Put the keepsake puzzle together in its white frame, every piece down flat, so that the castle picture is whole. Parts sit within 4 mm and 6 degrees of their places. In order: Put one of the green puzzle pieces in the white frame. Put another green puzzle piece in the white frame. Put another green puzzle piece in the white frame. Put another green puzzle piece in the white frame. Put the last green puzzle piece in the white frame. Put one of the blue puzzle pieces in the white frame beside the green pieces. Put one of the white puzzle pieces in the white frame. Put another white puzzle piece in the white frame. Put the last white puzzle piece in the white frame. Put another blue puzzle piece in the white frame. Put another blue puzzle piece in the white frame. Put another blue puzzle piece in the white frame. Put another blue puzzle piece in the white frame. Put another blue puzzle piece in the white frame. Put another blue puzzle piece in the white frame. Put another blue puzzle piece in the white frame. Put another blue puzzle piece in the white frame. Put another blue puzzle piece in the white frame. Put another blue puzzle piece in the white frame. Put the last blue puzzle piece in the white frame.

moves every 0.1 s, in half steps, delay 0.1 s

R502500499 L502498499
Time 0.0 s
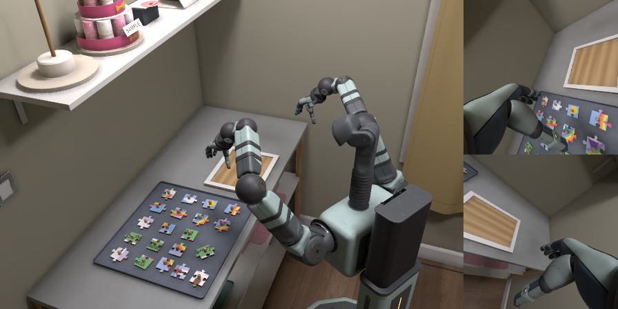C536 R565748650501600499441501581081t513490603i518589604m503590605r489590602e602708567 L477749584501600500558499419081t513510603i518411604m503411605r489410602e504715501

R515504503
R539512509
R568522515
R596532523
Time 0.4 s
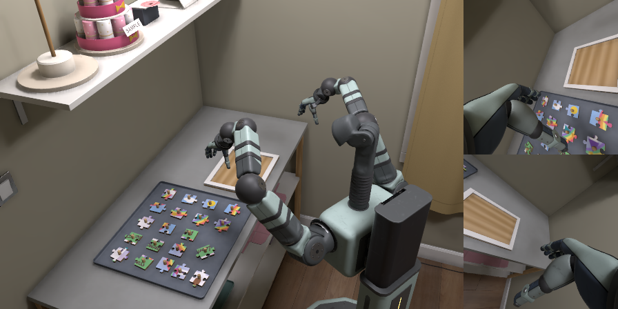C536 R570750652501600499441501581081t513490603i518589604m503590605r489590602e603708568 L477749583501600500558499419081t513510603i518411604m503411605r489410602e504715501

R610538527501500502500
R613538527
R602536524
R586530521500502500500
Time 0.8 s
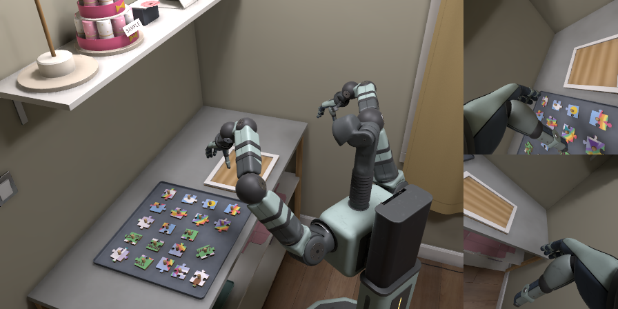C536 R595759658500600500441500581081t513490603i518589604m503590605r489590602e610706572 L477749584501600500558499419081t513510603i518411604m503411605r489410602e504715501

R567522517 L502500499
R549516511
R529510504
R511504501
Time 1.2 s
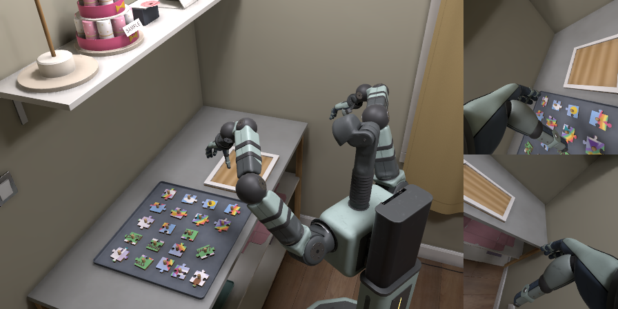C536 R606763660500600500441500581081t513490603i518589604m503590605r489590602e614706576 L477749584501600500558499419081t513510603i518411604m503411605r489410602e504715501

hold
hold
R502498499
hold
R503498497
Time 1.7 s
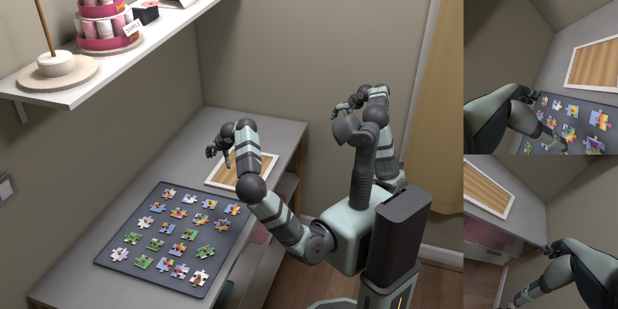C536 R606763661500600500441500581081t513490603i518589604m503590605r489590602e614706576 L477749584501600500558499419081t513510603i518411604m503411605r489410602e504715501

R503498497
R503498497
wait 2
R502498499 L502498499
R502492499e495496504 L502492499e500494503
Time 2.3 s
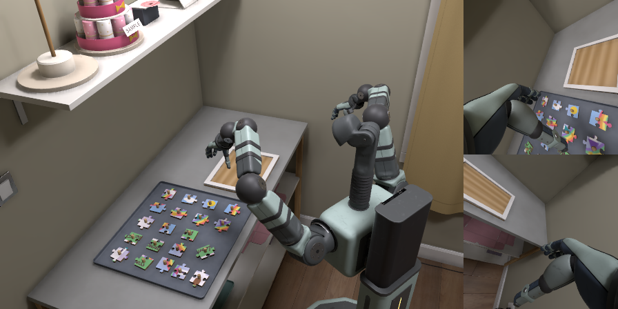C536 R606763660500600500441500581081t513490603i518589604m503590605r489590602e614706576 L477749584501600500558499419081t513510603i518411604m503411605r489410602e504715501

R500482497e495486504 L502482499e500484503
R500472497e497474503 L503472497e498474501
R500464497e498464504 L503464497e498464501
R503454497e500458503 L502454499e500458503
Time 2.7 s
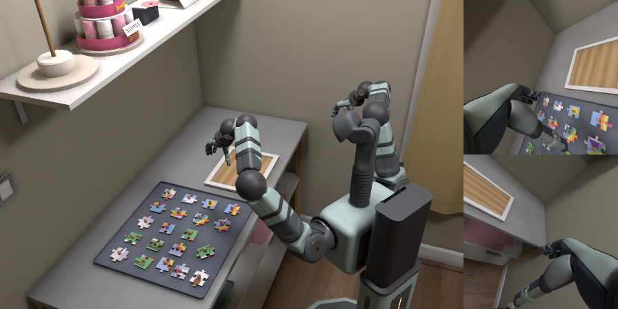C536 R606758660500600500442500581081t513490603i518589604m503590605r489590602e614703576 L478745584501600500558499419081t513510603i518411604m503411605r489410602e504712501

R502446499e503456503 L502446499e505454506
R502448499e504458502 L502448499e505454506
R502454499e501458502 L502454499e503458503
R502458499e500460503 L500458497e500458503
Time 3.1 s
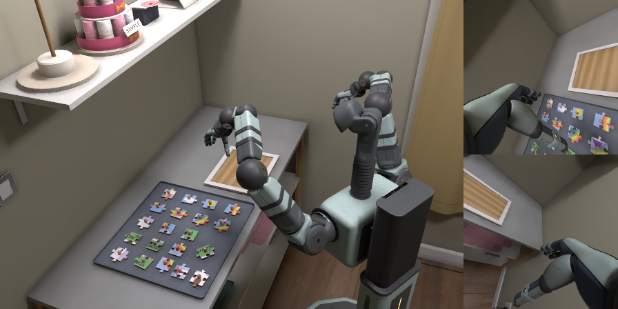C536 R606747660500600500441500581081t513490603i518589604m503590605r489590602e615691576 L478733584501600500558499419081t513510603i518411604m503411605r489410602e505700501

R502458499e500460503 L500458497e500460503
R502458499e498460504 L502458499e498460501
R502458499e500458503 L502458499e500458503
R502456499e500458503 L503456497e500458503
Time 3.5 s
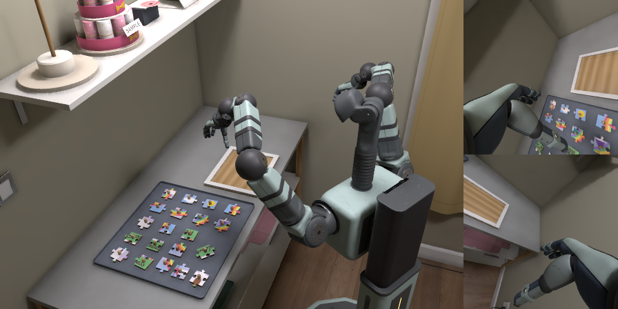C536 R606738661500600500441500581081t513490603i518589604m503590605r489590602e615682576 L477724584501600500558499419081t513510603i518411604m503411605r489410602e505691501

R500458497e500458503 L503456497e498458501
R503456497e498458504 L502456499e498458501
R502456499e498458504 L502456499e500458503
R502456499e500458503 L502456499e500458503
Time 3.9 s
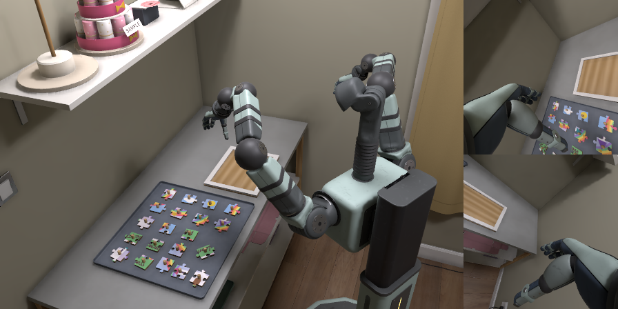C536 R606729660500600500441500581081t513490603i518589604m503590605r489590602e614673576 L477715584501600500558499419081t513510603i518411604m503411605r489410602e505682501

R500458497e500458503 L502458499e500458503
R503458497e500458503 L500458497e498460501
R502456499e500458503 L502458496e498460501
R502458499e498460504 L503458497e498460501
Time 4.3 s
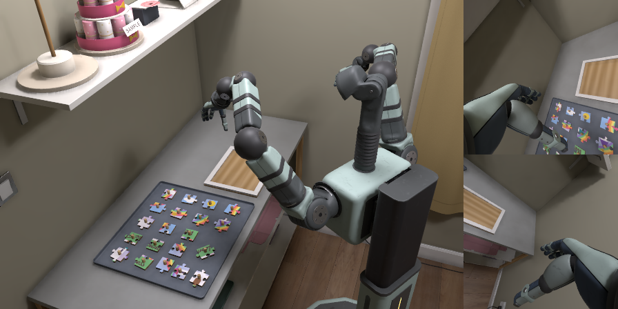C536 R606721660500600500441500581081t513490603i518589604m503590605r489590602e615666576 L477707584501600500558499419081t513510603i518411604m503411605r489410602e505675501

R500458497e498460504 L502458499e500458503
R502458499e500460503 L502456499e500458503
R502460499e500458503 L502458499e497460503
R503466497e495460504 L503466497e492462499
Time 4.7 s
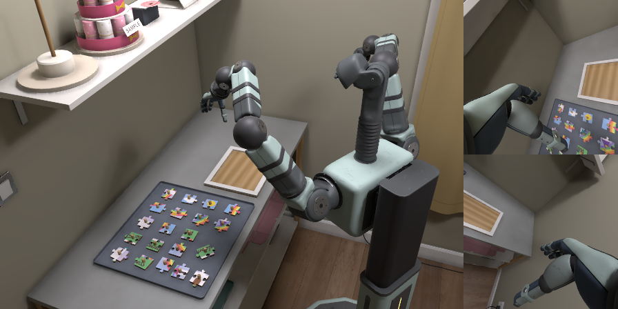C536 R606712661500600500441500581081t513490603i518589604m503590605r489590602e614658576 L477698584501600500558499419081t513510603i518411604m503411605r489410602e505666501

R502478496e494470505 L503480497e493472498
R500490497 L500490497
hold
hold
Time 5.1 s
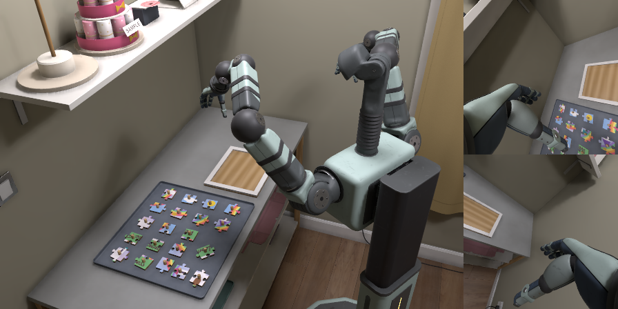C536 R606708660500600500441500581081t513490603i518589604m503590605r489590602e614651576 L477695583501600500558499419081t513510603i518411604m503411605r489410602e504660501

hold
hold
L503498497
B502502494
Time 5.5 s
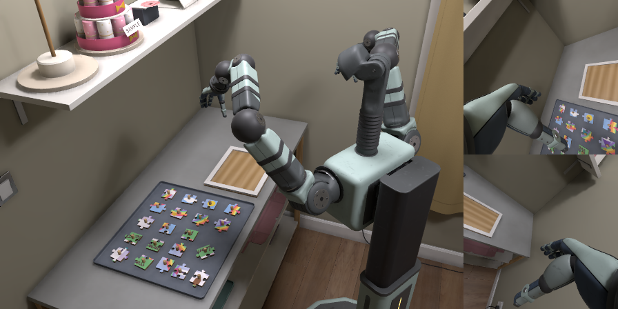C536 R606708660500600500441500581081t513490603i518589604m503590605r489590602e614651576 L477695584501600500558499419081t513510603i518411604m503411605r489410602e504660501

B506506482
B511510467
B515514454
B519517442
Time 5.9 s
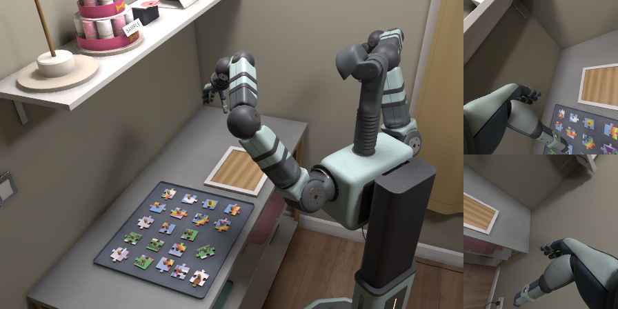C536 R614708660500600500449500586081t513490603i518589604m503590605r489590602e614651576 L479695595500600500551499414081t513510603i518411604m503411605r489410602e498661510

B522520433
B524521428
B525522426
B524521427
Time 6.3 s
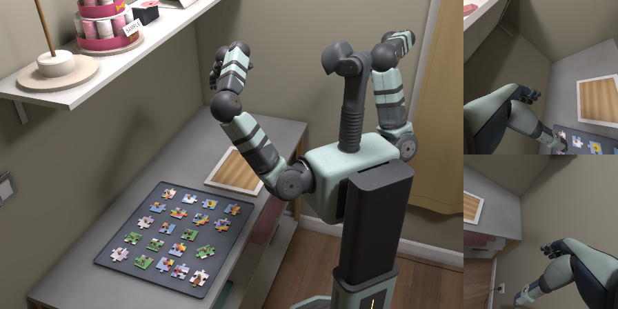C536 R630708658500600500467500595081t513490603i518589604m503590605r489590602e613651575 L485695622501600499532499405081t513510603i518411604m503411605r489410602e487660535

B523520432
B520518439
B516515450
B512511464
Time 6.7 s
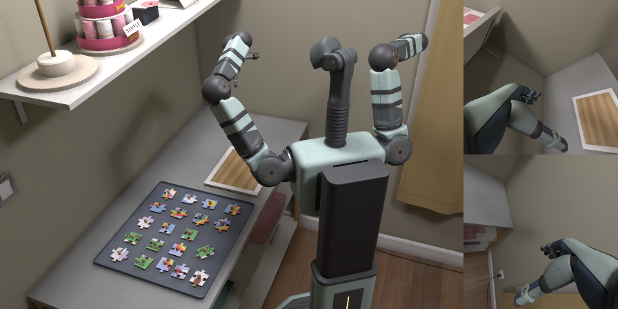C536 R645708653500600500485500599081t513490603i518589604m503590605r489590602e613651574 L495695644500600499514499401081t513510603i518411604m503411605r489410602e481660558

B507507478
hold
hold
hold
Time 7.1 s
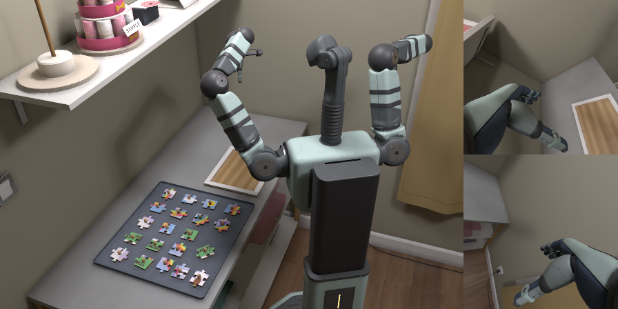C536 R648708651500600500489500599081t513490603i518589604m503590605r489590602e613651574 L498695648500600499510499401081t513510603i518411604m503411605r489410602e480660562

hold
hold
hold
hold
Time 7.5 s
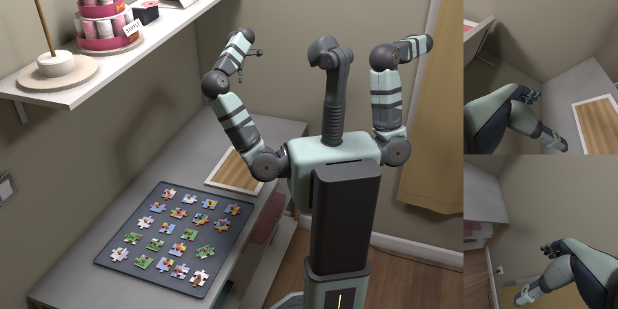C536 R648708651500600500489500599081t513490603i518589604m503590605r489590602e613651574 L498695648500600499511499401081t513510603i518411604m503411605r489410602e480660563

Li501500500r500511501
Lm501500500r500539494
Li502500500m502500500r501551474
L500498497r502540458
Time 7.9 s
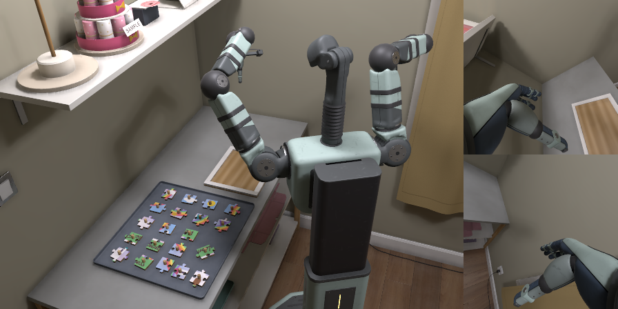C536 R648708651500600500489500599081t513490603i518589604m503590605r489590602e613651574 L498695648500600499511499401081t513510603i519411604m504411605r490449595e480660563

Lr502518462
Lr501504479
hold
Lt500499500i500503501m500501500r500500497
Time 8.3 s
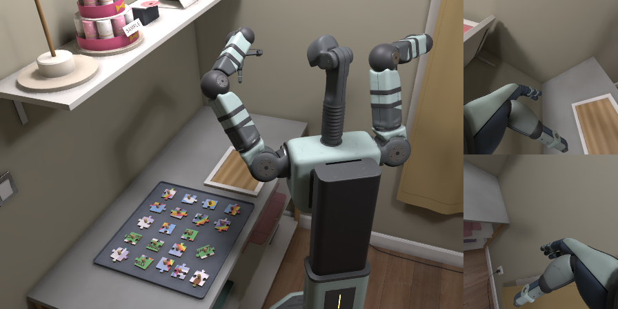C536 R648708651500600500489500599081t513490603i518589604m503590605r489590602e613651574 L498695648500600499511499401081t513511603i520411604m505411605r492466557e480660563

L492508491500494500500t500496501i500507501m500504500
L477524483500486500500t500493501i500510501m500507500
L457542471500476500500t500491501i500510500m500510500
L438558458500464500500t500490500i500510500m500511500
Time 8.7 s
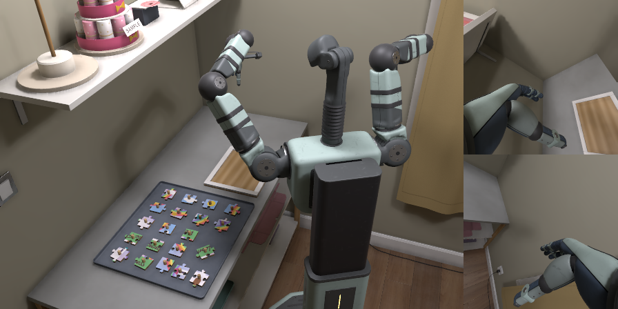C536 R648708651500600500489500599081t513490603i518589604m503590605r489590602e613651574 L493700645500600499520499402071t513504604i520422606m505418605r492466556e476662560

L429570450501458502500t500489500i500510500m500511500e458518463
L425578446501454502500t500489500i500511500m500511500e460520463
L425580443500452500500t500489500i500511500m500511500e467518465
L427582442500452500500t500489500i500511500m500511500e476516468
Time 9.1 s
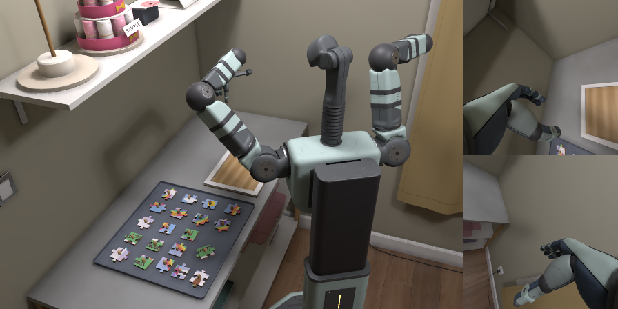C536 R648708651500600500489500599081t513490603i518589604m503590605r489590602e613651574 L477716634500600500551499414045t513490605i520435606m505432605r492466556e467667552

L431582441500450500500t500489500i500506500m500511500e481510472
L434584438500450500500t500490500i500506500m500505500
L437584433501450502500t500497500m500505500
L442584432501450502500t500497500m500504500
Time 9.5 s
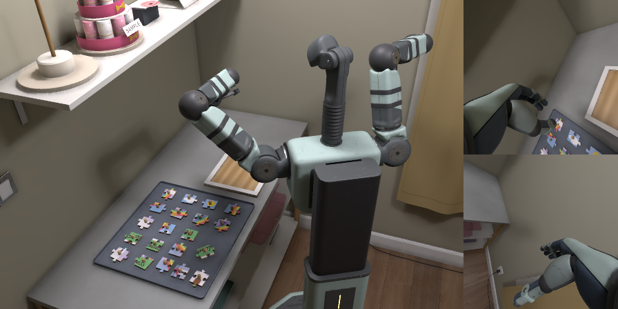C536 R648708651500600500489500599081t513490603i518589604m503590605r489590602e613651574 L465732623501600500575499434025t513480605i520443606m505441605r492466556e463669548

L446584428500450500500t500496499i500503499m500503499
L452584425500450500500t499500500i500500499m500501500
L458584420500450500500t500499500i500499500e494510502
L464584418501450502500e511490509
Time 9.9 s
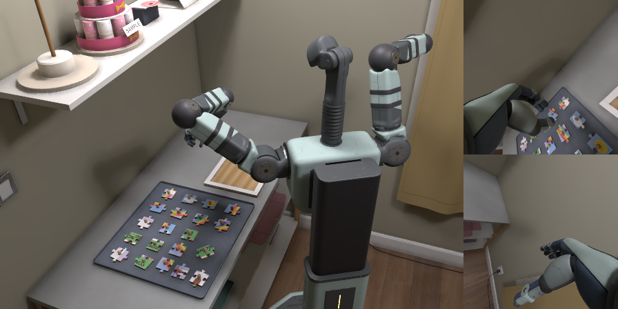C536 R647708651500600500489500599081t513490603i518589604m503590605r489590602e613651574 L452753606501600500595499470021t512478604i520445605m505444605r492466556e457676546

L468582417501450502500e524476522
L473584413500450500500e531472539
L477584412500450500500i500501500e532478556
L482582411500450500500e517502559
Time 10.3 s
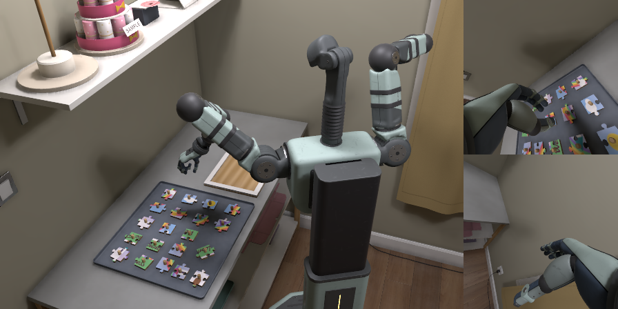C536 R648708651500600500489500599081t513490603i518589604m503590605r489590602e613651574 L447769590500600500600500501021t513477604i520444605m505444605r492466556e461672550

L485582408500450500500
L487582408501452502500
L490580411501456502500
L494574419500460500500
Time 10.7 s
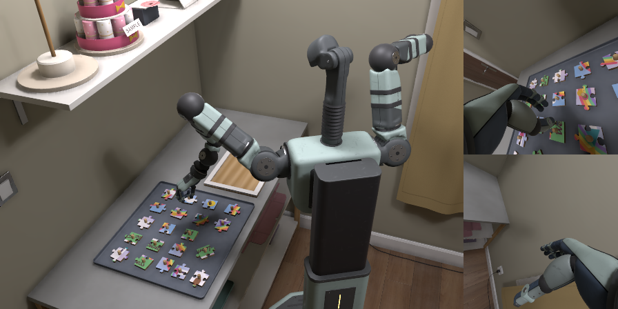C536 R648708651500600500489500599081t513490603i518589604m503590605r489590602e613651574 L443789569500600500592500540021t513477604i520445605m505444605r492466556e458680561

L496566430500466500500
L497556444500472500500
L499544462500480500500e475546495
L500534476500488500500
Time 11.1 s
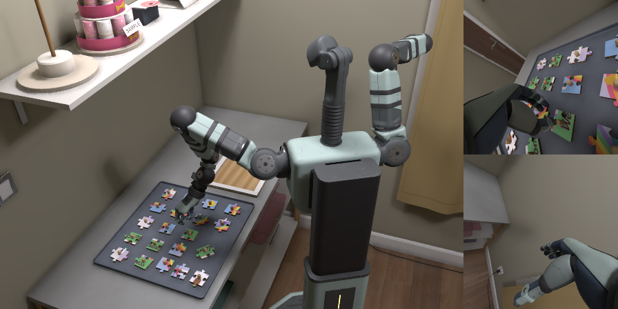C536 R647708651500600500489500599081t513490603i518589604m503590605r489590602e613651574 L442800557500600500582500558021t513477604i520445605m505444605r492466556e453689562

L501520489
hold
hold
hold
hold
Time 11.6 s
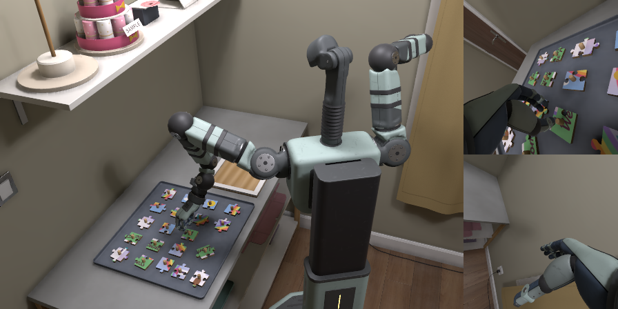C536 R648708651500600500489500599081t513490603i518589604m503590605r489590602e613651574 L442804555500600500580500560021t513477604i520445605m505444605r492466556e450695562

L503498497
L503496497
L503496497
hold
hold
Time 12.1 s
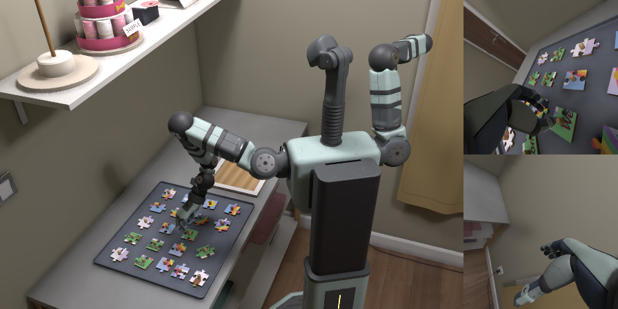C536 R648708651500600500489500599081t513490603i518589604m503590605r489590602e613651574 L442803555500600500580500560021t513477604i520445605m505444605r492466556e450694562

L508498501502500499500
L515502503500500497500
L513514502
L507528502
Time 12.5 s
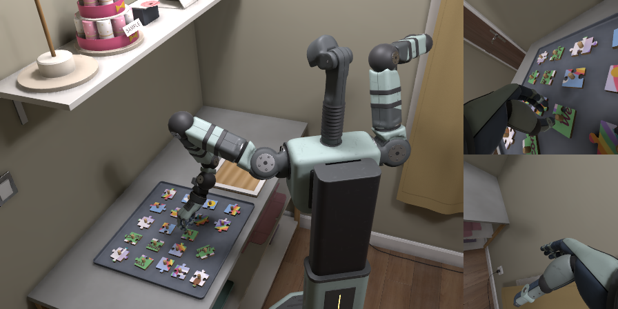C536 R648708651500600500489500599081t513490603i518589604m503590605r489590602e613651574 L444804556501600500580499560021t513477604i520445605m505444605r492466556e450695562

L503534500
L502534499t500499500i500502500m500502500
L503526497t500495500i500505500m500505500
L503516497i500505500m500505500
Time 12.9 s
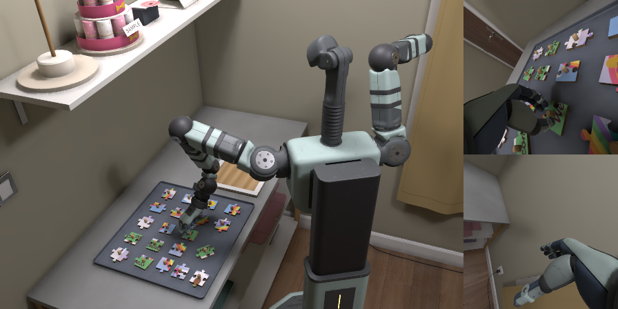C536 R647708651500600500489500599081t513490603i518589604m503590605r489590602e613651574 L444812556501600499580499561017t513476604i520447605m505446605r492466556e449703566

L502508499t500495500i500505500m500505500
Lt500496500i500505500m500505500
Lt500496500i500506500m500505500
Lt500501500i500501500m500506500
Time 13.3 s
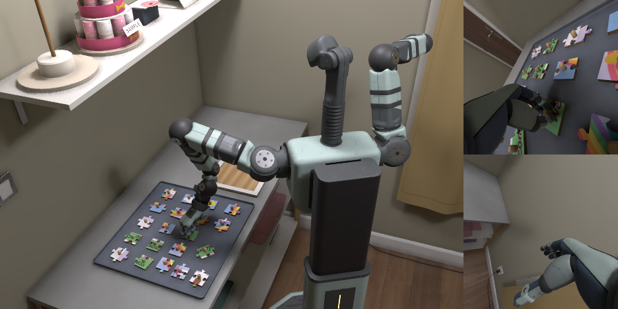C536 R648708651500600500489500599081t513490603i518589604m503590605r489590602e613651574 L444813556501600500580499561008t513471605i520451606m505451606r492466556e449704566

Lt500499499i500502499m500502499
L502496499t500496499i499503499r500500499
L502490499m500499499
L502480499r500500498e497486484
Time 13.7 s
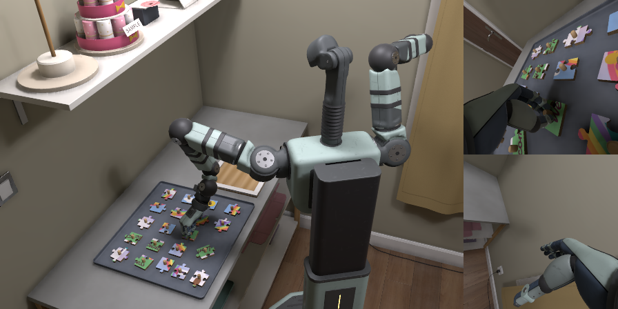C536 R647708651500600500489500599081t513490603i518589604m503590605r489590602e613651574 L444812556501600500580499561006t512472605i520453606m505453605r492466555e449703566

L502470499i500502499e499478480
L500466497e504468486
L500476497
hold
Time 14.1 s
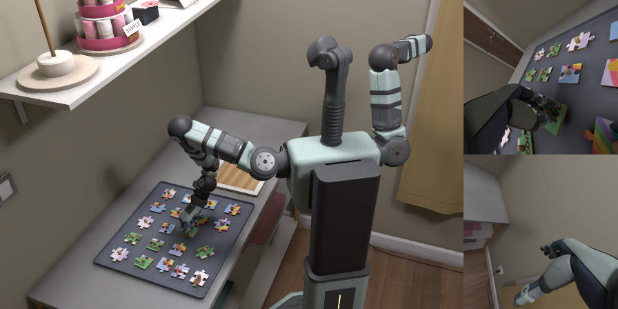C536 R647708651500600500489500599081t513490603i518589604m503590605r489590602e613651574 L444807556501600500580499560006t512471605i520453606m505452605r492466553e449699563

hold
hold
hold
hold
L510482512500508500500
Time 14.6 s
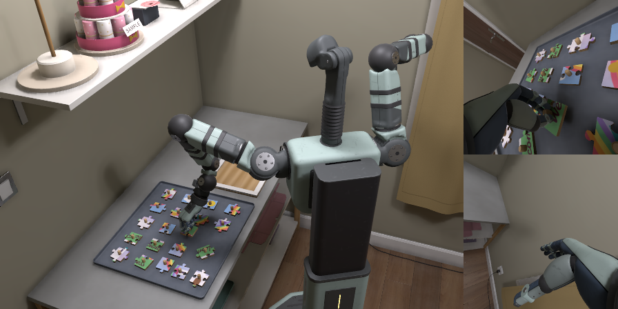C536 R647708651500600500489500599081t513490603i518589604m503590605r489590602e613651574 L444807556501600500580499560006t512471605i521453606m505452605r492466553e450698563

L519468531500516500500
L535468562500532500500
L548478588502548499500
L561488603500558497500
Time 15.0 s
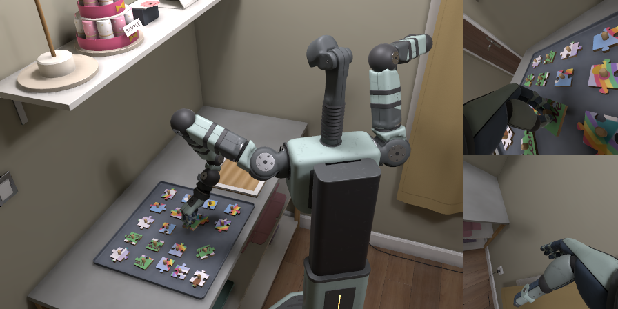C536 R647708651500600500489500599081t513490603i518589604m503590605r489590602e613651574 L448802563501600500587499550006t512471605i521453606m505452605r492466553e453694568

L569494609500562497500
L577498608502564499500
L580498603502562499500e569504572
L586498598502564499500e565504560
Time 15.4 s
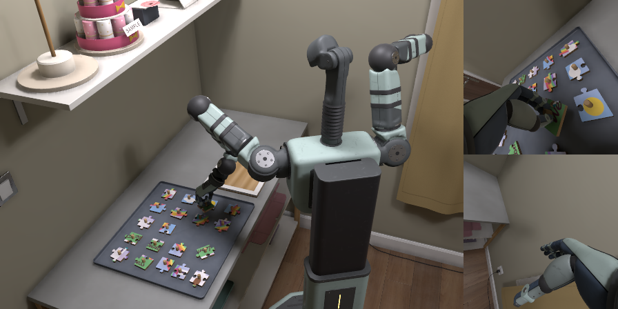C536 R648708651500600500489500599081t513490603i518589604m503590605r489590602e613651574 L464801588503600499600497502006t512471605i521453606m505452605r492466553e470693590

L590498594503564497500
L597498588503564497500
L600498583503562497500
L598500574503560497500
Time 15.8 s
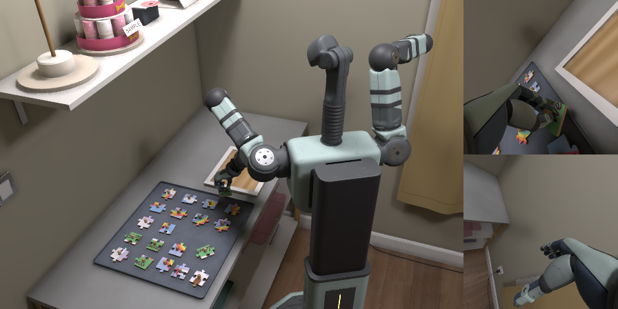C536 R648708651500600500489500599081t513490603i518589604m503590605r489590602e613651574 L481800605504600499592496462006t512471605i521453606m505452605r492466553e481693598

L593502565503554497500
L580506553503546497500e529512515
L562512542502536499500e516518513
L538522526502522499500
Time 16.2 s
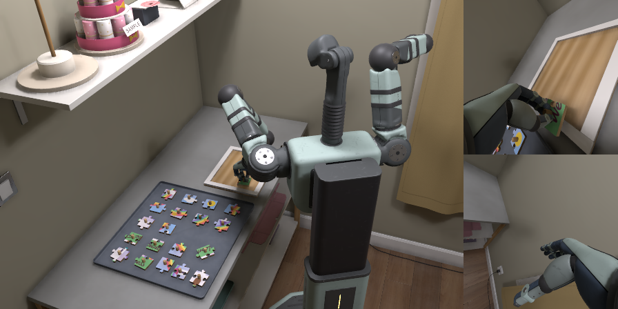C536 R648708651500600500489500599081t513490603i518589604m503590605r489590602e613651574 L502802621505600499568496427006t512471605i521453606m505452605r492466553e492695603

L516526510502510499500
L506520500
hold
hold
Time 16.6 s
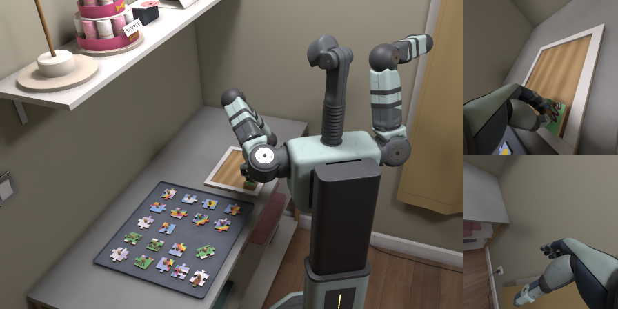C536 R648708651500600500489500599081t513490603i518589604m503590605r489590602e613651574 L506806624505600499562496422006t512471605i521453606m505452605r492466553e493698605

hold
hold
L499500498
L497500497
hold
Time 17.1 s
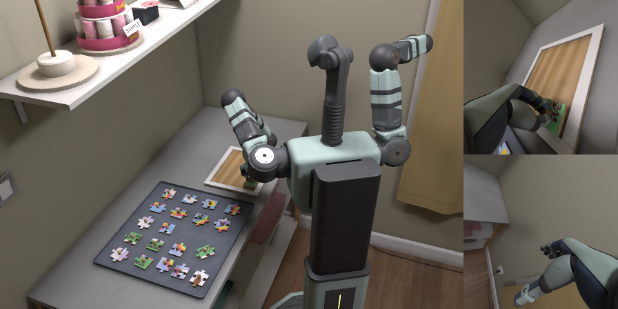C536 R648708651500600500489500599081t513490603i518589604m503590605r489590602e613651574 L506806624505600499562496422006t512471605i521453606m505452605r492466553e492698605

hold
hold
L499502498
L497506497
L497510497500502503500
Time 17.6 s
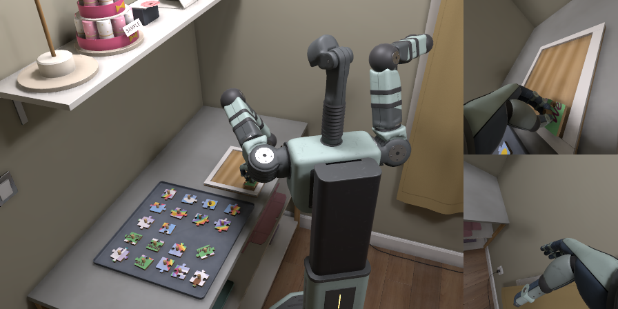C536 R648708651500600500489500599081t513490603i518589604m503590605r489590602e613651574 L505807623505600499562496422006t512471605i521453606m505452605r492466553e492699605

L497510497
L497510497
L499510498
L500508497
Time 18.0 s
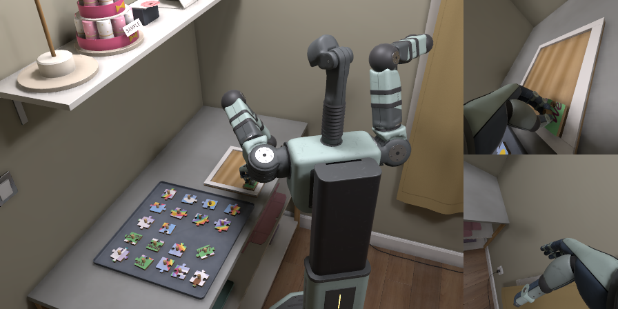C536 R648708651500600500489500599081t513490603i518589604m503590605r489590602e613651574 L505809623504600499562497421006t512471605i521453606m505452605r492466553e493701606

L500504497
L500502497
L502502499
L502502499
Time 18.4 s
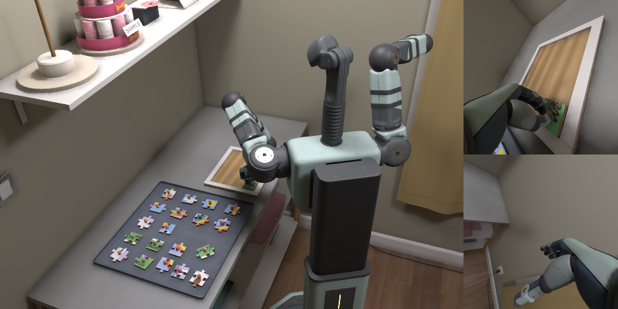C536 R648708651500600500489500599081t513490603i518589604m503590605r489590602e613651574 L505810623504600499562497421006t512471605i521453606m505452605r492466553e493702606

L500504497
L500504497
L500506497
L500506497
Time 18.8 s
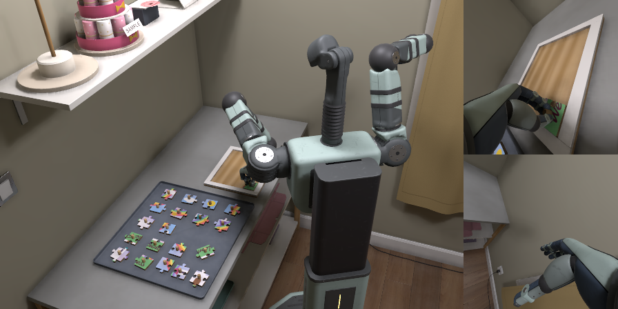C536 R648708651500600500489500599081t513490603i518589604m503590605r489590602e613651574 L505811623504600499562497421006t512471605i521453606m505452605r492466553e493703607

L500506497
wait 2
Lt502497500m500502500
L499498498t501499500i500501500m500501500
Lt499500500i500499500m500499500
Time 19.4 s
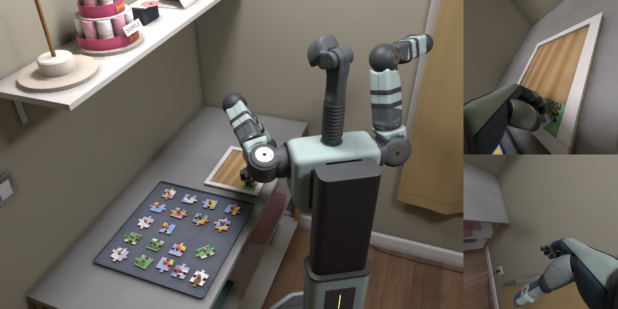C536 R648708651500600500489500599081t513490603i518589604m503590605r489590602e613651574 L505812623504600499562497421006t512471605i520453605m505452605r492466553e494704607

Lt499500500
Lt500501500i500499500
L500498497i500499500m500498500
L500494497t500502500i500498500m500498500
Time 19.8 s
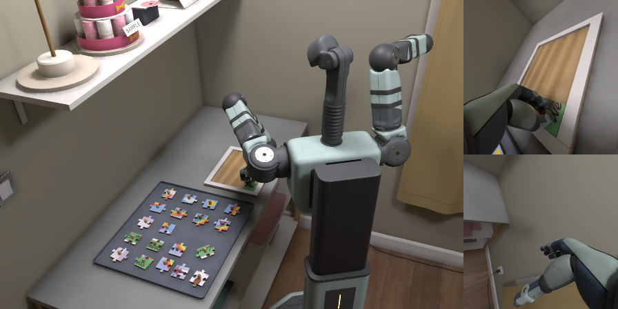C536 R648708651500600500489500599081t513490603i518589604m503590605r489590602e613651574 L505812623504600499562497421009t512472605i521452606m505451605r492466553e493704607

L499476496t500505500i500494500m500494500
L492458491500494500500i500493500m500494500r500500501
L468452469498470501500
L441458443498444501500t501501499i499498500r500500502
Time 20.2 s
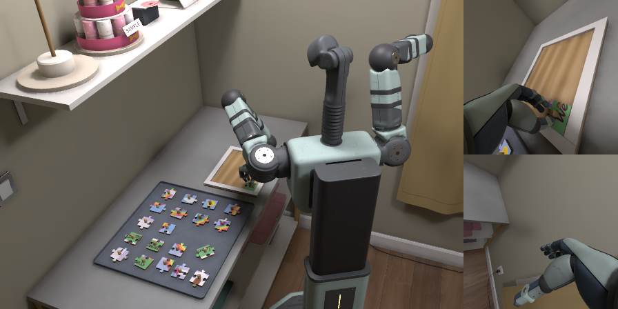C536 R648708651500600500489500599081t513490603i518589604m503590605r489590602e613651574 L503806622504600499565497424019t512477605i521446606m505445605r492466554e493699606

L425474425498430501500
L419490417498424501500e468498488
L419498414497420503500e459506485
L423500410497418503500e451504479
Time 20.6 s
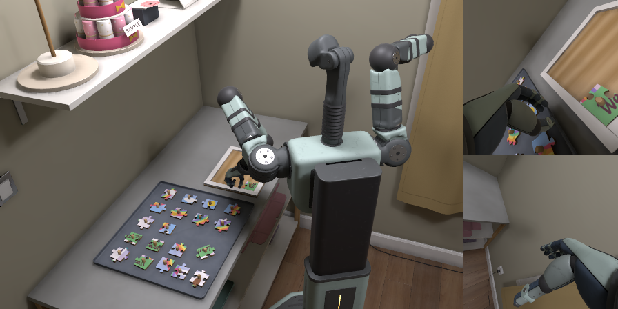C536 R648708651500600500489500599081t513490603i518589604m503590605r489590602e613651574 L488802606504600499594496466020t513477604i520445606m505444605r492466555e490695603

L432498408498420501500e444502471
L437498404498420501500e436502462
L444500401498420501500e433502455
L453500398498422501500e429504445
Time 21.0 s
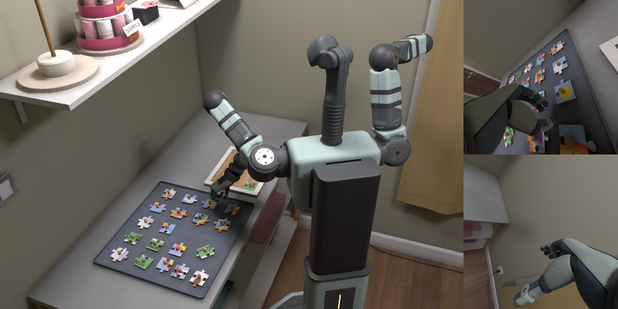C536 R648708651500600500489500599081t513490603i518589604m503590605r489590602e613651574 L473802587503600499597498525020t513477604i520445606m505444605r492466556e477695597

L460498395498422501500e427504433
L465498391497420503500e424506420
L470500388497420503500
L474500386500420503500
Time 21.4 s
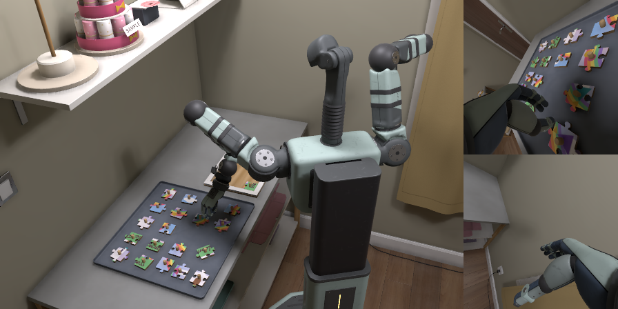C536 R648708651500600500489500599081t513490603i518589604m503590605r489590602e613651574 L464802562502600498561500579020t513477604i520445606m505444605r492466556e457697577

L482500389500424503500
L488502394498430501500
L493506409498442501500
L496510427498454501500e493488448
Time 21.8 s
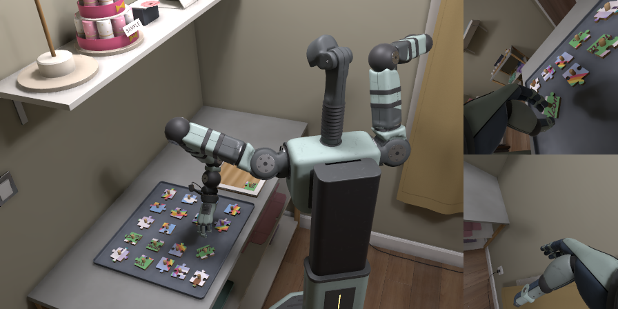C536 R647708651500600500489500599081t513490603i518589604m503590605r489590602e613651574 L461802542502600499519501598020t513477604i520445606m505444605r492466556e448697557

L497516450498468501500e501490486
L498518470498480501500e500502500
L500512484
hold
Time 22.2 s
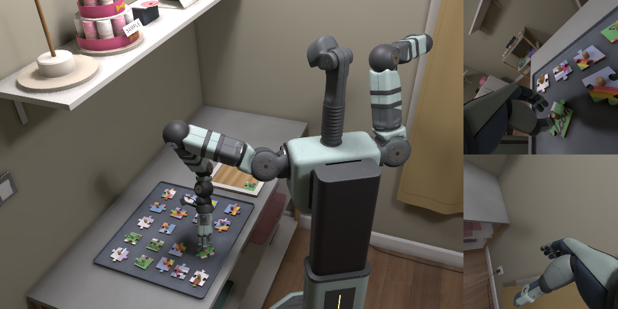C536 R648708651500600500489500599081t513490603i518589604m503590605r489590602e613652574 L460806533501600498498502600020t513477604i520445606m505444605r492466556e447696551

hold
hold
hold
hold
L503498500
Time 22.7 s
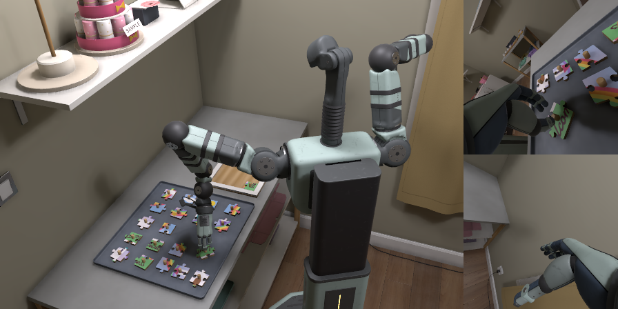C536 R648708651500600500489500599081t513490603i518589604m503590605r489590602e613652574 L460806533501600498498502600020t513477604i520445606m505444605r492466556e447697551

hold
L504498499
hold
hold
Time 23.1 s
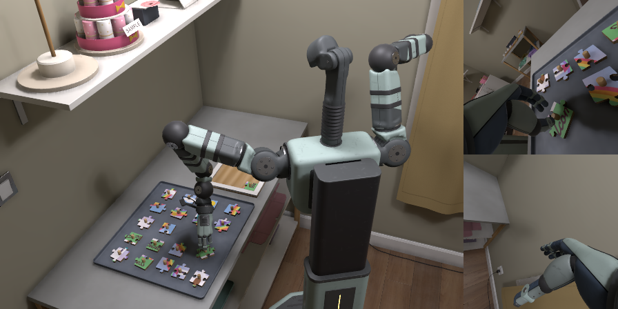C536 R647708651500600500489500599081t513490603i518589604m503590605r489590602e613652574 L460806533501600498498502600020t513477604i520445606m505444605r492466556e447697551

hold
L502510499503500500500
L502520499504500499500
L502524499
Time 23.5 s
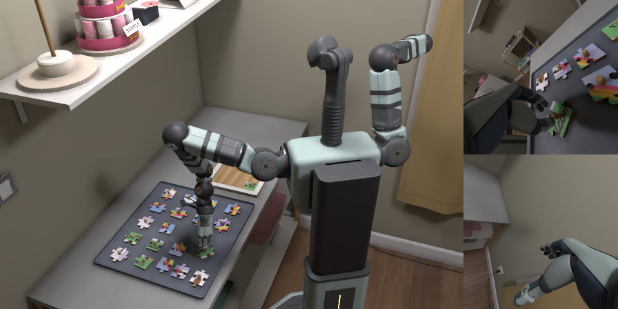C536 R648708651500600500489500599081t513490603i518589604m503590605r489590602e613652574 L461807533502600499498501600020t513477604i520445606m505444605r492466556e446697551

L502522499t500499500i500502500m500502500
L502518499t500495500i500506500m500505500
L502512499m500505500
Li500506500m500505500
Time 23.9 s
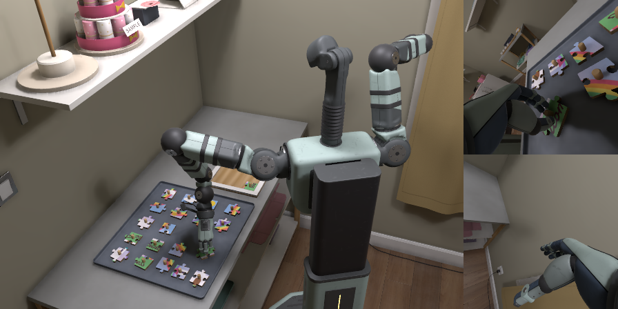C536 R647708651500600500489500599081t513490603i518589604m503590605r489590602e613652574 L461812533502600500498500600013t513474604i520449606m505448605r492466556e445703550

Lt500497501i500506500m500505500
Lt500497501i500506500m500505500
Lt500495500i500506500m500506500
Lt500497499i500502499m500501499
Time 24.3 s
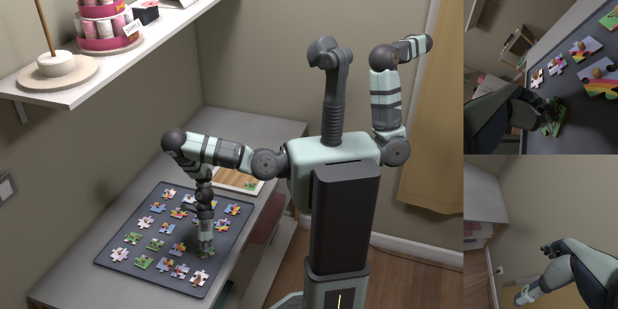C536 R648708651500600500489500599081t513490603i518589604m503590605r489590602e613652574 L461812533502600500498500600006t513472605i520455606m505453606r492466556e444703550

L503498500r500500499
L502490499r500500498
L503480497m500501499
L502470499
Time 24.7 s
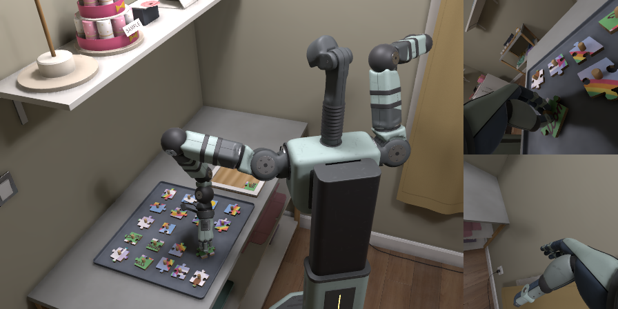C536 R647708651500600500489500599081t513490603i518589604m503590605r489590602e613652574 L461810533502600500498500600006t513472605i520454606m505452605r492466554e445701550

L503466497
L500478497
hold
L502498499
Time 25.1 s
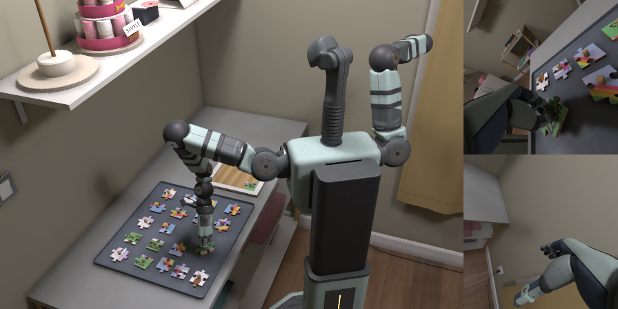C536 R648708651500600500489500599081t513490603i518589604m503590605r489590602e613652574 L461806533502600500498500600006t513472605i520454606m505452605r492466554e447696551

L502498499
L501496502
L502486514500508500500
L506474535500522500500
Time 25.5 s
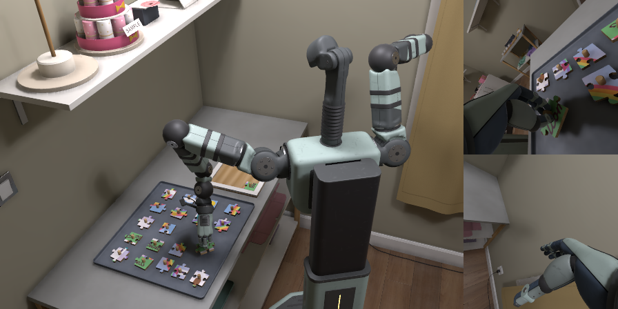C536 R647708651500600500489500599081t513490603i518589604m503590605r489590602e613652574 L461805535502600500500500600006t513472605i520454606m505452605r492466554e447695552

L510472567501540502500e517492557
L514480596501556502500
L519490618500568500500
L524496627500574500500
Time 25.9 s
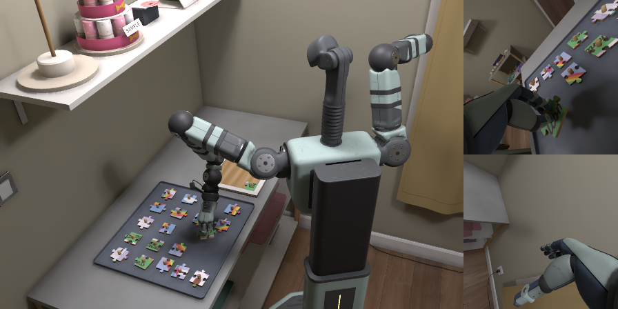C536 R648708651500600500489500599081t513490603i518589604m503590605r489590602e613651574 L462801550502600500531500595006t513472605i520454606m505452605r492466554e451694562

L531498626500574500500
L537498624500576500500
L542498620502576499500
L547498617502576499500
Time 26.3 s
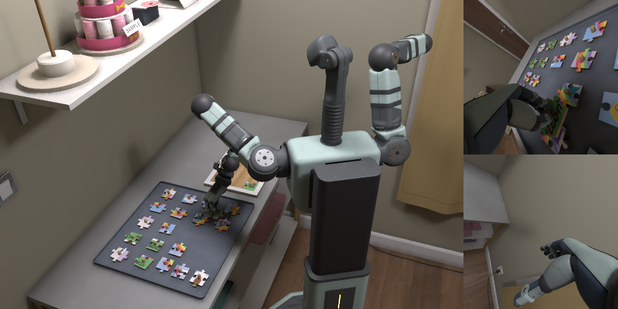C536 R648708651500600500489500599081t513490603i518589604m503590605r489590602e613651574 L469801577501600498577500564006t513472605i520454606m505452605r492466554e468693588

L553498615502576499500e584498555
L559498612500576500500e577500544
L565498607500576500500
L571498605502576499500
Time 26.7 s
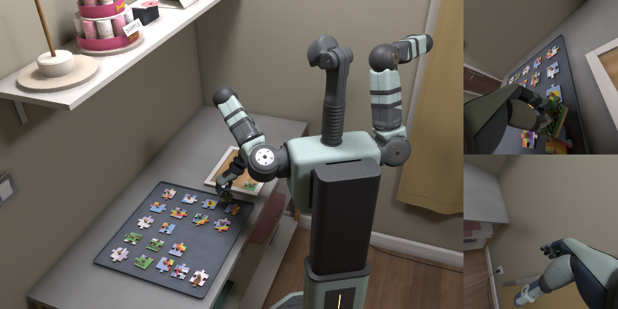C536 R648708651500600500489500599081t513490603i518589604m503590605r489590602e613651574 L480801601501600498599499513006t513472605i520454606m505452605r492466554e486693600

L577498600502576499500
L581498594500574497500
L580500587500570497500
L573502580502564499500
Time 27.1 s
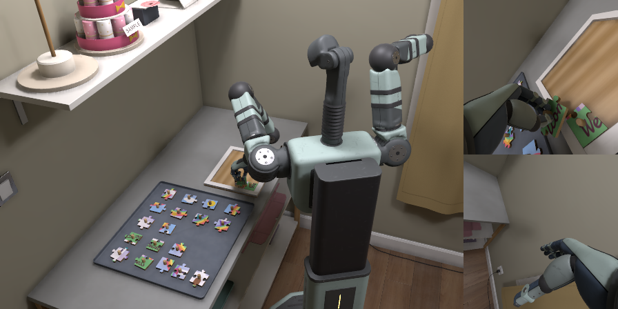C536 R648708651500600500489500599081t513490603i518589604m503590605r489590602e613651574 L497801622502600497591497459006t513472605i520454606m505452605r492466554e500692605

L562508563500554500500
L550516549500542500500
L529524528502524499500
L509528508
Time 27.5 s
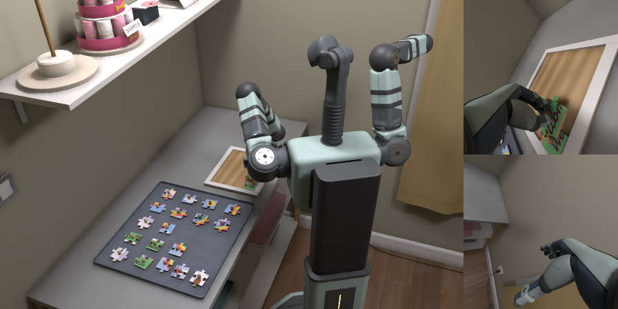C536 R648708651500600500489500599081t513490603i518589604m503590605r489590602e613651574 L510804636501600497570497429006t513472605i520454606m505452605r492466554e507695607

L500520500
L499508498500500500500
L497502497
hold
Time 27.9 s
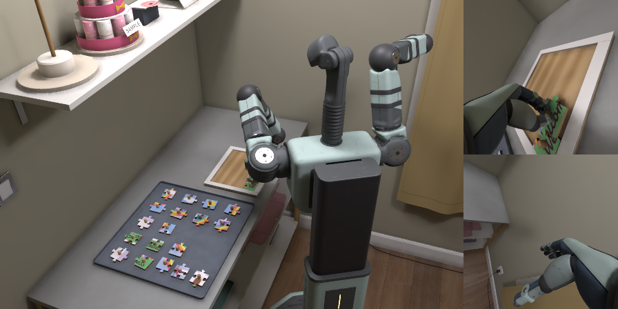C536 R648708651500600500489500599081t513490603i518589604m503590605r489590602e613651574 L510807636501600497570497429006t513472605i520454606m505452605r492466554e507697608

hold
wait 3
L497498497
hold
hold
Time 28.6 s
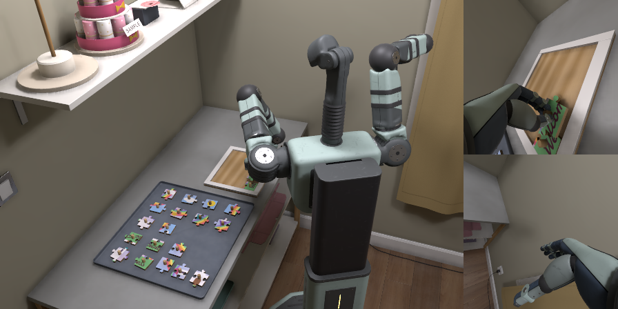C536 R648708651500600500489500599081t513490603i518589604m503590605r489590602e613651574 L510807636501600497570497429006t513472605i520454606m505452605r492466554e507697608

hold
L500502497
L502506499499500498500
L502510499
L500510497
L500506497
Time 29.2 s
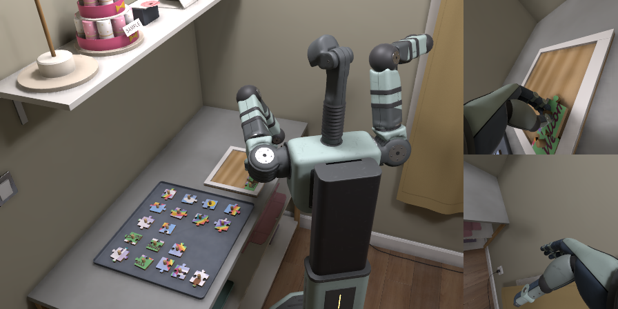C536 R648708651500600500489500599081t513490603i518589604m503590605r489590602e613651574 L510809636502600497570496429006t513472605i520454606m505452605r492466554e507698608

L500504497
hold
L500502497
L499502498
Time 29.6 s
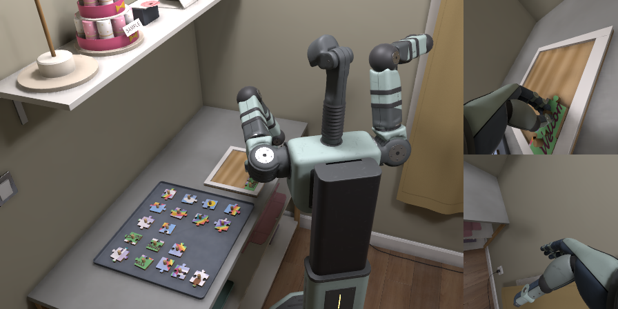C536 R648708651500600500489500599081t513490603i518589604m503590605r489590602e613651574 L510810635502600497570496429006t513472605i520454606m505452605r492466554e507699609

L499504498
L500504497
L500506497
L500506497
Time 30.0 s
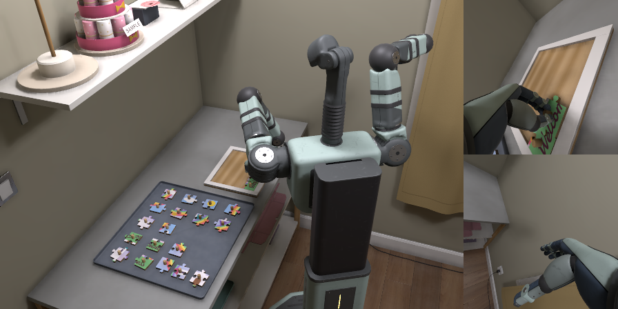C536 R648708651500600500489500599081t513490603i518589604m503590605r489590602e613651574 L510811635502600496570496429006t513472605i520454606m505452605r492466554e507700609

L500506497e494510502
hold
hold
hold
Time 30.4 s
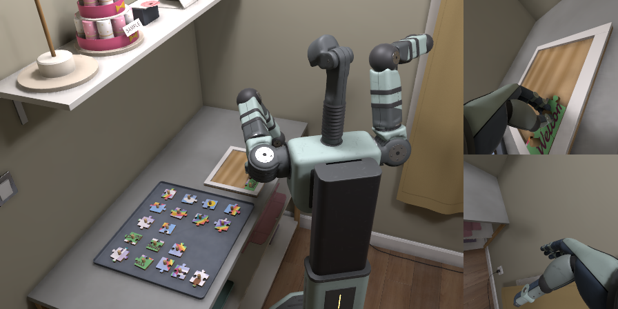C536 R648708651500600500489500599081t513490603i518589604m503590605r489590602e613651574 L510812635502600497570496429006t513472605i520455605m505452605r492466554e507701609

L499500498t500499500m500501500
L499498498t500499500i500500501m500500501
Lt500501500i500499500m500499500
hold
Lt500501500i500498500m500498500
L500494497t500502500i500498500m500498500
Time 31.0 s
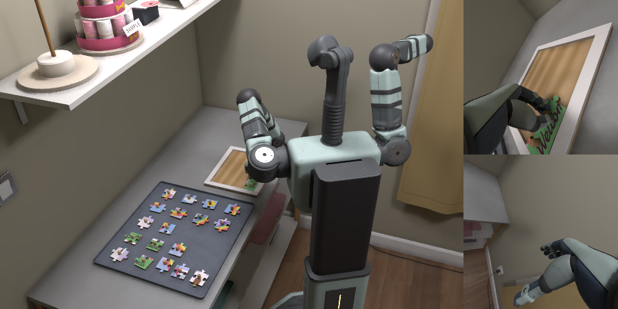C536 R648708651500600500489500599081t513490603i518589604m503590605r489590602e613651574 L510812635502600497570496429008t513473605i520454606m505451605r492466554e507701609

L499476496t500505500i500495500m500495500
L491456492i500492500m500495500r500500501
L459452474500494500500i500493500m500496500
L426460450500490500500t500501500r500500501
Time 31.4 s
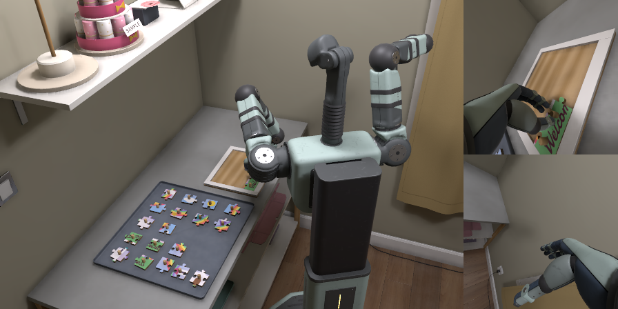C536 R648708651500600500489500599081t513490603i518589604m503590605r489590602e613651574 L509806634502600497570497429018t513477605i520447606m505446605r492466554e506697608

L400476433500486500500m500499500r500500501
L391490428500486500500
R497498497 L390498426501486502500e406496457
L390500423501484502500
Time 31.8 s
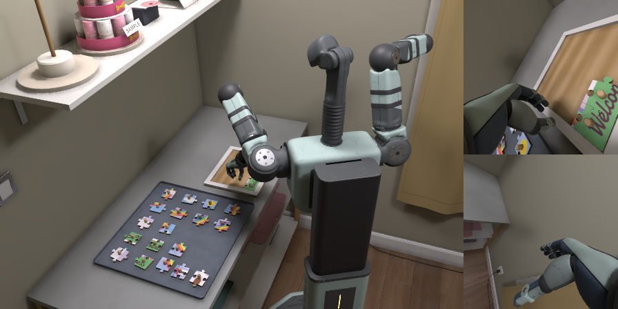C536 R648708651500600500489500599081t513490603i518589604m503590605r489590602e613651574 L485802619502600497578497437021t513478605i520445606m506445605r492466555e485690599

L391500425498484501500
L388498425498484501500
L388496425501484502500
L390496423501484502500
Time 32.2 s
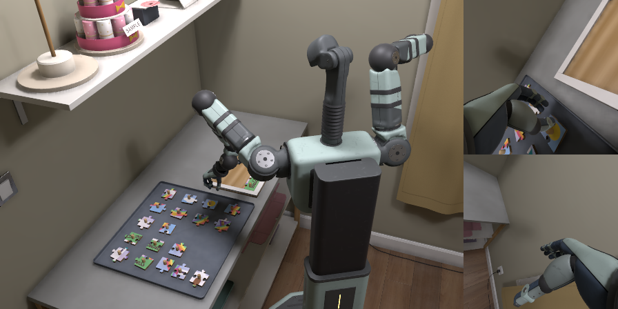C536 R648708651500600500489500599081t513490603i518589604m503590605r489590602e613651574 L464802605502600497584497446021t513478605i520445606m506445605r492466555e469689586

L391498425501486502500
L393500423498486501500
L394500422498484501500e483482425
L394498422498484501500e513470484
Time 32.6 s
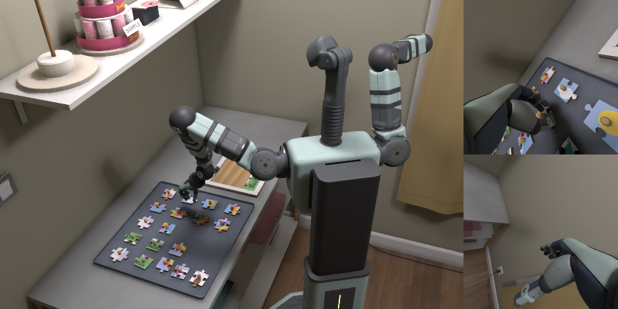C536 R647708651500600500489500599081t513490603i518589604m503590605r489590602e613651574 L439802588502600498590497456021t513478605i520445606m506445605r492466555e452687556

L391496425501486502500e517476514
L392494426501486502500e504494502
L391496425501484502500e492510491
L394498425500484500500e487520498
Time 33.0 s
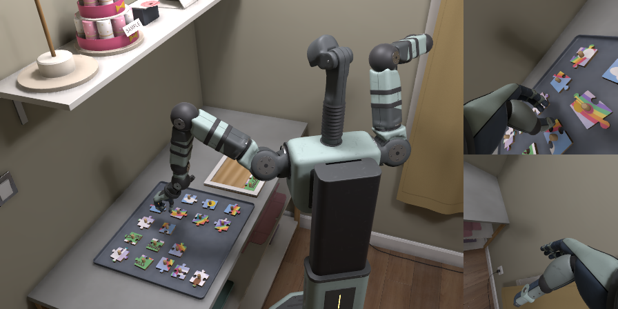C536 R648708652500600500489500599081t513490603i518589604m503590605r489590602e613651574 L418802575501600498594498465021t513478605i520445606m506445605r492466555e454684557

L398498427500486500500e484526493
L407500435501486502500
L424504444501488502500
L438508455501490502500
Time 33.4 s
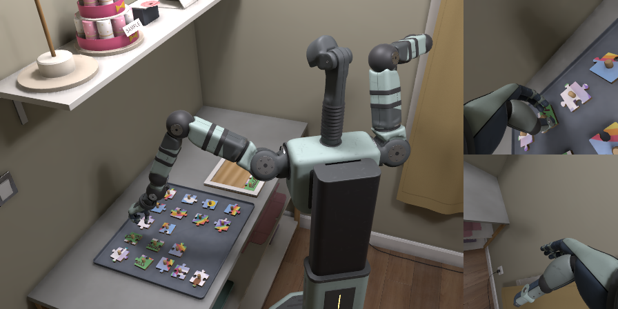C536 R647708651500600500489500599081t513490603i518589604m503590605r489590602e613651574 L396802560501600499597498475021t513478605i520445606m506445605r492466555e451689555

L457516468
L476520481498496501500
L492512491
L500502497
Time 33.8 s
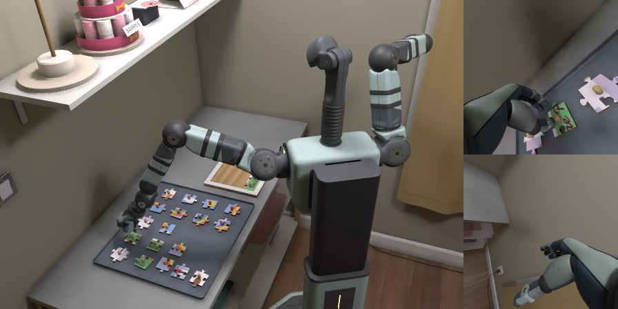C536 R647708651500600500489500599081t513490603i518589604m503590605r489590602e613651574 L388806555501600498598498479021t513478605i520445606m506445605r492466555e447696551

hold
hold
hold
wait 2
L504498499
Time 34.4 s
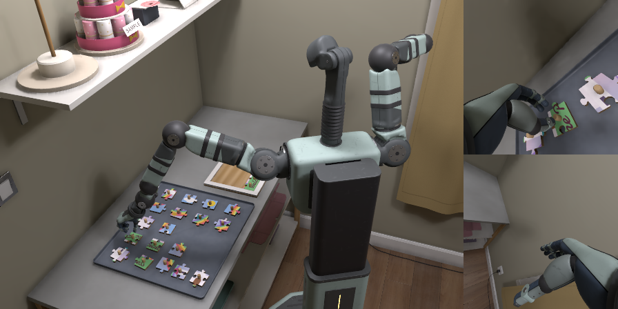C536 R647708651500600500489500599081t513490603i518589604m503590605r489590602e613651574 L388806555501600498598499479021t513478605i520445606m506445605r492466555e447696551

hold
L503496500
hold
hold
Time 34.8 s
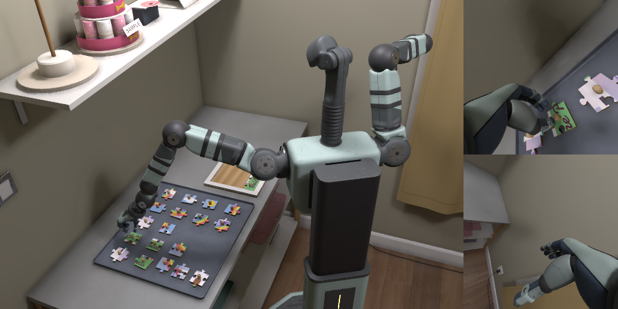C536 R647708651500600500489500599081t513490603i518589604m503590605r489590602e613651574 L388806555501600498598499479021t513478605i520445606m506445605r492466555e447696551

L505510496503500500500
L508522494
L506526495
L503524497t500496500i500503500m500502500
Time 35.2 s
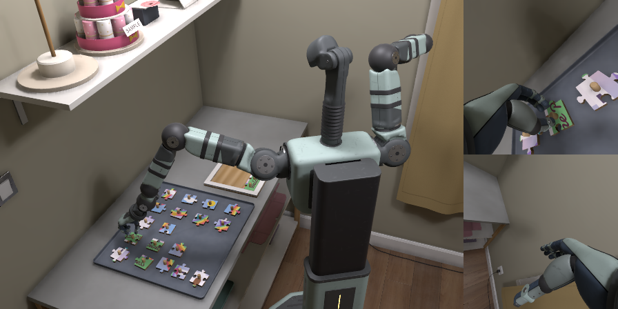C536 R647708651500600500489500599081t513490603i518589604m503590605r489590602e613651574 L389810554501600499598499479021t513478605i520445606m506445605r492466555e446699550

L502518499t500493500i500507500m500505500
L502512499t500493500m500505500
L502504499t500493500i499507500m500506500
L503500497t500493500i499507500m500506500
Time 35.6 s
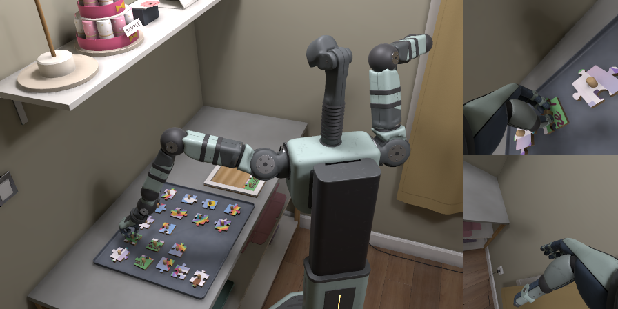C536 R647708651500600500489500599081t513490603i518589604m503590605r489590602e613651574 L389813554501600499598499479008t513471605i520451606m506450606r492466555e445702549

Lt500498499i500507499m500504499
Lt500496498i500502498m500501498
Lm500501499r500500499
Li499499499
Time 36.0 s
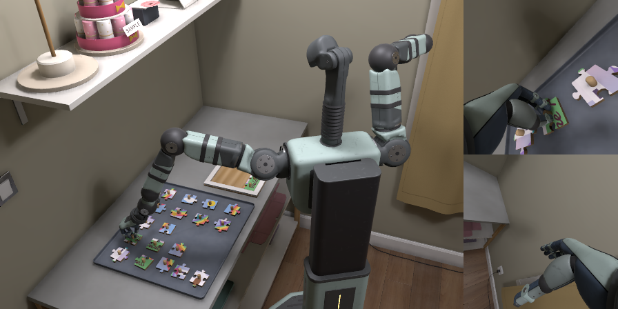C536 R647708651500600500489500599081t513490603i518589604m503590605r489590602e613651574 L389813554501600499598499479005t512470605i521454605m506451605r492466555e445702549

L502490499r500500498
L502480499
L502468499
L502464499
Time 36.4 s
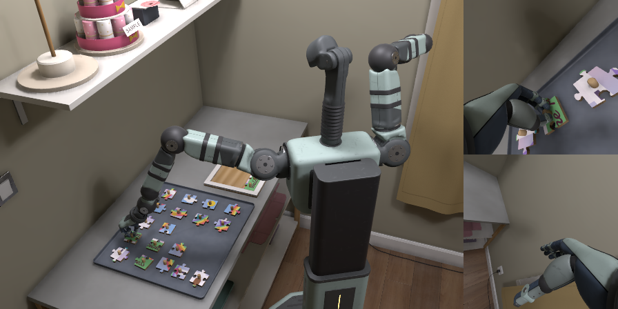C536 R647708651500600500489500599081t513490603i518589604m503590605r489590602e613651574 L389810554501600499598499479006t513469605i520453605m506450606r492466553e446699550

L502474499
hold
hold
hold
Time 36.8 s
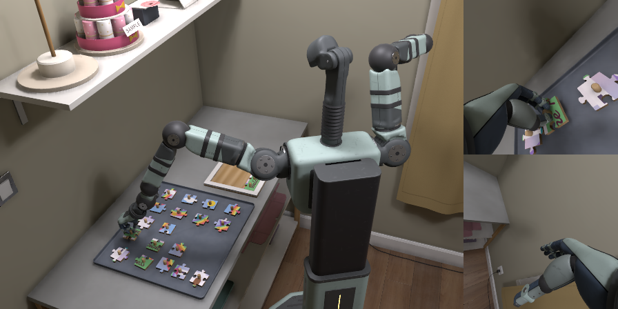C536 R648708651500600500489500599081t513490603i518589604m503590605r489590602e613651574 L389807554501600499598499479006t513469605i520453605m506450606r492466553e447697551

L514484507500504500500
L531468518500510500500
L557466539501520502500e520458514
L581476555501528502500
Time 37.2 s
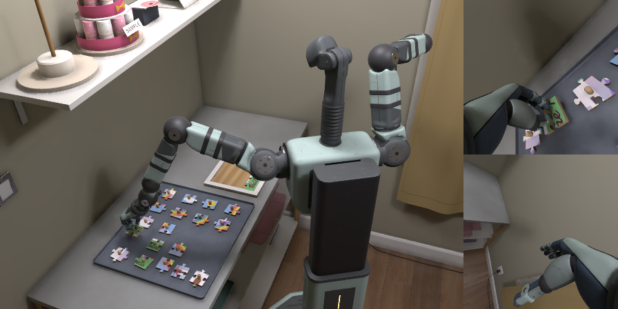C536 R647708651500600500489500599081t513490603i518589604m503590605r489590602e613651574 L393803557501600499597499474006t513469605i520453605m506450606r492466553e448693553

L596488566501534502500
L601496572501536502500
L603500575501536502500
L605500574501536502500e514486520
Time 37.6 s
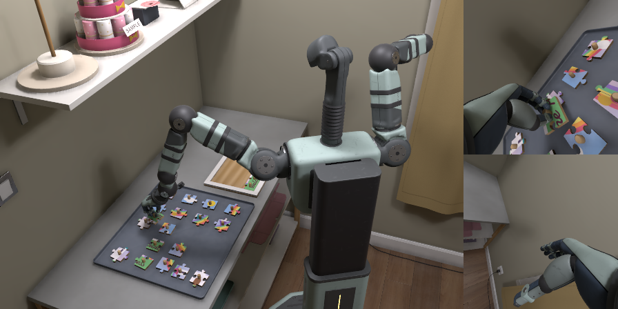C536 R647708651500600500489500599081t513490603i518589604m503590605r489590602e613651574 L416801574499600500586501449006t513469605i520453605m506450606r492466553e454685558

L604498572501538502500e511490517
L604498572501538502500e511494519
L605500574500536500500e512498526
L605500574500536500500e512500532
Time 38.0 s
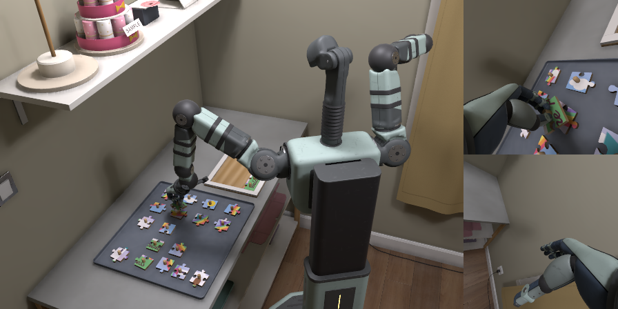C536 R647708651500600500489500599081t513490603i518589604m503590605r489590602e613651574 L435801587498600501571502430006t513469605i520453605m506450606r492466553e456684561

L605498574500538503500e514502538
L605498574500538503500
L605500574501536502500
L605500574501536502500
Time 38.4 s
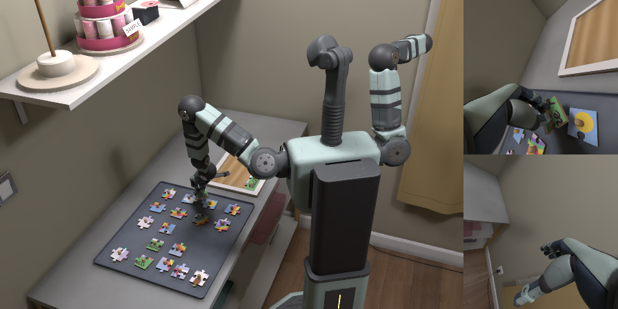C536 R647708651500600500489500599081t513490603i518589604m503590605r489590602e613651574 L457801603497600502550503413006t513469605i520453605m506450606r492466553e459684569

L605498574501536502500
L606498575500538503500
L605498574500538503500
L605498574500536503500
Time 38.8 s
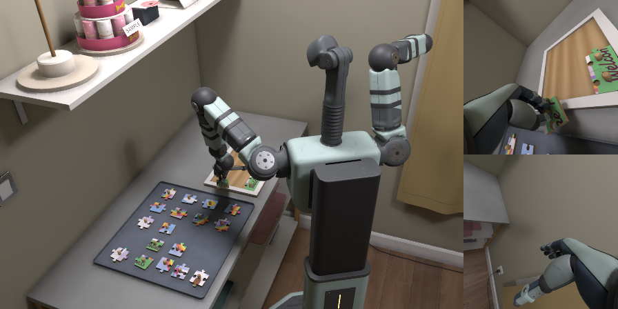C536 R648708651500600500489500599081t513490603i518589604m503590605r489590602e613651574 L479801619496600503524504403006t513469605i520453605m506450606r492466553e469685583

L605498574500536503500
L604498572498536501500
L597498567500534500500
L589502561501532502500
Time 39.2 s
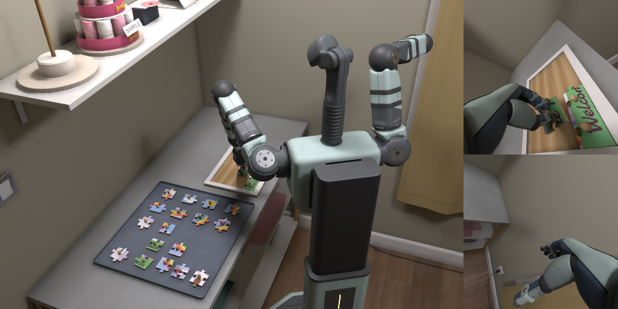C536 R648708651500600500489500599081t513490603i518589604m503590605r489590602e613651574 L503801637495600504495503400006t513469605i520453605m506450606r492466553e488685597

L575508551500526503500
L559514542498520501500
L534522524500512500500
L512526508
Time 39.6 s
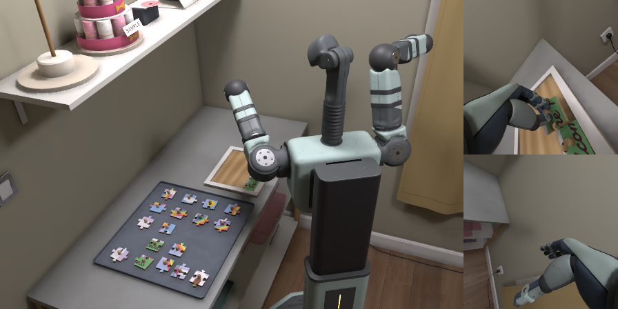C536 R648708651500600500489500599081t513490603i518589604m503590605r489590602e613651574 L515803646495600504480503402006t513469605i520453605m506450606r492466553e496688602

L501518502
L499508498
hold
hold
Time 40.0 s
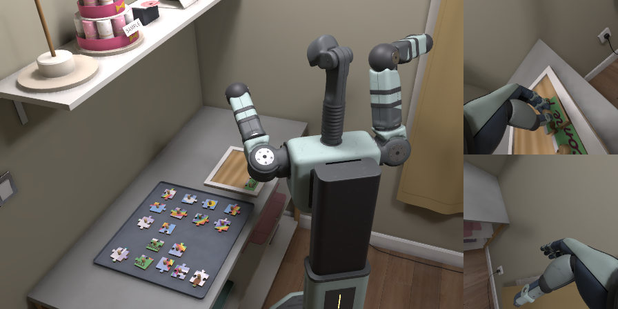C536 R648708651500600500489500599081t513490603i518589604m503590605r489590602e613651574 L516807646495600504480503402006t513469605i520453605m506450606r492466553e497692604

hold
hold
hold
L497498497
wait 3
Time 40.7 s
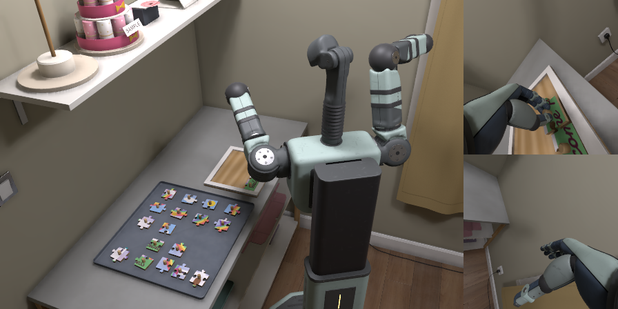C536 R648708651500600500489500599081t513490603i518589604m503590605r489590602e613651574 L516807646495600504480503402006t513469605i520453605m506450606r492466553e497692604

L500502500
L498506501
L498508501
L498508501
L500508500
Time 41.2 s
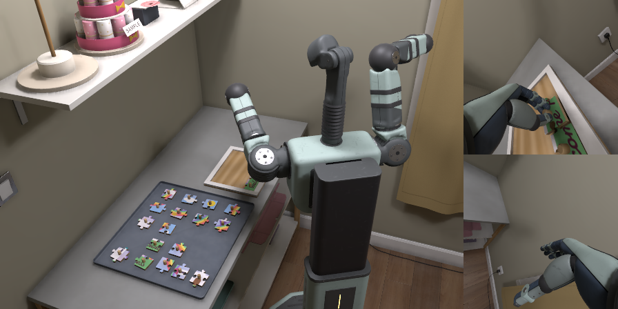C536 R648708651500600500489500599081t513490603i518589604m503590605r489590602e613651574 L516808647495600504480503402006t513469605i520453605m506450606r492466553e497694605

L499506498
L500504497
L499502498
hold
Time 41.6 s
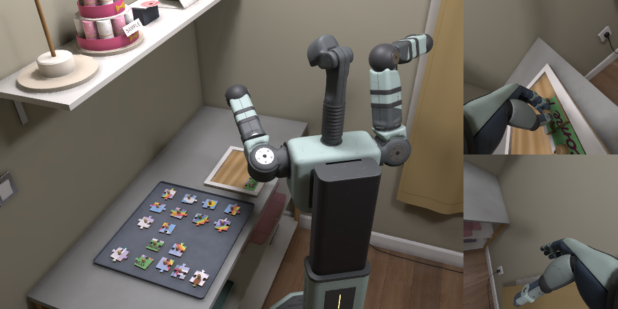C536 R648708651500600500489500599081t513490603i518589604m503590605r489590602e613651574 L515810647495600504480503402006t513469605i520453605m506450606r492466553e497695605

L499502498
L500504497
L500506497
L502506499
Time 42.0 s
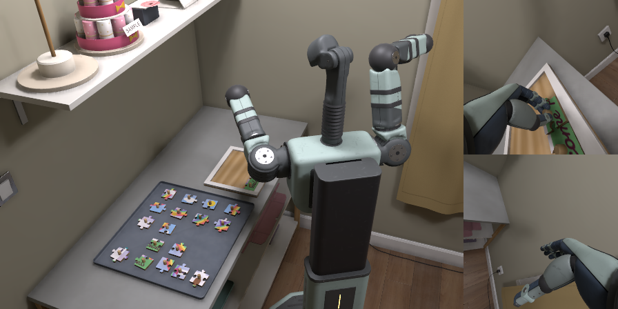C536 R648708651500600500489500599081t513490603i518589604m503590605r489590602e613651574 L515811647495600504480503402006t513469605i520453605m506450606r492466553e497695605

L500506497
hold
L499500498
hold
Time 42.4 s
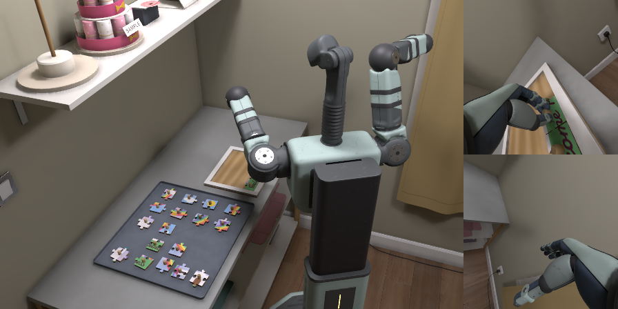C536 R648708651500600500489500599081t513490603i518589604m503590605r489590602e613651574 L515812647495600504480503402006t512470605i520453606m506450606r492466553e497697606

hold
Lt500498500i500501500
L500498497t500499500i500501500m500501500
Lt500501500i500499500m500499500
hold
Lt500501500i500498500m500499500
L499496498t500501500m500498500
L497476497t500504500i500496500m500496500
L492456491503494500500t500506500i500493500m500494500r500500501
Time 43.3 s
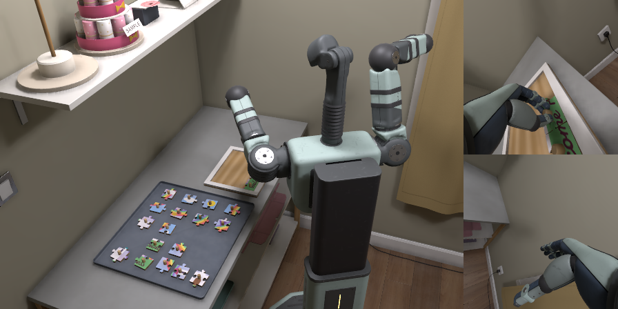C536 R648708651500600500489500599081t513490603i518589604m503590605r489590602e613651574 L515811646495600504480503402010t512471605i520451606m506448606r492466553e497696606

L466452463502470499500i500494500m500497500r500500502
L437460435502446496500m500499499
L416476417503428495500
L409492409503422495500
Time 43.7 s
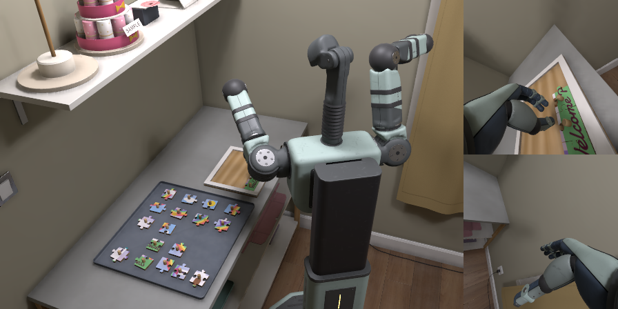C536 R648708651500600500489500599081t513490603i518589604m503590605r489590602e613651574 L506802637496600504507504400020t512476605i520444606m506444605r492466555e495687601

L406498409503420495500
L406500409503418497500
L406500409503418497500
L407498406502418496500
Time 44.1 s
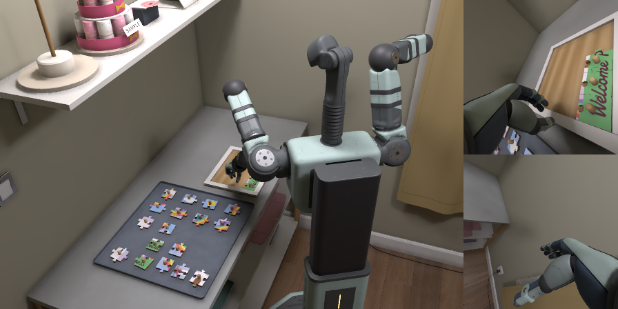C536 R648708651500600500489500599081t513490603i518589604m503590605r489590602e613651574 L487802618497600503561504421020t512477605i520444606m506444605r492466555e495687601

L405500405502418496500
L404500406502418496500
L404500406500418497500
L404500406500418497500
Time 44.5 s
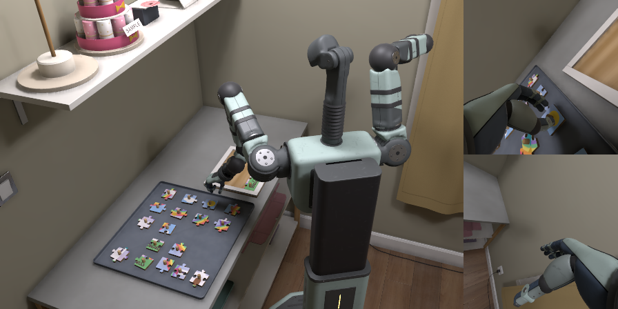C536 R648708651500600500489500599081t513490603i518589604m503590605r489590602e613651574 L464802596498600502597502476020t512477605i520444606m506444605r492466555e487689599

L407500406500418497500
L407498406500418497500
L407498406500420497500e422492430
L408498405500420497500e428496425
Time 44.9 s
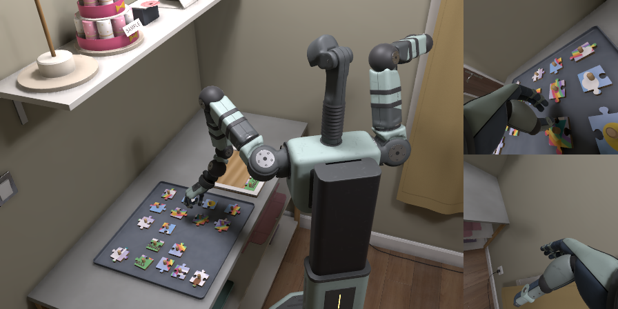C536 R648708651500600500489500599081t513490603i518589604m503590605r489590602e613651574 L444802577499600502593500535020t512477605i520444606m506444605r492466555e470687587

L410498406499420498500e437504430
L408498408499420498500e446508433
L413498411499424498500
L421500417499430498500
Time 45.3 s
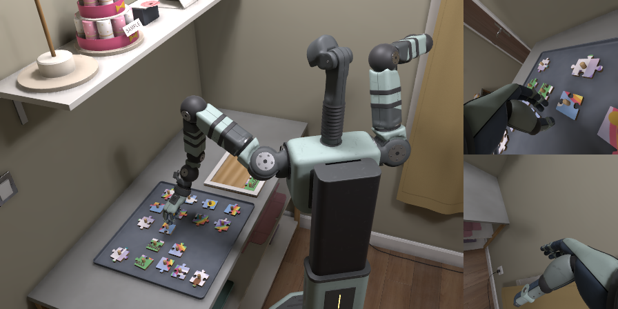C536 R648708651500600500489500599081t513490603i518589604m503590605r489590602e613651574 L427802560500600501564499577020t512477605i520444606m506444605r492466555e460688575

L434506432499440498500
L448512445499452498500
L466518463500468500500
L482520479500482500500
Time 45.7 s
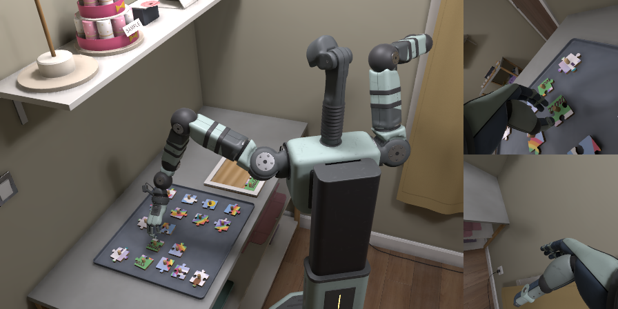C536 R647708651500600500489500599081t513490603i518589604m503590605r489590602e613651574 L413805546501600500526500597020t512477605i520444606m506444605r492466555e451696565

L494514490
hold
L503498500
hold
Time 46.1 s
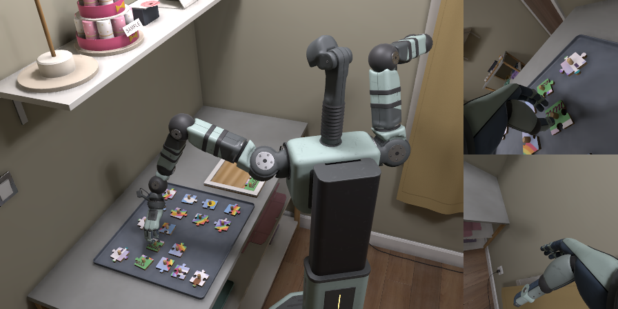C536 R648708651500600500489500599081t513490603i518589604m503590605r489590602e613651574 L412807545502600500523500597020t512477605i520444606m506444605r492466555e450698565

hold
hold
L504498499
hold
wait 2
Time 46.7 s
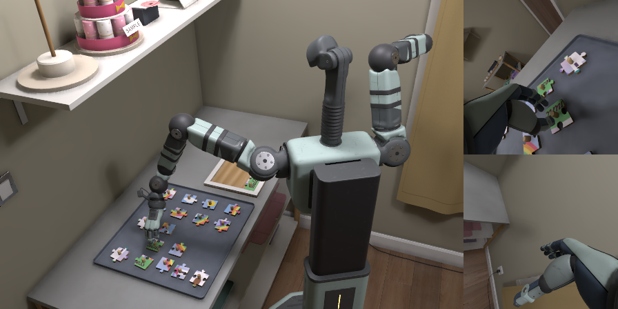C536 R647708651500600500489500599081t513490603i518589604m503590605r489590602e613651574 L412807545502600500523500597020t512477605i520444606m506444605r492466555e450698565

L502508496
L500518494
L502522496
L502520496t500497500i500503500m500502500
L503516497t500493500i500506500m500505500
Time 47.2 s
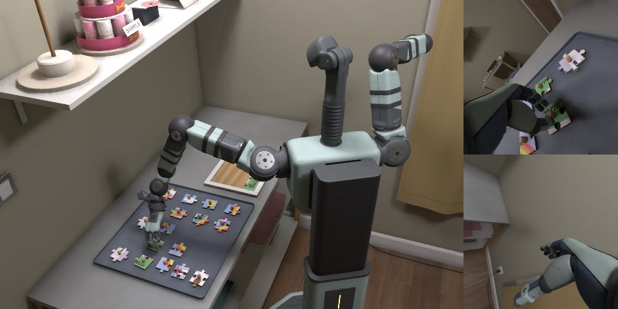C536 R647708651500600500489500599081t513490603i518589604m503590605r489590602e613651574 L412811545502600500523500597020t512477605i520444606m506444605r492466555e449702565

L502510499i500506500
L503504500t500494500i500506500m500505500
Lt500494500i500506500m500505500
Lt500496500i499507500m500505500
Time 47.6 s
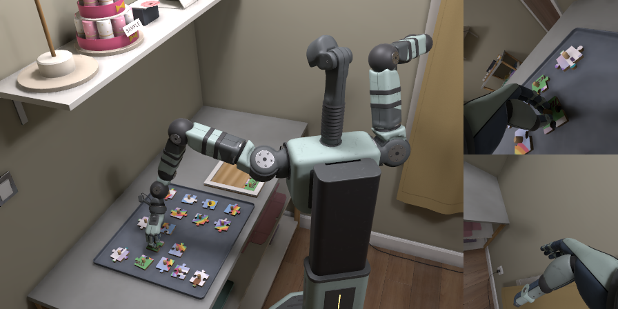C536 R647708651500600500489500599081t513490603i518589604m503590605r489590602e613651574 L412813545502600500523500597008t512470605i520450606m506449605r492466555e449703566

Lt500497499i499502499m499501499
Lr500500499
L502498499
L500490497
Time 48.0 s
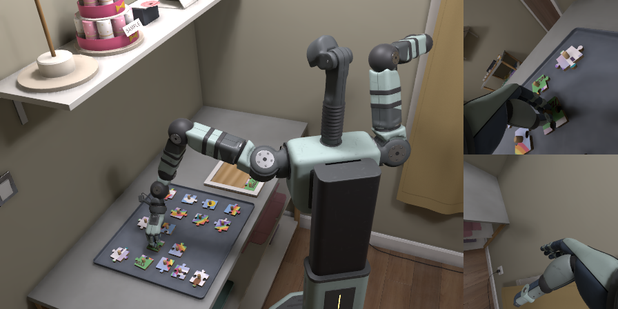C536 R648708651500600500489500599081t513490603i518589604m503590605r489590602e613651574 L412813545502600500523500597006t512470605i520453606m505450605r492466555e449703566

L502480496
L503468497
L502464499
L502476499
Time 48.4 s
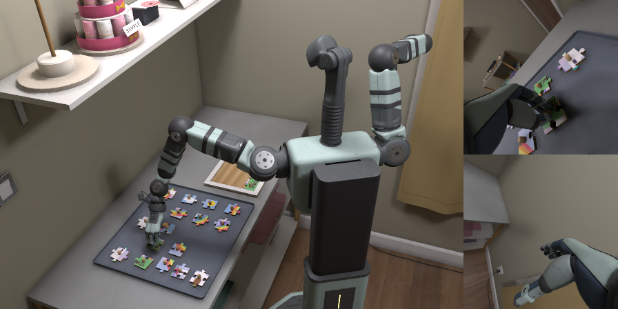C536 R647708651500600500489500599081t513490603i518589604m503590605r489590602e613651574 L412809544502600500523500597006t512469605i520452606m505450605r492466554e450700565

hold
hold
hold
hold
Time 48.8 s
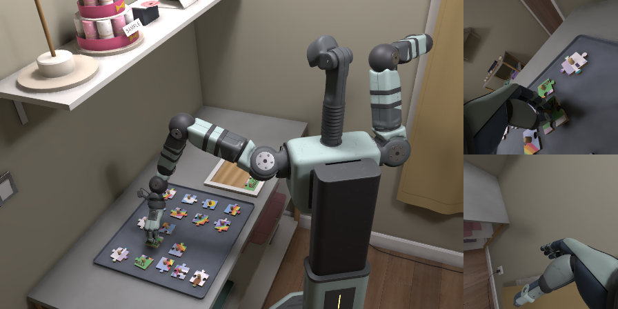C536 R647708651500600500489500599081t513490603i518589604m503590605r489590602e613651574 L412807544502600500523500597006t512469605i520452606m505450605r492466554e450698565

L512482508498510501500
L524468522498526501500
L539466540500546500500
L553476552500564500500
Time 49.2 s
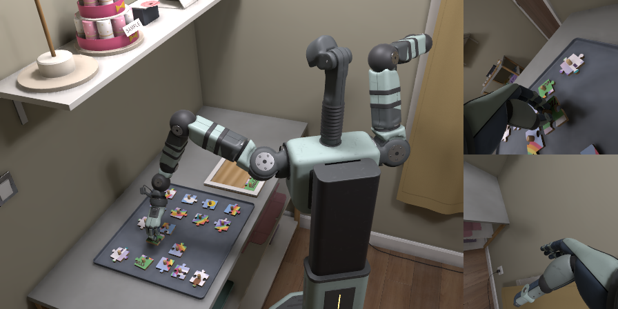C536 R647708651500600500489500599081t513490603i518589604m503590605r489590602e613651574 L414804547501600499532500595006t512469605i520452606m505450605r492466554e452694566

L562486563500576500500
L564496566501580502500
L566500568501580502500
L566500568502580499500e527490532
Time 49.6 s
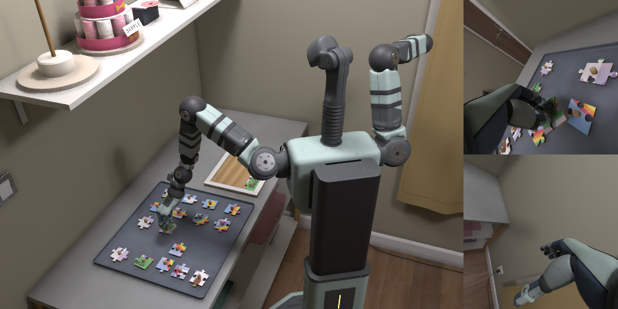C536 R648708651500600500489500599081t513490603i518589604m503590605r489590602e613651574 L426800559501600499575500566006t512469605i520452606m505450605r492466554e460686574

L566498568502580499500e524494525
L566500568500580500500e521498524
L566500568501580502500
L564500569501582502500
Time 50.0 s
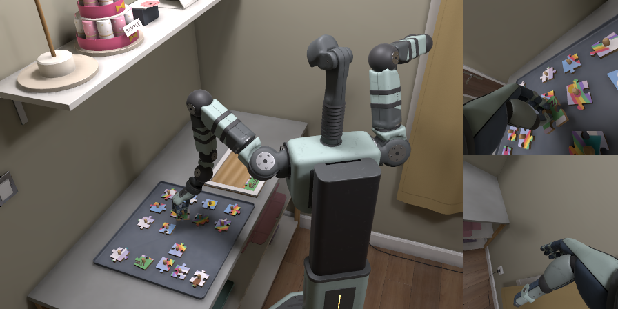C536 R648708651500600500489500599081t513490603i518589604m503590605r489590602e613651574 L441801576501600499600499506006t512469605i520452606m505450605r492466554e467685581

L566500568500582500500
L564500566500580500500
L563498565500578500500
L562500563500578500500
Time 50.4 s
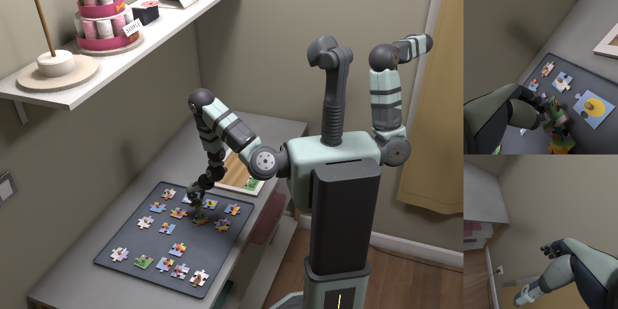C536 R648708651500600500489500599081t513490603i518589604m503590605r489590602e613651574 L455801590500600499586499449006t512469605i520452606m505450605r492466554e464684577

L561500566500580500500e446516428
L563500567500582500500e454524440
L564498569500582500500e471524469
L565500570500582500500e486520496
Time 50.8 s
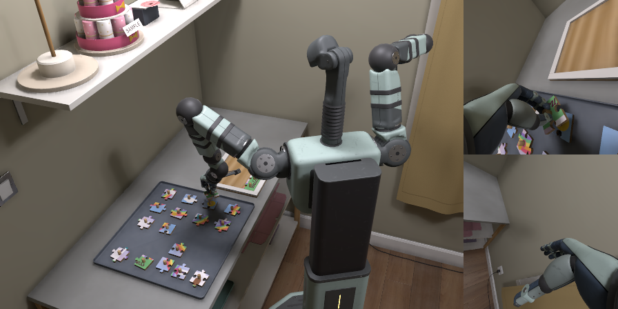C536 R648708651500600500489500599081t513490603i518589604m503590605r489590602e613651574 L467801603500600499550500414006t512469605i520452606m505450605r492466554e457686567

L565500570500582500500e499516517
L567500569500584500500e510512533
L567498566500582500500
L567498566500582500500
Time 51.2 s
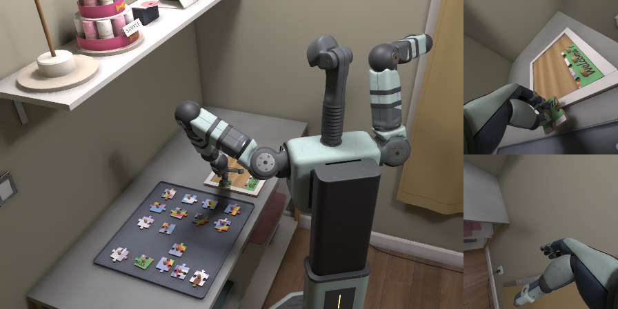C536 R648708651500600500489500599081t513490603i518589604m503590605r489590602e613651574 L480801618499600500493500400006t512469605i520452606m505450605r492466554e456689570

L564498566500582500500
L566498568498580501500
L567498566498580501500
L567498566498582501500
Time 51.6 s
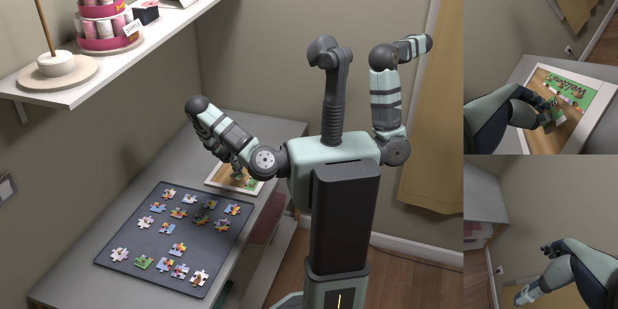C536 R647708651500600500489500599081t513490603i518589604m503590605r489590602e613651574 L496801634499600500432499427006t512469605i520452606m505450605r492466554e468692587

L567498566500580500500
L567498566500580500500
L563500562498576501500
L559502560498572501500
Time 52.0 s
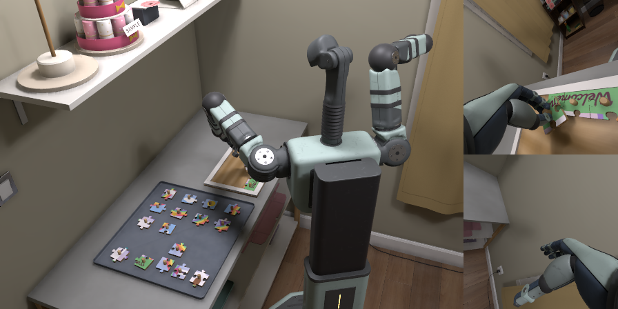C536 R648708651500600500489500599081t513490603i518589604m503590605r489590602e613651574 L509801649499600501403499478006t512469605i520452606m505450605r492466554e482701602

L550506549498562501500
L539512540500550500500
L524518525500530500500
L511524509501514502500
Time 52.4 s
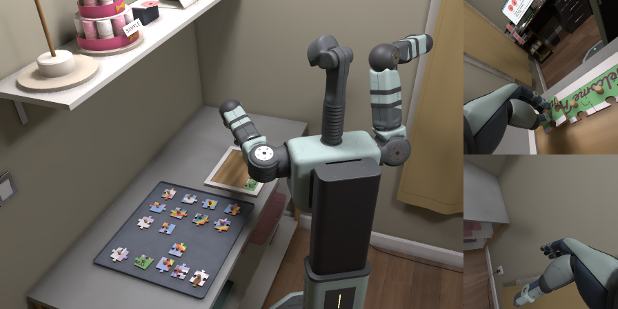C536 R648708651500600500489500599081t513490603i518589604m503590605r489590602e613651574 L519803658499600501401499517006t512469605i520452606m505450605r492466554e491713608

L501518502
L500510500
L499502498500500500500
hold
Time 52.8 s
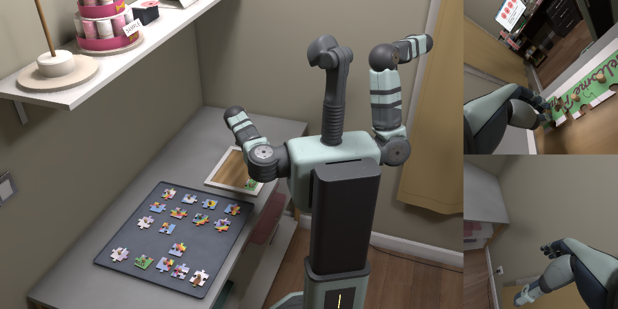C536 R648708651500600500489500599081t513490603i518589604m503590605r489590602e613651574 L520807660498600501403498523006t512469605i520452606m505450605r492466554e494719609

hold
L500498497
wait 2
L499498496
hold
L499498496
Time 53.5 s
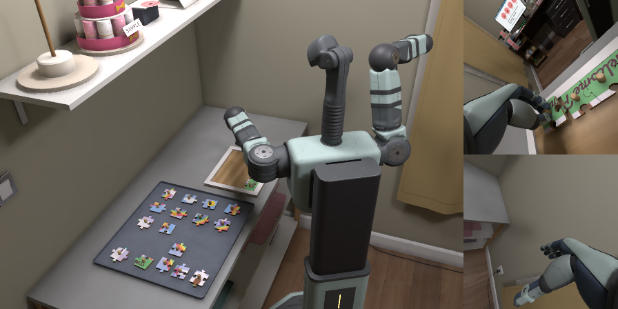C536 R648708651500600500489500599081t513490603i518589604m503590605r489590602e613651574 L520807660498600501403498523006t512469605i520452606m505450605r492466554e494719609

hold
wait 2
L499502496
L499506496502502499500
L498510494
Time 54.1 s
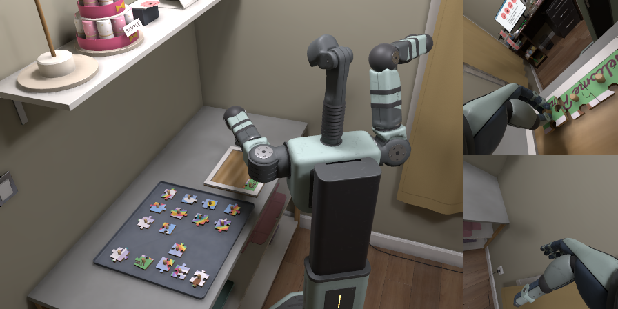C536 R648708651500600500489500599081t513490603i518589604m503590605r489590602e613651574 L520807660498600501403498523006t512469605i520452606m505450605r492466554e494719609

L499508496
L499506496
L502504496
hold
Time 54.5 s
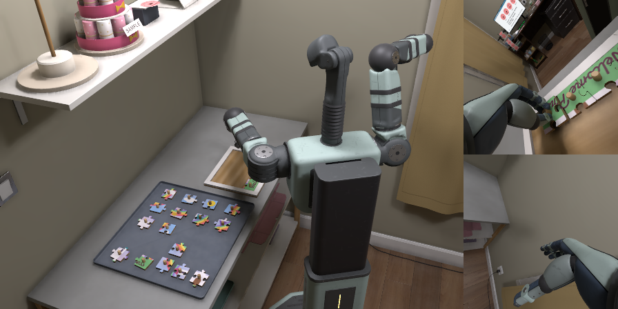C536 R648708651500600500489500599081t513490603i518589604m503590605r489590602e613651574 L519810659499600502403498524006t512469605i520452606m505450605r492466554e494721609

L500502497
hold
L500502497
L500504497
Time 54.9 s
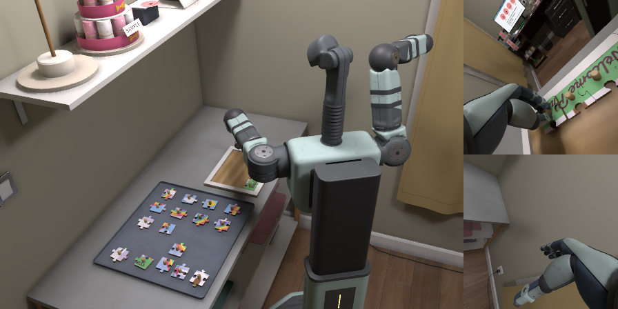C536 R648708651500600500489500599081t513490603i518589604m503590605r489590602e613651574 L519810659499600501403498524006t512469605i520452606m505450605r492466554e494722609

L500506497
L500506497
hold
hold
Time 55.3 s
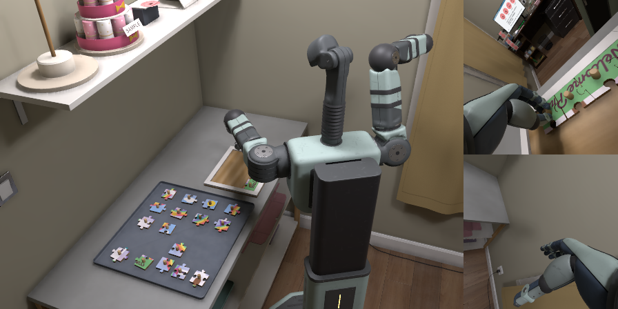C536 R648708651500600500489500599081t513490603i518589604m503590605r489590602e613651574 L519812659499600501403498524006t512469605i520452606m505450605r492466554e494723609

hold
Lt500498499i500501500
Lt500499500i500501500m500501500
Lt500501500i500499500m500499500
hold
Lt500501500i500498500m500498500
L500494497t500502500i500498500m500498500
L499476496t500504500i500496500m500496500
L494456490503494500500t500507500i500494500m500494500r500500501
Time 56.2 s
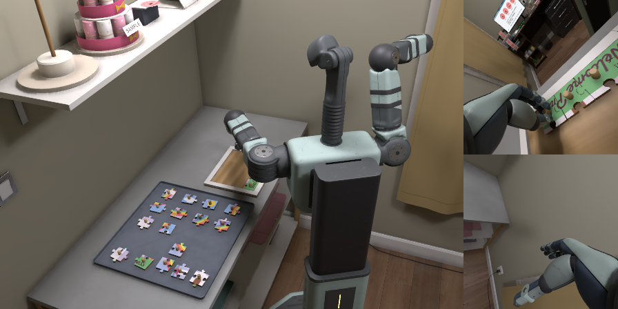C536 R648708651500600500489500599081t513490603i518589604m503590605r489590602e613651574 L519812659499600501403498524010t512471605i520450606m505448605r492466554e494723609

L475452471503472500500t501505500m500496500
L456462451502448499500m500499500
L440476436500432497500e427418449
L435488427500424497500
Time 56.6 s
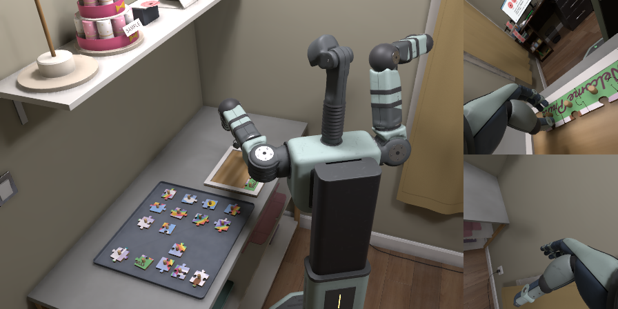C536 R648708651500600500489500599081t513490603i518589604m503590605r489590602e613651574 L515803654498600503400498505021t512477605i520444606m505443605r492466555e488707606

L435496424500422497500
L435498427500422497500
L436500428500422497500
L435502427502422499500
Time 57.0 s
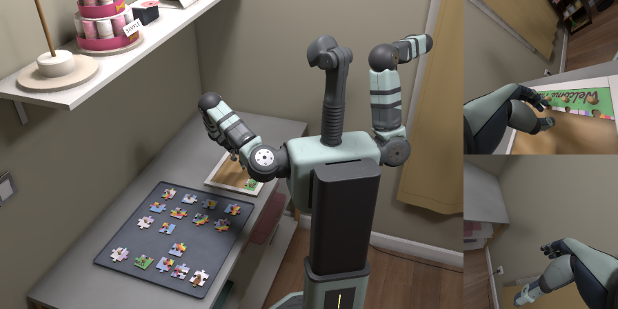C536 R648708651500600500489500599081t513490603i518589604m503590605r489590602e613651574 L501802639499600502413500450021t513477605i520444606m505444605r492466555e471694592

L438500427502422499500
L436500425500422497500
L436498428500422497500
L436500428500422500500
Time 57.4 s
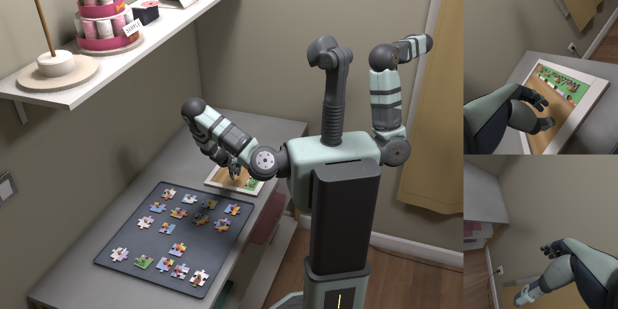C536 R648708651500600500489500599081t513490603i518589604m503590605r489590602e613651574 L485802622500600502461502408021t513477605i520444606m505444605r492466555e457691572

L438500427500422500500
L438500427500422500500
L438498427500420500500
L438498427500422500500
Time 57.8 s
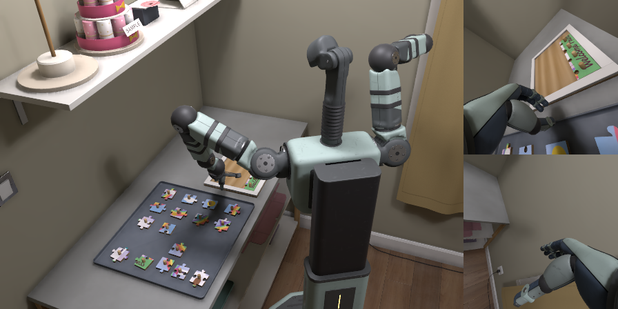C536 R648708651500600500489500599081t513490603i518589604m503590605r489590602e613651574 L473802609500600501511501401021t513477605i520444606m505444605r492466555e453690563

L439498426500422500500
L440498427500422500500
L440500427500422500500e525482542
L442500429502424499500e532488556
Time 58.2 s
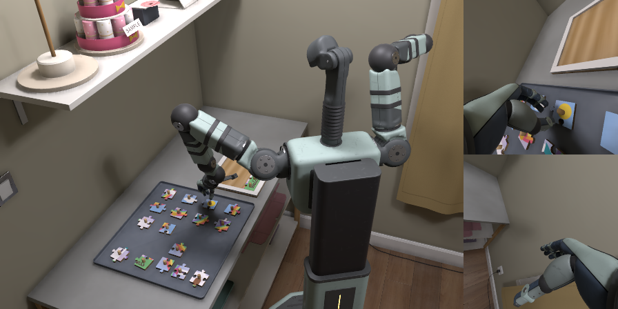C536 R647708651500600500489500599081t513490603i518589604m503590605r489590602e613651574 L460802594500600501564500423021t513477605i520444606m505444605r492466555e455687563

L442498429502424499500e537494565
L439498426499422498500e536500561
L438498424499420498500e525506545
L439498423499418498500e512506524
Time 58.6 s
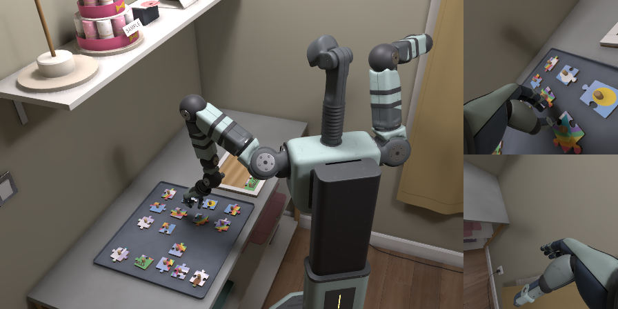C536 R648708651500600500489500599081t513490603i518589604m503590605r489590602e613651574 L446802577501600501597499475021t513477605i520444606m505444605r492466555e462685575

L439500423499418498500e500506506
L439500423500420500500e492506494
L439498423500420500500e486504480
L442498423499420498500e481506472
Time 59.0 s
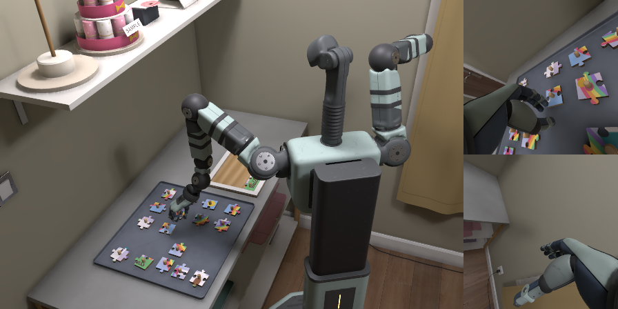C536 R648708651500600500489500599081t513490603i518589604m503590605r489590602e613651574 L435802563501600501596498527021t513477605i520444606m505444605r492466555e461686574

L442498423499420498500e477512470
L444498425500422500500e474516467
L444498425499422498500e472522464
L445500423499422498500e469528461
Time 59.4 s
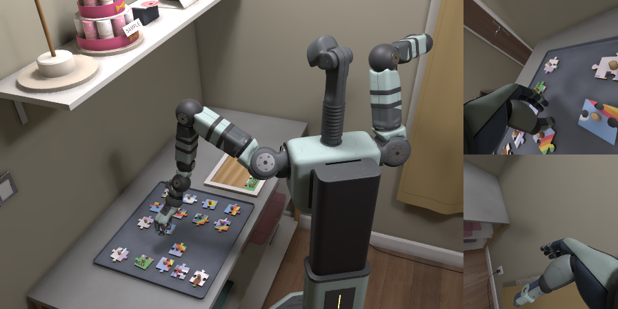C536 R648708651500600500489500599081t513490603i518589604m503590605r489590602e613651574 L422802547501600501565499576021t513477605i520444606m505444605r492466555e456688567

L448500426499426498500
L452504431499432498500
L459508440497440500500
L466510450498450501500
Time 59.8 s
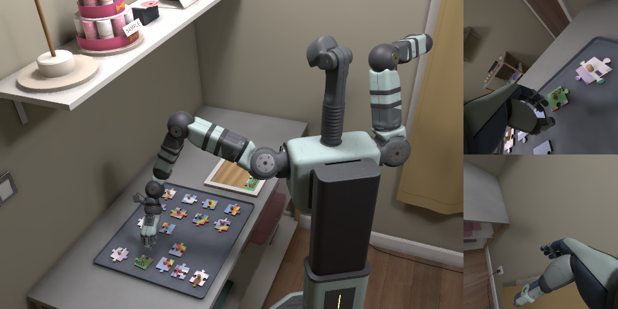C536 R647708651500600500489500599081t513490603i518589604m503590605r489590602e613651574 L409803530502600500511500599021t513477605i520444606m505444605r492466555e448698558

L477516467500464500500
L487520479500478500500
L497516490500490500500
L499506496
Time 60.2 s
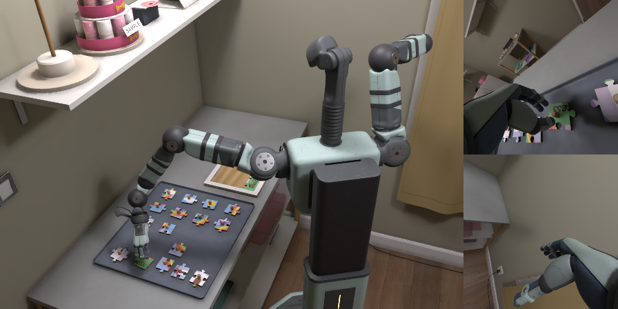C536 R647708651500600500489500599081t513490603i518589604m503590605r489590602e613651574 L404807524502600500488500599021t513477605i520444606m505444605r492466555e445705555

hold
hold
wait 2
L503498500
L504498502
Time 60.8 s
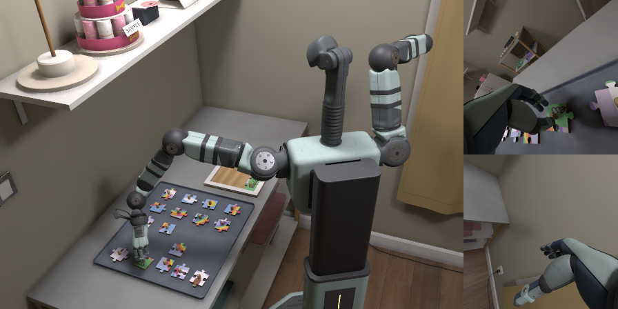C536 R647708651500600500489500599081t513490603i518589604m503590605r489590602e613651574 L403808524502600500487500599021t513477605i520444606m505444605r492466555e445706555

hold
hold
hold
L505506496
L506516495
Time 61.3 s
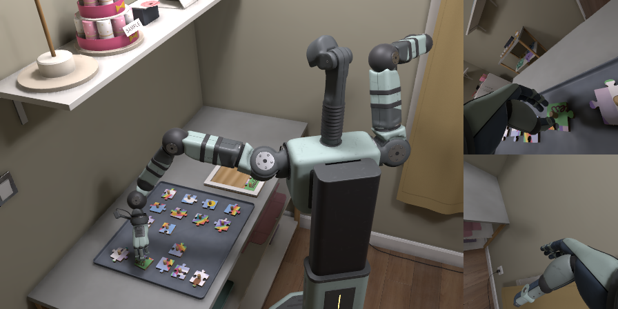C536 R647708651500600500489500599081t513490603i518589604m503590605r489590602e613651574 L404808524502600500487501599021t513477605i520444606m505444605r492466555e445706555

L505520496
L503516497498500501500t500496499i500503499m500501500
L502512499t500493499i500507499m500504500
L502508499t500494500i500506500m500504500
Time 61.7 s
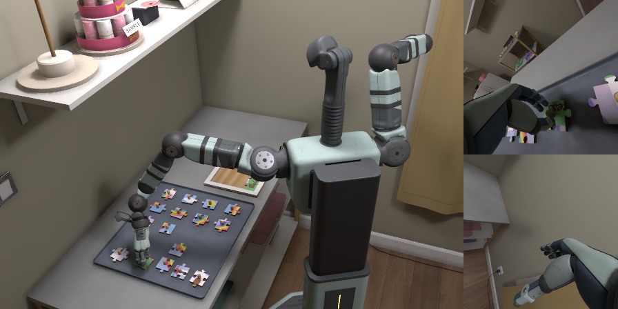C536 R647708651500600500489500599081t513490603i518589604m503590605r489590602e613651574 L404812524502600499487501599018t513475605i520446605m505445605r492466555e444710555

L502504499t500496500i500504500m500505500
Lt500496500i500505500m500505500
Lt500496500i500505500m500505500
Lt500499500i499505500m500505500
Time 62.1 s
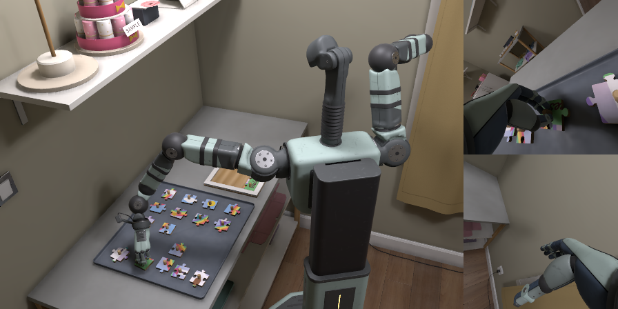C536 R647708651500600500489500599081t513490603i518589604m503590605r489590602e613651574 L404813524502600499487501599007t513470605i521452606m505450605r492466555e444710555

Lt500498499i499501499m500500499
Lr500500499
L502490499i500499499
L503478497
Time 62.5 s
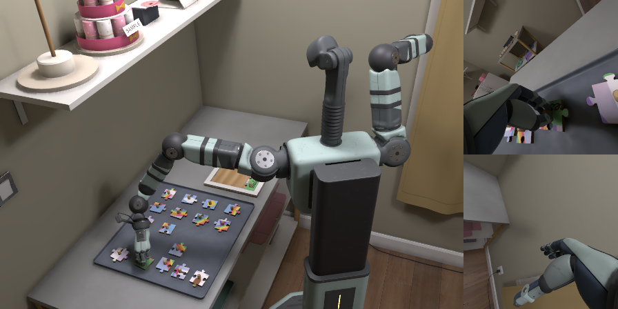C536 R647708651500600500489500599081t513490603i518589604m503590605r489590602e613651574 L404813524502600499487501599006t513470605i520453605m505451605r492466555e444710555

L503468497
L503464497
L502476499
L502490499
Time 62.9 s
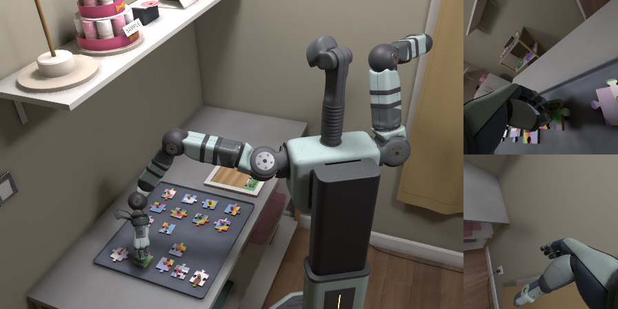C536 R647708651500600500489500599081t513490603i518589604m503590605r489590602e613651574 L404807524502600499487501599006t513470604i520452605m505450605r492466554e445705555

hold
hold
L512486511500512500500
L525472526500526500500
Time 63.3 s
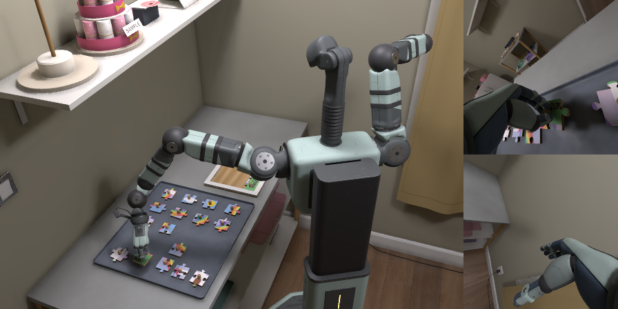C536 R647708651500600500489500599081t513490603i518589604m503590605r489590602e613651574 L404806524502600499487501599006t513470604i520452605m505450605r492466554e445705555

L544470549501544502500
L560480567501560502500
L569488581500572500500
L573496585500578500500
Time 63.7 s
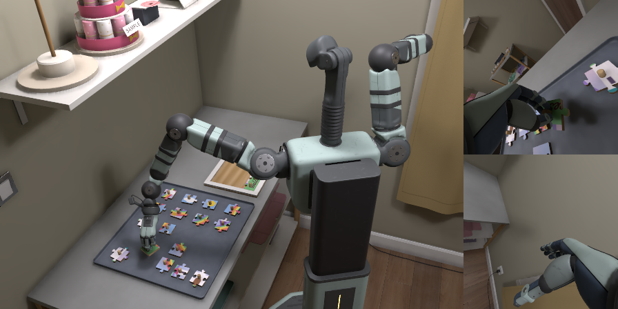C536 R648708651500600500489500599081t513490603i518589604m503590605r489590602e613651574 L414802536501600500524500597006t513470604i520452605m505450605r492466554e453690563

L573500585500580500500
L574500587502578499500
L574498587502578499500
L574498587501580502500e536494551
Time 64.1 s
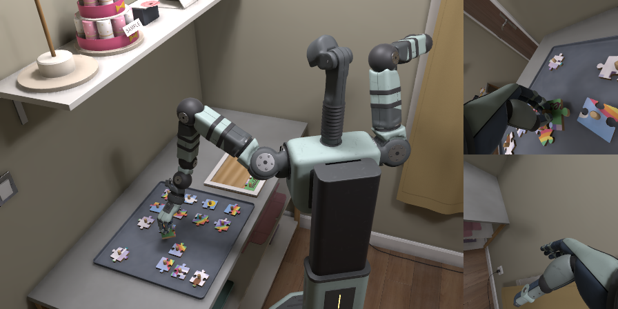C536 R647708651500600500489500599081t513490603i518589604m503590605r489590602e613651574 L429801555502600499573499568006t513470604i520452605m505450605r492466554e461686574

L575498588501580502500e536502551
L572498588500578500500
L572500588500578500500
L572500588503580500500
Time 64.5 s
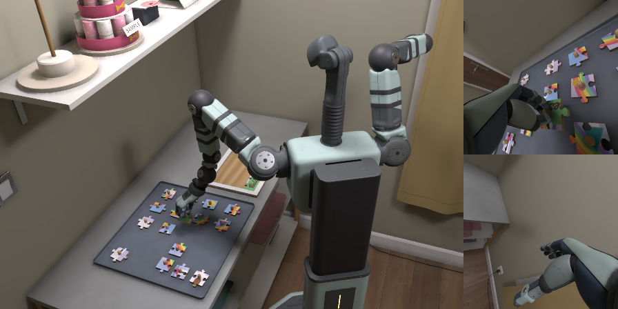C536 R648708651500600500489500599081t513490603i518589604m503590605r489590602e613651574 L443801571501600499597499523006t513470604i520452605m505450605r492466554e467686583

L574498587503580500500
L573498585500578500500
L573500585500578500500
L573500585502578499500e482494479
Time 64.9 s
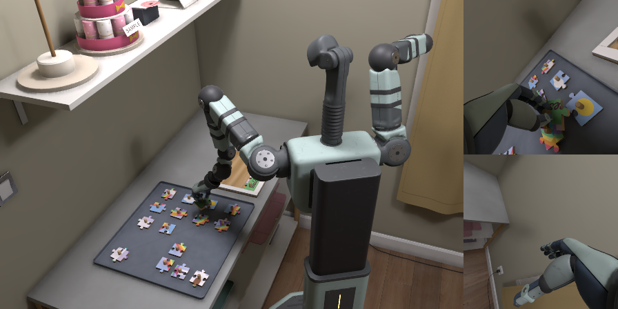C536 R648708651500600500489500599081t513490603i518589604m503590605r489590602e613651574 L460801592501600499591499458006t513470604i520452605m505450605r492466554e475686590

L571498586500578500500e463496463
L572498588501580502500e456500458
L572498588501580502500e459508464
L572498588500580500500e472512479
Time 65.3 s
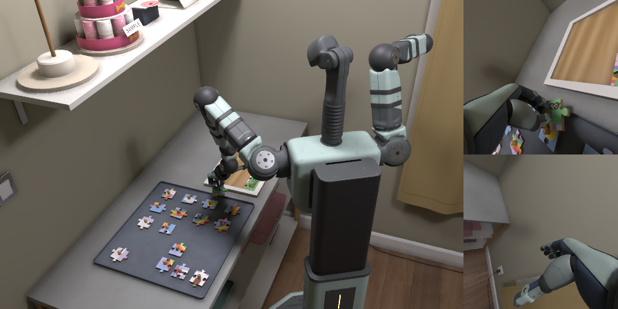C536 R648708651500600500489500599081t513490603i518589604m503590605r489590602e613651574 L476801611500600500553500415006t513470604i520452605m505450605r492466554e468686583

L572498588500580500500
L574498590500580500500
L574498590500580500500
L574498587499580498500
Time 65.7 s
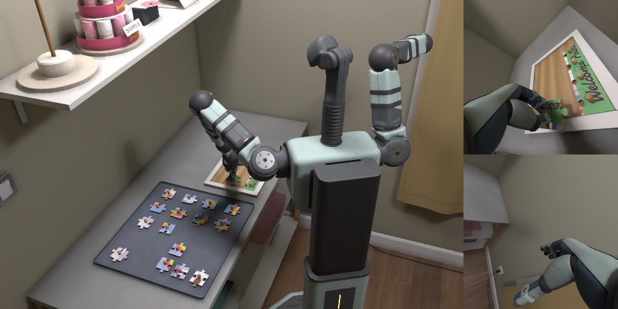C536 R648708651500600500489500599081t513490603i518589604m503590605r489590602e613651574 L491801630499600500498500400006t513470604i520452605m505450605r492466554e469689586

L574498587500580500500
L574498587500580500500
L574498587500580500500
L573496585500578500500
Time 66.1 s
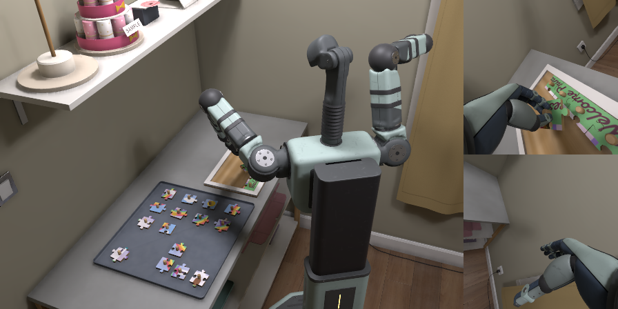C536 R648708651500600500489500599081t513490603i518589604m503590605r489590602e613651574 L507801649500600500443500418006t513470604i520452605m505450605r492466554e479694597

L569498581500574500500
L564502575500568500500
L556508563500558500500
L544514549500546500500
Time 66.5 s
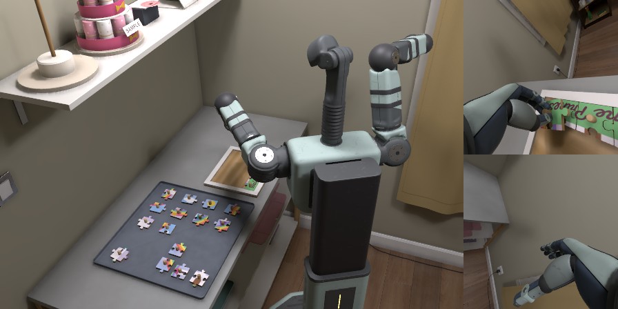C536 R648708651500600500489500599081t513490603i518589604m503590605r489590602e613651574 L521802666500600501409500458006t513470604i520452605m505450605r492466554e491708607

L523522527501528502500
L508526509
L500518500
L499506498502500499500
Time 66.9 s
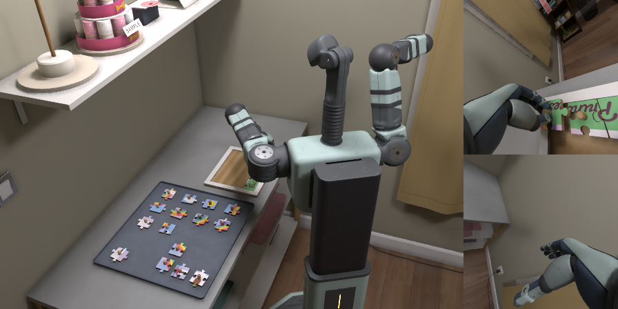C536 R648708651500600500489500599081t513490603i518589604m503590605r489590602e613651574 L525807671499600501403499475006t513470604i520452605m505450605r492466554e495718610

hold
hold
hold
hold
hold
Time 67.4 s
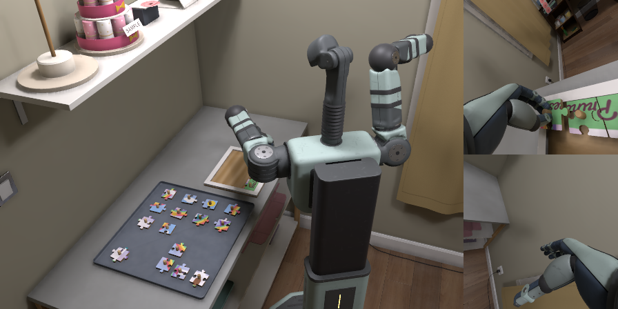C536 R648708651500600500489500599081t513490603i518589604m503590605r489590602e613651574 L525807671500600501403500475006t513470604i520452605m505450605r492466554e495718610

L496498495
hold
hold
hold
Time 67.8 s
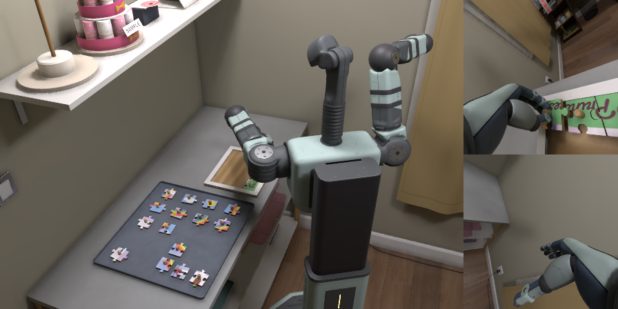C536 R648708651500600500489500599081t513490603i518589604m503590605r489590602e613651574 L525807671500600501403500475006t513470604i520452605m505450605r492466554e495718610

L500500497
L500504497498500501500
L499508498
L499510498
L500508497499500498500
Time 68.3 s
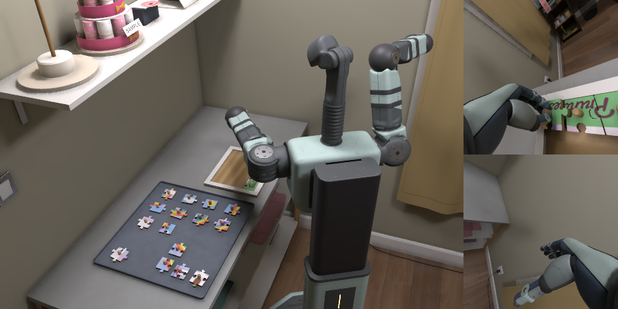C536 R648708651500600500489500599081t513490603i518589604m503590605r489590602e613651574 L524809671499600500403499475006t513470604i520452605m505450605r492466554e495720610

L500504497
L499502496
hold
L500500497
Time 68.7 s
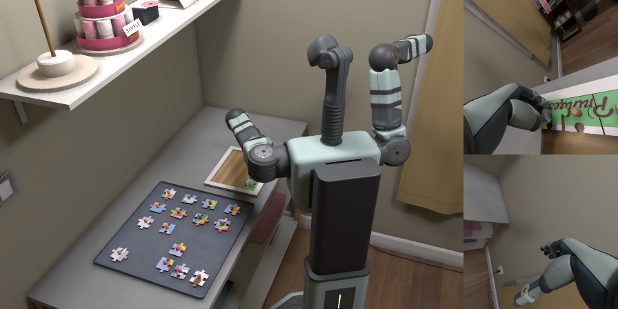C536 R648708651500600500489500599081t513490603i518589604m503590605r489590602e613651574 L524810671500600500403500475006t513470604i520452605m505450605r492466554e495722610

L502500499
L500500500
L500502500
L500504497
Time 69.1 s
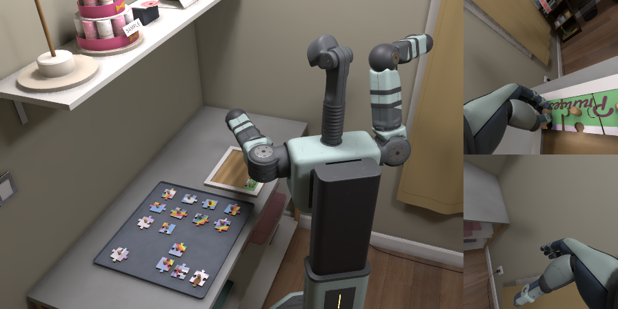C536 R648708651500600500489500599081t513490603i518589604m503590605r489590602e613651574 L524811671500600500403500475006t513470604i520452605m505450605r492466554e495722610

L502506496
L502508496
hold
hold
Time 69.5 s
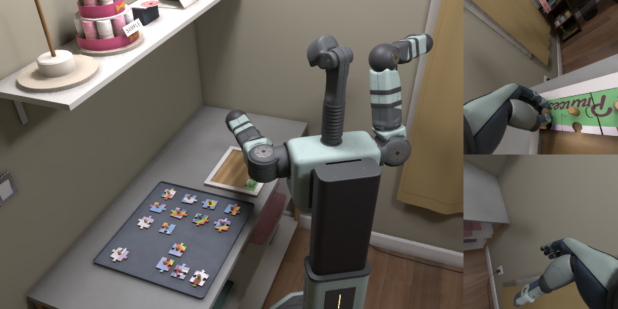C536 R648708651500600500489500599081t513490603i518589604m503590605r489590602e613651574 L524812671500600500403500475007t513470604i520452605m505451605r492466554e495723610

L500500497r500499499
Lm500501500
Lr500500499
L500498497
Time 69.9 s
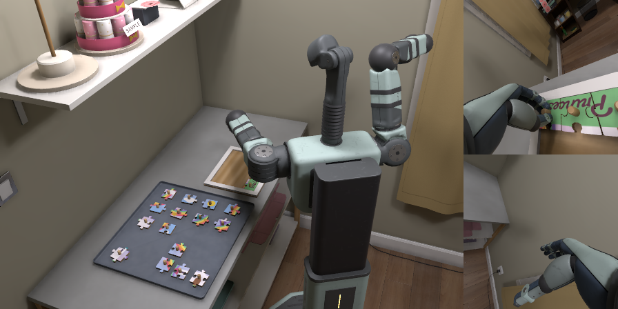C536 R648708651500600500489500599081t513490603i518589604m503590605r489590602e613651574 L525812671500600500403500475007t513470604i520452605m505450605r492466553e495724610

L500500497
L500502497
L500502497
hold
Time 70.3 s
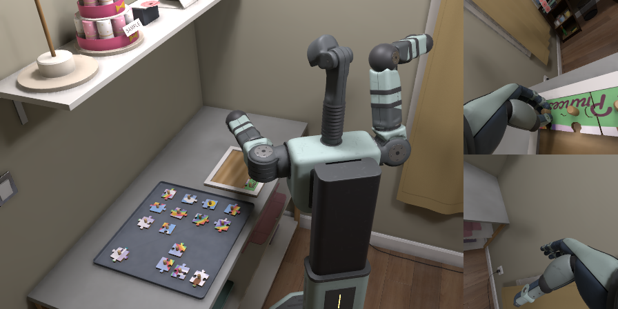C536 R648708651500600500489500599081t513490603i518589604m503590605r489590602e613651574 L524813671500600500403500475007t513470604i520452605m505451605r492466553e495724610

L500500497
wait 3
L500498497t500499500
Lt500501500i500499500m500499500
hold
Lt500501500i500498500m500499500
L500494497t500501500m500498500
L497474497t500503500i500497500m500497500
L488452492500494500500t500505500i500495500m500495500r500500501
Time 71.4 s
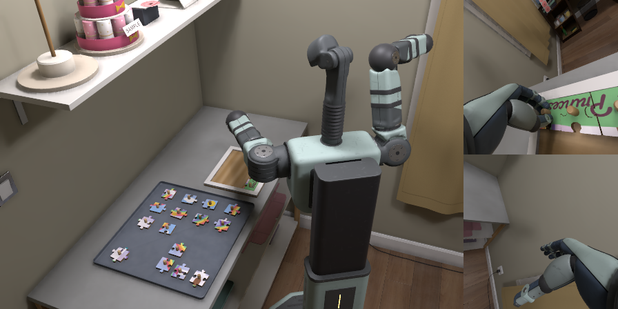C536 R648708651500600500489500599081t513490603i518589604m503590605r489590602e613651574 L525812671500600500403500475010t513472604i520450605m505449605r492466553e495722610

L456446477500472500500r500500502
L420454458500446500500t500503500
L392472445500428500500i500498500e420414447
L381488438500422500500r500500501
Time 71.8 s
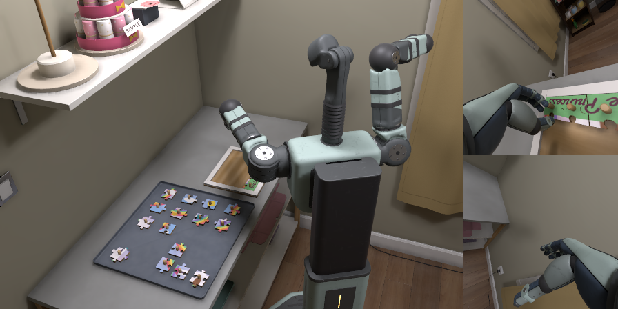C536 R648708651500600500489500599081t513490603i518589604m503590605r489590602e613651574 L516803667500600500410500456019t512476604i520445605m505445605r492466554e488708606

L379498438500420500500
L380500439500418500500
L380500439500418500500
L380498439501418502500
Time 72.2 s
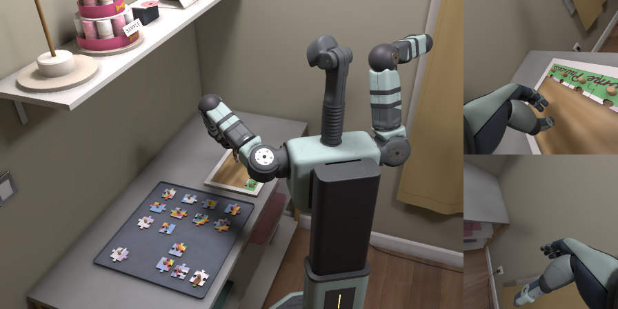C536 R648708651500600500489500599081t513490603i518589604m503590605r489590602e613651574 L487802653500600499457500410020t512476604i520444605m505444605r492466555e468695589

L380498439501418502500
L380498439500418500500
L381498441500418500500
L381498441498418501500e475498461
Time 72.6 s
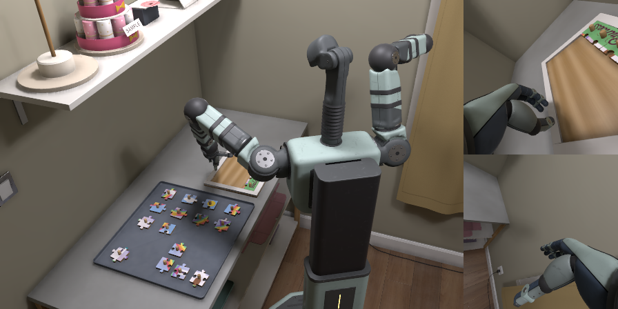C536 R648708651500600500489500599081t513490603i518589604m503590605r489590602e613651574 L461802641501600500517499401020t512476604i520444605m505444605r492466555e459693578

L383496440498418501500
L383496440501418502500
L387498444501422502500
L396500449498428501500
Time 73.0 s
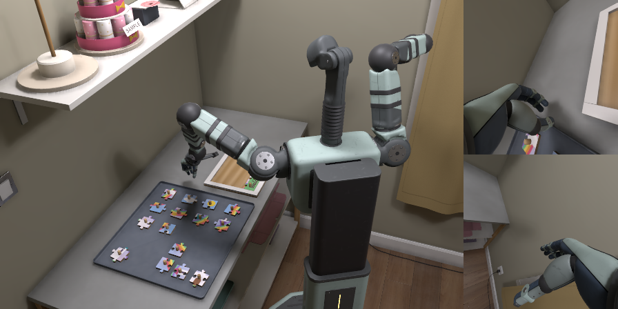C536 R648708651500600500489500599081t513490603i518589604m503590605r489590602e613651574 L436802628501600499569499428020t512476604i520444605m505444605r492466555e455694572

L411504455498438501500
L430510465501450502500
L455518475501466502500
L474520485498480501500
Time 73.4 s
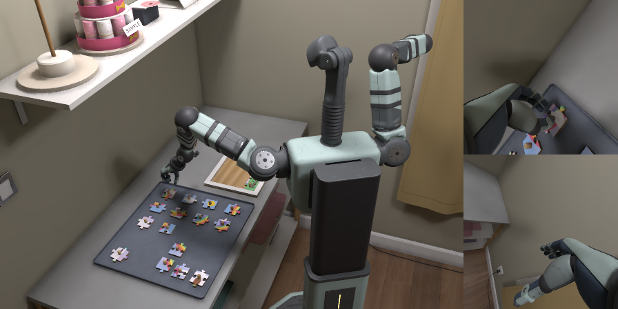C536 R647708651500600500489500599081t513490603i518589604m503590605r489590602e613651574 L420803621501600499591499460020t512476604i520444605m505444605r492466555e454697573

L491512492
L500502497500498500500
hold
hold
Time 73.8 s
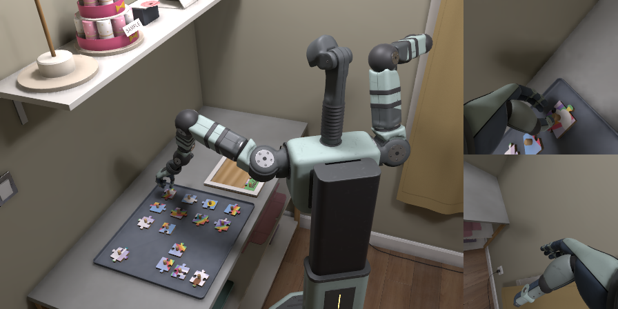C536 R648708651500600500489500599081t513490603i518589604m503590605r489590602e613651574 L416806619501600499595499468020t512476604i520444605m505444605r492466555e454700574

L502498499
hold
L502504496
L503514495
L503522495
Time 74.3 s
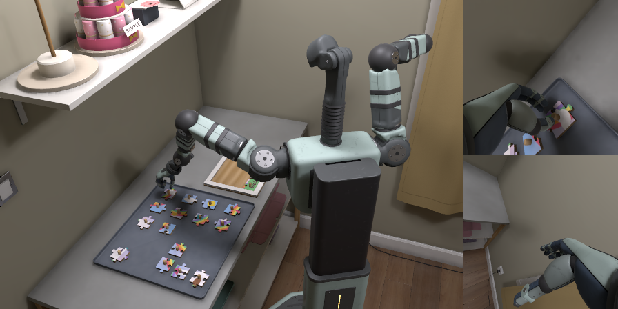C536 R647708651500600500489500599081t513490603i518589604m503590605r489590602e613651574 L416808618500600499595499468020t512476604i520444605m505444605r492466555e454701575

L503524497
L503520497t500497500i499503500m500503500
L502514499t500495500i499504500m500504500
L502506499i500504500m500504500
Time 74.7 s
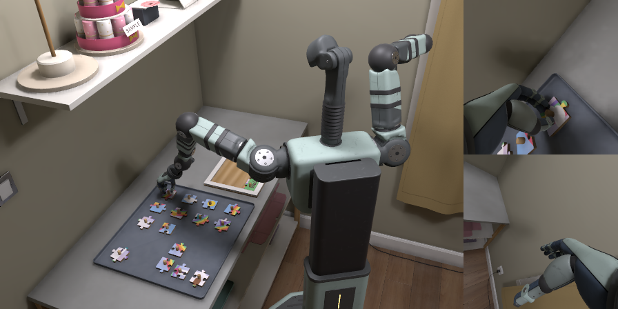C536 R647708651500600500489500599081t513490603i518589604m503590605r489590602e613651574 L416813618500600499595499468015t512474604i520446605m505447605r492466555e454704576

Lt500495500i500504500m500504500
Lt500496500i500504500m500504500
Lt500496500i500504500m500504500
Lt500499500i500505500m500505500
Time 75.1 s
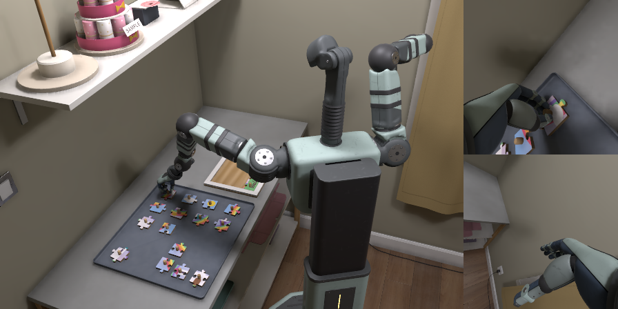C536 R647708651500600500489500599081t513490603i518589604m503590605r489590602e613651574 L416813618500600499595499468008t512470605i520450605m505451605r492466555e454705577

Lt500498499i500501500m500501500
L502494499m500500499r500500499
L502486499
L503476497t501497499r500500498
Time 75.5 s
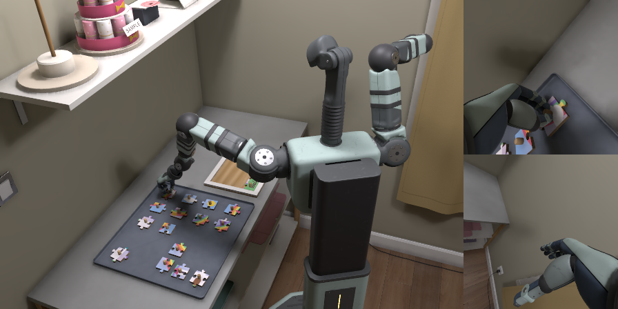C536 R647708651500600500489500599081t513490603i518589604m503590605r489590602e613651574 L416812618500600499595499468007t512470604i520451606m505451605r492466555e454704576

L502466496
L500468497
L502482499
hold
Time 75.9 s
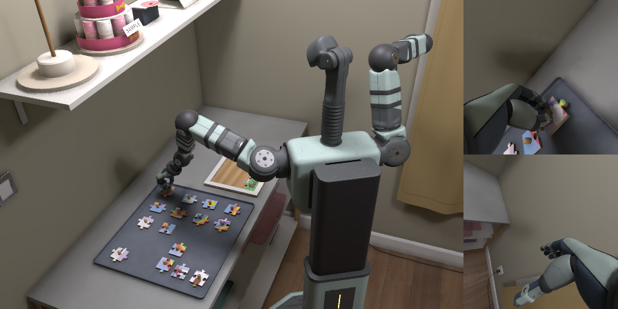C536 R648708651500600500489500599081t513490603i518589604m503590605r489590602e613651574 L416807618501600499595499468007t513470604i520450606m505451605r492466553e454700574

hold
hold
hold
L504496499
hold
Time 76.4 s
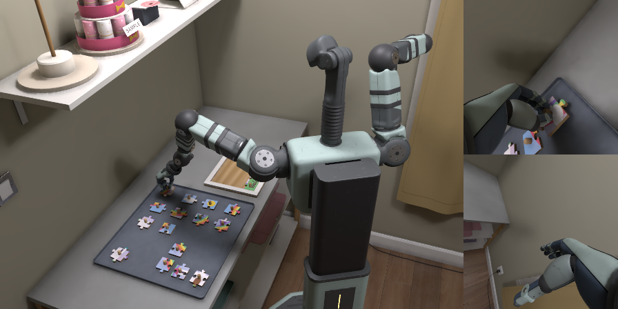C536 R647708651500600500489500599081t513490603i518589604m503590605r489590602e613651574 L416807618501600499595499468007t513470604i520450606m505451605r492466553e454700574

hold
Lt499499500
hold
hold
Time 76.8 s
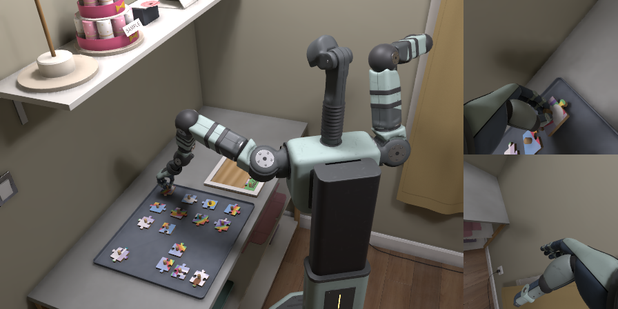C536 R647708651500600500489500599081t513490603i518589604m503590605r489590602e613651574 L416807618500600499595499468007t513470604i520450606m505451605r492466553e454700574

L517482499500510500500e497488487
L538468502500522500500t501498499e496472474
L569466507502542499500
L598476511500562497500
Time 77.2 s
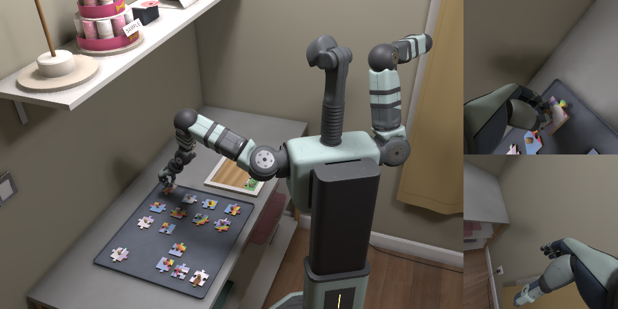C536 R647708651500600500489500599081t513490603i518589604m503590605r489590602e613651574 L420804619501600499592499461007t512470604i520451606m505451605r492466553e454697571

L617488513502574496500t500498500
L626496516503578497500
L626500516503580497500
L626500516503582497500e496504495
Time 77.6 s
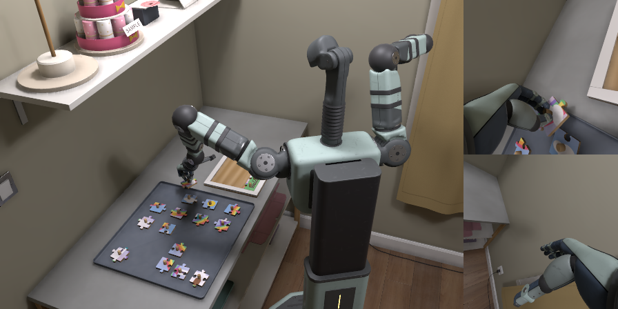C536 R648708651500600500489500599081t513490603i518589604m503590605r489590602e613651574 L443801622502600500562498421007t513470605i520451606m505451605r492466553e454691566

L628500517503582497500e495510504
L628500514505580496500
L622502514505578496500
L615504515504574499500
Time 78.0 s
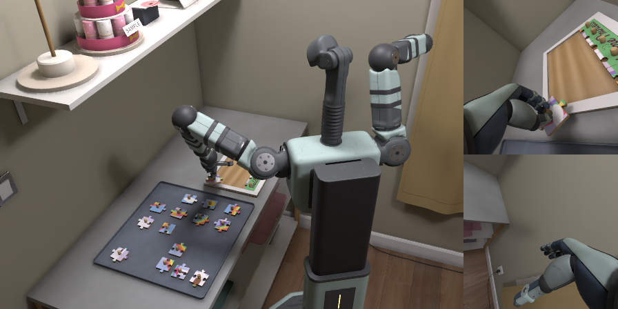C536 R647708651500600500489500599081t513490603i518589604m503590605r489590602e613651574 L473801626505600501500501400007t513470605i520451606m505451605r492466553e454692569

L595510513504562499500
L576516509503548497500
L545524504502528499500
L518528500502512499500
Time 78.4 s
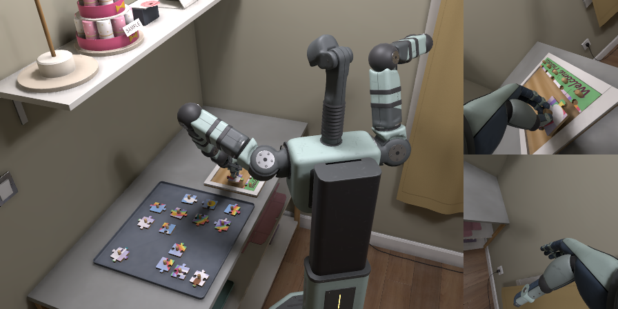C536 R648708651500600500489500599081t513490603i518589604m503590605r489590602e613651574 L490803628506600501463503407007t513470605i520451606m505451605r492466553e457695576

L504520499
L500508497
hold
hold
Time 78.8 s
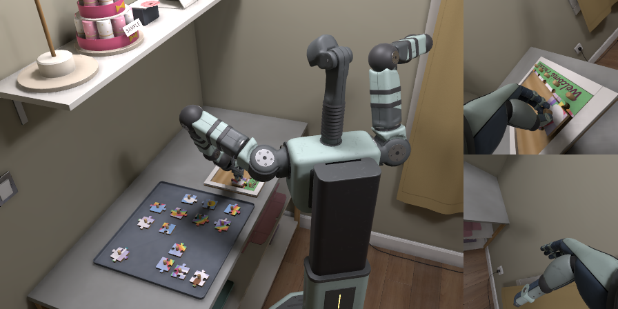C536 R647708651500600500489500599081t513490603i518589604m503590605r489590602e613651574 L493807628507600501458504409007t513470605i520451606m505451605r492466553e457699579

L500500500
L500504500496498501500
L500506500491496502500
L502506499
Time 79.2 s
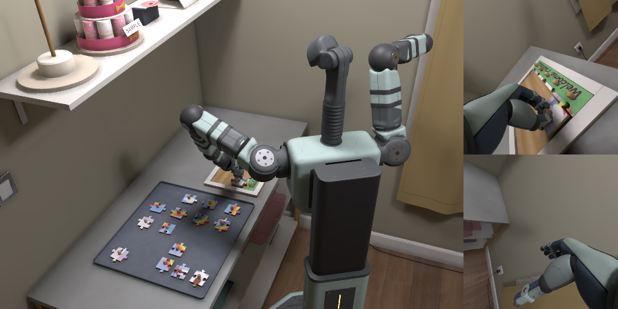C536 R648708651500600500489500599081t513490603i518589604m503590605r489590602e613651574 L492808628506600499459501409007t513470605i520451606m505451605r492466553e459699580

L502506499
L500504497
L500502497
L502502499
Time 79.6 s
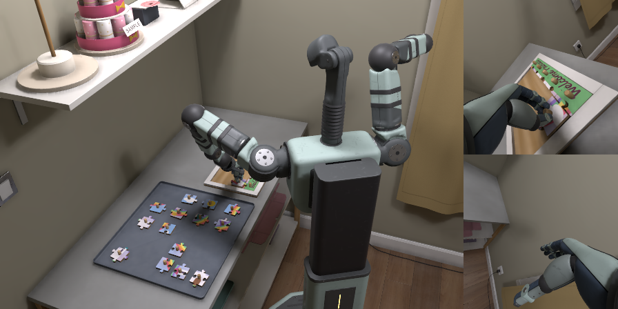C536 R648708651500600500489500599081t513490603i518589604m503590605r489590602e613651574 L493809628506600498459500409007t513470605i520451606m505451605r492466553e459699581

L502502499
L502502499
L502504499
L502506499
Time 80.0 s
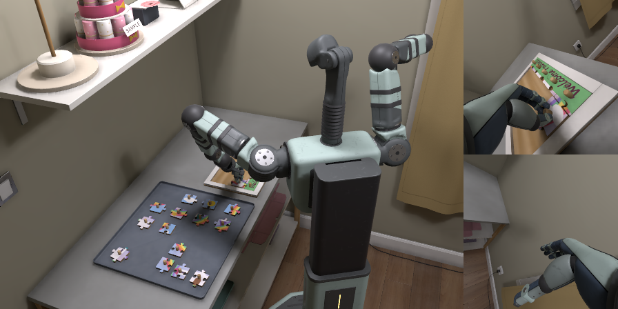C536 R648708651500600500489500599081t513490603i518589604m503590605r489590602e613651574 L493811628506600498459500409007t513470605i520451606m505451605r492466553e459700582

L503506497
L503504497
hold
hold
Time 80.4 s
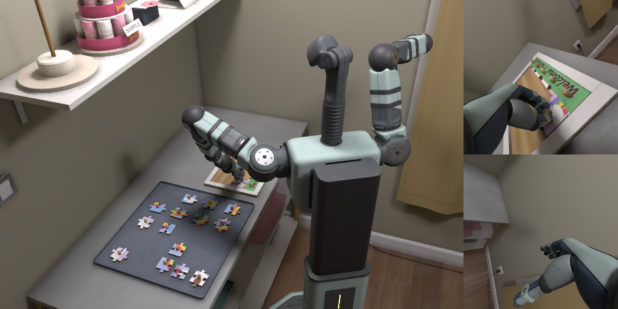C536 R648708651500600500489500599081t513490603i518589604m503590605r489590602e613651574 L493812628506600498459500409007t513470605i520451606m505451605r492466553e459701582

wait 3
L500500497
hold
hold
Lt500499500
Lt500501500i500501500
L502498499i500499500m500499500
Lt500501500
Lt500501500i500498500m500498500
L502494499t500502500i500498500m500498500
L500478497t500505500i500495500m500495500
L492458494500494500500t500506500i500495500m500495500r500500501
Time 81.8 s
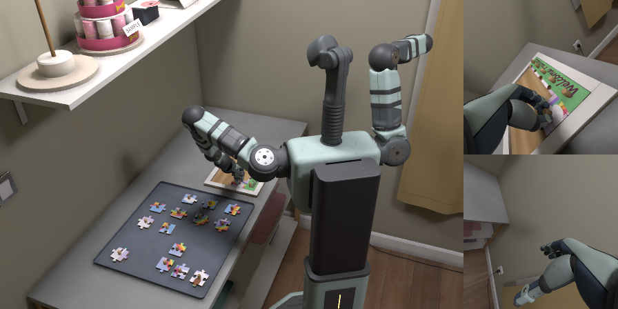C536 R648708651500600500489500599081t513490603i518589604m503590605r489590602e613651574 L493811628506600498459500409011t512472605i520448606m505449605r492466553e459700581

L461454478500472503500t500504500r500500502
L428462456498448504500i500499500e470466428
L407476443497434503500
L397488438497426503500
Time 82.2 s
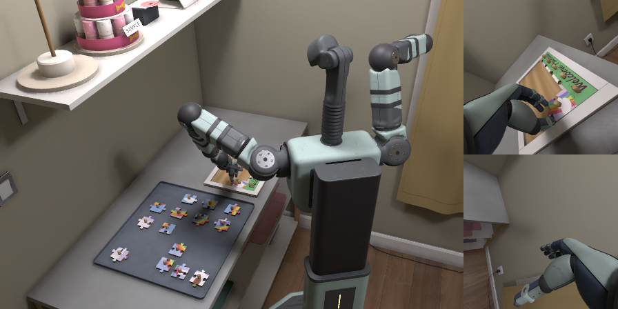C536 R648708651500600500489500599081t513490603i518589604m503590605r489590602e613651574 L485803624505600498478499402020t512477605i520444606m505444605r492466555e456694572

L394496441497424503500
L394498441498422504500
L396498439498422504500
L394498438498422504500
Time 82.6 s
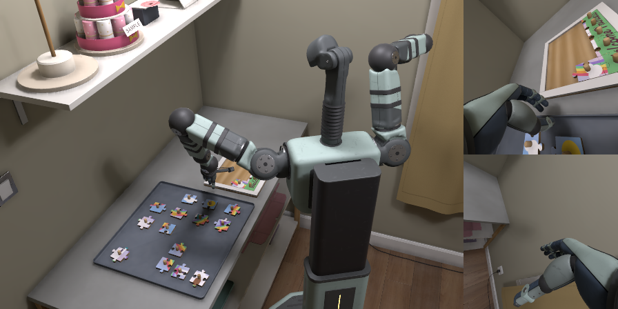C536 R647708651500600500489500599081t513490603i518589604m503590605r489590602e613651574 L460802610504600498539497408020t512477605i520444606m505444605r492466555e452689559

L394496438498422504500
L396496439498422504500e504494502
L396496439498422504500e501500502
L396496439500422503500e498508504
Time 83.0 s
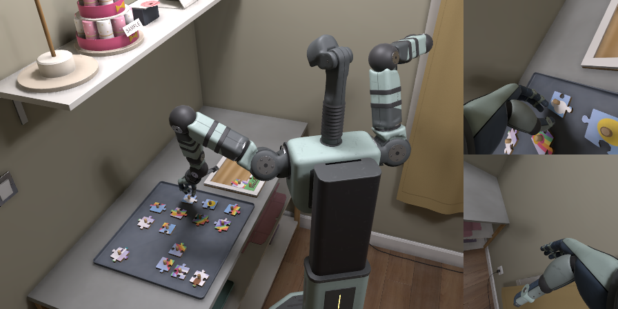C536 R648708651500600500489500599081t513490603i518589604m503590605r489590602e613651574 L437802597503600499582497443020t512477605i520444606m505444605r492466555e452687558

L394496438500422503500e495514507
L396498439500422503500e490522506
L404500443500426503500e487530506
L412500449500434503500e487534506
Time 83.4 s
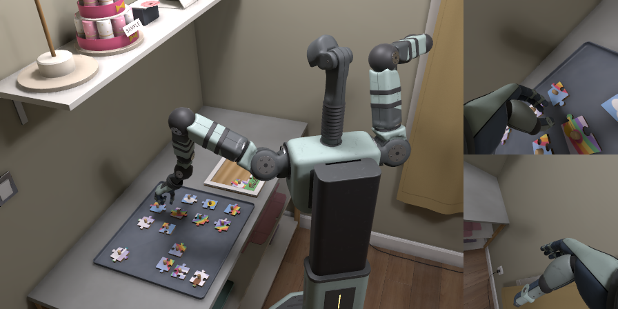C536 R648708651500600500489500599081t513490603i518589604m503590605r489590602e613651574 L417802586502600499599498490020t512477605i520444606m505444605r492466555e451690558

L425506456500444503500e487538506
L443512464500456503500e487542509
L464520476498472501500
L481522487500484500500
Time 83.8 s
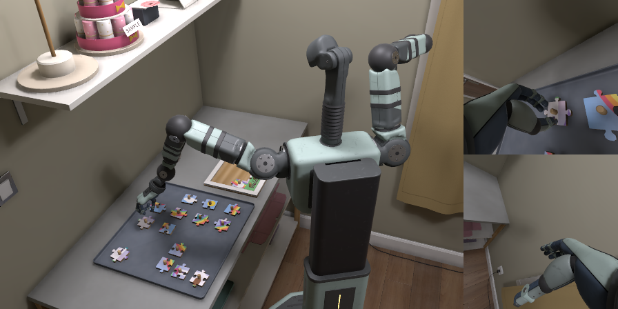C536 R647708651500600500489500599081t513490603i518589604m503590605r489590602e613651574 L400805577501600499594500534020t512477605i520444606m505444605r492466555e448699559

L495512494
L500502497
L502498499
hold
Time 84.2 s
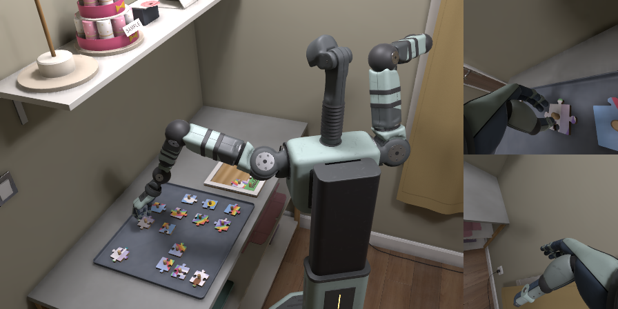C536 R647708651500600500489500599081t513490603i518589604m503590605r489590602e613651574 L398807576501600499592499538020t512477605i520444606m505444605r492466555e447701560

hold
L503508497
L504516499
L504520499
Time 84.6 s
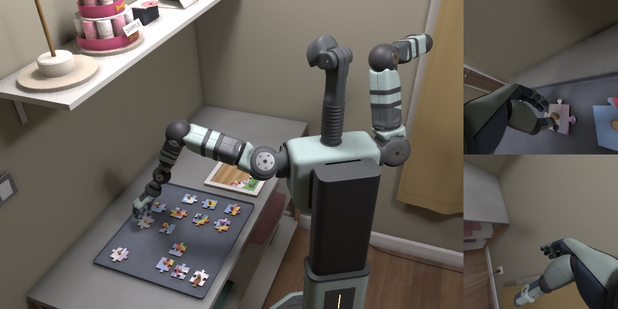C536 R647708651500600500489500599081t513490603i518589604m503590605r489590602e613651574 L398808576501600499593500538020t512477605i520444606m505444605r492466555e447702560

L504520499t500497500i500503500m500501501
L503516497t500494500i500506500m500504501
L502510499t500494500i500506500m500505500
Lt500494500i500507500m500506500
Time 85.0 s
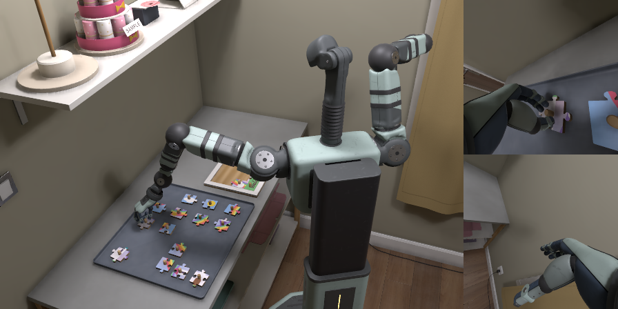C536 R647708651500600500489500599081t513490603i518589604m503590605r489590602e613651574 L398812575501600499592500538016t512474605i520447606m505445606r492466555e447705561

Lt500495500i500507500m500506500
Lt500494500i499507500m500506500
Lt500497499i499503499m500502499
Lt501496498r500500499
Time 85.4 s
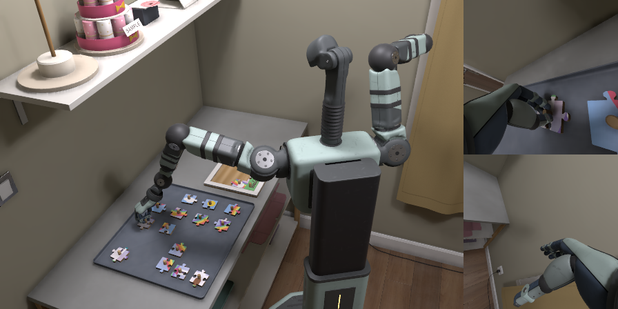C536 R648708651500600500489500599081t513490603i518589604m503590605r489590602e613651574 L398813576501600499592500538005t512470606i521454607m505452606r492466555e447706562

hold
L502490499
L502478499r500500499
L502468499
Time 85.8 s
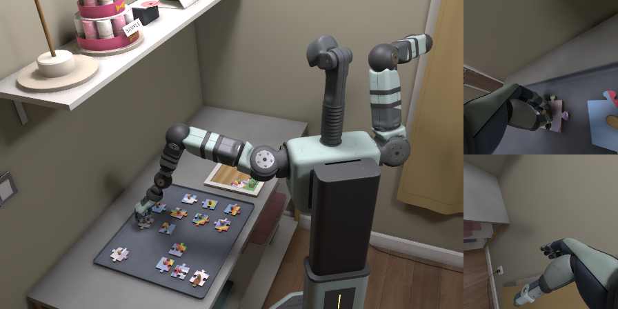C536 R647708651500600500489500599081t513490603i518589604m503590605r489590602e613651574 L398812575501600499592500538005t513470605i520453606m505451606r492466554e447704561

L502464499
L503474497
hold
hold
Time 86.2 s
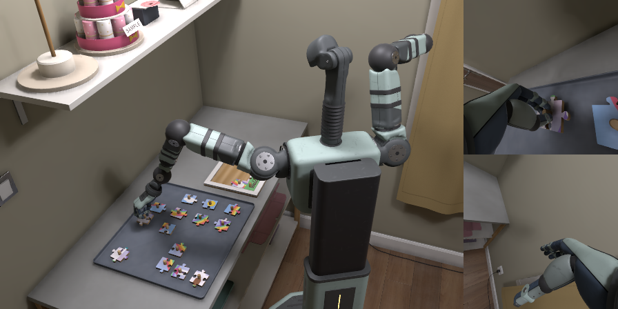C536 R648708651500600500489500599081t513490603i518589604m503590605r489590602e613651574 L398807576501600499593500538005t513470605i520453606m505451606r492466554e448701560

hold
L514484507500510500500
L528470518500524500500
L551468532500546500500
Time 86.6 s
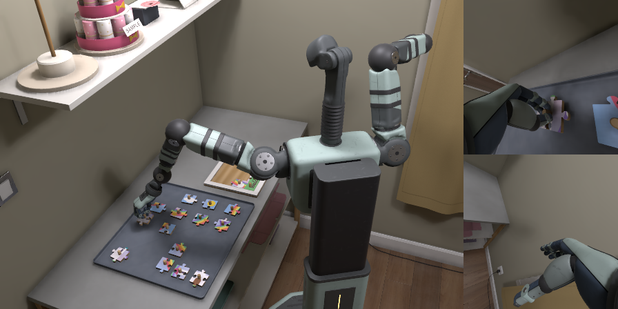C536 R647708651500600500489500599081t513490603i518589604m503590605r489590602e613651574 L400805577501600499594499533005t513470605i520453606m505451606r492466554e449697559

L570478542500564500500
L583488550502574499500e514462488
L585496554502578499500e510472487
L586500555502580499500t500497499e507480489
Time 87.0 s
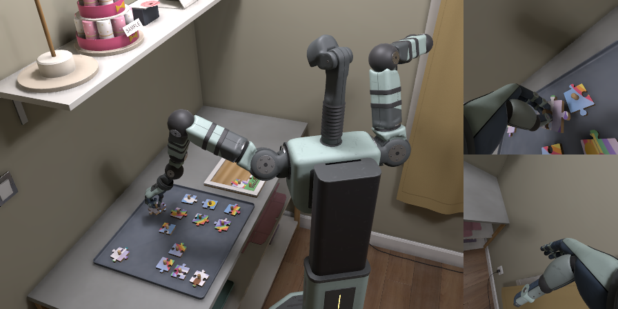C536 R648708651500600500489500599081t513490603i518589604m503590605r489590602e613651574 L412801585501600499600499494005t513470605i520453606m505451606r492466554e451690558

L586500555500580497500e505486490
L588498557500582497500e502494493
L589498558502582499500e499500496
L588498557503582500500e496508498
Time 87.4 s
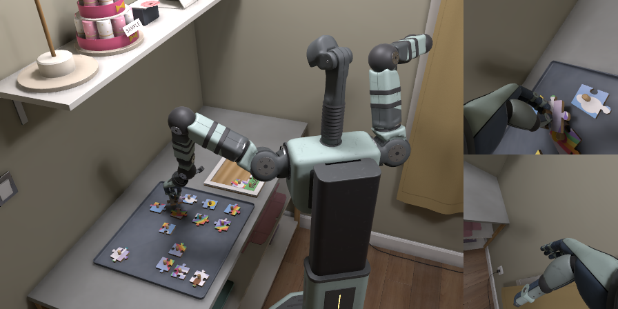C536 R647708651500600500489500599081t513490603i518589604m503590605r489590602e613651574 L431802597502600499579497439006t512470604i520453606m505451606r492466554e452687556

L588500557502582499500e495514504
L589500558502582499500
L588500557502580499500
L588500557503582497500
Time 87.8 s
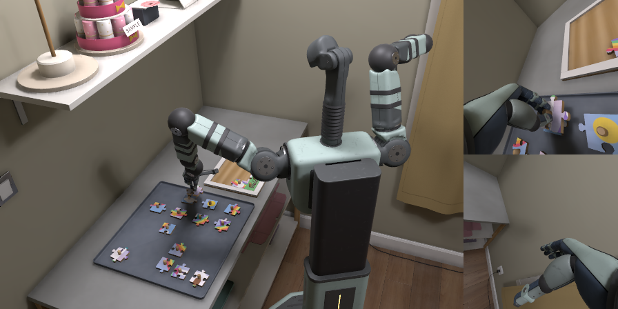C536 R647708651500600500489500599081t513490603i518589604m503590605r489590602e613652574 L449801610502600499532498405006t512470604i520453606m505451606r492466554e452688557

L589498558503582497500
L589498558503582500500
L588498557503580500500
L589498555502580499500
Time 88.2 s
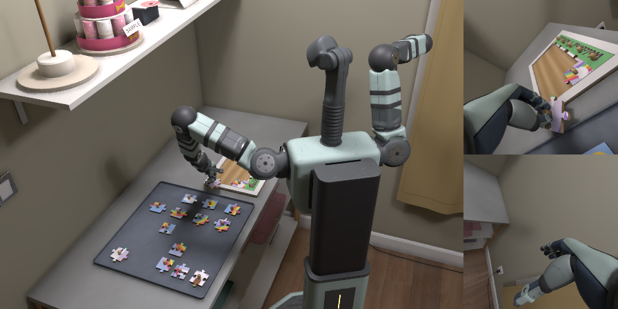C536 R647708651500600500489500599081t513490603i518589604m503590605r489590602e613652574 L468802622503600500473500404006t512470604i520453606m505451606r492466554e454691566

L589498555502580499500
L585500554504576499500
L580504550504570499500
L569510541502560499500
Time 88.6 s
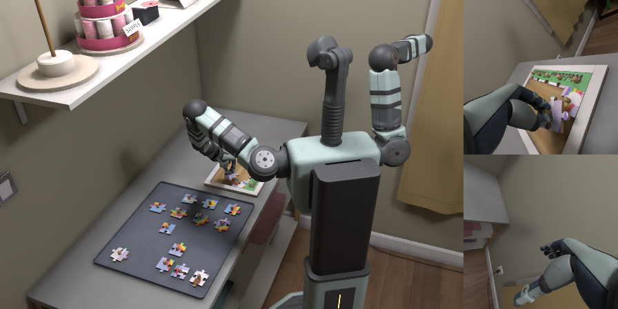C536 R648708651500600500489500599081t513490603i518589604m503590605r489590602e613652574 L486802634503600500424503435006t512470604i520453606m505451606r492466554e462695582

L554514533502548499500
L531522518502528499500
L512526505502510499500
L502520499501502502500
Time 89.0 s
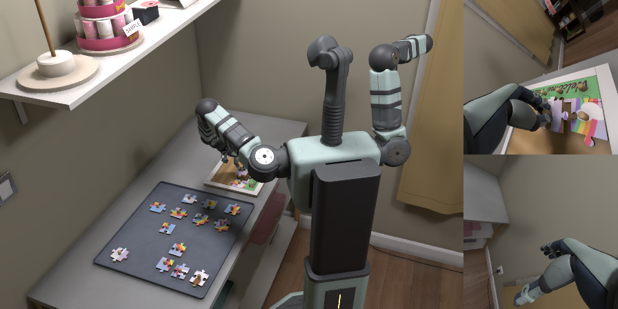C536 R648708651500600500489500599081t513490603i518589604m503590605r489590602e613651574 L497806641504600500406504465006t512470604i520453606m505451606r492466554e470703594

L500508497
hold
hold
hold
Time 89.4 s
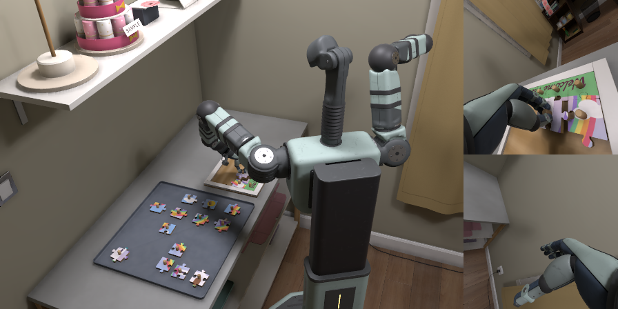C536 R648708651500600500489500599081t513490603i518589604m503590605r489590602e613651574 L497808641504600500406504466006t512470604i520453606m505451606r492466554e471704595

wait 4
L499498498
hold
hold
hold
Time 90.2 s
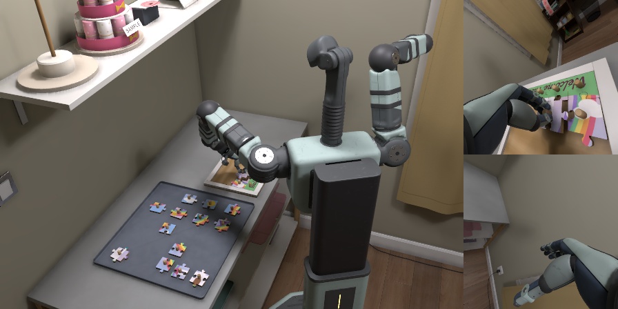C536 R648708651500600500489500599081t513490603i518589604m503590605r489590602e613651574 L497808641504600500406504466006t512470604i520453606m505451606r492466554e471704595

L503500497
L506502492
L508502491
L505502493
L502502496
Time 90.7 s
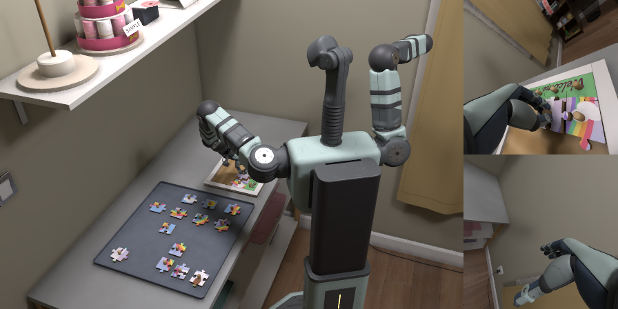C536 R648708651500600500489500599081t513490603i518589604m503590605r489590602e613651574 L498809640504600500406504465006t512470604i520453606m505451606r492466554e471704595

L502504499
L502504499
L500502497
L500500497
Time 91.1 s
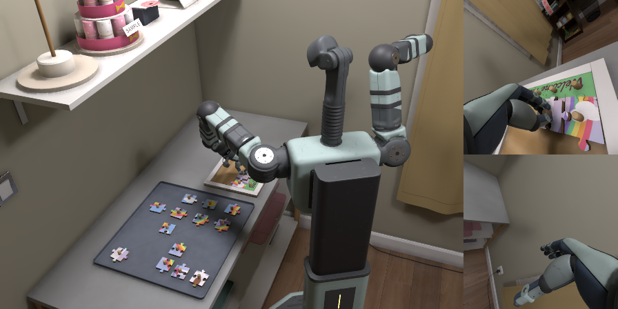C536 R648708651500600500489500599081t513490603i518589604m503590605r489590602e613651574 L498810640504600500406504466006t512470604i520453606m505451606r492466554e471705595

L502502499
L503502500
L501500502
L500500500
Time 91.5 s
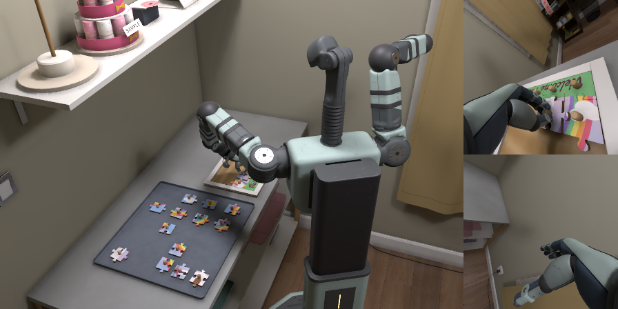C536 R648708651500600500489500599081t513490603i518589604m503590605r489590602e613651574 L498810640504600500406504465006t512470604i520453606m505451606r492466554e471705595

L500502497
L502504496
L502506496
L502506496
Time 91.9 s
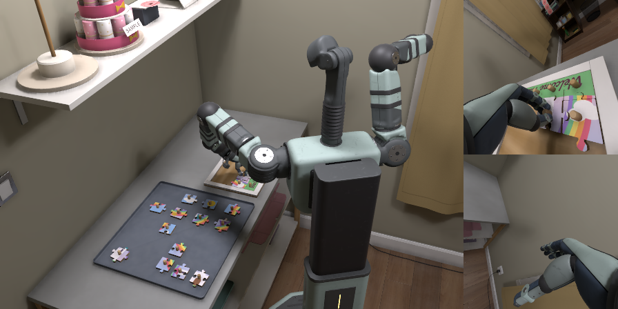C536 R648708651500600500489500599081t513490603i518589604m503590605r489590602e613651574 L498811640504600500406504465006t512470604i520453606m505451606r492466554e471706596

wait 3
Lt500499500i500501500m500501500
L500498497t500501500i500499500m500499500
hold
Lt500501500i500499500m500499500
L502498499t500501500i500499500m500499500
L502494499500498500500t500502500i500498500m500498500
L500476497t500505500i500494500m500495500
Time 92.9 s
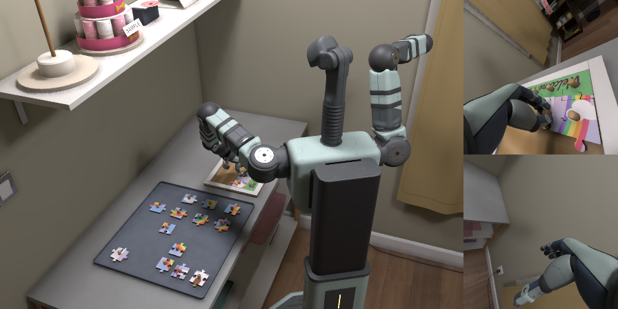C536 R648708651500600500489500599081t513490603i518589604m503590605r489590602e613652574 L498812640504600500406504465009t512472605i520452606m505449606r492466554e471706596

L489456491500492500500t500505500i500492500m500495500r500500501
L458450473500468500500e461452449
L426460450500442500500t501502500i499497500r500500501
L407474435499428498500r500500501
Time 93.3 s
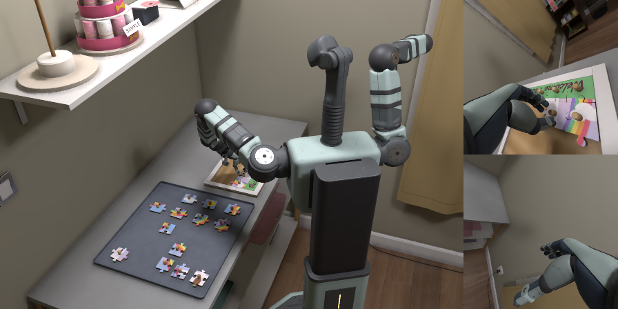C536 R648708651500600500489500599081t513490603i518589604m503590605r489590602e613651574 L494805638504600501410503456019t512476605i520445606m505445606r492466554e467699590

L401488430497422500500i500501499
L402496428497418500500
L408500429497418500500
L412500428497418500500
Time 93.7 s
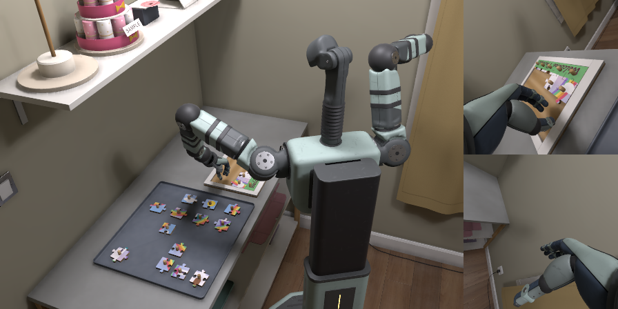C536 R647708651500600500489500599081t513490603i518589604m503590605r489590602e613651574 L471802622504600501455503411020t513477605i520445605m505444606r492466555e452692565

L416498427497420500500
L424498423497420500500
L431498422497418500500e510476487
L438498421496418501500e518472511
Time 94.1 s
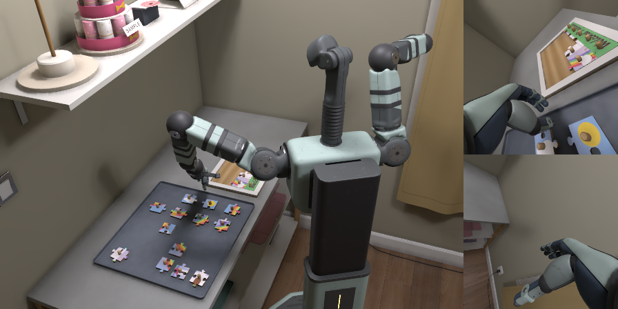C536 R647708651500600500489500599081t513490603i518589604m503590605r489590602e613651574 L454802607504600501513500401020t513477605i520445605m505444606r492466555e451688554

L442498420497420503500e521474524
L451498418498420501500e516480518
L459500414497418500500e513486512
L469500411497418500500e513488515
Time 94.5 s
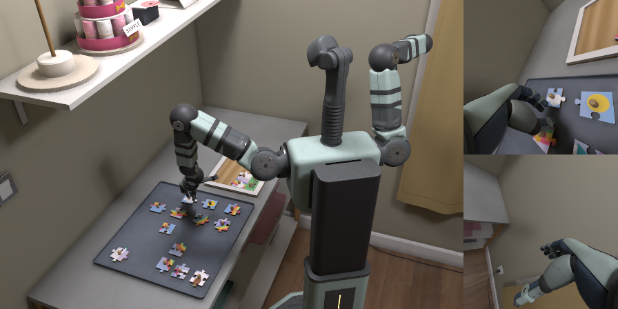C536 R648708651500600500489500599081t513490603i518589604m503590605r489590602e613651574 L443802592503600500560498420020t513477605i520445605m505444606r492466555e454685557

L477498409498418501500
L486498407498418501500
L493498409498418501500
L500500405497418500500
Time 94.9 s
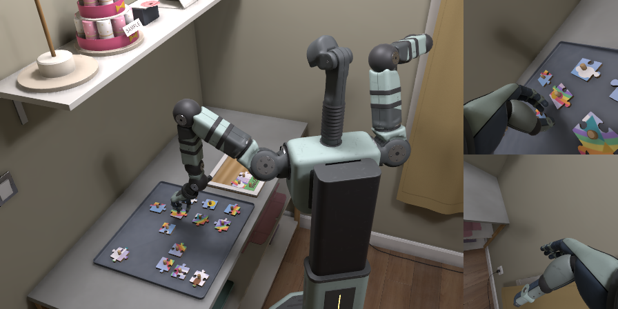C536 R647708651500600500489500599081t513490603i518589604m503590605r489590602e613651574 L437802571503600500597497475020t513477605i520445605m505444606r492466555e457683564

L509500400499418498500
L517500396500418500500
L523500394498416501500
L528500394498416501500e491518505
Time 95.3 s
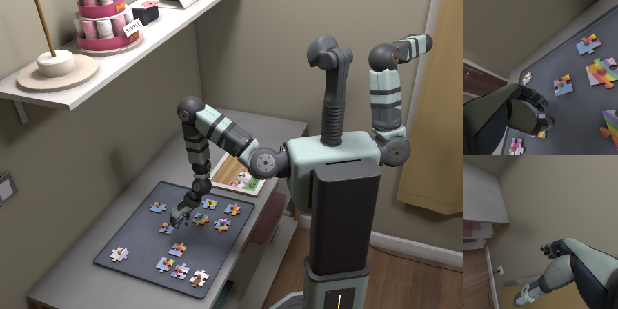C536 R648708651500600500489500599081t513490603i518589604m503590605r489590602e613651574 L439802550503600500594497534020t513477605i520445605m505444606r492466555e458687570

L534500392498416501500e485514489
L541500391497418500500e481510474
L546500390499418498500
L544502394500422500500
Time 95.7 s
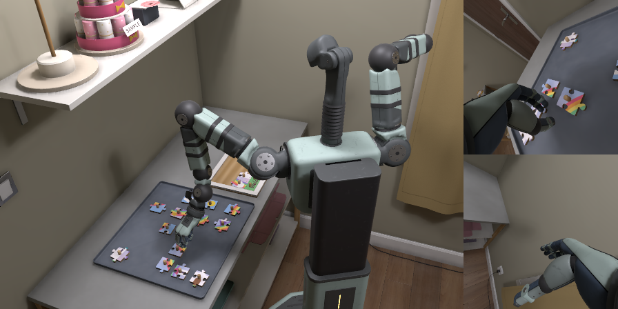C536 R648708651500600500489500599081t513490603i518589604m503590605r489590602e613651574 L447802527503600500558499582020t513477605i520445605m505444606r492466555e454689565

L543506400498428501500
L541510415497440500500
L532514433499452498500
L522520455500466500500
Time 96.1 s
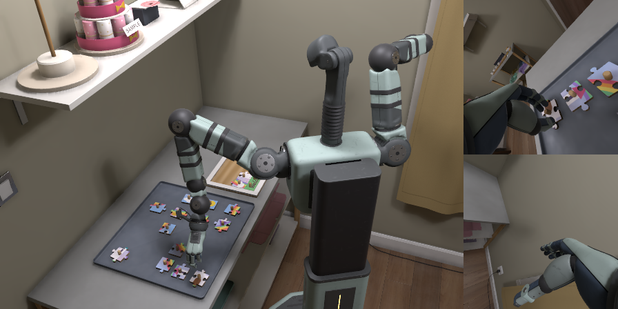C536 R647708651500600500489500599081t513490603i518589604m503590605r489590602e613651574 L455803508502600500512500599020t513477605i520445605m505444606r492466555e450692557

L514522473500480500500
L508514485500492500500
hold
hold
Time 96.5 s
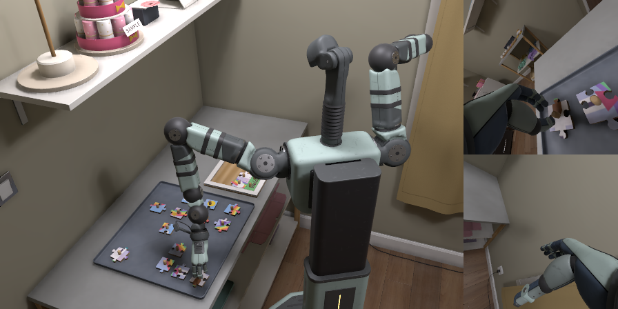C536 R647708651500600500489500599081t513490603i518589604m503590605r489590602e613651574 L457807503502600500499500600020t513477605i520445605m505444606r492466555e448696555

L503498500500500500500
L500498500
L498498501
L495500504498500501500
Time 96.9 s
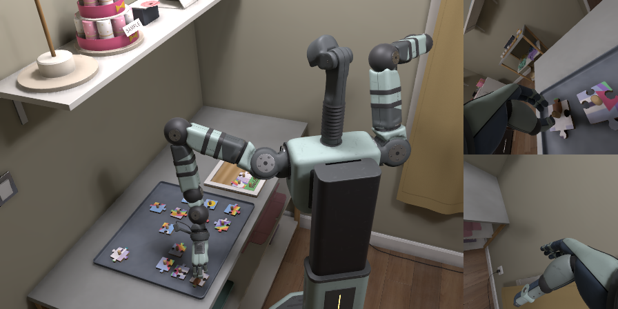C536 R648708651500600500489500599081t513490603i518589604m503590605r489590602e613651574 L458807503502600500498500600020t513477605i520445605m505444606r492466555e448696555

L497508503
L500514500
L502518499
L502518499t500498500i500501500m500503499
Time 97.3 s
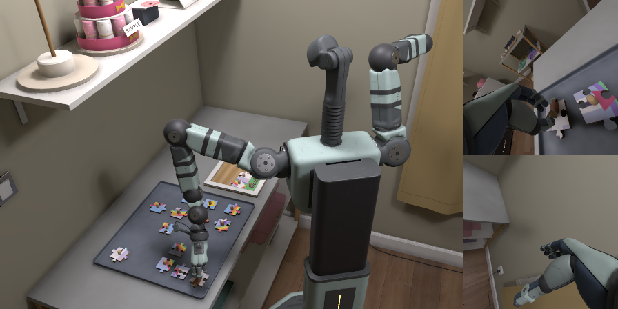C536 R647708651500600500489500599081t513490603i518589604m503590605r489590602e613651574 L457809503502600499498501600020t513477605i520445605m505444606r492466555e447698554

L503512497t500495500i500504500m500506499
L502508499t500495500m500505500
L502504499t500495500i500504500m500504500
Lt500495500i500504500m500504500
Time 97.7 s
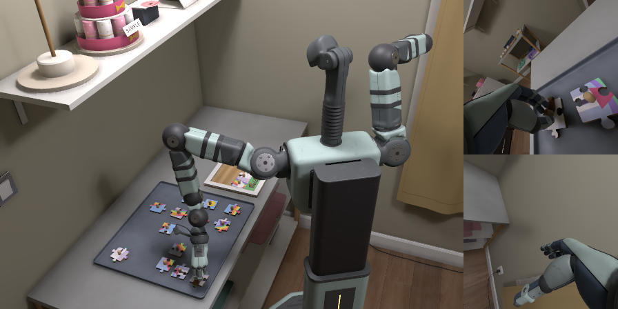C536 R647708651500600500489500599081t513490603i518589604m503590605r489590602e613651574 L457812503502600499498501600012t513473605i520448605m505449605r492466555e446701553

Lt500495500i500504500m500505500
Li500505500m500505500
Lt500498499i499501500m500501499
L502498499t500497499r500500499
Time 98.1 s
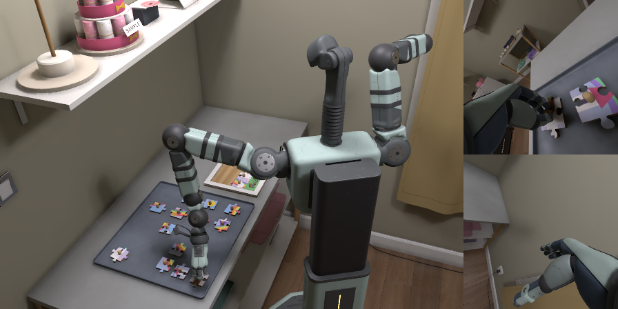C536 R648708651500600500489500599081t513490603i518589604m503590605r489590602e613651574 L457812503502600499498501600006t513470605i521452606m505453606r492466555e446701553

L502490499
L502480499
L502472499r500500499
L502468499
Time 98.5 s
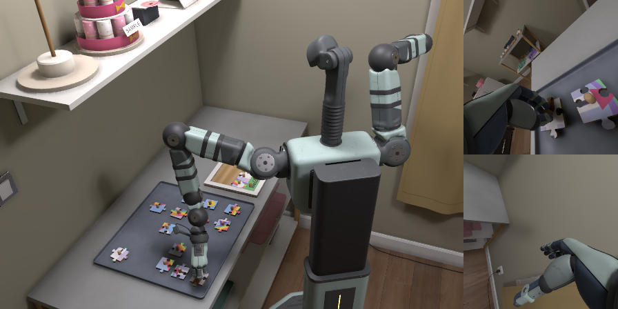C536 R647708651500600500489500599081t513490603i518589604m503590605r489590602e613651574 L457809503502600499498501600007t513470605i520451606m505452605r492466554e447697555

L503476497
hold
hold
hold
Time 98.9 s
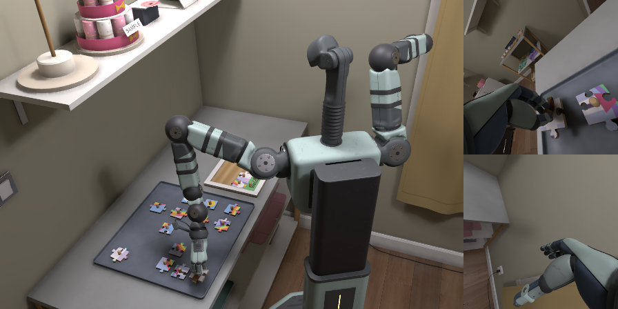C536 R648708651500600500489500599081t513490603i518589604m503590605r489590602e613651574 L457806503502600499498501600007t513470605i520451606m505452605r492466554e448695556

hold
hold
L503500500
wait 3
L495486515500512500500e508484506
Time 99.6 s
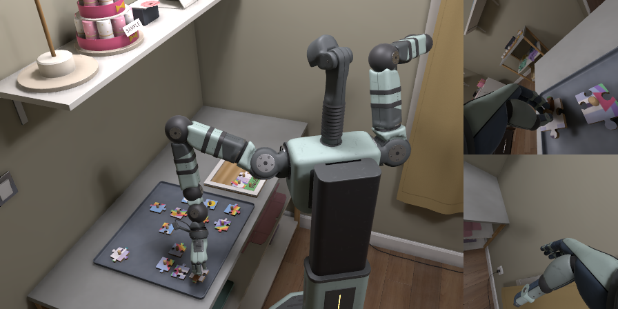C536 R647708651500600500489500599081t513490603i518589604m503590605r489590602e613651574 L457806504502600499498501600007t513470605i520451606m505452605r492466554e448695556

L486476536500526500500
L471474564500546500500
L460480589500564500500
L455488604500574500500
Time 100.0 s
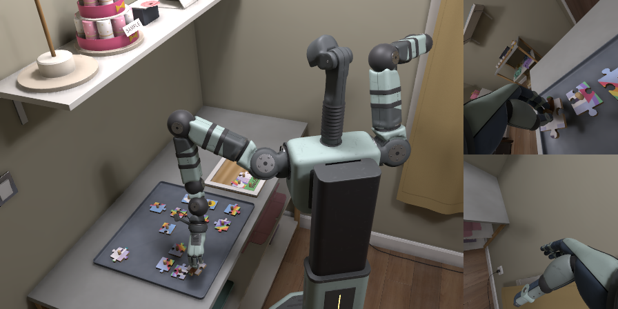C536 R648708651500600500489500599081t513490603i518589604m503590605r489590602e613651574 L452802514502600499523501597007t513470605i520451606m505451605r492466554e453689563

L454494610500578500500e525490545
L454498610502580499500
L459498609502580499500
L465498606500580500500
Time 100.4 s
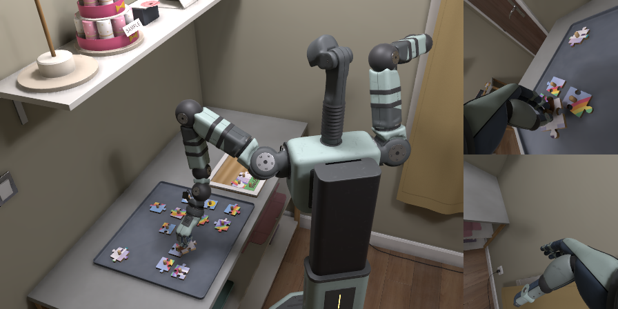C536 R647708651500600500489500599081t513490603i518589604m503590605r489590602e613651574 L442801537503600498573499569007t513470605i520451606m505451605r492466554e458687571

L469498605500580500500
L473498604502580499500
L479498602502580499500e498482476
L487496598502582499500
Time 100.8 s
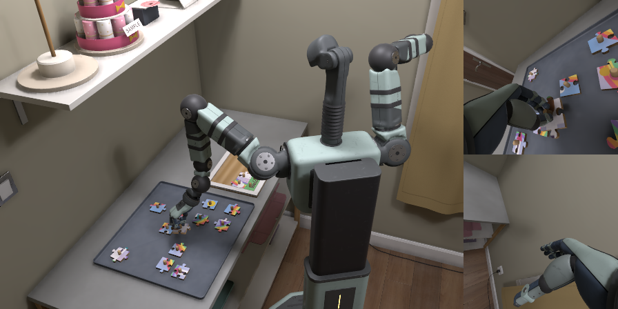C536 R648708651500600500489500599081t513490603i518589604m503590605r489590602e613651574 L436801560502600497599498517007t513470605i520451606m505451605r492466554e460684571

L495496596500580497500
L501498594500580497500
L510498594502582499500
L518498589502582499500
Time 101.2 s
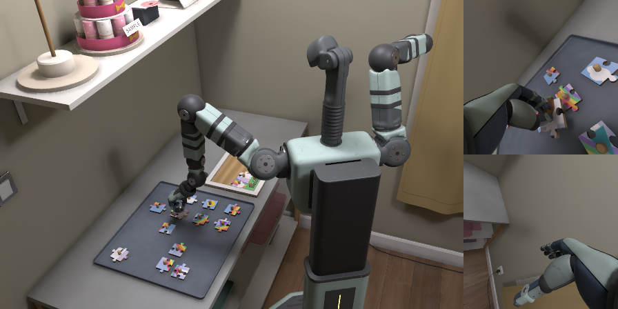C536 R648708651500600500489500599081t513490603i518589604m503590605r489590602e613651574 L435801579503600497594497466007t513470605i520451606m505451605r492466554e459682566

L526498589499582498500
L534498586500582497500
L542498583500582497500e491516502
L552498582500582497500
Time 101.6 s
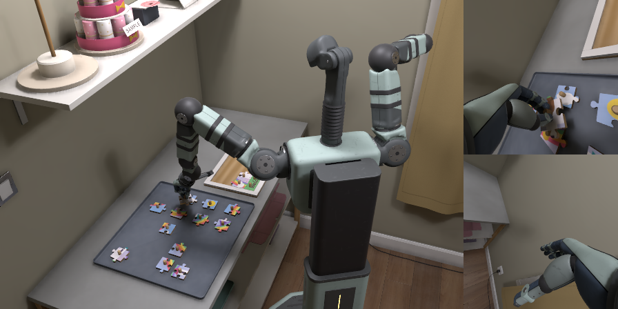C536 R647708651500600500489500599081t513490603i518589604m503590605r489590602e613651574 L439801598502600497559496419007t513470605i520451606m505451605r492466554e457683564

L558498580500582497500
L565498576500582497500
L572498575500580497500
L581500573500580497500
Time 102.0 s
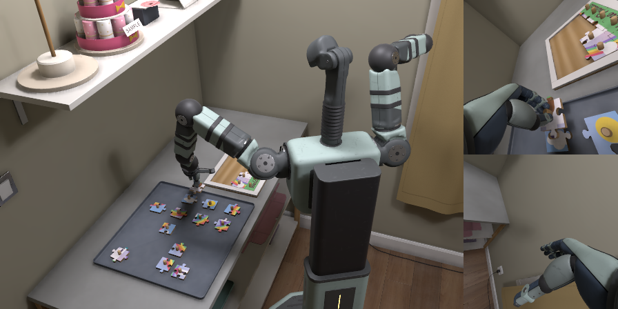C536 R647708651500600500489500599081t513490603i518589604m503590605r489590602e613651574 L451801615502600496503496400007t513470605i520451606m505451605r492466554e457687569

L587500571502580496500
L590498568502580496500
L594498567502580496500
L601498566500580497500
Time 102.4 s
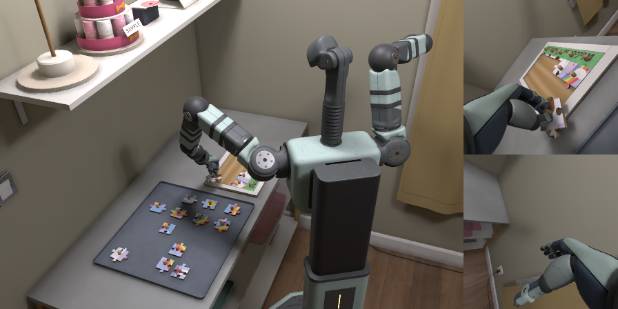C536 R647708651500600500489500599081t513490603i518589604m503590605r489590602e613651574 L471801632502600496440498420007t513470605i520451606m505452605r492466554e465694585

L606498565500578497500
L602500561500574497500
L594504554502570496500
L580510545502560496500
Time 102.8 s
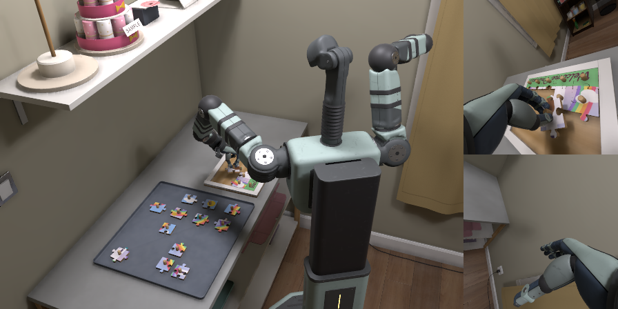C536 R648708651500600500489500599081t513490603i518589604m503590605r489590602e613651574 L489801645502600495409499459007t513470605i520451606m505452605r492466554e474700596

L565516534500546497500
L538522520500526497500
L514526507502510499500
L502520499
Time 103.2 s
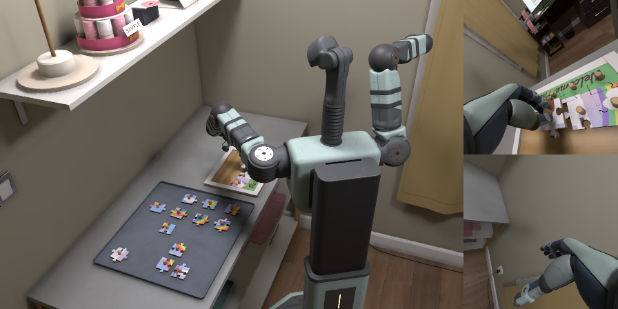C536 R648708651500600500489500599081t513490603i518589604m503590605r489590602e613651574 L503805653502600495400502492007t513470605i520451606m505452605r492466554e482712604

hold
hold
hold
hold
hold
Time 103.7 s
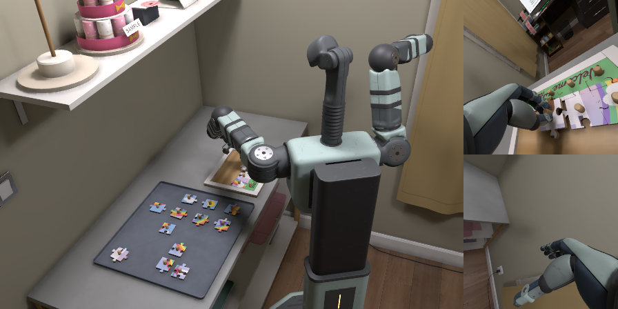C536 R648708651500600500489500599081t513490603i518589604m503590605r489590602e613651574 L503808653502600495400502493007t513470605i520451606m505452605r492466554e483715605

hold
L499498496
hold
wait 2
L500500500498500501500
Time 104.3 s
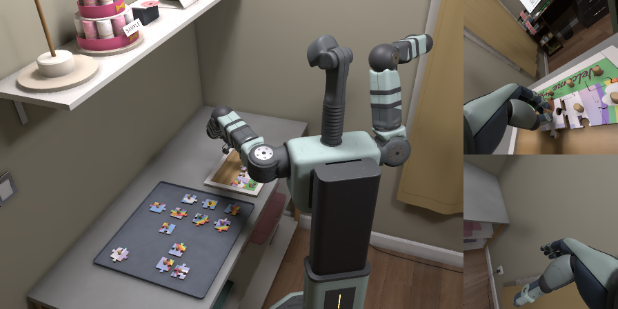C536 R648708651500600500489500599081t513490603i518589604m503590605r489590602e613651574 L503808653502600495400502493007t513470605i520451606m505452605r492466554e483715605

L497504500497500500500
L499508498
L499508498
L500504497
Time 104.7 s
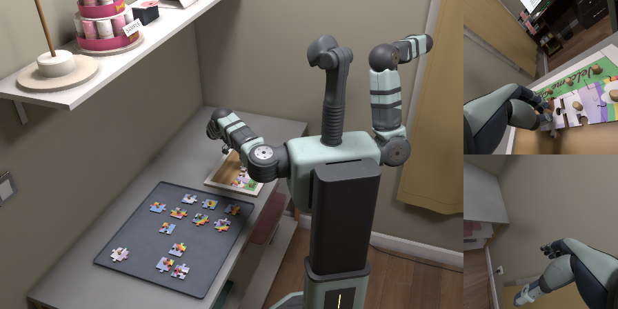C536 R648708651500600500489500599081t513490603i518589604m503590605r489590602e613651574 L502809653503600494400502493007t513470605i520451606m505452605r492466554e482717605

L499502496
L500500497
L503500497
L504500499
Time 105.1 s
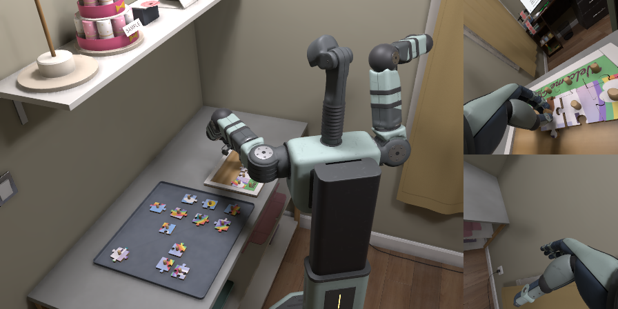C536 R648708651500600500489500599081t513490603i518589604m503590605r489590602e613651574 L502810653503600494400502493007t513470605i520451606m505452605r492466554e482718605

L500500500
L499502498
L500504497
L503504495
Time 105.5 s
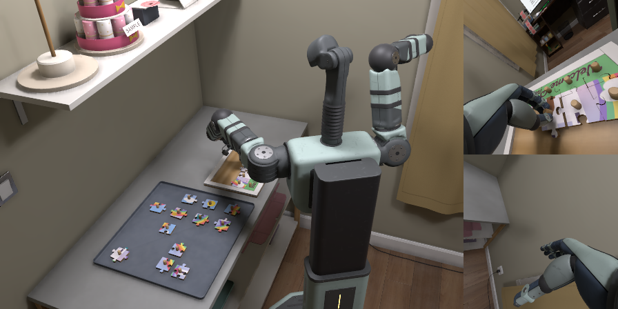C536 R648708651500600500489500599081t513490603i518589604m503590605r489590602e613651574 L502810653503600494400502493007t513470605i520451606m505451605r492466554e482719605

L503506495
L500504494
L500502497
hold
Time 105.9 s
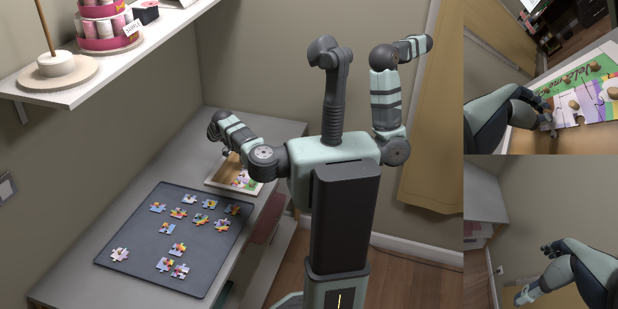C536 R648708651500600500489500599081t513490603i518589604m503590605r489590602e613651574 L502812653502600494400502493007t513470605i520451606m505452605r492466554e482719605

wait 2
L500498497t499499500
Lt500501500i500501500m500501500
Li500499500m500499500
hold
Lt500501500i500498500m500498500
L500494497t500502500i500498500m500498500
L499474496500498500500t500505500i500495500m500495500
L495456491498492501500t500506500i500495500m500494500r500500501
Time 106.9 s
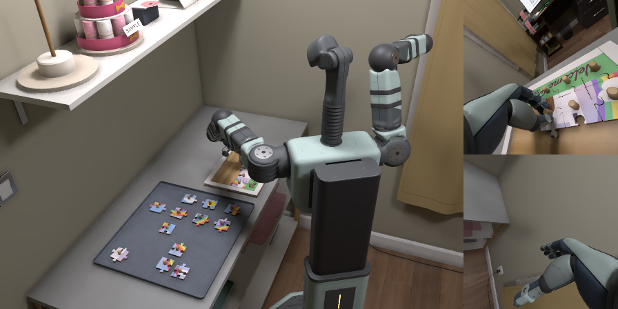C536 R648708651500600500489500599081t513490603i518589604m503590605r489590602e613651574 L502810652503600494400502492013t513473605i520447606m505448605r492466554e482717605

L471452469500468503500m500496500
L448462445500444503500r500500501
L432476429501428504500t500500499r500500501e450416445
L426490426500422506500i500501499
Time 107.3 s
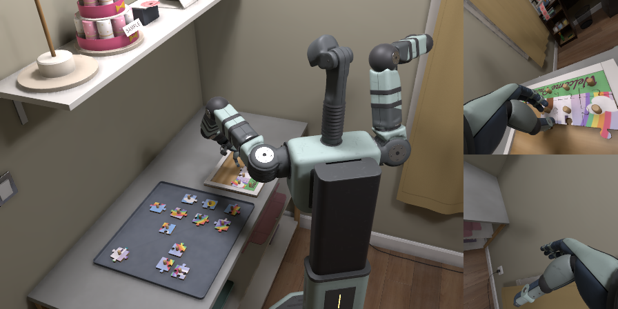C536 R648708651500600500489500599081t513490603i518589604m503590605r489590602e613651574 L493802643502600495409500458021t513477605i520444606m505444605r492466555e476699597

L425498425498422504500
L426498426498422504500
L426498426498420504500
L428498425500420506500
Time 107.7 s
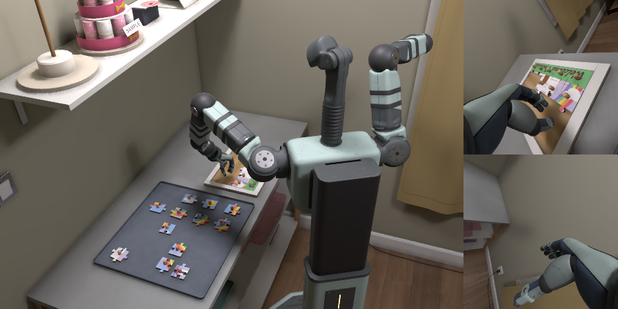C536 R648708651500600500489500599081t513490603i518589604m503590605r489590602e613652574 L477802628503600494448496415020t513477604i520445605m505444605r492466555e465690583

L428498425501422504500
L426498426501422504500
L426498426500420506500
L428498428498420504500
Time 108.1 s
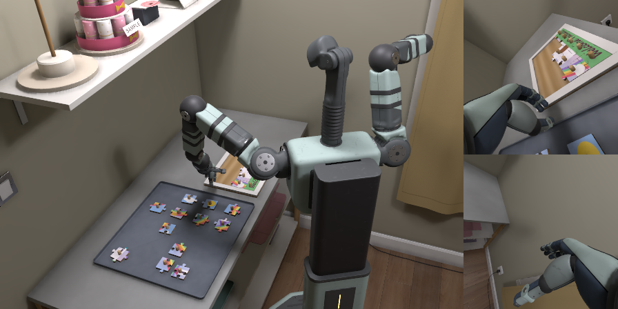C536 R648708651500600500489500599081t513490603i518589604m503590605r489590602e613652574 L463802614503600495497496400020t513477604i520445605m505444605r492466555e460686573

L428498428500420503500
L428498428501420504500
L428498428500422506500
L426498426498420504500
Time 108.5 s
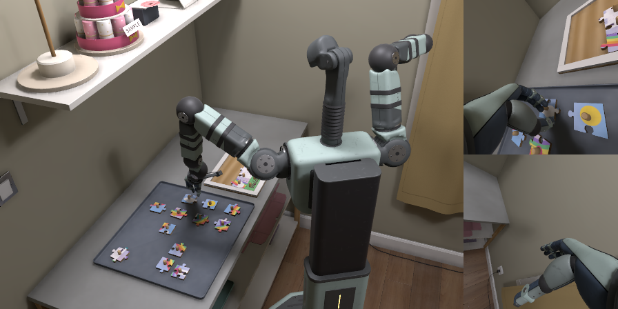C536 R648708651500600500489500599081t513490603i518589604m503590605r489590602e613652574 L448802599502600496553495415020t513477604i520445605m505444605r492466555e458684566

L428496425500420503500
L429496426501420504500e503500510
L428498428501420504500e500506513
L428498428500418503500e498512513
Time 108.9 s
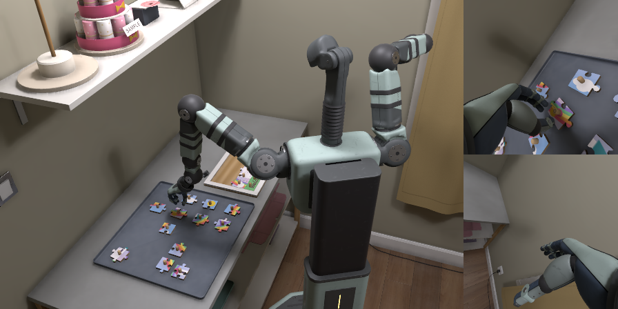C536 R648708651500600500489500599081t513490603i518589604m503590605r489590602e613651574 L430802582502600497594497465020t513477604i520445605m505444605r492466555e459683568

L426498426500418503500
L429498426500418503500
L429498426500418503500
L428496428500420503500
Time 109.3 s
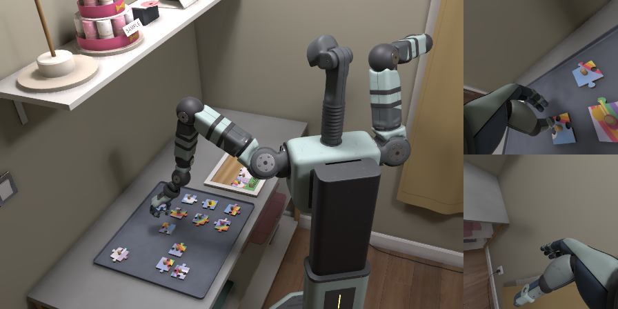C536 R648708651500600500489500599081t513490603i518589604m503590605r489590602e613651574 L416802568502600497599498517020t513477604i520445605m505444605r492466555e458685568

L429496426500420503500
L429498426500420503500
L429498426501420502500
L431498428501420502500
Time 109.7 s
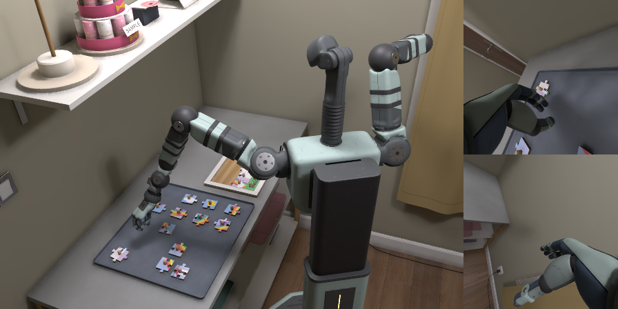C536 R647708651500600500489500599081t513490603i518589604m503590605r489590602e613651574 L398802551502600498568500574020t513477604i520445605m505444605r492466555e451694564

L433500431501424502500
L440504438500432503500
L449508449500442500500
L459514458500454500500
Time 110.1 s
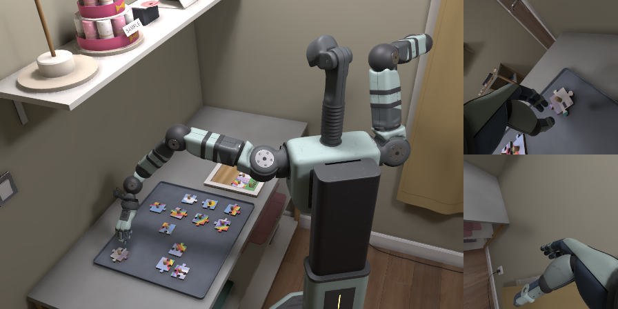C536 R647708651500600500489500599081t513490603i518589604m503590605r489590602e613651574 L385803538502600498523501597020t513477604i520445605m505444605r492466555e446712562

L474518472501468502500
L486522483501480502500
L495514491
L500504494500498500500
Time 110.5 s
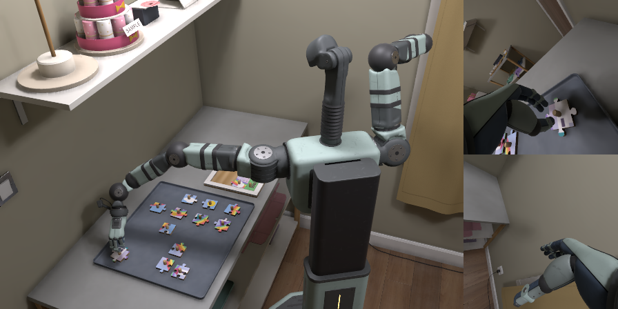C536 R647708651500600500489500599081t513490603i518589604m503590605r489590602e613651574 L380806534502600499506501600020t513477604i520445605m505444605r492466555e445725561

hold
hold
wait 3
L504498499
hold
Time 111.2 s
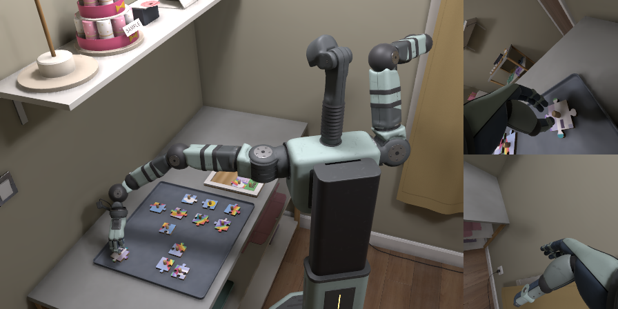C536 R647708651500600500489500599081t513490603i518589604m503590605r489590602e613651574 L380807534502600499506501600020t513477604i520445605m505444605r492466555e445725561

hold
hold
L499496498
L496498498
L499508498
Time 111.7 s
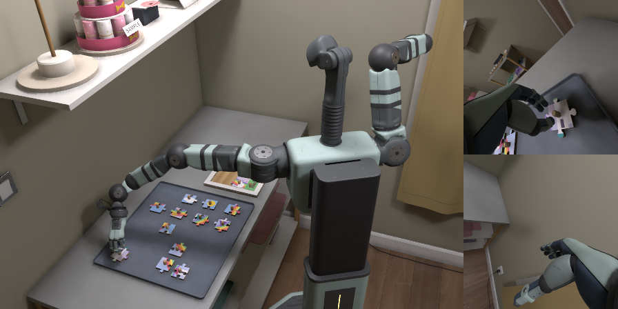C536 R647708651500600500489500599081t513490603i518589604m503590605r489590602e613651574 L380806534502600499506501600020t513477604i520445605m505444605r492466555e445726561

L502516499
L503520497
L503518497m500501500
L503514497t500497500i500503500m500505500
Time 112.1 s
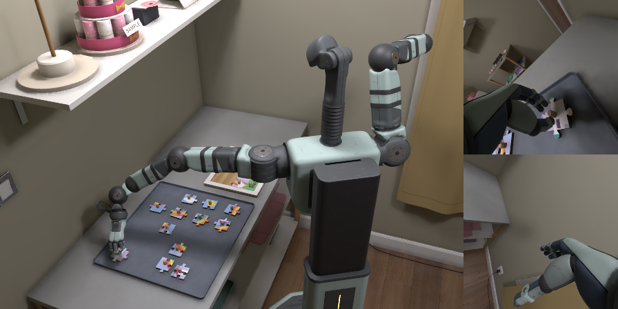C536 R647708651500600500489500599081t513490603i518589604m503590605r489590602e613651574 L379810534502600499506501600020t513477604i520445605m505444605r492466555e445729561

L502508499
L503504500t500497500i500503500m500505500
Lt500497500i500503500m500505500
Lt500497500i500503500m500505500
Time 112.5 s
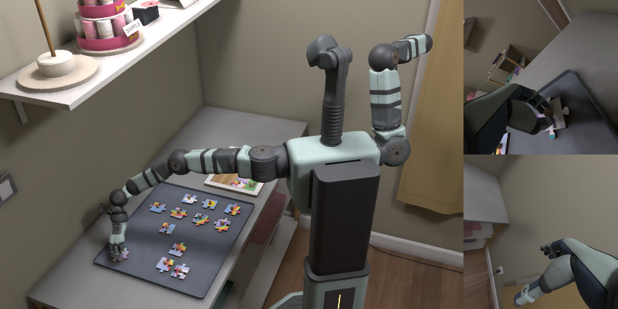C536 R647708651500600500489500599081t513490603i518589604m503590605r489590602e613651574 L379812534501600499506501600013t513474604i520448605m505449605r492466555e445731560

Lt500497500i500504500m500505500
Lt500497500i500504500m500505500
L503496497t500501500i500504500m500503500
L503488497t500499500i500499500m500501499
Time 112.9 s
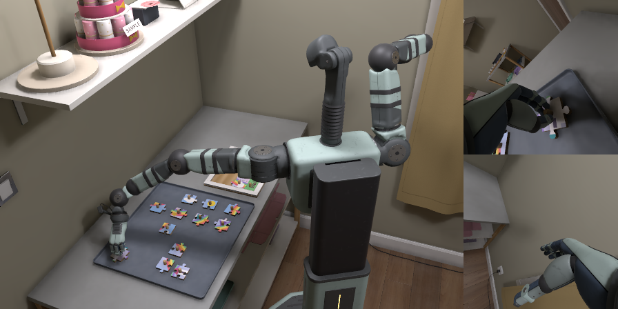C536 R647708651500600500489500599081t513490603i518589604m503590605r489590602e613651574 L379812534501600499506501600007t513472604i520451605m505455606r492466555e445731560

L502478499i500499500r500500499
L502468499t500496499i500500499m500501499
L502464496i500501500r500500498
L503476497m500501500
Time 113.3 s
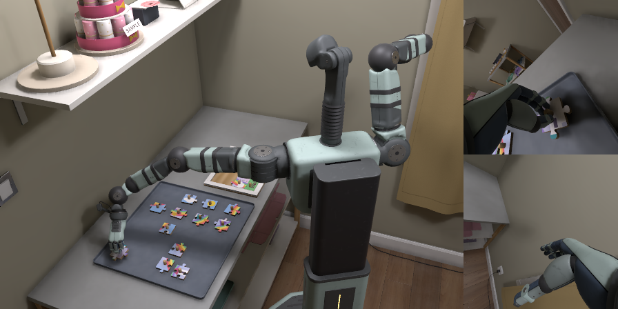C536 R647708651500600500489500599081t513490603i518589604m503590605r489590602e613651574 L379809534502600499506501600007t513472604i520451605m505455605r492466555e445728561

L503490497
hold
Li499502499
L504496502500502500500
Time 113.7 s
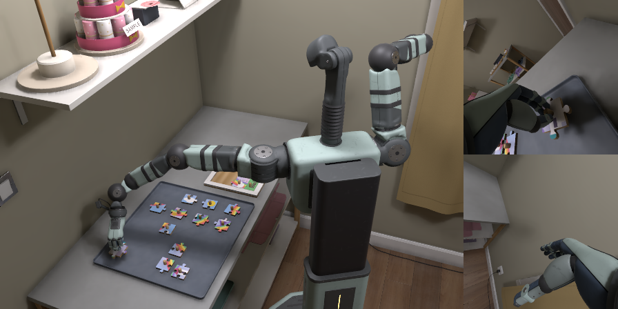C536 R647708651500600500489500599081t513490603i518589604m503590605r489590602e613651574 L379806534502600499506501600006t513471604i520451606m505455606r492466553e445726561

L513484512501512502500
L525472523501524502500
L541472536498540501500e508406509
L550480544497550500500e516406510
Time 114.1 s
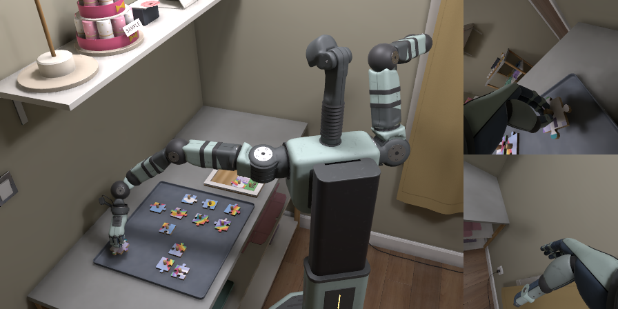C536 R647708651500600500489500599081t513490603i518589604m503590605r489590602e613651574 L382803537501600499518501598006t513471604i520451605m505455605r492466553e446712562

L558486556500560500500e523410512
L569492565500570497500
L576496574500576497500
L579498577500580497500
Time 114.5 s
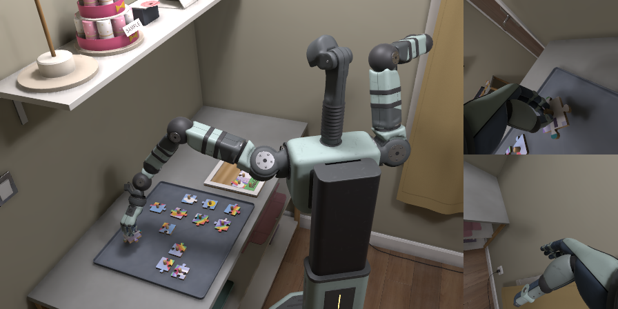C536 R648708651500600500489500599081t513490603i518589604m503590605r489590602e613651574 L394801549502600498555500584006t513471604i520451605m505455605r492466553e450698564

L579500577502580499500
L579500577502580499500
L579500577500580497500
L578500578500580497500
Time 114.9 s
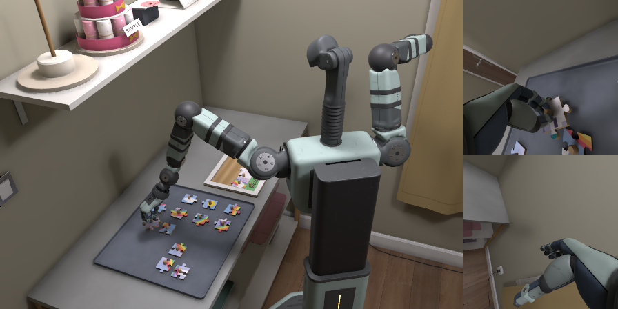C536 R648708651500600500489500599081t513490603i518589604m503590605r489590602e613651574 L410801565502600498592499539006t513471604i520451605m505455605r492466553e457688569

L578500578503580497500
L579500577503580497500e509484498
L579500577502582496500e503488492
L578500576502582496500e501492492
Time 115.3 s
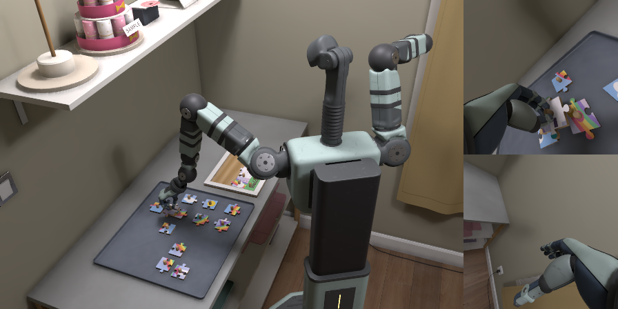C536 R648708651500600500489500599081t513490603i518589604m503590605r489590602e613651574 L429802584503600498596496474006t513471604i520451605m505455605r492466553e461683571

L576500577500580497500e496498493
L578498578503580497500e495504494
L580500579502582496500e494508500
L579500577502582496500
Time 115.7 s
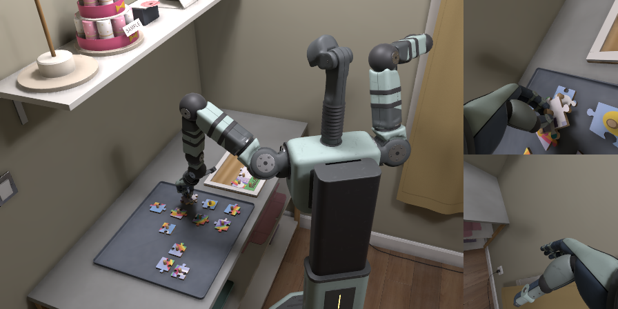C536 R648708651500600500489500599081t513490603i518589604m503590605r489590602e613651574 L443802599504600497571495430006t513471604i520451605m505455605r492466553e460683570

L578498578503582497500
L576500577503580497500
L578500576503580497500
L579498577502582496500
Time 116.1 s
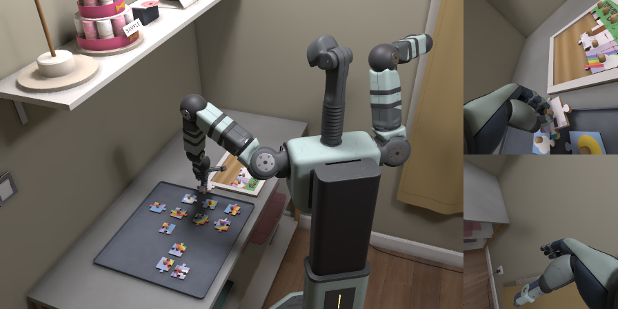C536 R647708651500600500489500599081t513490603i518589604m503590605r489590602e613651574 L459802616504600497519496402006t513471604i520451605m505455605r492466553e461685574

L579498577502582496500
L579498577503580495500
L579498577505580496500
L579498577505580496500
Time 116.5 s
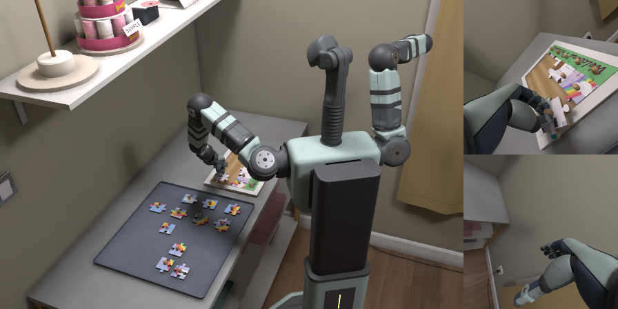C536 R648708651500600500489500599081t513490603i518589604m503590605r489590602e613651574 L478802635505600496454499411006t513471604i520451605m505455605r492466553e468692588

L579498577505580496500
L579498577503578495500
L579500574503578495500
L575502570505574496500
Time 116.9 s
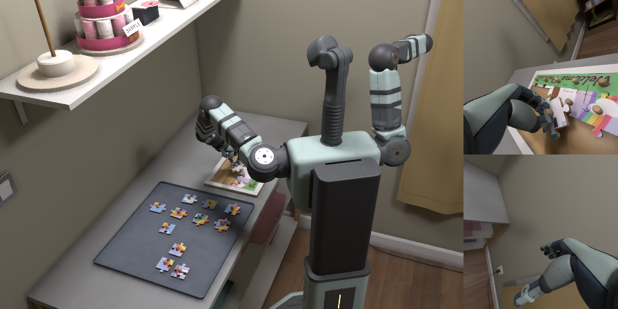C536 R648708651500600500489500599081t513490603i518589604m503590605r489590602e613651574 L492802649506600496416503446006t513471604i520451605m505455605r492466553e475701597

L566504562503566497500
L554510554504556499500e543626526
L537518537503538497500e541612515
L516524515502518499500
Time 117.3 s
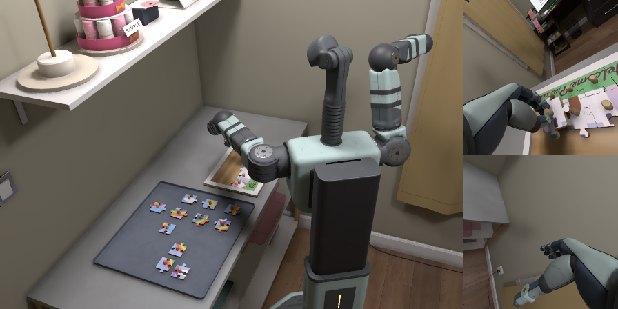C536 R648708651500600500489500599081t513490603i518589604m503590605r489590602e613651574 L506804663506600495400506493006t513471604i520451605m505455605r492466553e484724606

L504522502
L500514497
L500504497
hold
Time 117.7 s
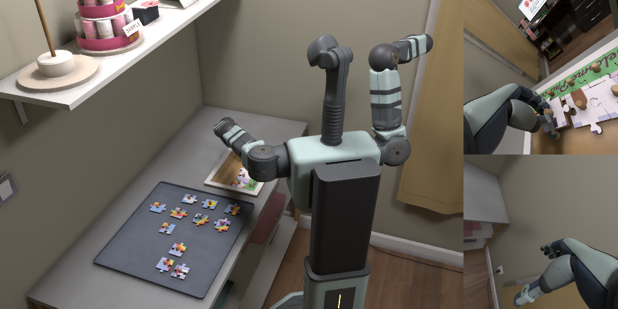C536 R648708651500600500489500599081t513490603i518589604m503590605r489590602e613651574 L508809666506600495400506501006t513471604i520451605m505455605r492466553e488735606

hold
hold
hold
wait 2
L499498493
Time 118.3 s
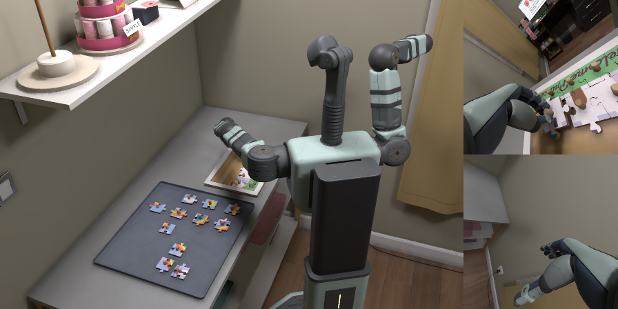C536 R648708651500600500489500599081t513490603i518589604m503590605r489590602e613651574 L508809666506600495400506501006t513471604i520451605m505455605r492466553e489735606

hold
hold
hold
L502498496503502500500
L499498496507504502500
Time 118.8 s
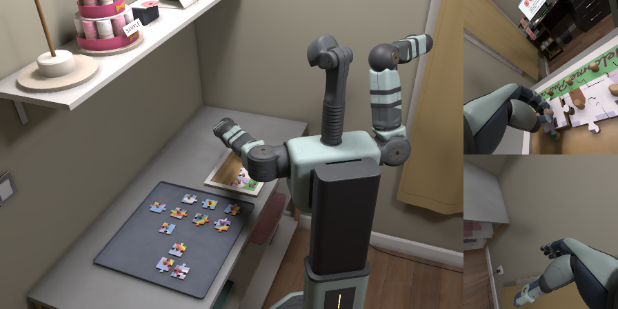C536 R648708651500600500489500599081t513490603i518589604m503590605r489590602e613651574 L508809665506600496400506501006t513471604i520451605m505455605r492466553e488735606

L498500494510504502500
L499502493
L500502494
L499502496
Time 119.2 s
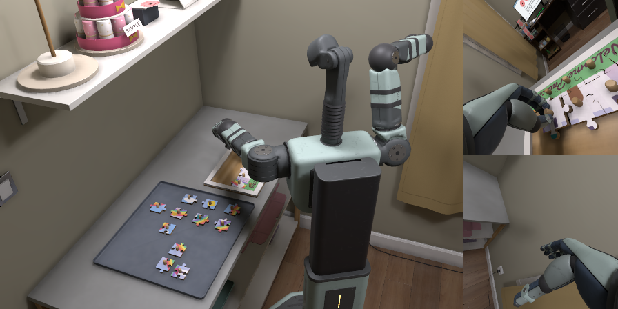C536 R648708651500600500489500599081t513490603i518589604m503590605r489590602e613651574 L508809665505600500400505503006t513471604i520451605m505455605r492466553e487733606

hold
L503500497
L504500499
L503500497
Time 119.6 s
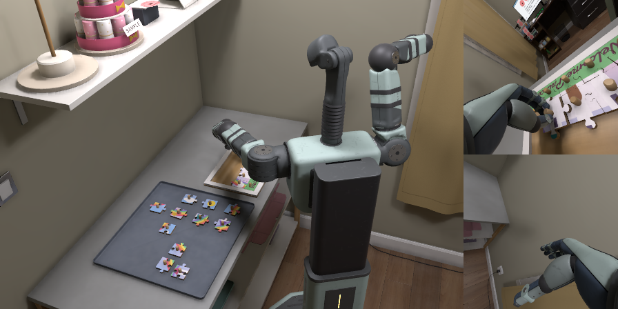C536 R648708651500600500489500599081t513490603i518589604m503590605r489590602e613651574 L508810665505600500400505503006t513471604i520451605m505455605r492466553e488734606

L499502496
L500502494
L501504492
L502506493
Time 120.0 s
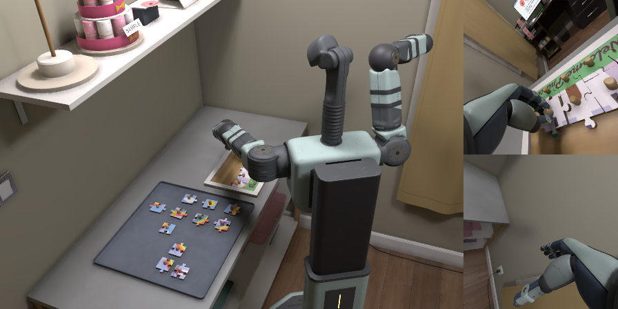C536 R648708651500600500489500599081t513490603i518589604m503590605r489590602e613651574 L508811665505600500400505503006t513472604i520451605m505455605r492466553e487734606

hold
L502500496
L502498496501502502500
hold
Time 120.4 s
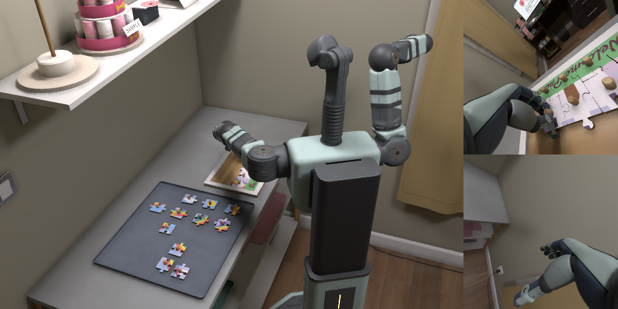C536 R648708651500600500489500599081t513490603i518589604m503590605r489590602e613651574 L508812665505600500400505503006t513472604i520451605m505456605r492466553e488735606

L502498496500500500500
Lt499499500i500501500
L499496496t500499500i500501500
Lt500501500i500499500m500499500
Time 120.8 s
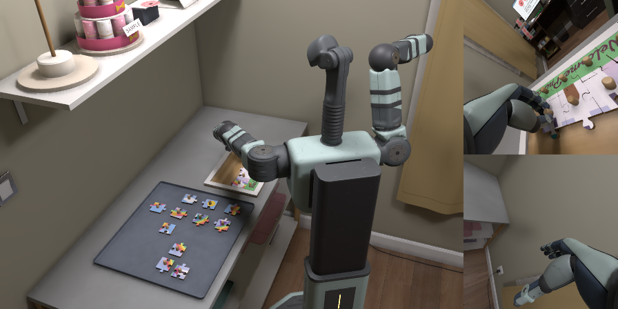C536 R648708651500600500489500599081t513490603i518589604m503590605r489590602e613651574 L508812665505600500400505504006t513472604i520451605m505456605r492466553e488735606

hold
Lt500501500i500498500m500498500
Lt500502500m500498500
L502488496t500505500i500496500m500495500
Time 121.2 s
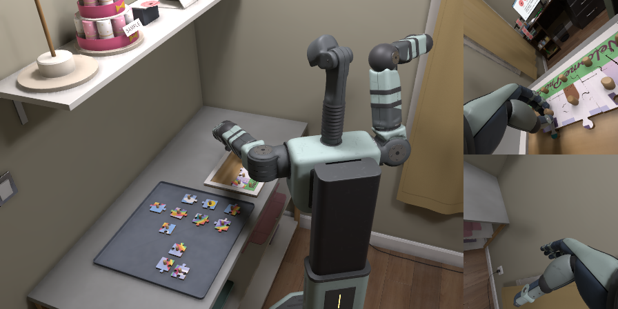C536 R648708651500600500489500599081t513490603i518589604m503590605r489590602e613651574 L507812665505600500400505504008t513473604i520450605m505454605r492466553e488735606

L500466494500498500500i500496500m500492500r500500501
L491454487501486502500t500503500i500496500m500492500r500500502
L474458470498464501500e475402495
L457468453497444500500e477390485
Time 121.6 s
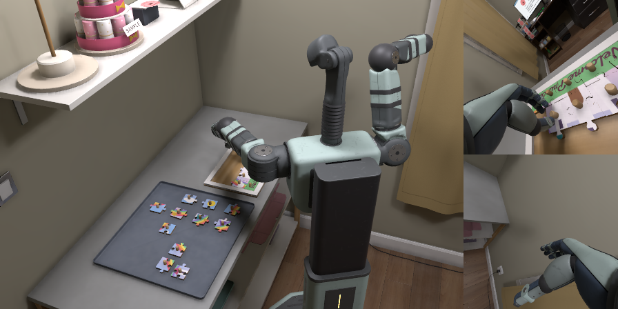C536 R648708651500600500489500599081t513490603i518589604m503590605r489590602e613651574 L506805663504600501400504496019t513477604i520445605m505446605r492466554e484720606

L445480442497430500500
L441490437497422500500
L441496437496420501500
L442500439496422501500
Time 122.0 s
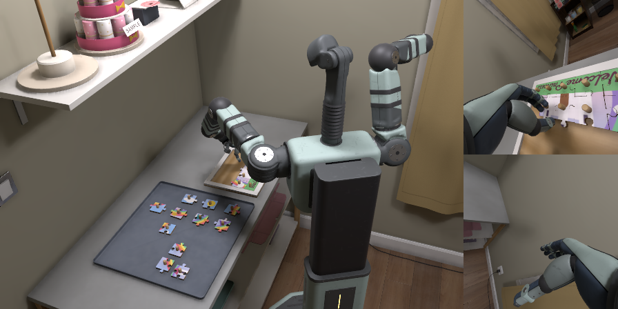C536 R648708651500600500489500599081t513490603i518589604m503590605r489590602e612651574 L495802652504600500416504446021t513478604i520444605m505444605r492466555e478699599

L442500439497422500500
L441500437497422500500
L442500439497422503500
L442498439497422503500
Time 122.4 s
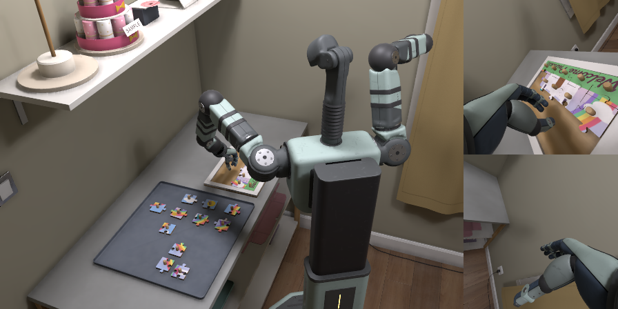C536 R648708651500600500489500599081t513490603i518589604m503590605r489590602e613651574 L484802641504600500452502412021t513478604i520444605m505444605r492466555e473692592

L444498440498422501500
L444498440498422501500
L444498440498422501500
L444498440498420501500
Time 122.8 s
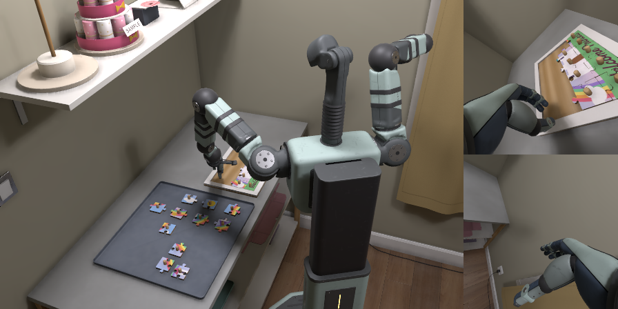C536 R648708651500600500489500599081t513490603i518589604m503590605r489590602e613651574 L472802628503600499508499400021t513478604i520444605m505444605r492466555e469686585

L444498440498420501500
L444498440498422501500
L442498442498422501500
L442498442498422501500
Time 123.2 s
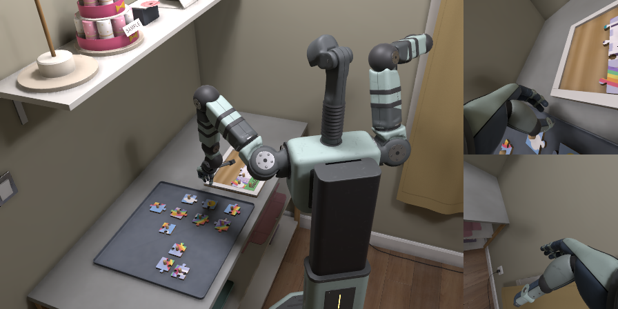C536 R648708651500600500489500599081t513490603i518589604m503590605r489590602e613651574 L458802614503600499567498425021t513478604i520444605m505444605r492466555e472683586

L443498443498420501500
L444498440498420501500
L444498440497420503500
L444500440498422501500
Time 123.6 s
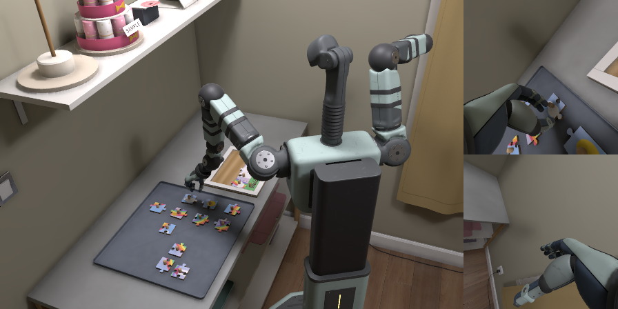C536 R648708651500600500489500599081t513490603i518589604m503590605r489590602e613651574 L447802603502600499594497467021t513478604i520444605m505444605r492466555e475684588

L446502443500426503500
L452506449500432503500
L461510457498444501500
L470514465500456500500
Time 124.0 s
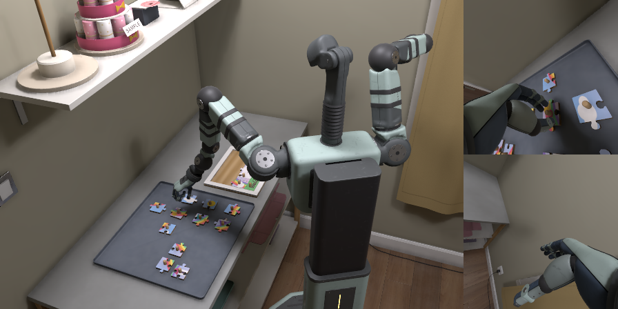C536 R648708651500600500489500599081t513490603i518589604m503590605r489590602e613651574 L434803591501600499597499525021t513478604i520444605m505444605r492466555e472689589

L481520477500470500500
L488520486500482500500
hold
L502502499
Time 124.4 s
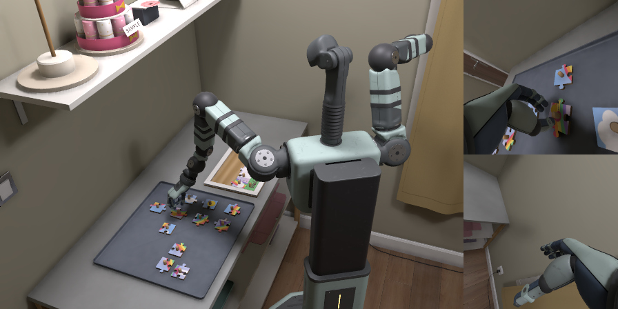C536 R647708651500600500489500599081t513490603i518589604m503590605r489590602e613651574 L430807587502600499590499544021t513478604i520444605m505444605r492466555e469693589

hold
hold
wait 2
L502500499
L503500500
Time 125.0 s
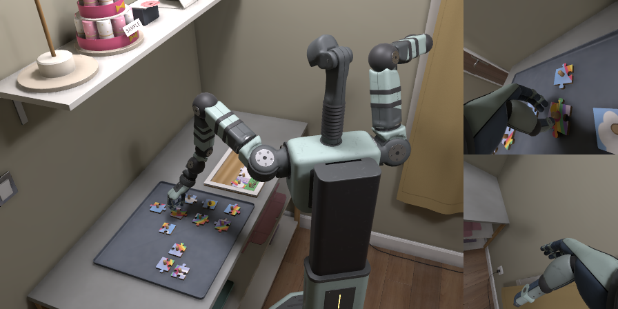C536 R648708651500600500489500599081t513490603i518589604m503590605r489590602e613651574 L430807587502600499590499544021t513478604i520444605m505444605r492466555e469693589

hold
hold
L500508497
L499516496
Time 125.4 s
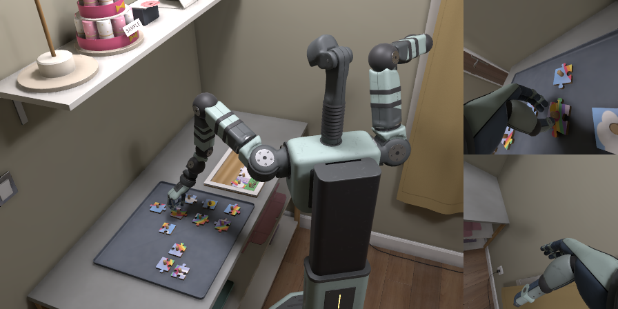C536 R648708651500600500489500599081t513490603i518589604m503590605r489590602e613651574 L430807587502600499590499544021t513478604i520444605m505444605r492466555e469693589

L499520496
L502520499t500498500i500502500m500502500
L502516499t500495500i500505500m500505500
L502510499t500495500i500505500m500505500
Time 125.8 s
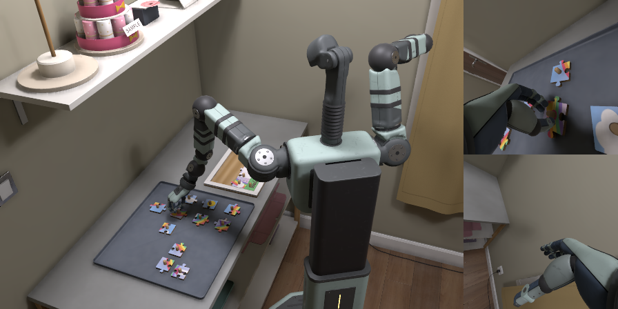C536 R647708651500600500489500599081t513490603i518589604m503590605r489590602e613651574 L430812587502600499590499544019t513477604i520445605m505445605r492466555e468698591

Lt500496500i500505500m500505500
Lt500496500i500505500m500506500
Lt500496500i500505500m500505500
Lt500496500i500506500m500506500
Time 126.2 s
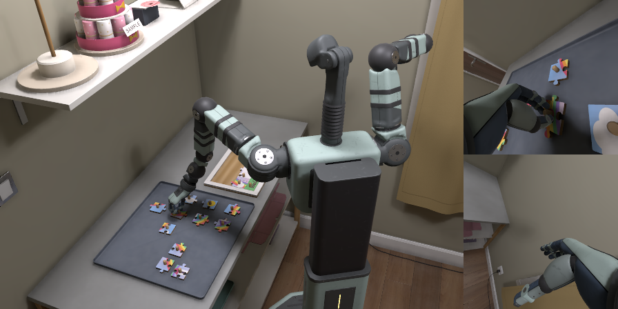C536 R648708651500600500489500599081t513490603i518589604m503590605r489590602e613651574 L430813587502600499590499544008t513472605i520452606m505452606r492466555e468698591

Lt500498499i500502499m500502499
L502498499r500500499
L502490499
L502480499
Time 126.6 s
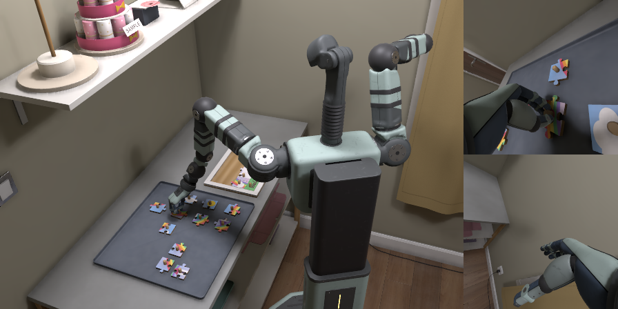C536 R648708651500600500489500599081t513490603i518589604m503590605r489590602e613651574 L430813587502600499590499544006t513472605i520453605m505453606r492466555e468698591

L500470497r500500499
L500466497
L500476497
hold
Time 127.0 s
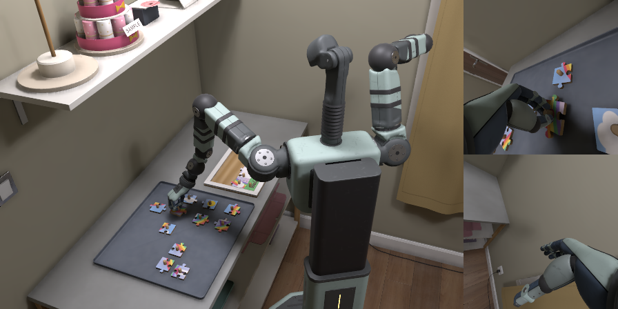C536 R648708651500600500489500599081t513490603i518589604m503590605r489590602e613651574 L430807587502600499590499544007t513472604i520453605m505453606r492466554e469693589

L502498499
hold
L503496500498502501500
L512484508498510501500
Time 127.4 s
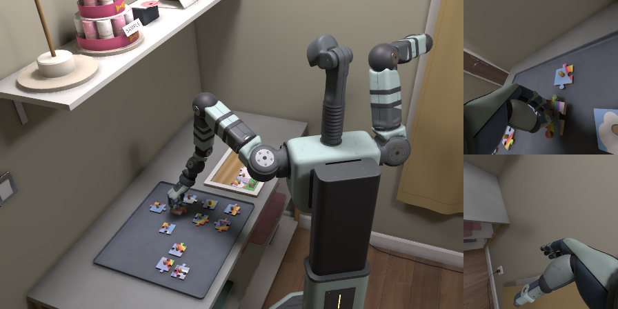C536 R648708651500600500489500599081t513490603i518589604m503590605r489590602e613651574 L430807587502600499590499544007t513472604i520453605m505453606r492466553e469692589

L524474522501524502500
L542474543503544500500
L559480560500560500500
L569488572500570500500
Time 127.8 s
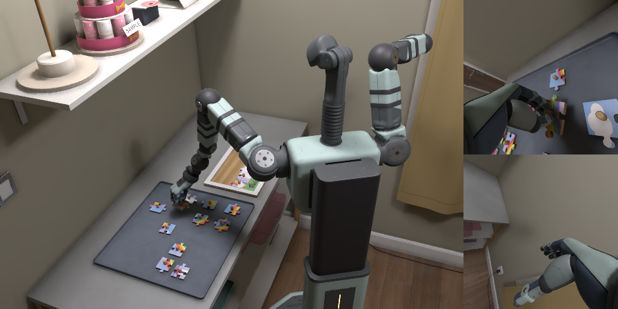C536 R647708651500600500489500599081t513490603i518589604m503590605r489590602e613651574 L435803592501600499596499527007t513472604i520453605m505453606r492466553e473688590

L575496578501576502500
L575500578501578502500
L573500577500578500500
L573500577500578500500
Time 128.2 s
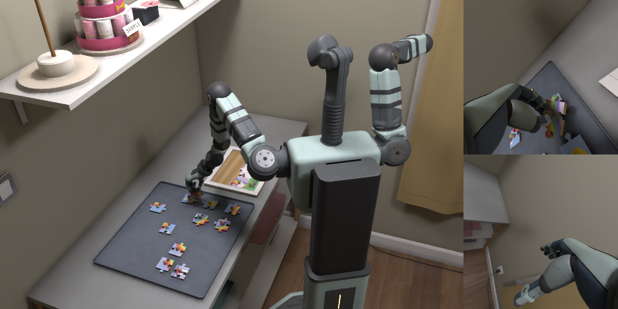C536 R648708651500600500489500599081t513490603i518589604m503590605r489590602e613651574 L450802608500600499596500473007t513472604i520453605m505453606r492466553e482686594

L573500577500578500500
L572500578500578500500
L572498578501578502500
L572498578501578502500
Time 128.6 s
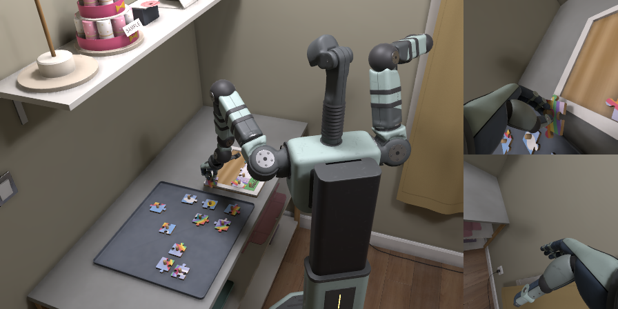C536 R648708651500600500489500599081t513490603i518589604m503590605r489590602e613651574 L466802625500600499566500425007t513472604i520453605m505453606r492466553e484684595

L573500577500578500500
L575500578498578501500
L575500578500580503500
L575498578500580503500
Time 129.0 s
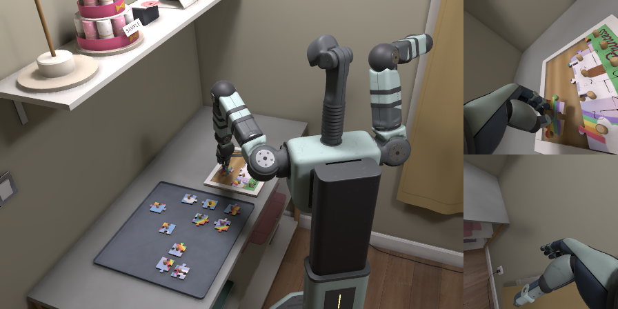C536 R648708651500600500489500599081t513490603i518589604m503590605r489590602e613651574 L483802644498600500509501400007t513472604i520453605m505453606r492466553e486687598

L573500577498578501500
L575500578498578501500
L573500577498578501500
L569500572498574501500
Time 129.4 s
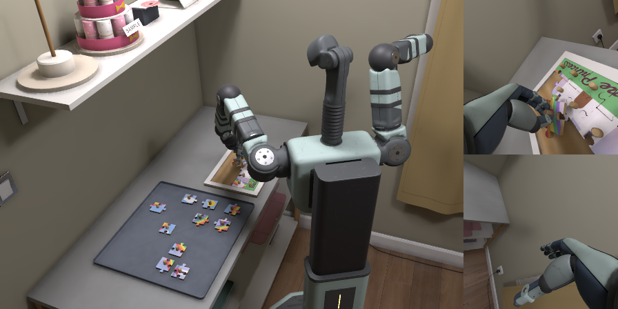C536 R648708651500600500489500599081t513490603i518589604m503590605r489590602e612651574 L499802661498600501453500412007t513472604i520453605m505453606r492466553e491696604

L564502566501568502500
L555508555501556502500
L542516543500544500500
L524522525500526500500
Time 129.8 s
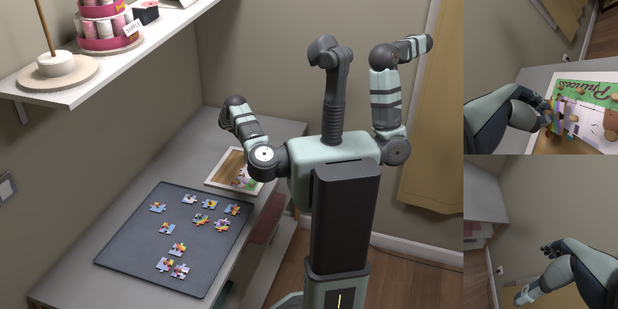C536 R648708651500600500489500599081t513490603i518589604m503590605r489590602e612651574 L510803674497600502420499440007t513472604i520453605m505453606r492466553e495709609

L508526509
L502516499
L500508497
hold
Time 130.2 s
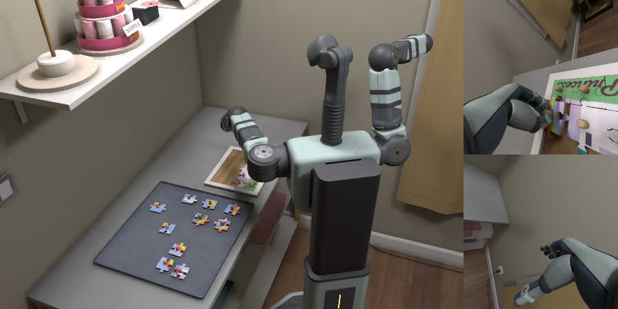C536 R648708651500600500489500599081t513490603i518589604m503590605r489590602e612651574 L513809677498600502414499449007t513472604i520453605m505453606r492466553e496720610

hold
hold
hold
hold
L499496496
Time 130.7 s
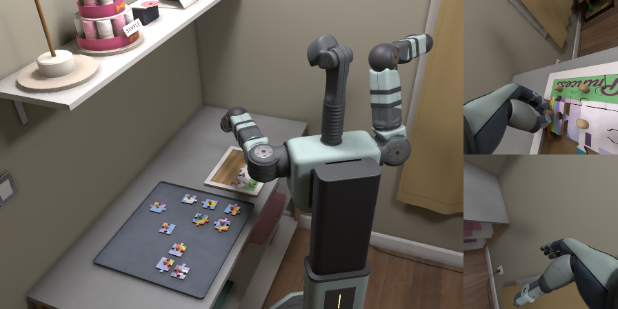C536 R648708651500600500489500599081t513490603i518589604m503590605r489590602e612651574 L513809677498600502414499449007t513472604i520453605m505453606r492466553e496720610

hold
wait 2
L500500494
L501502492501500502500
L499502493
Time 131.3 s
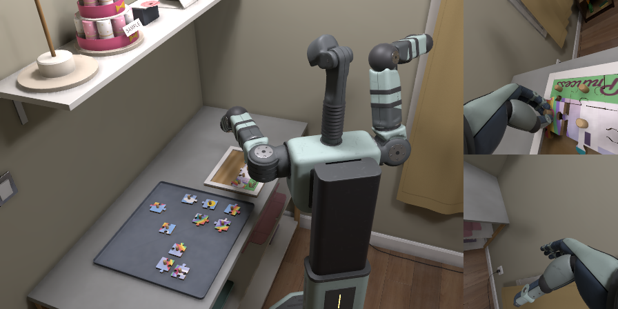C536 R648708651500600500489500599081t513490603i518589604m503590605r489590602e612651574 L513809677497600502414499449007t513472604i520453605m505453606r492466553e496719610

L502504496
L500504497
L500502497
hold
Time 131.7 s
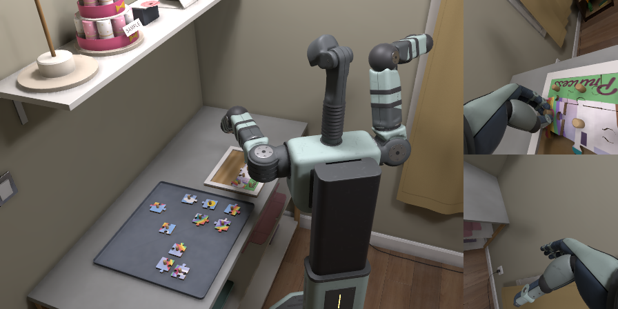C536 R648708651500600500489500599081t513490603i518589604m503590605r489590602e612651574 L513810676497600503414499449007t513472604i520453605m505453606r492466553e496720610

L503500497
L502502499
hold
L499502498
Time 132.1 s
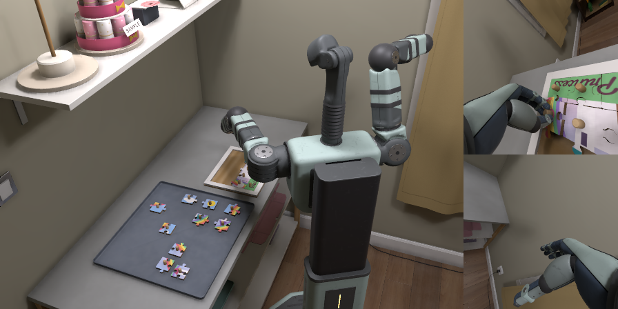C536 R648708651500600500489500599081t513490603i518589604m503590605r489590602e612651574 L513810676497600503414499449007t513472604i520453605m505453606r492466553e496720610

L500502494
L502504493
L502506496
L502506496
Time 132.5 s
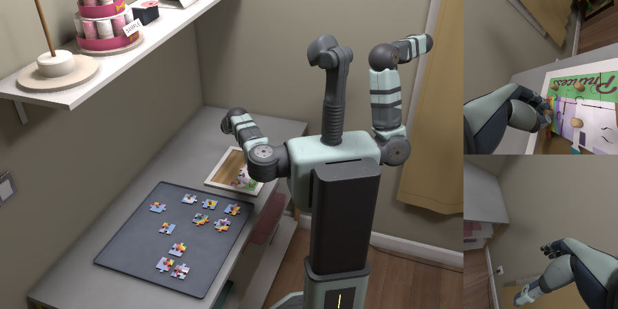C536 R648708651500600500489500599081t513490603i518589604m503590605r489590602e612651574 L513812676497600503414499449007t513472604i520453605m505453606r492466553e496721610

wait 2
Lt501499500
L500498497t501500500i500501500m500501500
Lt500501500i500499500m500499500
hold
Lt500501500i500498500m500498500
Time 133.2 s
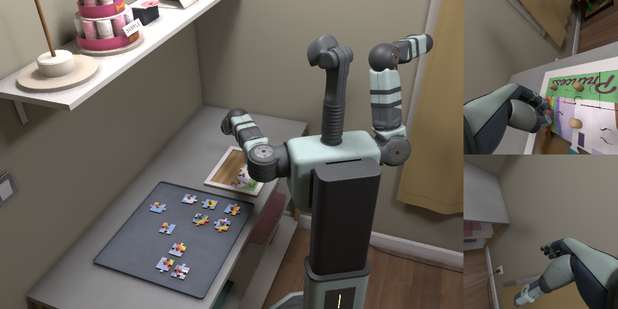C536 R648708651500600500489500599081t513490603i518589604m503590605r489590602e612651574 L513812676497600503414499449008t513473604i520452605m505453605r492466553e496722610

L500494497t500502500i500498500m500498500
L498474494t500505500i500494500m500494500
L492454488502496499500i500493500m500493500r500500501
L469450463502478499500t500502500m500494500
L440458436502458499500r500500502
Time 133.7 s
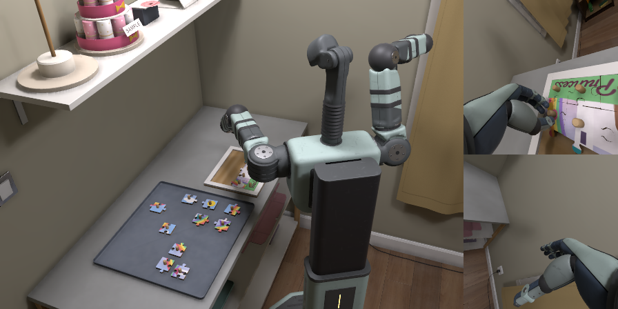C536 R648708651500600500489500599081t513490603i518589604m503590605r489590602e612651574 L512808675497600503415499448018t513477604i520447605m505447605r492466554e495716610

L418474413502444499500
L410492401500436497500
L410500395499434496500
L413502395500434497500
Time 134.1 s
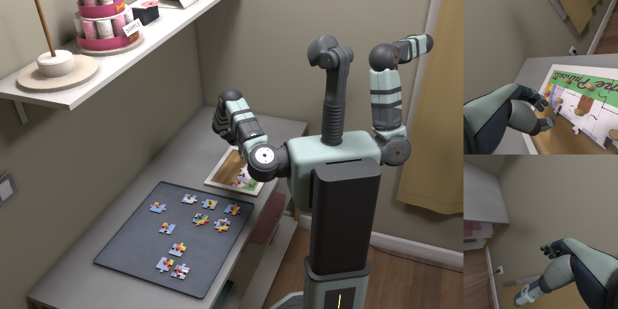C536 R648708651500600500489500599081t513490603i518589604m503590605r489590602e612651574 L497802659497600503440501420021t513477604i520444605m505444605r492466555e489696603

L415502394500434497500
L418500394500434497500
L421500392500434497500
L424500389500434497500
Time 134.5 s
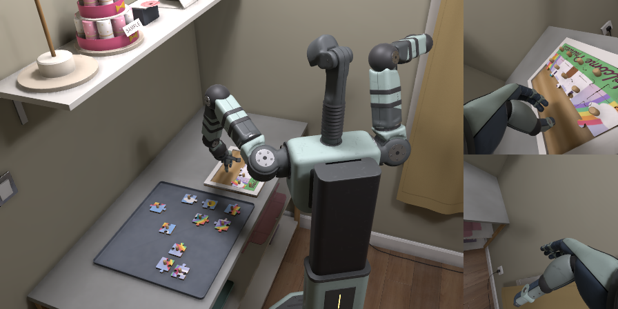C536 R648708651500600500489500599081t513490603i518589604m503590605r489590602e613651574 L477802635499600502491502400021t513477604i520444605m505444605r492466556e476687591

L428500385499434498500
L431500385499434498500
L434500383500434500500
L438500382500432500500
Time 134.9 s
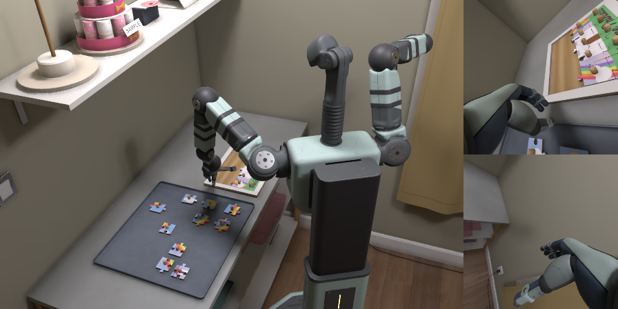C536 R648708651500600500489500599081t513490603i518589604m503590605r489590602e613651574 L461802611500600501539501408021t513477604i520444605m505444605r492466556e467685581

L444500379500432497500e484502482
L447500377499434498500e491504489
L452500376499434498500e489508491
L453498374500434500500
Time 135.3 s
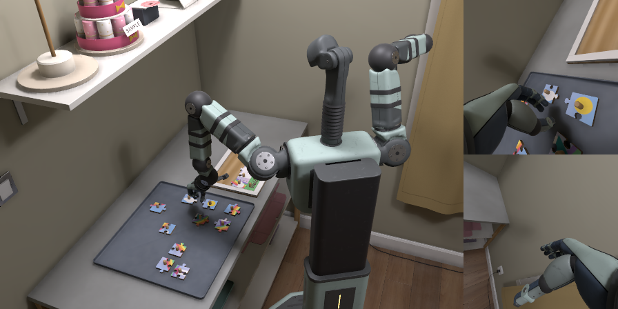C536 R648708651500600500489500599081t513490603i518589604m503590605r489590602e613651574 L449802585500600500578500437021t513477604i520444605m505444605r492466556e463686577

L456498372500434500500
L459500369499434498500
L463502376499438498500
L467502384497442500500
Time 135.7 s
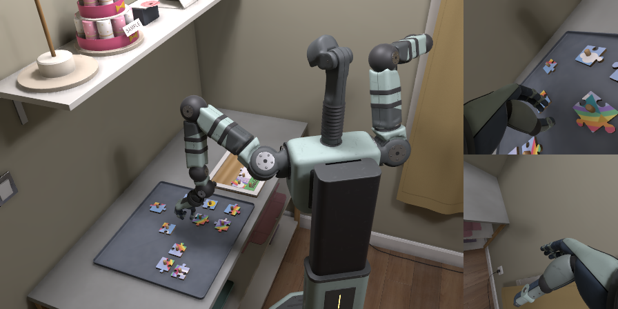C536 R648708651500600500489500599081t513490603i518589604m503590605r489590602e613651574 L441802562501600500597499475021t513477604i520444605m505444605r492466556e460687574

L474506401498450501500
L478514419500458500500
L484520445500472500500
L491522468499484498500
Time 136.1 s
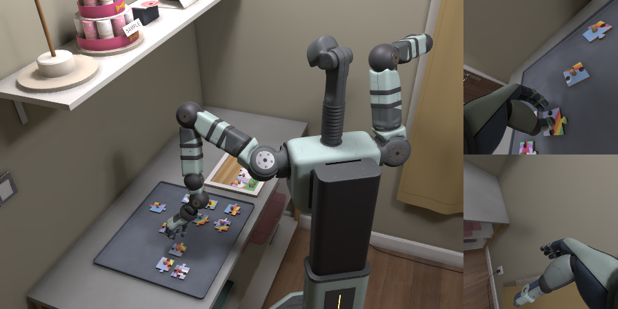C536 R648708651500600500489500599081t513490603i518589604m503590605r489590602e613651574 L434805539501600500599499515021t513477604i520444605m505444605r492466556e455694571

L498516486
hold
L503498500500500503500
L503498500
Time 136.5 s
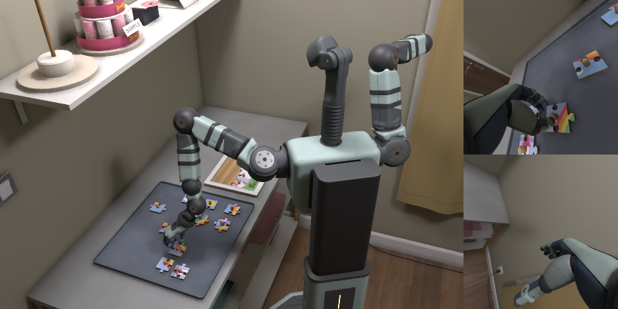C536 R647708651500600500489500599081t513490603i518589604m503590605r489590602e613651574 L433808537502600499598498520021t513477604i520444605m505444605r492466556e454696571

L502498499500500500500
hold
L502498499
hold
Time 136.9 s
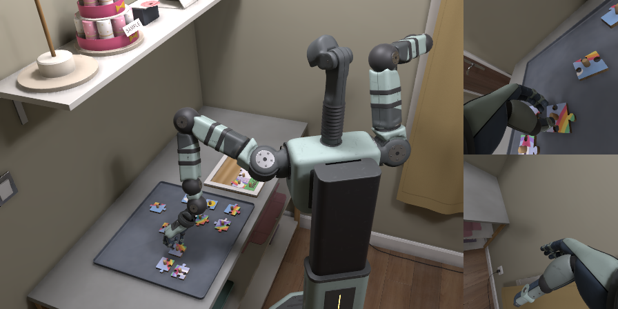C536 R647708651500600500489500599081t513490603i518589604m503590605r489590602e613651574 L433808537501600499598499520021t513477604i520444605m505444605r492466556e454696571

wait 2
L504500499
hold
L504498499
hold
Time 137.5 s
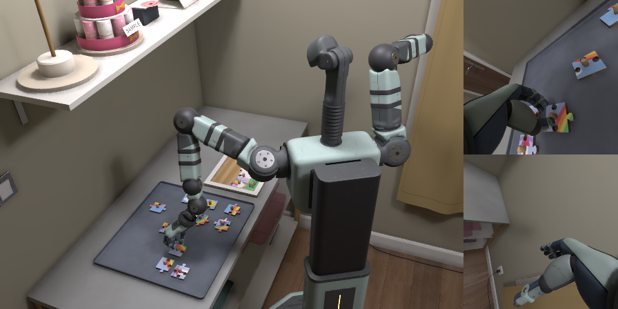C536 R647708651500600500489500599081t513490603i518589604m503590605r489590602e613651574 L434808537501600499598499520021t513477604i520444605m505444605r492466556e454696571

L502498499
L502502496
L503508495
L503514495
L502516496
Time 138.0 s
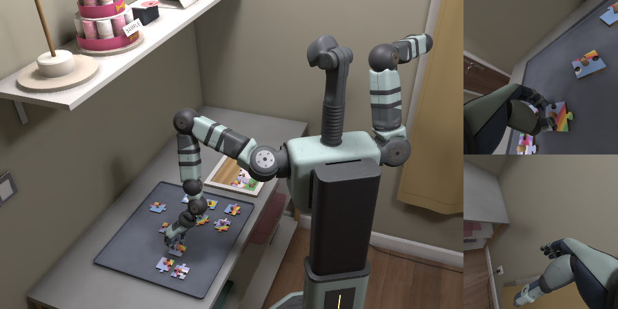C536 R648708651500600500489500599081t513490603i518589604m503590605r489590602e613651574 L434809537501600499598499520021t513477604i520444605m505444605r492466556e453698570

L502514499t500496500i499503500m500504500
L502510499t500494500i499505500m500505500
L502506499m500506500
Lt500495500i500505500m500506500
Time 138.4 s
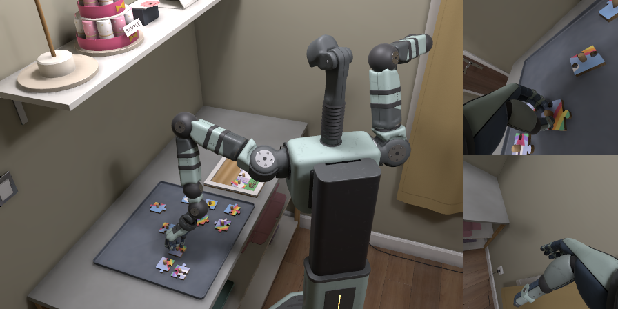C536 R647708651500600500489500599081t513490603i518589604m503590605r489590602e613651574 L434812536501600499598499520013t513473605i520448605m505448606r492466556e452700570

Lt500496500i500505500m500506500
Lt500495500i500505500m500506500
Lt500501500i500505500m500501499
Lt500497498i500501499m500503498
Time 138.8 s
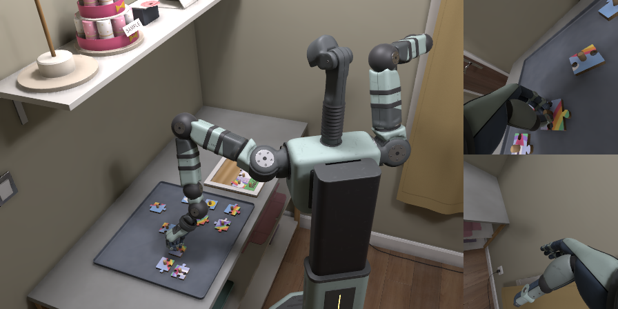C536 R648708651500600500489500599081t513490603i518589604m503590605r489590602e613651574 L434812537501600499598499520006t513471605i520452606m506453607r492466556e452700570

L503496497t500496498i500500499r500500499
L503486497r500500498
L502476499m500502499
L500466497
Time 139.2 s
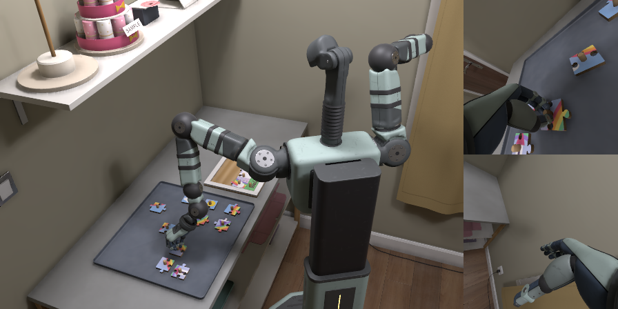C536 R647708651500600500489500599081t513490603i518589604m503590605r489590602e613651574 L434811537501600499598499520006t513471604i520452605m506453606r492466554e453698571

L502468499
hold
hold
hold
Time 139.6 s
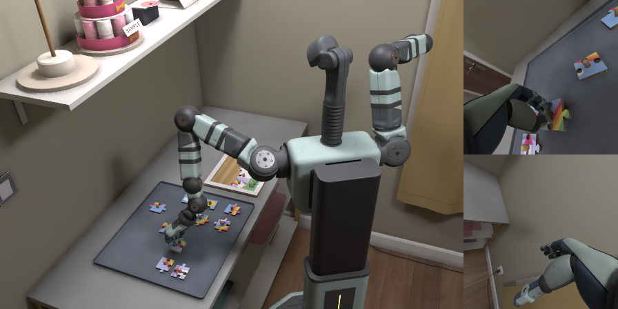C536 R648708651500600500489500599081t513490603i518589604m503590605r489590602e613651574 L434806537501600499598499520006t513471604i520452605m506453606r492466554e454695571

L500498497
hold
L505492506
L510480521498500501500
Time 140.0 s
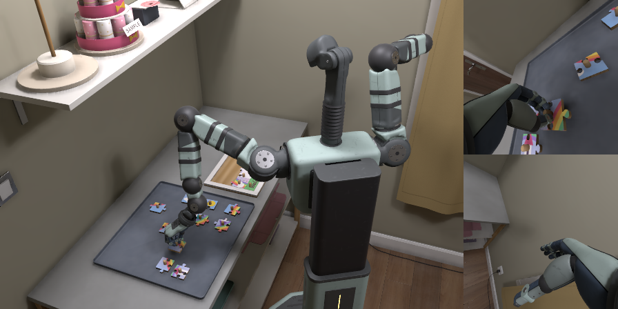C536 R647708651500600500489500599081t513490603i518589604m503590605r489590602e613651574 L434806537501600499598499520006t513471604i520452605m506453606r492466554e454695571

L517472548
L528476582
L537484608
L543492618
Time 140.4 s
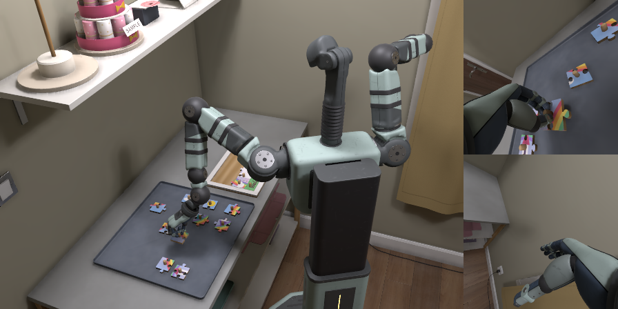C536 R647708651500600500489500599081t513490603i518589604m503590605r489590602e613651574 L438802550501600499598499520006t513471604i520452605m506453606r492466554e469690587

L547496623
L549498622500498503500
L550498620
L556498621
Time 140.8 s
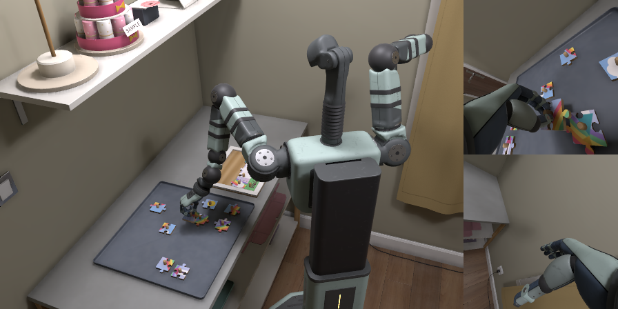C536 R648708651500600500489500599081t513490603i518589604m503590605r489590602e613651574 L447801572500600498598500520006t513471604i520452605m506453606r492466554e488690600

L559498618500500500500
L562500618
L565500616
L566498612500500500500
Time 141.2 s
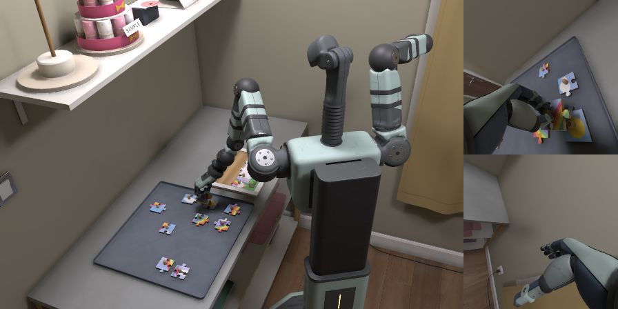C536 R648708651500600500489500599081t513490603i518589604m503590605r489590602e613651574 L459801598500600497598501520006t513471604i520452605m506453606r492466554e507688604

L568498608
L566500602
L561506590499500498500
L552512574
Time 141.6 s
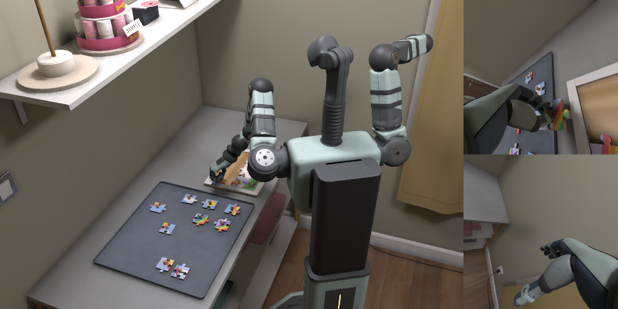C536 R648708651500600500489500599081t513490603i518589604m503590605r489590602e613651574 L473801621499600497598501520006t513471604i520452605m506453606r492466554e519690606

L536520551500500500500e512538514
L518528527e495538515
L504526507e491528511
L499516498e495518507
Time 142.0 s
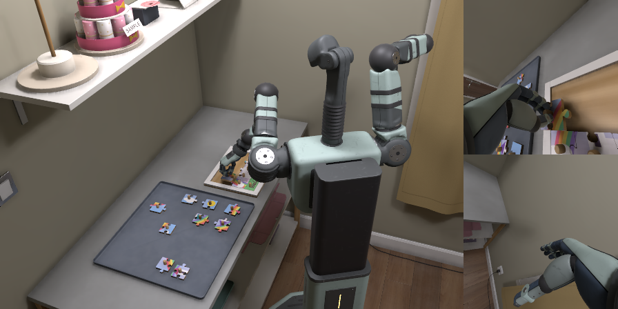C536 R648708651500600500489500599081t513490603i518589604m503590605r489590602e613651574 L481805633499600496598501520006t513471604i520452605m506453606r492466554e522697608

hold
L499500498500500500500
hold
hold
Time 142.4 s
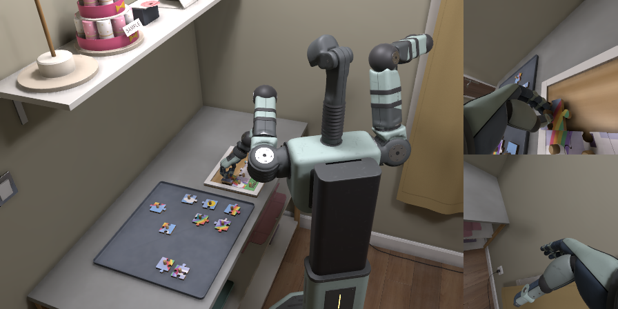C536 R648708651500600500489500599081t513490603i518589604m503590605r489590602e613651574 L481808634499600496598501520006t513471604i520452605m506453606r492466554e522699609

hold
L499498496
hold
L499502498
L497508500
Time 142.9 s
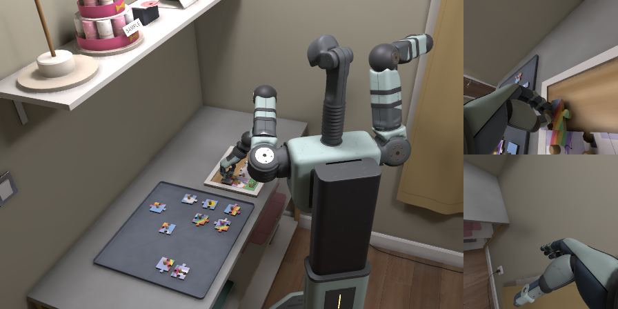C536 R648708651500600500489500599081t513490603i518589604m503590605r489590602e613651574 L481808633500600496598501520006t513471604i520452605m506453606r492466554e521699609

L497510497
L497508497
hold
L499502498
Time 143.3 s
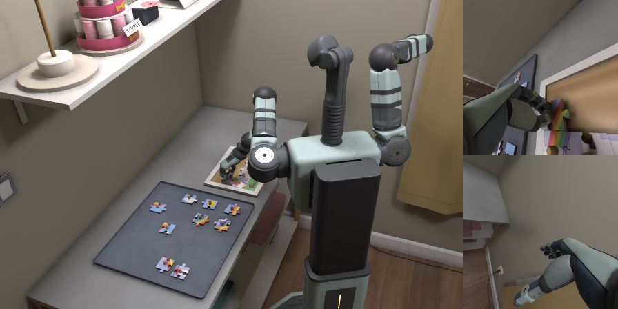C536 R648708651500600500489500599081t513490603i518589604m503590605r489590602e613651574 L481810633500600496598501520006t513471604i520452605m506453606r492466554e521700609

L500502497
L500504497
L500504497
L500504497
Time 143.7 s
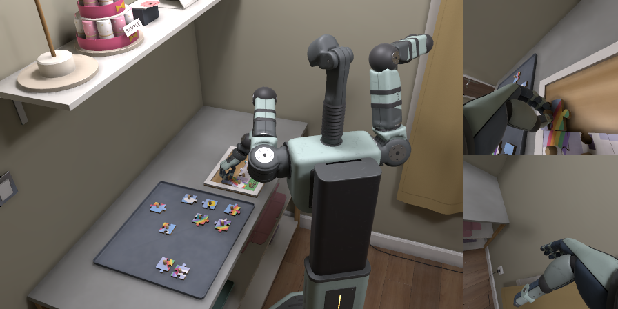C536 R648708651500600500489500599081t513490603i518589604m503590605r489590602e613651574 L481811633499600496598501520006t513471604i520452605m506453606r492466554e521701610

L500504497
L502506499
L502506499
hold
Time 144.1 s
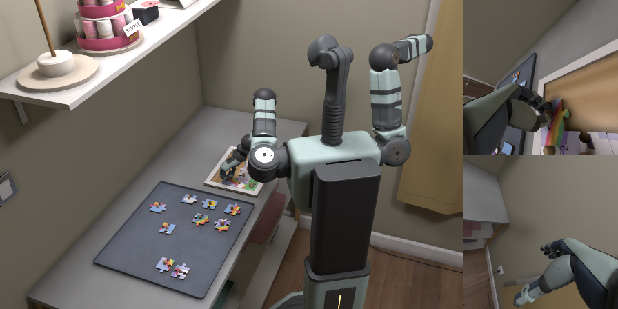C536 R648708651500600500489500599081t513490603i518589604m503590605r489590602e613651574 L481812633499600496598501520006t513471604i520452605m506453606r492466554e521702610

hold
hold
hold
L497500497
L496502495
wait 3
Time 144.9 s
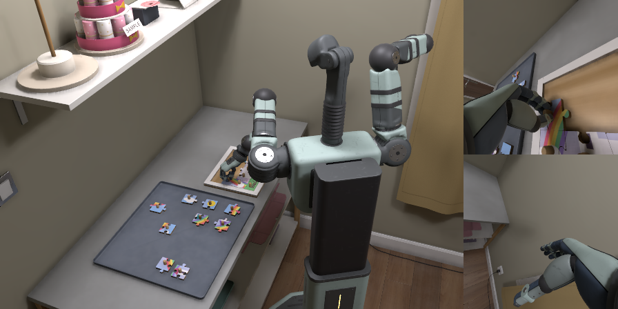C536 R648708651500600500489500599081t513490603i518589604m503590605r489590602e613651574 L481812633499600496598501520007t513472605i520452605m506453606r492466554e521703610

L497500497t500498500m500501500
L497498497t499500500m500500501
Lt500501500i500499500m500499500
hold
Lt500501499i500498500m500498499
L500496497t500501500i500498500m500498500
L500478497t500505500i500494500m500494500
L499460493500498500500m500493500r500500501
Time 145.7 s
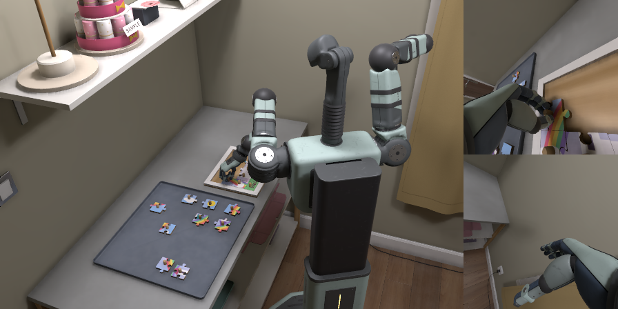C536 R648708651500600500489500599081t513490603i518589604m503590605r489590602e613651574 L481812633499600496598501520011t513474604i520450605m506450605r492466554e521701610

L497452463500484500500t500503500i500496500
L495456426501468502500r500500501
L491470397503454500500i500499500r500500501
L491488384503448500500
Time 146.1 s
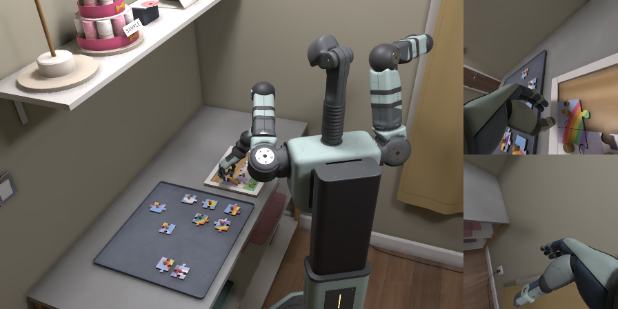C536 R648708651500600500489500599081t513490603i518589604m503590605r489590602e613651574 L480803625499600496595502531020t513477604i520445605m506444605r492466554e519693607

L490498380502446499500
L491500379502446499500
L491500379502446499500
L490500380500448500500
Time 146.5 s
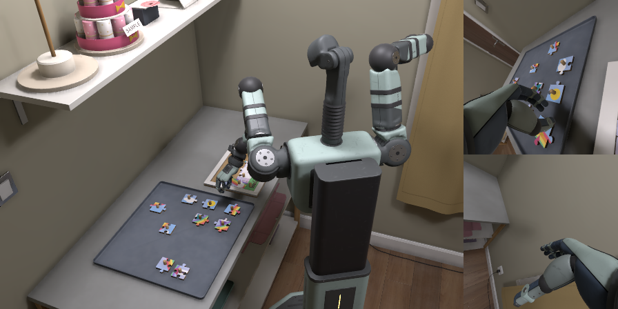C536 R648708651500600500489500599081t513490603i518589604m503590605r489590602e613651574 L478802598501600498573501569021t513478604i520445605m506444605r492466555e503686603

L490502387500450500500
L494504397500456500500
L495510415500462500500
L495516433500470500500
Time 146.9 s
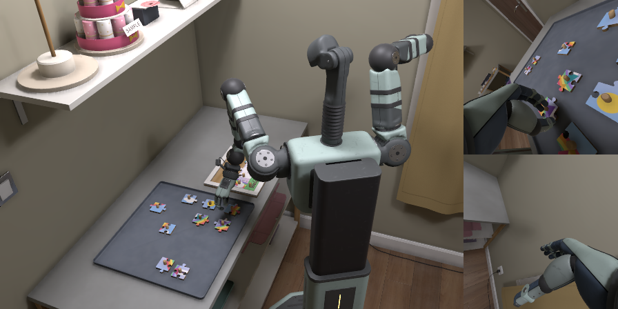C536 R648708651500600500489500599081t513490603i518589604m503590605r489590602e613651574 L477802575501600499545501589021t513478604i520445605m506444605r492466555e489686598

L498520457500480497500
L499520477499490498500
L499514490
hold
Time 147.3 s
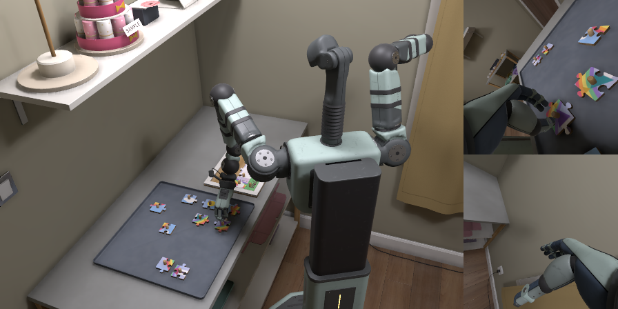C536 R648708651500600500489500599081t513490603i518589604m503590605r489590602e613651574 L476806568502600499533500594021t513478604i520445605m506444605r492466555e484690598

hold
hold
hold
hold
hold
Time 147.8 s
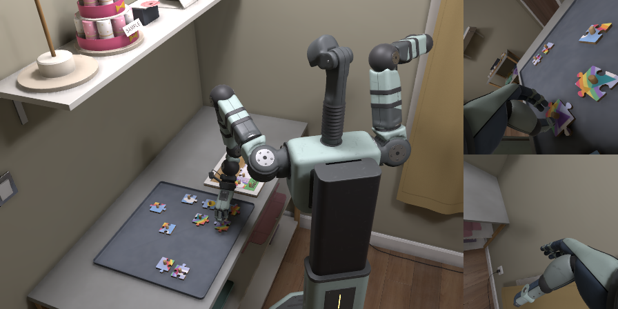C536 R648708651500600500489500599081t513490603i518589604m503590605r489590602e613651574 L476807567502600498533501594021t513478604i520445605m506444605r492466555e484691598

hold
L500498500
hold
L502500499
hold
L502504499503500500500
L502512496
L502520493
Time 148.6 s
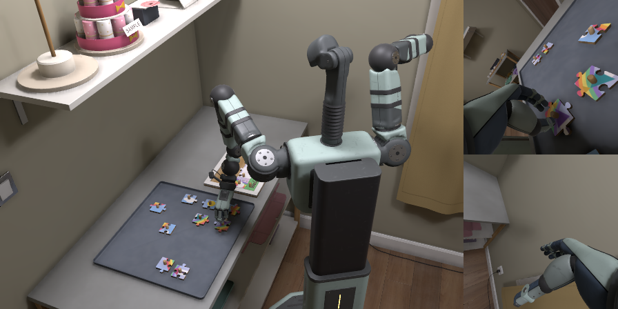C536 R648708651500600500489500599081t513490603i518589604m503590605r489590602e613651574 L476807567502600499533500594021t513478604i520445605m506444605r492466555e483692598

L502522496
L502518499t500496500i500503500m499504500
L500514500t500495500i500504500m499505500
L500508500i500504500m500505500
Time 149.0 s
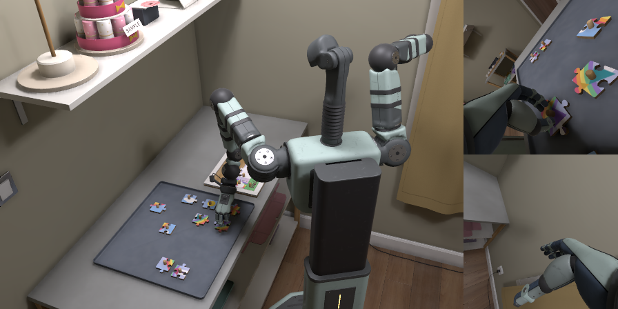C536 R648708651500600500489500599081t513490603i518589604m503590605r489590602e613651574 L476811567502600499533500594020t513477604i520445605m506445605r492466555e483695600

Lt499496500i500505500m500505500
L500500497t499496500i500504500m500505500
Lt500496500i500505500m500505500
Lt500499500i500505500m500506500
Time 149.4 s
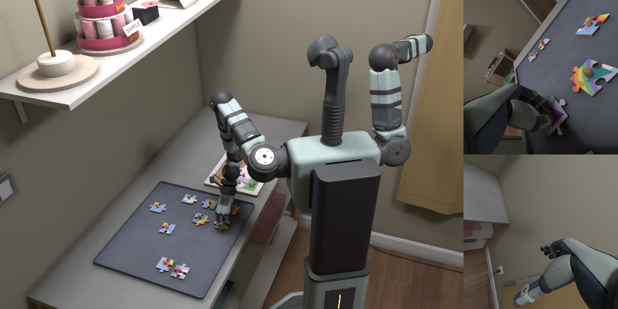C536 R648708651500600500489500599081t513490603i518589604m503590605r489590602e613651574 L476812567502600500533500594007t512471605i520451605m505452606r492466555e483697600

Lt500498500i499501500m500501500
L502494499t500497499m500501499r500500499
L502486499
L500476497
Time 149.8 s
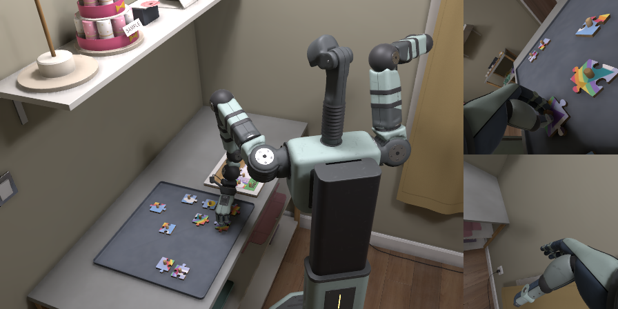C536 R648708651500600500489500599081t513490603i518589604m503590605r489590602e613651574 L476812567502600500533500594007t513471605i520452606m505453606r492466555e483695600

L500468497r500500499
L500472497
L499484498
hold
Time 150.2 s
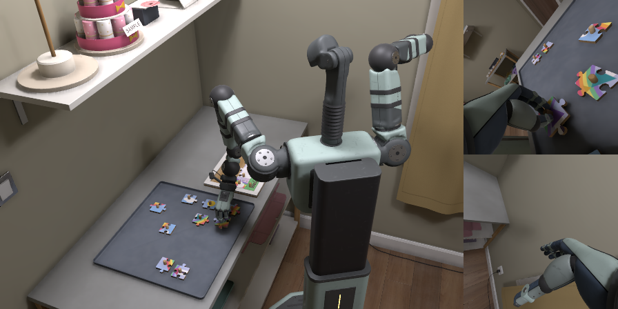C536 R648708651500600500489500599081t513490603i518589604m503590605r489590602e613651574 L476807567502600500533500594007t513471605i520451606m505453606r492466554e483690598

hold
hold
L503486516501510502500
L507474539501524502500
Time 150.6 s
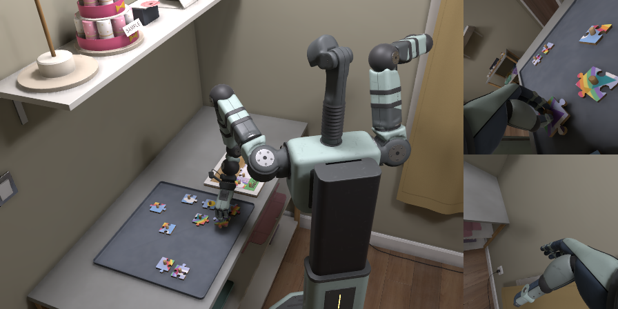C536 R648708651500600500489500599081t513490603i518589604m503590605r489590602e613651574 L476806567502600499533500594007t513471605i520451606m505453606r492466554e485689598

L511474572501546502500
L515482598501562502500
L518490619501574502500
L517496628501580502500
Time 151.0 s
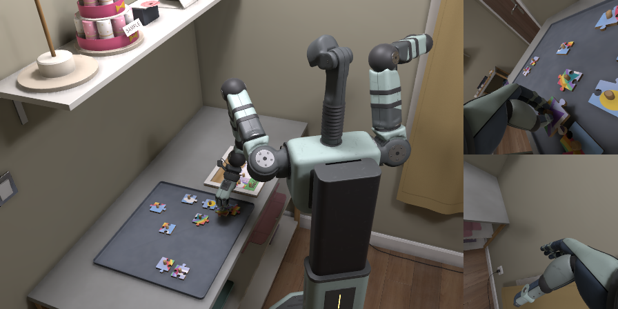C536 R648708651500600500489500599081t513490603i518589604m503590605r489590602e613651574 L478802581501600500560499580007t513471605i520451606m505453606r492466554e497685601

L517498628501580502500
L517498628501580502500
L517498628501580502500
L516498626501580502500
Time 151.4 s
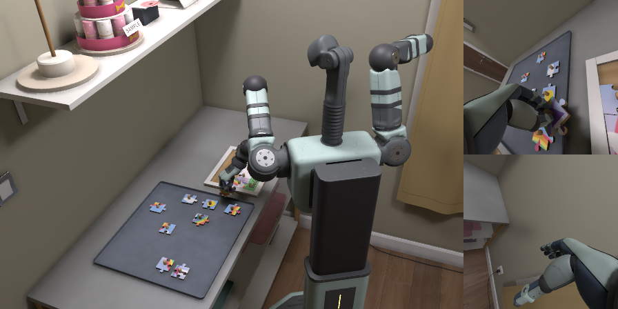C536 R648708651500600500489500599081t513490603i518589604m503590605r489590602e613651574 L482801612501600500597499526007t513471605i520451606m505453606r492466554e517687604

L515498619501576502500
L513500610501572502500
L511508593501560502500
L507514573503548500500
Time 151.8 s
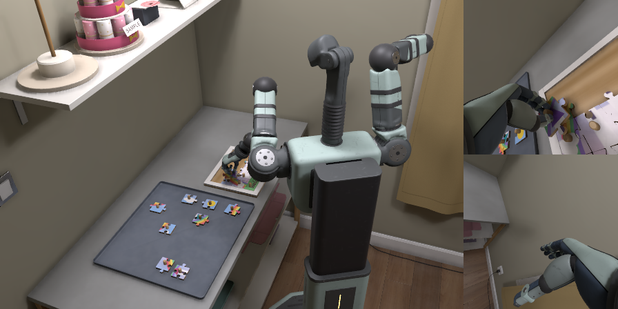C536 R648708651500600500489500599081t513490603i518589604m503590605r489590602e613651574 L485802637500600501596500472007t513471605i520451606m505453606r492466554e522690606

L504524541502528499500
L500528516500510500500
L500522500
L500510497503500500500
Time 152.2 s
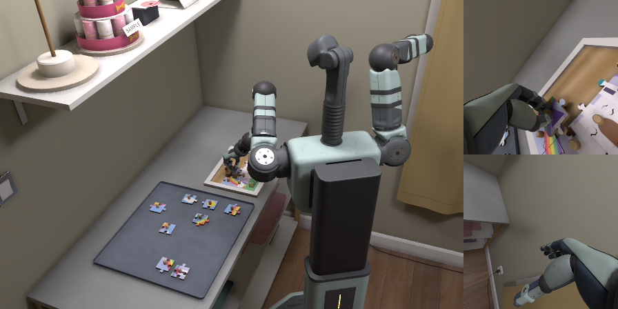C536 R648708651500600500489500599081t513490603i518589604m503590605r489590602e613651574 L486807646500600501590500456007t513471605i520451606m505453606r492466554e521696608

hold
hold
hold
hold
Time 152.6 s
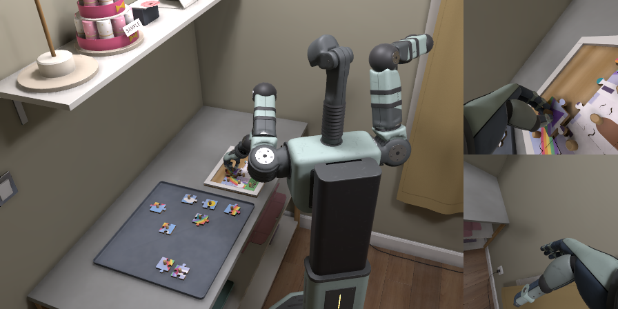C536 R648708651500600500489500599081t513490603i518589604m503590605r489590602e613651574 L486808645500600502590501456007t513471605i520451606m505453606r492466554e521696608

hold
L499498496
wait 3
L499502498
L499506498497500500500
L499510498
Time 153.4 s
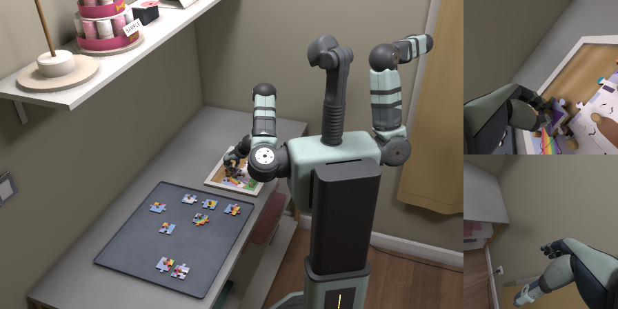C536 R648708651500600500489500599081t513490603i518589604m503590605r489590602e613651574 L486808645500600502590500456007t513471605i520451606m505453606r492466554e521696608

L499508498
L499506498
hold
L497502497
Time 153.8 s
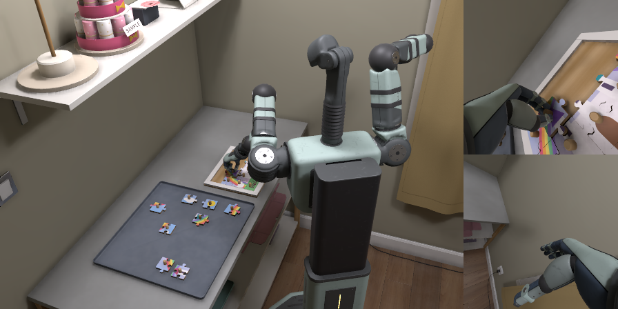C536 R648708651500600500489500599081t513490603i518589604m503590605r489590602e613651574 L486810645500600501590500456007t513471605i520451606m505453606r492466554e521698609

L499502498
L502502499
L502502499
L499502498
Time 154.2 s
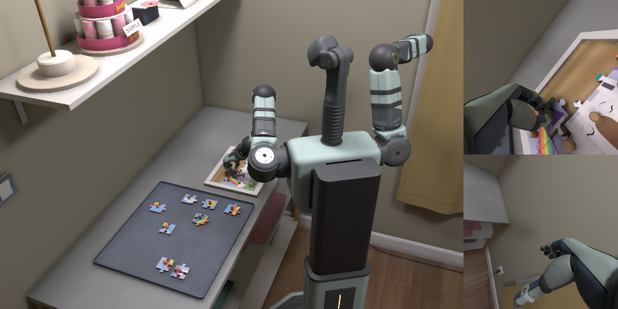C536 R648708651500600500489500599081t513490603i518589604m503590605r489590602e613651574 L486810645500600501590500456007t513471605i520451606m505453606r492466554e521698609

L499502498
L499502496
L502506496500502500500
L502506496
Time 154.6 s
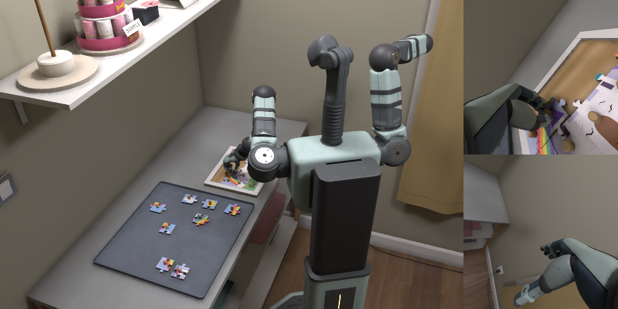C536 R648708651500600500489500599081t513490603i518589604m503590605r489590602e613651574 L486811645500600501590500456007t513471605i520451606m505453606r492466554e521699609

L500504497
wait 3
L499498498t500499500m500501500
Lt500501500i500499500m500499500
hold
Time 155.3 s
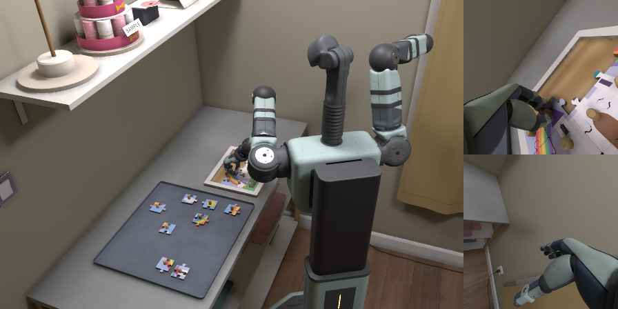C536 R648708651500600500489500599081t513490603i518589604m503590605r489590602e613651574 L486812645500600500590500456008t513472605i520451606m505452606r492466554e521700609

Lt500501500i500499500m500499500
L500494497t500501500i500498500m500498500
L499476496t500503500i500497500m500497500
L492456488500498500500t500506500i500494500m500492500
L469448461500490500500t500504500r500500501
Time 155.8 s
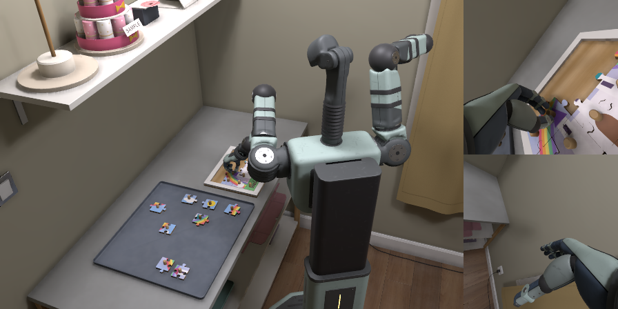C536 R648708651500600500489500599081t513490603i518589604m503590605r489590602e613651574 L486809645500600501590500456013t512474605i520448606m505450606r492466554e521698609

L442456429500482500500m500496500e473454481
L424474407502476499500r500500502e459466485
L416490398502474499500r500500501
L416498393499472498500
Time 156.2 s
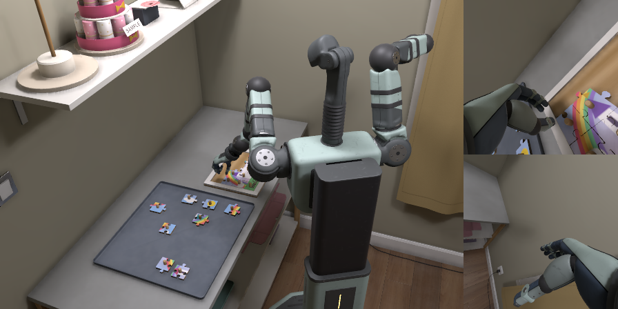C536 R648708651500600500489500599081t513490603i518589604m503590605r489590602e613651574 L471801627501600501596500471021t512477605i520444606m505444606r492466555e512687604

L419502390497472500500
L425502388500472500500
L431500385500472500500
L437500380500472500500
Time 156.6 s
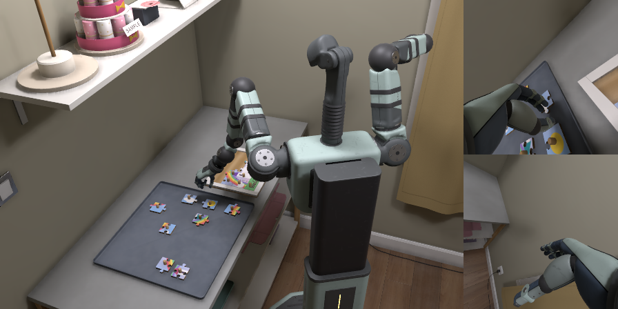C536 R648708651500600500489500599081t513490603i518589604m503590605r489590602e613651574 L455802604501600501600499491021t512477605i520444606m505444606r492466555e498687602

L443500378500472500500
L449500375499472498500
L456500375497472500500
L465500370498470501500
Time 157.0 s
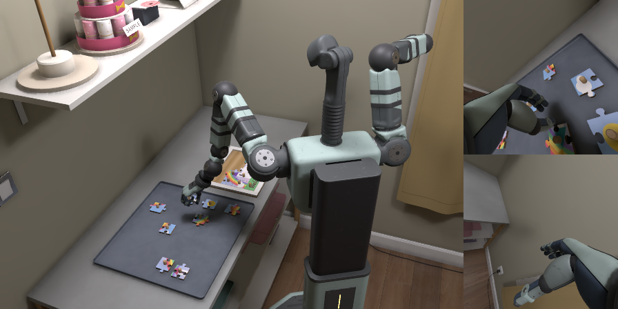C536 R648708651500600500489500599081t513490603i518589604m503590605r489590602e613651574 L445802581501600500600499509021t512477605i520444606m505444606r492466555e486687597

L472500369500472500500
L479500368500472500500
L486500367499472498500
L491500366499472498500
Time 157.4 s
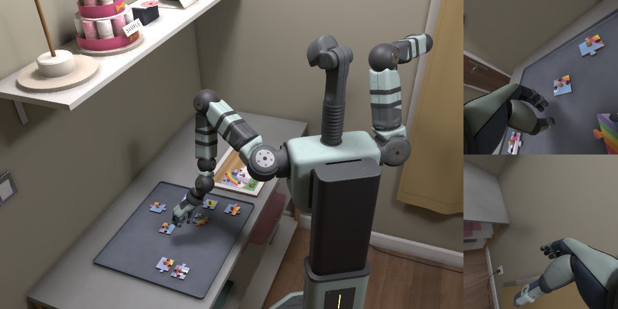C536 R648708651500600500489500599081t513490603i518589604m503590605r489590602e613651574 L439802553501600500595499530021t512477605i520444606m505444606r492466555e470689588

L495502368500472500500
L500502371498474501500
L502502380498476501500
L502508398500480500500
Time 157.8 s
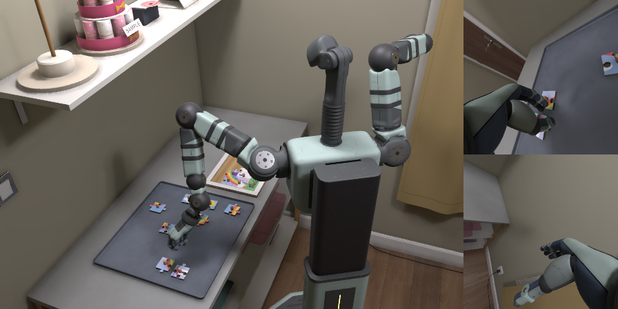C536 R647708651500600500489500599081t513490603i518589604m503590605r489590602e613651574 L438802523501600500587499550021t512477605i520444606m505444606r492466555e454693568

L503514421500484500500
L504520446500490500500
L502522469500494500500
L501514486
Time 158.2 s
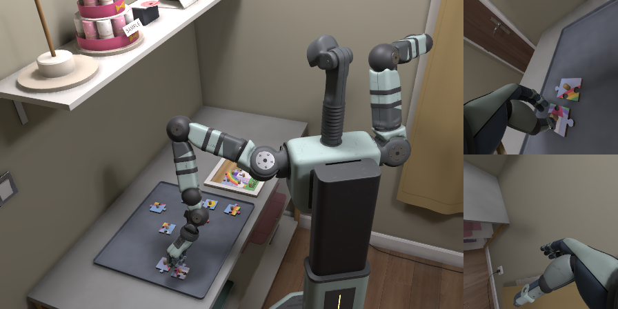C536 R647708651500600500489500599081t513490603i518589604m503590605r489590602e613651574 L439806511502600500582499557021t512477605i520444606m505444606r492466555e449698561

hold
hold
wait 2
L503500500
L506498500
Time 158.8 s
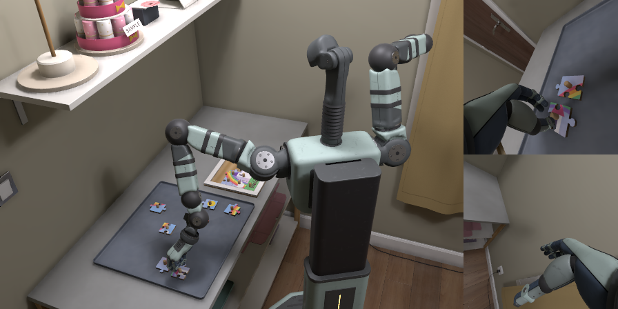C536 R648708651500600500489500599081t513490603i518589604m503590605r489590602e613651574 L439807511501600500582499557021t512477605i520444606m505444606r492466555e448700559

L504498499
hold
hold
hold
L503506497497500500500
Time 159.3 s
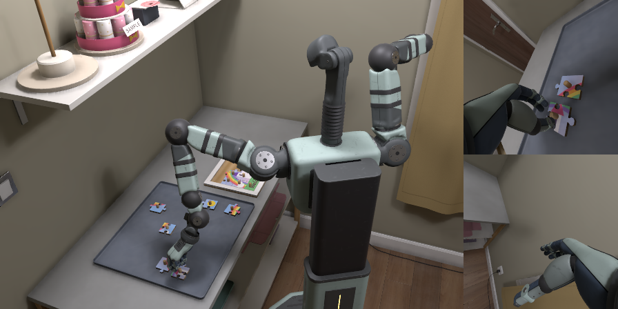C536 R647708651500600500489500599081t513490603i518589604m503590605r489590602e613651574 L439807511501600500582499557021t512477605i520444606m505444606r492466555e448700559

L503514497
L503518497498500501500
L503518497t500497500i500503500m500503500
L502514499t500494500i500507500m500506500
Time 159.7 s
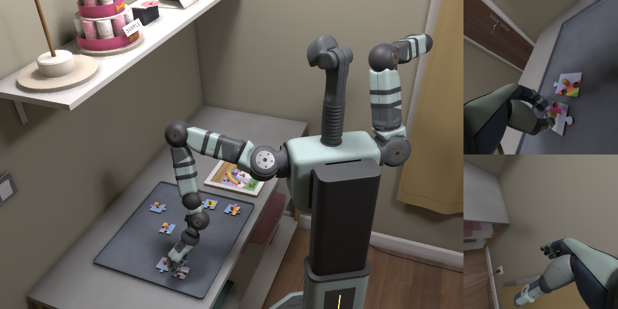C536 R647708651500600500489500599081t513490603i518589604m503590605r489590602e613651574 L439810511501600498582500557021t512477605i520444606m505444606r492466555e446703558

L502510499t500494500m500506500
Lt500494499i500507499m500506499
Lt500494499i500507499m500506499
Lt500498500i500505500m500506500
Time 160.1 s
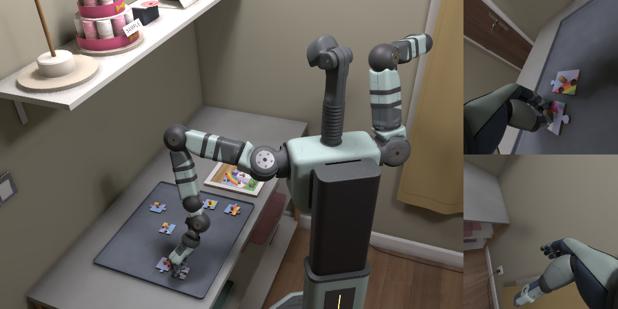C536 R647708651500600500489500599081t513490603i518589604m503590605r489590602e613651574 L439812510501600498582500557008t512472605i520451606m505451606r492466555e446704557

Lt500498499i500501499m500501499
Lr500500499
L502498499t501497499
L502490499r500500498
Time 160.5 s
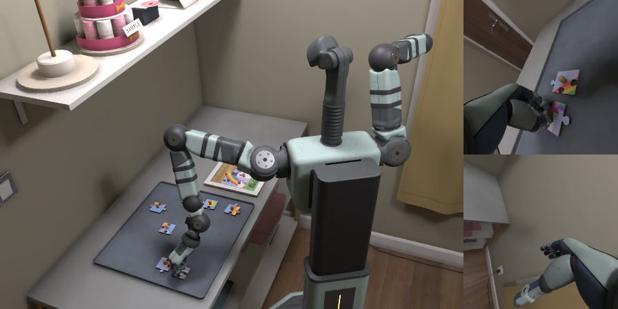C536 R647708651500600500489500599081t513490603i518589604m503590605r489590602e613651574 L439812511501600498582500557007t512472604i520453605m506452605r492466555e446704557

L502480499i499501500
L503470497
L503466497
L502476499
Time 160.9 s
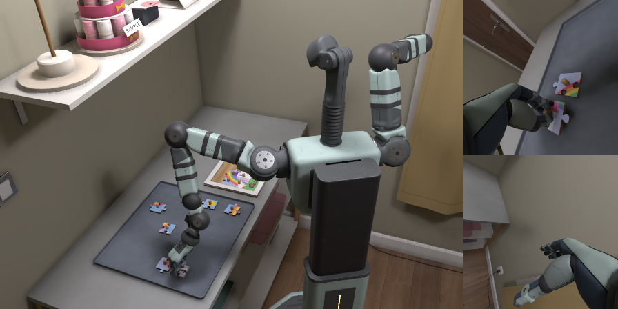C536 R647708651500600500489500599081t513490603i518589604m503590605r489590602e613651574 L439808510501600498582500557007t513471604i520452605m506452605r492466553e448700560

hold
hold
hold
hold
L503486516
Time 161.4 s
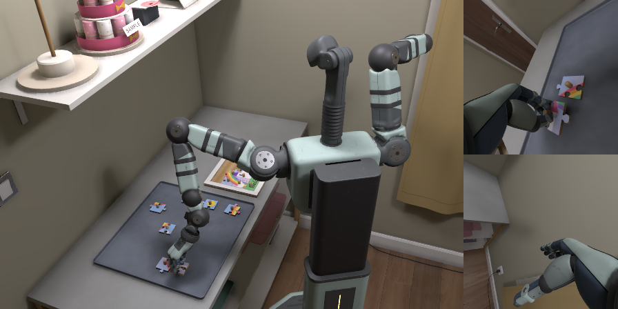C536 R647708651500600500489500599081t513490603i518589604m503590605r489590602e613651574 L439806511501600498582500557007t513471604i520452606m506452605r492466553e448699561

L506474537
L506474571
L508482599
L509490616500502500500
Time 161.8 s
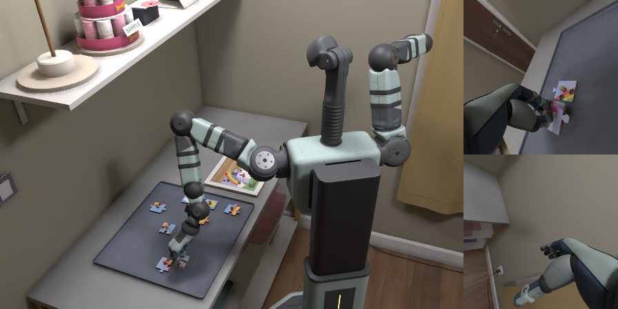C536 R648708651500600500489500599081t513490603i518589604m503590605r489590602e613651574 L440802521501600499582500557007t513471604i520452606m506452605r492466553e456693573

L510496626
L514498627
L517498628503502500500
L520498628
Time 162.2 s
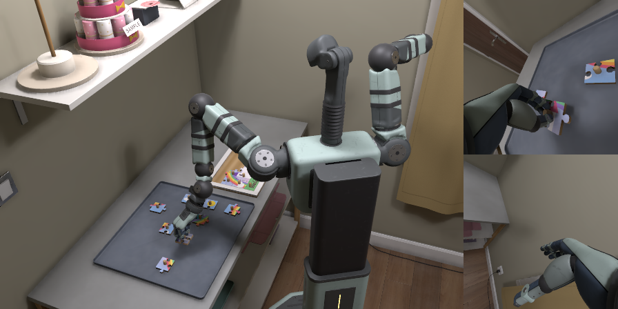C536 R647708651500600500489500599081t513490603i518589604m503590605r489590602e613651574 L442801548501600498583500556007t513471604i520452606m506452605r492466553e473690590

L523498625
L527498624
L531498623503502500500
L536498622
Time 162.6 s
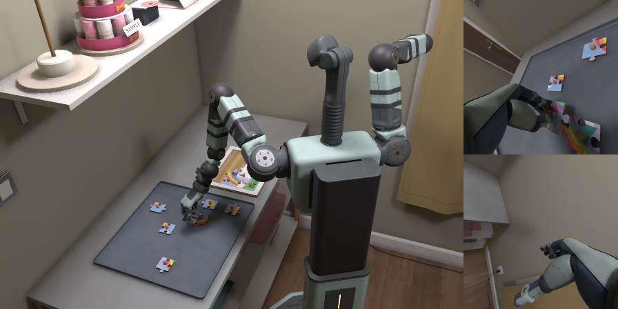C536 R648708651500600500489500599081t513490603i518589604m503590605r489590602e613651574 L447801575501600499583499555007t513471604i520452606m506452605r492466553e488687598

L542498620t499498499
L547498617502502499500
L551498615
L555498614503502500500
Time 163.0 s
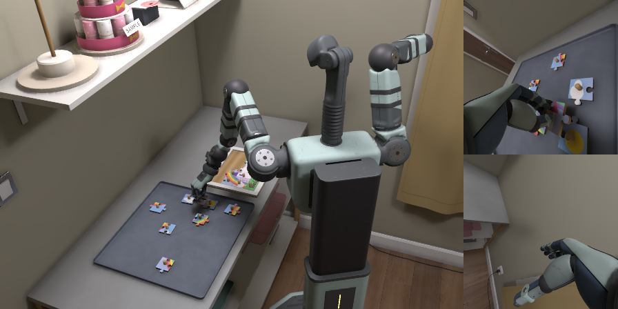C536 R648708651500600500489500599081t513490603i518589604m503590605r489590602e613651574 L455801598501600500584499554007t512471604i520452605m506452605r492466553e497687602

L559500612
L564500609
L568498608500502500500
L570498606
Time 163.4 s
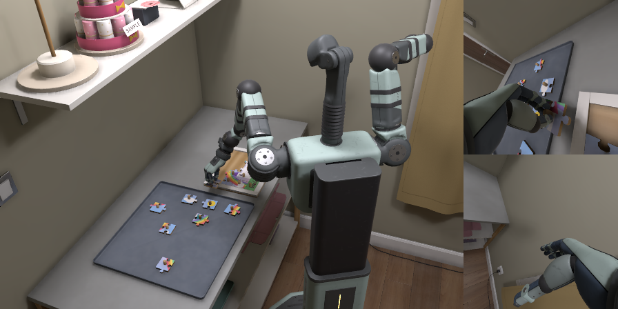C536 R648708651500600500489500599081t513490603i518589604m503590605r489590602e612651574 L469802625501600501584499554007t512471604i520452605m506452605r492466553e512694607

L571500602502502499500
L569500596
L565502589503502500500
L556508575503502500500
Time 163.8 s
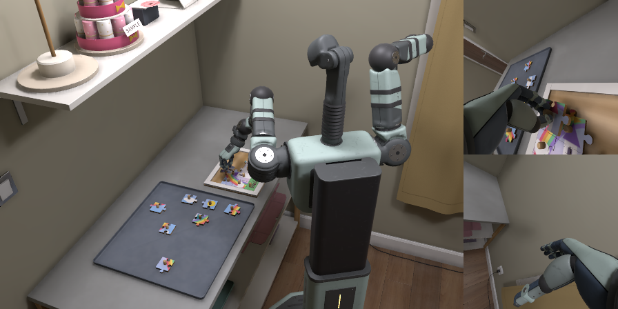C536 R648708651500600500489500599081t513490603i518589604m503590605r489590602e612651574 L484802647501600501585499553007t512471604i520452605m506452605r492466553e522705611

L544516557
L524524532
L509528511
L500520500
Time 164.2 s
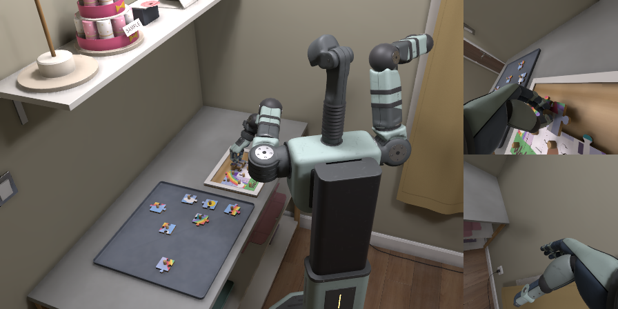C536 R648708651500600500489500599081t513490603i518589604m503590605r489590602e612651574 L492805657501600501585499552007t512471604i520452605m506452605r492466553e526715612

L499508498
hold
hold
hold
hold
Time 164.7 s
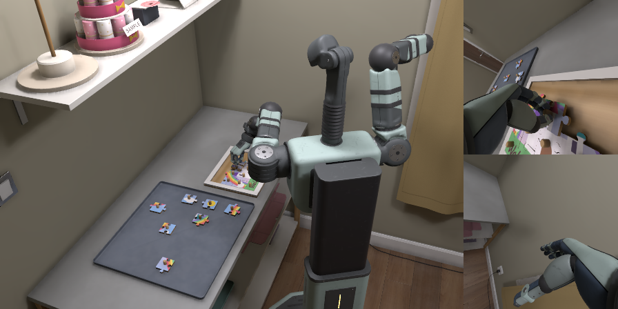C536 R648708651500600500489500599081t513490603i518589604m503590605r489590602e613651574 L492808657501600502585498552007t512471604i520452605m506452605r492466553e526718612

L496498495t501497500
hold
hold
hold
L497500497
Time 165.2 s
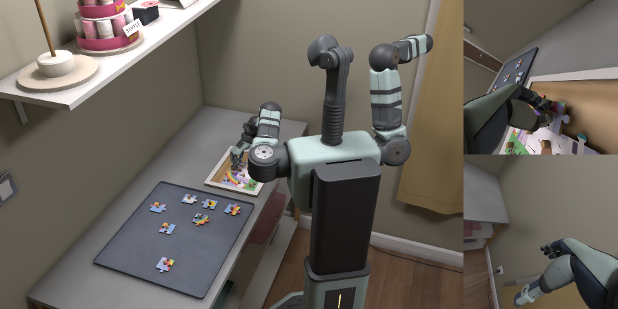C536 R648708651500600500489500599081t513490603i518589604m503590605r489590602e612651574 L491808657501600502585498552007t512471605i520452606m506452605r492466553e526718612

L496504498
L495508497500496500500
L495508497
L496506498502498499500
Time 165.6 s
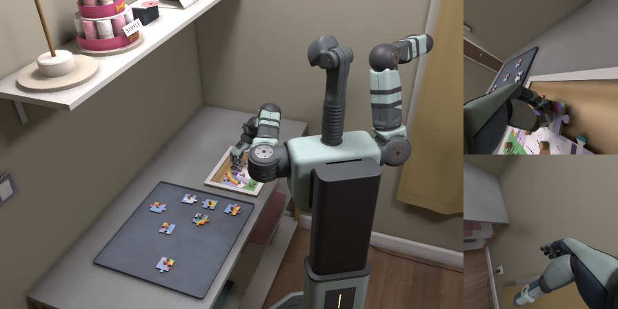C536 R648708651500600500489500599081t513490603i518589604m503590605r489590602e613651574 L491809657501600502584499554007t513471605i520452606m506452605r492466553e526719612

L499504498
L499502496
L499502496
L500502497
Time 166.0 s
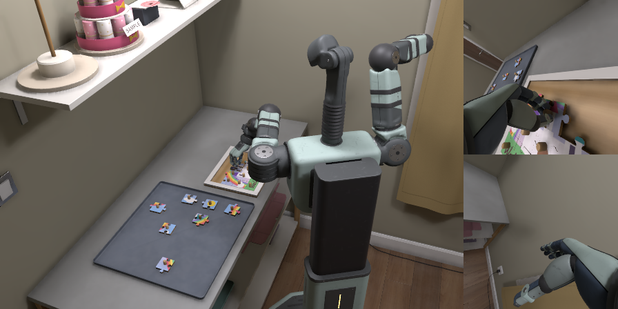C536 R648708651500600500489500599081t513490603i518589604m503590605r489590602e612651574 L490810657501600502584498554007t513471605i520452606m506452605r492466553e525720612

L502502499
L500500500
L497500500
L499502496
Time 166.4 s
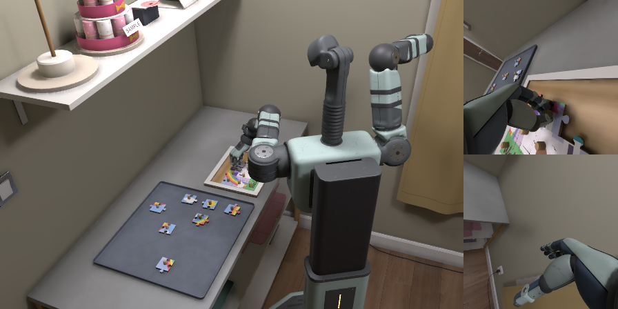C536 R648708651500600500489500599081t513490603i518589604m503590605r489590602e612651574 L491811658501600502584498554007t512471605i520452606m506452605r492466553e525721612

L499504493
L499506493
L500506494
hold
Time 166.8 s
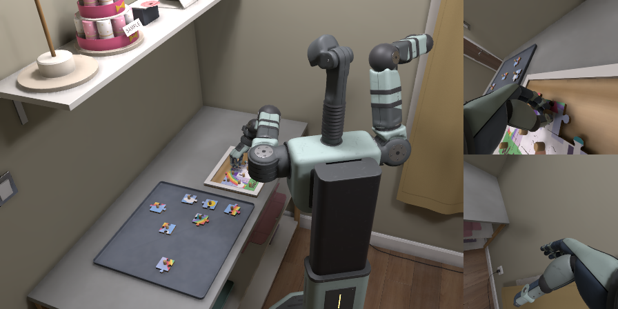C536 R648708651500600500489500599081t513490603i518589604m503590605r489590602e612651574 L491812657501600502584498554007t513471605i520452606m506452605r492466553e525721612

L500500497
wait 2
Lt500499499
Lt500499500i500501500m500500501
L499498496t500501500i500499500m500499500
hold
Lt500501500i500499500m500499500
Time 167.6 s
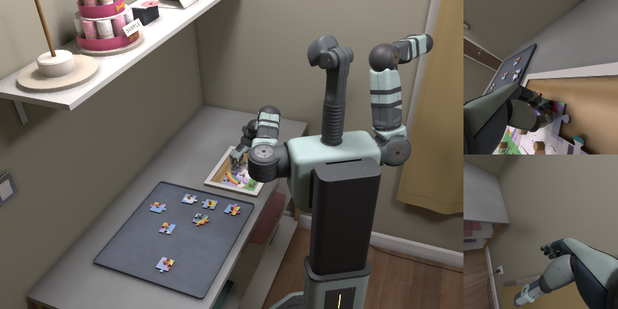C536 R648708651500600500489500599081t513490603i518589604m503590605r489590602e613651574 L491812657501600502584498554008t512472605i520451606m506452605r492466553e525722612

L499494498t500501500i500498500m500498500
L497476497t500504500i500496500m500496500
L492456488t500505500i500494500m500494500r500500501
L478450456498498501500
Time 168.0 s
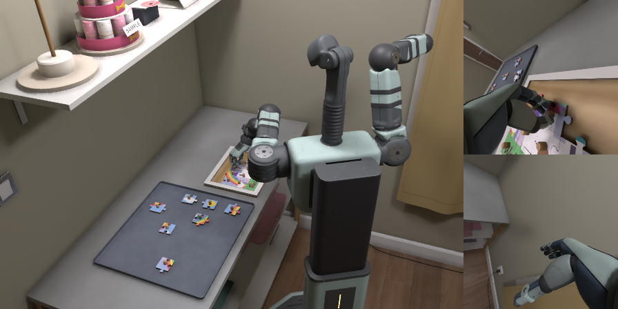C536 R648708651500600500489500599081t513490603i518589604m503590605r489590602e613651574 L490808656501600502584498554016t512475605i520447606m506448605r492466553e525717612

L461456420498496501500r500500502
L449472394498494501500
L444488382499494498500
L443498378497496500500e449444480
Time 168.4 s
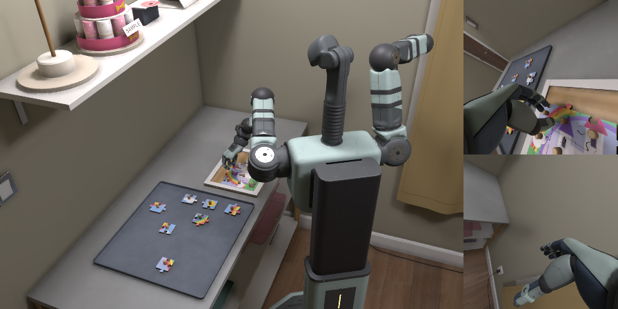C536 R648708651500600500489500599081t513490603i518589604m503590605r489590602e613651574 L482802640501600502583499556020t512477605i520444606m506445605r492466555e519701610

L444500379497496500500e453454479
L443500378497494500500
L446500378497494500500
L443500378497494500500
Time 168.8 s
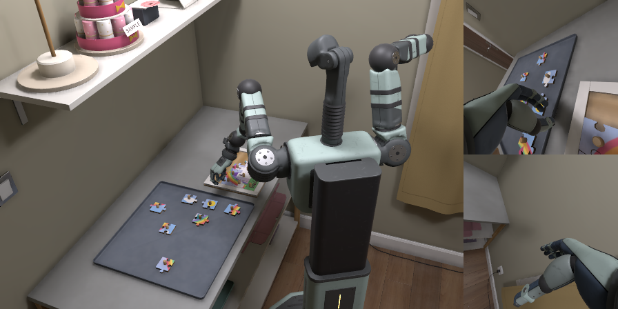C536 R648708651500600500489500599081t513490603i518589604m503590605r489590602e613651574 L469802611501600501580499559020t512477605i520444606m506445605r492466555e504689604

L446500381497494500500
L448500387497496500500
L452502394497496500500
L460508410
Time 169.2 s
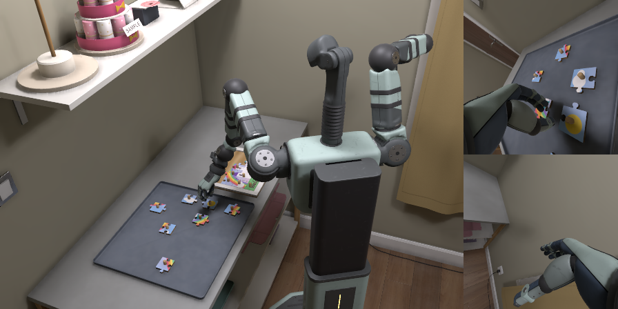C536 R648708651500600500489500599081t513490603i518589604m503590605r489590602e613651574 L458802588502600499578499562020t512477605i520444606m506445605r492466555e492686600

L469516429498496501500
L478522453
L488524474
L495516488500500500500
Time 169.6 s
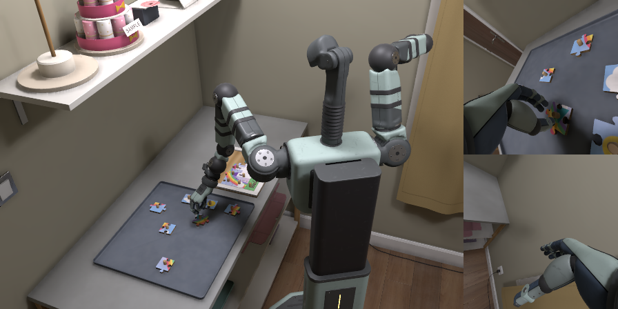C536 R648708651500600500489500599081t513490603i518589604m503590605r489590602e613651574 L453806577501600498577500564020t512477605i520444606m506445605r492466555e487690599

hold
hold
hold
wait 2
L503500500
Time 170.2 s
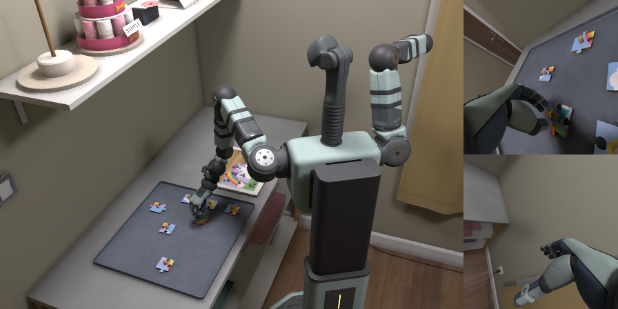C536 R648708651500600500489500599081t513490603i518589604m503590605r489590602e613651574 L453807576502600498577500564020t512477605i520444606m506445605r492466555e485692600

L504500502
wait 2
L500498497
L500500497
L500508497
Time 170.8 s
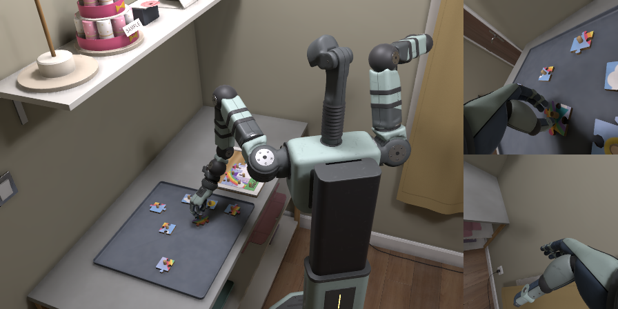C536 R648708651500600500489500599081t513490603i518589604m503590605r489590602e613651574 L453807577501600498577500564020t512477605i520444606m506445605r492466555e486692600

L499516496
L500520497
L502520499502500499500t500497500i500503500m500502500
L502514499t500494500i500506500m500505500
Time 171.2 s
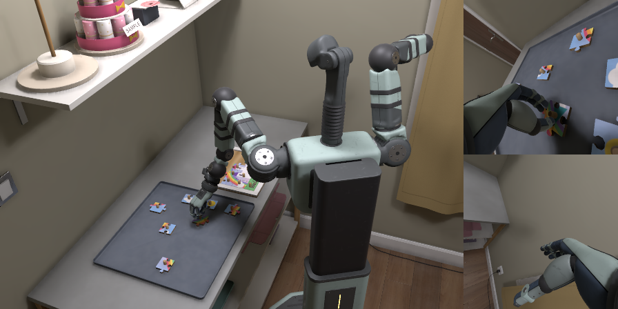C536 R648708651500600500489500599081t513490603i518589604m503590605r489590602e613651574 L453810577501600498577500564020t512477605i520444606m506445605r492466555e485695601

L500510497t500494500i500507500
Lt500494500i500507500m500505500
Lt500495500i500507500m500505500
Lt500499500m500505500
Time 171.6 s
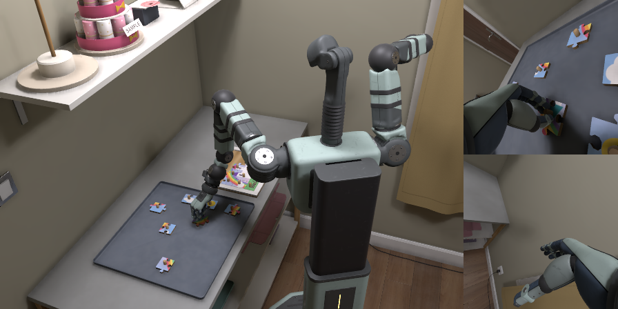C536 R648708651500600500489500599081t513490603i518589604m503590605r489590602e613651574 L453812576502600499577499564009t512471605i520451606m506450605r492466555e484697601

Lt500498500i499503499m500501500
Lt501496498i499504498r500500499
L502498499i499503499m500500499
L502490499
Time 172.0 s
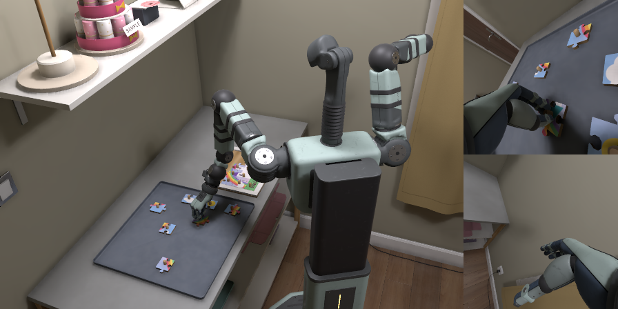C536 R648708651500600500489500599081t513490603i518589604m503590605r489590602e613651574 L453812577502600499577499564006t512471605i520454606m506452606r492466555e484697601

L502480499t501496499i499503499r500500499
L500470497
L500468497
L499478498
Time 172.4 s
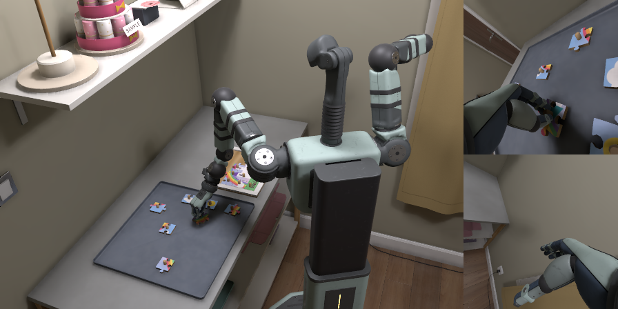C536 R648708651500600500489500599081t513490603i518589604m503590605r489590602e613651574 L453808577502600499577499564006t512471604i520453606m506452605r492466554e485692599

hold
hold
hold
L506486510500512500500
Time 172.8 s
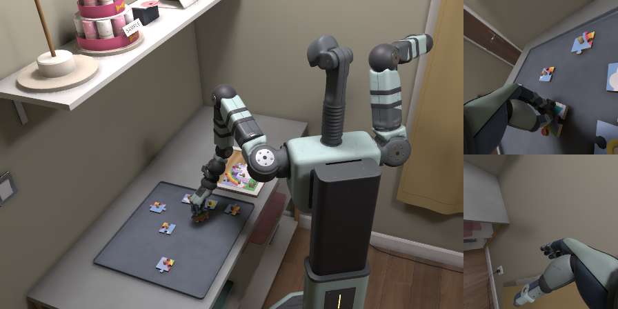C536 R648708651500600500489500599081t513490603i518589604m503590605r489590602e613651574 L453806577502600499577499564006t512471605i520453606m506452605r492466554e485691599

L515474527500528500500
L525474547501546502500
L532480562501562502500
L537488574502574499500
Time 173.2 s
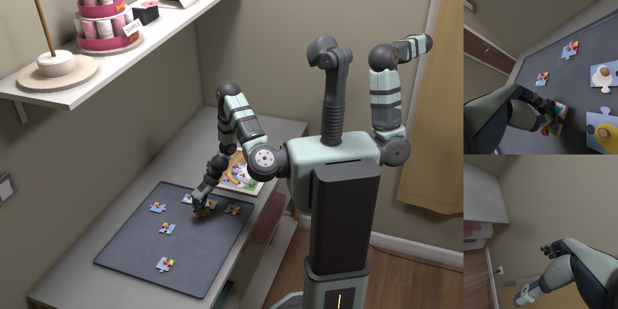C536 R648708651500600500489500599081t513490603i518589604m503590605r489590602e613651574 L456803582502600499588499548006t512471605i520453606m506452605r492466554e491687600

L536496579502578499500
L536500579502578499500
L538500578502580499500
L538498581503580500500
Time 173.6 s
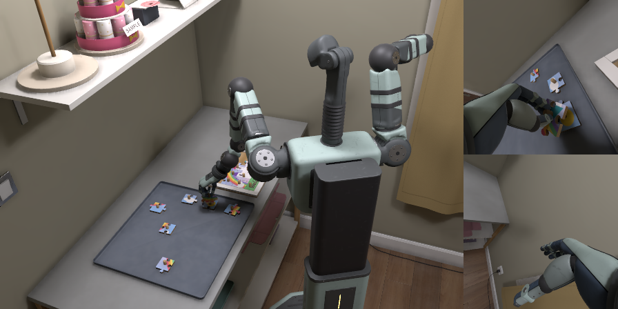C536 R648708651500600500489500599081t513490603i518589604m503590605r489590602e613651574 L464802601502600499599497487006t512471605i520453606m506452605r492466554e501686602

L536498579503580500500
L538500578502578499500
L535500578502578499500
L535498578503580500500
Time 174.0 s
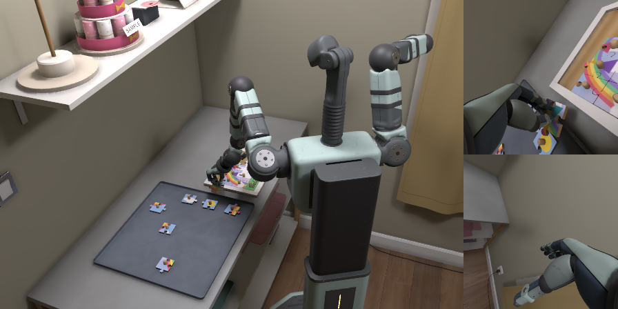C536 R648708651500600500489500599081t513490603i518589604m503590605r489590602e613651574 L473802618503600499576497435006t512471605i520453606m506452605r492466554e497684600

L536498579503582500500
L538500578503582500500
L538500578502580499500
L539500580502580499500
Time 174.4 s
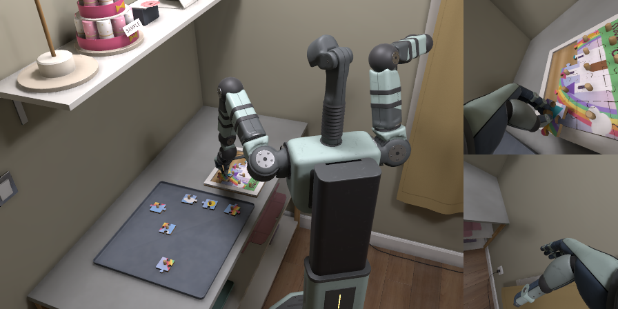C536 R648708651500600500489500599081t513490603i518589604m503590605r489590602e613651574 L479802633503600500534499406006t512471605i520453606m506452605r492466554e490684597

L539498580503580500500
L539498580503582500500
L539498577503580500500
L537502574503576500500
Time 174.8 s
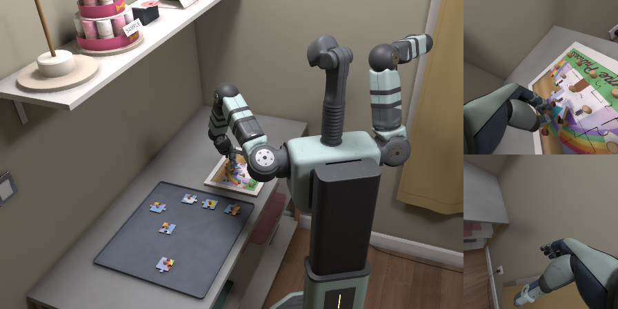C536 R648708651500600500489500599081t513490603i518589604m503590605r489590602e613651574 L487802651503600500476501403006t512471605i520453606m506452605r492466554e487691600

L536504569503570500500
L529508559503560500500
L523514546503546500500
L514522525503526500500
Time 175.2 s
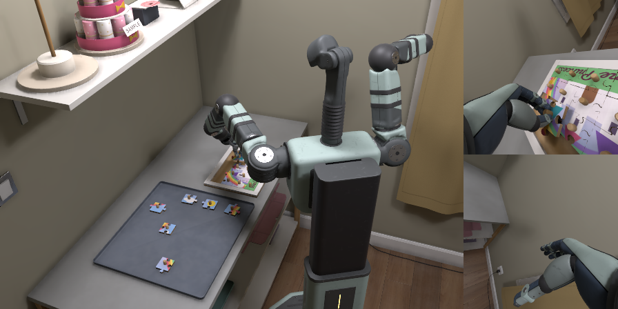C536 R648708651500600500489500599081t513490603i518589604m503590605r489590602e613651574 L495804667503600501428503430006t512471605i520453606m506452605r492466554e487710606

L505526509500510500500
L501518502500502500500
L502508499
L502500499
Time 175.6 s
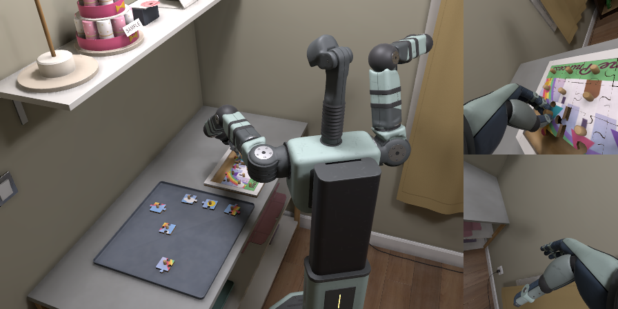C536 R648708651500600500489500599081t513490603i518589604m503590605r489590602e613651574 L496808670503600500423503437006t512471605i520453606m506452605r492466554e486716606

hold
hold
L500500497
L499502496503498500500
L499504496
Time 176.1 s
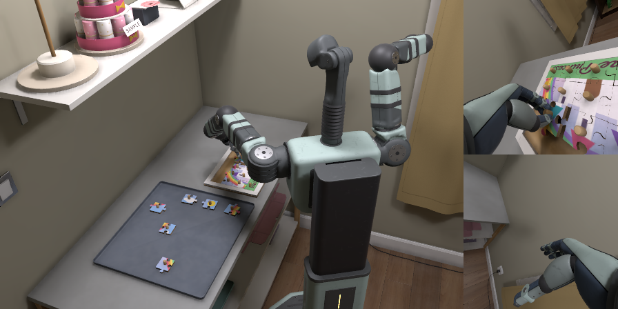C536 R648708651500600500489500599081t513490603i518589604m503590605r489590602e613651574 L496809670503600501423503436006t512471605i520453606m506452605r492466554e486716606

L500504497
L500504497
hold
L500502497
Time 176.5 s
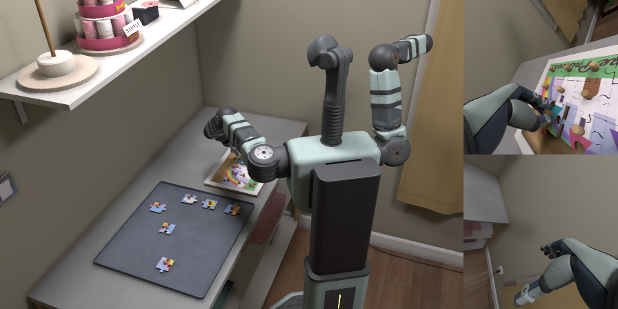C536 R648708651500600500489500599081t513490603i518589604m503590605r489590602e613651574 L496810669503600502423504436006t512471605i520453606m506452605r492466554e486717606

L502500499
L503500500
L502500499
L500502497
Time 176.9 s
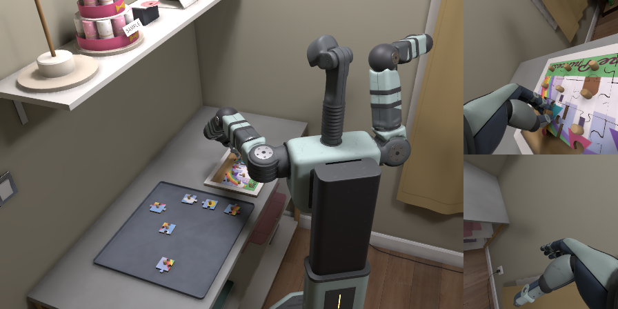C536 R648708651500600500489500599081t513490603i518589604m503590605r489590602e613651574 L496810670503600502423504436006t512471605i520453606m506452605r492466554e486718606

L502502496
L502504496
L502506496
L502506496
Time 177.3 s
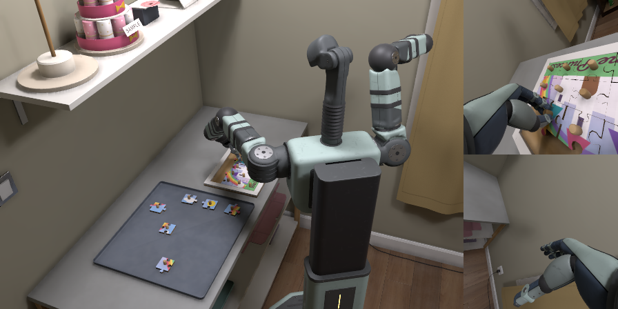C536 R648708651500600500489500599081t513490603i518589604m503590605r489590602e613651574 L496811669503600502423504436006t512471605i520453606m506452605r492466554e486718607

hold
hold
L502498496t501498500i500501500
Lt501500500i500499500m500500501
L500498497t500501500m500499500
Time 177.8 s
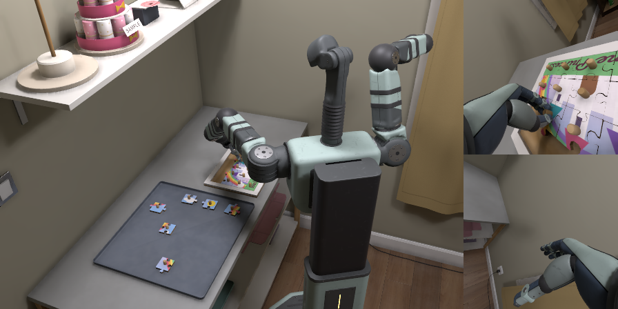C536 R648708651500600500489500599081t513490603i518589604m503590605r489590602e613651574 L496812669503600502423504436006t512471605i520453606m506452605r492466554e486719607

hold
Lt500501500i500499500m500498500
L500494497t500502500i500498500m500498500
L499476496t500505500i500494500m500495500
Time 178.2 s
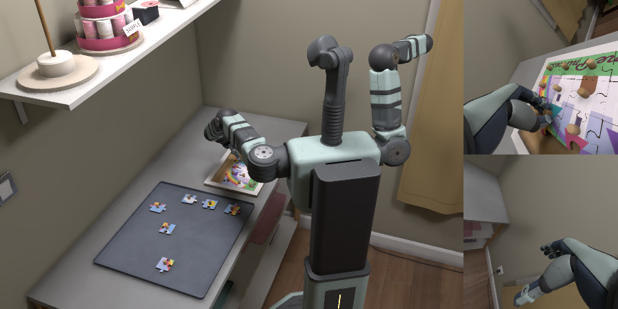C536 R648708651500600500489500599081t513490603i518589604m503590605r489590602e613651574 L496812669503600502423504436010t512473605i520452606m506450606r492466554e486718607

L497458490500496500500t500505500i499492500m500495500r500500501
L480450464499478498500t500503500e506426492
L461456433499456498500t501501500i500497499r500500501
L445472408499440498500r500500501
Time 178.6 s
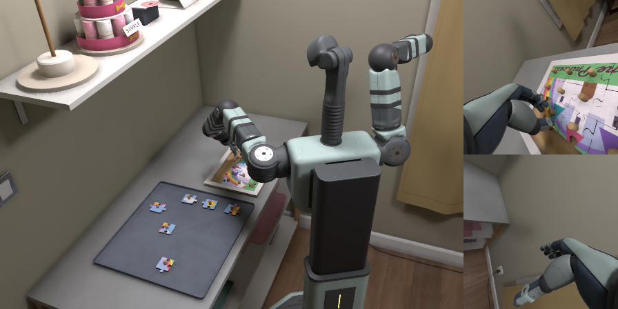C536 R648708651500600500489500599081t513490603i518589604m503590605r489590602e613651574 L493804664504600502431504428020t512477605i520444606m506445606r492466554e487709606

L438488393497432500500
L435498387496428498500
L435500387496426498500
L438502387497426500500
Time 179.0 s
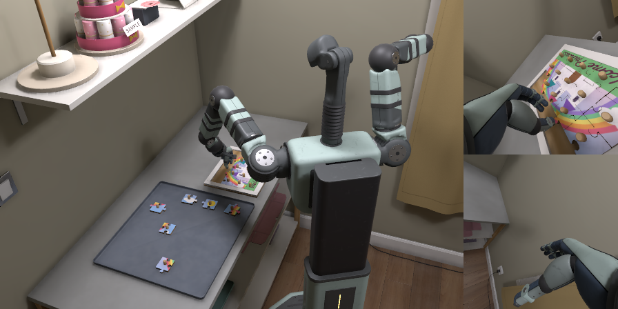C536 R648708651500600500489500599081t513490603i518589604m503590605r489590602e613651574 L478801640504600501481502402020t513477605i520444605m506445606r492466555e482690596

L438500387497426500500
L439500386497428500500
L442500386497428500500
L444500388497428500500e488492486
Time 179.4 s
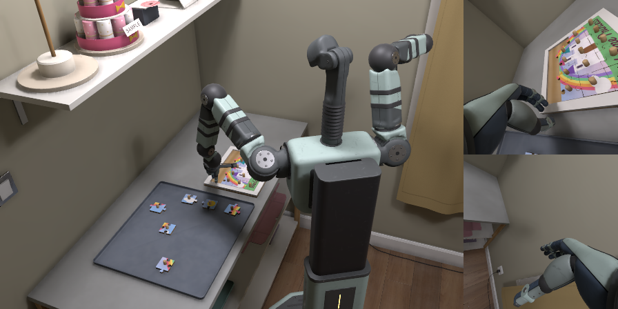C536 R648708651500600500489500599081t513490603i518589604m503590605r489590602e613651574 L465802616503600501535500406020t513477605i520444605m506445606r492466555e475685589

L442500386497426500500
L445500386497426500500
L447500385497426500500
L447500382497426500500
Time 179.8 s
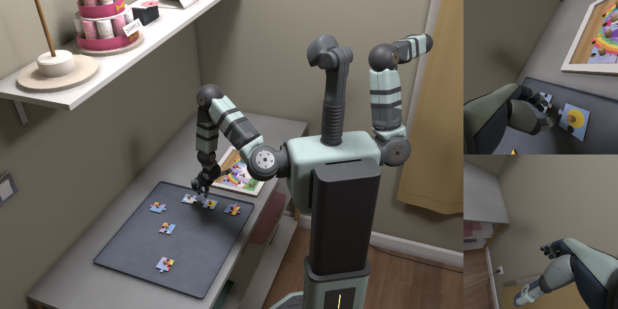C536 R648708651500600500489500599081t513490603i518589604m503590605r489590602e613651574 L455802595503600500574498433020t513477605i520444605m506445606r492466555e474684587

L450500383497426500500
L451498384498426501500
L451498381498426501500
L453500383498426501500
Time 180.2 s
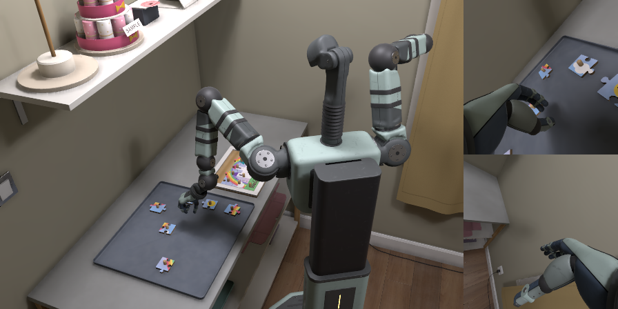C536 R648708651500600500489500599081t513490603i518589604m503590605r489590602e613651574 L442802567503600500599497487020t513477605i520444605m506445606r492466555e471688588

L453500380497426500500
L454498381497426500500
L455498383498426501500
L458500386498430501500
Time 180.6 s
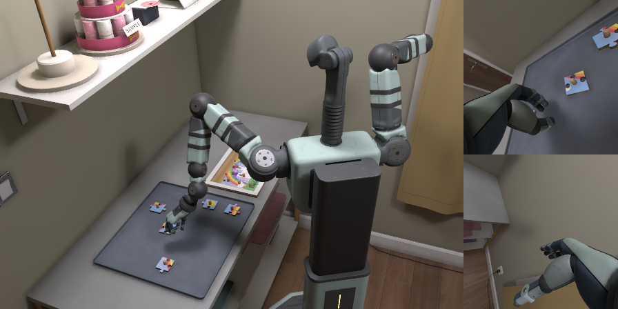C536 R648708651500600500489500599081t513490603i518589604m503590605r489590602e613651574 L432802543502600499592498540020t513477605i520444605m506445606r492466555e465692584

L463504395498436501500
L470508413498446501500
L477514430498458501500
L485520452498472501500
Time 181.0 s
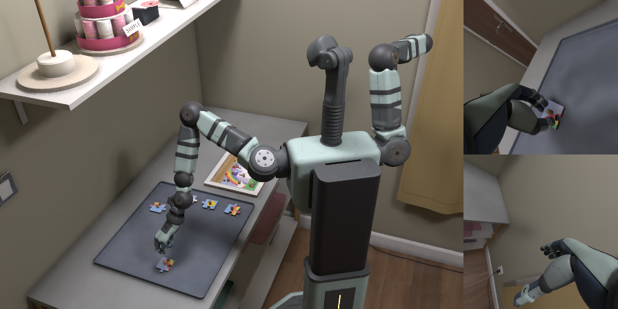C536 R647708651500600500489500599081t513490603i518589604m503590605r489590602e613651574 L425804524502600499568499573020t513477605i520444605m506445606r492466555e457696577

L492522472498484501500
L498516488
L502506496500498500500
hold
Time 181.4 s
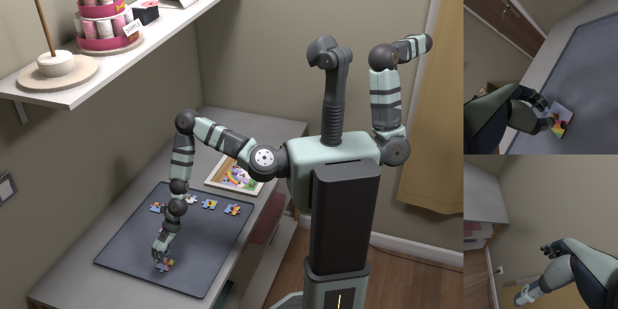C536 R647708651500600500489500599081t513490603i518589604m503590605r489590602e613651574 L424807520502600499563500578020t513477605i520444605m506445606r492466555e454700574

hold
L504506499
L506514500
L506518500
L503518500t500497500i500501500m500503500
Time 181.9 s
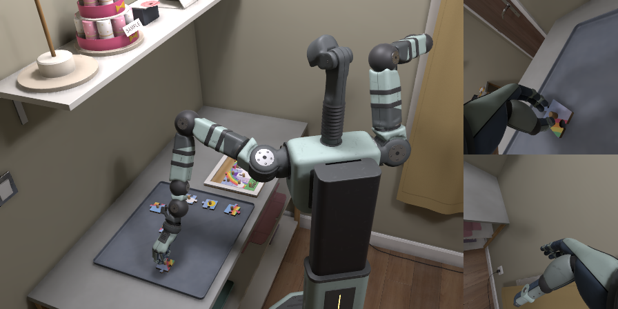C536 R648708651500600500489500599081t513490603i518589604m503590605r489590602e613651574 L424809520502600499563500578020t513477605i520444605m506445606r492466555e454701574

L503512497t500494500i500504500m500506500
L503508497i500504500
Lt500494500i500505500m500506500
Lt500495500i500505500m500506500
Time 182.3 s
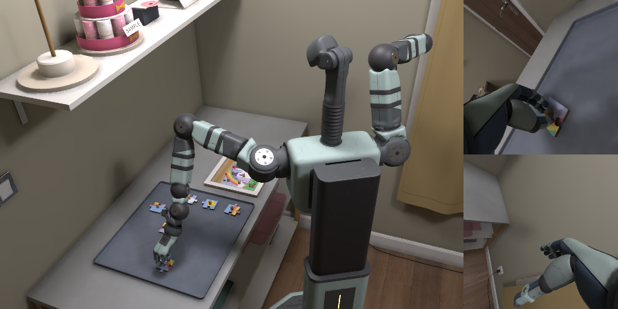C536 R647708651500600500489500599081t513490603i518589604m503590605r489590602e613651574 L425812520502600499563500578011t513472605i520448605m506450606r492466555e452704573

Lt500495499i500505500m500506499
Lt500500499i500505500m499501499
Lt500496499i499501500m499502499
Li499500499r500500499
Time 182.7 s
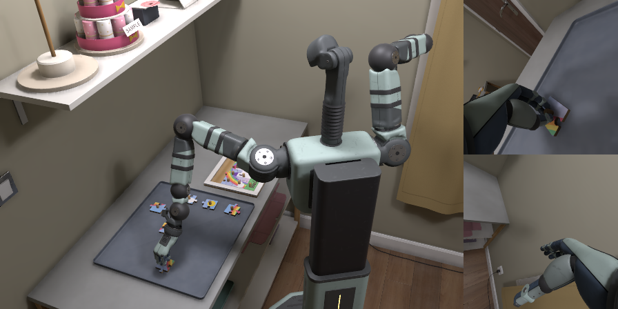C536 R647708651500600500489500599081t513490603i518589604m503590605r489590602e613651574 L425812520502600499563500578006t513471605i521451606m506454606r492466555e452704573

L502490499
L502480499r500500498
L502470499
L502466499
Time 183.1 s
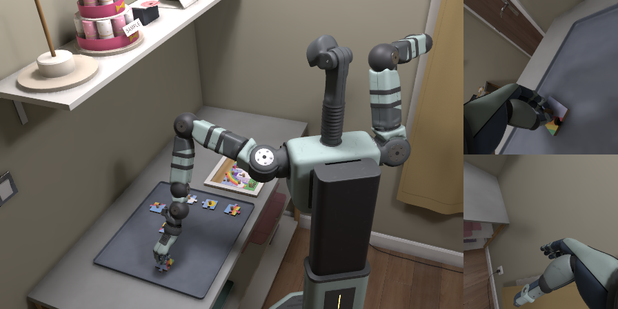C536 R647708651500600500489500599081t513490603i518589604m503590605r489590602e613651574 L424810520502600499563500578006t513470605i520450605m505454606r492466554e454701574

L502476499
hold
hold
hold
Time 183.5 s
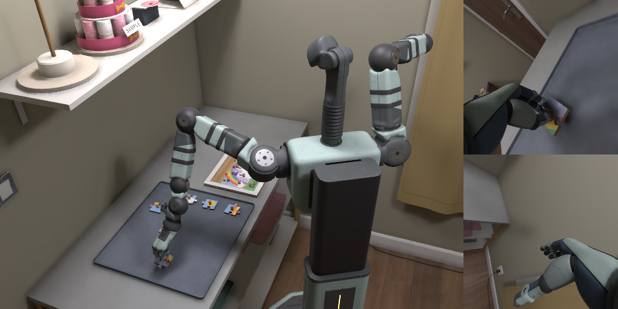C536 R648708651500600500489500599081t513490603i518589604m503590605r489590602e613651574 L424806520502600499563500578006t513470605i520450605m505453606r492466553e455699575

L510486515501504502500
L520474536501510502500
L536474567500520500500
L547482592500526500500
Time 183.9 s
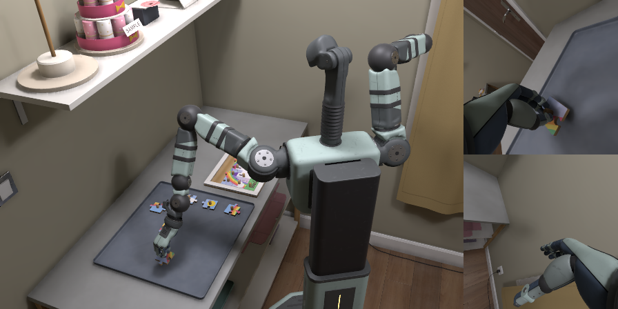C536 R647708651500600500489500599081t513490603i518589604m503590605r489590602e613651574 L426804524501600499565500576006t513470605i520450605m505453606r492466553e458696577

L554490609498530501500
L557496617498532501500
L559498618500534500500
L559498615500534500500
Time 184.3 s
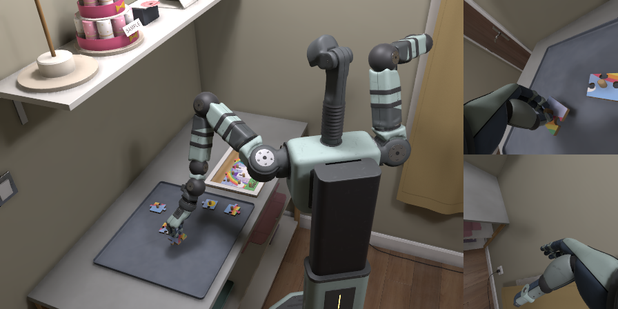C536 R648708651500600500489500599081t513490603i518589604m503590605r489590602e613651574 L437801546501600498580500560006t513470605i520450605m505453606r492466553e472692591

L559498615500534500500
L560498617500532500500
L559498618500532500500
L557498619500534500500
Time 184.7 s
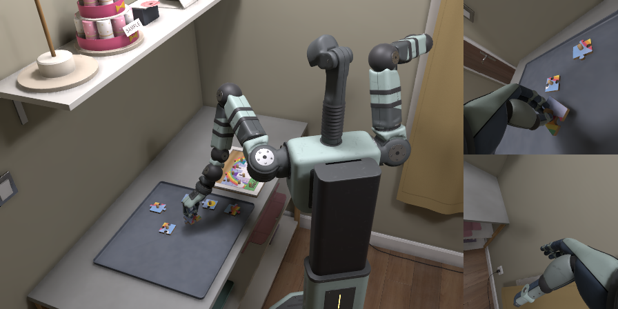C536 R648708651500600500489500599081t513490603i518589604m503590605r489590602e612651574 L449801571500600498592500539006t513470605i520450605m505453606r492466553e492690602

L556498618500534500500
L556498615500532500500
L557498617500532500500
L559496618500534500500
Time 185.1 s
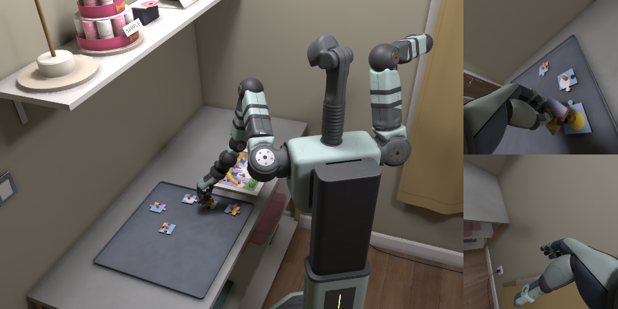C536 R648708651500600500489500599081t513490603i518589604m503590605r489590602e613651574 L461801596500600497599501515006t513470605i520450605m505453606r492466553e511688605

L557498617500534500500e541500499
L556498618502534499500e527504501
L555498616502532499500e508508503
L556498618500534500500e508514506
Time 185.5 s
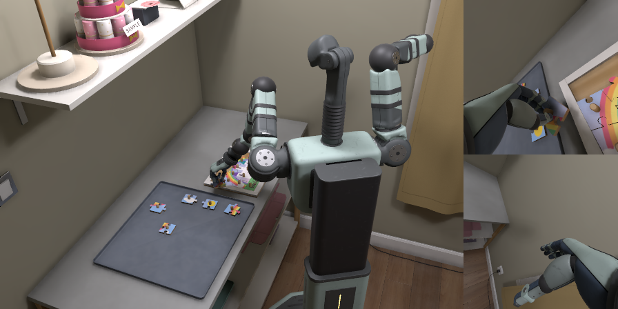C536 R648708651500600500489500599081t513490603i518589604m503590605r489590602e613651574 L474801621499600497600501491006t513470605i520450605m505453606r492466553e521688605

L556498615499534498500e511522509
L557498617499534498500e509528511
L557498617500532500500e512536514
L556498615500532500500e506544516
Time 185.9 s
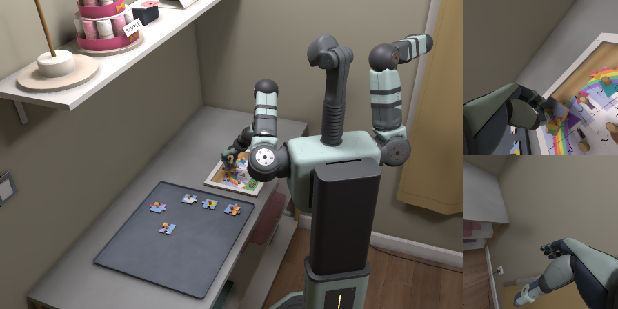C536 R648708651500600500489500599081t513490603i518589604m503590605r489590602e613651574 L486801647499600496594500466006t513470605i520450605m505453606r492466553e523692606

L554498609500532500500e506548516
L549502600500530500500
L543506587502526499500
L534514568502520499500
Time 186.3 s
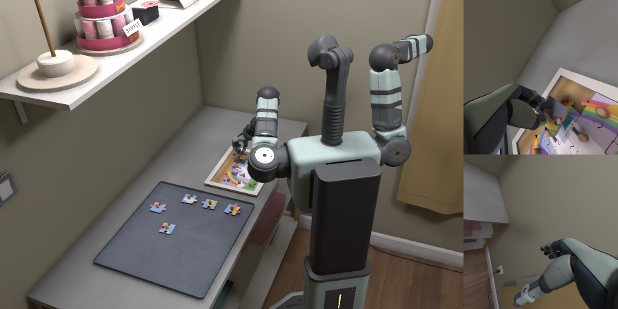C536 R648708651500600500489500599081t513490603i518589604m503590605r489590602e613651574 L498802673498600496583499444006t513470605i520450605m505453606r492466553e526705610

L520522538
L506528513500504500500
L500520500
L499508498
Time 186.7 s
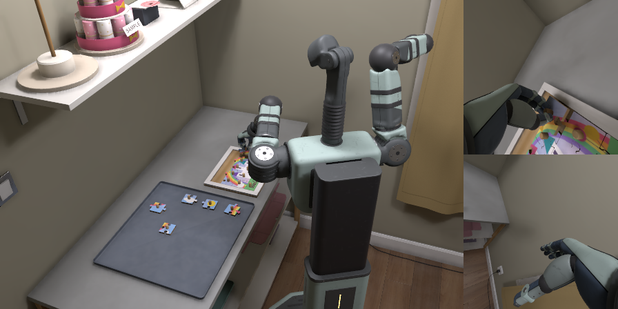C536 R648708651500600500489500599081t513490603i518589604m503590605r489590602e613651574 L502806680498600495579499438006t513470605i520450605m505453606r492466553e527712611

hold
hold
hold
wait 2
L496498495
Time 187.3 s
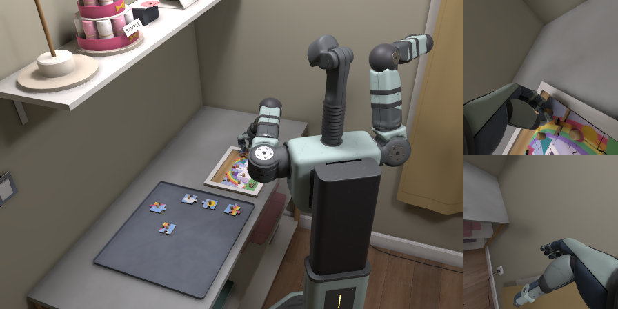C536 R648708651500600500489500599081t513490603i518589604m503590605r489590602e613651574 L502807681498600496579499438006t513470605i520450605m505453606r492466553e526713611

hold
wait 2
L499500498
L497504500
L496508498
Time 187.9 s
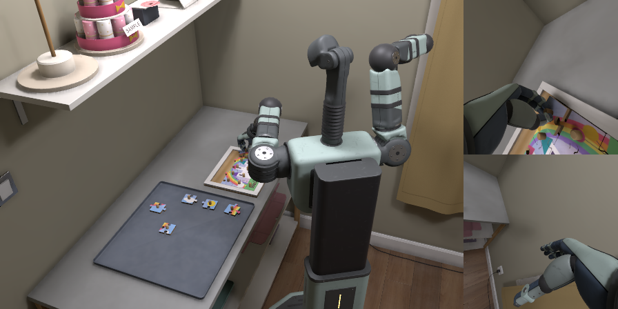C536 R648708651500600500489500599081t513490603i518589604m503590605r489590602e613651574 L502807680498600496579499438006t513470605i520450605m505453606r492466553e526713611

L496510498
L497508500
L499506498
L497502497
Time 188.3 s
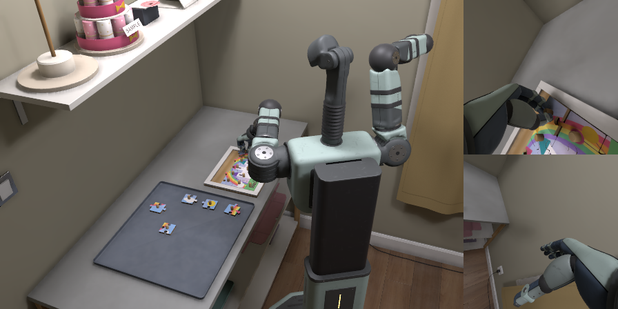C536 R648708651500600500489500599081t513490603i518589604m503590605r489590602e613651574 L501810681498600496579499438006t513470605i520450605m505453606r492466553e526716612

L497502497
L500500497
L502500499
L502502499
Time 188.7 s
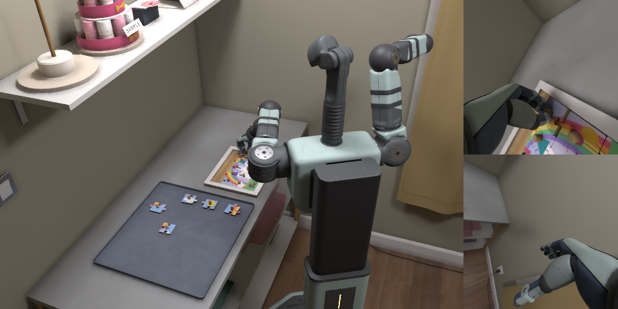C536 R648708651500600500489500599081t513490603i518589604m503590605r489590602e613651574 L501810681498600496579499438006t513470605i520450605m505453606r492466553e526716612

L499502498
L497504497
L499506496
L500508494
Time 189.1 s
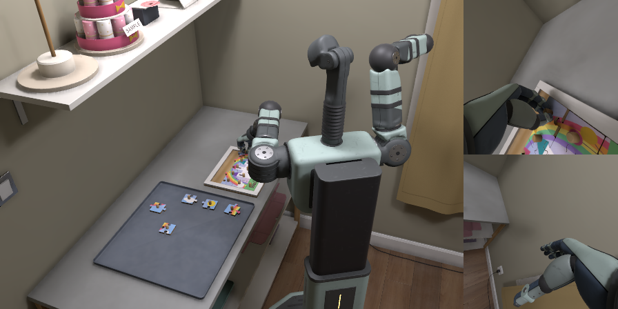C536 R648708651500600500489500599081t513490603i518589604m503590605r489590602e613651574 L501811681498600496579499438005t513469605i520450605m505454606r492466553e526717612

L502508496
hold
hold
hold
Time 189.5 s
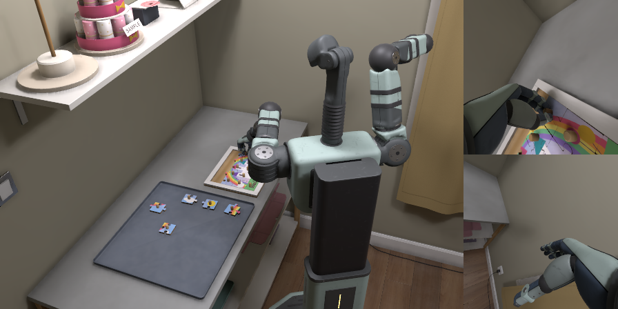C536 R648708651500600500489500599081t513490603i518589604m503590605r489590602e613651574 L501812681498600496579499438005t513469605i520450605m505454606r492466553e526718612

hold
Lt499498500i500501500m500501500
L499496496t500499500i500501500m500501500
Lt500501500i500499500m500499500
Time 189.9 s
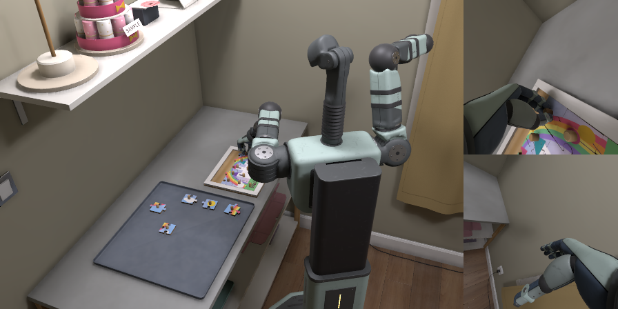C536 R648708651500600500489500599081t513490603i518589604m503590605r489590602e613651574 L501812681498600496579499438006t513470605i520450605m505454606r492466553e526718612

hold
L499498498t500501500i500498500m500498500
L499494498t500501500i500498500m500498500
L498476494500498500500t500504500i500495500m500495500
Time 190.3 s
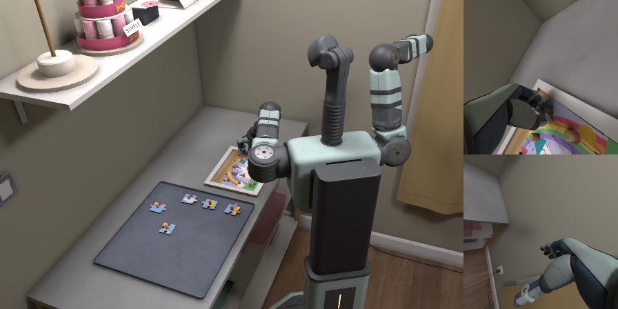C536 R648708651500600500489500599081t513490603i518589604m503590605r489590602e613651574 L501812681498600496579499438009t513471605i520448605m505452606r492466553e526717612

L494456487500494500500t500507500i500494500m500492500r500500501
L477450454500478500500t500505499i500496500r500500502
L460456416501460502500i500499500m500496499
L449474391503448500500i500501500
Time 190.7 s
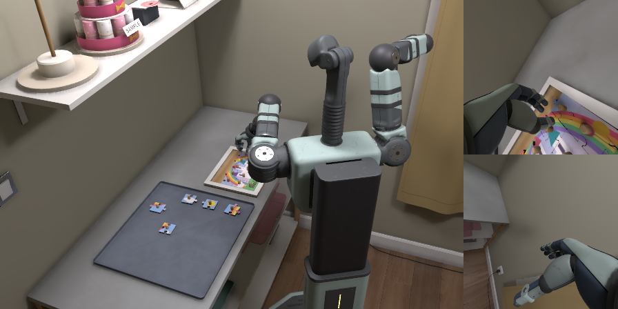C536 R648708651500600500489500599081t513490603i518589604m503590605r489590602e613651574 L497803672498600496587500451021t513477605i520443605m505444606r492466555e525705610

L443490381503442500500i500502500
L439498376500440500500
L442500376500440500500
L442500376500440500500
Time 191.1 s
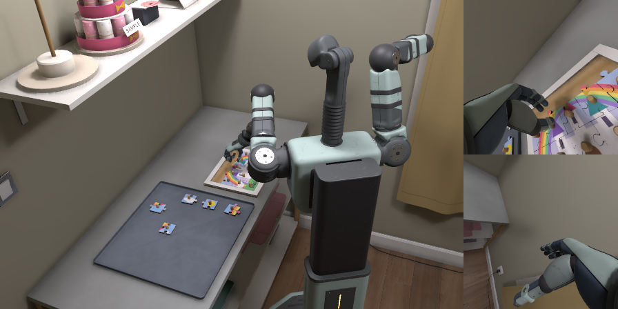C536 R648708651500600500489500599081t513490603i518589604m503590605r489590602e613651574 L485801647500600497600500492020t513477604i520444605m505444605r492466555e517696608

L440500375501440502500
L443500378501442502500e441482487
L443500378500442500500e436484484
L445500384502444499500e431488480
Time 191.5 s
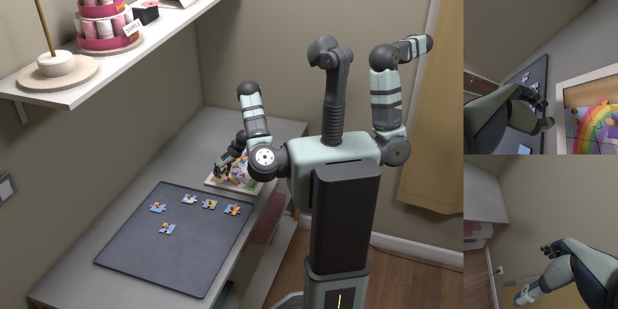C536 R648708651500600500489500599081t513490603i518589604m503590605r489590602e613651574 L475801624500600498596501529020t513477604i520445605m505444605r492466555e507692606

L449502391502446499500
L458510407500454500500
L466516426499464498500
L477522451499478498500
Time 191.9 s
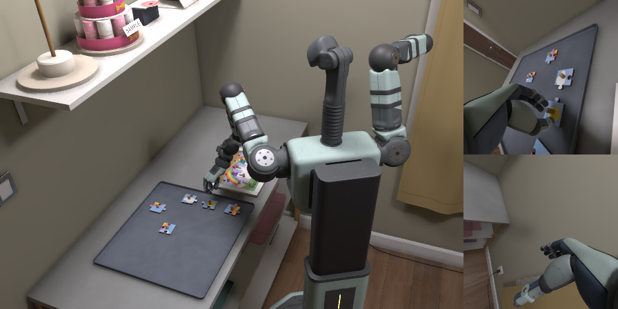C536 R648708651500600500489500599081t513490603i518589604m503590605r489590602e613651574 L465803603501600498578500562020t513477604i520445605m505444605r492466555e492690601

L488524474500488500500
L495516488
hold
hold
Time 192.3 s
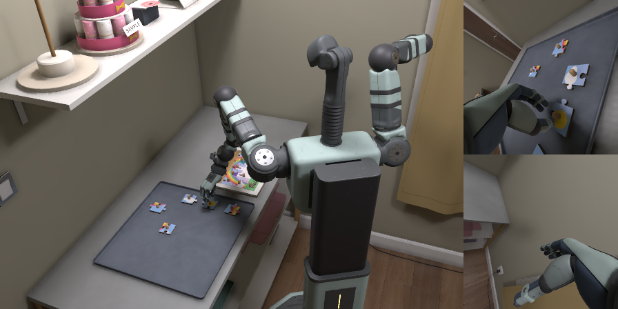C536 R648708651500600500489500599081t513490603i518589604m503590605r489590602e613651574 L462807598502600498573500568020t513477604i520445605m505444605r492466555e487693601

hold
hold
L502500499
L503500500
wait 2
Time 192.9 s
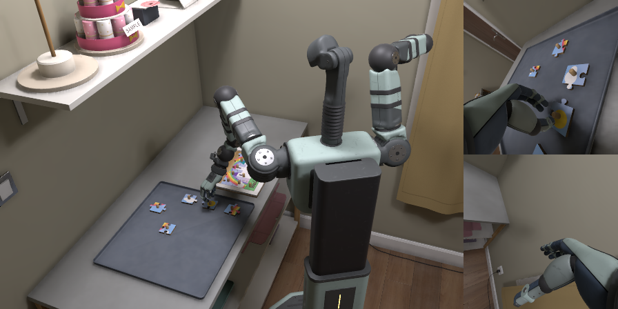C536 R648708651500600500489500599081t513490603i518589604m503590605r489590602e613651574 L462807598502600498573500568020t513477604i520445605m505444605r492466555e487693601

hold
L500508497
L499518498
L500522500
L502522499t500499500i500502500m500501500
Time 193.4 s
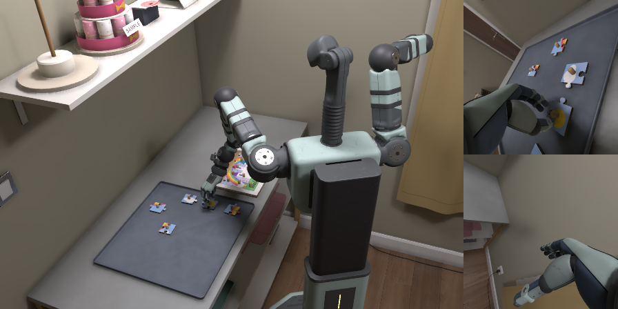C536 R648708651500600500489500599081t513490603i518589604m503590605r489590602e613651574 L462809598502600498573500568020t513477604i520445605m505444605r492466555e487696602

L502516499t500496500i500505500m500504500
L502510499i500506500
L500504497t500496500i500506500m500504500
Lt500496500i500506500m500504500
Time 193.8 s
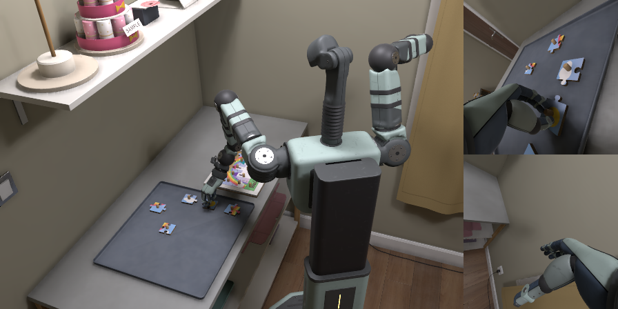C536 R648708651500600500489500599081t513490603i518589604m503590605r489590602e613651574 L463813598502600498573500568013t513473604i520450606m505447605r492466555e487699603

Lt500496500i500506500m500504500
Lt500498500i500505500m500504500
Lt500501500i499501499m500505500
L502498499m500505500
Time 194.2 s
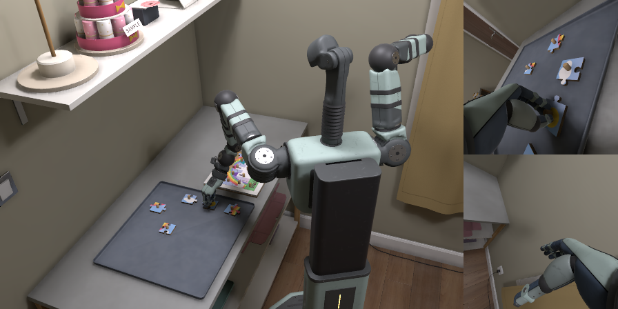C536 R648708651500600500489500599081t513490603i518589604m503590605r489590602e613651574 L462813598502600498573500568006t512472605i521454606m505452605r492466555e487699603

L500490500t501496499i499504499m500500499
L500480500m500498499r500500499
L500470497t500495499
L500468497
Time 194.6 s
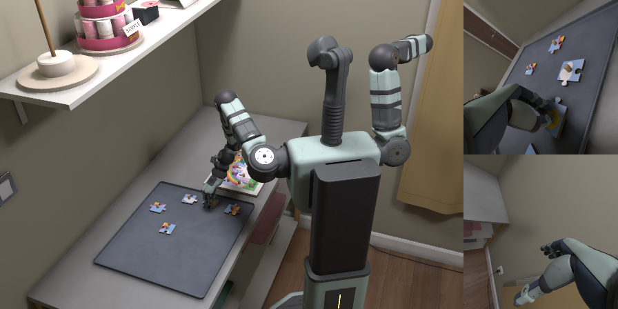C536 R648708651500600500489500599081t513490603i518589604m503590605r489590602e613651574 L462810598502600498573500568006t513472605i520455606m505452605r492466555e487695602

L500478497m500501500r500500499
hold
L500498500
hold
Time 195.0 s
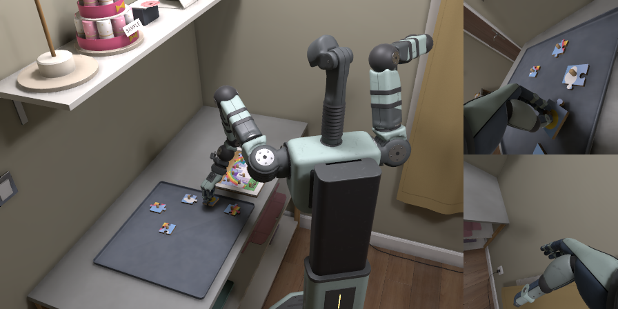C536 R648708651500600500489500599081t513490603i518589604m503590605r489590602e613651574 L462806598502600498573500568006t512472605i520455606m505452605r492466554e487693601

L500498500500502500500
L503490503500512500500
L503480510500526500500
L504478520502544499500
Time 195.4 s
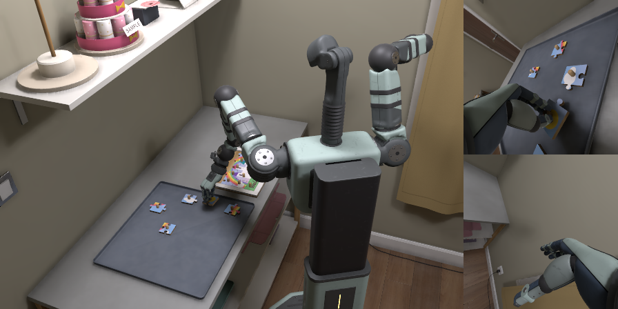C536 R648708651500600500489500599081t513490603i518589604m503590605r489590602e613651574 L462805599502600498577500564006t512472605i520456606m505452605r492466554e489691601

L505482527500560497500
L505486530500570497500
L506488532500574497500
L506492535502576496500
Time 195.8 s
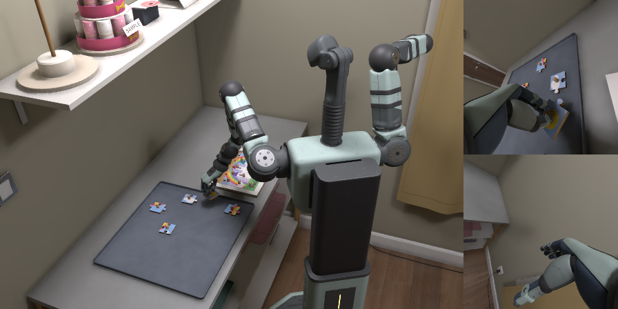C536 R648708651500600500489500599081t513490603i518589604m503590605r489590602e613651574 L463802605503600498597497524006t512472605i520456606m505452605r492466554e493686600

L504494533502576496500
L504496533503576495500
L504498533505576496500
L504500533505578496500
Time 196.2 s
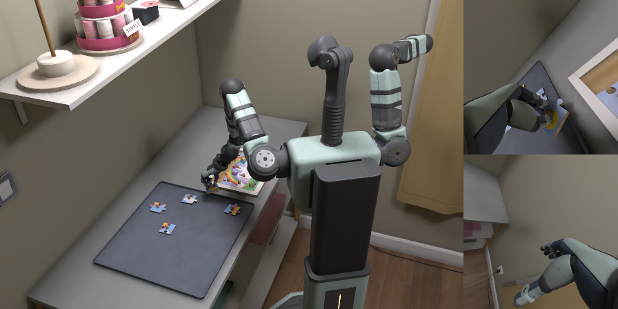C536 R648708651500600500489500599081t513490603i518589604m503590605r489590602e613651574 L465801612505600497597494475006t512472605i520456606m505452605r492466554e491684598

L504498533502578496500
L504498533502578496500
L506498535505576496500
L506500535506578495500
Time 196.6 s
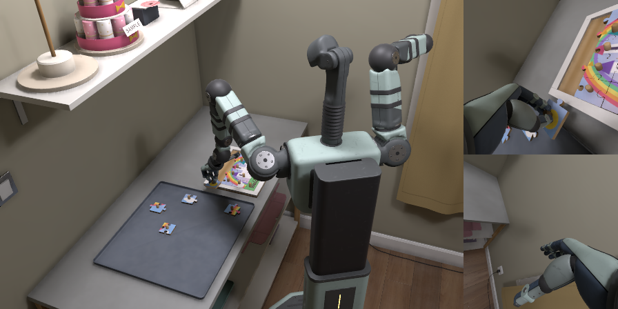C536 R648708651500600500489500599081t513490603i518589604m503590605r489590602e613651574 L466801619507600496568492427006t512472605i520456606m505452605r492466554e479682590

L507500533506578495500
L507498533506578495500
L509500535506580495500
L509502535506578495500
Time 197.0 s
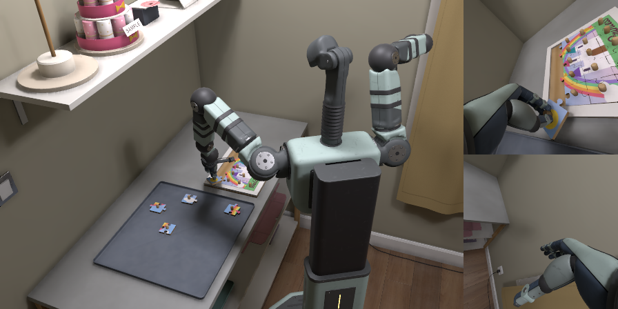C536 R647708651500600500489500599081t513490603i518589604m503590605r489590602e613651574 L467801627509600497519495402006t512472605i520456606m505452605r492466554e468685582

L509502535506576495500
L507504533506572495500
L508506528506566495500t502497499i500502499
L508508522505556496500
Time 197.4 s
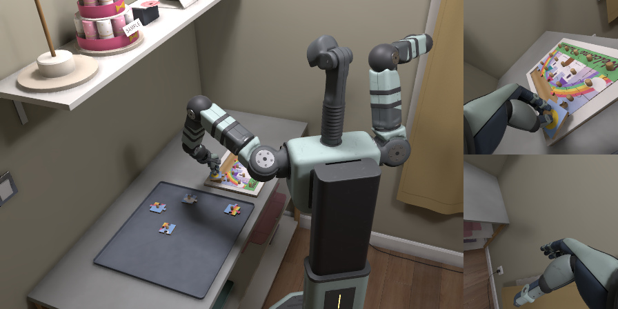C536 R648708651500600500489500599081t513490603i518589604m503590605r489590602e613651574 L468802635511599496459501409006t512472605i520456606m505452605r492466554e464696585

L507510518505544496500
L505518512503526497500
L503524503
L503518500
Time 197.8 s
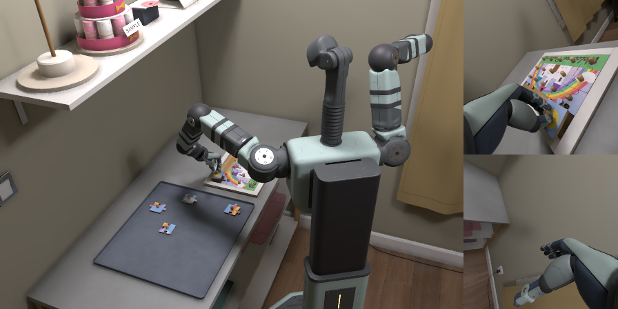C536 R648708651500600500489500599081t513490603i518589604m503590605r489590602e613651574 L469806639512599495436504423005t513471604i521455606m505452605r492466554e463705588

L503508497
hold
hold
hold
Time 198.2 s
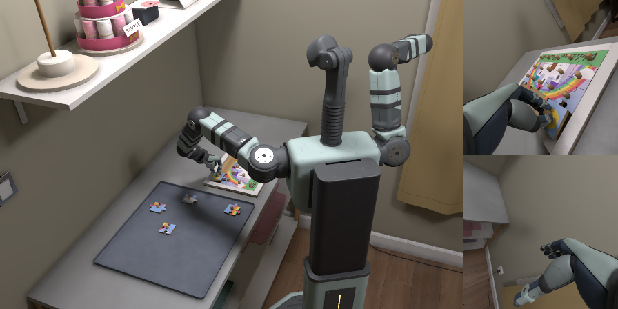C536 R648708651500600500489500599081t513490603i518589604m503590605r489590602e613651574 L469808639512599496436504423005t513471604i521455606m505452605r492466554e463706588

L502500499503504500500
L502504499507510502500
L500508497508510503500
L502506499
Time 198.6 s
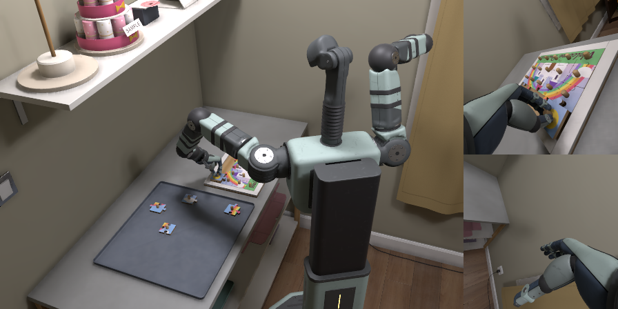C536 R648708651500600500489500599081t513490603i518589604m503590605r489590602e613651574 L469809639511599499432506427005t513471604i521455606m505452605r492466554e463707589

L500504497
hold
hold
L504500499
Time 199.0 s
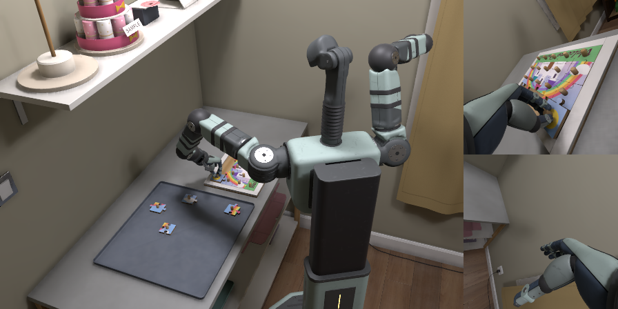C536 R648708651500600500489500599081t513490603i518589604m503590605r489590602e613651574 L469810639511599499432507427005t513471604i521455606m505452605r492466554e463708589

L503502500
hold
L502502499
L502502496
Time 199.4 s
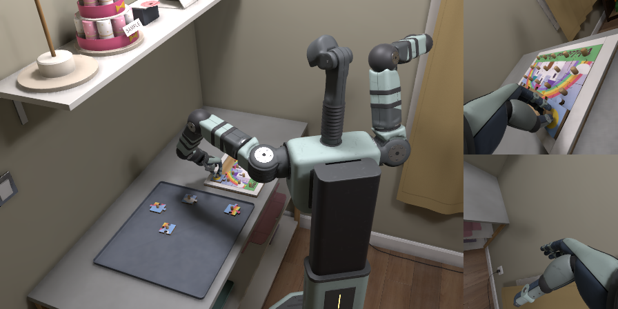C536 R648708651500600500489500599081t513490603i518589604m503590605r489590602e613651574 L469810639511599499432507427005t513471604i521456606m505452605r492466554e463709589

L502504496
L502506496
L502506499
hold
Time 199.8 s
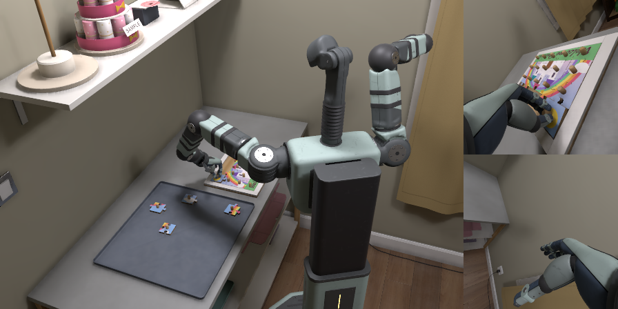C536 R648708651500600500489500599081t513490603i518589604m503590605r489590602e613651574 L469811639511599499432507427005t513471604i521456606m505452605r492466554e463710589

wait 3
L500498497500502500500t499498500m500502499
hold
L499498496
hold
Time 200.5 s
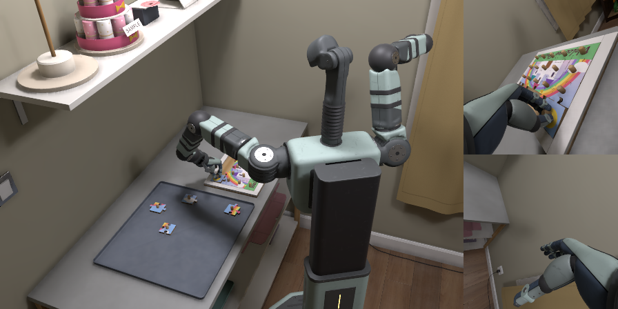C536 R648708651500600500489500599081t513490603i518589604m503590605r489590602e613651574 L469812639511599499431506428005t513471605i521456606m505452605r492466554e463710589

L499498498
hold
L502500496
hold
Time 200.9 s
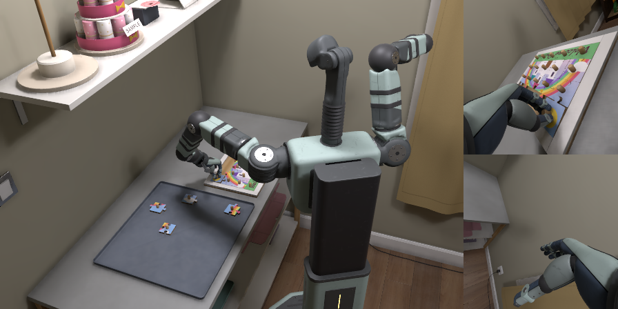C536 R648708651500600500489500599081t513490603i518589604m503590605r489590602e613651574 L468812639511599499431507428005t513471605i521456606m505452605r492466554e462710589

L503500497
hold
L503500500
hold
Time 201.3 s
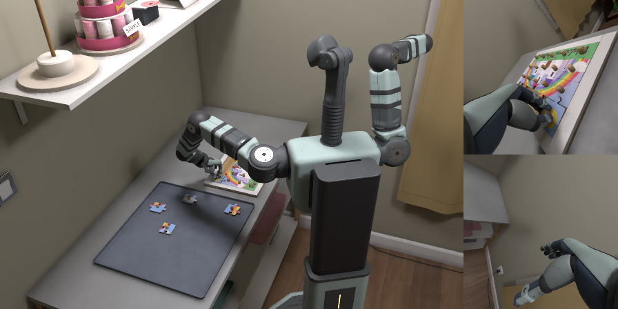C536 R648708651500600500489500599081t513490603i518589604m503590605r489590602e613651574 L469812638511599499431507428005t513471605i521456606m505452605r492466554e462711589

L502500499
L503502497
hold
L504502499
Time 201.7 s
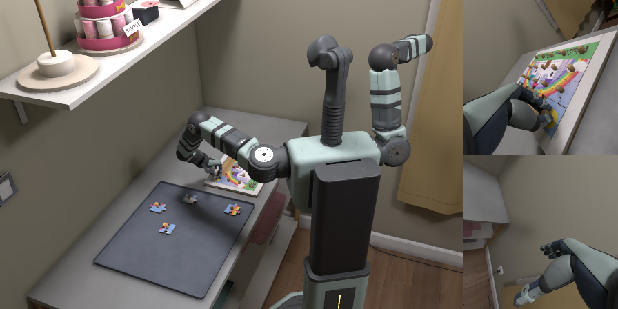C536 R648708651500600500489500599081t513490603i518589604m503590605r489590602e613651574 L469812638511599499431507428005t513471605i521456606m505452605r492466554e462711589

L503500497
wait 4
Lt500498500m500501500
L502498499t501500500i500501500m500501500
Lt500501500i500499500m500499500
hold
L503498497t500501500i500498500m500498500
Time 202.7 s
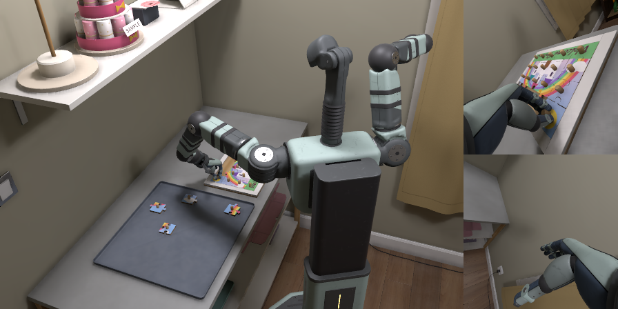C536 R648708651500600500489500599081t513490603i518589604m503590605r489590602e613651574 L469813638511599499431507428006t513473605i521456606m505451605r492466554e463711589

L503494497t500502500i500498500m500498500
L500474497500498500500t500506500i500494500m500495500
L491454492498492501500i500490500m500494500r500500501
L461448470497470503500t500503500i499491500
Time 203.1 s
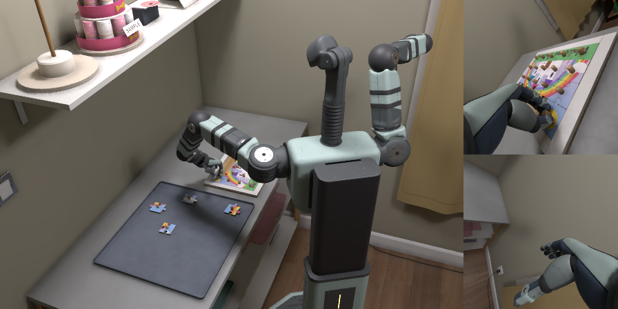C536 R647708651500600500489500599081t513490603i518589604m503590605r489590602e613651574 L469809638511599499432507427014t513476605i521452605m505448605r492466554e463706588

L429454448495444504500m500498500r500500502
L409472433494428505500t500499500
L398488427494420505500
L395498426495418507500
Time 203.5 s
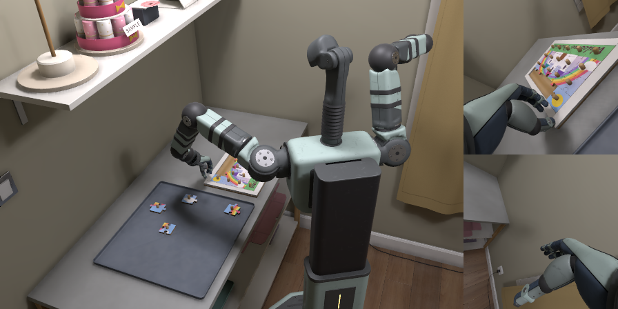C536 R648708651500600500489500599081t513490603i518589604m503590605r489590602e613651574 L453802627508600499468501405021t513477605i520445605m505444605r492466555e457694576

L395498426495418507500
L396496428495418507500
L398496427495418507500e489486462
L402498428498422507500
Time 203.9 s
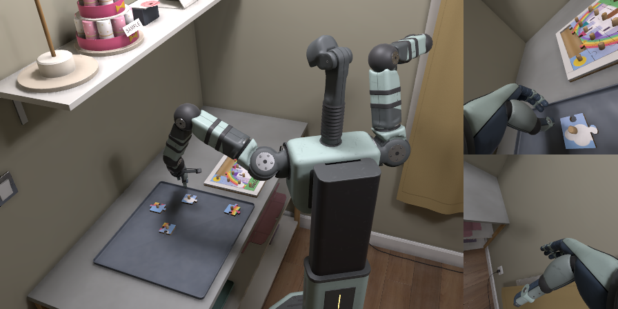C536 R647708651500600500489500599081t513490603i518589604m503590605r489590602e613651574 L431802612505600499528497404020t513477605i520444605m505444605r492466556e454690566

L410500435498428507500
L422506446500438506500
L440512457500450506500
L460520471500466503500
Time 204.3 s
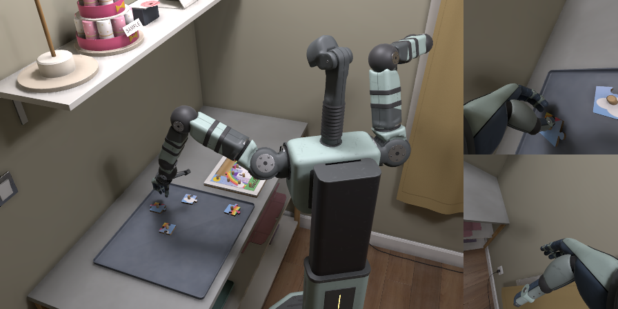C536 R647708651500600500489500599081t513490603i518589604m503590605r489590602e613651574 L412803600501600499570498429020t512477605i520444605m505444605r492466556e452692563

L479520484500480503500
L492514491
hold
hold
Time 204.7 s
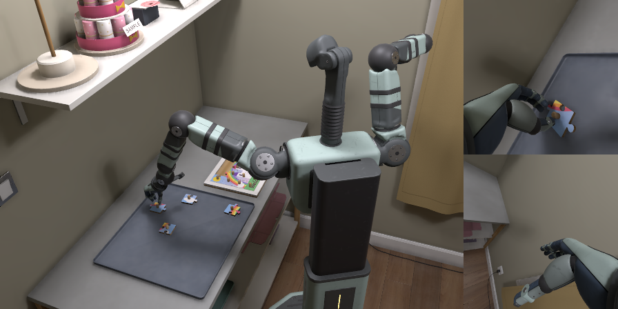C536 R647708651500600500489500599081t513490603i518589604m503590605r489590602e613651574 L407807597500600498579499439020t512477605i520444605m505444605r492466556e451695563

hold
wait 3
L504498499
hold
hold
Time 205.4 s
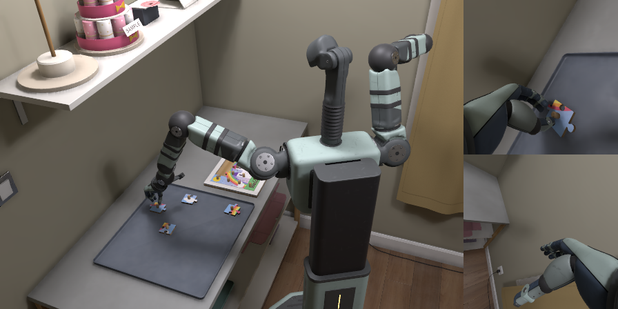C536 R647708651500600500489500599081t513490603i518589604m503590605r489590602e613651574 L408807597500600498579499438020t512477605i520444605m505444605r492466556e451695563

hold
L502506499502500499500
L499516498
L499522498
L500520497t500497500i500502500m500501501
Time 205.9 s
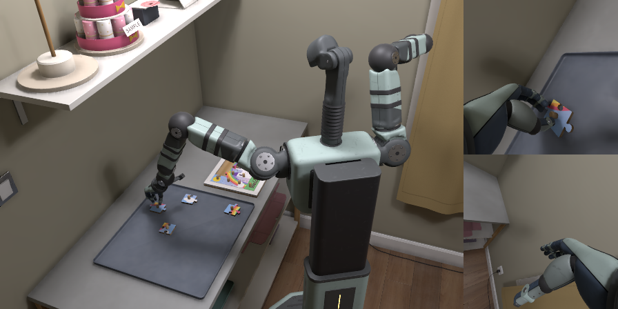C536 R648708651500600500489500599081t513490603i518589604m503590605r489590602e613651574 L407810597501600499579499439020t512477605i520444605m505444605r492466556e450698563

L503516497t500493500i500505500m500504501
L502510499i500505500m500505500
Lt500494500i500506500m500506500
Lt500494500i500506500m500506500
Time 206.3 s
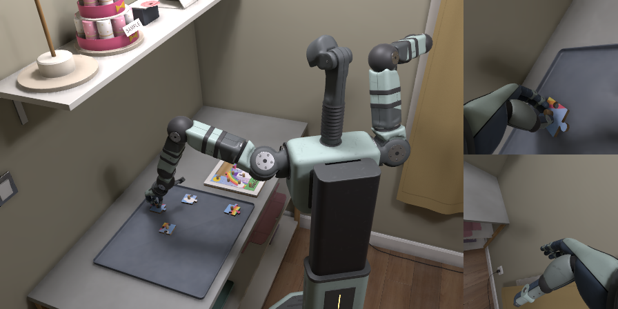C536 R647708651500600500489500599081t513490603i518589604m503590605r489590602e613651574 L407813597501600499579499439011t513472605i520448606m505448606r492466556e449700563

Lt500494500i500506500m500506500
Lt500496499i500502499m500502499
Lr500500499
L503498497i499501499r500500498
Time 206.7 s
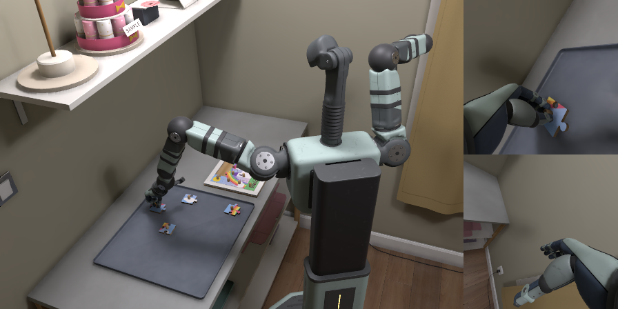C536 R648708651500600500489500599081t513490603i518589604m503590605r489590602e613651574 L407813597500600499579499439006t512470606i521452606m505451606r492466556e449700563

L503490497
L502478499
L502468499
L503466497
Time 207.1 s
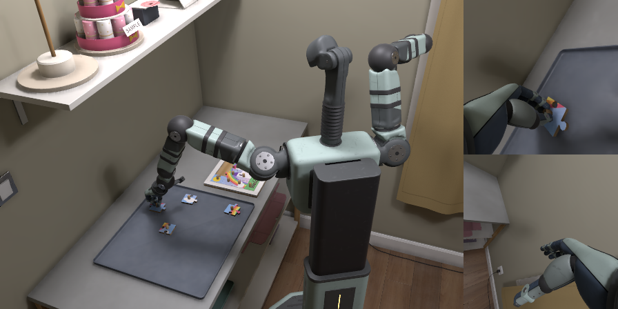C536 R647708651500600500489500599081t513490603i518589604m503590605r489590602e613651574 L407810597500600499579499438006t512469605i520451606m505451606r492466554e450697563

L503476497
hold
hold
hold
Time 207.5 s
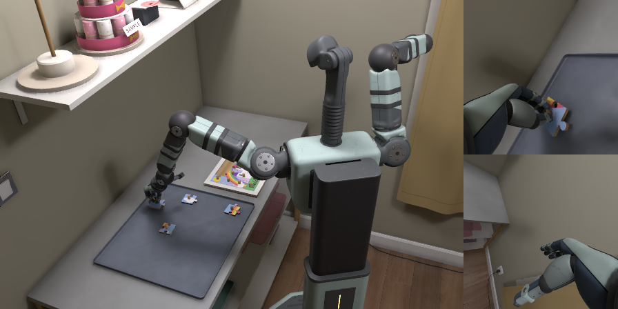C536 R648708651500600500489500599081t513490603i518589604m503590605r489590602e613651574 L407807597500600499579499438006t512469605i520451606m505451606r492466554e451694563

L502498499
L503494500
L514482507500508500500
L527472519500518500500
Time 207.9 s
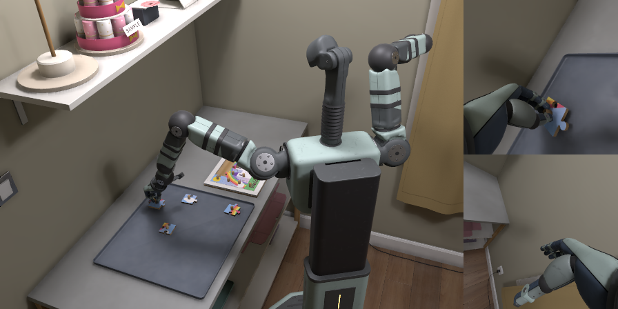C536 R647708651500600500489500599081t513490603i518589604m503590605r489590602e613651574 L407807597501600499579499438006t512469605i520451606m505451606r492466554e451694563

L552470540500534500500
L574478555500550500500e513482512
L588488569500562500500
L595494577500566500500
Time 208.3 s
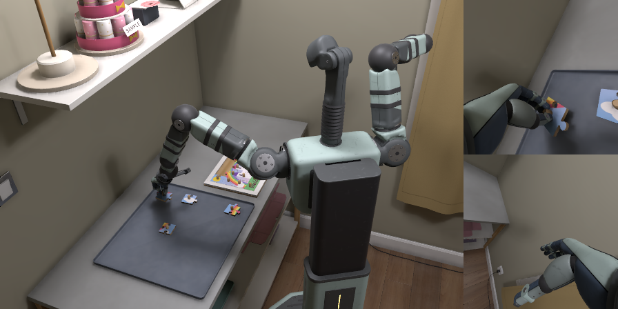C536 R648708651500600500489500599081t513490603i518589604m503590605r489590602e613651574 L419801606500600499558499418006t512469605i520451606m505451606r492466554e455689566

L599498579500568500500
L600498577502568499500
L600498577502568499500
L599498576500568500500
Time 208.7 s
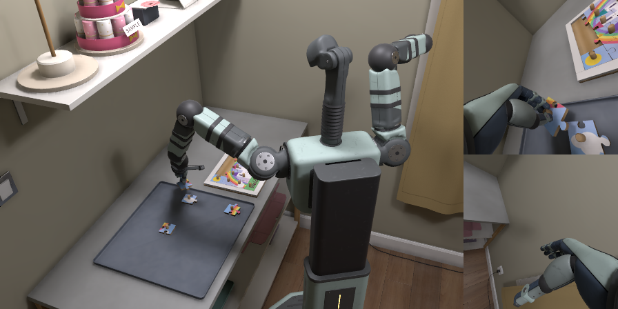C536 R647708651500600500489500599081t513490603i518589604m503590605r489590602e613651574 L437801621500600499518499402006t512469605i520451606m505451606r492466554e458690573

L597498577500568500500
L596498576500566500500
L592500571501562502500
L584502565501556502500
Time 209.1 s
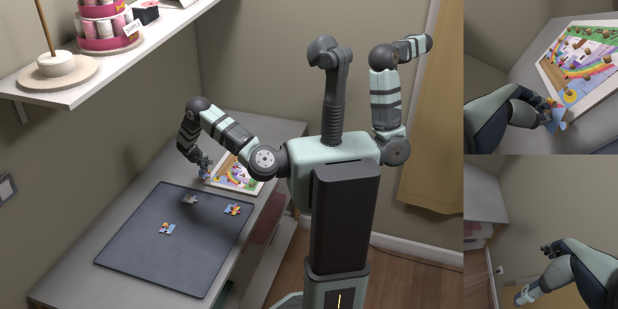C536 R647708651500600500489500599081t513490603i518589604m503590605r489590602e613651574 L460801640500600500463499407006t512469605i520451606m505451606r492466554e466695587

L570508554500546500500
L554516541500536500500
L531524521500520500500
L511526507502508499500
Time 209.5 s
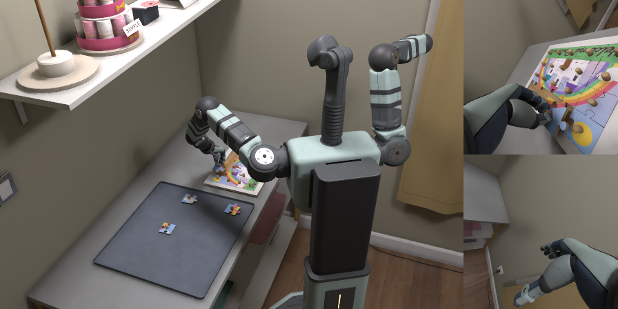C536 R648708651500600500489500599081t513490603i518589604m503590605r489590602e613651574 L473804650499600500436499423006t512469605i520451606m505451606r492466554e472702595

L500518497
L500508497
hold
hold
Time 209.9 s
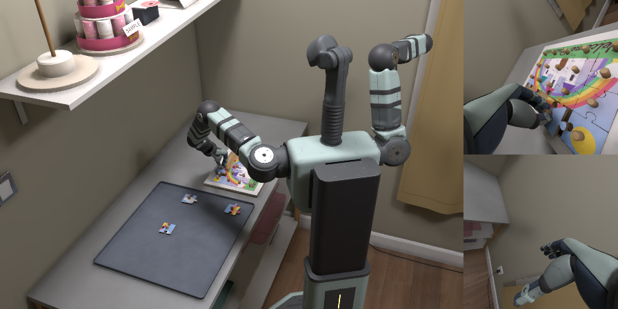C536 R647708651500600500489500599081t513490603i518589604m503590605r489590602e613651574 L474808651500600500435500424006t512469605i520451606m505451606r492466554e471704596

hold
Lt501496498
L499498498
L497498497
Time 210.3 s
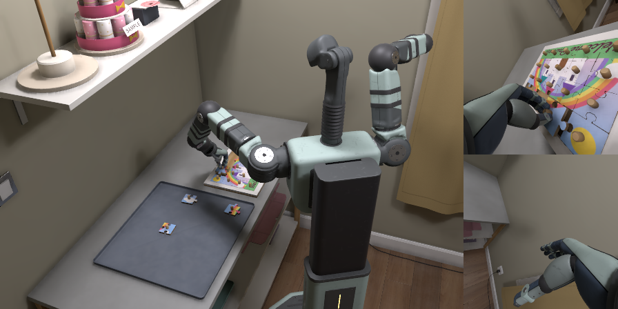C536 R648708651500600500489500599081t513490603i518589604m503590605r489590602e613651574 L474808651500600500435500424006t513469605i520451606m505451606r492466554e471704595

hold
hold
hold
L502500496503502497500
L502504496508506494500
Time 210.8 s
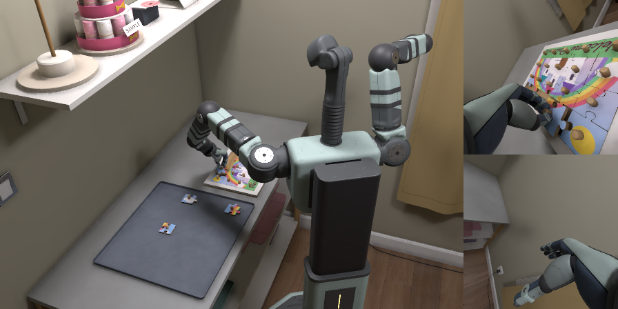C536 R648708651500600500489500599081t513490603i518589604m503590605r489590602e613651574 L474808650500600501435501424006t513469604i520451606m505451606r492466554e471705595

L502508496508510491500
L502508496506506495500
L502506496
hold
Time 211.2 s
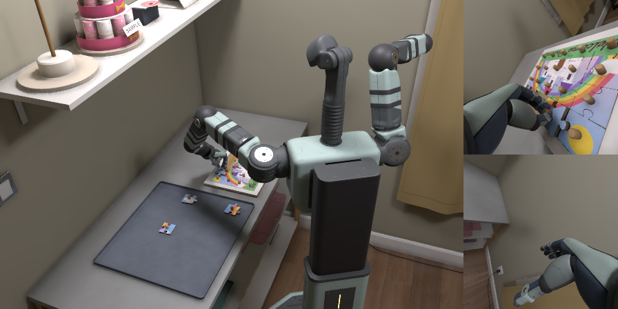C536 R647708651500600500489500599081t513490603i518589604m503590605r489590602e613651574 L474810650505600505432507427006t513469604i520451606m505451606r492466554e468709594

L502500499
L502500499
L503500500
L501500502
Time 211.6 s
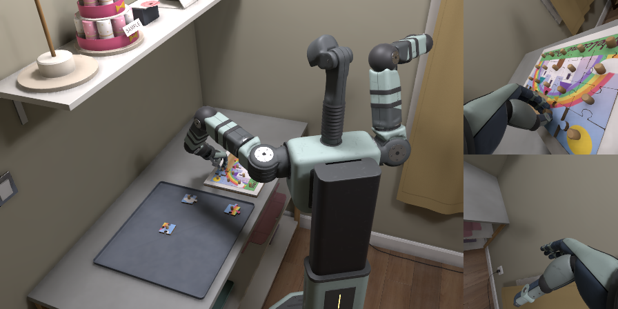C536 R648708651500600500489500599081t513490603i518589604m503590605r489590602e613651574 L474810650504600505432507427006t513469604i520451606m505451606r492466554e468709594

L500500500
L502502496
L503504495t500497500m500502499
L502506496
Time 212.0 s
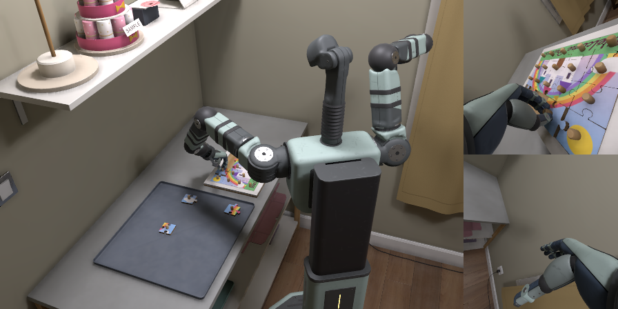C536 R648708651500600500489500599081t513490603i518589604m503590605r489590602e613651574 L474811650504600505432507427006t513469604i520451606m505451606r492466554e468710594

L502506496
hold
hold
hold
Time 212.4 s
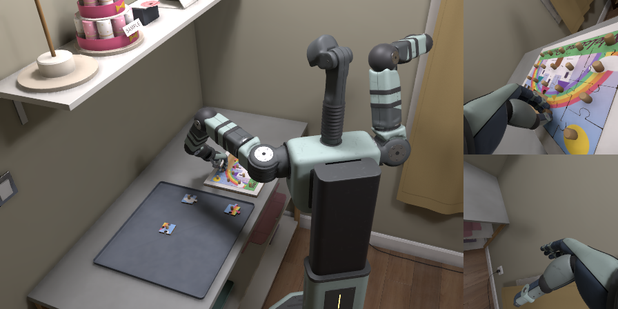C536 R648708651500600500489500599081t513490603i518589604m503590605r489590602e613651574 L474812650504600505432507427008t513470605i520450606m505450606r492466554e468711594

L500498497t500499500i500501500m500501500
Lt500501500i500499500m500499500
hold
L502498499t500501500i500499500
L502494499t500501500i500499500m500499500
L502474496t500502500i500498500m500498500
L502454487t500506500i500495500m500495500
L509448453498498501500t500507500i500494500m500494500r500500501
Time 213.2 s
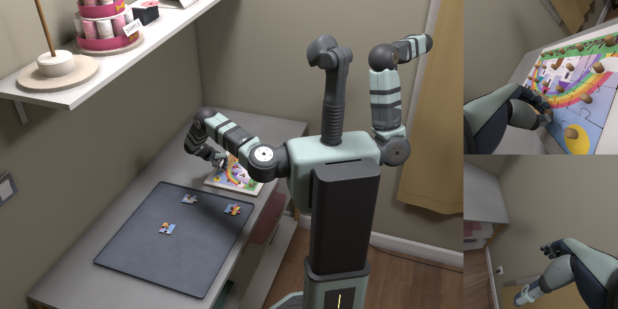C536 R647708651500600500489500599081t513490603i518589604m503590605r489590602e613651574 L474809650504600505432507427011t513472605i520449606m505448606r492466554e468706593

L517456412t500505499i500496499m500497499
L522472384497496503500t500502499r500500501e493430461
L524488371497494503500r500500501
L523498367496494501500
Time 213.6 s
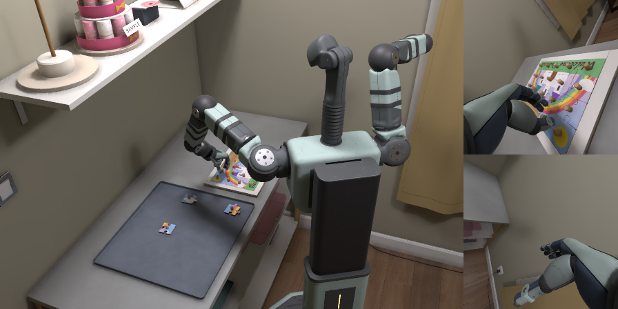C536 R648708651500600500489500599081t513490603i518589604m503590605r489590602e613651574 L476801634503600504433505426021t512477605i520444605m505444605r492466555e468694588

L525502369496494501500
L524502374496494501500
L525502384496494501500
L521508401
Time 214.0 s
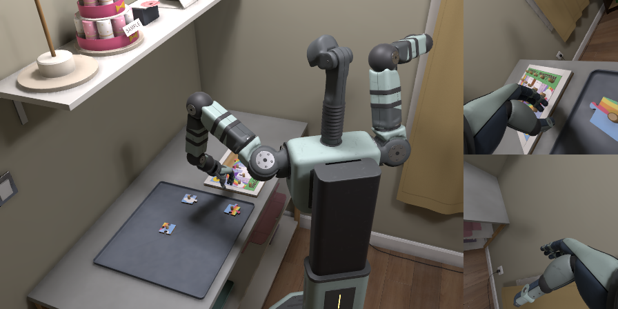C536 R648708651500600500489500599081t513490603i518589604m503590605r489590602e613651574 L481801607502600502437503423021t513477604i520444605m505444605r492466555e464687580

L516514420498498501500
L510522447498498501500
L507524471
L504516486
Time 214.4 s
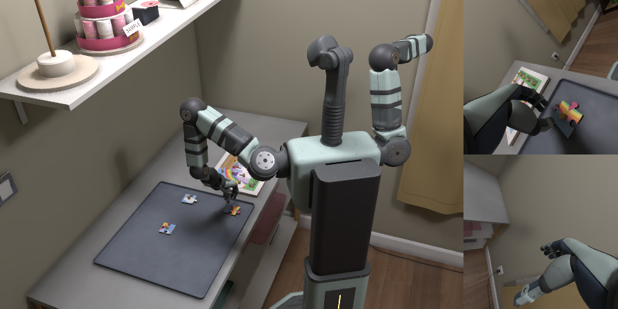C536 R648708651500600500489500599081t513490603i518589604m503590605r489590602e613651574 L485805589501600501439501421021t513477604i520444605m505444605r492466555e458692575

hold
hold
hold
hold
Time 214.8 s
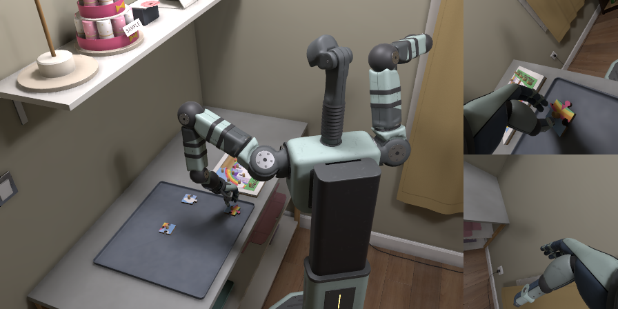C536 R648708651500600500489500599081t513490603i518589604m503590605r489590602e613651574 L485806589501600501439501421021t513477604i520444605m505444605r492466555e457693575

L502510499498500501500
L504520499
L504522499
L502520499t500499500m500501500
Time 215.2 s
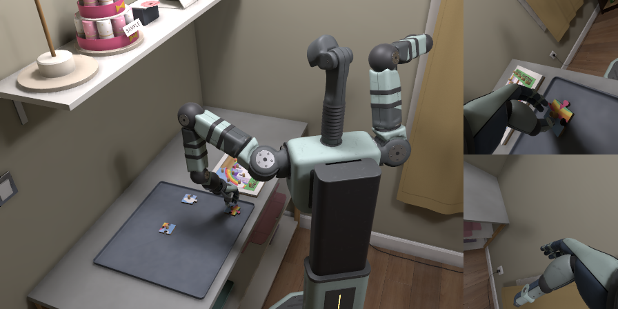C536 R648708651500600500489500599081t513490603i518589604m503590605r489590602e613651574 L485808588500600500439500421021t513477604i520444605m505444605r492466555e457695575

L502516499t500496500i500504500m500504500
L502512499
Lt500496500i500504500m500504500
Lt500496500i500504500m500504500
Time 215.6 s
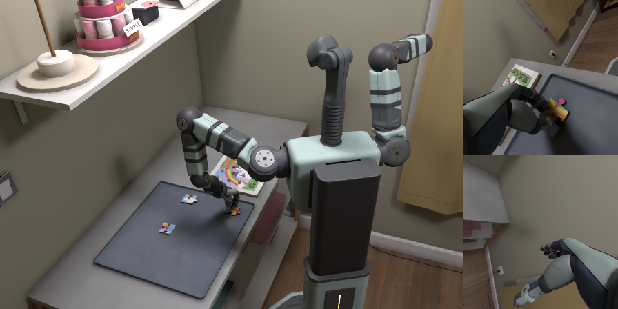C536 R648708651500600500489500599081t513490603i518589604m503590605r489590602e613651574 L485812589500600500439500421014t513474604i520447605m505448605r492466555e455699575

Lt500496500i500504500m500504500
Lt500496500i500504500m500504500
Lt500496500i500504500m500505500
Lt500501500m500499500
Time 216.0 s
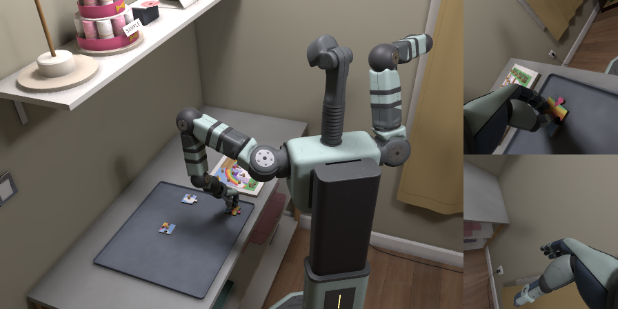C536 R648708651500600500489500599081t513490603i518589604m503590605r489590602e613651574 L485812589500600500439500421007t513471605i520451605m505451605r492466555e455699575

L502490499t500498499i499500500m500500499
L500480497r500500499
L502470499
L502466499r500500498
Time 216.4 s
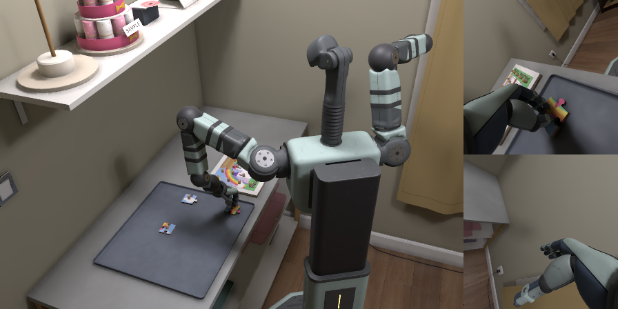C536 R647708651500600500489500599081t513490603i518589604m503590605r489590602e613651574 L485810589500600500439500421007t513471604i520451606m505452605r492466555e456697575

L502478499
hold
L500498497
hold
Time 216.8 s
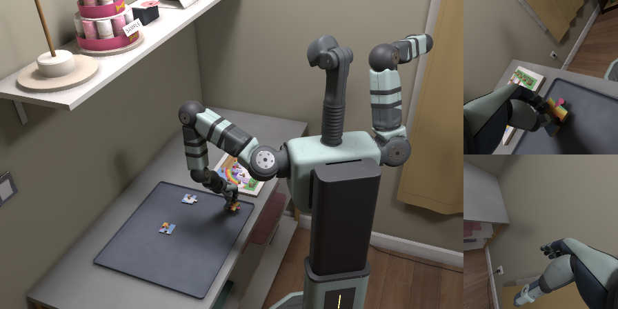C536 R648708651500600500489500599081t513490603i518589604m503590605r489590602e613651574 L485806589500600500439500421007t513470604i520451606m505451605r492466553e458693575

L501496502
L502486514
L499476533500498500500
L495476565500498497500
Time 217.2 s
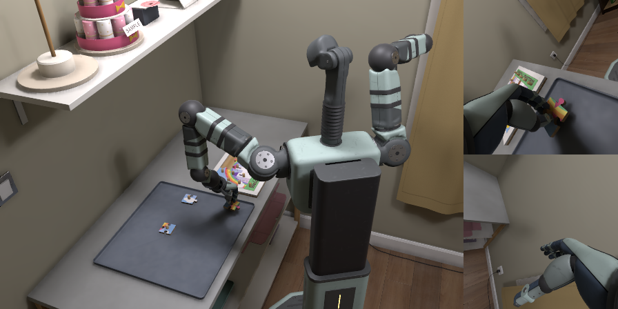C536 R647708651500600500489500599081t513490603i518589604m503590605r489590602e613651574 L485804591500600500439500421007t513470604i520451606m505451605r492466553e460690576

L492482596500498497500
L491490613500496497500
L490494621500496497500
L489496625500496497500
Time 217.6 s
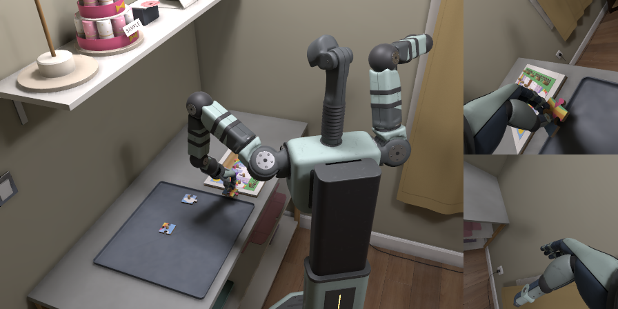C536 R648708651500600500489500599081t513490603i518589604m503590605r489590602e613651574 L483802608502600500440501420007t513470604i520451606m505451605r492466553e466687582

L490498624502496496500
L490498621502496496500
L490496621502498496500
L491498616500498497500
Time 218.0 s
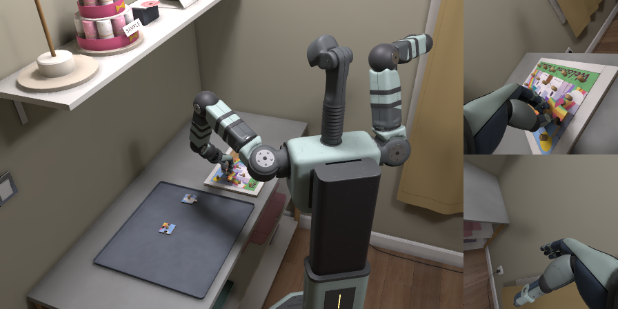C536 R648708651500600500489500599081t513490603i518589604m503590605r489590602e613651574 L481802635505600500443503418007t513470604i520451606m505451605r492466553e470692590

L492502604500496497500
L493508587
L495514568502498499500
L497522537
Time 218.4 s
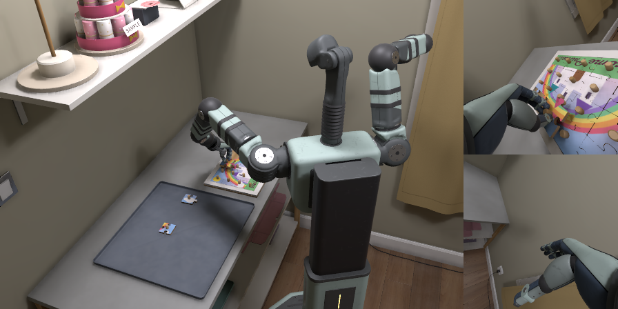C536 R648708651500600500489500599081t513490603i518589604m503590605r489590602e613651574 L479803659508600499444503417007t513470604i520451606m505451605r492466553e473706597

L499526511502500499500
L500518500
L500508497
hold
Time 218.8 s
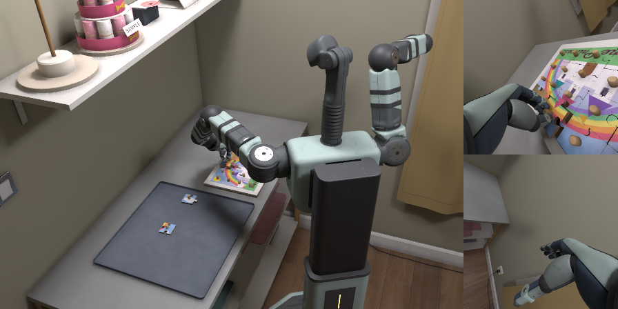C536 R648708651500600500489500599081t513490603i518589604m503590605r489590602e613651574 L478808662508600499444504417007t513470604i520451606m505451605r492466553e473711598

hold
hold
L502500499
L503504497501498502500
L503506497
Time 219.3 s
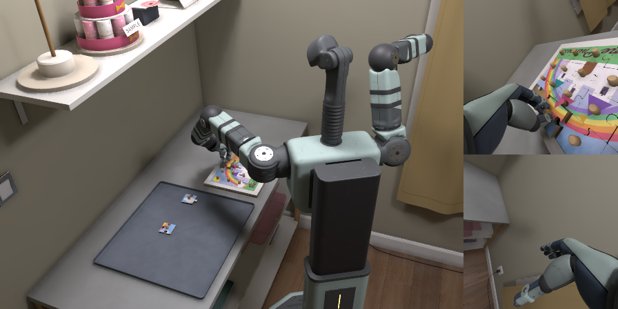C536 R648708651500600500489500599081t513490603i518589604m503590605r489590602e613651574 L478808662508600500444504417007t513470604i520451606m505451605r492466553e473711599

L503506497
L500504497
L500502497
hold
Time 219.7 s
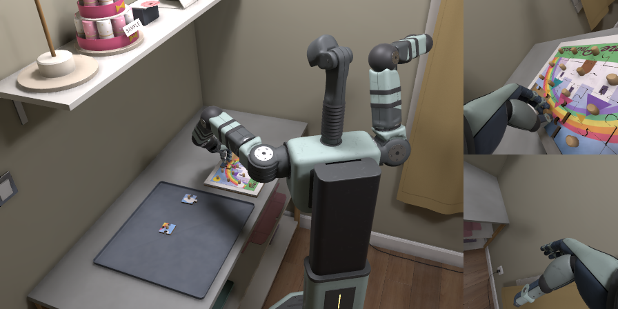C536 R648708651500600500489500599081t513490603i518589604m503590605r489590602e613651574 L479810662508600500445504417007t513470604i520451606m505451605r492466553e473712599

L503500500
L503500500
L502500499
L499502498
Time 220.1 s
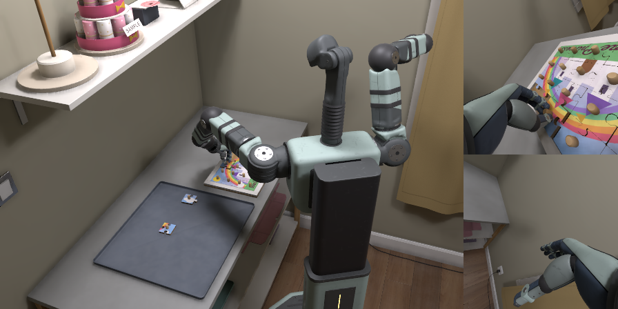C536 R648708651500600500489500599081t513490603i518589604m503590605r489590602e613651574 L479810663508600500445504417007t513470604i520451606m505451605r492466553e473713599

L500504497
L502504496
L502504496
L502504496
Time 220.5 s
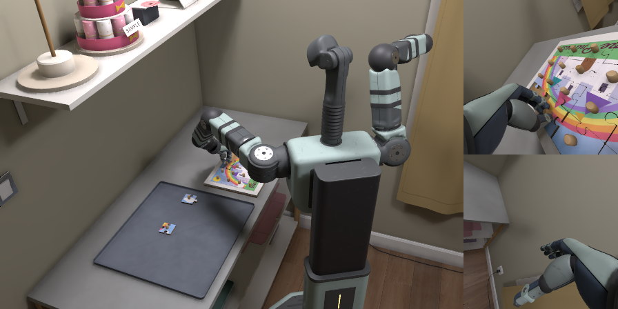C536 R648708651500600500489500599081t513490603i518589604m503590605r489590602e613651574 L479811662508600500445504417007t513470604i520451606m505451605r492466553e473714599

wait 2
Lt500499500
hold
Lt500501500i500499500m500499500
hold
Lt500501500i500498500m500498500
L502494499t500502500
L500474497t500503500i500497500m500497500
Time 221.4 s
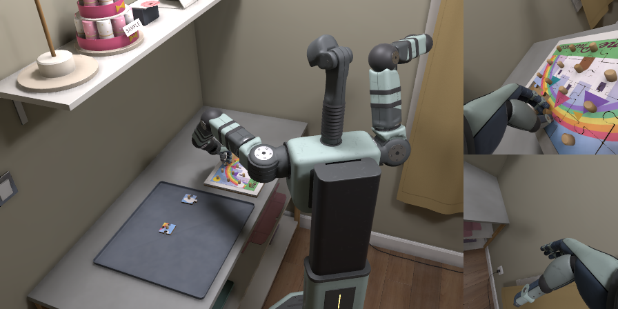C536 R648708651500600500489500599081t513490603i518589604m503590605r489590602e613651574 L479812662508600500445504417010t513472604i520449606m505450605r492466553e473714599

L497456490500494500500t500505500i500495500m500495500r500500501
L480452464498470501500r500500502
L464460436497446500500
L453474417496430501500
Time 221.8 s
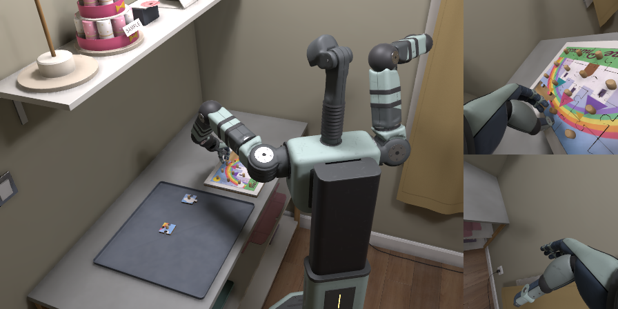C536 R648708651500600500489500599081t513490603i518589604m503590605r489590602e613651574 L475803656508600501463503407019t512476604i520444606m505445605r492466555e471700594

L450488411494424502500
L450496411494422502500
L449500412496422501500
L449500412496424501500
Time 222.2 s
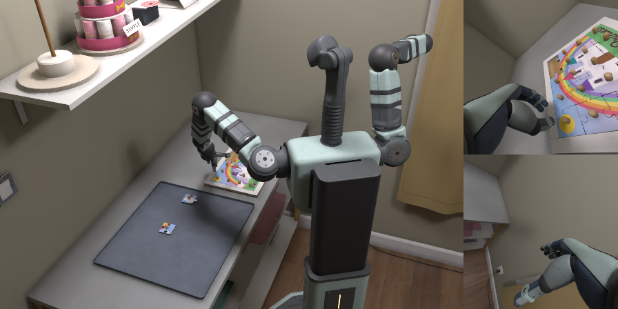C536 R648708651500600500489500599081t513490603i518589604m503590605r489590602e613651574 L465802639507600500512500401020t512477604i520444606m505445605r492466555e469691587

L450500411496422501500
L450498411496422501500
L450498411496422501500
L449498412496422501500
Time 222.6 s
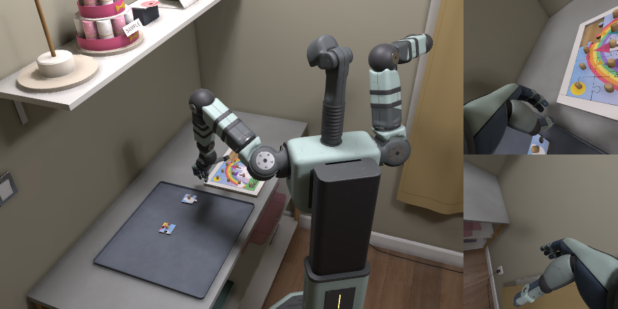C536 R648708651500600500489500599081t513490603i518589604m503590605r489590602e613651574 L454802621506600500563497423020t512477604i520444606m505445605r492466555e467685582

L449500412496420501500
L449500412496420501500
L450500411497420503500
L450500411497422503500
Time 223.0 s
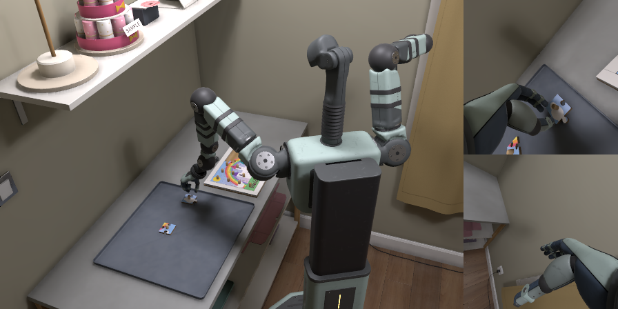C536 R648708651500600500489500599081t513490603i518589604m503590605r489590602e613651574 L442802600505600500597496477020t512477604i520444606m505445605r492466555e468685583

L449498409497420503500
L450498411497420503500
L452500412497422503500e472516479
L453502417498426501500e467520473
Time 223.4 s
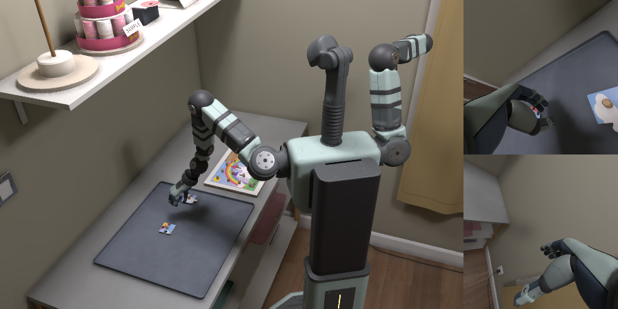C536 R648708651500600500489500599081t513490603i518589604m503590605r489590602e613651574 L432802584503600500596497527020t512477604i520444606m505445605r492466555e466686582

L456504424498432501500
L463510435498444501500
L471516448498454501500
L483520465498468501500
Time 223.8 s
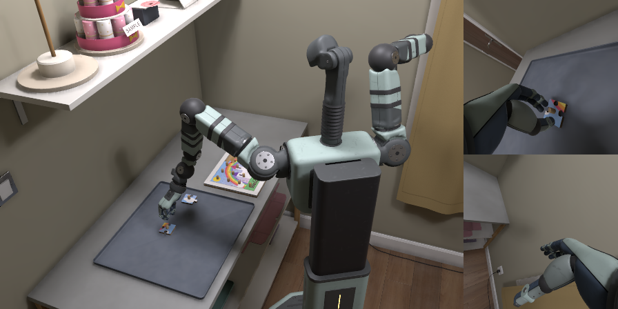C536 R647708651500600500489500599081t513490603i518589604m503590605r489590602e613651574 L423804569502600499574499567020t512477604i520444606m505445605r492466555e459690576

L490522479500482500500
L498514491
hold
hold
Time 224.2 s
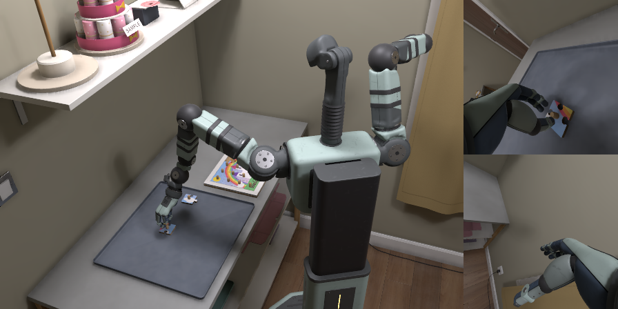C536 R647708651500600500489500599081t513490603i518589604m503590605r489590602e613651574 L421808565502600499565499576020t512477604i520444606m505445605r492466555e456695575

hold
hold
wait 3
L503506500498498501500
L503514500
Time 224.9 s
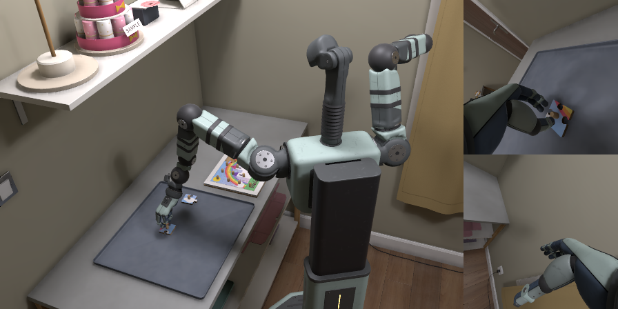C536 R647708651500600500489500599081t513490603i518589604m503590605r489590602e613651574 L421808565502600499565499576020t512477604i520444606m505445605r492466555e456696575

L503518500
L502518499t500498500i500503500m500501500
L502512499t500495500i500506500m500504500
L503508497t500495500i500506500m500504500
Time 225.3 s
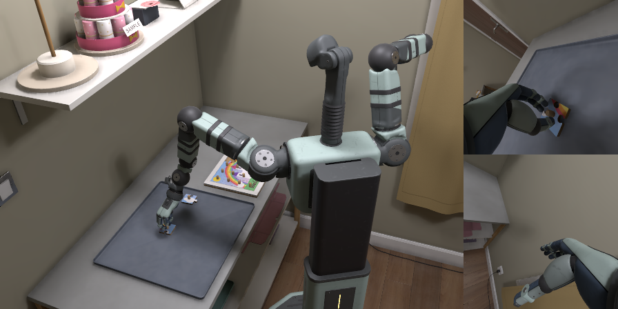C536 R647708651500600500489500599081t513490603i518589604m503590605r489590602e613651574 L421812565502600498565500576018t513476604i520446606m505445605r492466555e456699577

L503502497501502502500t500495500i500506499m500504500
L502500499t500496500i500506499m500505500
L502498499t500496500i500506500
Lt500501500i500499500m500505500
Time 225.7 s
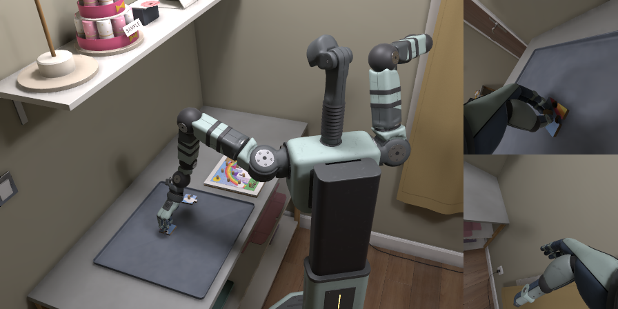C536 R647708651500600500489500599081t513490603i518589604m503590605r489590602e613651574 L421813565501600499565500576008t512471605i520452605m505450605r492466555e456700577

Lt501497499i499501499m500501499
Lm500500499r500500499
L502490499m500499500
L502480499t500497499i500502500
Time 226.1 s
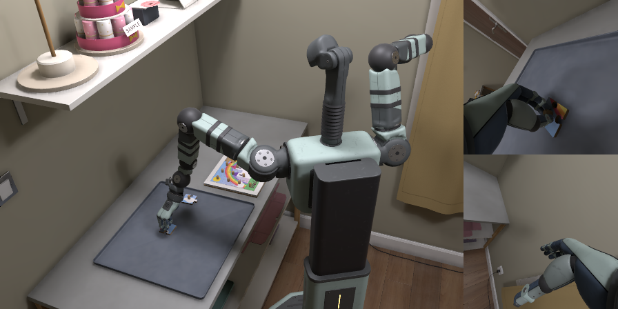C536 R647708651500600500489500599081t513490603i518589604m503590605r489590602e613651574 L421813566501600499565500576007t513471605i520452605m505452605r492466555e456700577

L502468499r500500499
L503464497
L503476497500498500500
L502490499
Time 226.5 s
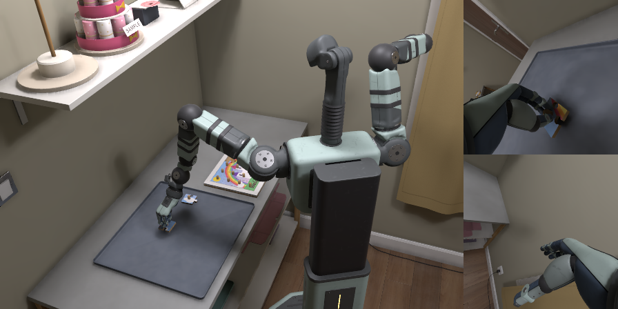C536 R647708651500600500489500599081t513490603i518589604m503590605r489590602e613651574 L421808566501600499565500576007t512471604i520452606m505451606r492466554e457695575

hold
Lm500502499
L503496500500502500500
L509486511500512500500
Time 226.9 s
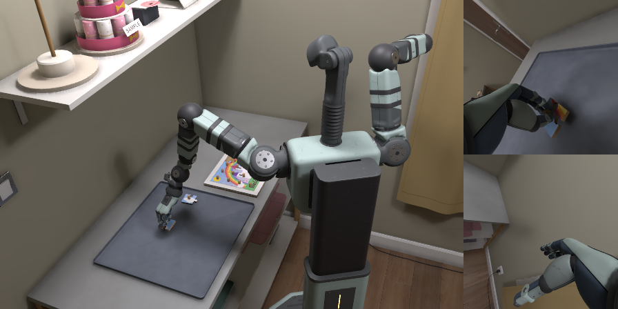C536 R647708651500600500489500599081t513490603i518589604m503590605r489590602e613651574 L421807566501600499565500576007t512471604i520452606m505451606r492466553e457694575

L521474527500524500500
L534474552502544499500
L545480574503560500500
L553488586503572500500
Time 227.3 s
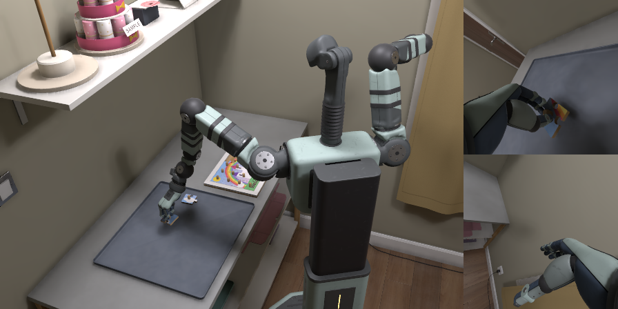C536 R647708651500600500489500599081t513490603i518589604m503590605r489590602e613651574 L425803572502600499578499563007t512471604i520452606m505451605r492466553e461690577

L556496594502578499500
L556500594502578499500
L556500594503578500500e523496520
L556498594504578499500e516494510
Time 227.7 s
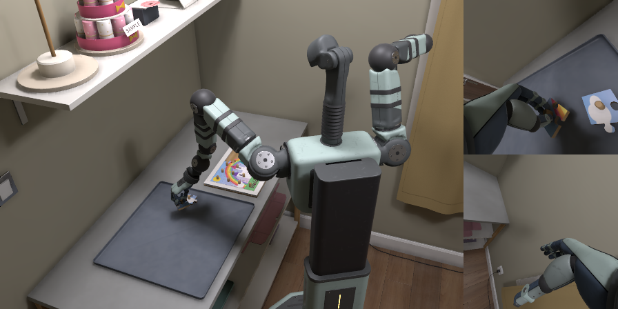C536 R648708651500600500489500599081t513490603i518589604m503590605r489590602e613651574 L438802594502600500600498506007t512471604i520452606m505451605r492466553e470686585

L556498594504578499500e514492507
L556498594504578499500e505498503
L555498595503578500500
L555498595504578502500
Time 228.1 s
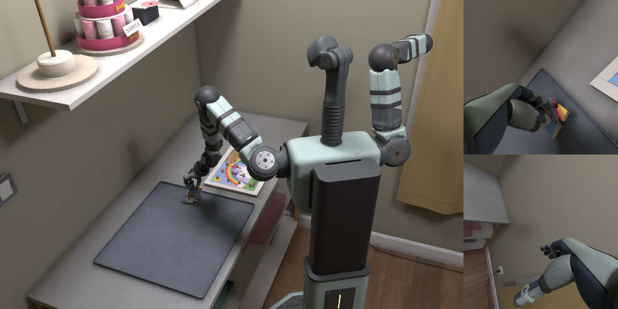C536 R648708651500600500489500599081t513490603i518589604m503590605r489590602e613651574 L448802612503600501590497457007t512471604i520452606m505451605r492466553e472685586

L555498592504578502500
L556500594506578500500
L556500594504580499500
L556500594503580500500
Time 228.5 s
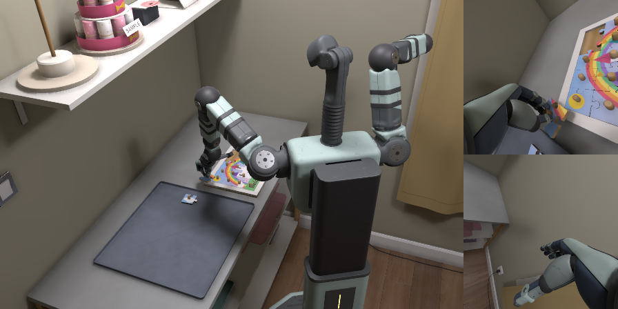C536 R648708651500600500489500599081t513490603i518589604m503590605r489590602e613651574 L462802635504600503547501412007t512471604i520452606m505451605r492466553e472688588

L556498594504580502500
L558498595504578502500
L558498593504578502500
L556500587506574500500
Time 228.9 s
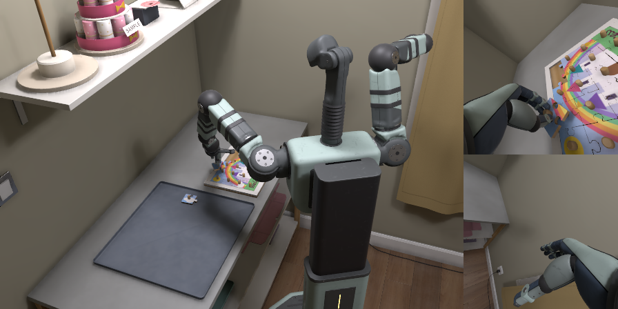C536 R648708651500600500489500599081t513490603i518589604m503590605r489590602e613651574 L473802655505600503491504400007t512471604i520452606m505451605r492466553e475696595

L550504581506568500500
L542510567504556502500
L534516552504544502500
L520522530504526502500
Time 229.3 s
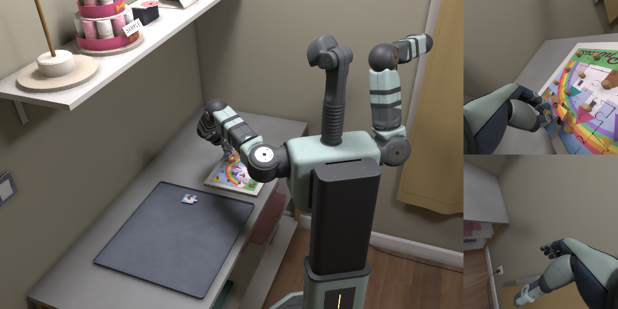C536 R648708651500600500489500599081t513490603i518589604m503590605r489590602e613651574 L482803670505600504450506413007t512471604i520452606m505452605r492466553e478708601

L508526509503510500500
L502518499
L499506498
L500500500
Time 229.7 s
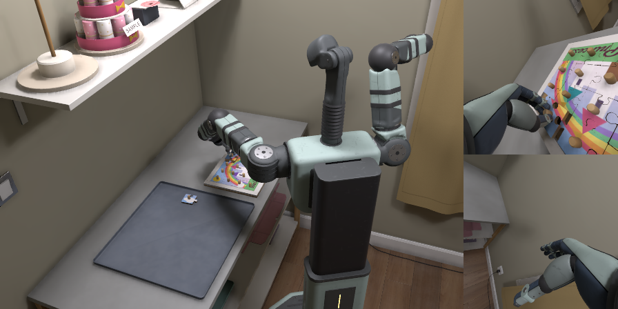C536 R648708651500600500489500599081t513490603i518589604m503590605r489590602e612651574 L484808674506600505440507420007t512471604i520452606m505452605r492466553e479718603

hold
hold
hold
hold
hold
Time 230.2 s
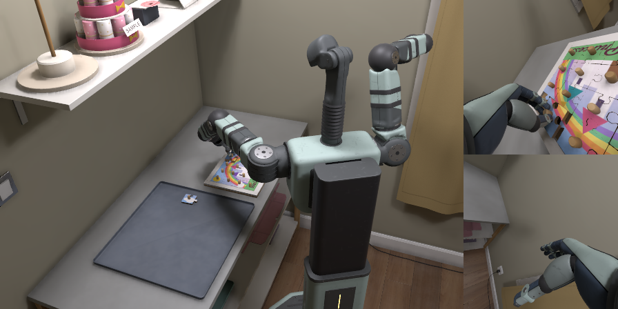C536 R648708651500600500489500599081t513490603i518589604m503590605r489590602e613651574 L484809675506600505440507420007t512471604i520452606m505452605r492466553e479718603

L502496496
L500496494
hold
L500498497
hold
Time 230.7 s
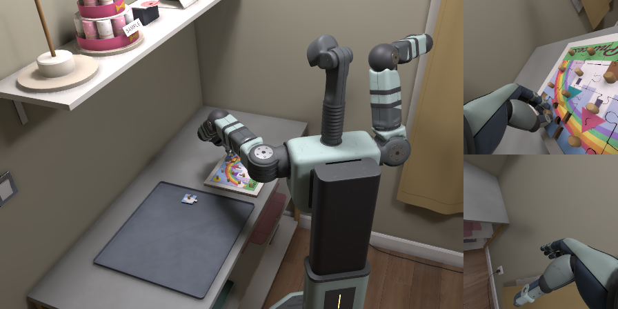C536 R648708651500600500489500599081t513490603i518589604m503590605r489590602e613651574 L484809674505600505440507420007t512471604i520452606m505452605r492466553e479718603

hold
L500500500499500498500
L498502501496500498500
L497504500496500498500
L500504497
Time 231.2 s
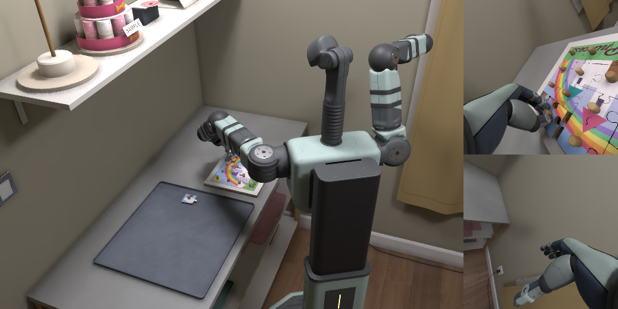C536 R648708651500600500489500599081t513490603i518589604m503590605r489590602e613651574 L484809675507600503440506420007t512471604i520452606m505452605r492466553e479720603

L500504497
hold
L500500497
L503500497
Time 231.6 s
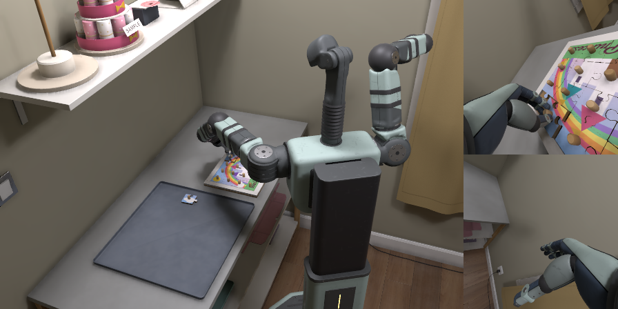C536 R648708651500600500489500599081t513490603i518589604m503590605r489590602e613651574 L484810675507600503440506420007t512471604i520452606m505452605r492466553e479721603

L504502499
L502502499
hold
L500502494
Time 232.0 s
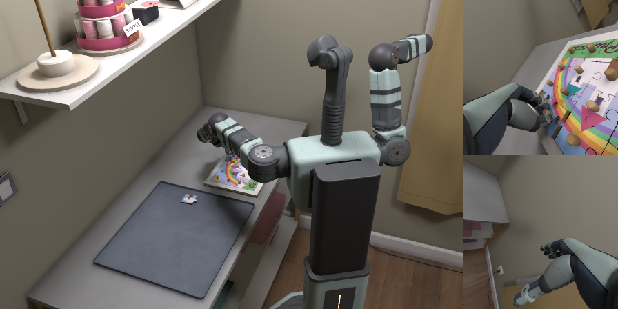C536 R648708651500600500489500599081t513490603i518589604m503590605r489590602e613651574 L484811675507600503440506420006t512471604i520452606m505451605r492466553e479722603

L502504493
L500506494500502500500
L500504497
L502502499500500500500
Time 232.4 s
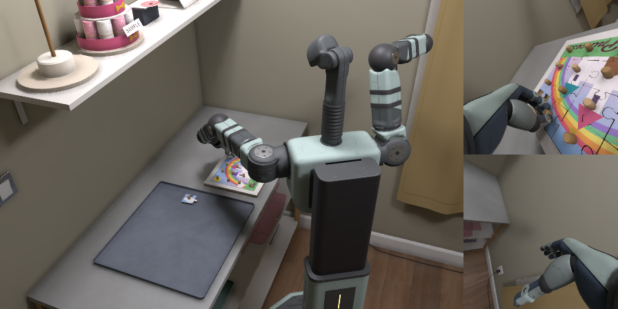C536 R648708651500600500489500599081t513490603i518589604m503590605r489590602e613651574 L484812674507600502440506420006t512471604i520452606m505452605r492466553e479723603

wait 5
L502500496
hold
hold
Lt500499500i500501500m500501500
L502498499t500501500i500499500m500501500
Lm500499500
Lt500501500i500499500
Lt500501500i500499500m500498500
L502494496t500501500i500498500m500498500
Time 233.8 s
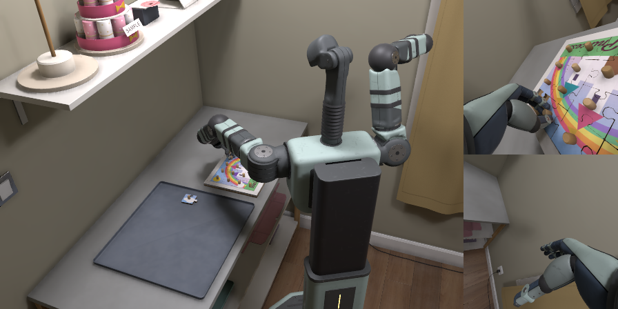C536 R648708651500600500489500599081t513490603i518589604m503590605r489590602e613651574 L484812674507600502440506420009t512472605i520451606m505451605r492466553e479723603

L500474494500498500500t500505500i500495500m500495500
L495454488500492500500i500493500m500495500r500500501
L479450466497472500500m500496500e499416493
L459460440496450501500t501501500r500500502e501398483
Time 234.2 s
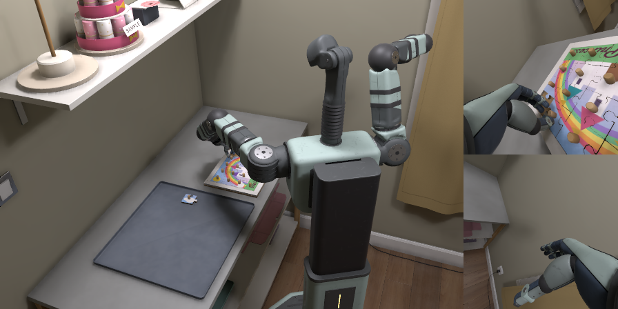C536 R648708651500600500489500599081t513490603i518589604m503590605r489590602e613651574 L483807673507600502444506417018t512476605i520446606m505446605r492466554e478717602

L447474419496432501500
L439488407496424501500
L437496401493418501500
L437500401493418501500
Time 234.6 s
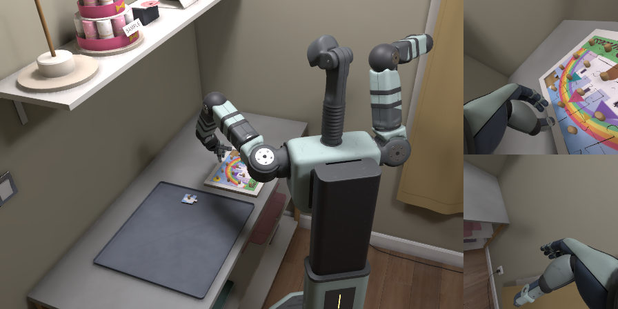C536 R648708651500600500489500599081t513490603i518589604m503590605r489590602e613651574 L471802656505600502491502400020t513477605i520444606m505445605r492466555e477697597

L438500403494418502500
L438500403495418504500
L438498403497416503500
L439498404497416503500
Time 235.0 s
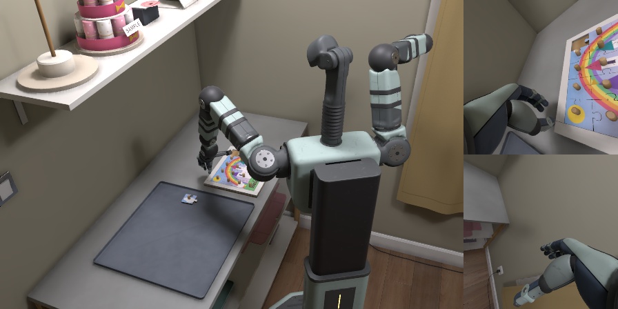C536 R648708651500600500489500599081t513490603i518589604m503590605r489590602e613651574 L458802635503600500550498413020t513477605i520444606m505445605r492466556e475688591

L441500409497420503500
L442502413497424503500
L451506424497432503500
L460514434497444503500
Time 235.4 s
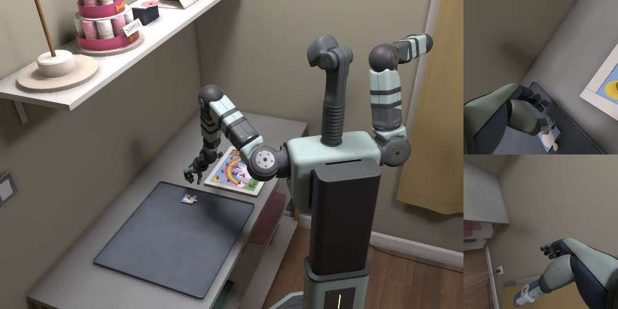C536 R648708651500600500489500599081t513490603i518589604m503590605r489590602e613651574 L445802617502600499589498454020t513477605i520444606m505445605r492466556e474686589

L471520454498460501500
L482524473498476501500
L493520485498488501500
hold
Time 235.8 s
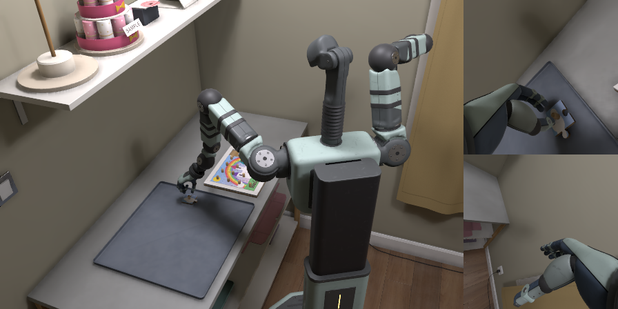C536 R648708651500600500489500599081t513490603i518589604m503590605r489590602e613651574 L439807608501600498598499478020t513477605i520444606m505445605r492466556e473690591

hold
hold
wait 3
L500498500
hold
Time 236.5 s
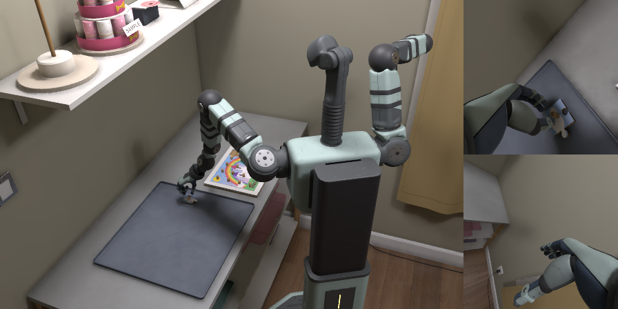C536 R648708651500600500489500599081t513490603i518589604m503590605r489590602e613651574 L439807608501600498598499479020t513477605i520444606m505445605r492466556e473692592

hold
L502506499
L503516497503500500500
L503522497
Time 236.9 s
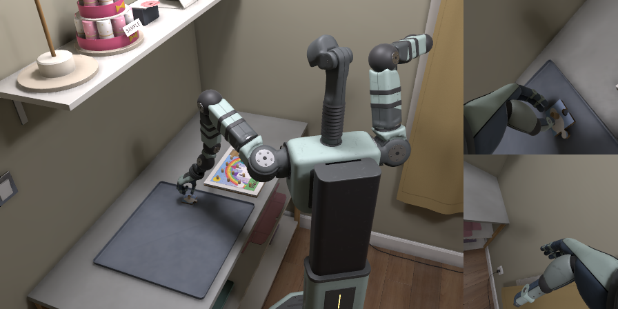C536 R648708651500600500489500599081t513490603i518589604m503590605r489590602e613651574 L439808608501600498598499479020t513477605i520444606m505445605r492466556e473693592

L502520499t500498500i500504500m500502500
L502514499t500494500i500507500m500505500
L502508499i500507499
L502504499t500495500i500507499m500505500
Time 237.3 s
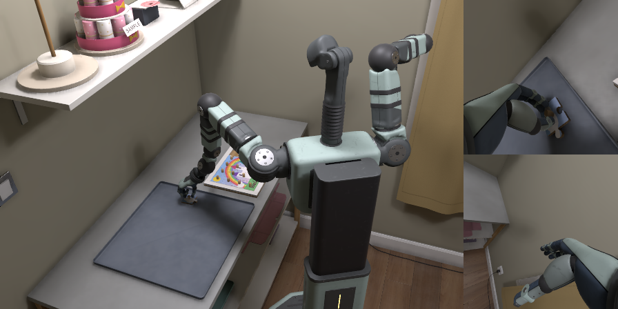C536 R648708651500600500489500599081t513490603i518589604m503590605r489590602e613651574 L439812608501600499598499479016t513475605i520447606m505447605r492466556e473696593

Lt500495500i500506500m500505500
Lt500495500m500505500
Lt500499500i499502500m500501500
Lt500498499i499501499m500501499r500500499
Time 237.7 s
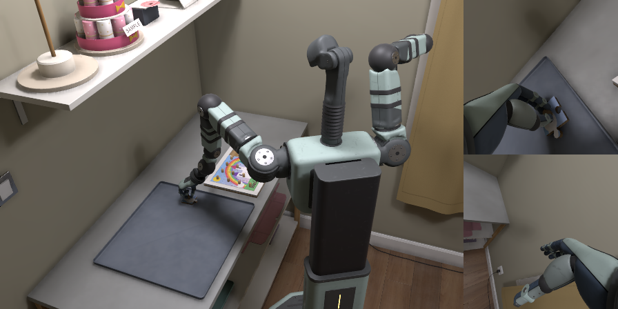C536 R648708651500600500489500599081t513490603i518589604m503590605r489590602e613651574 L439813608501600499598499479006t513471605i521454606m506451606r492466556e472697594

hold
L500490497i500500499r500500498
L500480497
L500470497
L500466497
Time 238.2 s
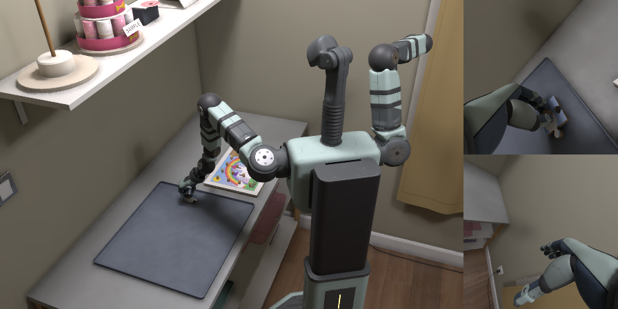C536 R648708651500600500489500599081t513490603i518589604m503590605r489590602e613651574 L439810608501600499598499479006t513471605i520453605m506451606r492466554e473693592

L502476499
hold
L502498499
hold
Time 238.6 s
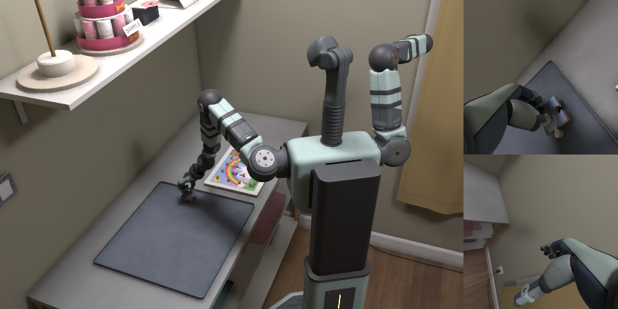C536 R648708651500600500489500599081t513490603i518589604m503590605r489590602e613651574 L440807608501600499598499479006t513471605i520453605m506451606r492466553e473691591

L503496500
L510484512500508500500
L522472529500520500500
L539472558500536503500
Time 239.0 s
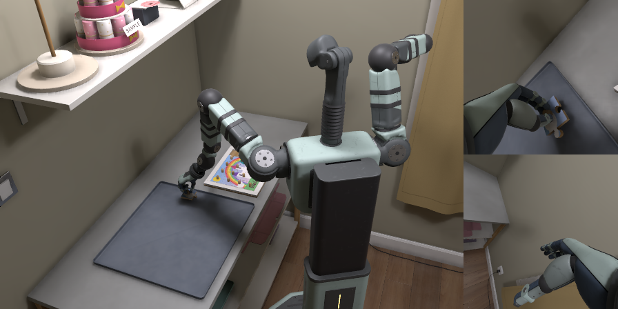C536 R647708651500600500489500599081t513490603i518589604m503590605r489590602e613651574 L440806609501600499597499477006t513471605i520453605m506451606r492466553e474690591

L556480584500552503500
L566490602498562501500
L569496609498566501500
L571498608500566503500
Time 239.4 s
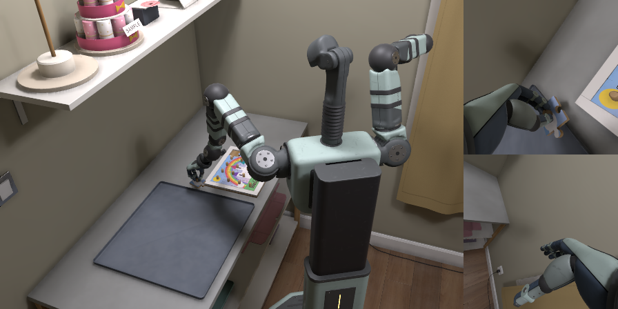C536 R648708651500600500489500599081t513490603i518589604m503590605r489590602e613651574 L452802629499600498580500440006t513471605i520453605m506451606r492466553e481687595

L572498609501568502500
L572498609498568501500
L571498608498566501500
L572498609498566501500
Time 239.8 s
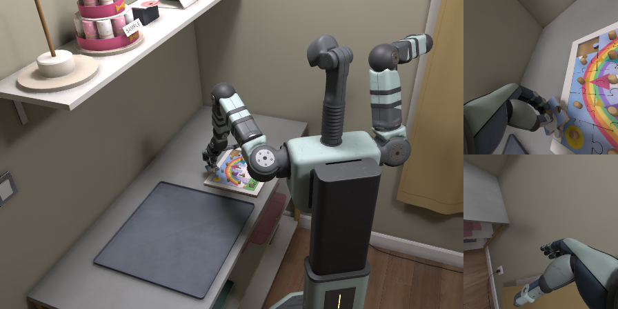C536 R648708651500600500489500599081t513490603i518589604m503590605r489590602e613651574 L466802649498600499548500412006t513471605i520453605m506451606r492466553e486689598

L571498608498566501500
L570498603498564501500
L562502594498560501500
L552508579498550501500
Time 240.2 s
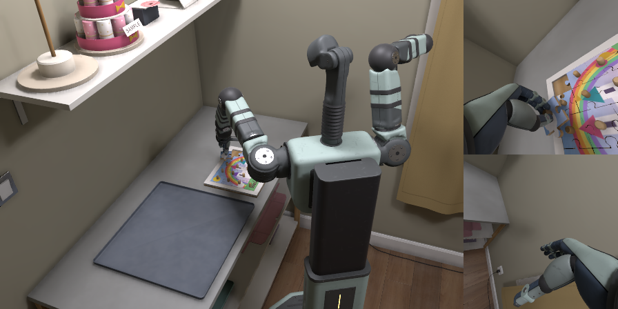C536 R648708651500600500489500599081t513490603i518589604m503590605r489590602e613651574 L480802672496600499502499400006t513471605i520453605m506451606r492466553e491698604

L540514563500540500500
L526522536500522500500
L510528512501508502500
L503518500
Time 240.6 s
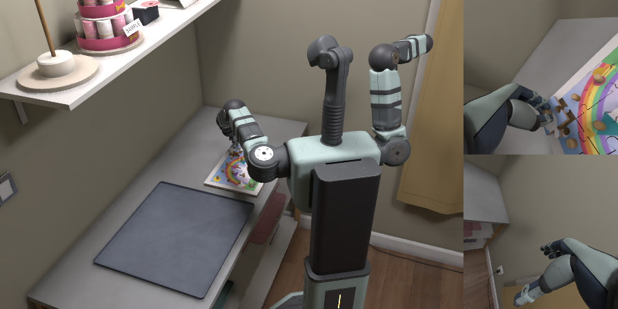C536 R648708651500600500489500599081t513490603i518589604m503590605r489590602e613651574 L489805686495600499473497404006t513471605i520453605m506451606r492466553e494712609

L499506498
hold
hold
L500498497
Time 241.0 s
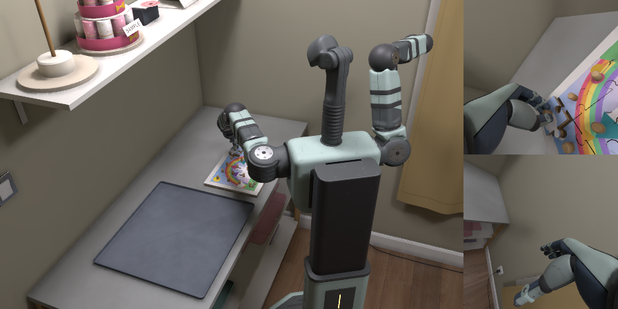C536 R648708651500600500489500599081t513490603i518589604m503590605r489590602e613651574 L489808686495600499472498404006t513471605i520453605m506451606r492466553e494715609

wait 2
L500502494502502499500
L500506494
L500508494
L500504497
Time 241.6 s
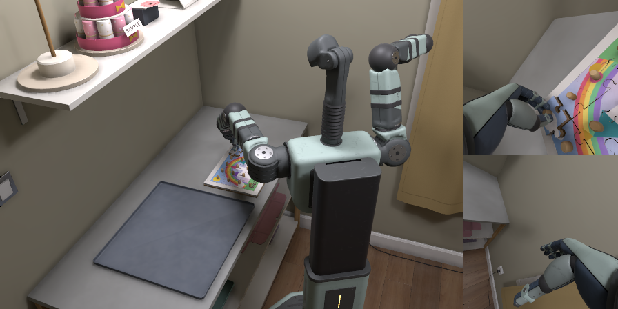C536 R648708651500600500489500599081t513490603i518589604m503590605r489590602e613651574 L489809686495600500471499404006t513471605i520453605m506451606r492466553e493716609

L500502497
L500502497
hold
L504500499
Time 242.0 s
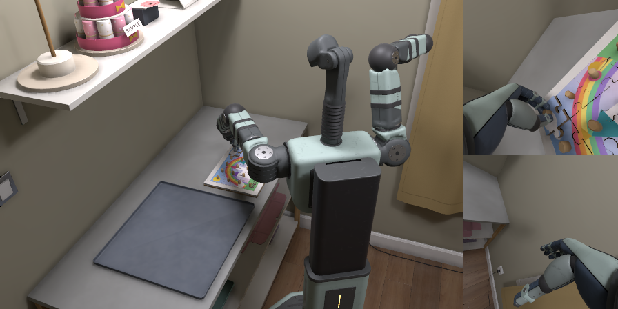C536 R648708651500600500489500599081t513490603i518589604m503590605r489590602e613651574 L489810686495600500471499404006t513471605i520453605m506451606r492466553e493717609

L503500500
L500502500
L497502497
L500504494
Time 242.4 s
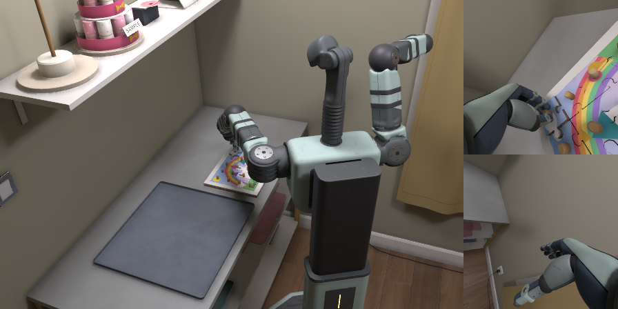C536 R648708651500600500489500599081t513490603i518589604m503590605r489590602e613651574 L489811686495600500472499404006t513471605i520453605m506451606r492466553e494717609

L502504496
L502506496
hold
hold
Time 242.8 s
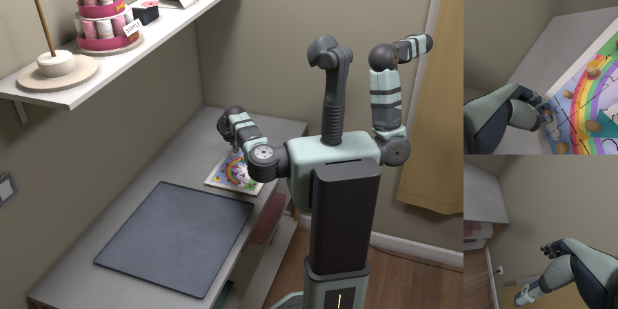C536 R648708651500600500489500599081t513490603i518589604m503590605r489590602e613651574 L489812686495600500472499404006t513471605i520453605m506451606r492466553e493718609

hold
hold
hold
L500500494
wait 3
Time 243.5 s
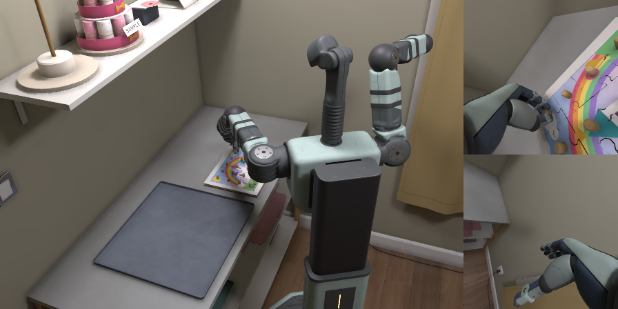C536 R648708651500600500489500599081t513490603i518589604m503590605r489590602e613651574 L489812686495600500471499404006t513470605i520453605m506451606r492466553e493718609

L500498497t500499500
Lt500501500i500501500m500501500
Li500499500m500499500
Lt500501500
Lt500501500i500498500m500498500
L500494497t500502500i500498500m500498500
L500472497t500505500i500494500m500495500
L499446496502498499500t500505500i500493500m500495500r500500501
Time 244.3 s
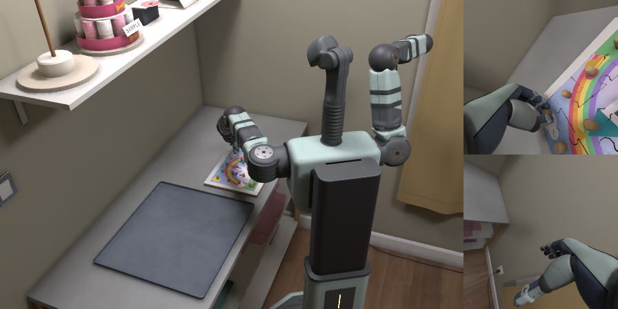C536 R648708651500600500489500599081t513490603i518589604m503590605r489590602e613651574 L489812686495600500472499404010t512472605i520451605m506449606r492466553e493718609

L501416489500498497500
L504396473500500497500r500500502
L508388448500500497500
L512396424500500497500
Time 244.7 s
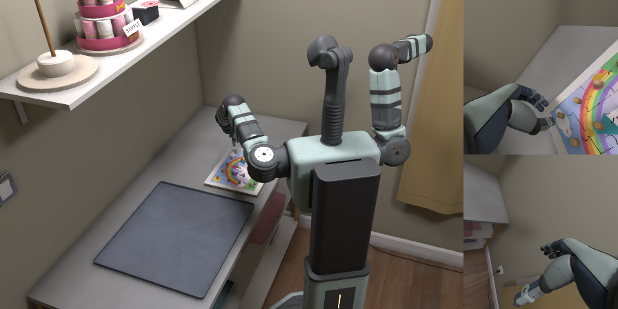C536 R648708651500600500489500599081t513490603i518589604m503590605r489590602e613651574 L490794682497600501472500404021t512477605i520444605m506444606r492466555e493696604

L513408410
L515424406499500498500
L517442415497500497500
L513456429
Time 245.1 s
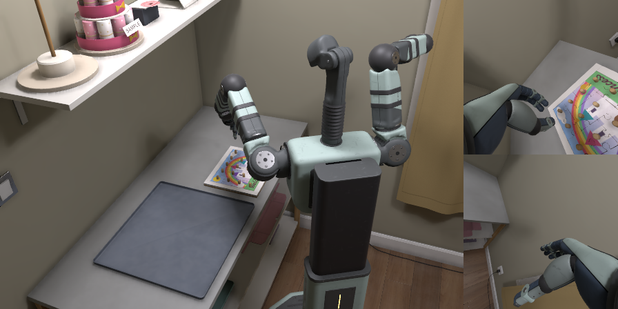C536 R648708651500600500489500599081t513490603i518589604m503590605r489590602e613651574 L493777666499600501472501404021t512477605i520444605m506444606r492466556e494678595

L509468445
L506478461
L505490478
hold
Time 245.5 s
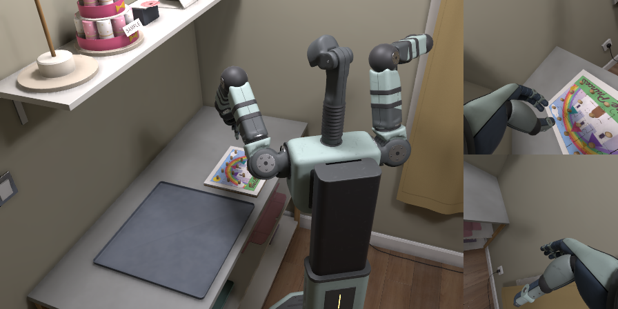C536 R648708651500600500489500599081t513490603i518589604m503590605r489590602e613651574 L495769654500600500472500404021t512477605i520444605m506444606r492466556e495668586

hold
hold
L500498497
hold
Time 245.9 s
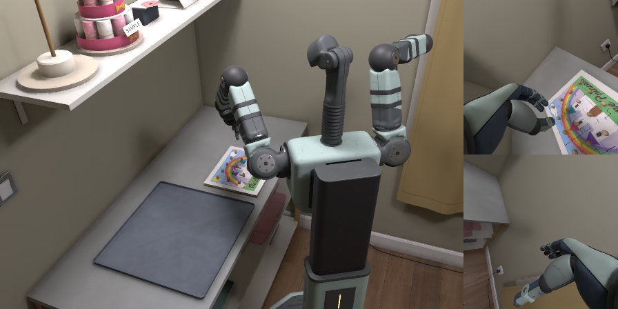C536 R648708651500600500489500599081t513490603i518589604m503590605r489590602e613651574 L495769654500600500472500404021t512477605i520444605m506444606r492466556e495667585

hold
hold
hold
hold
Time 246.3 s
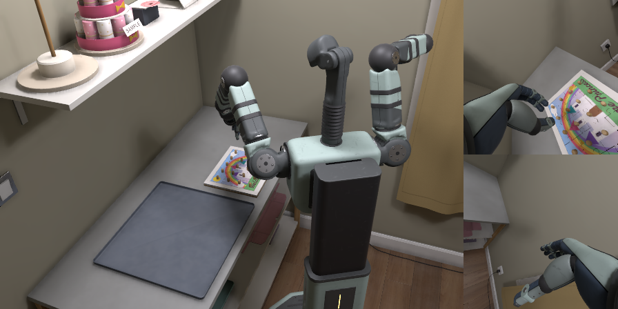C536 R648708651500600500489500599081t513490603i518589604m503590605r489590602e613651574 L495769653500600500472500404021t512477605i520444605m506444606r492466556e495667585

hold
hold
hold
hold
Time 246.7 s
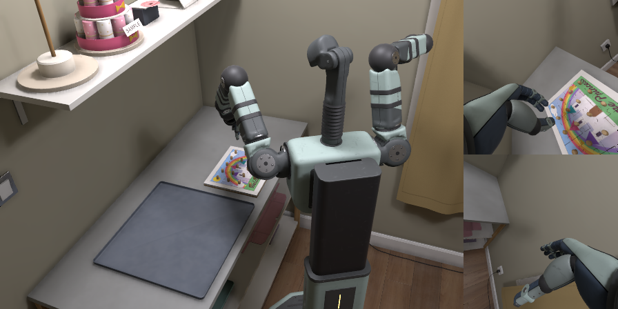C536 R648708651500600500489500599081t513490603i518589604m503590605r489590602e613651574 L495769654500600500472500404021t512477605i520444605m506444606r492466556e495667585

done
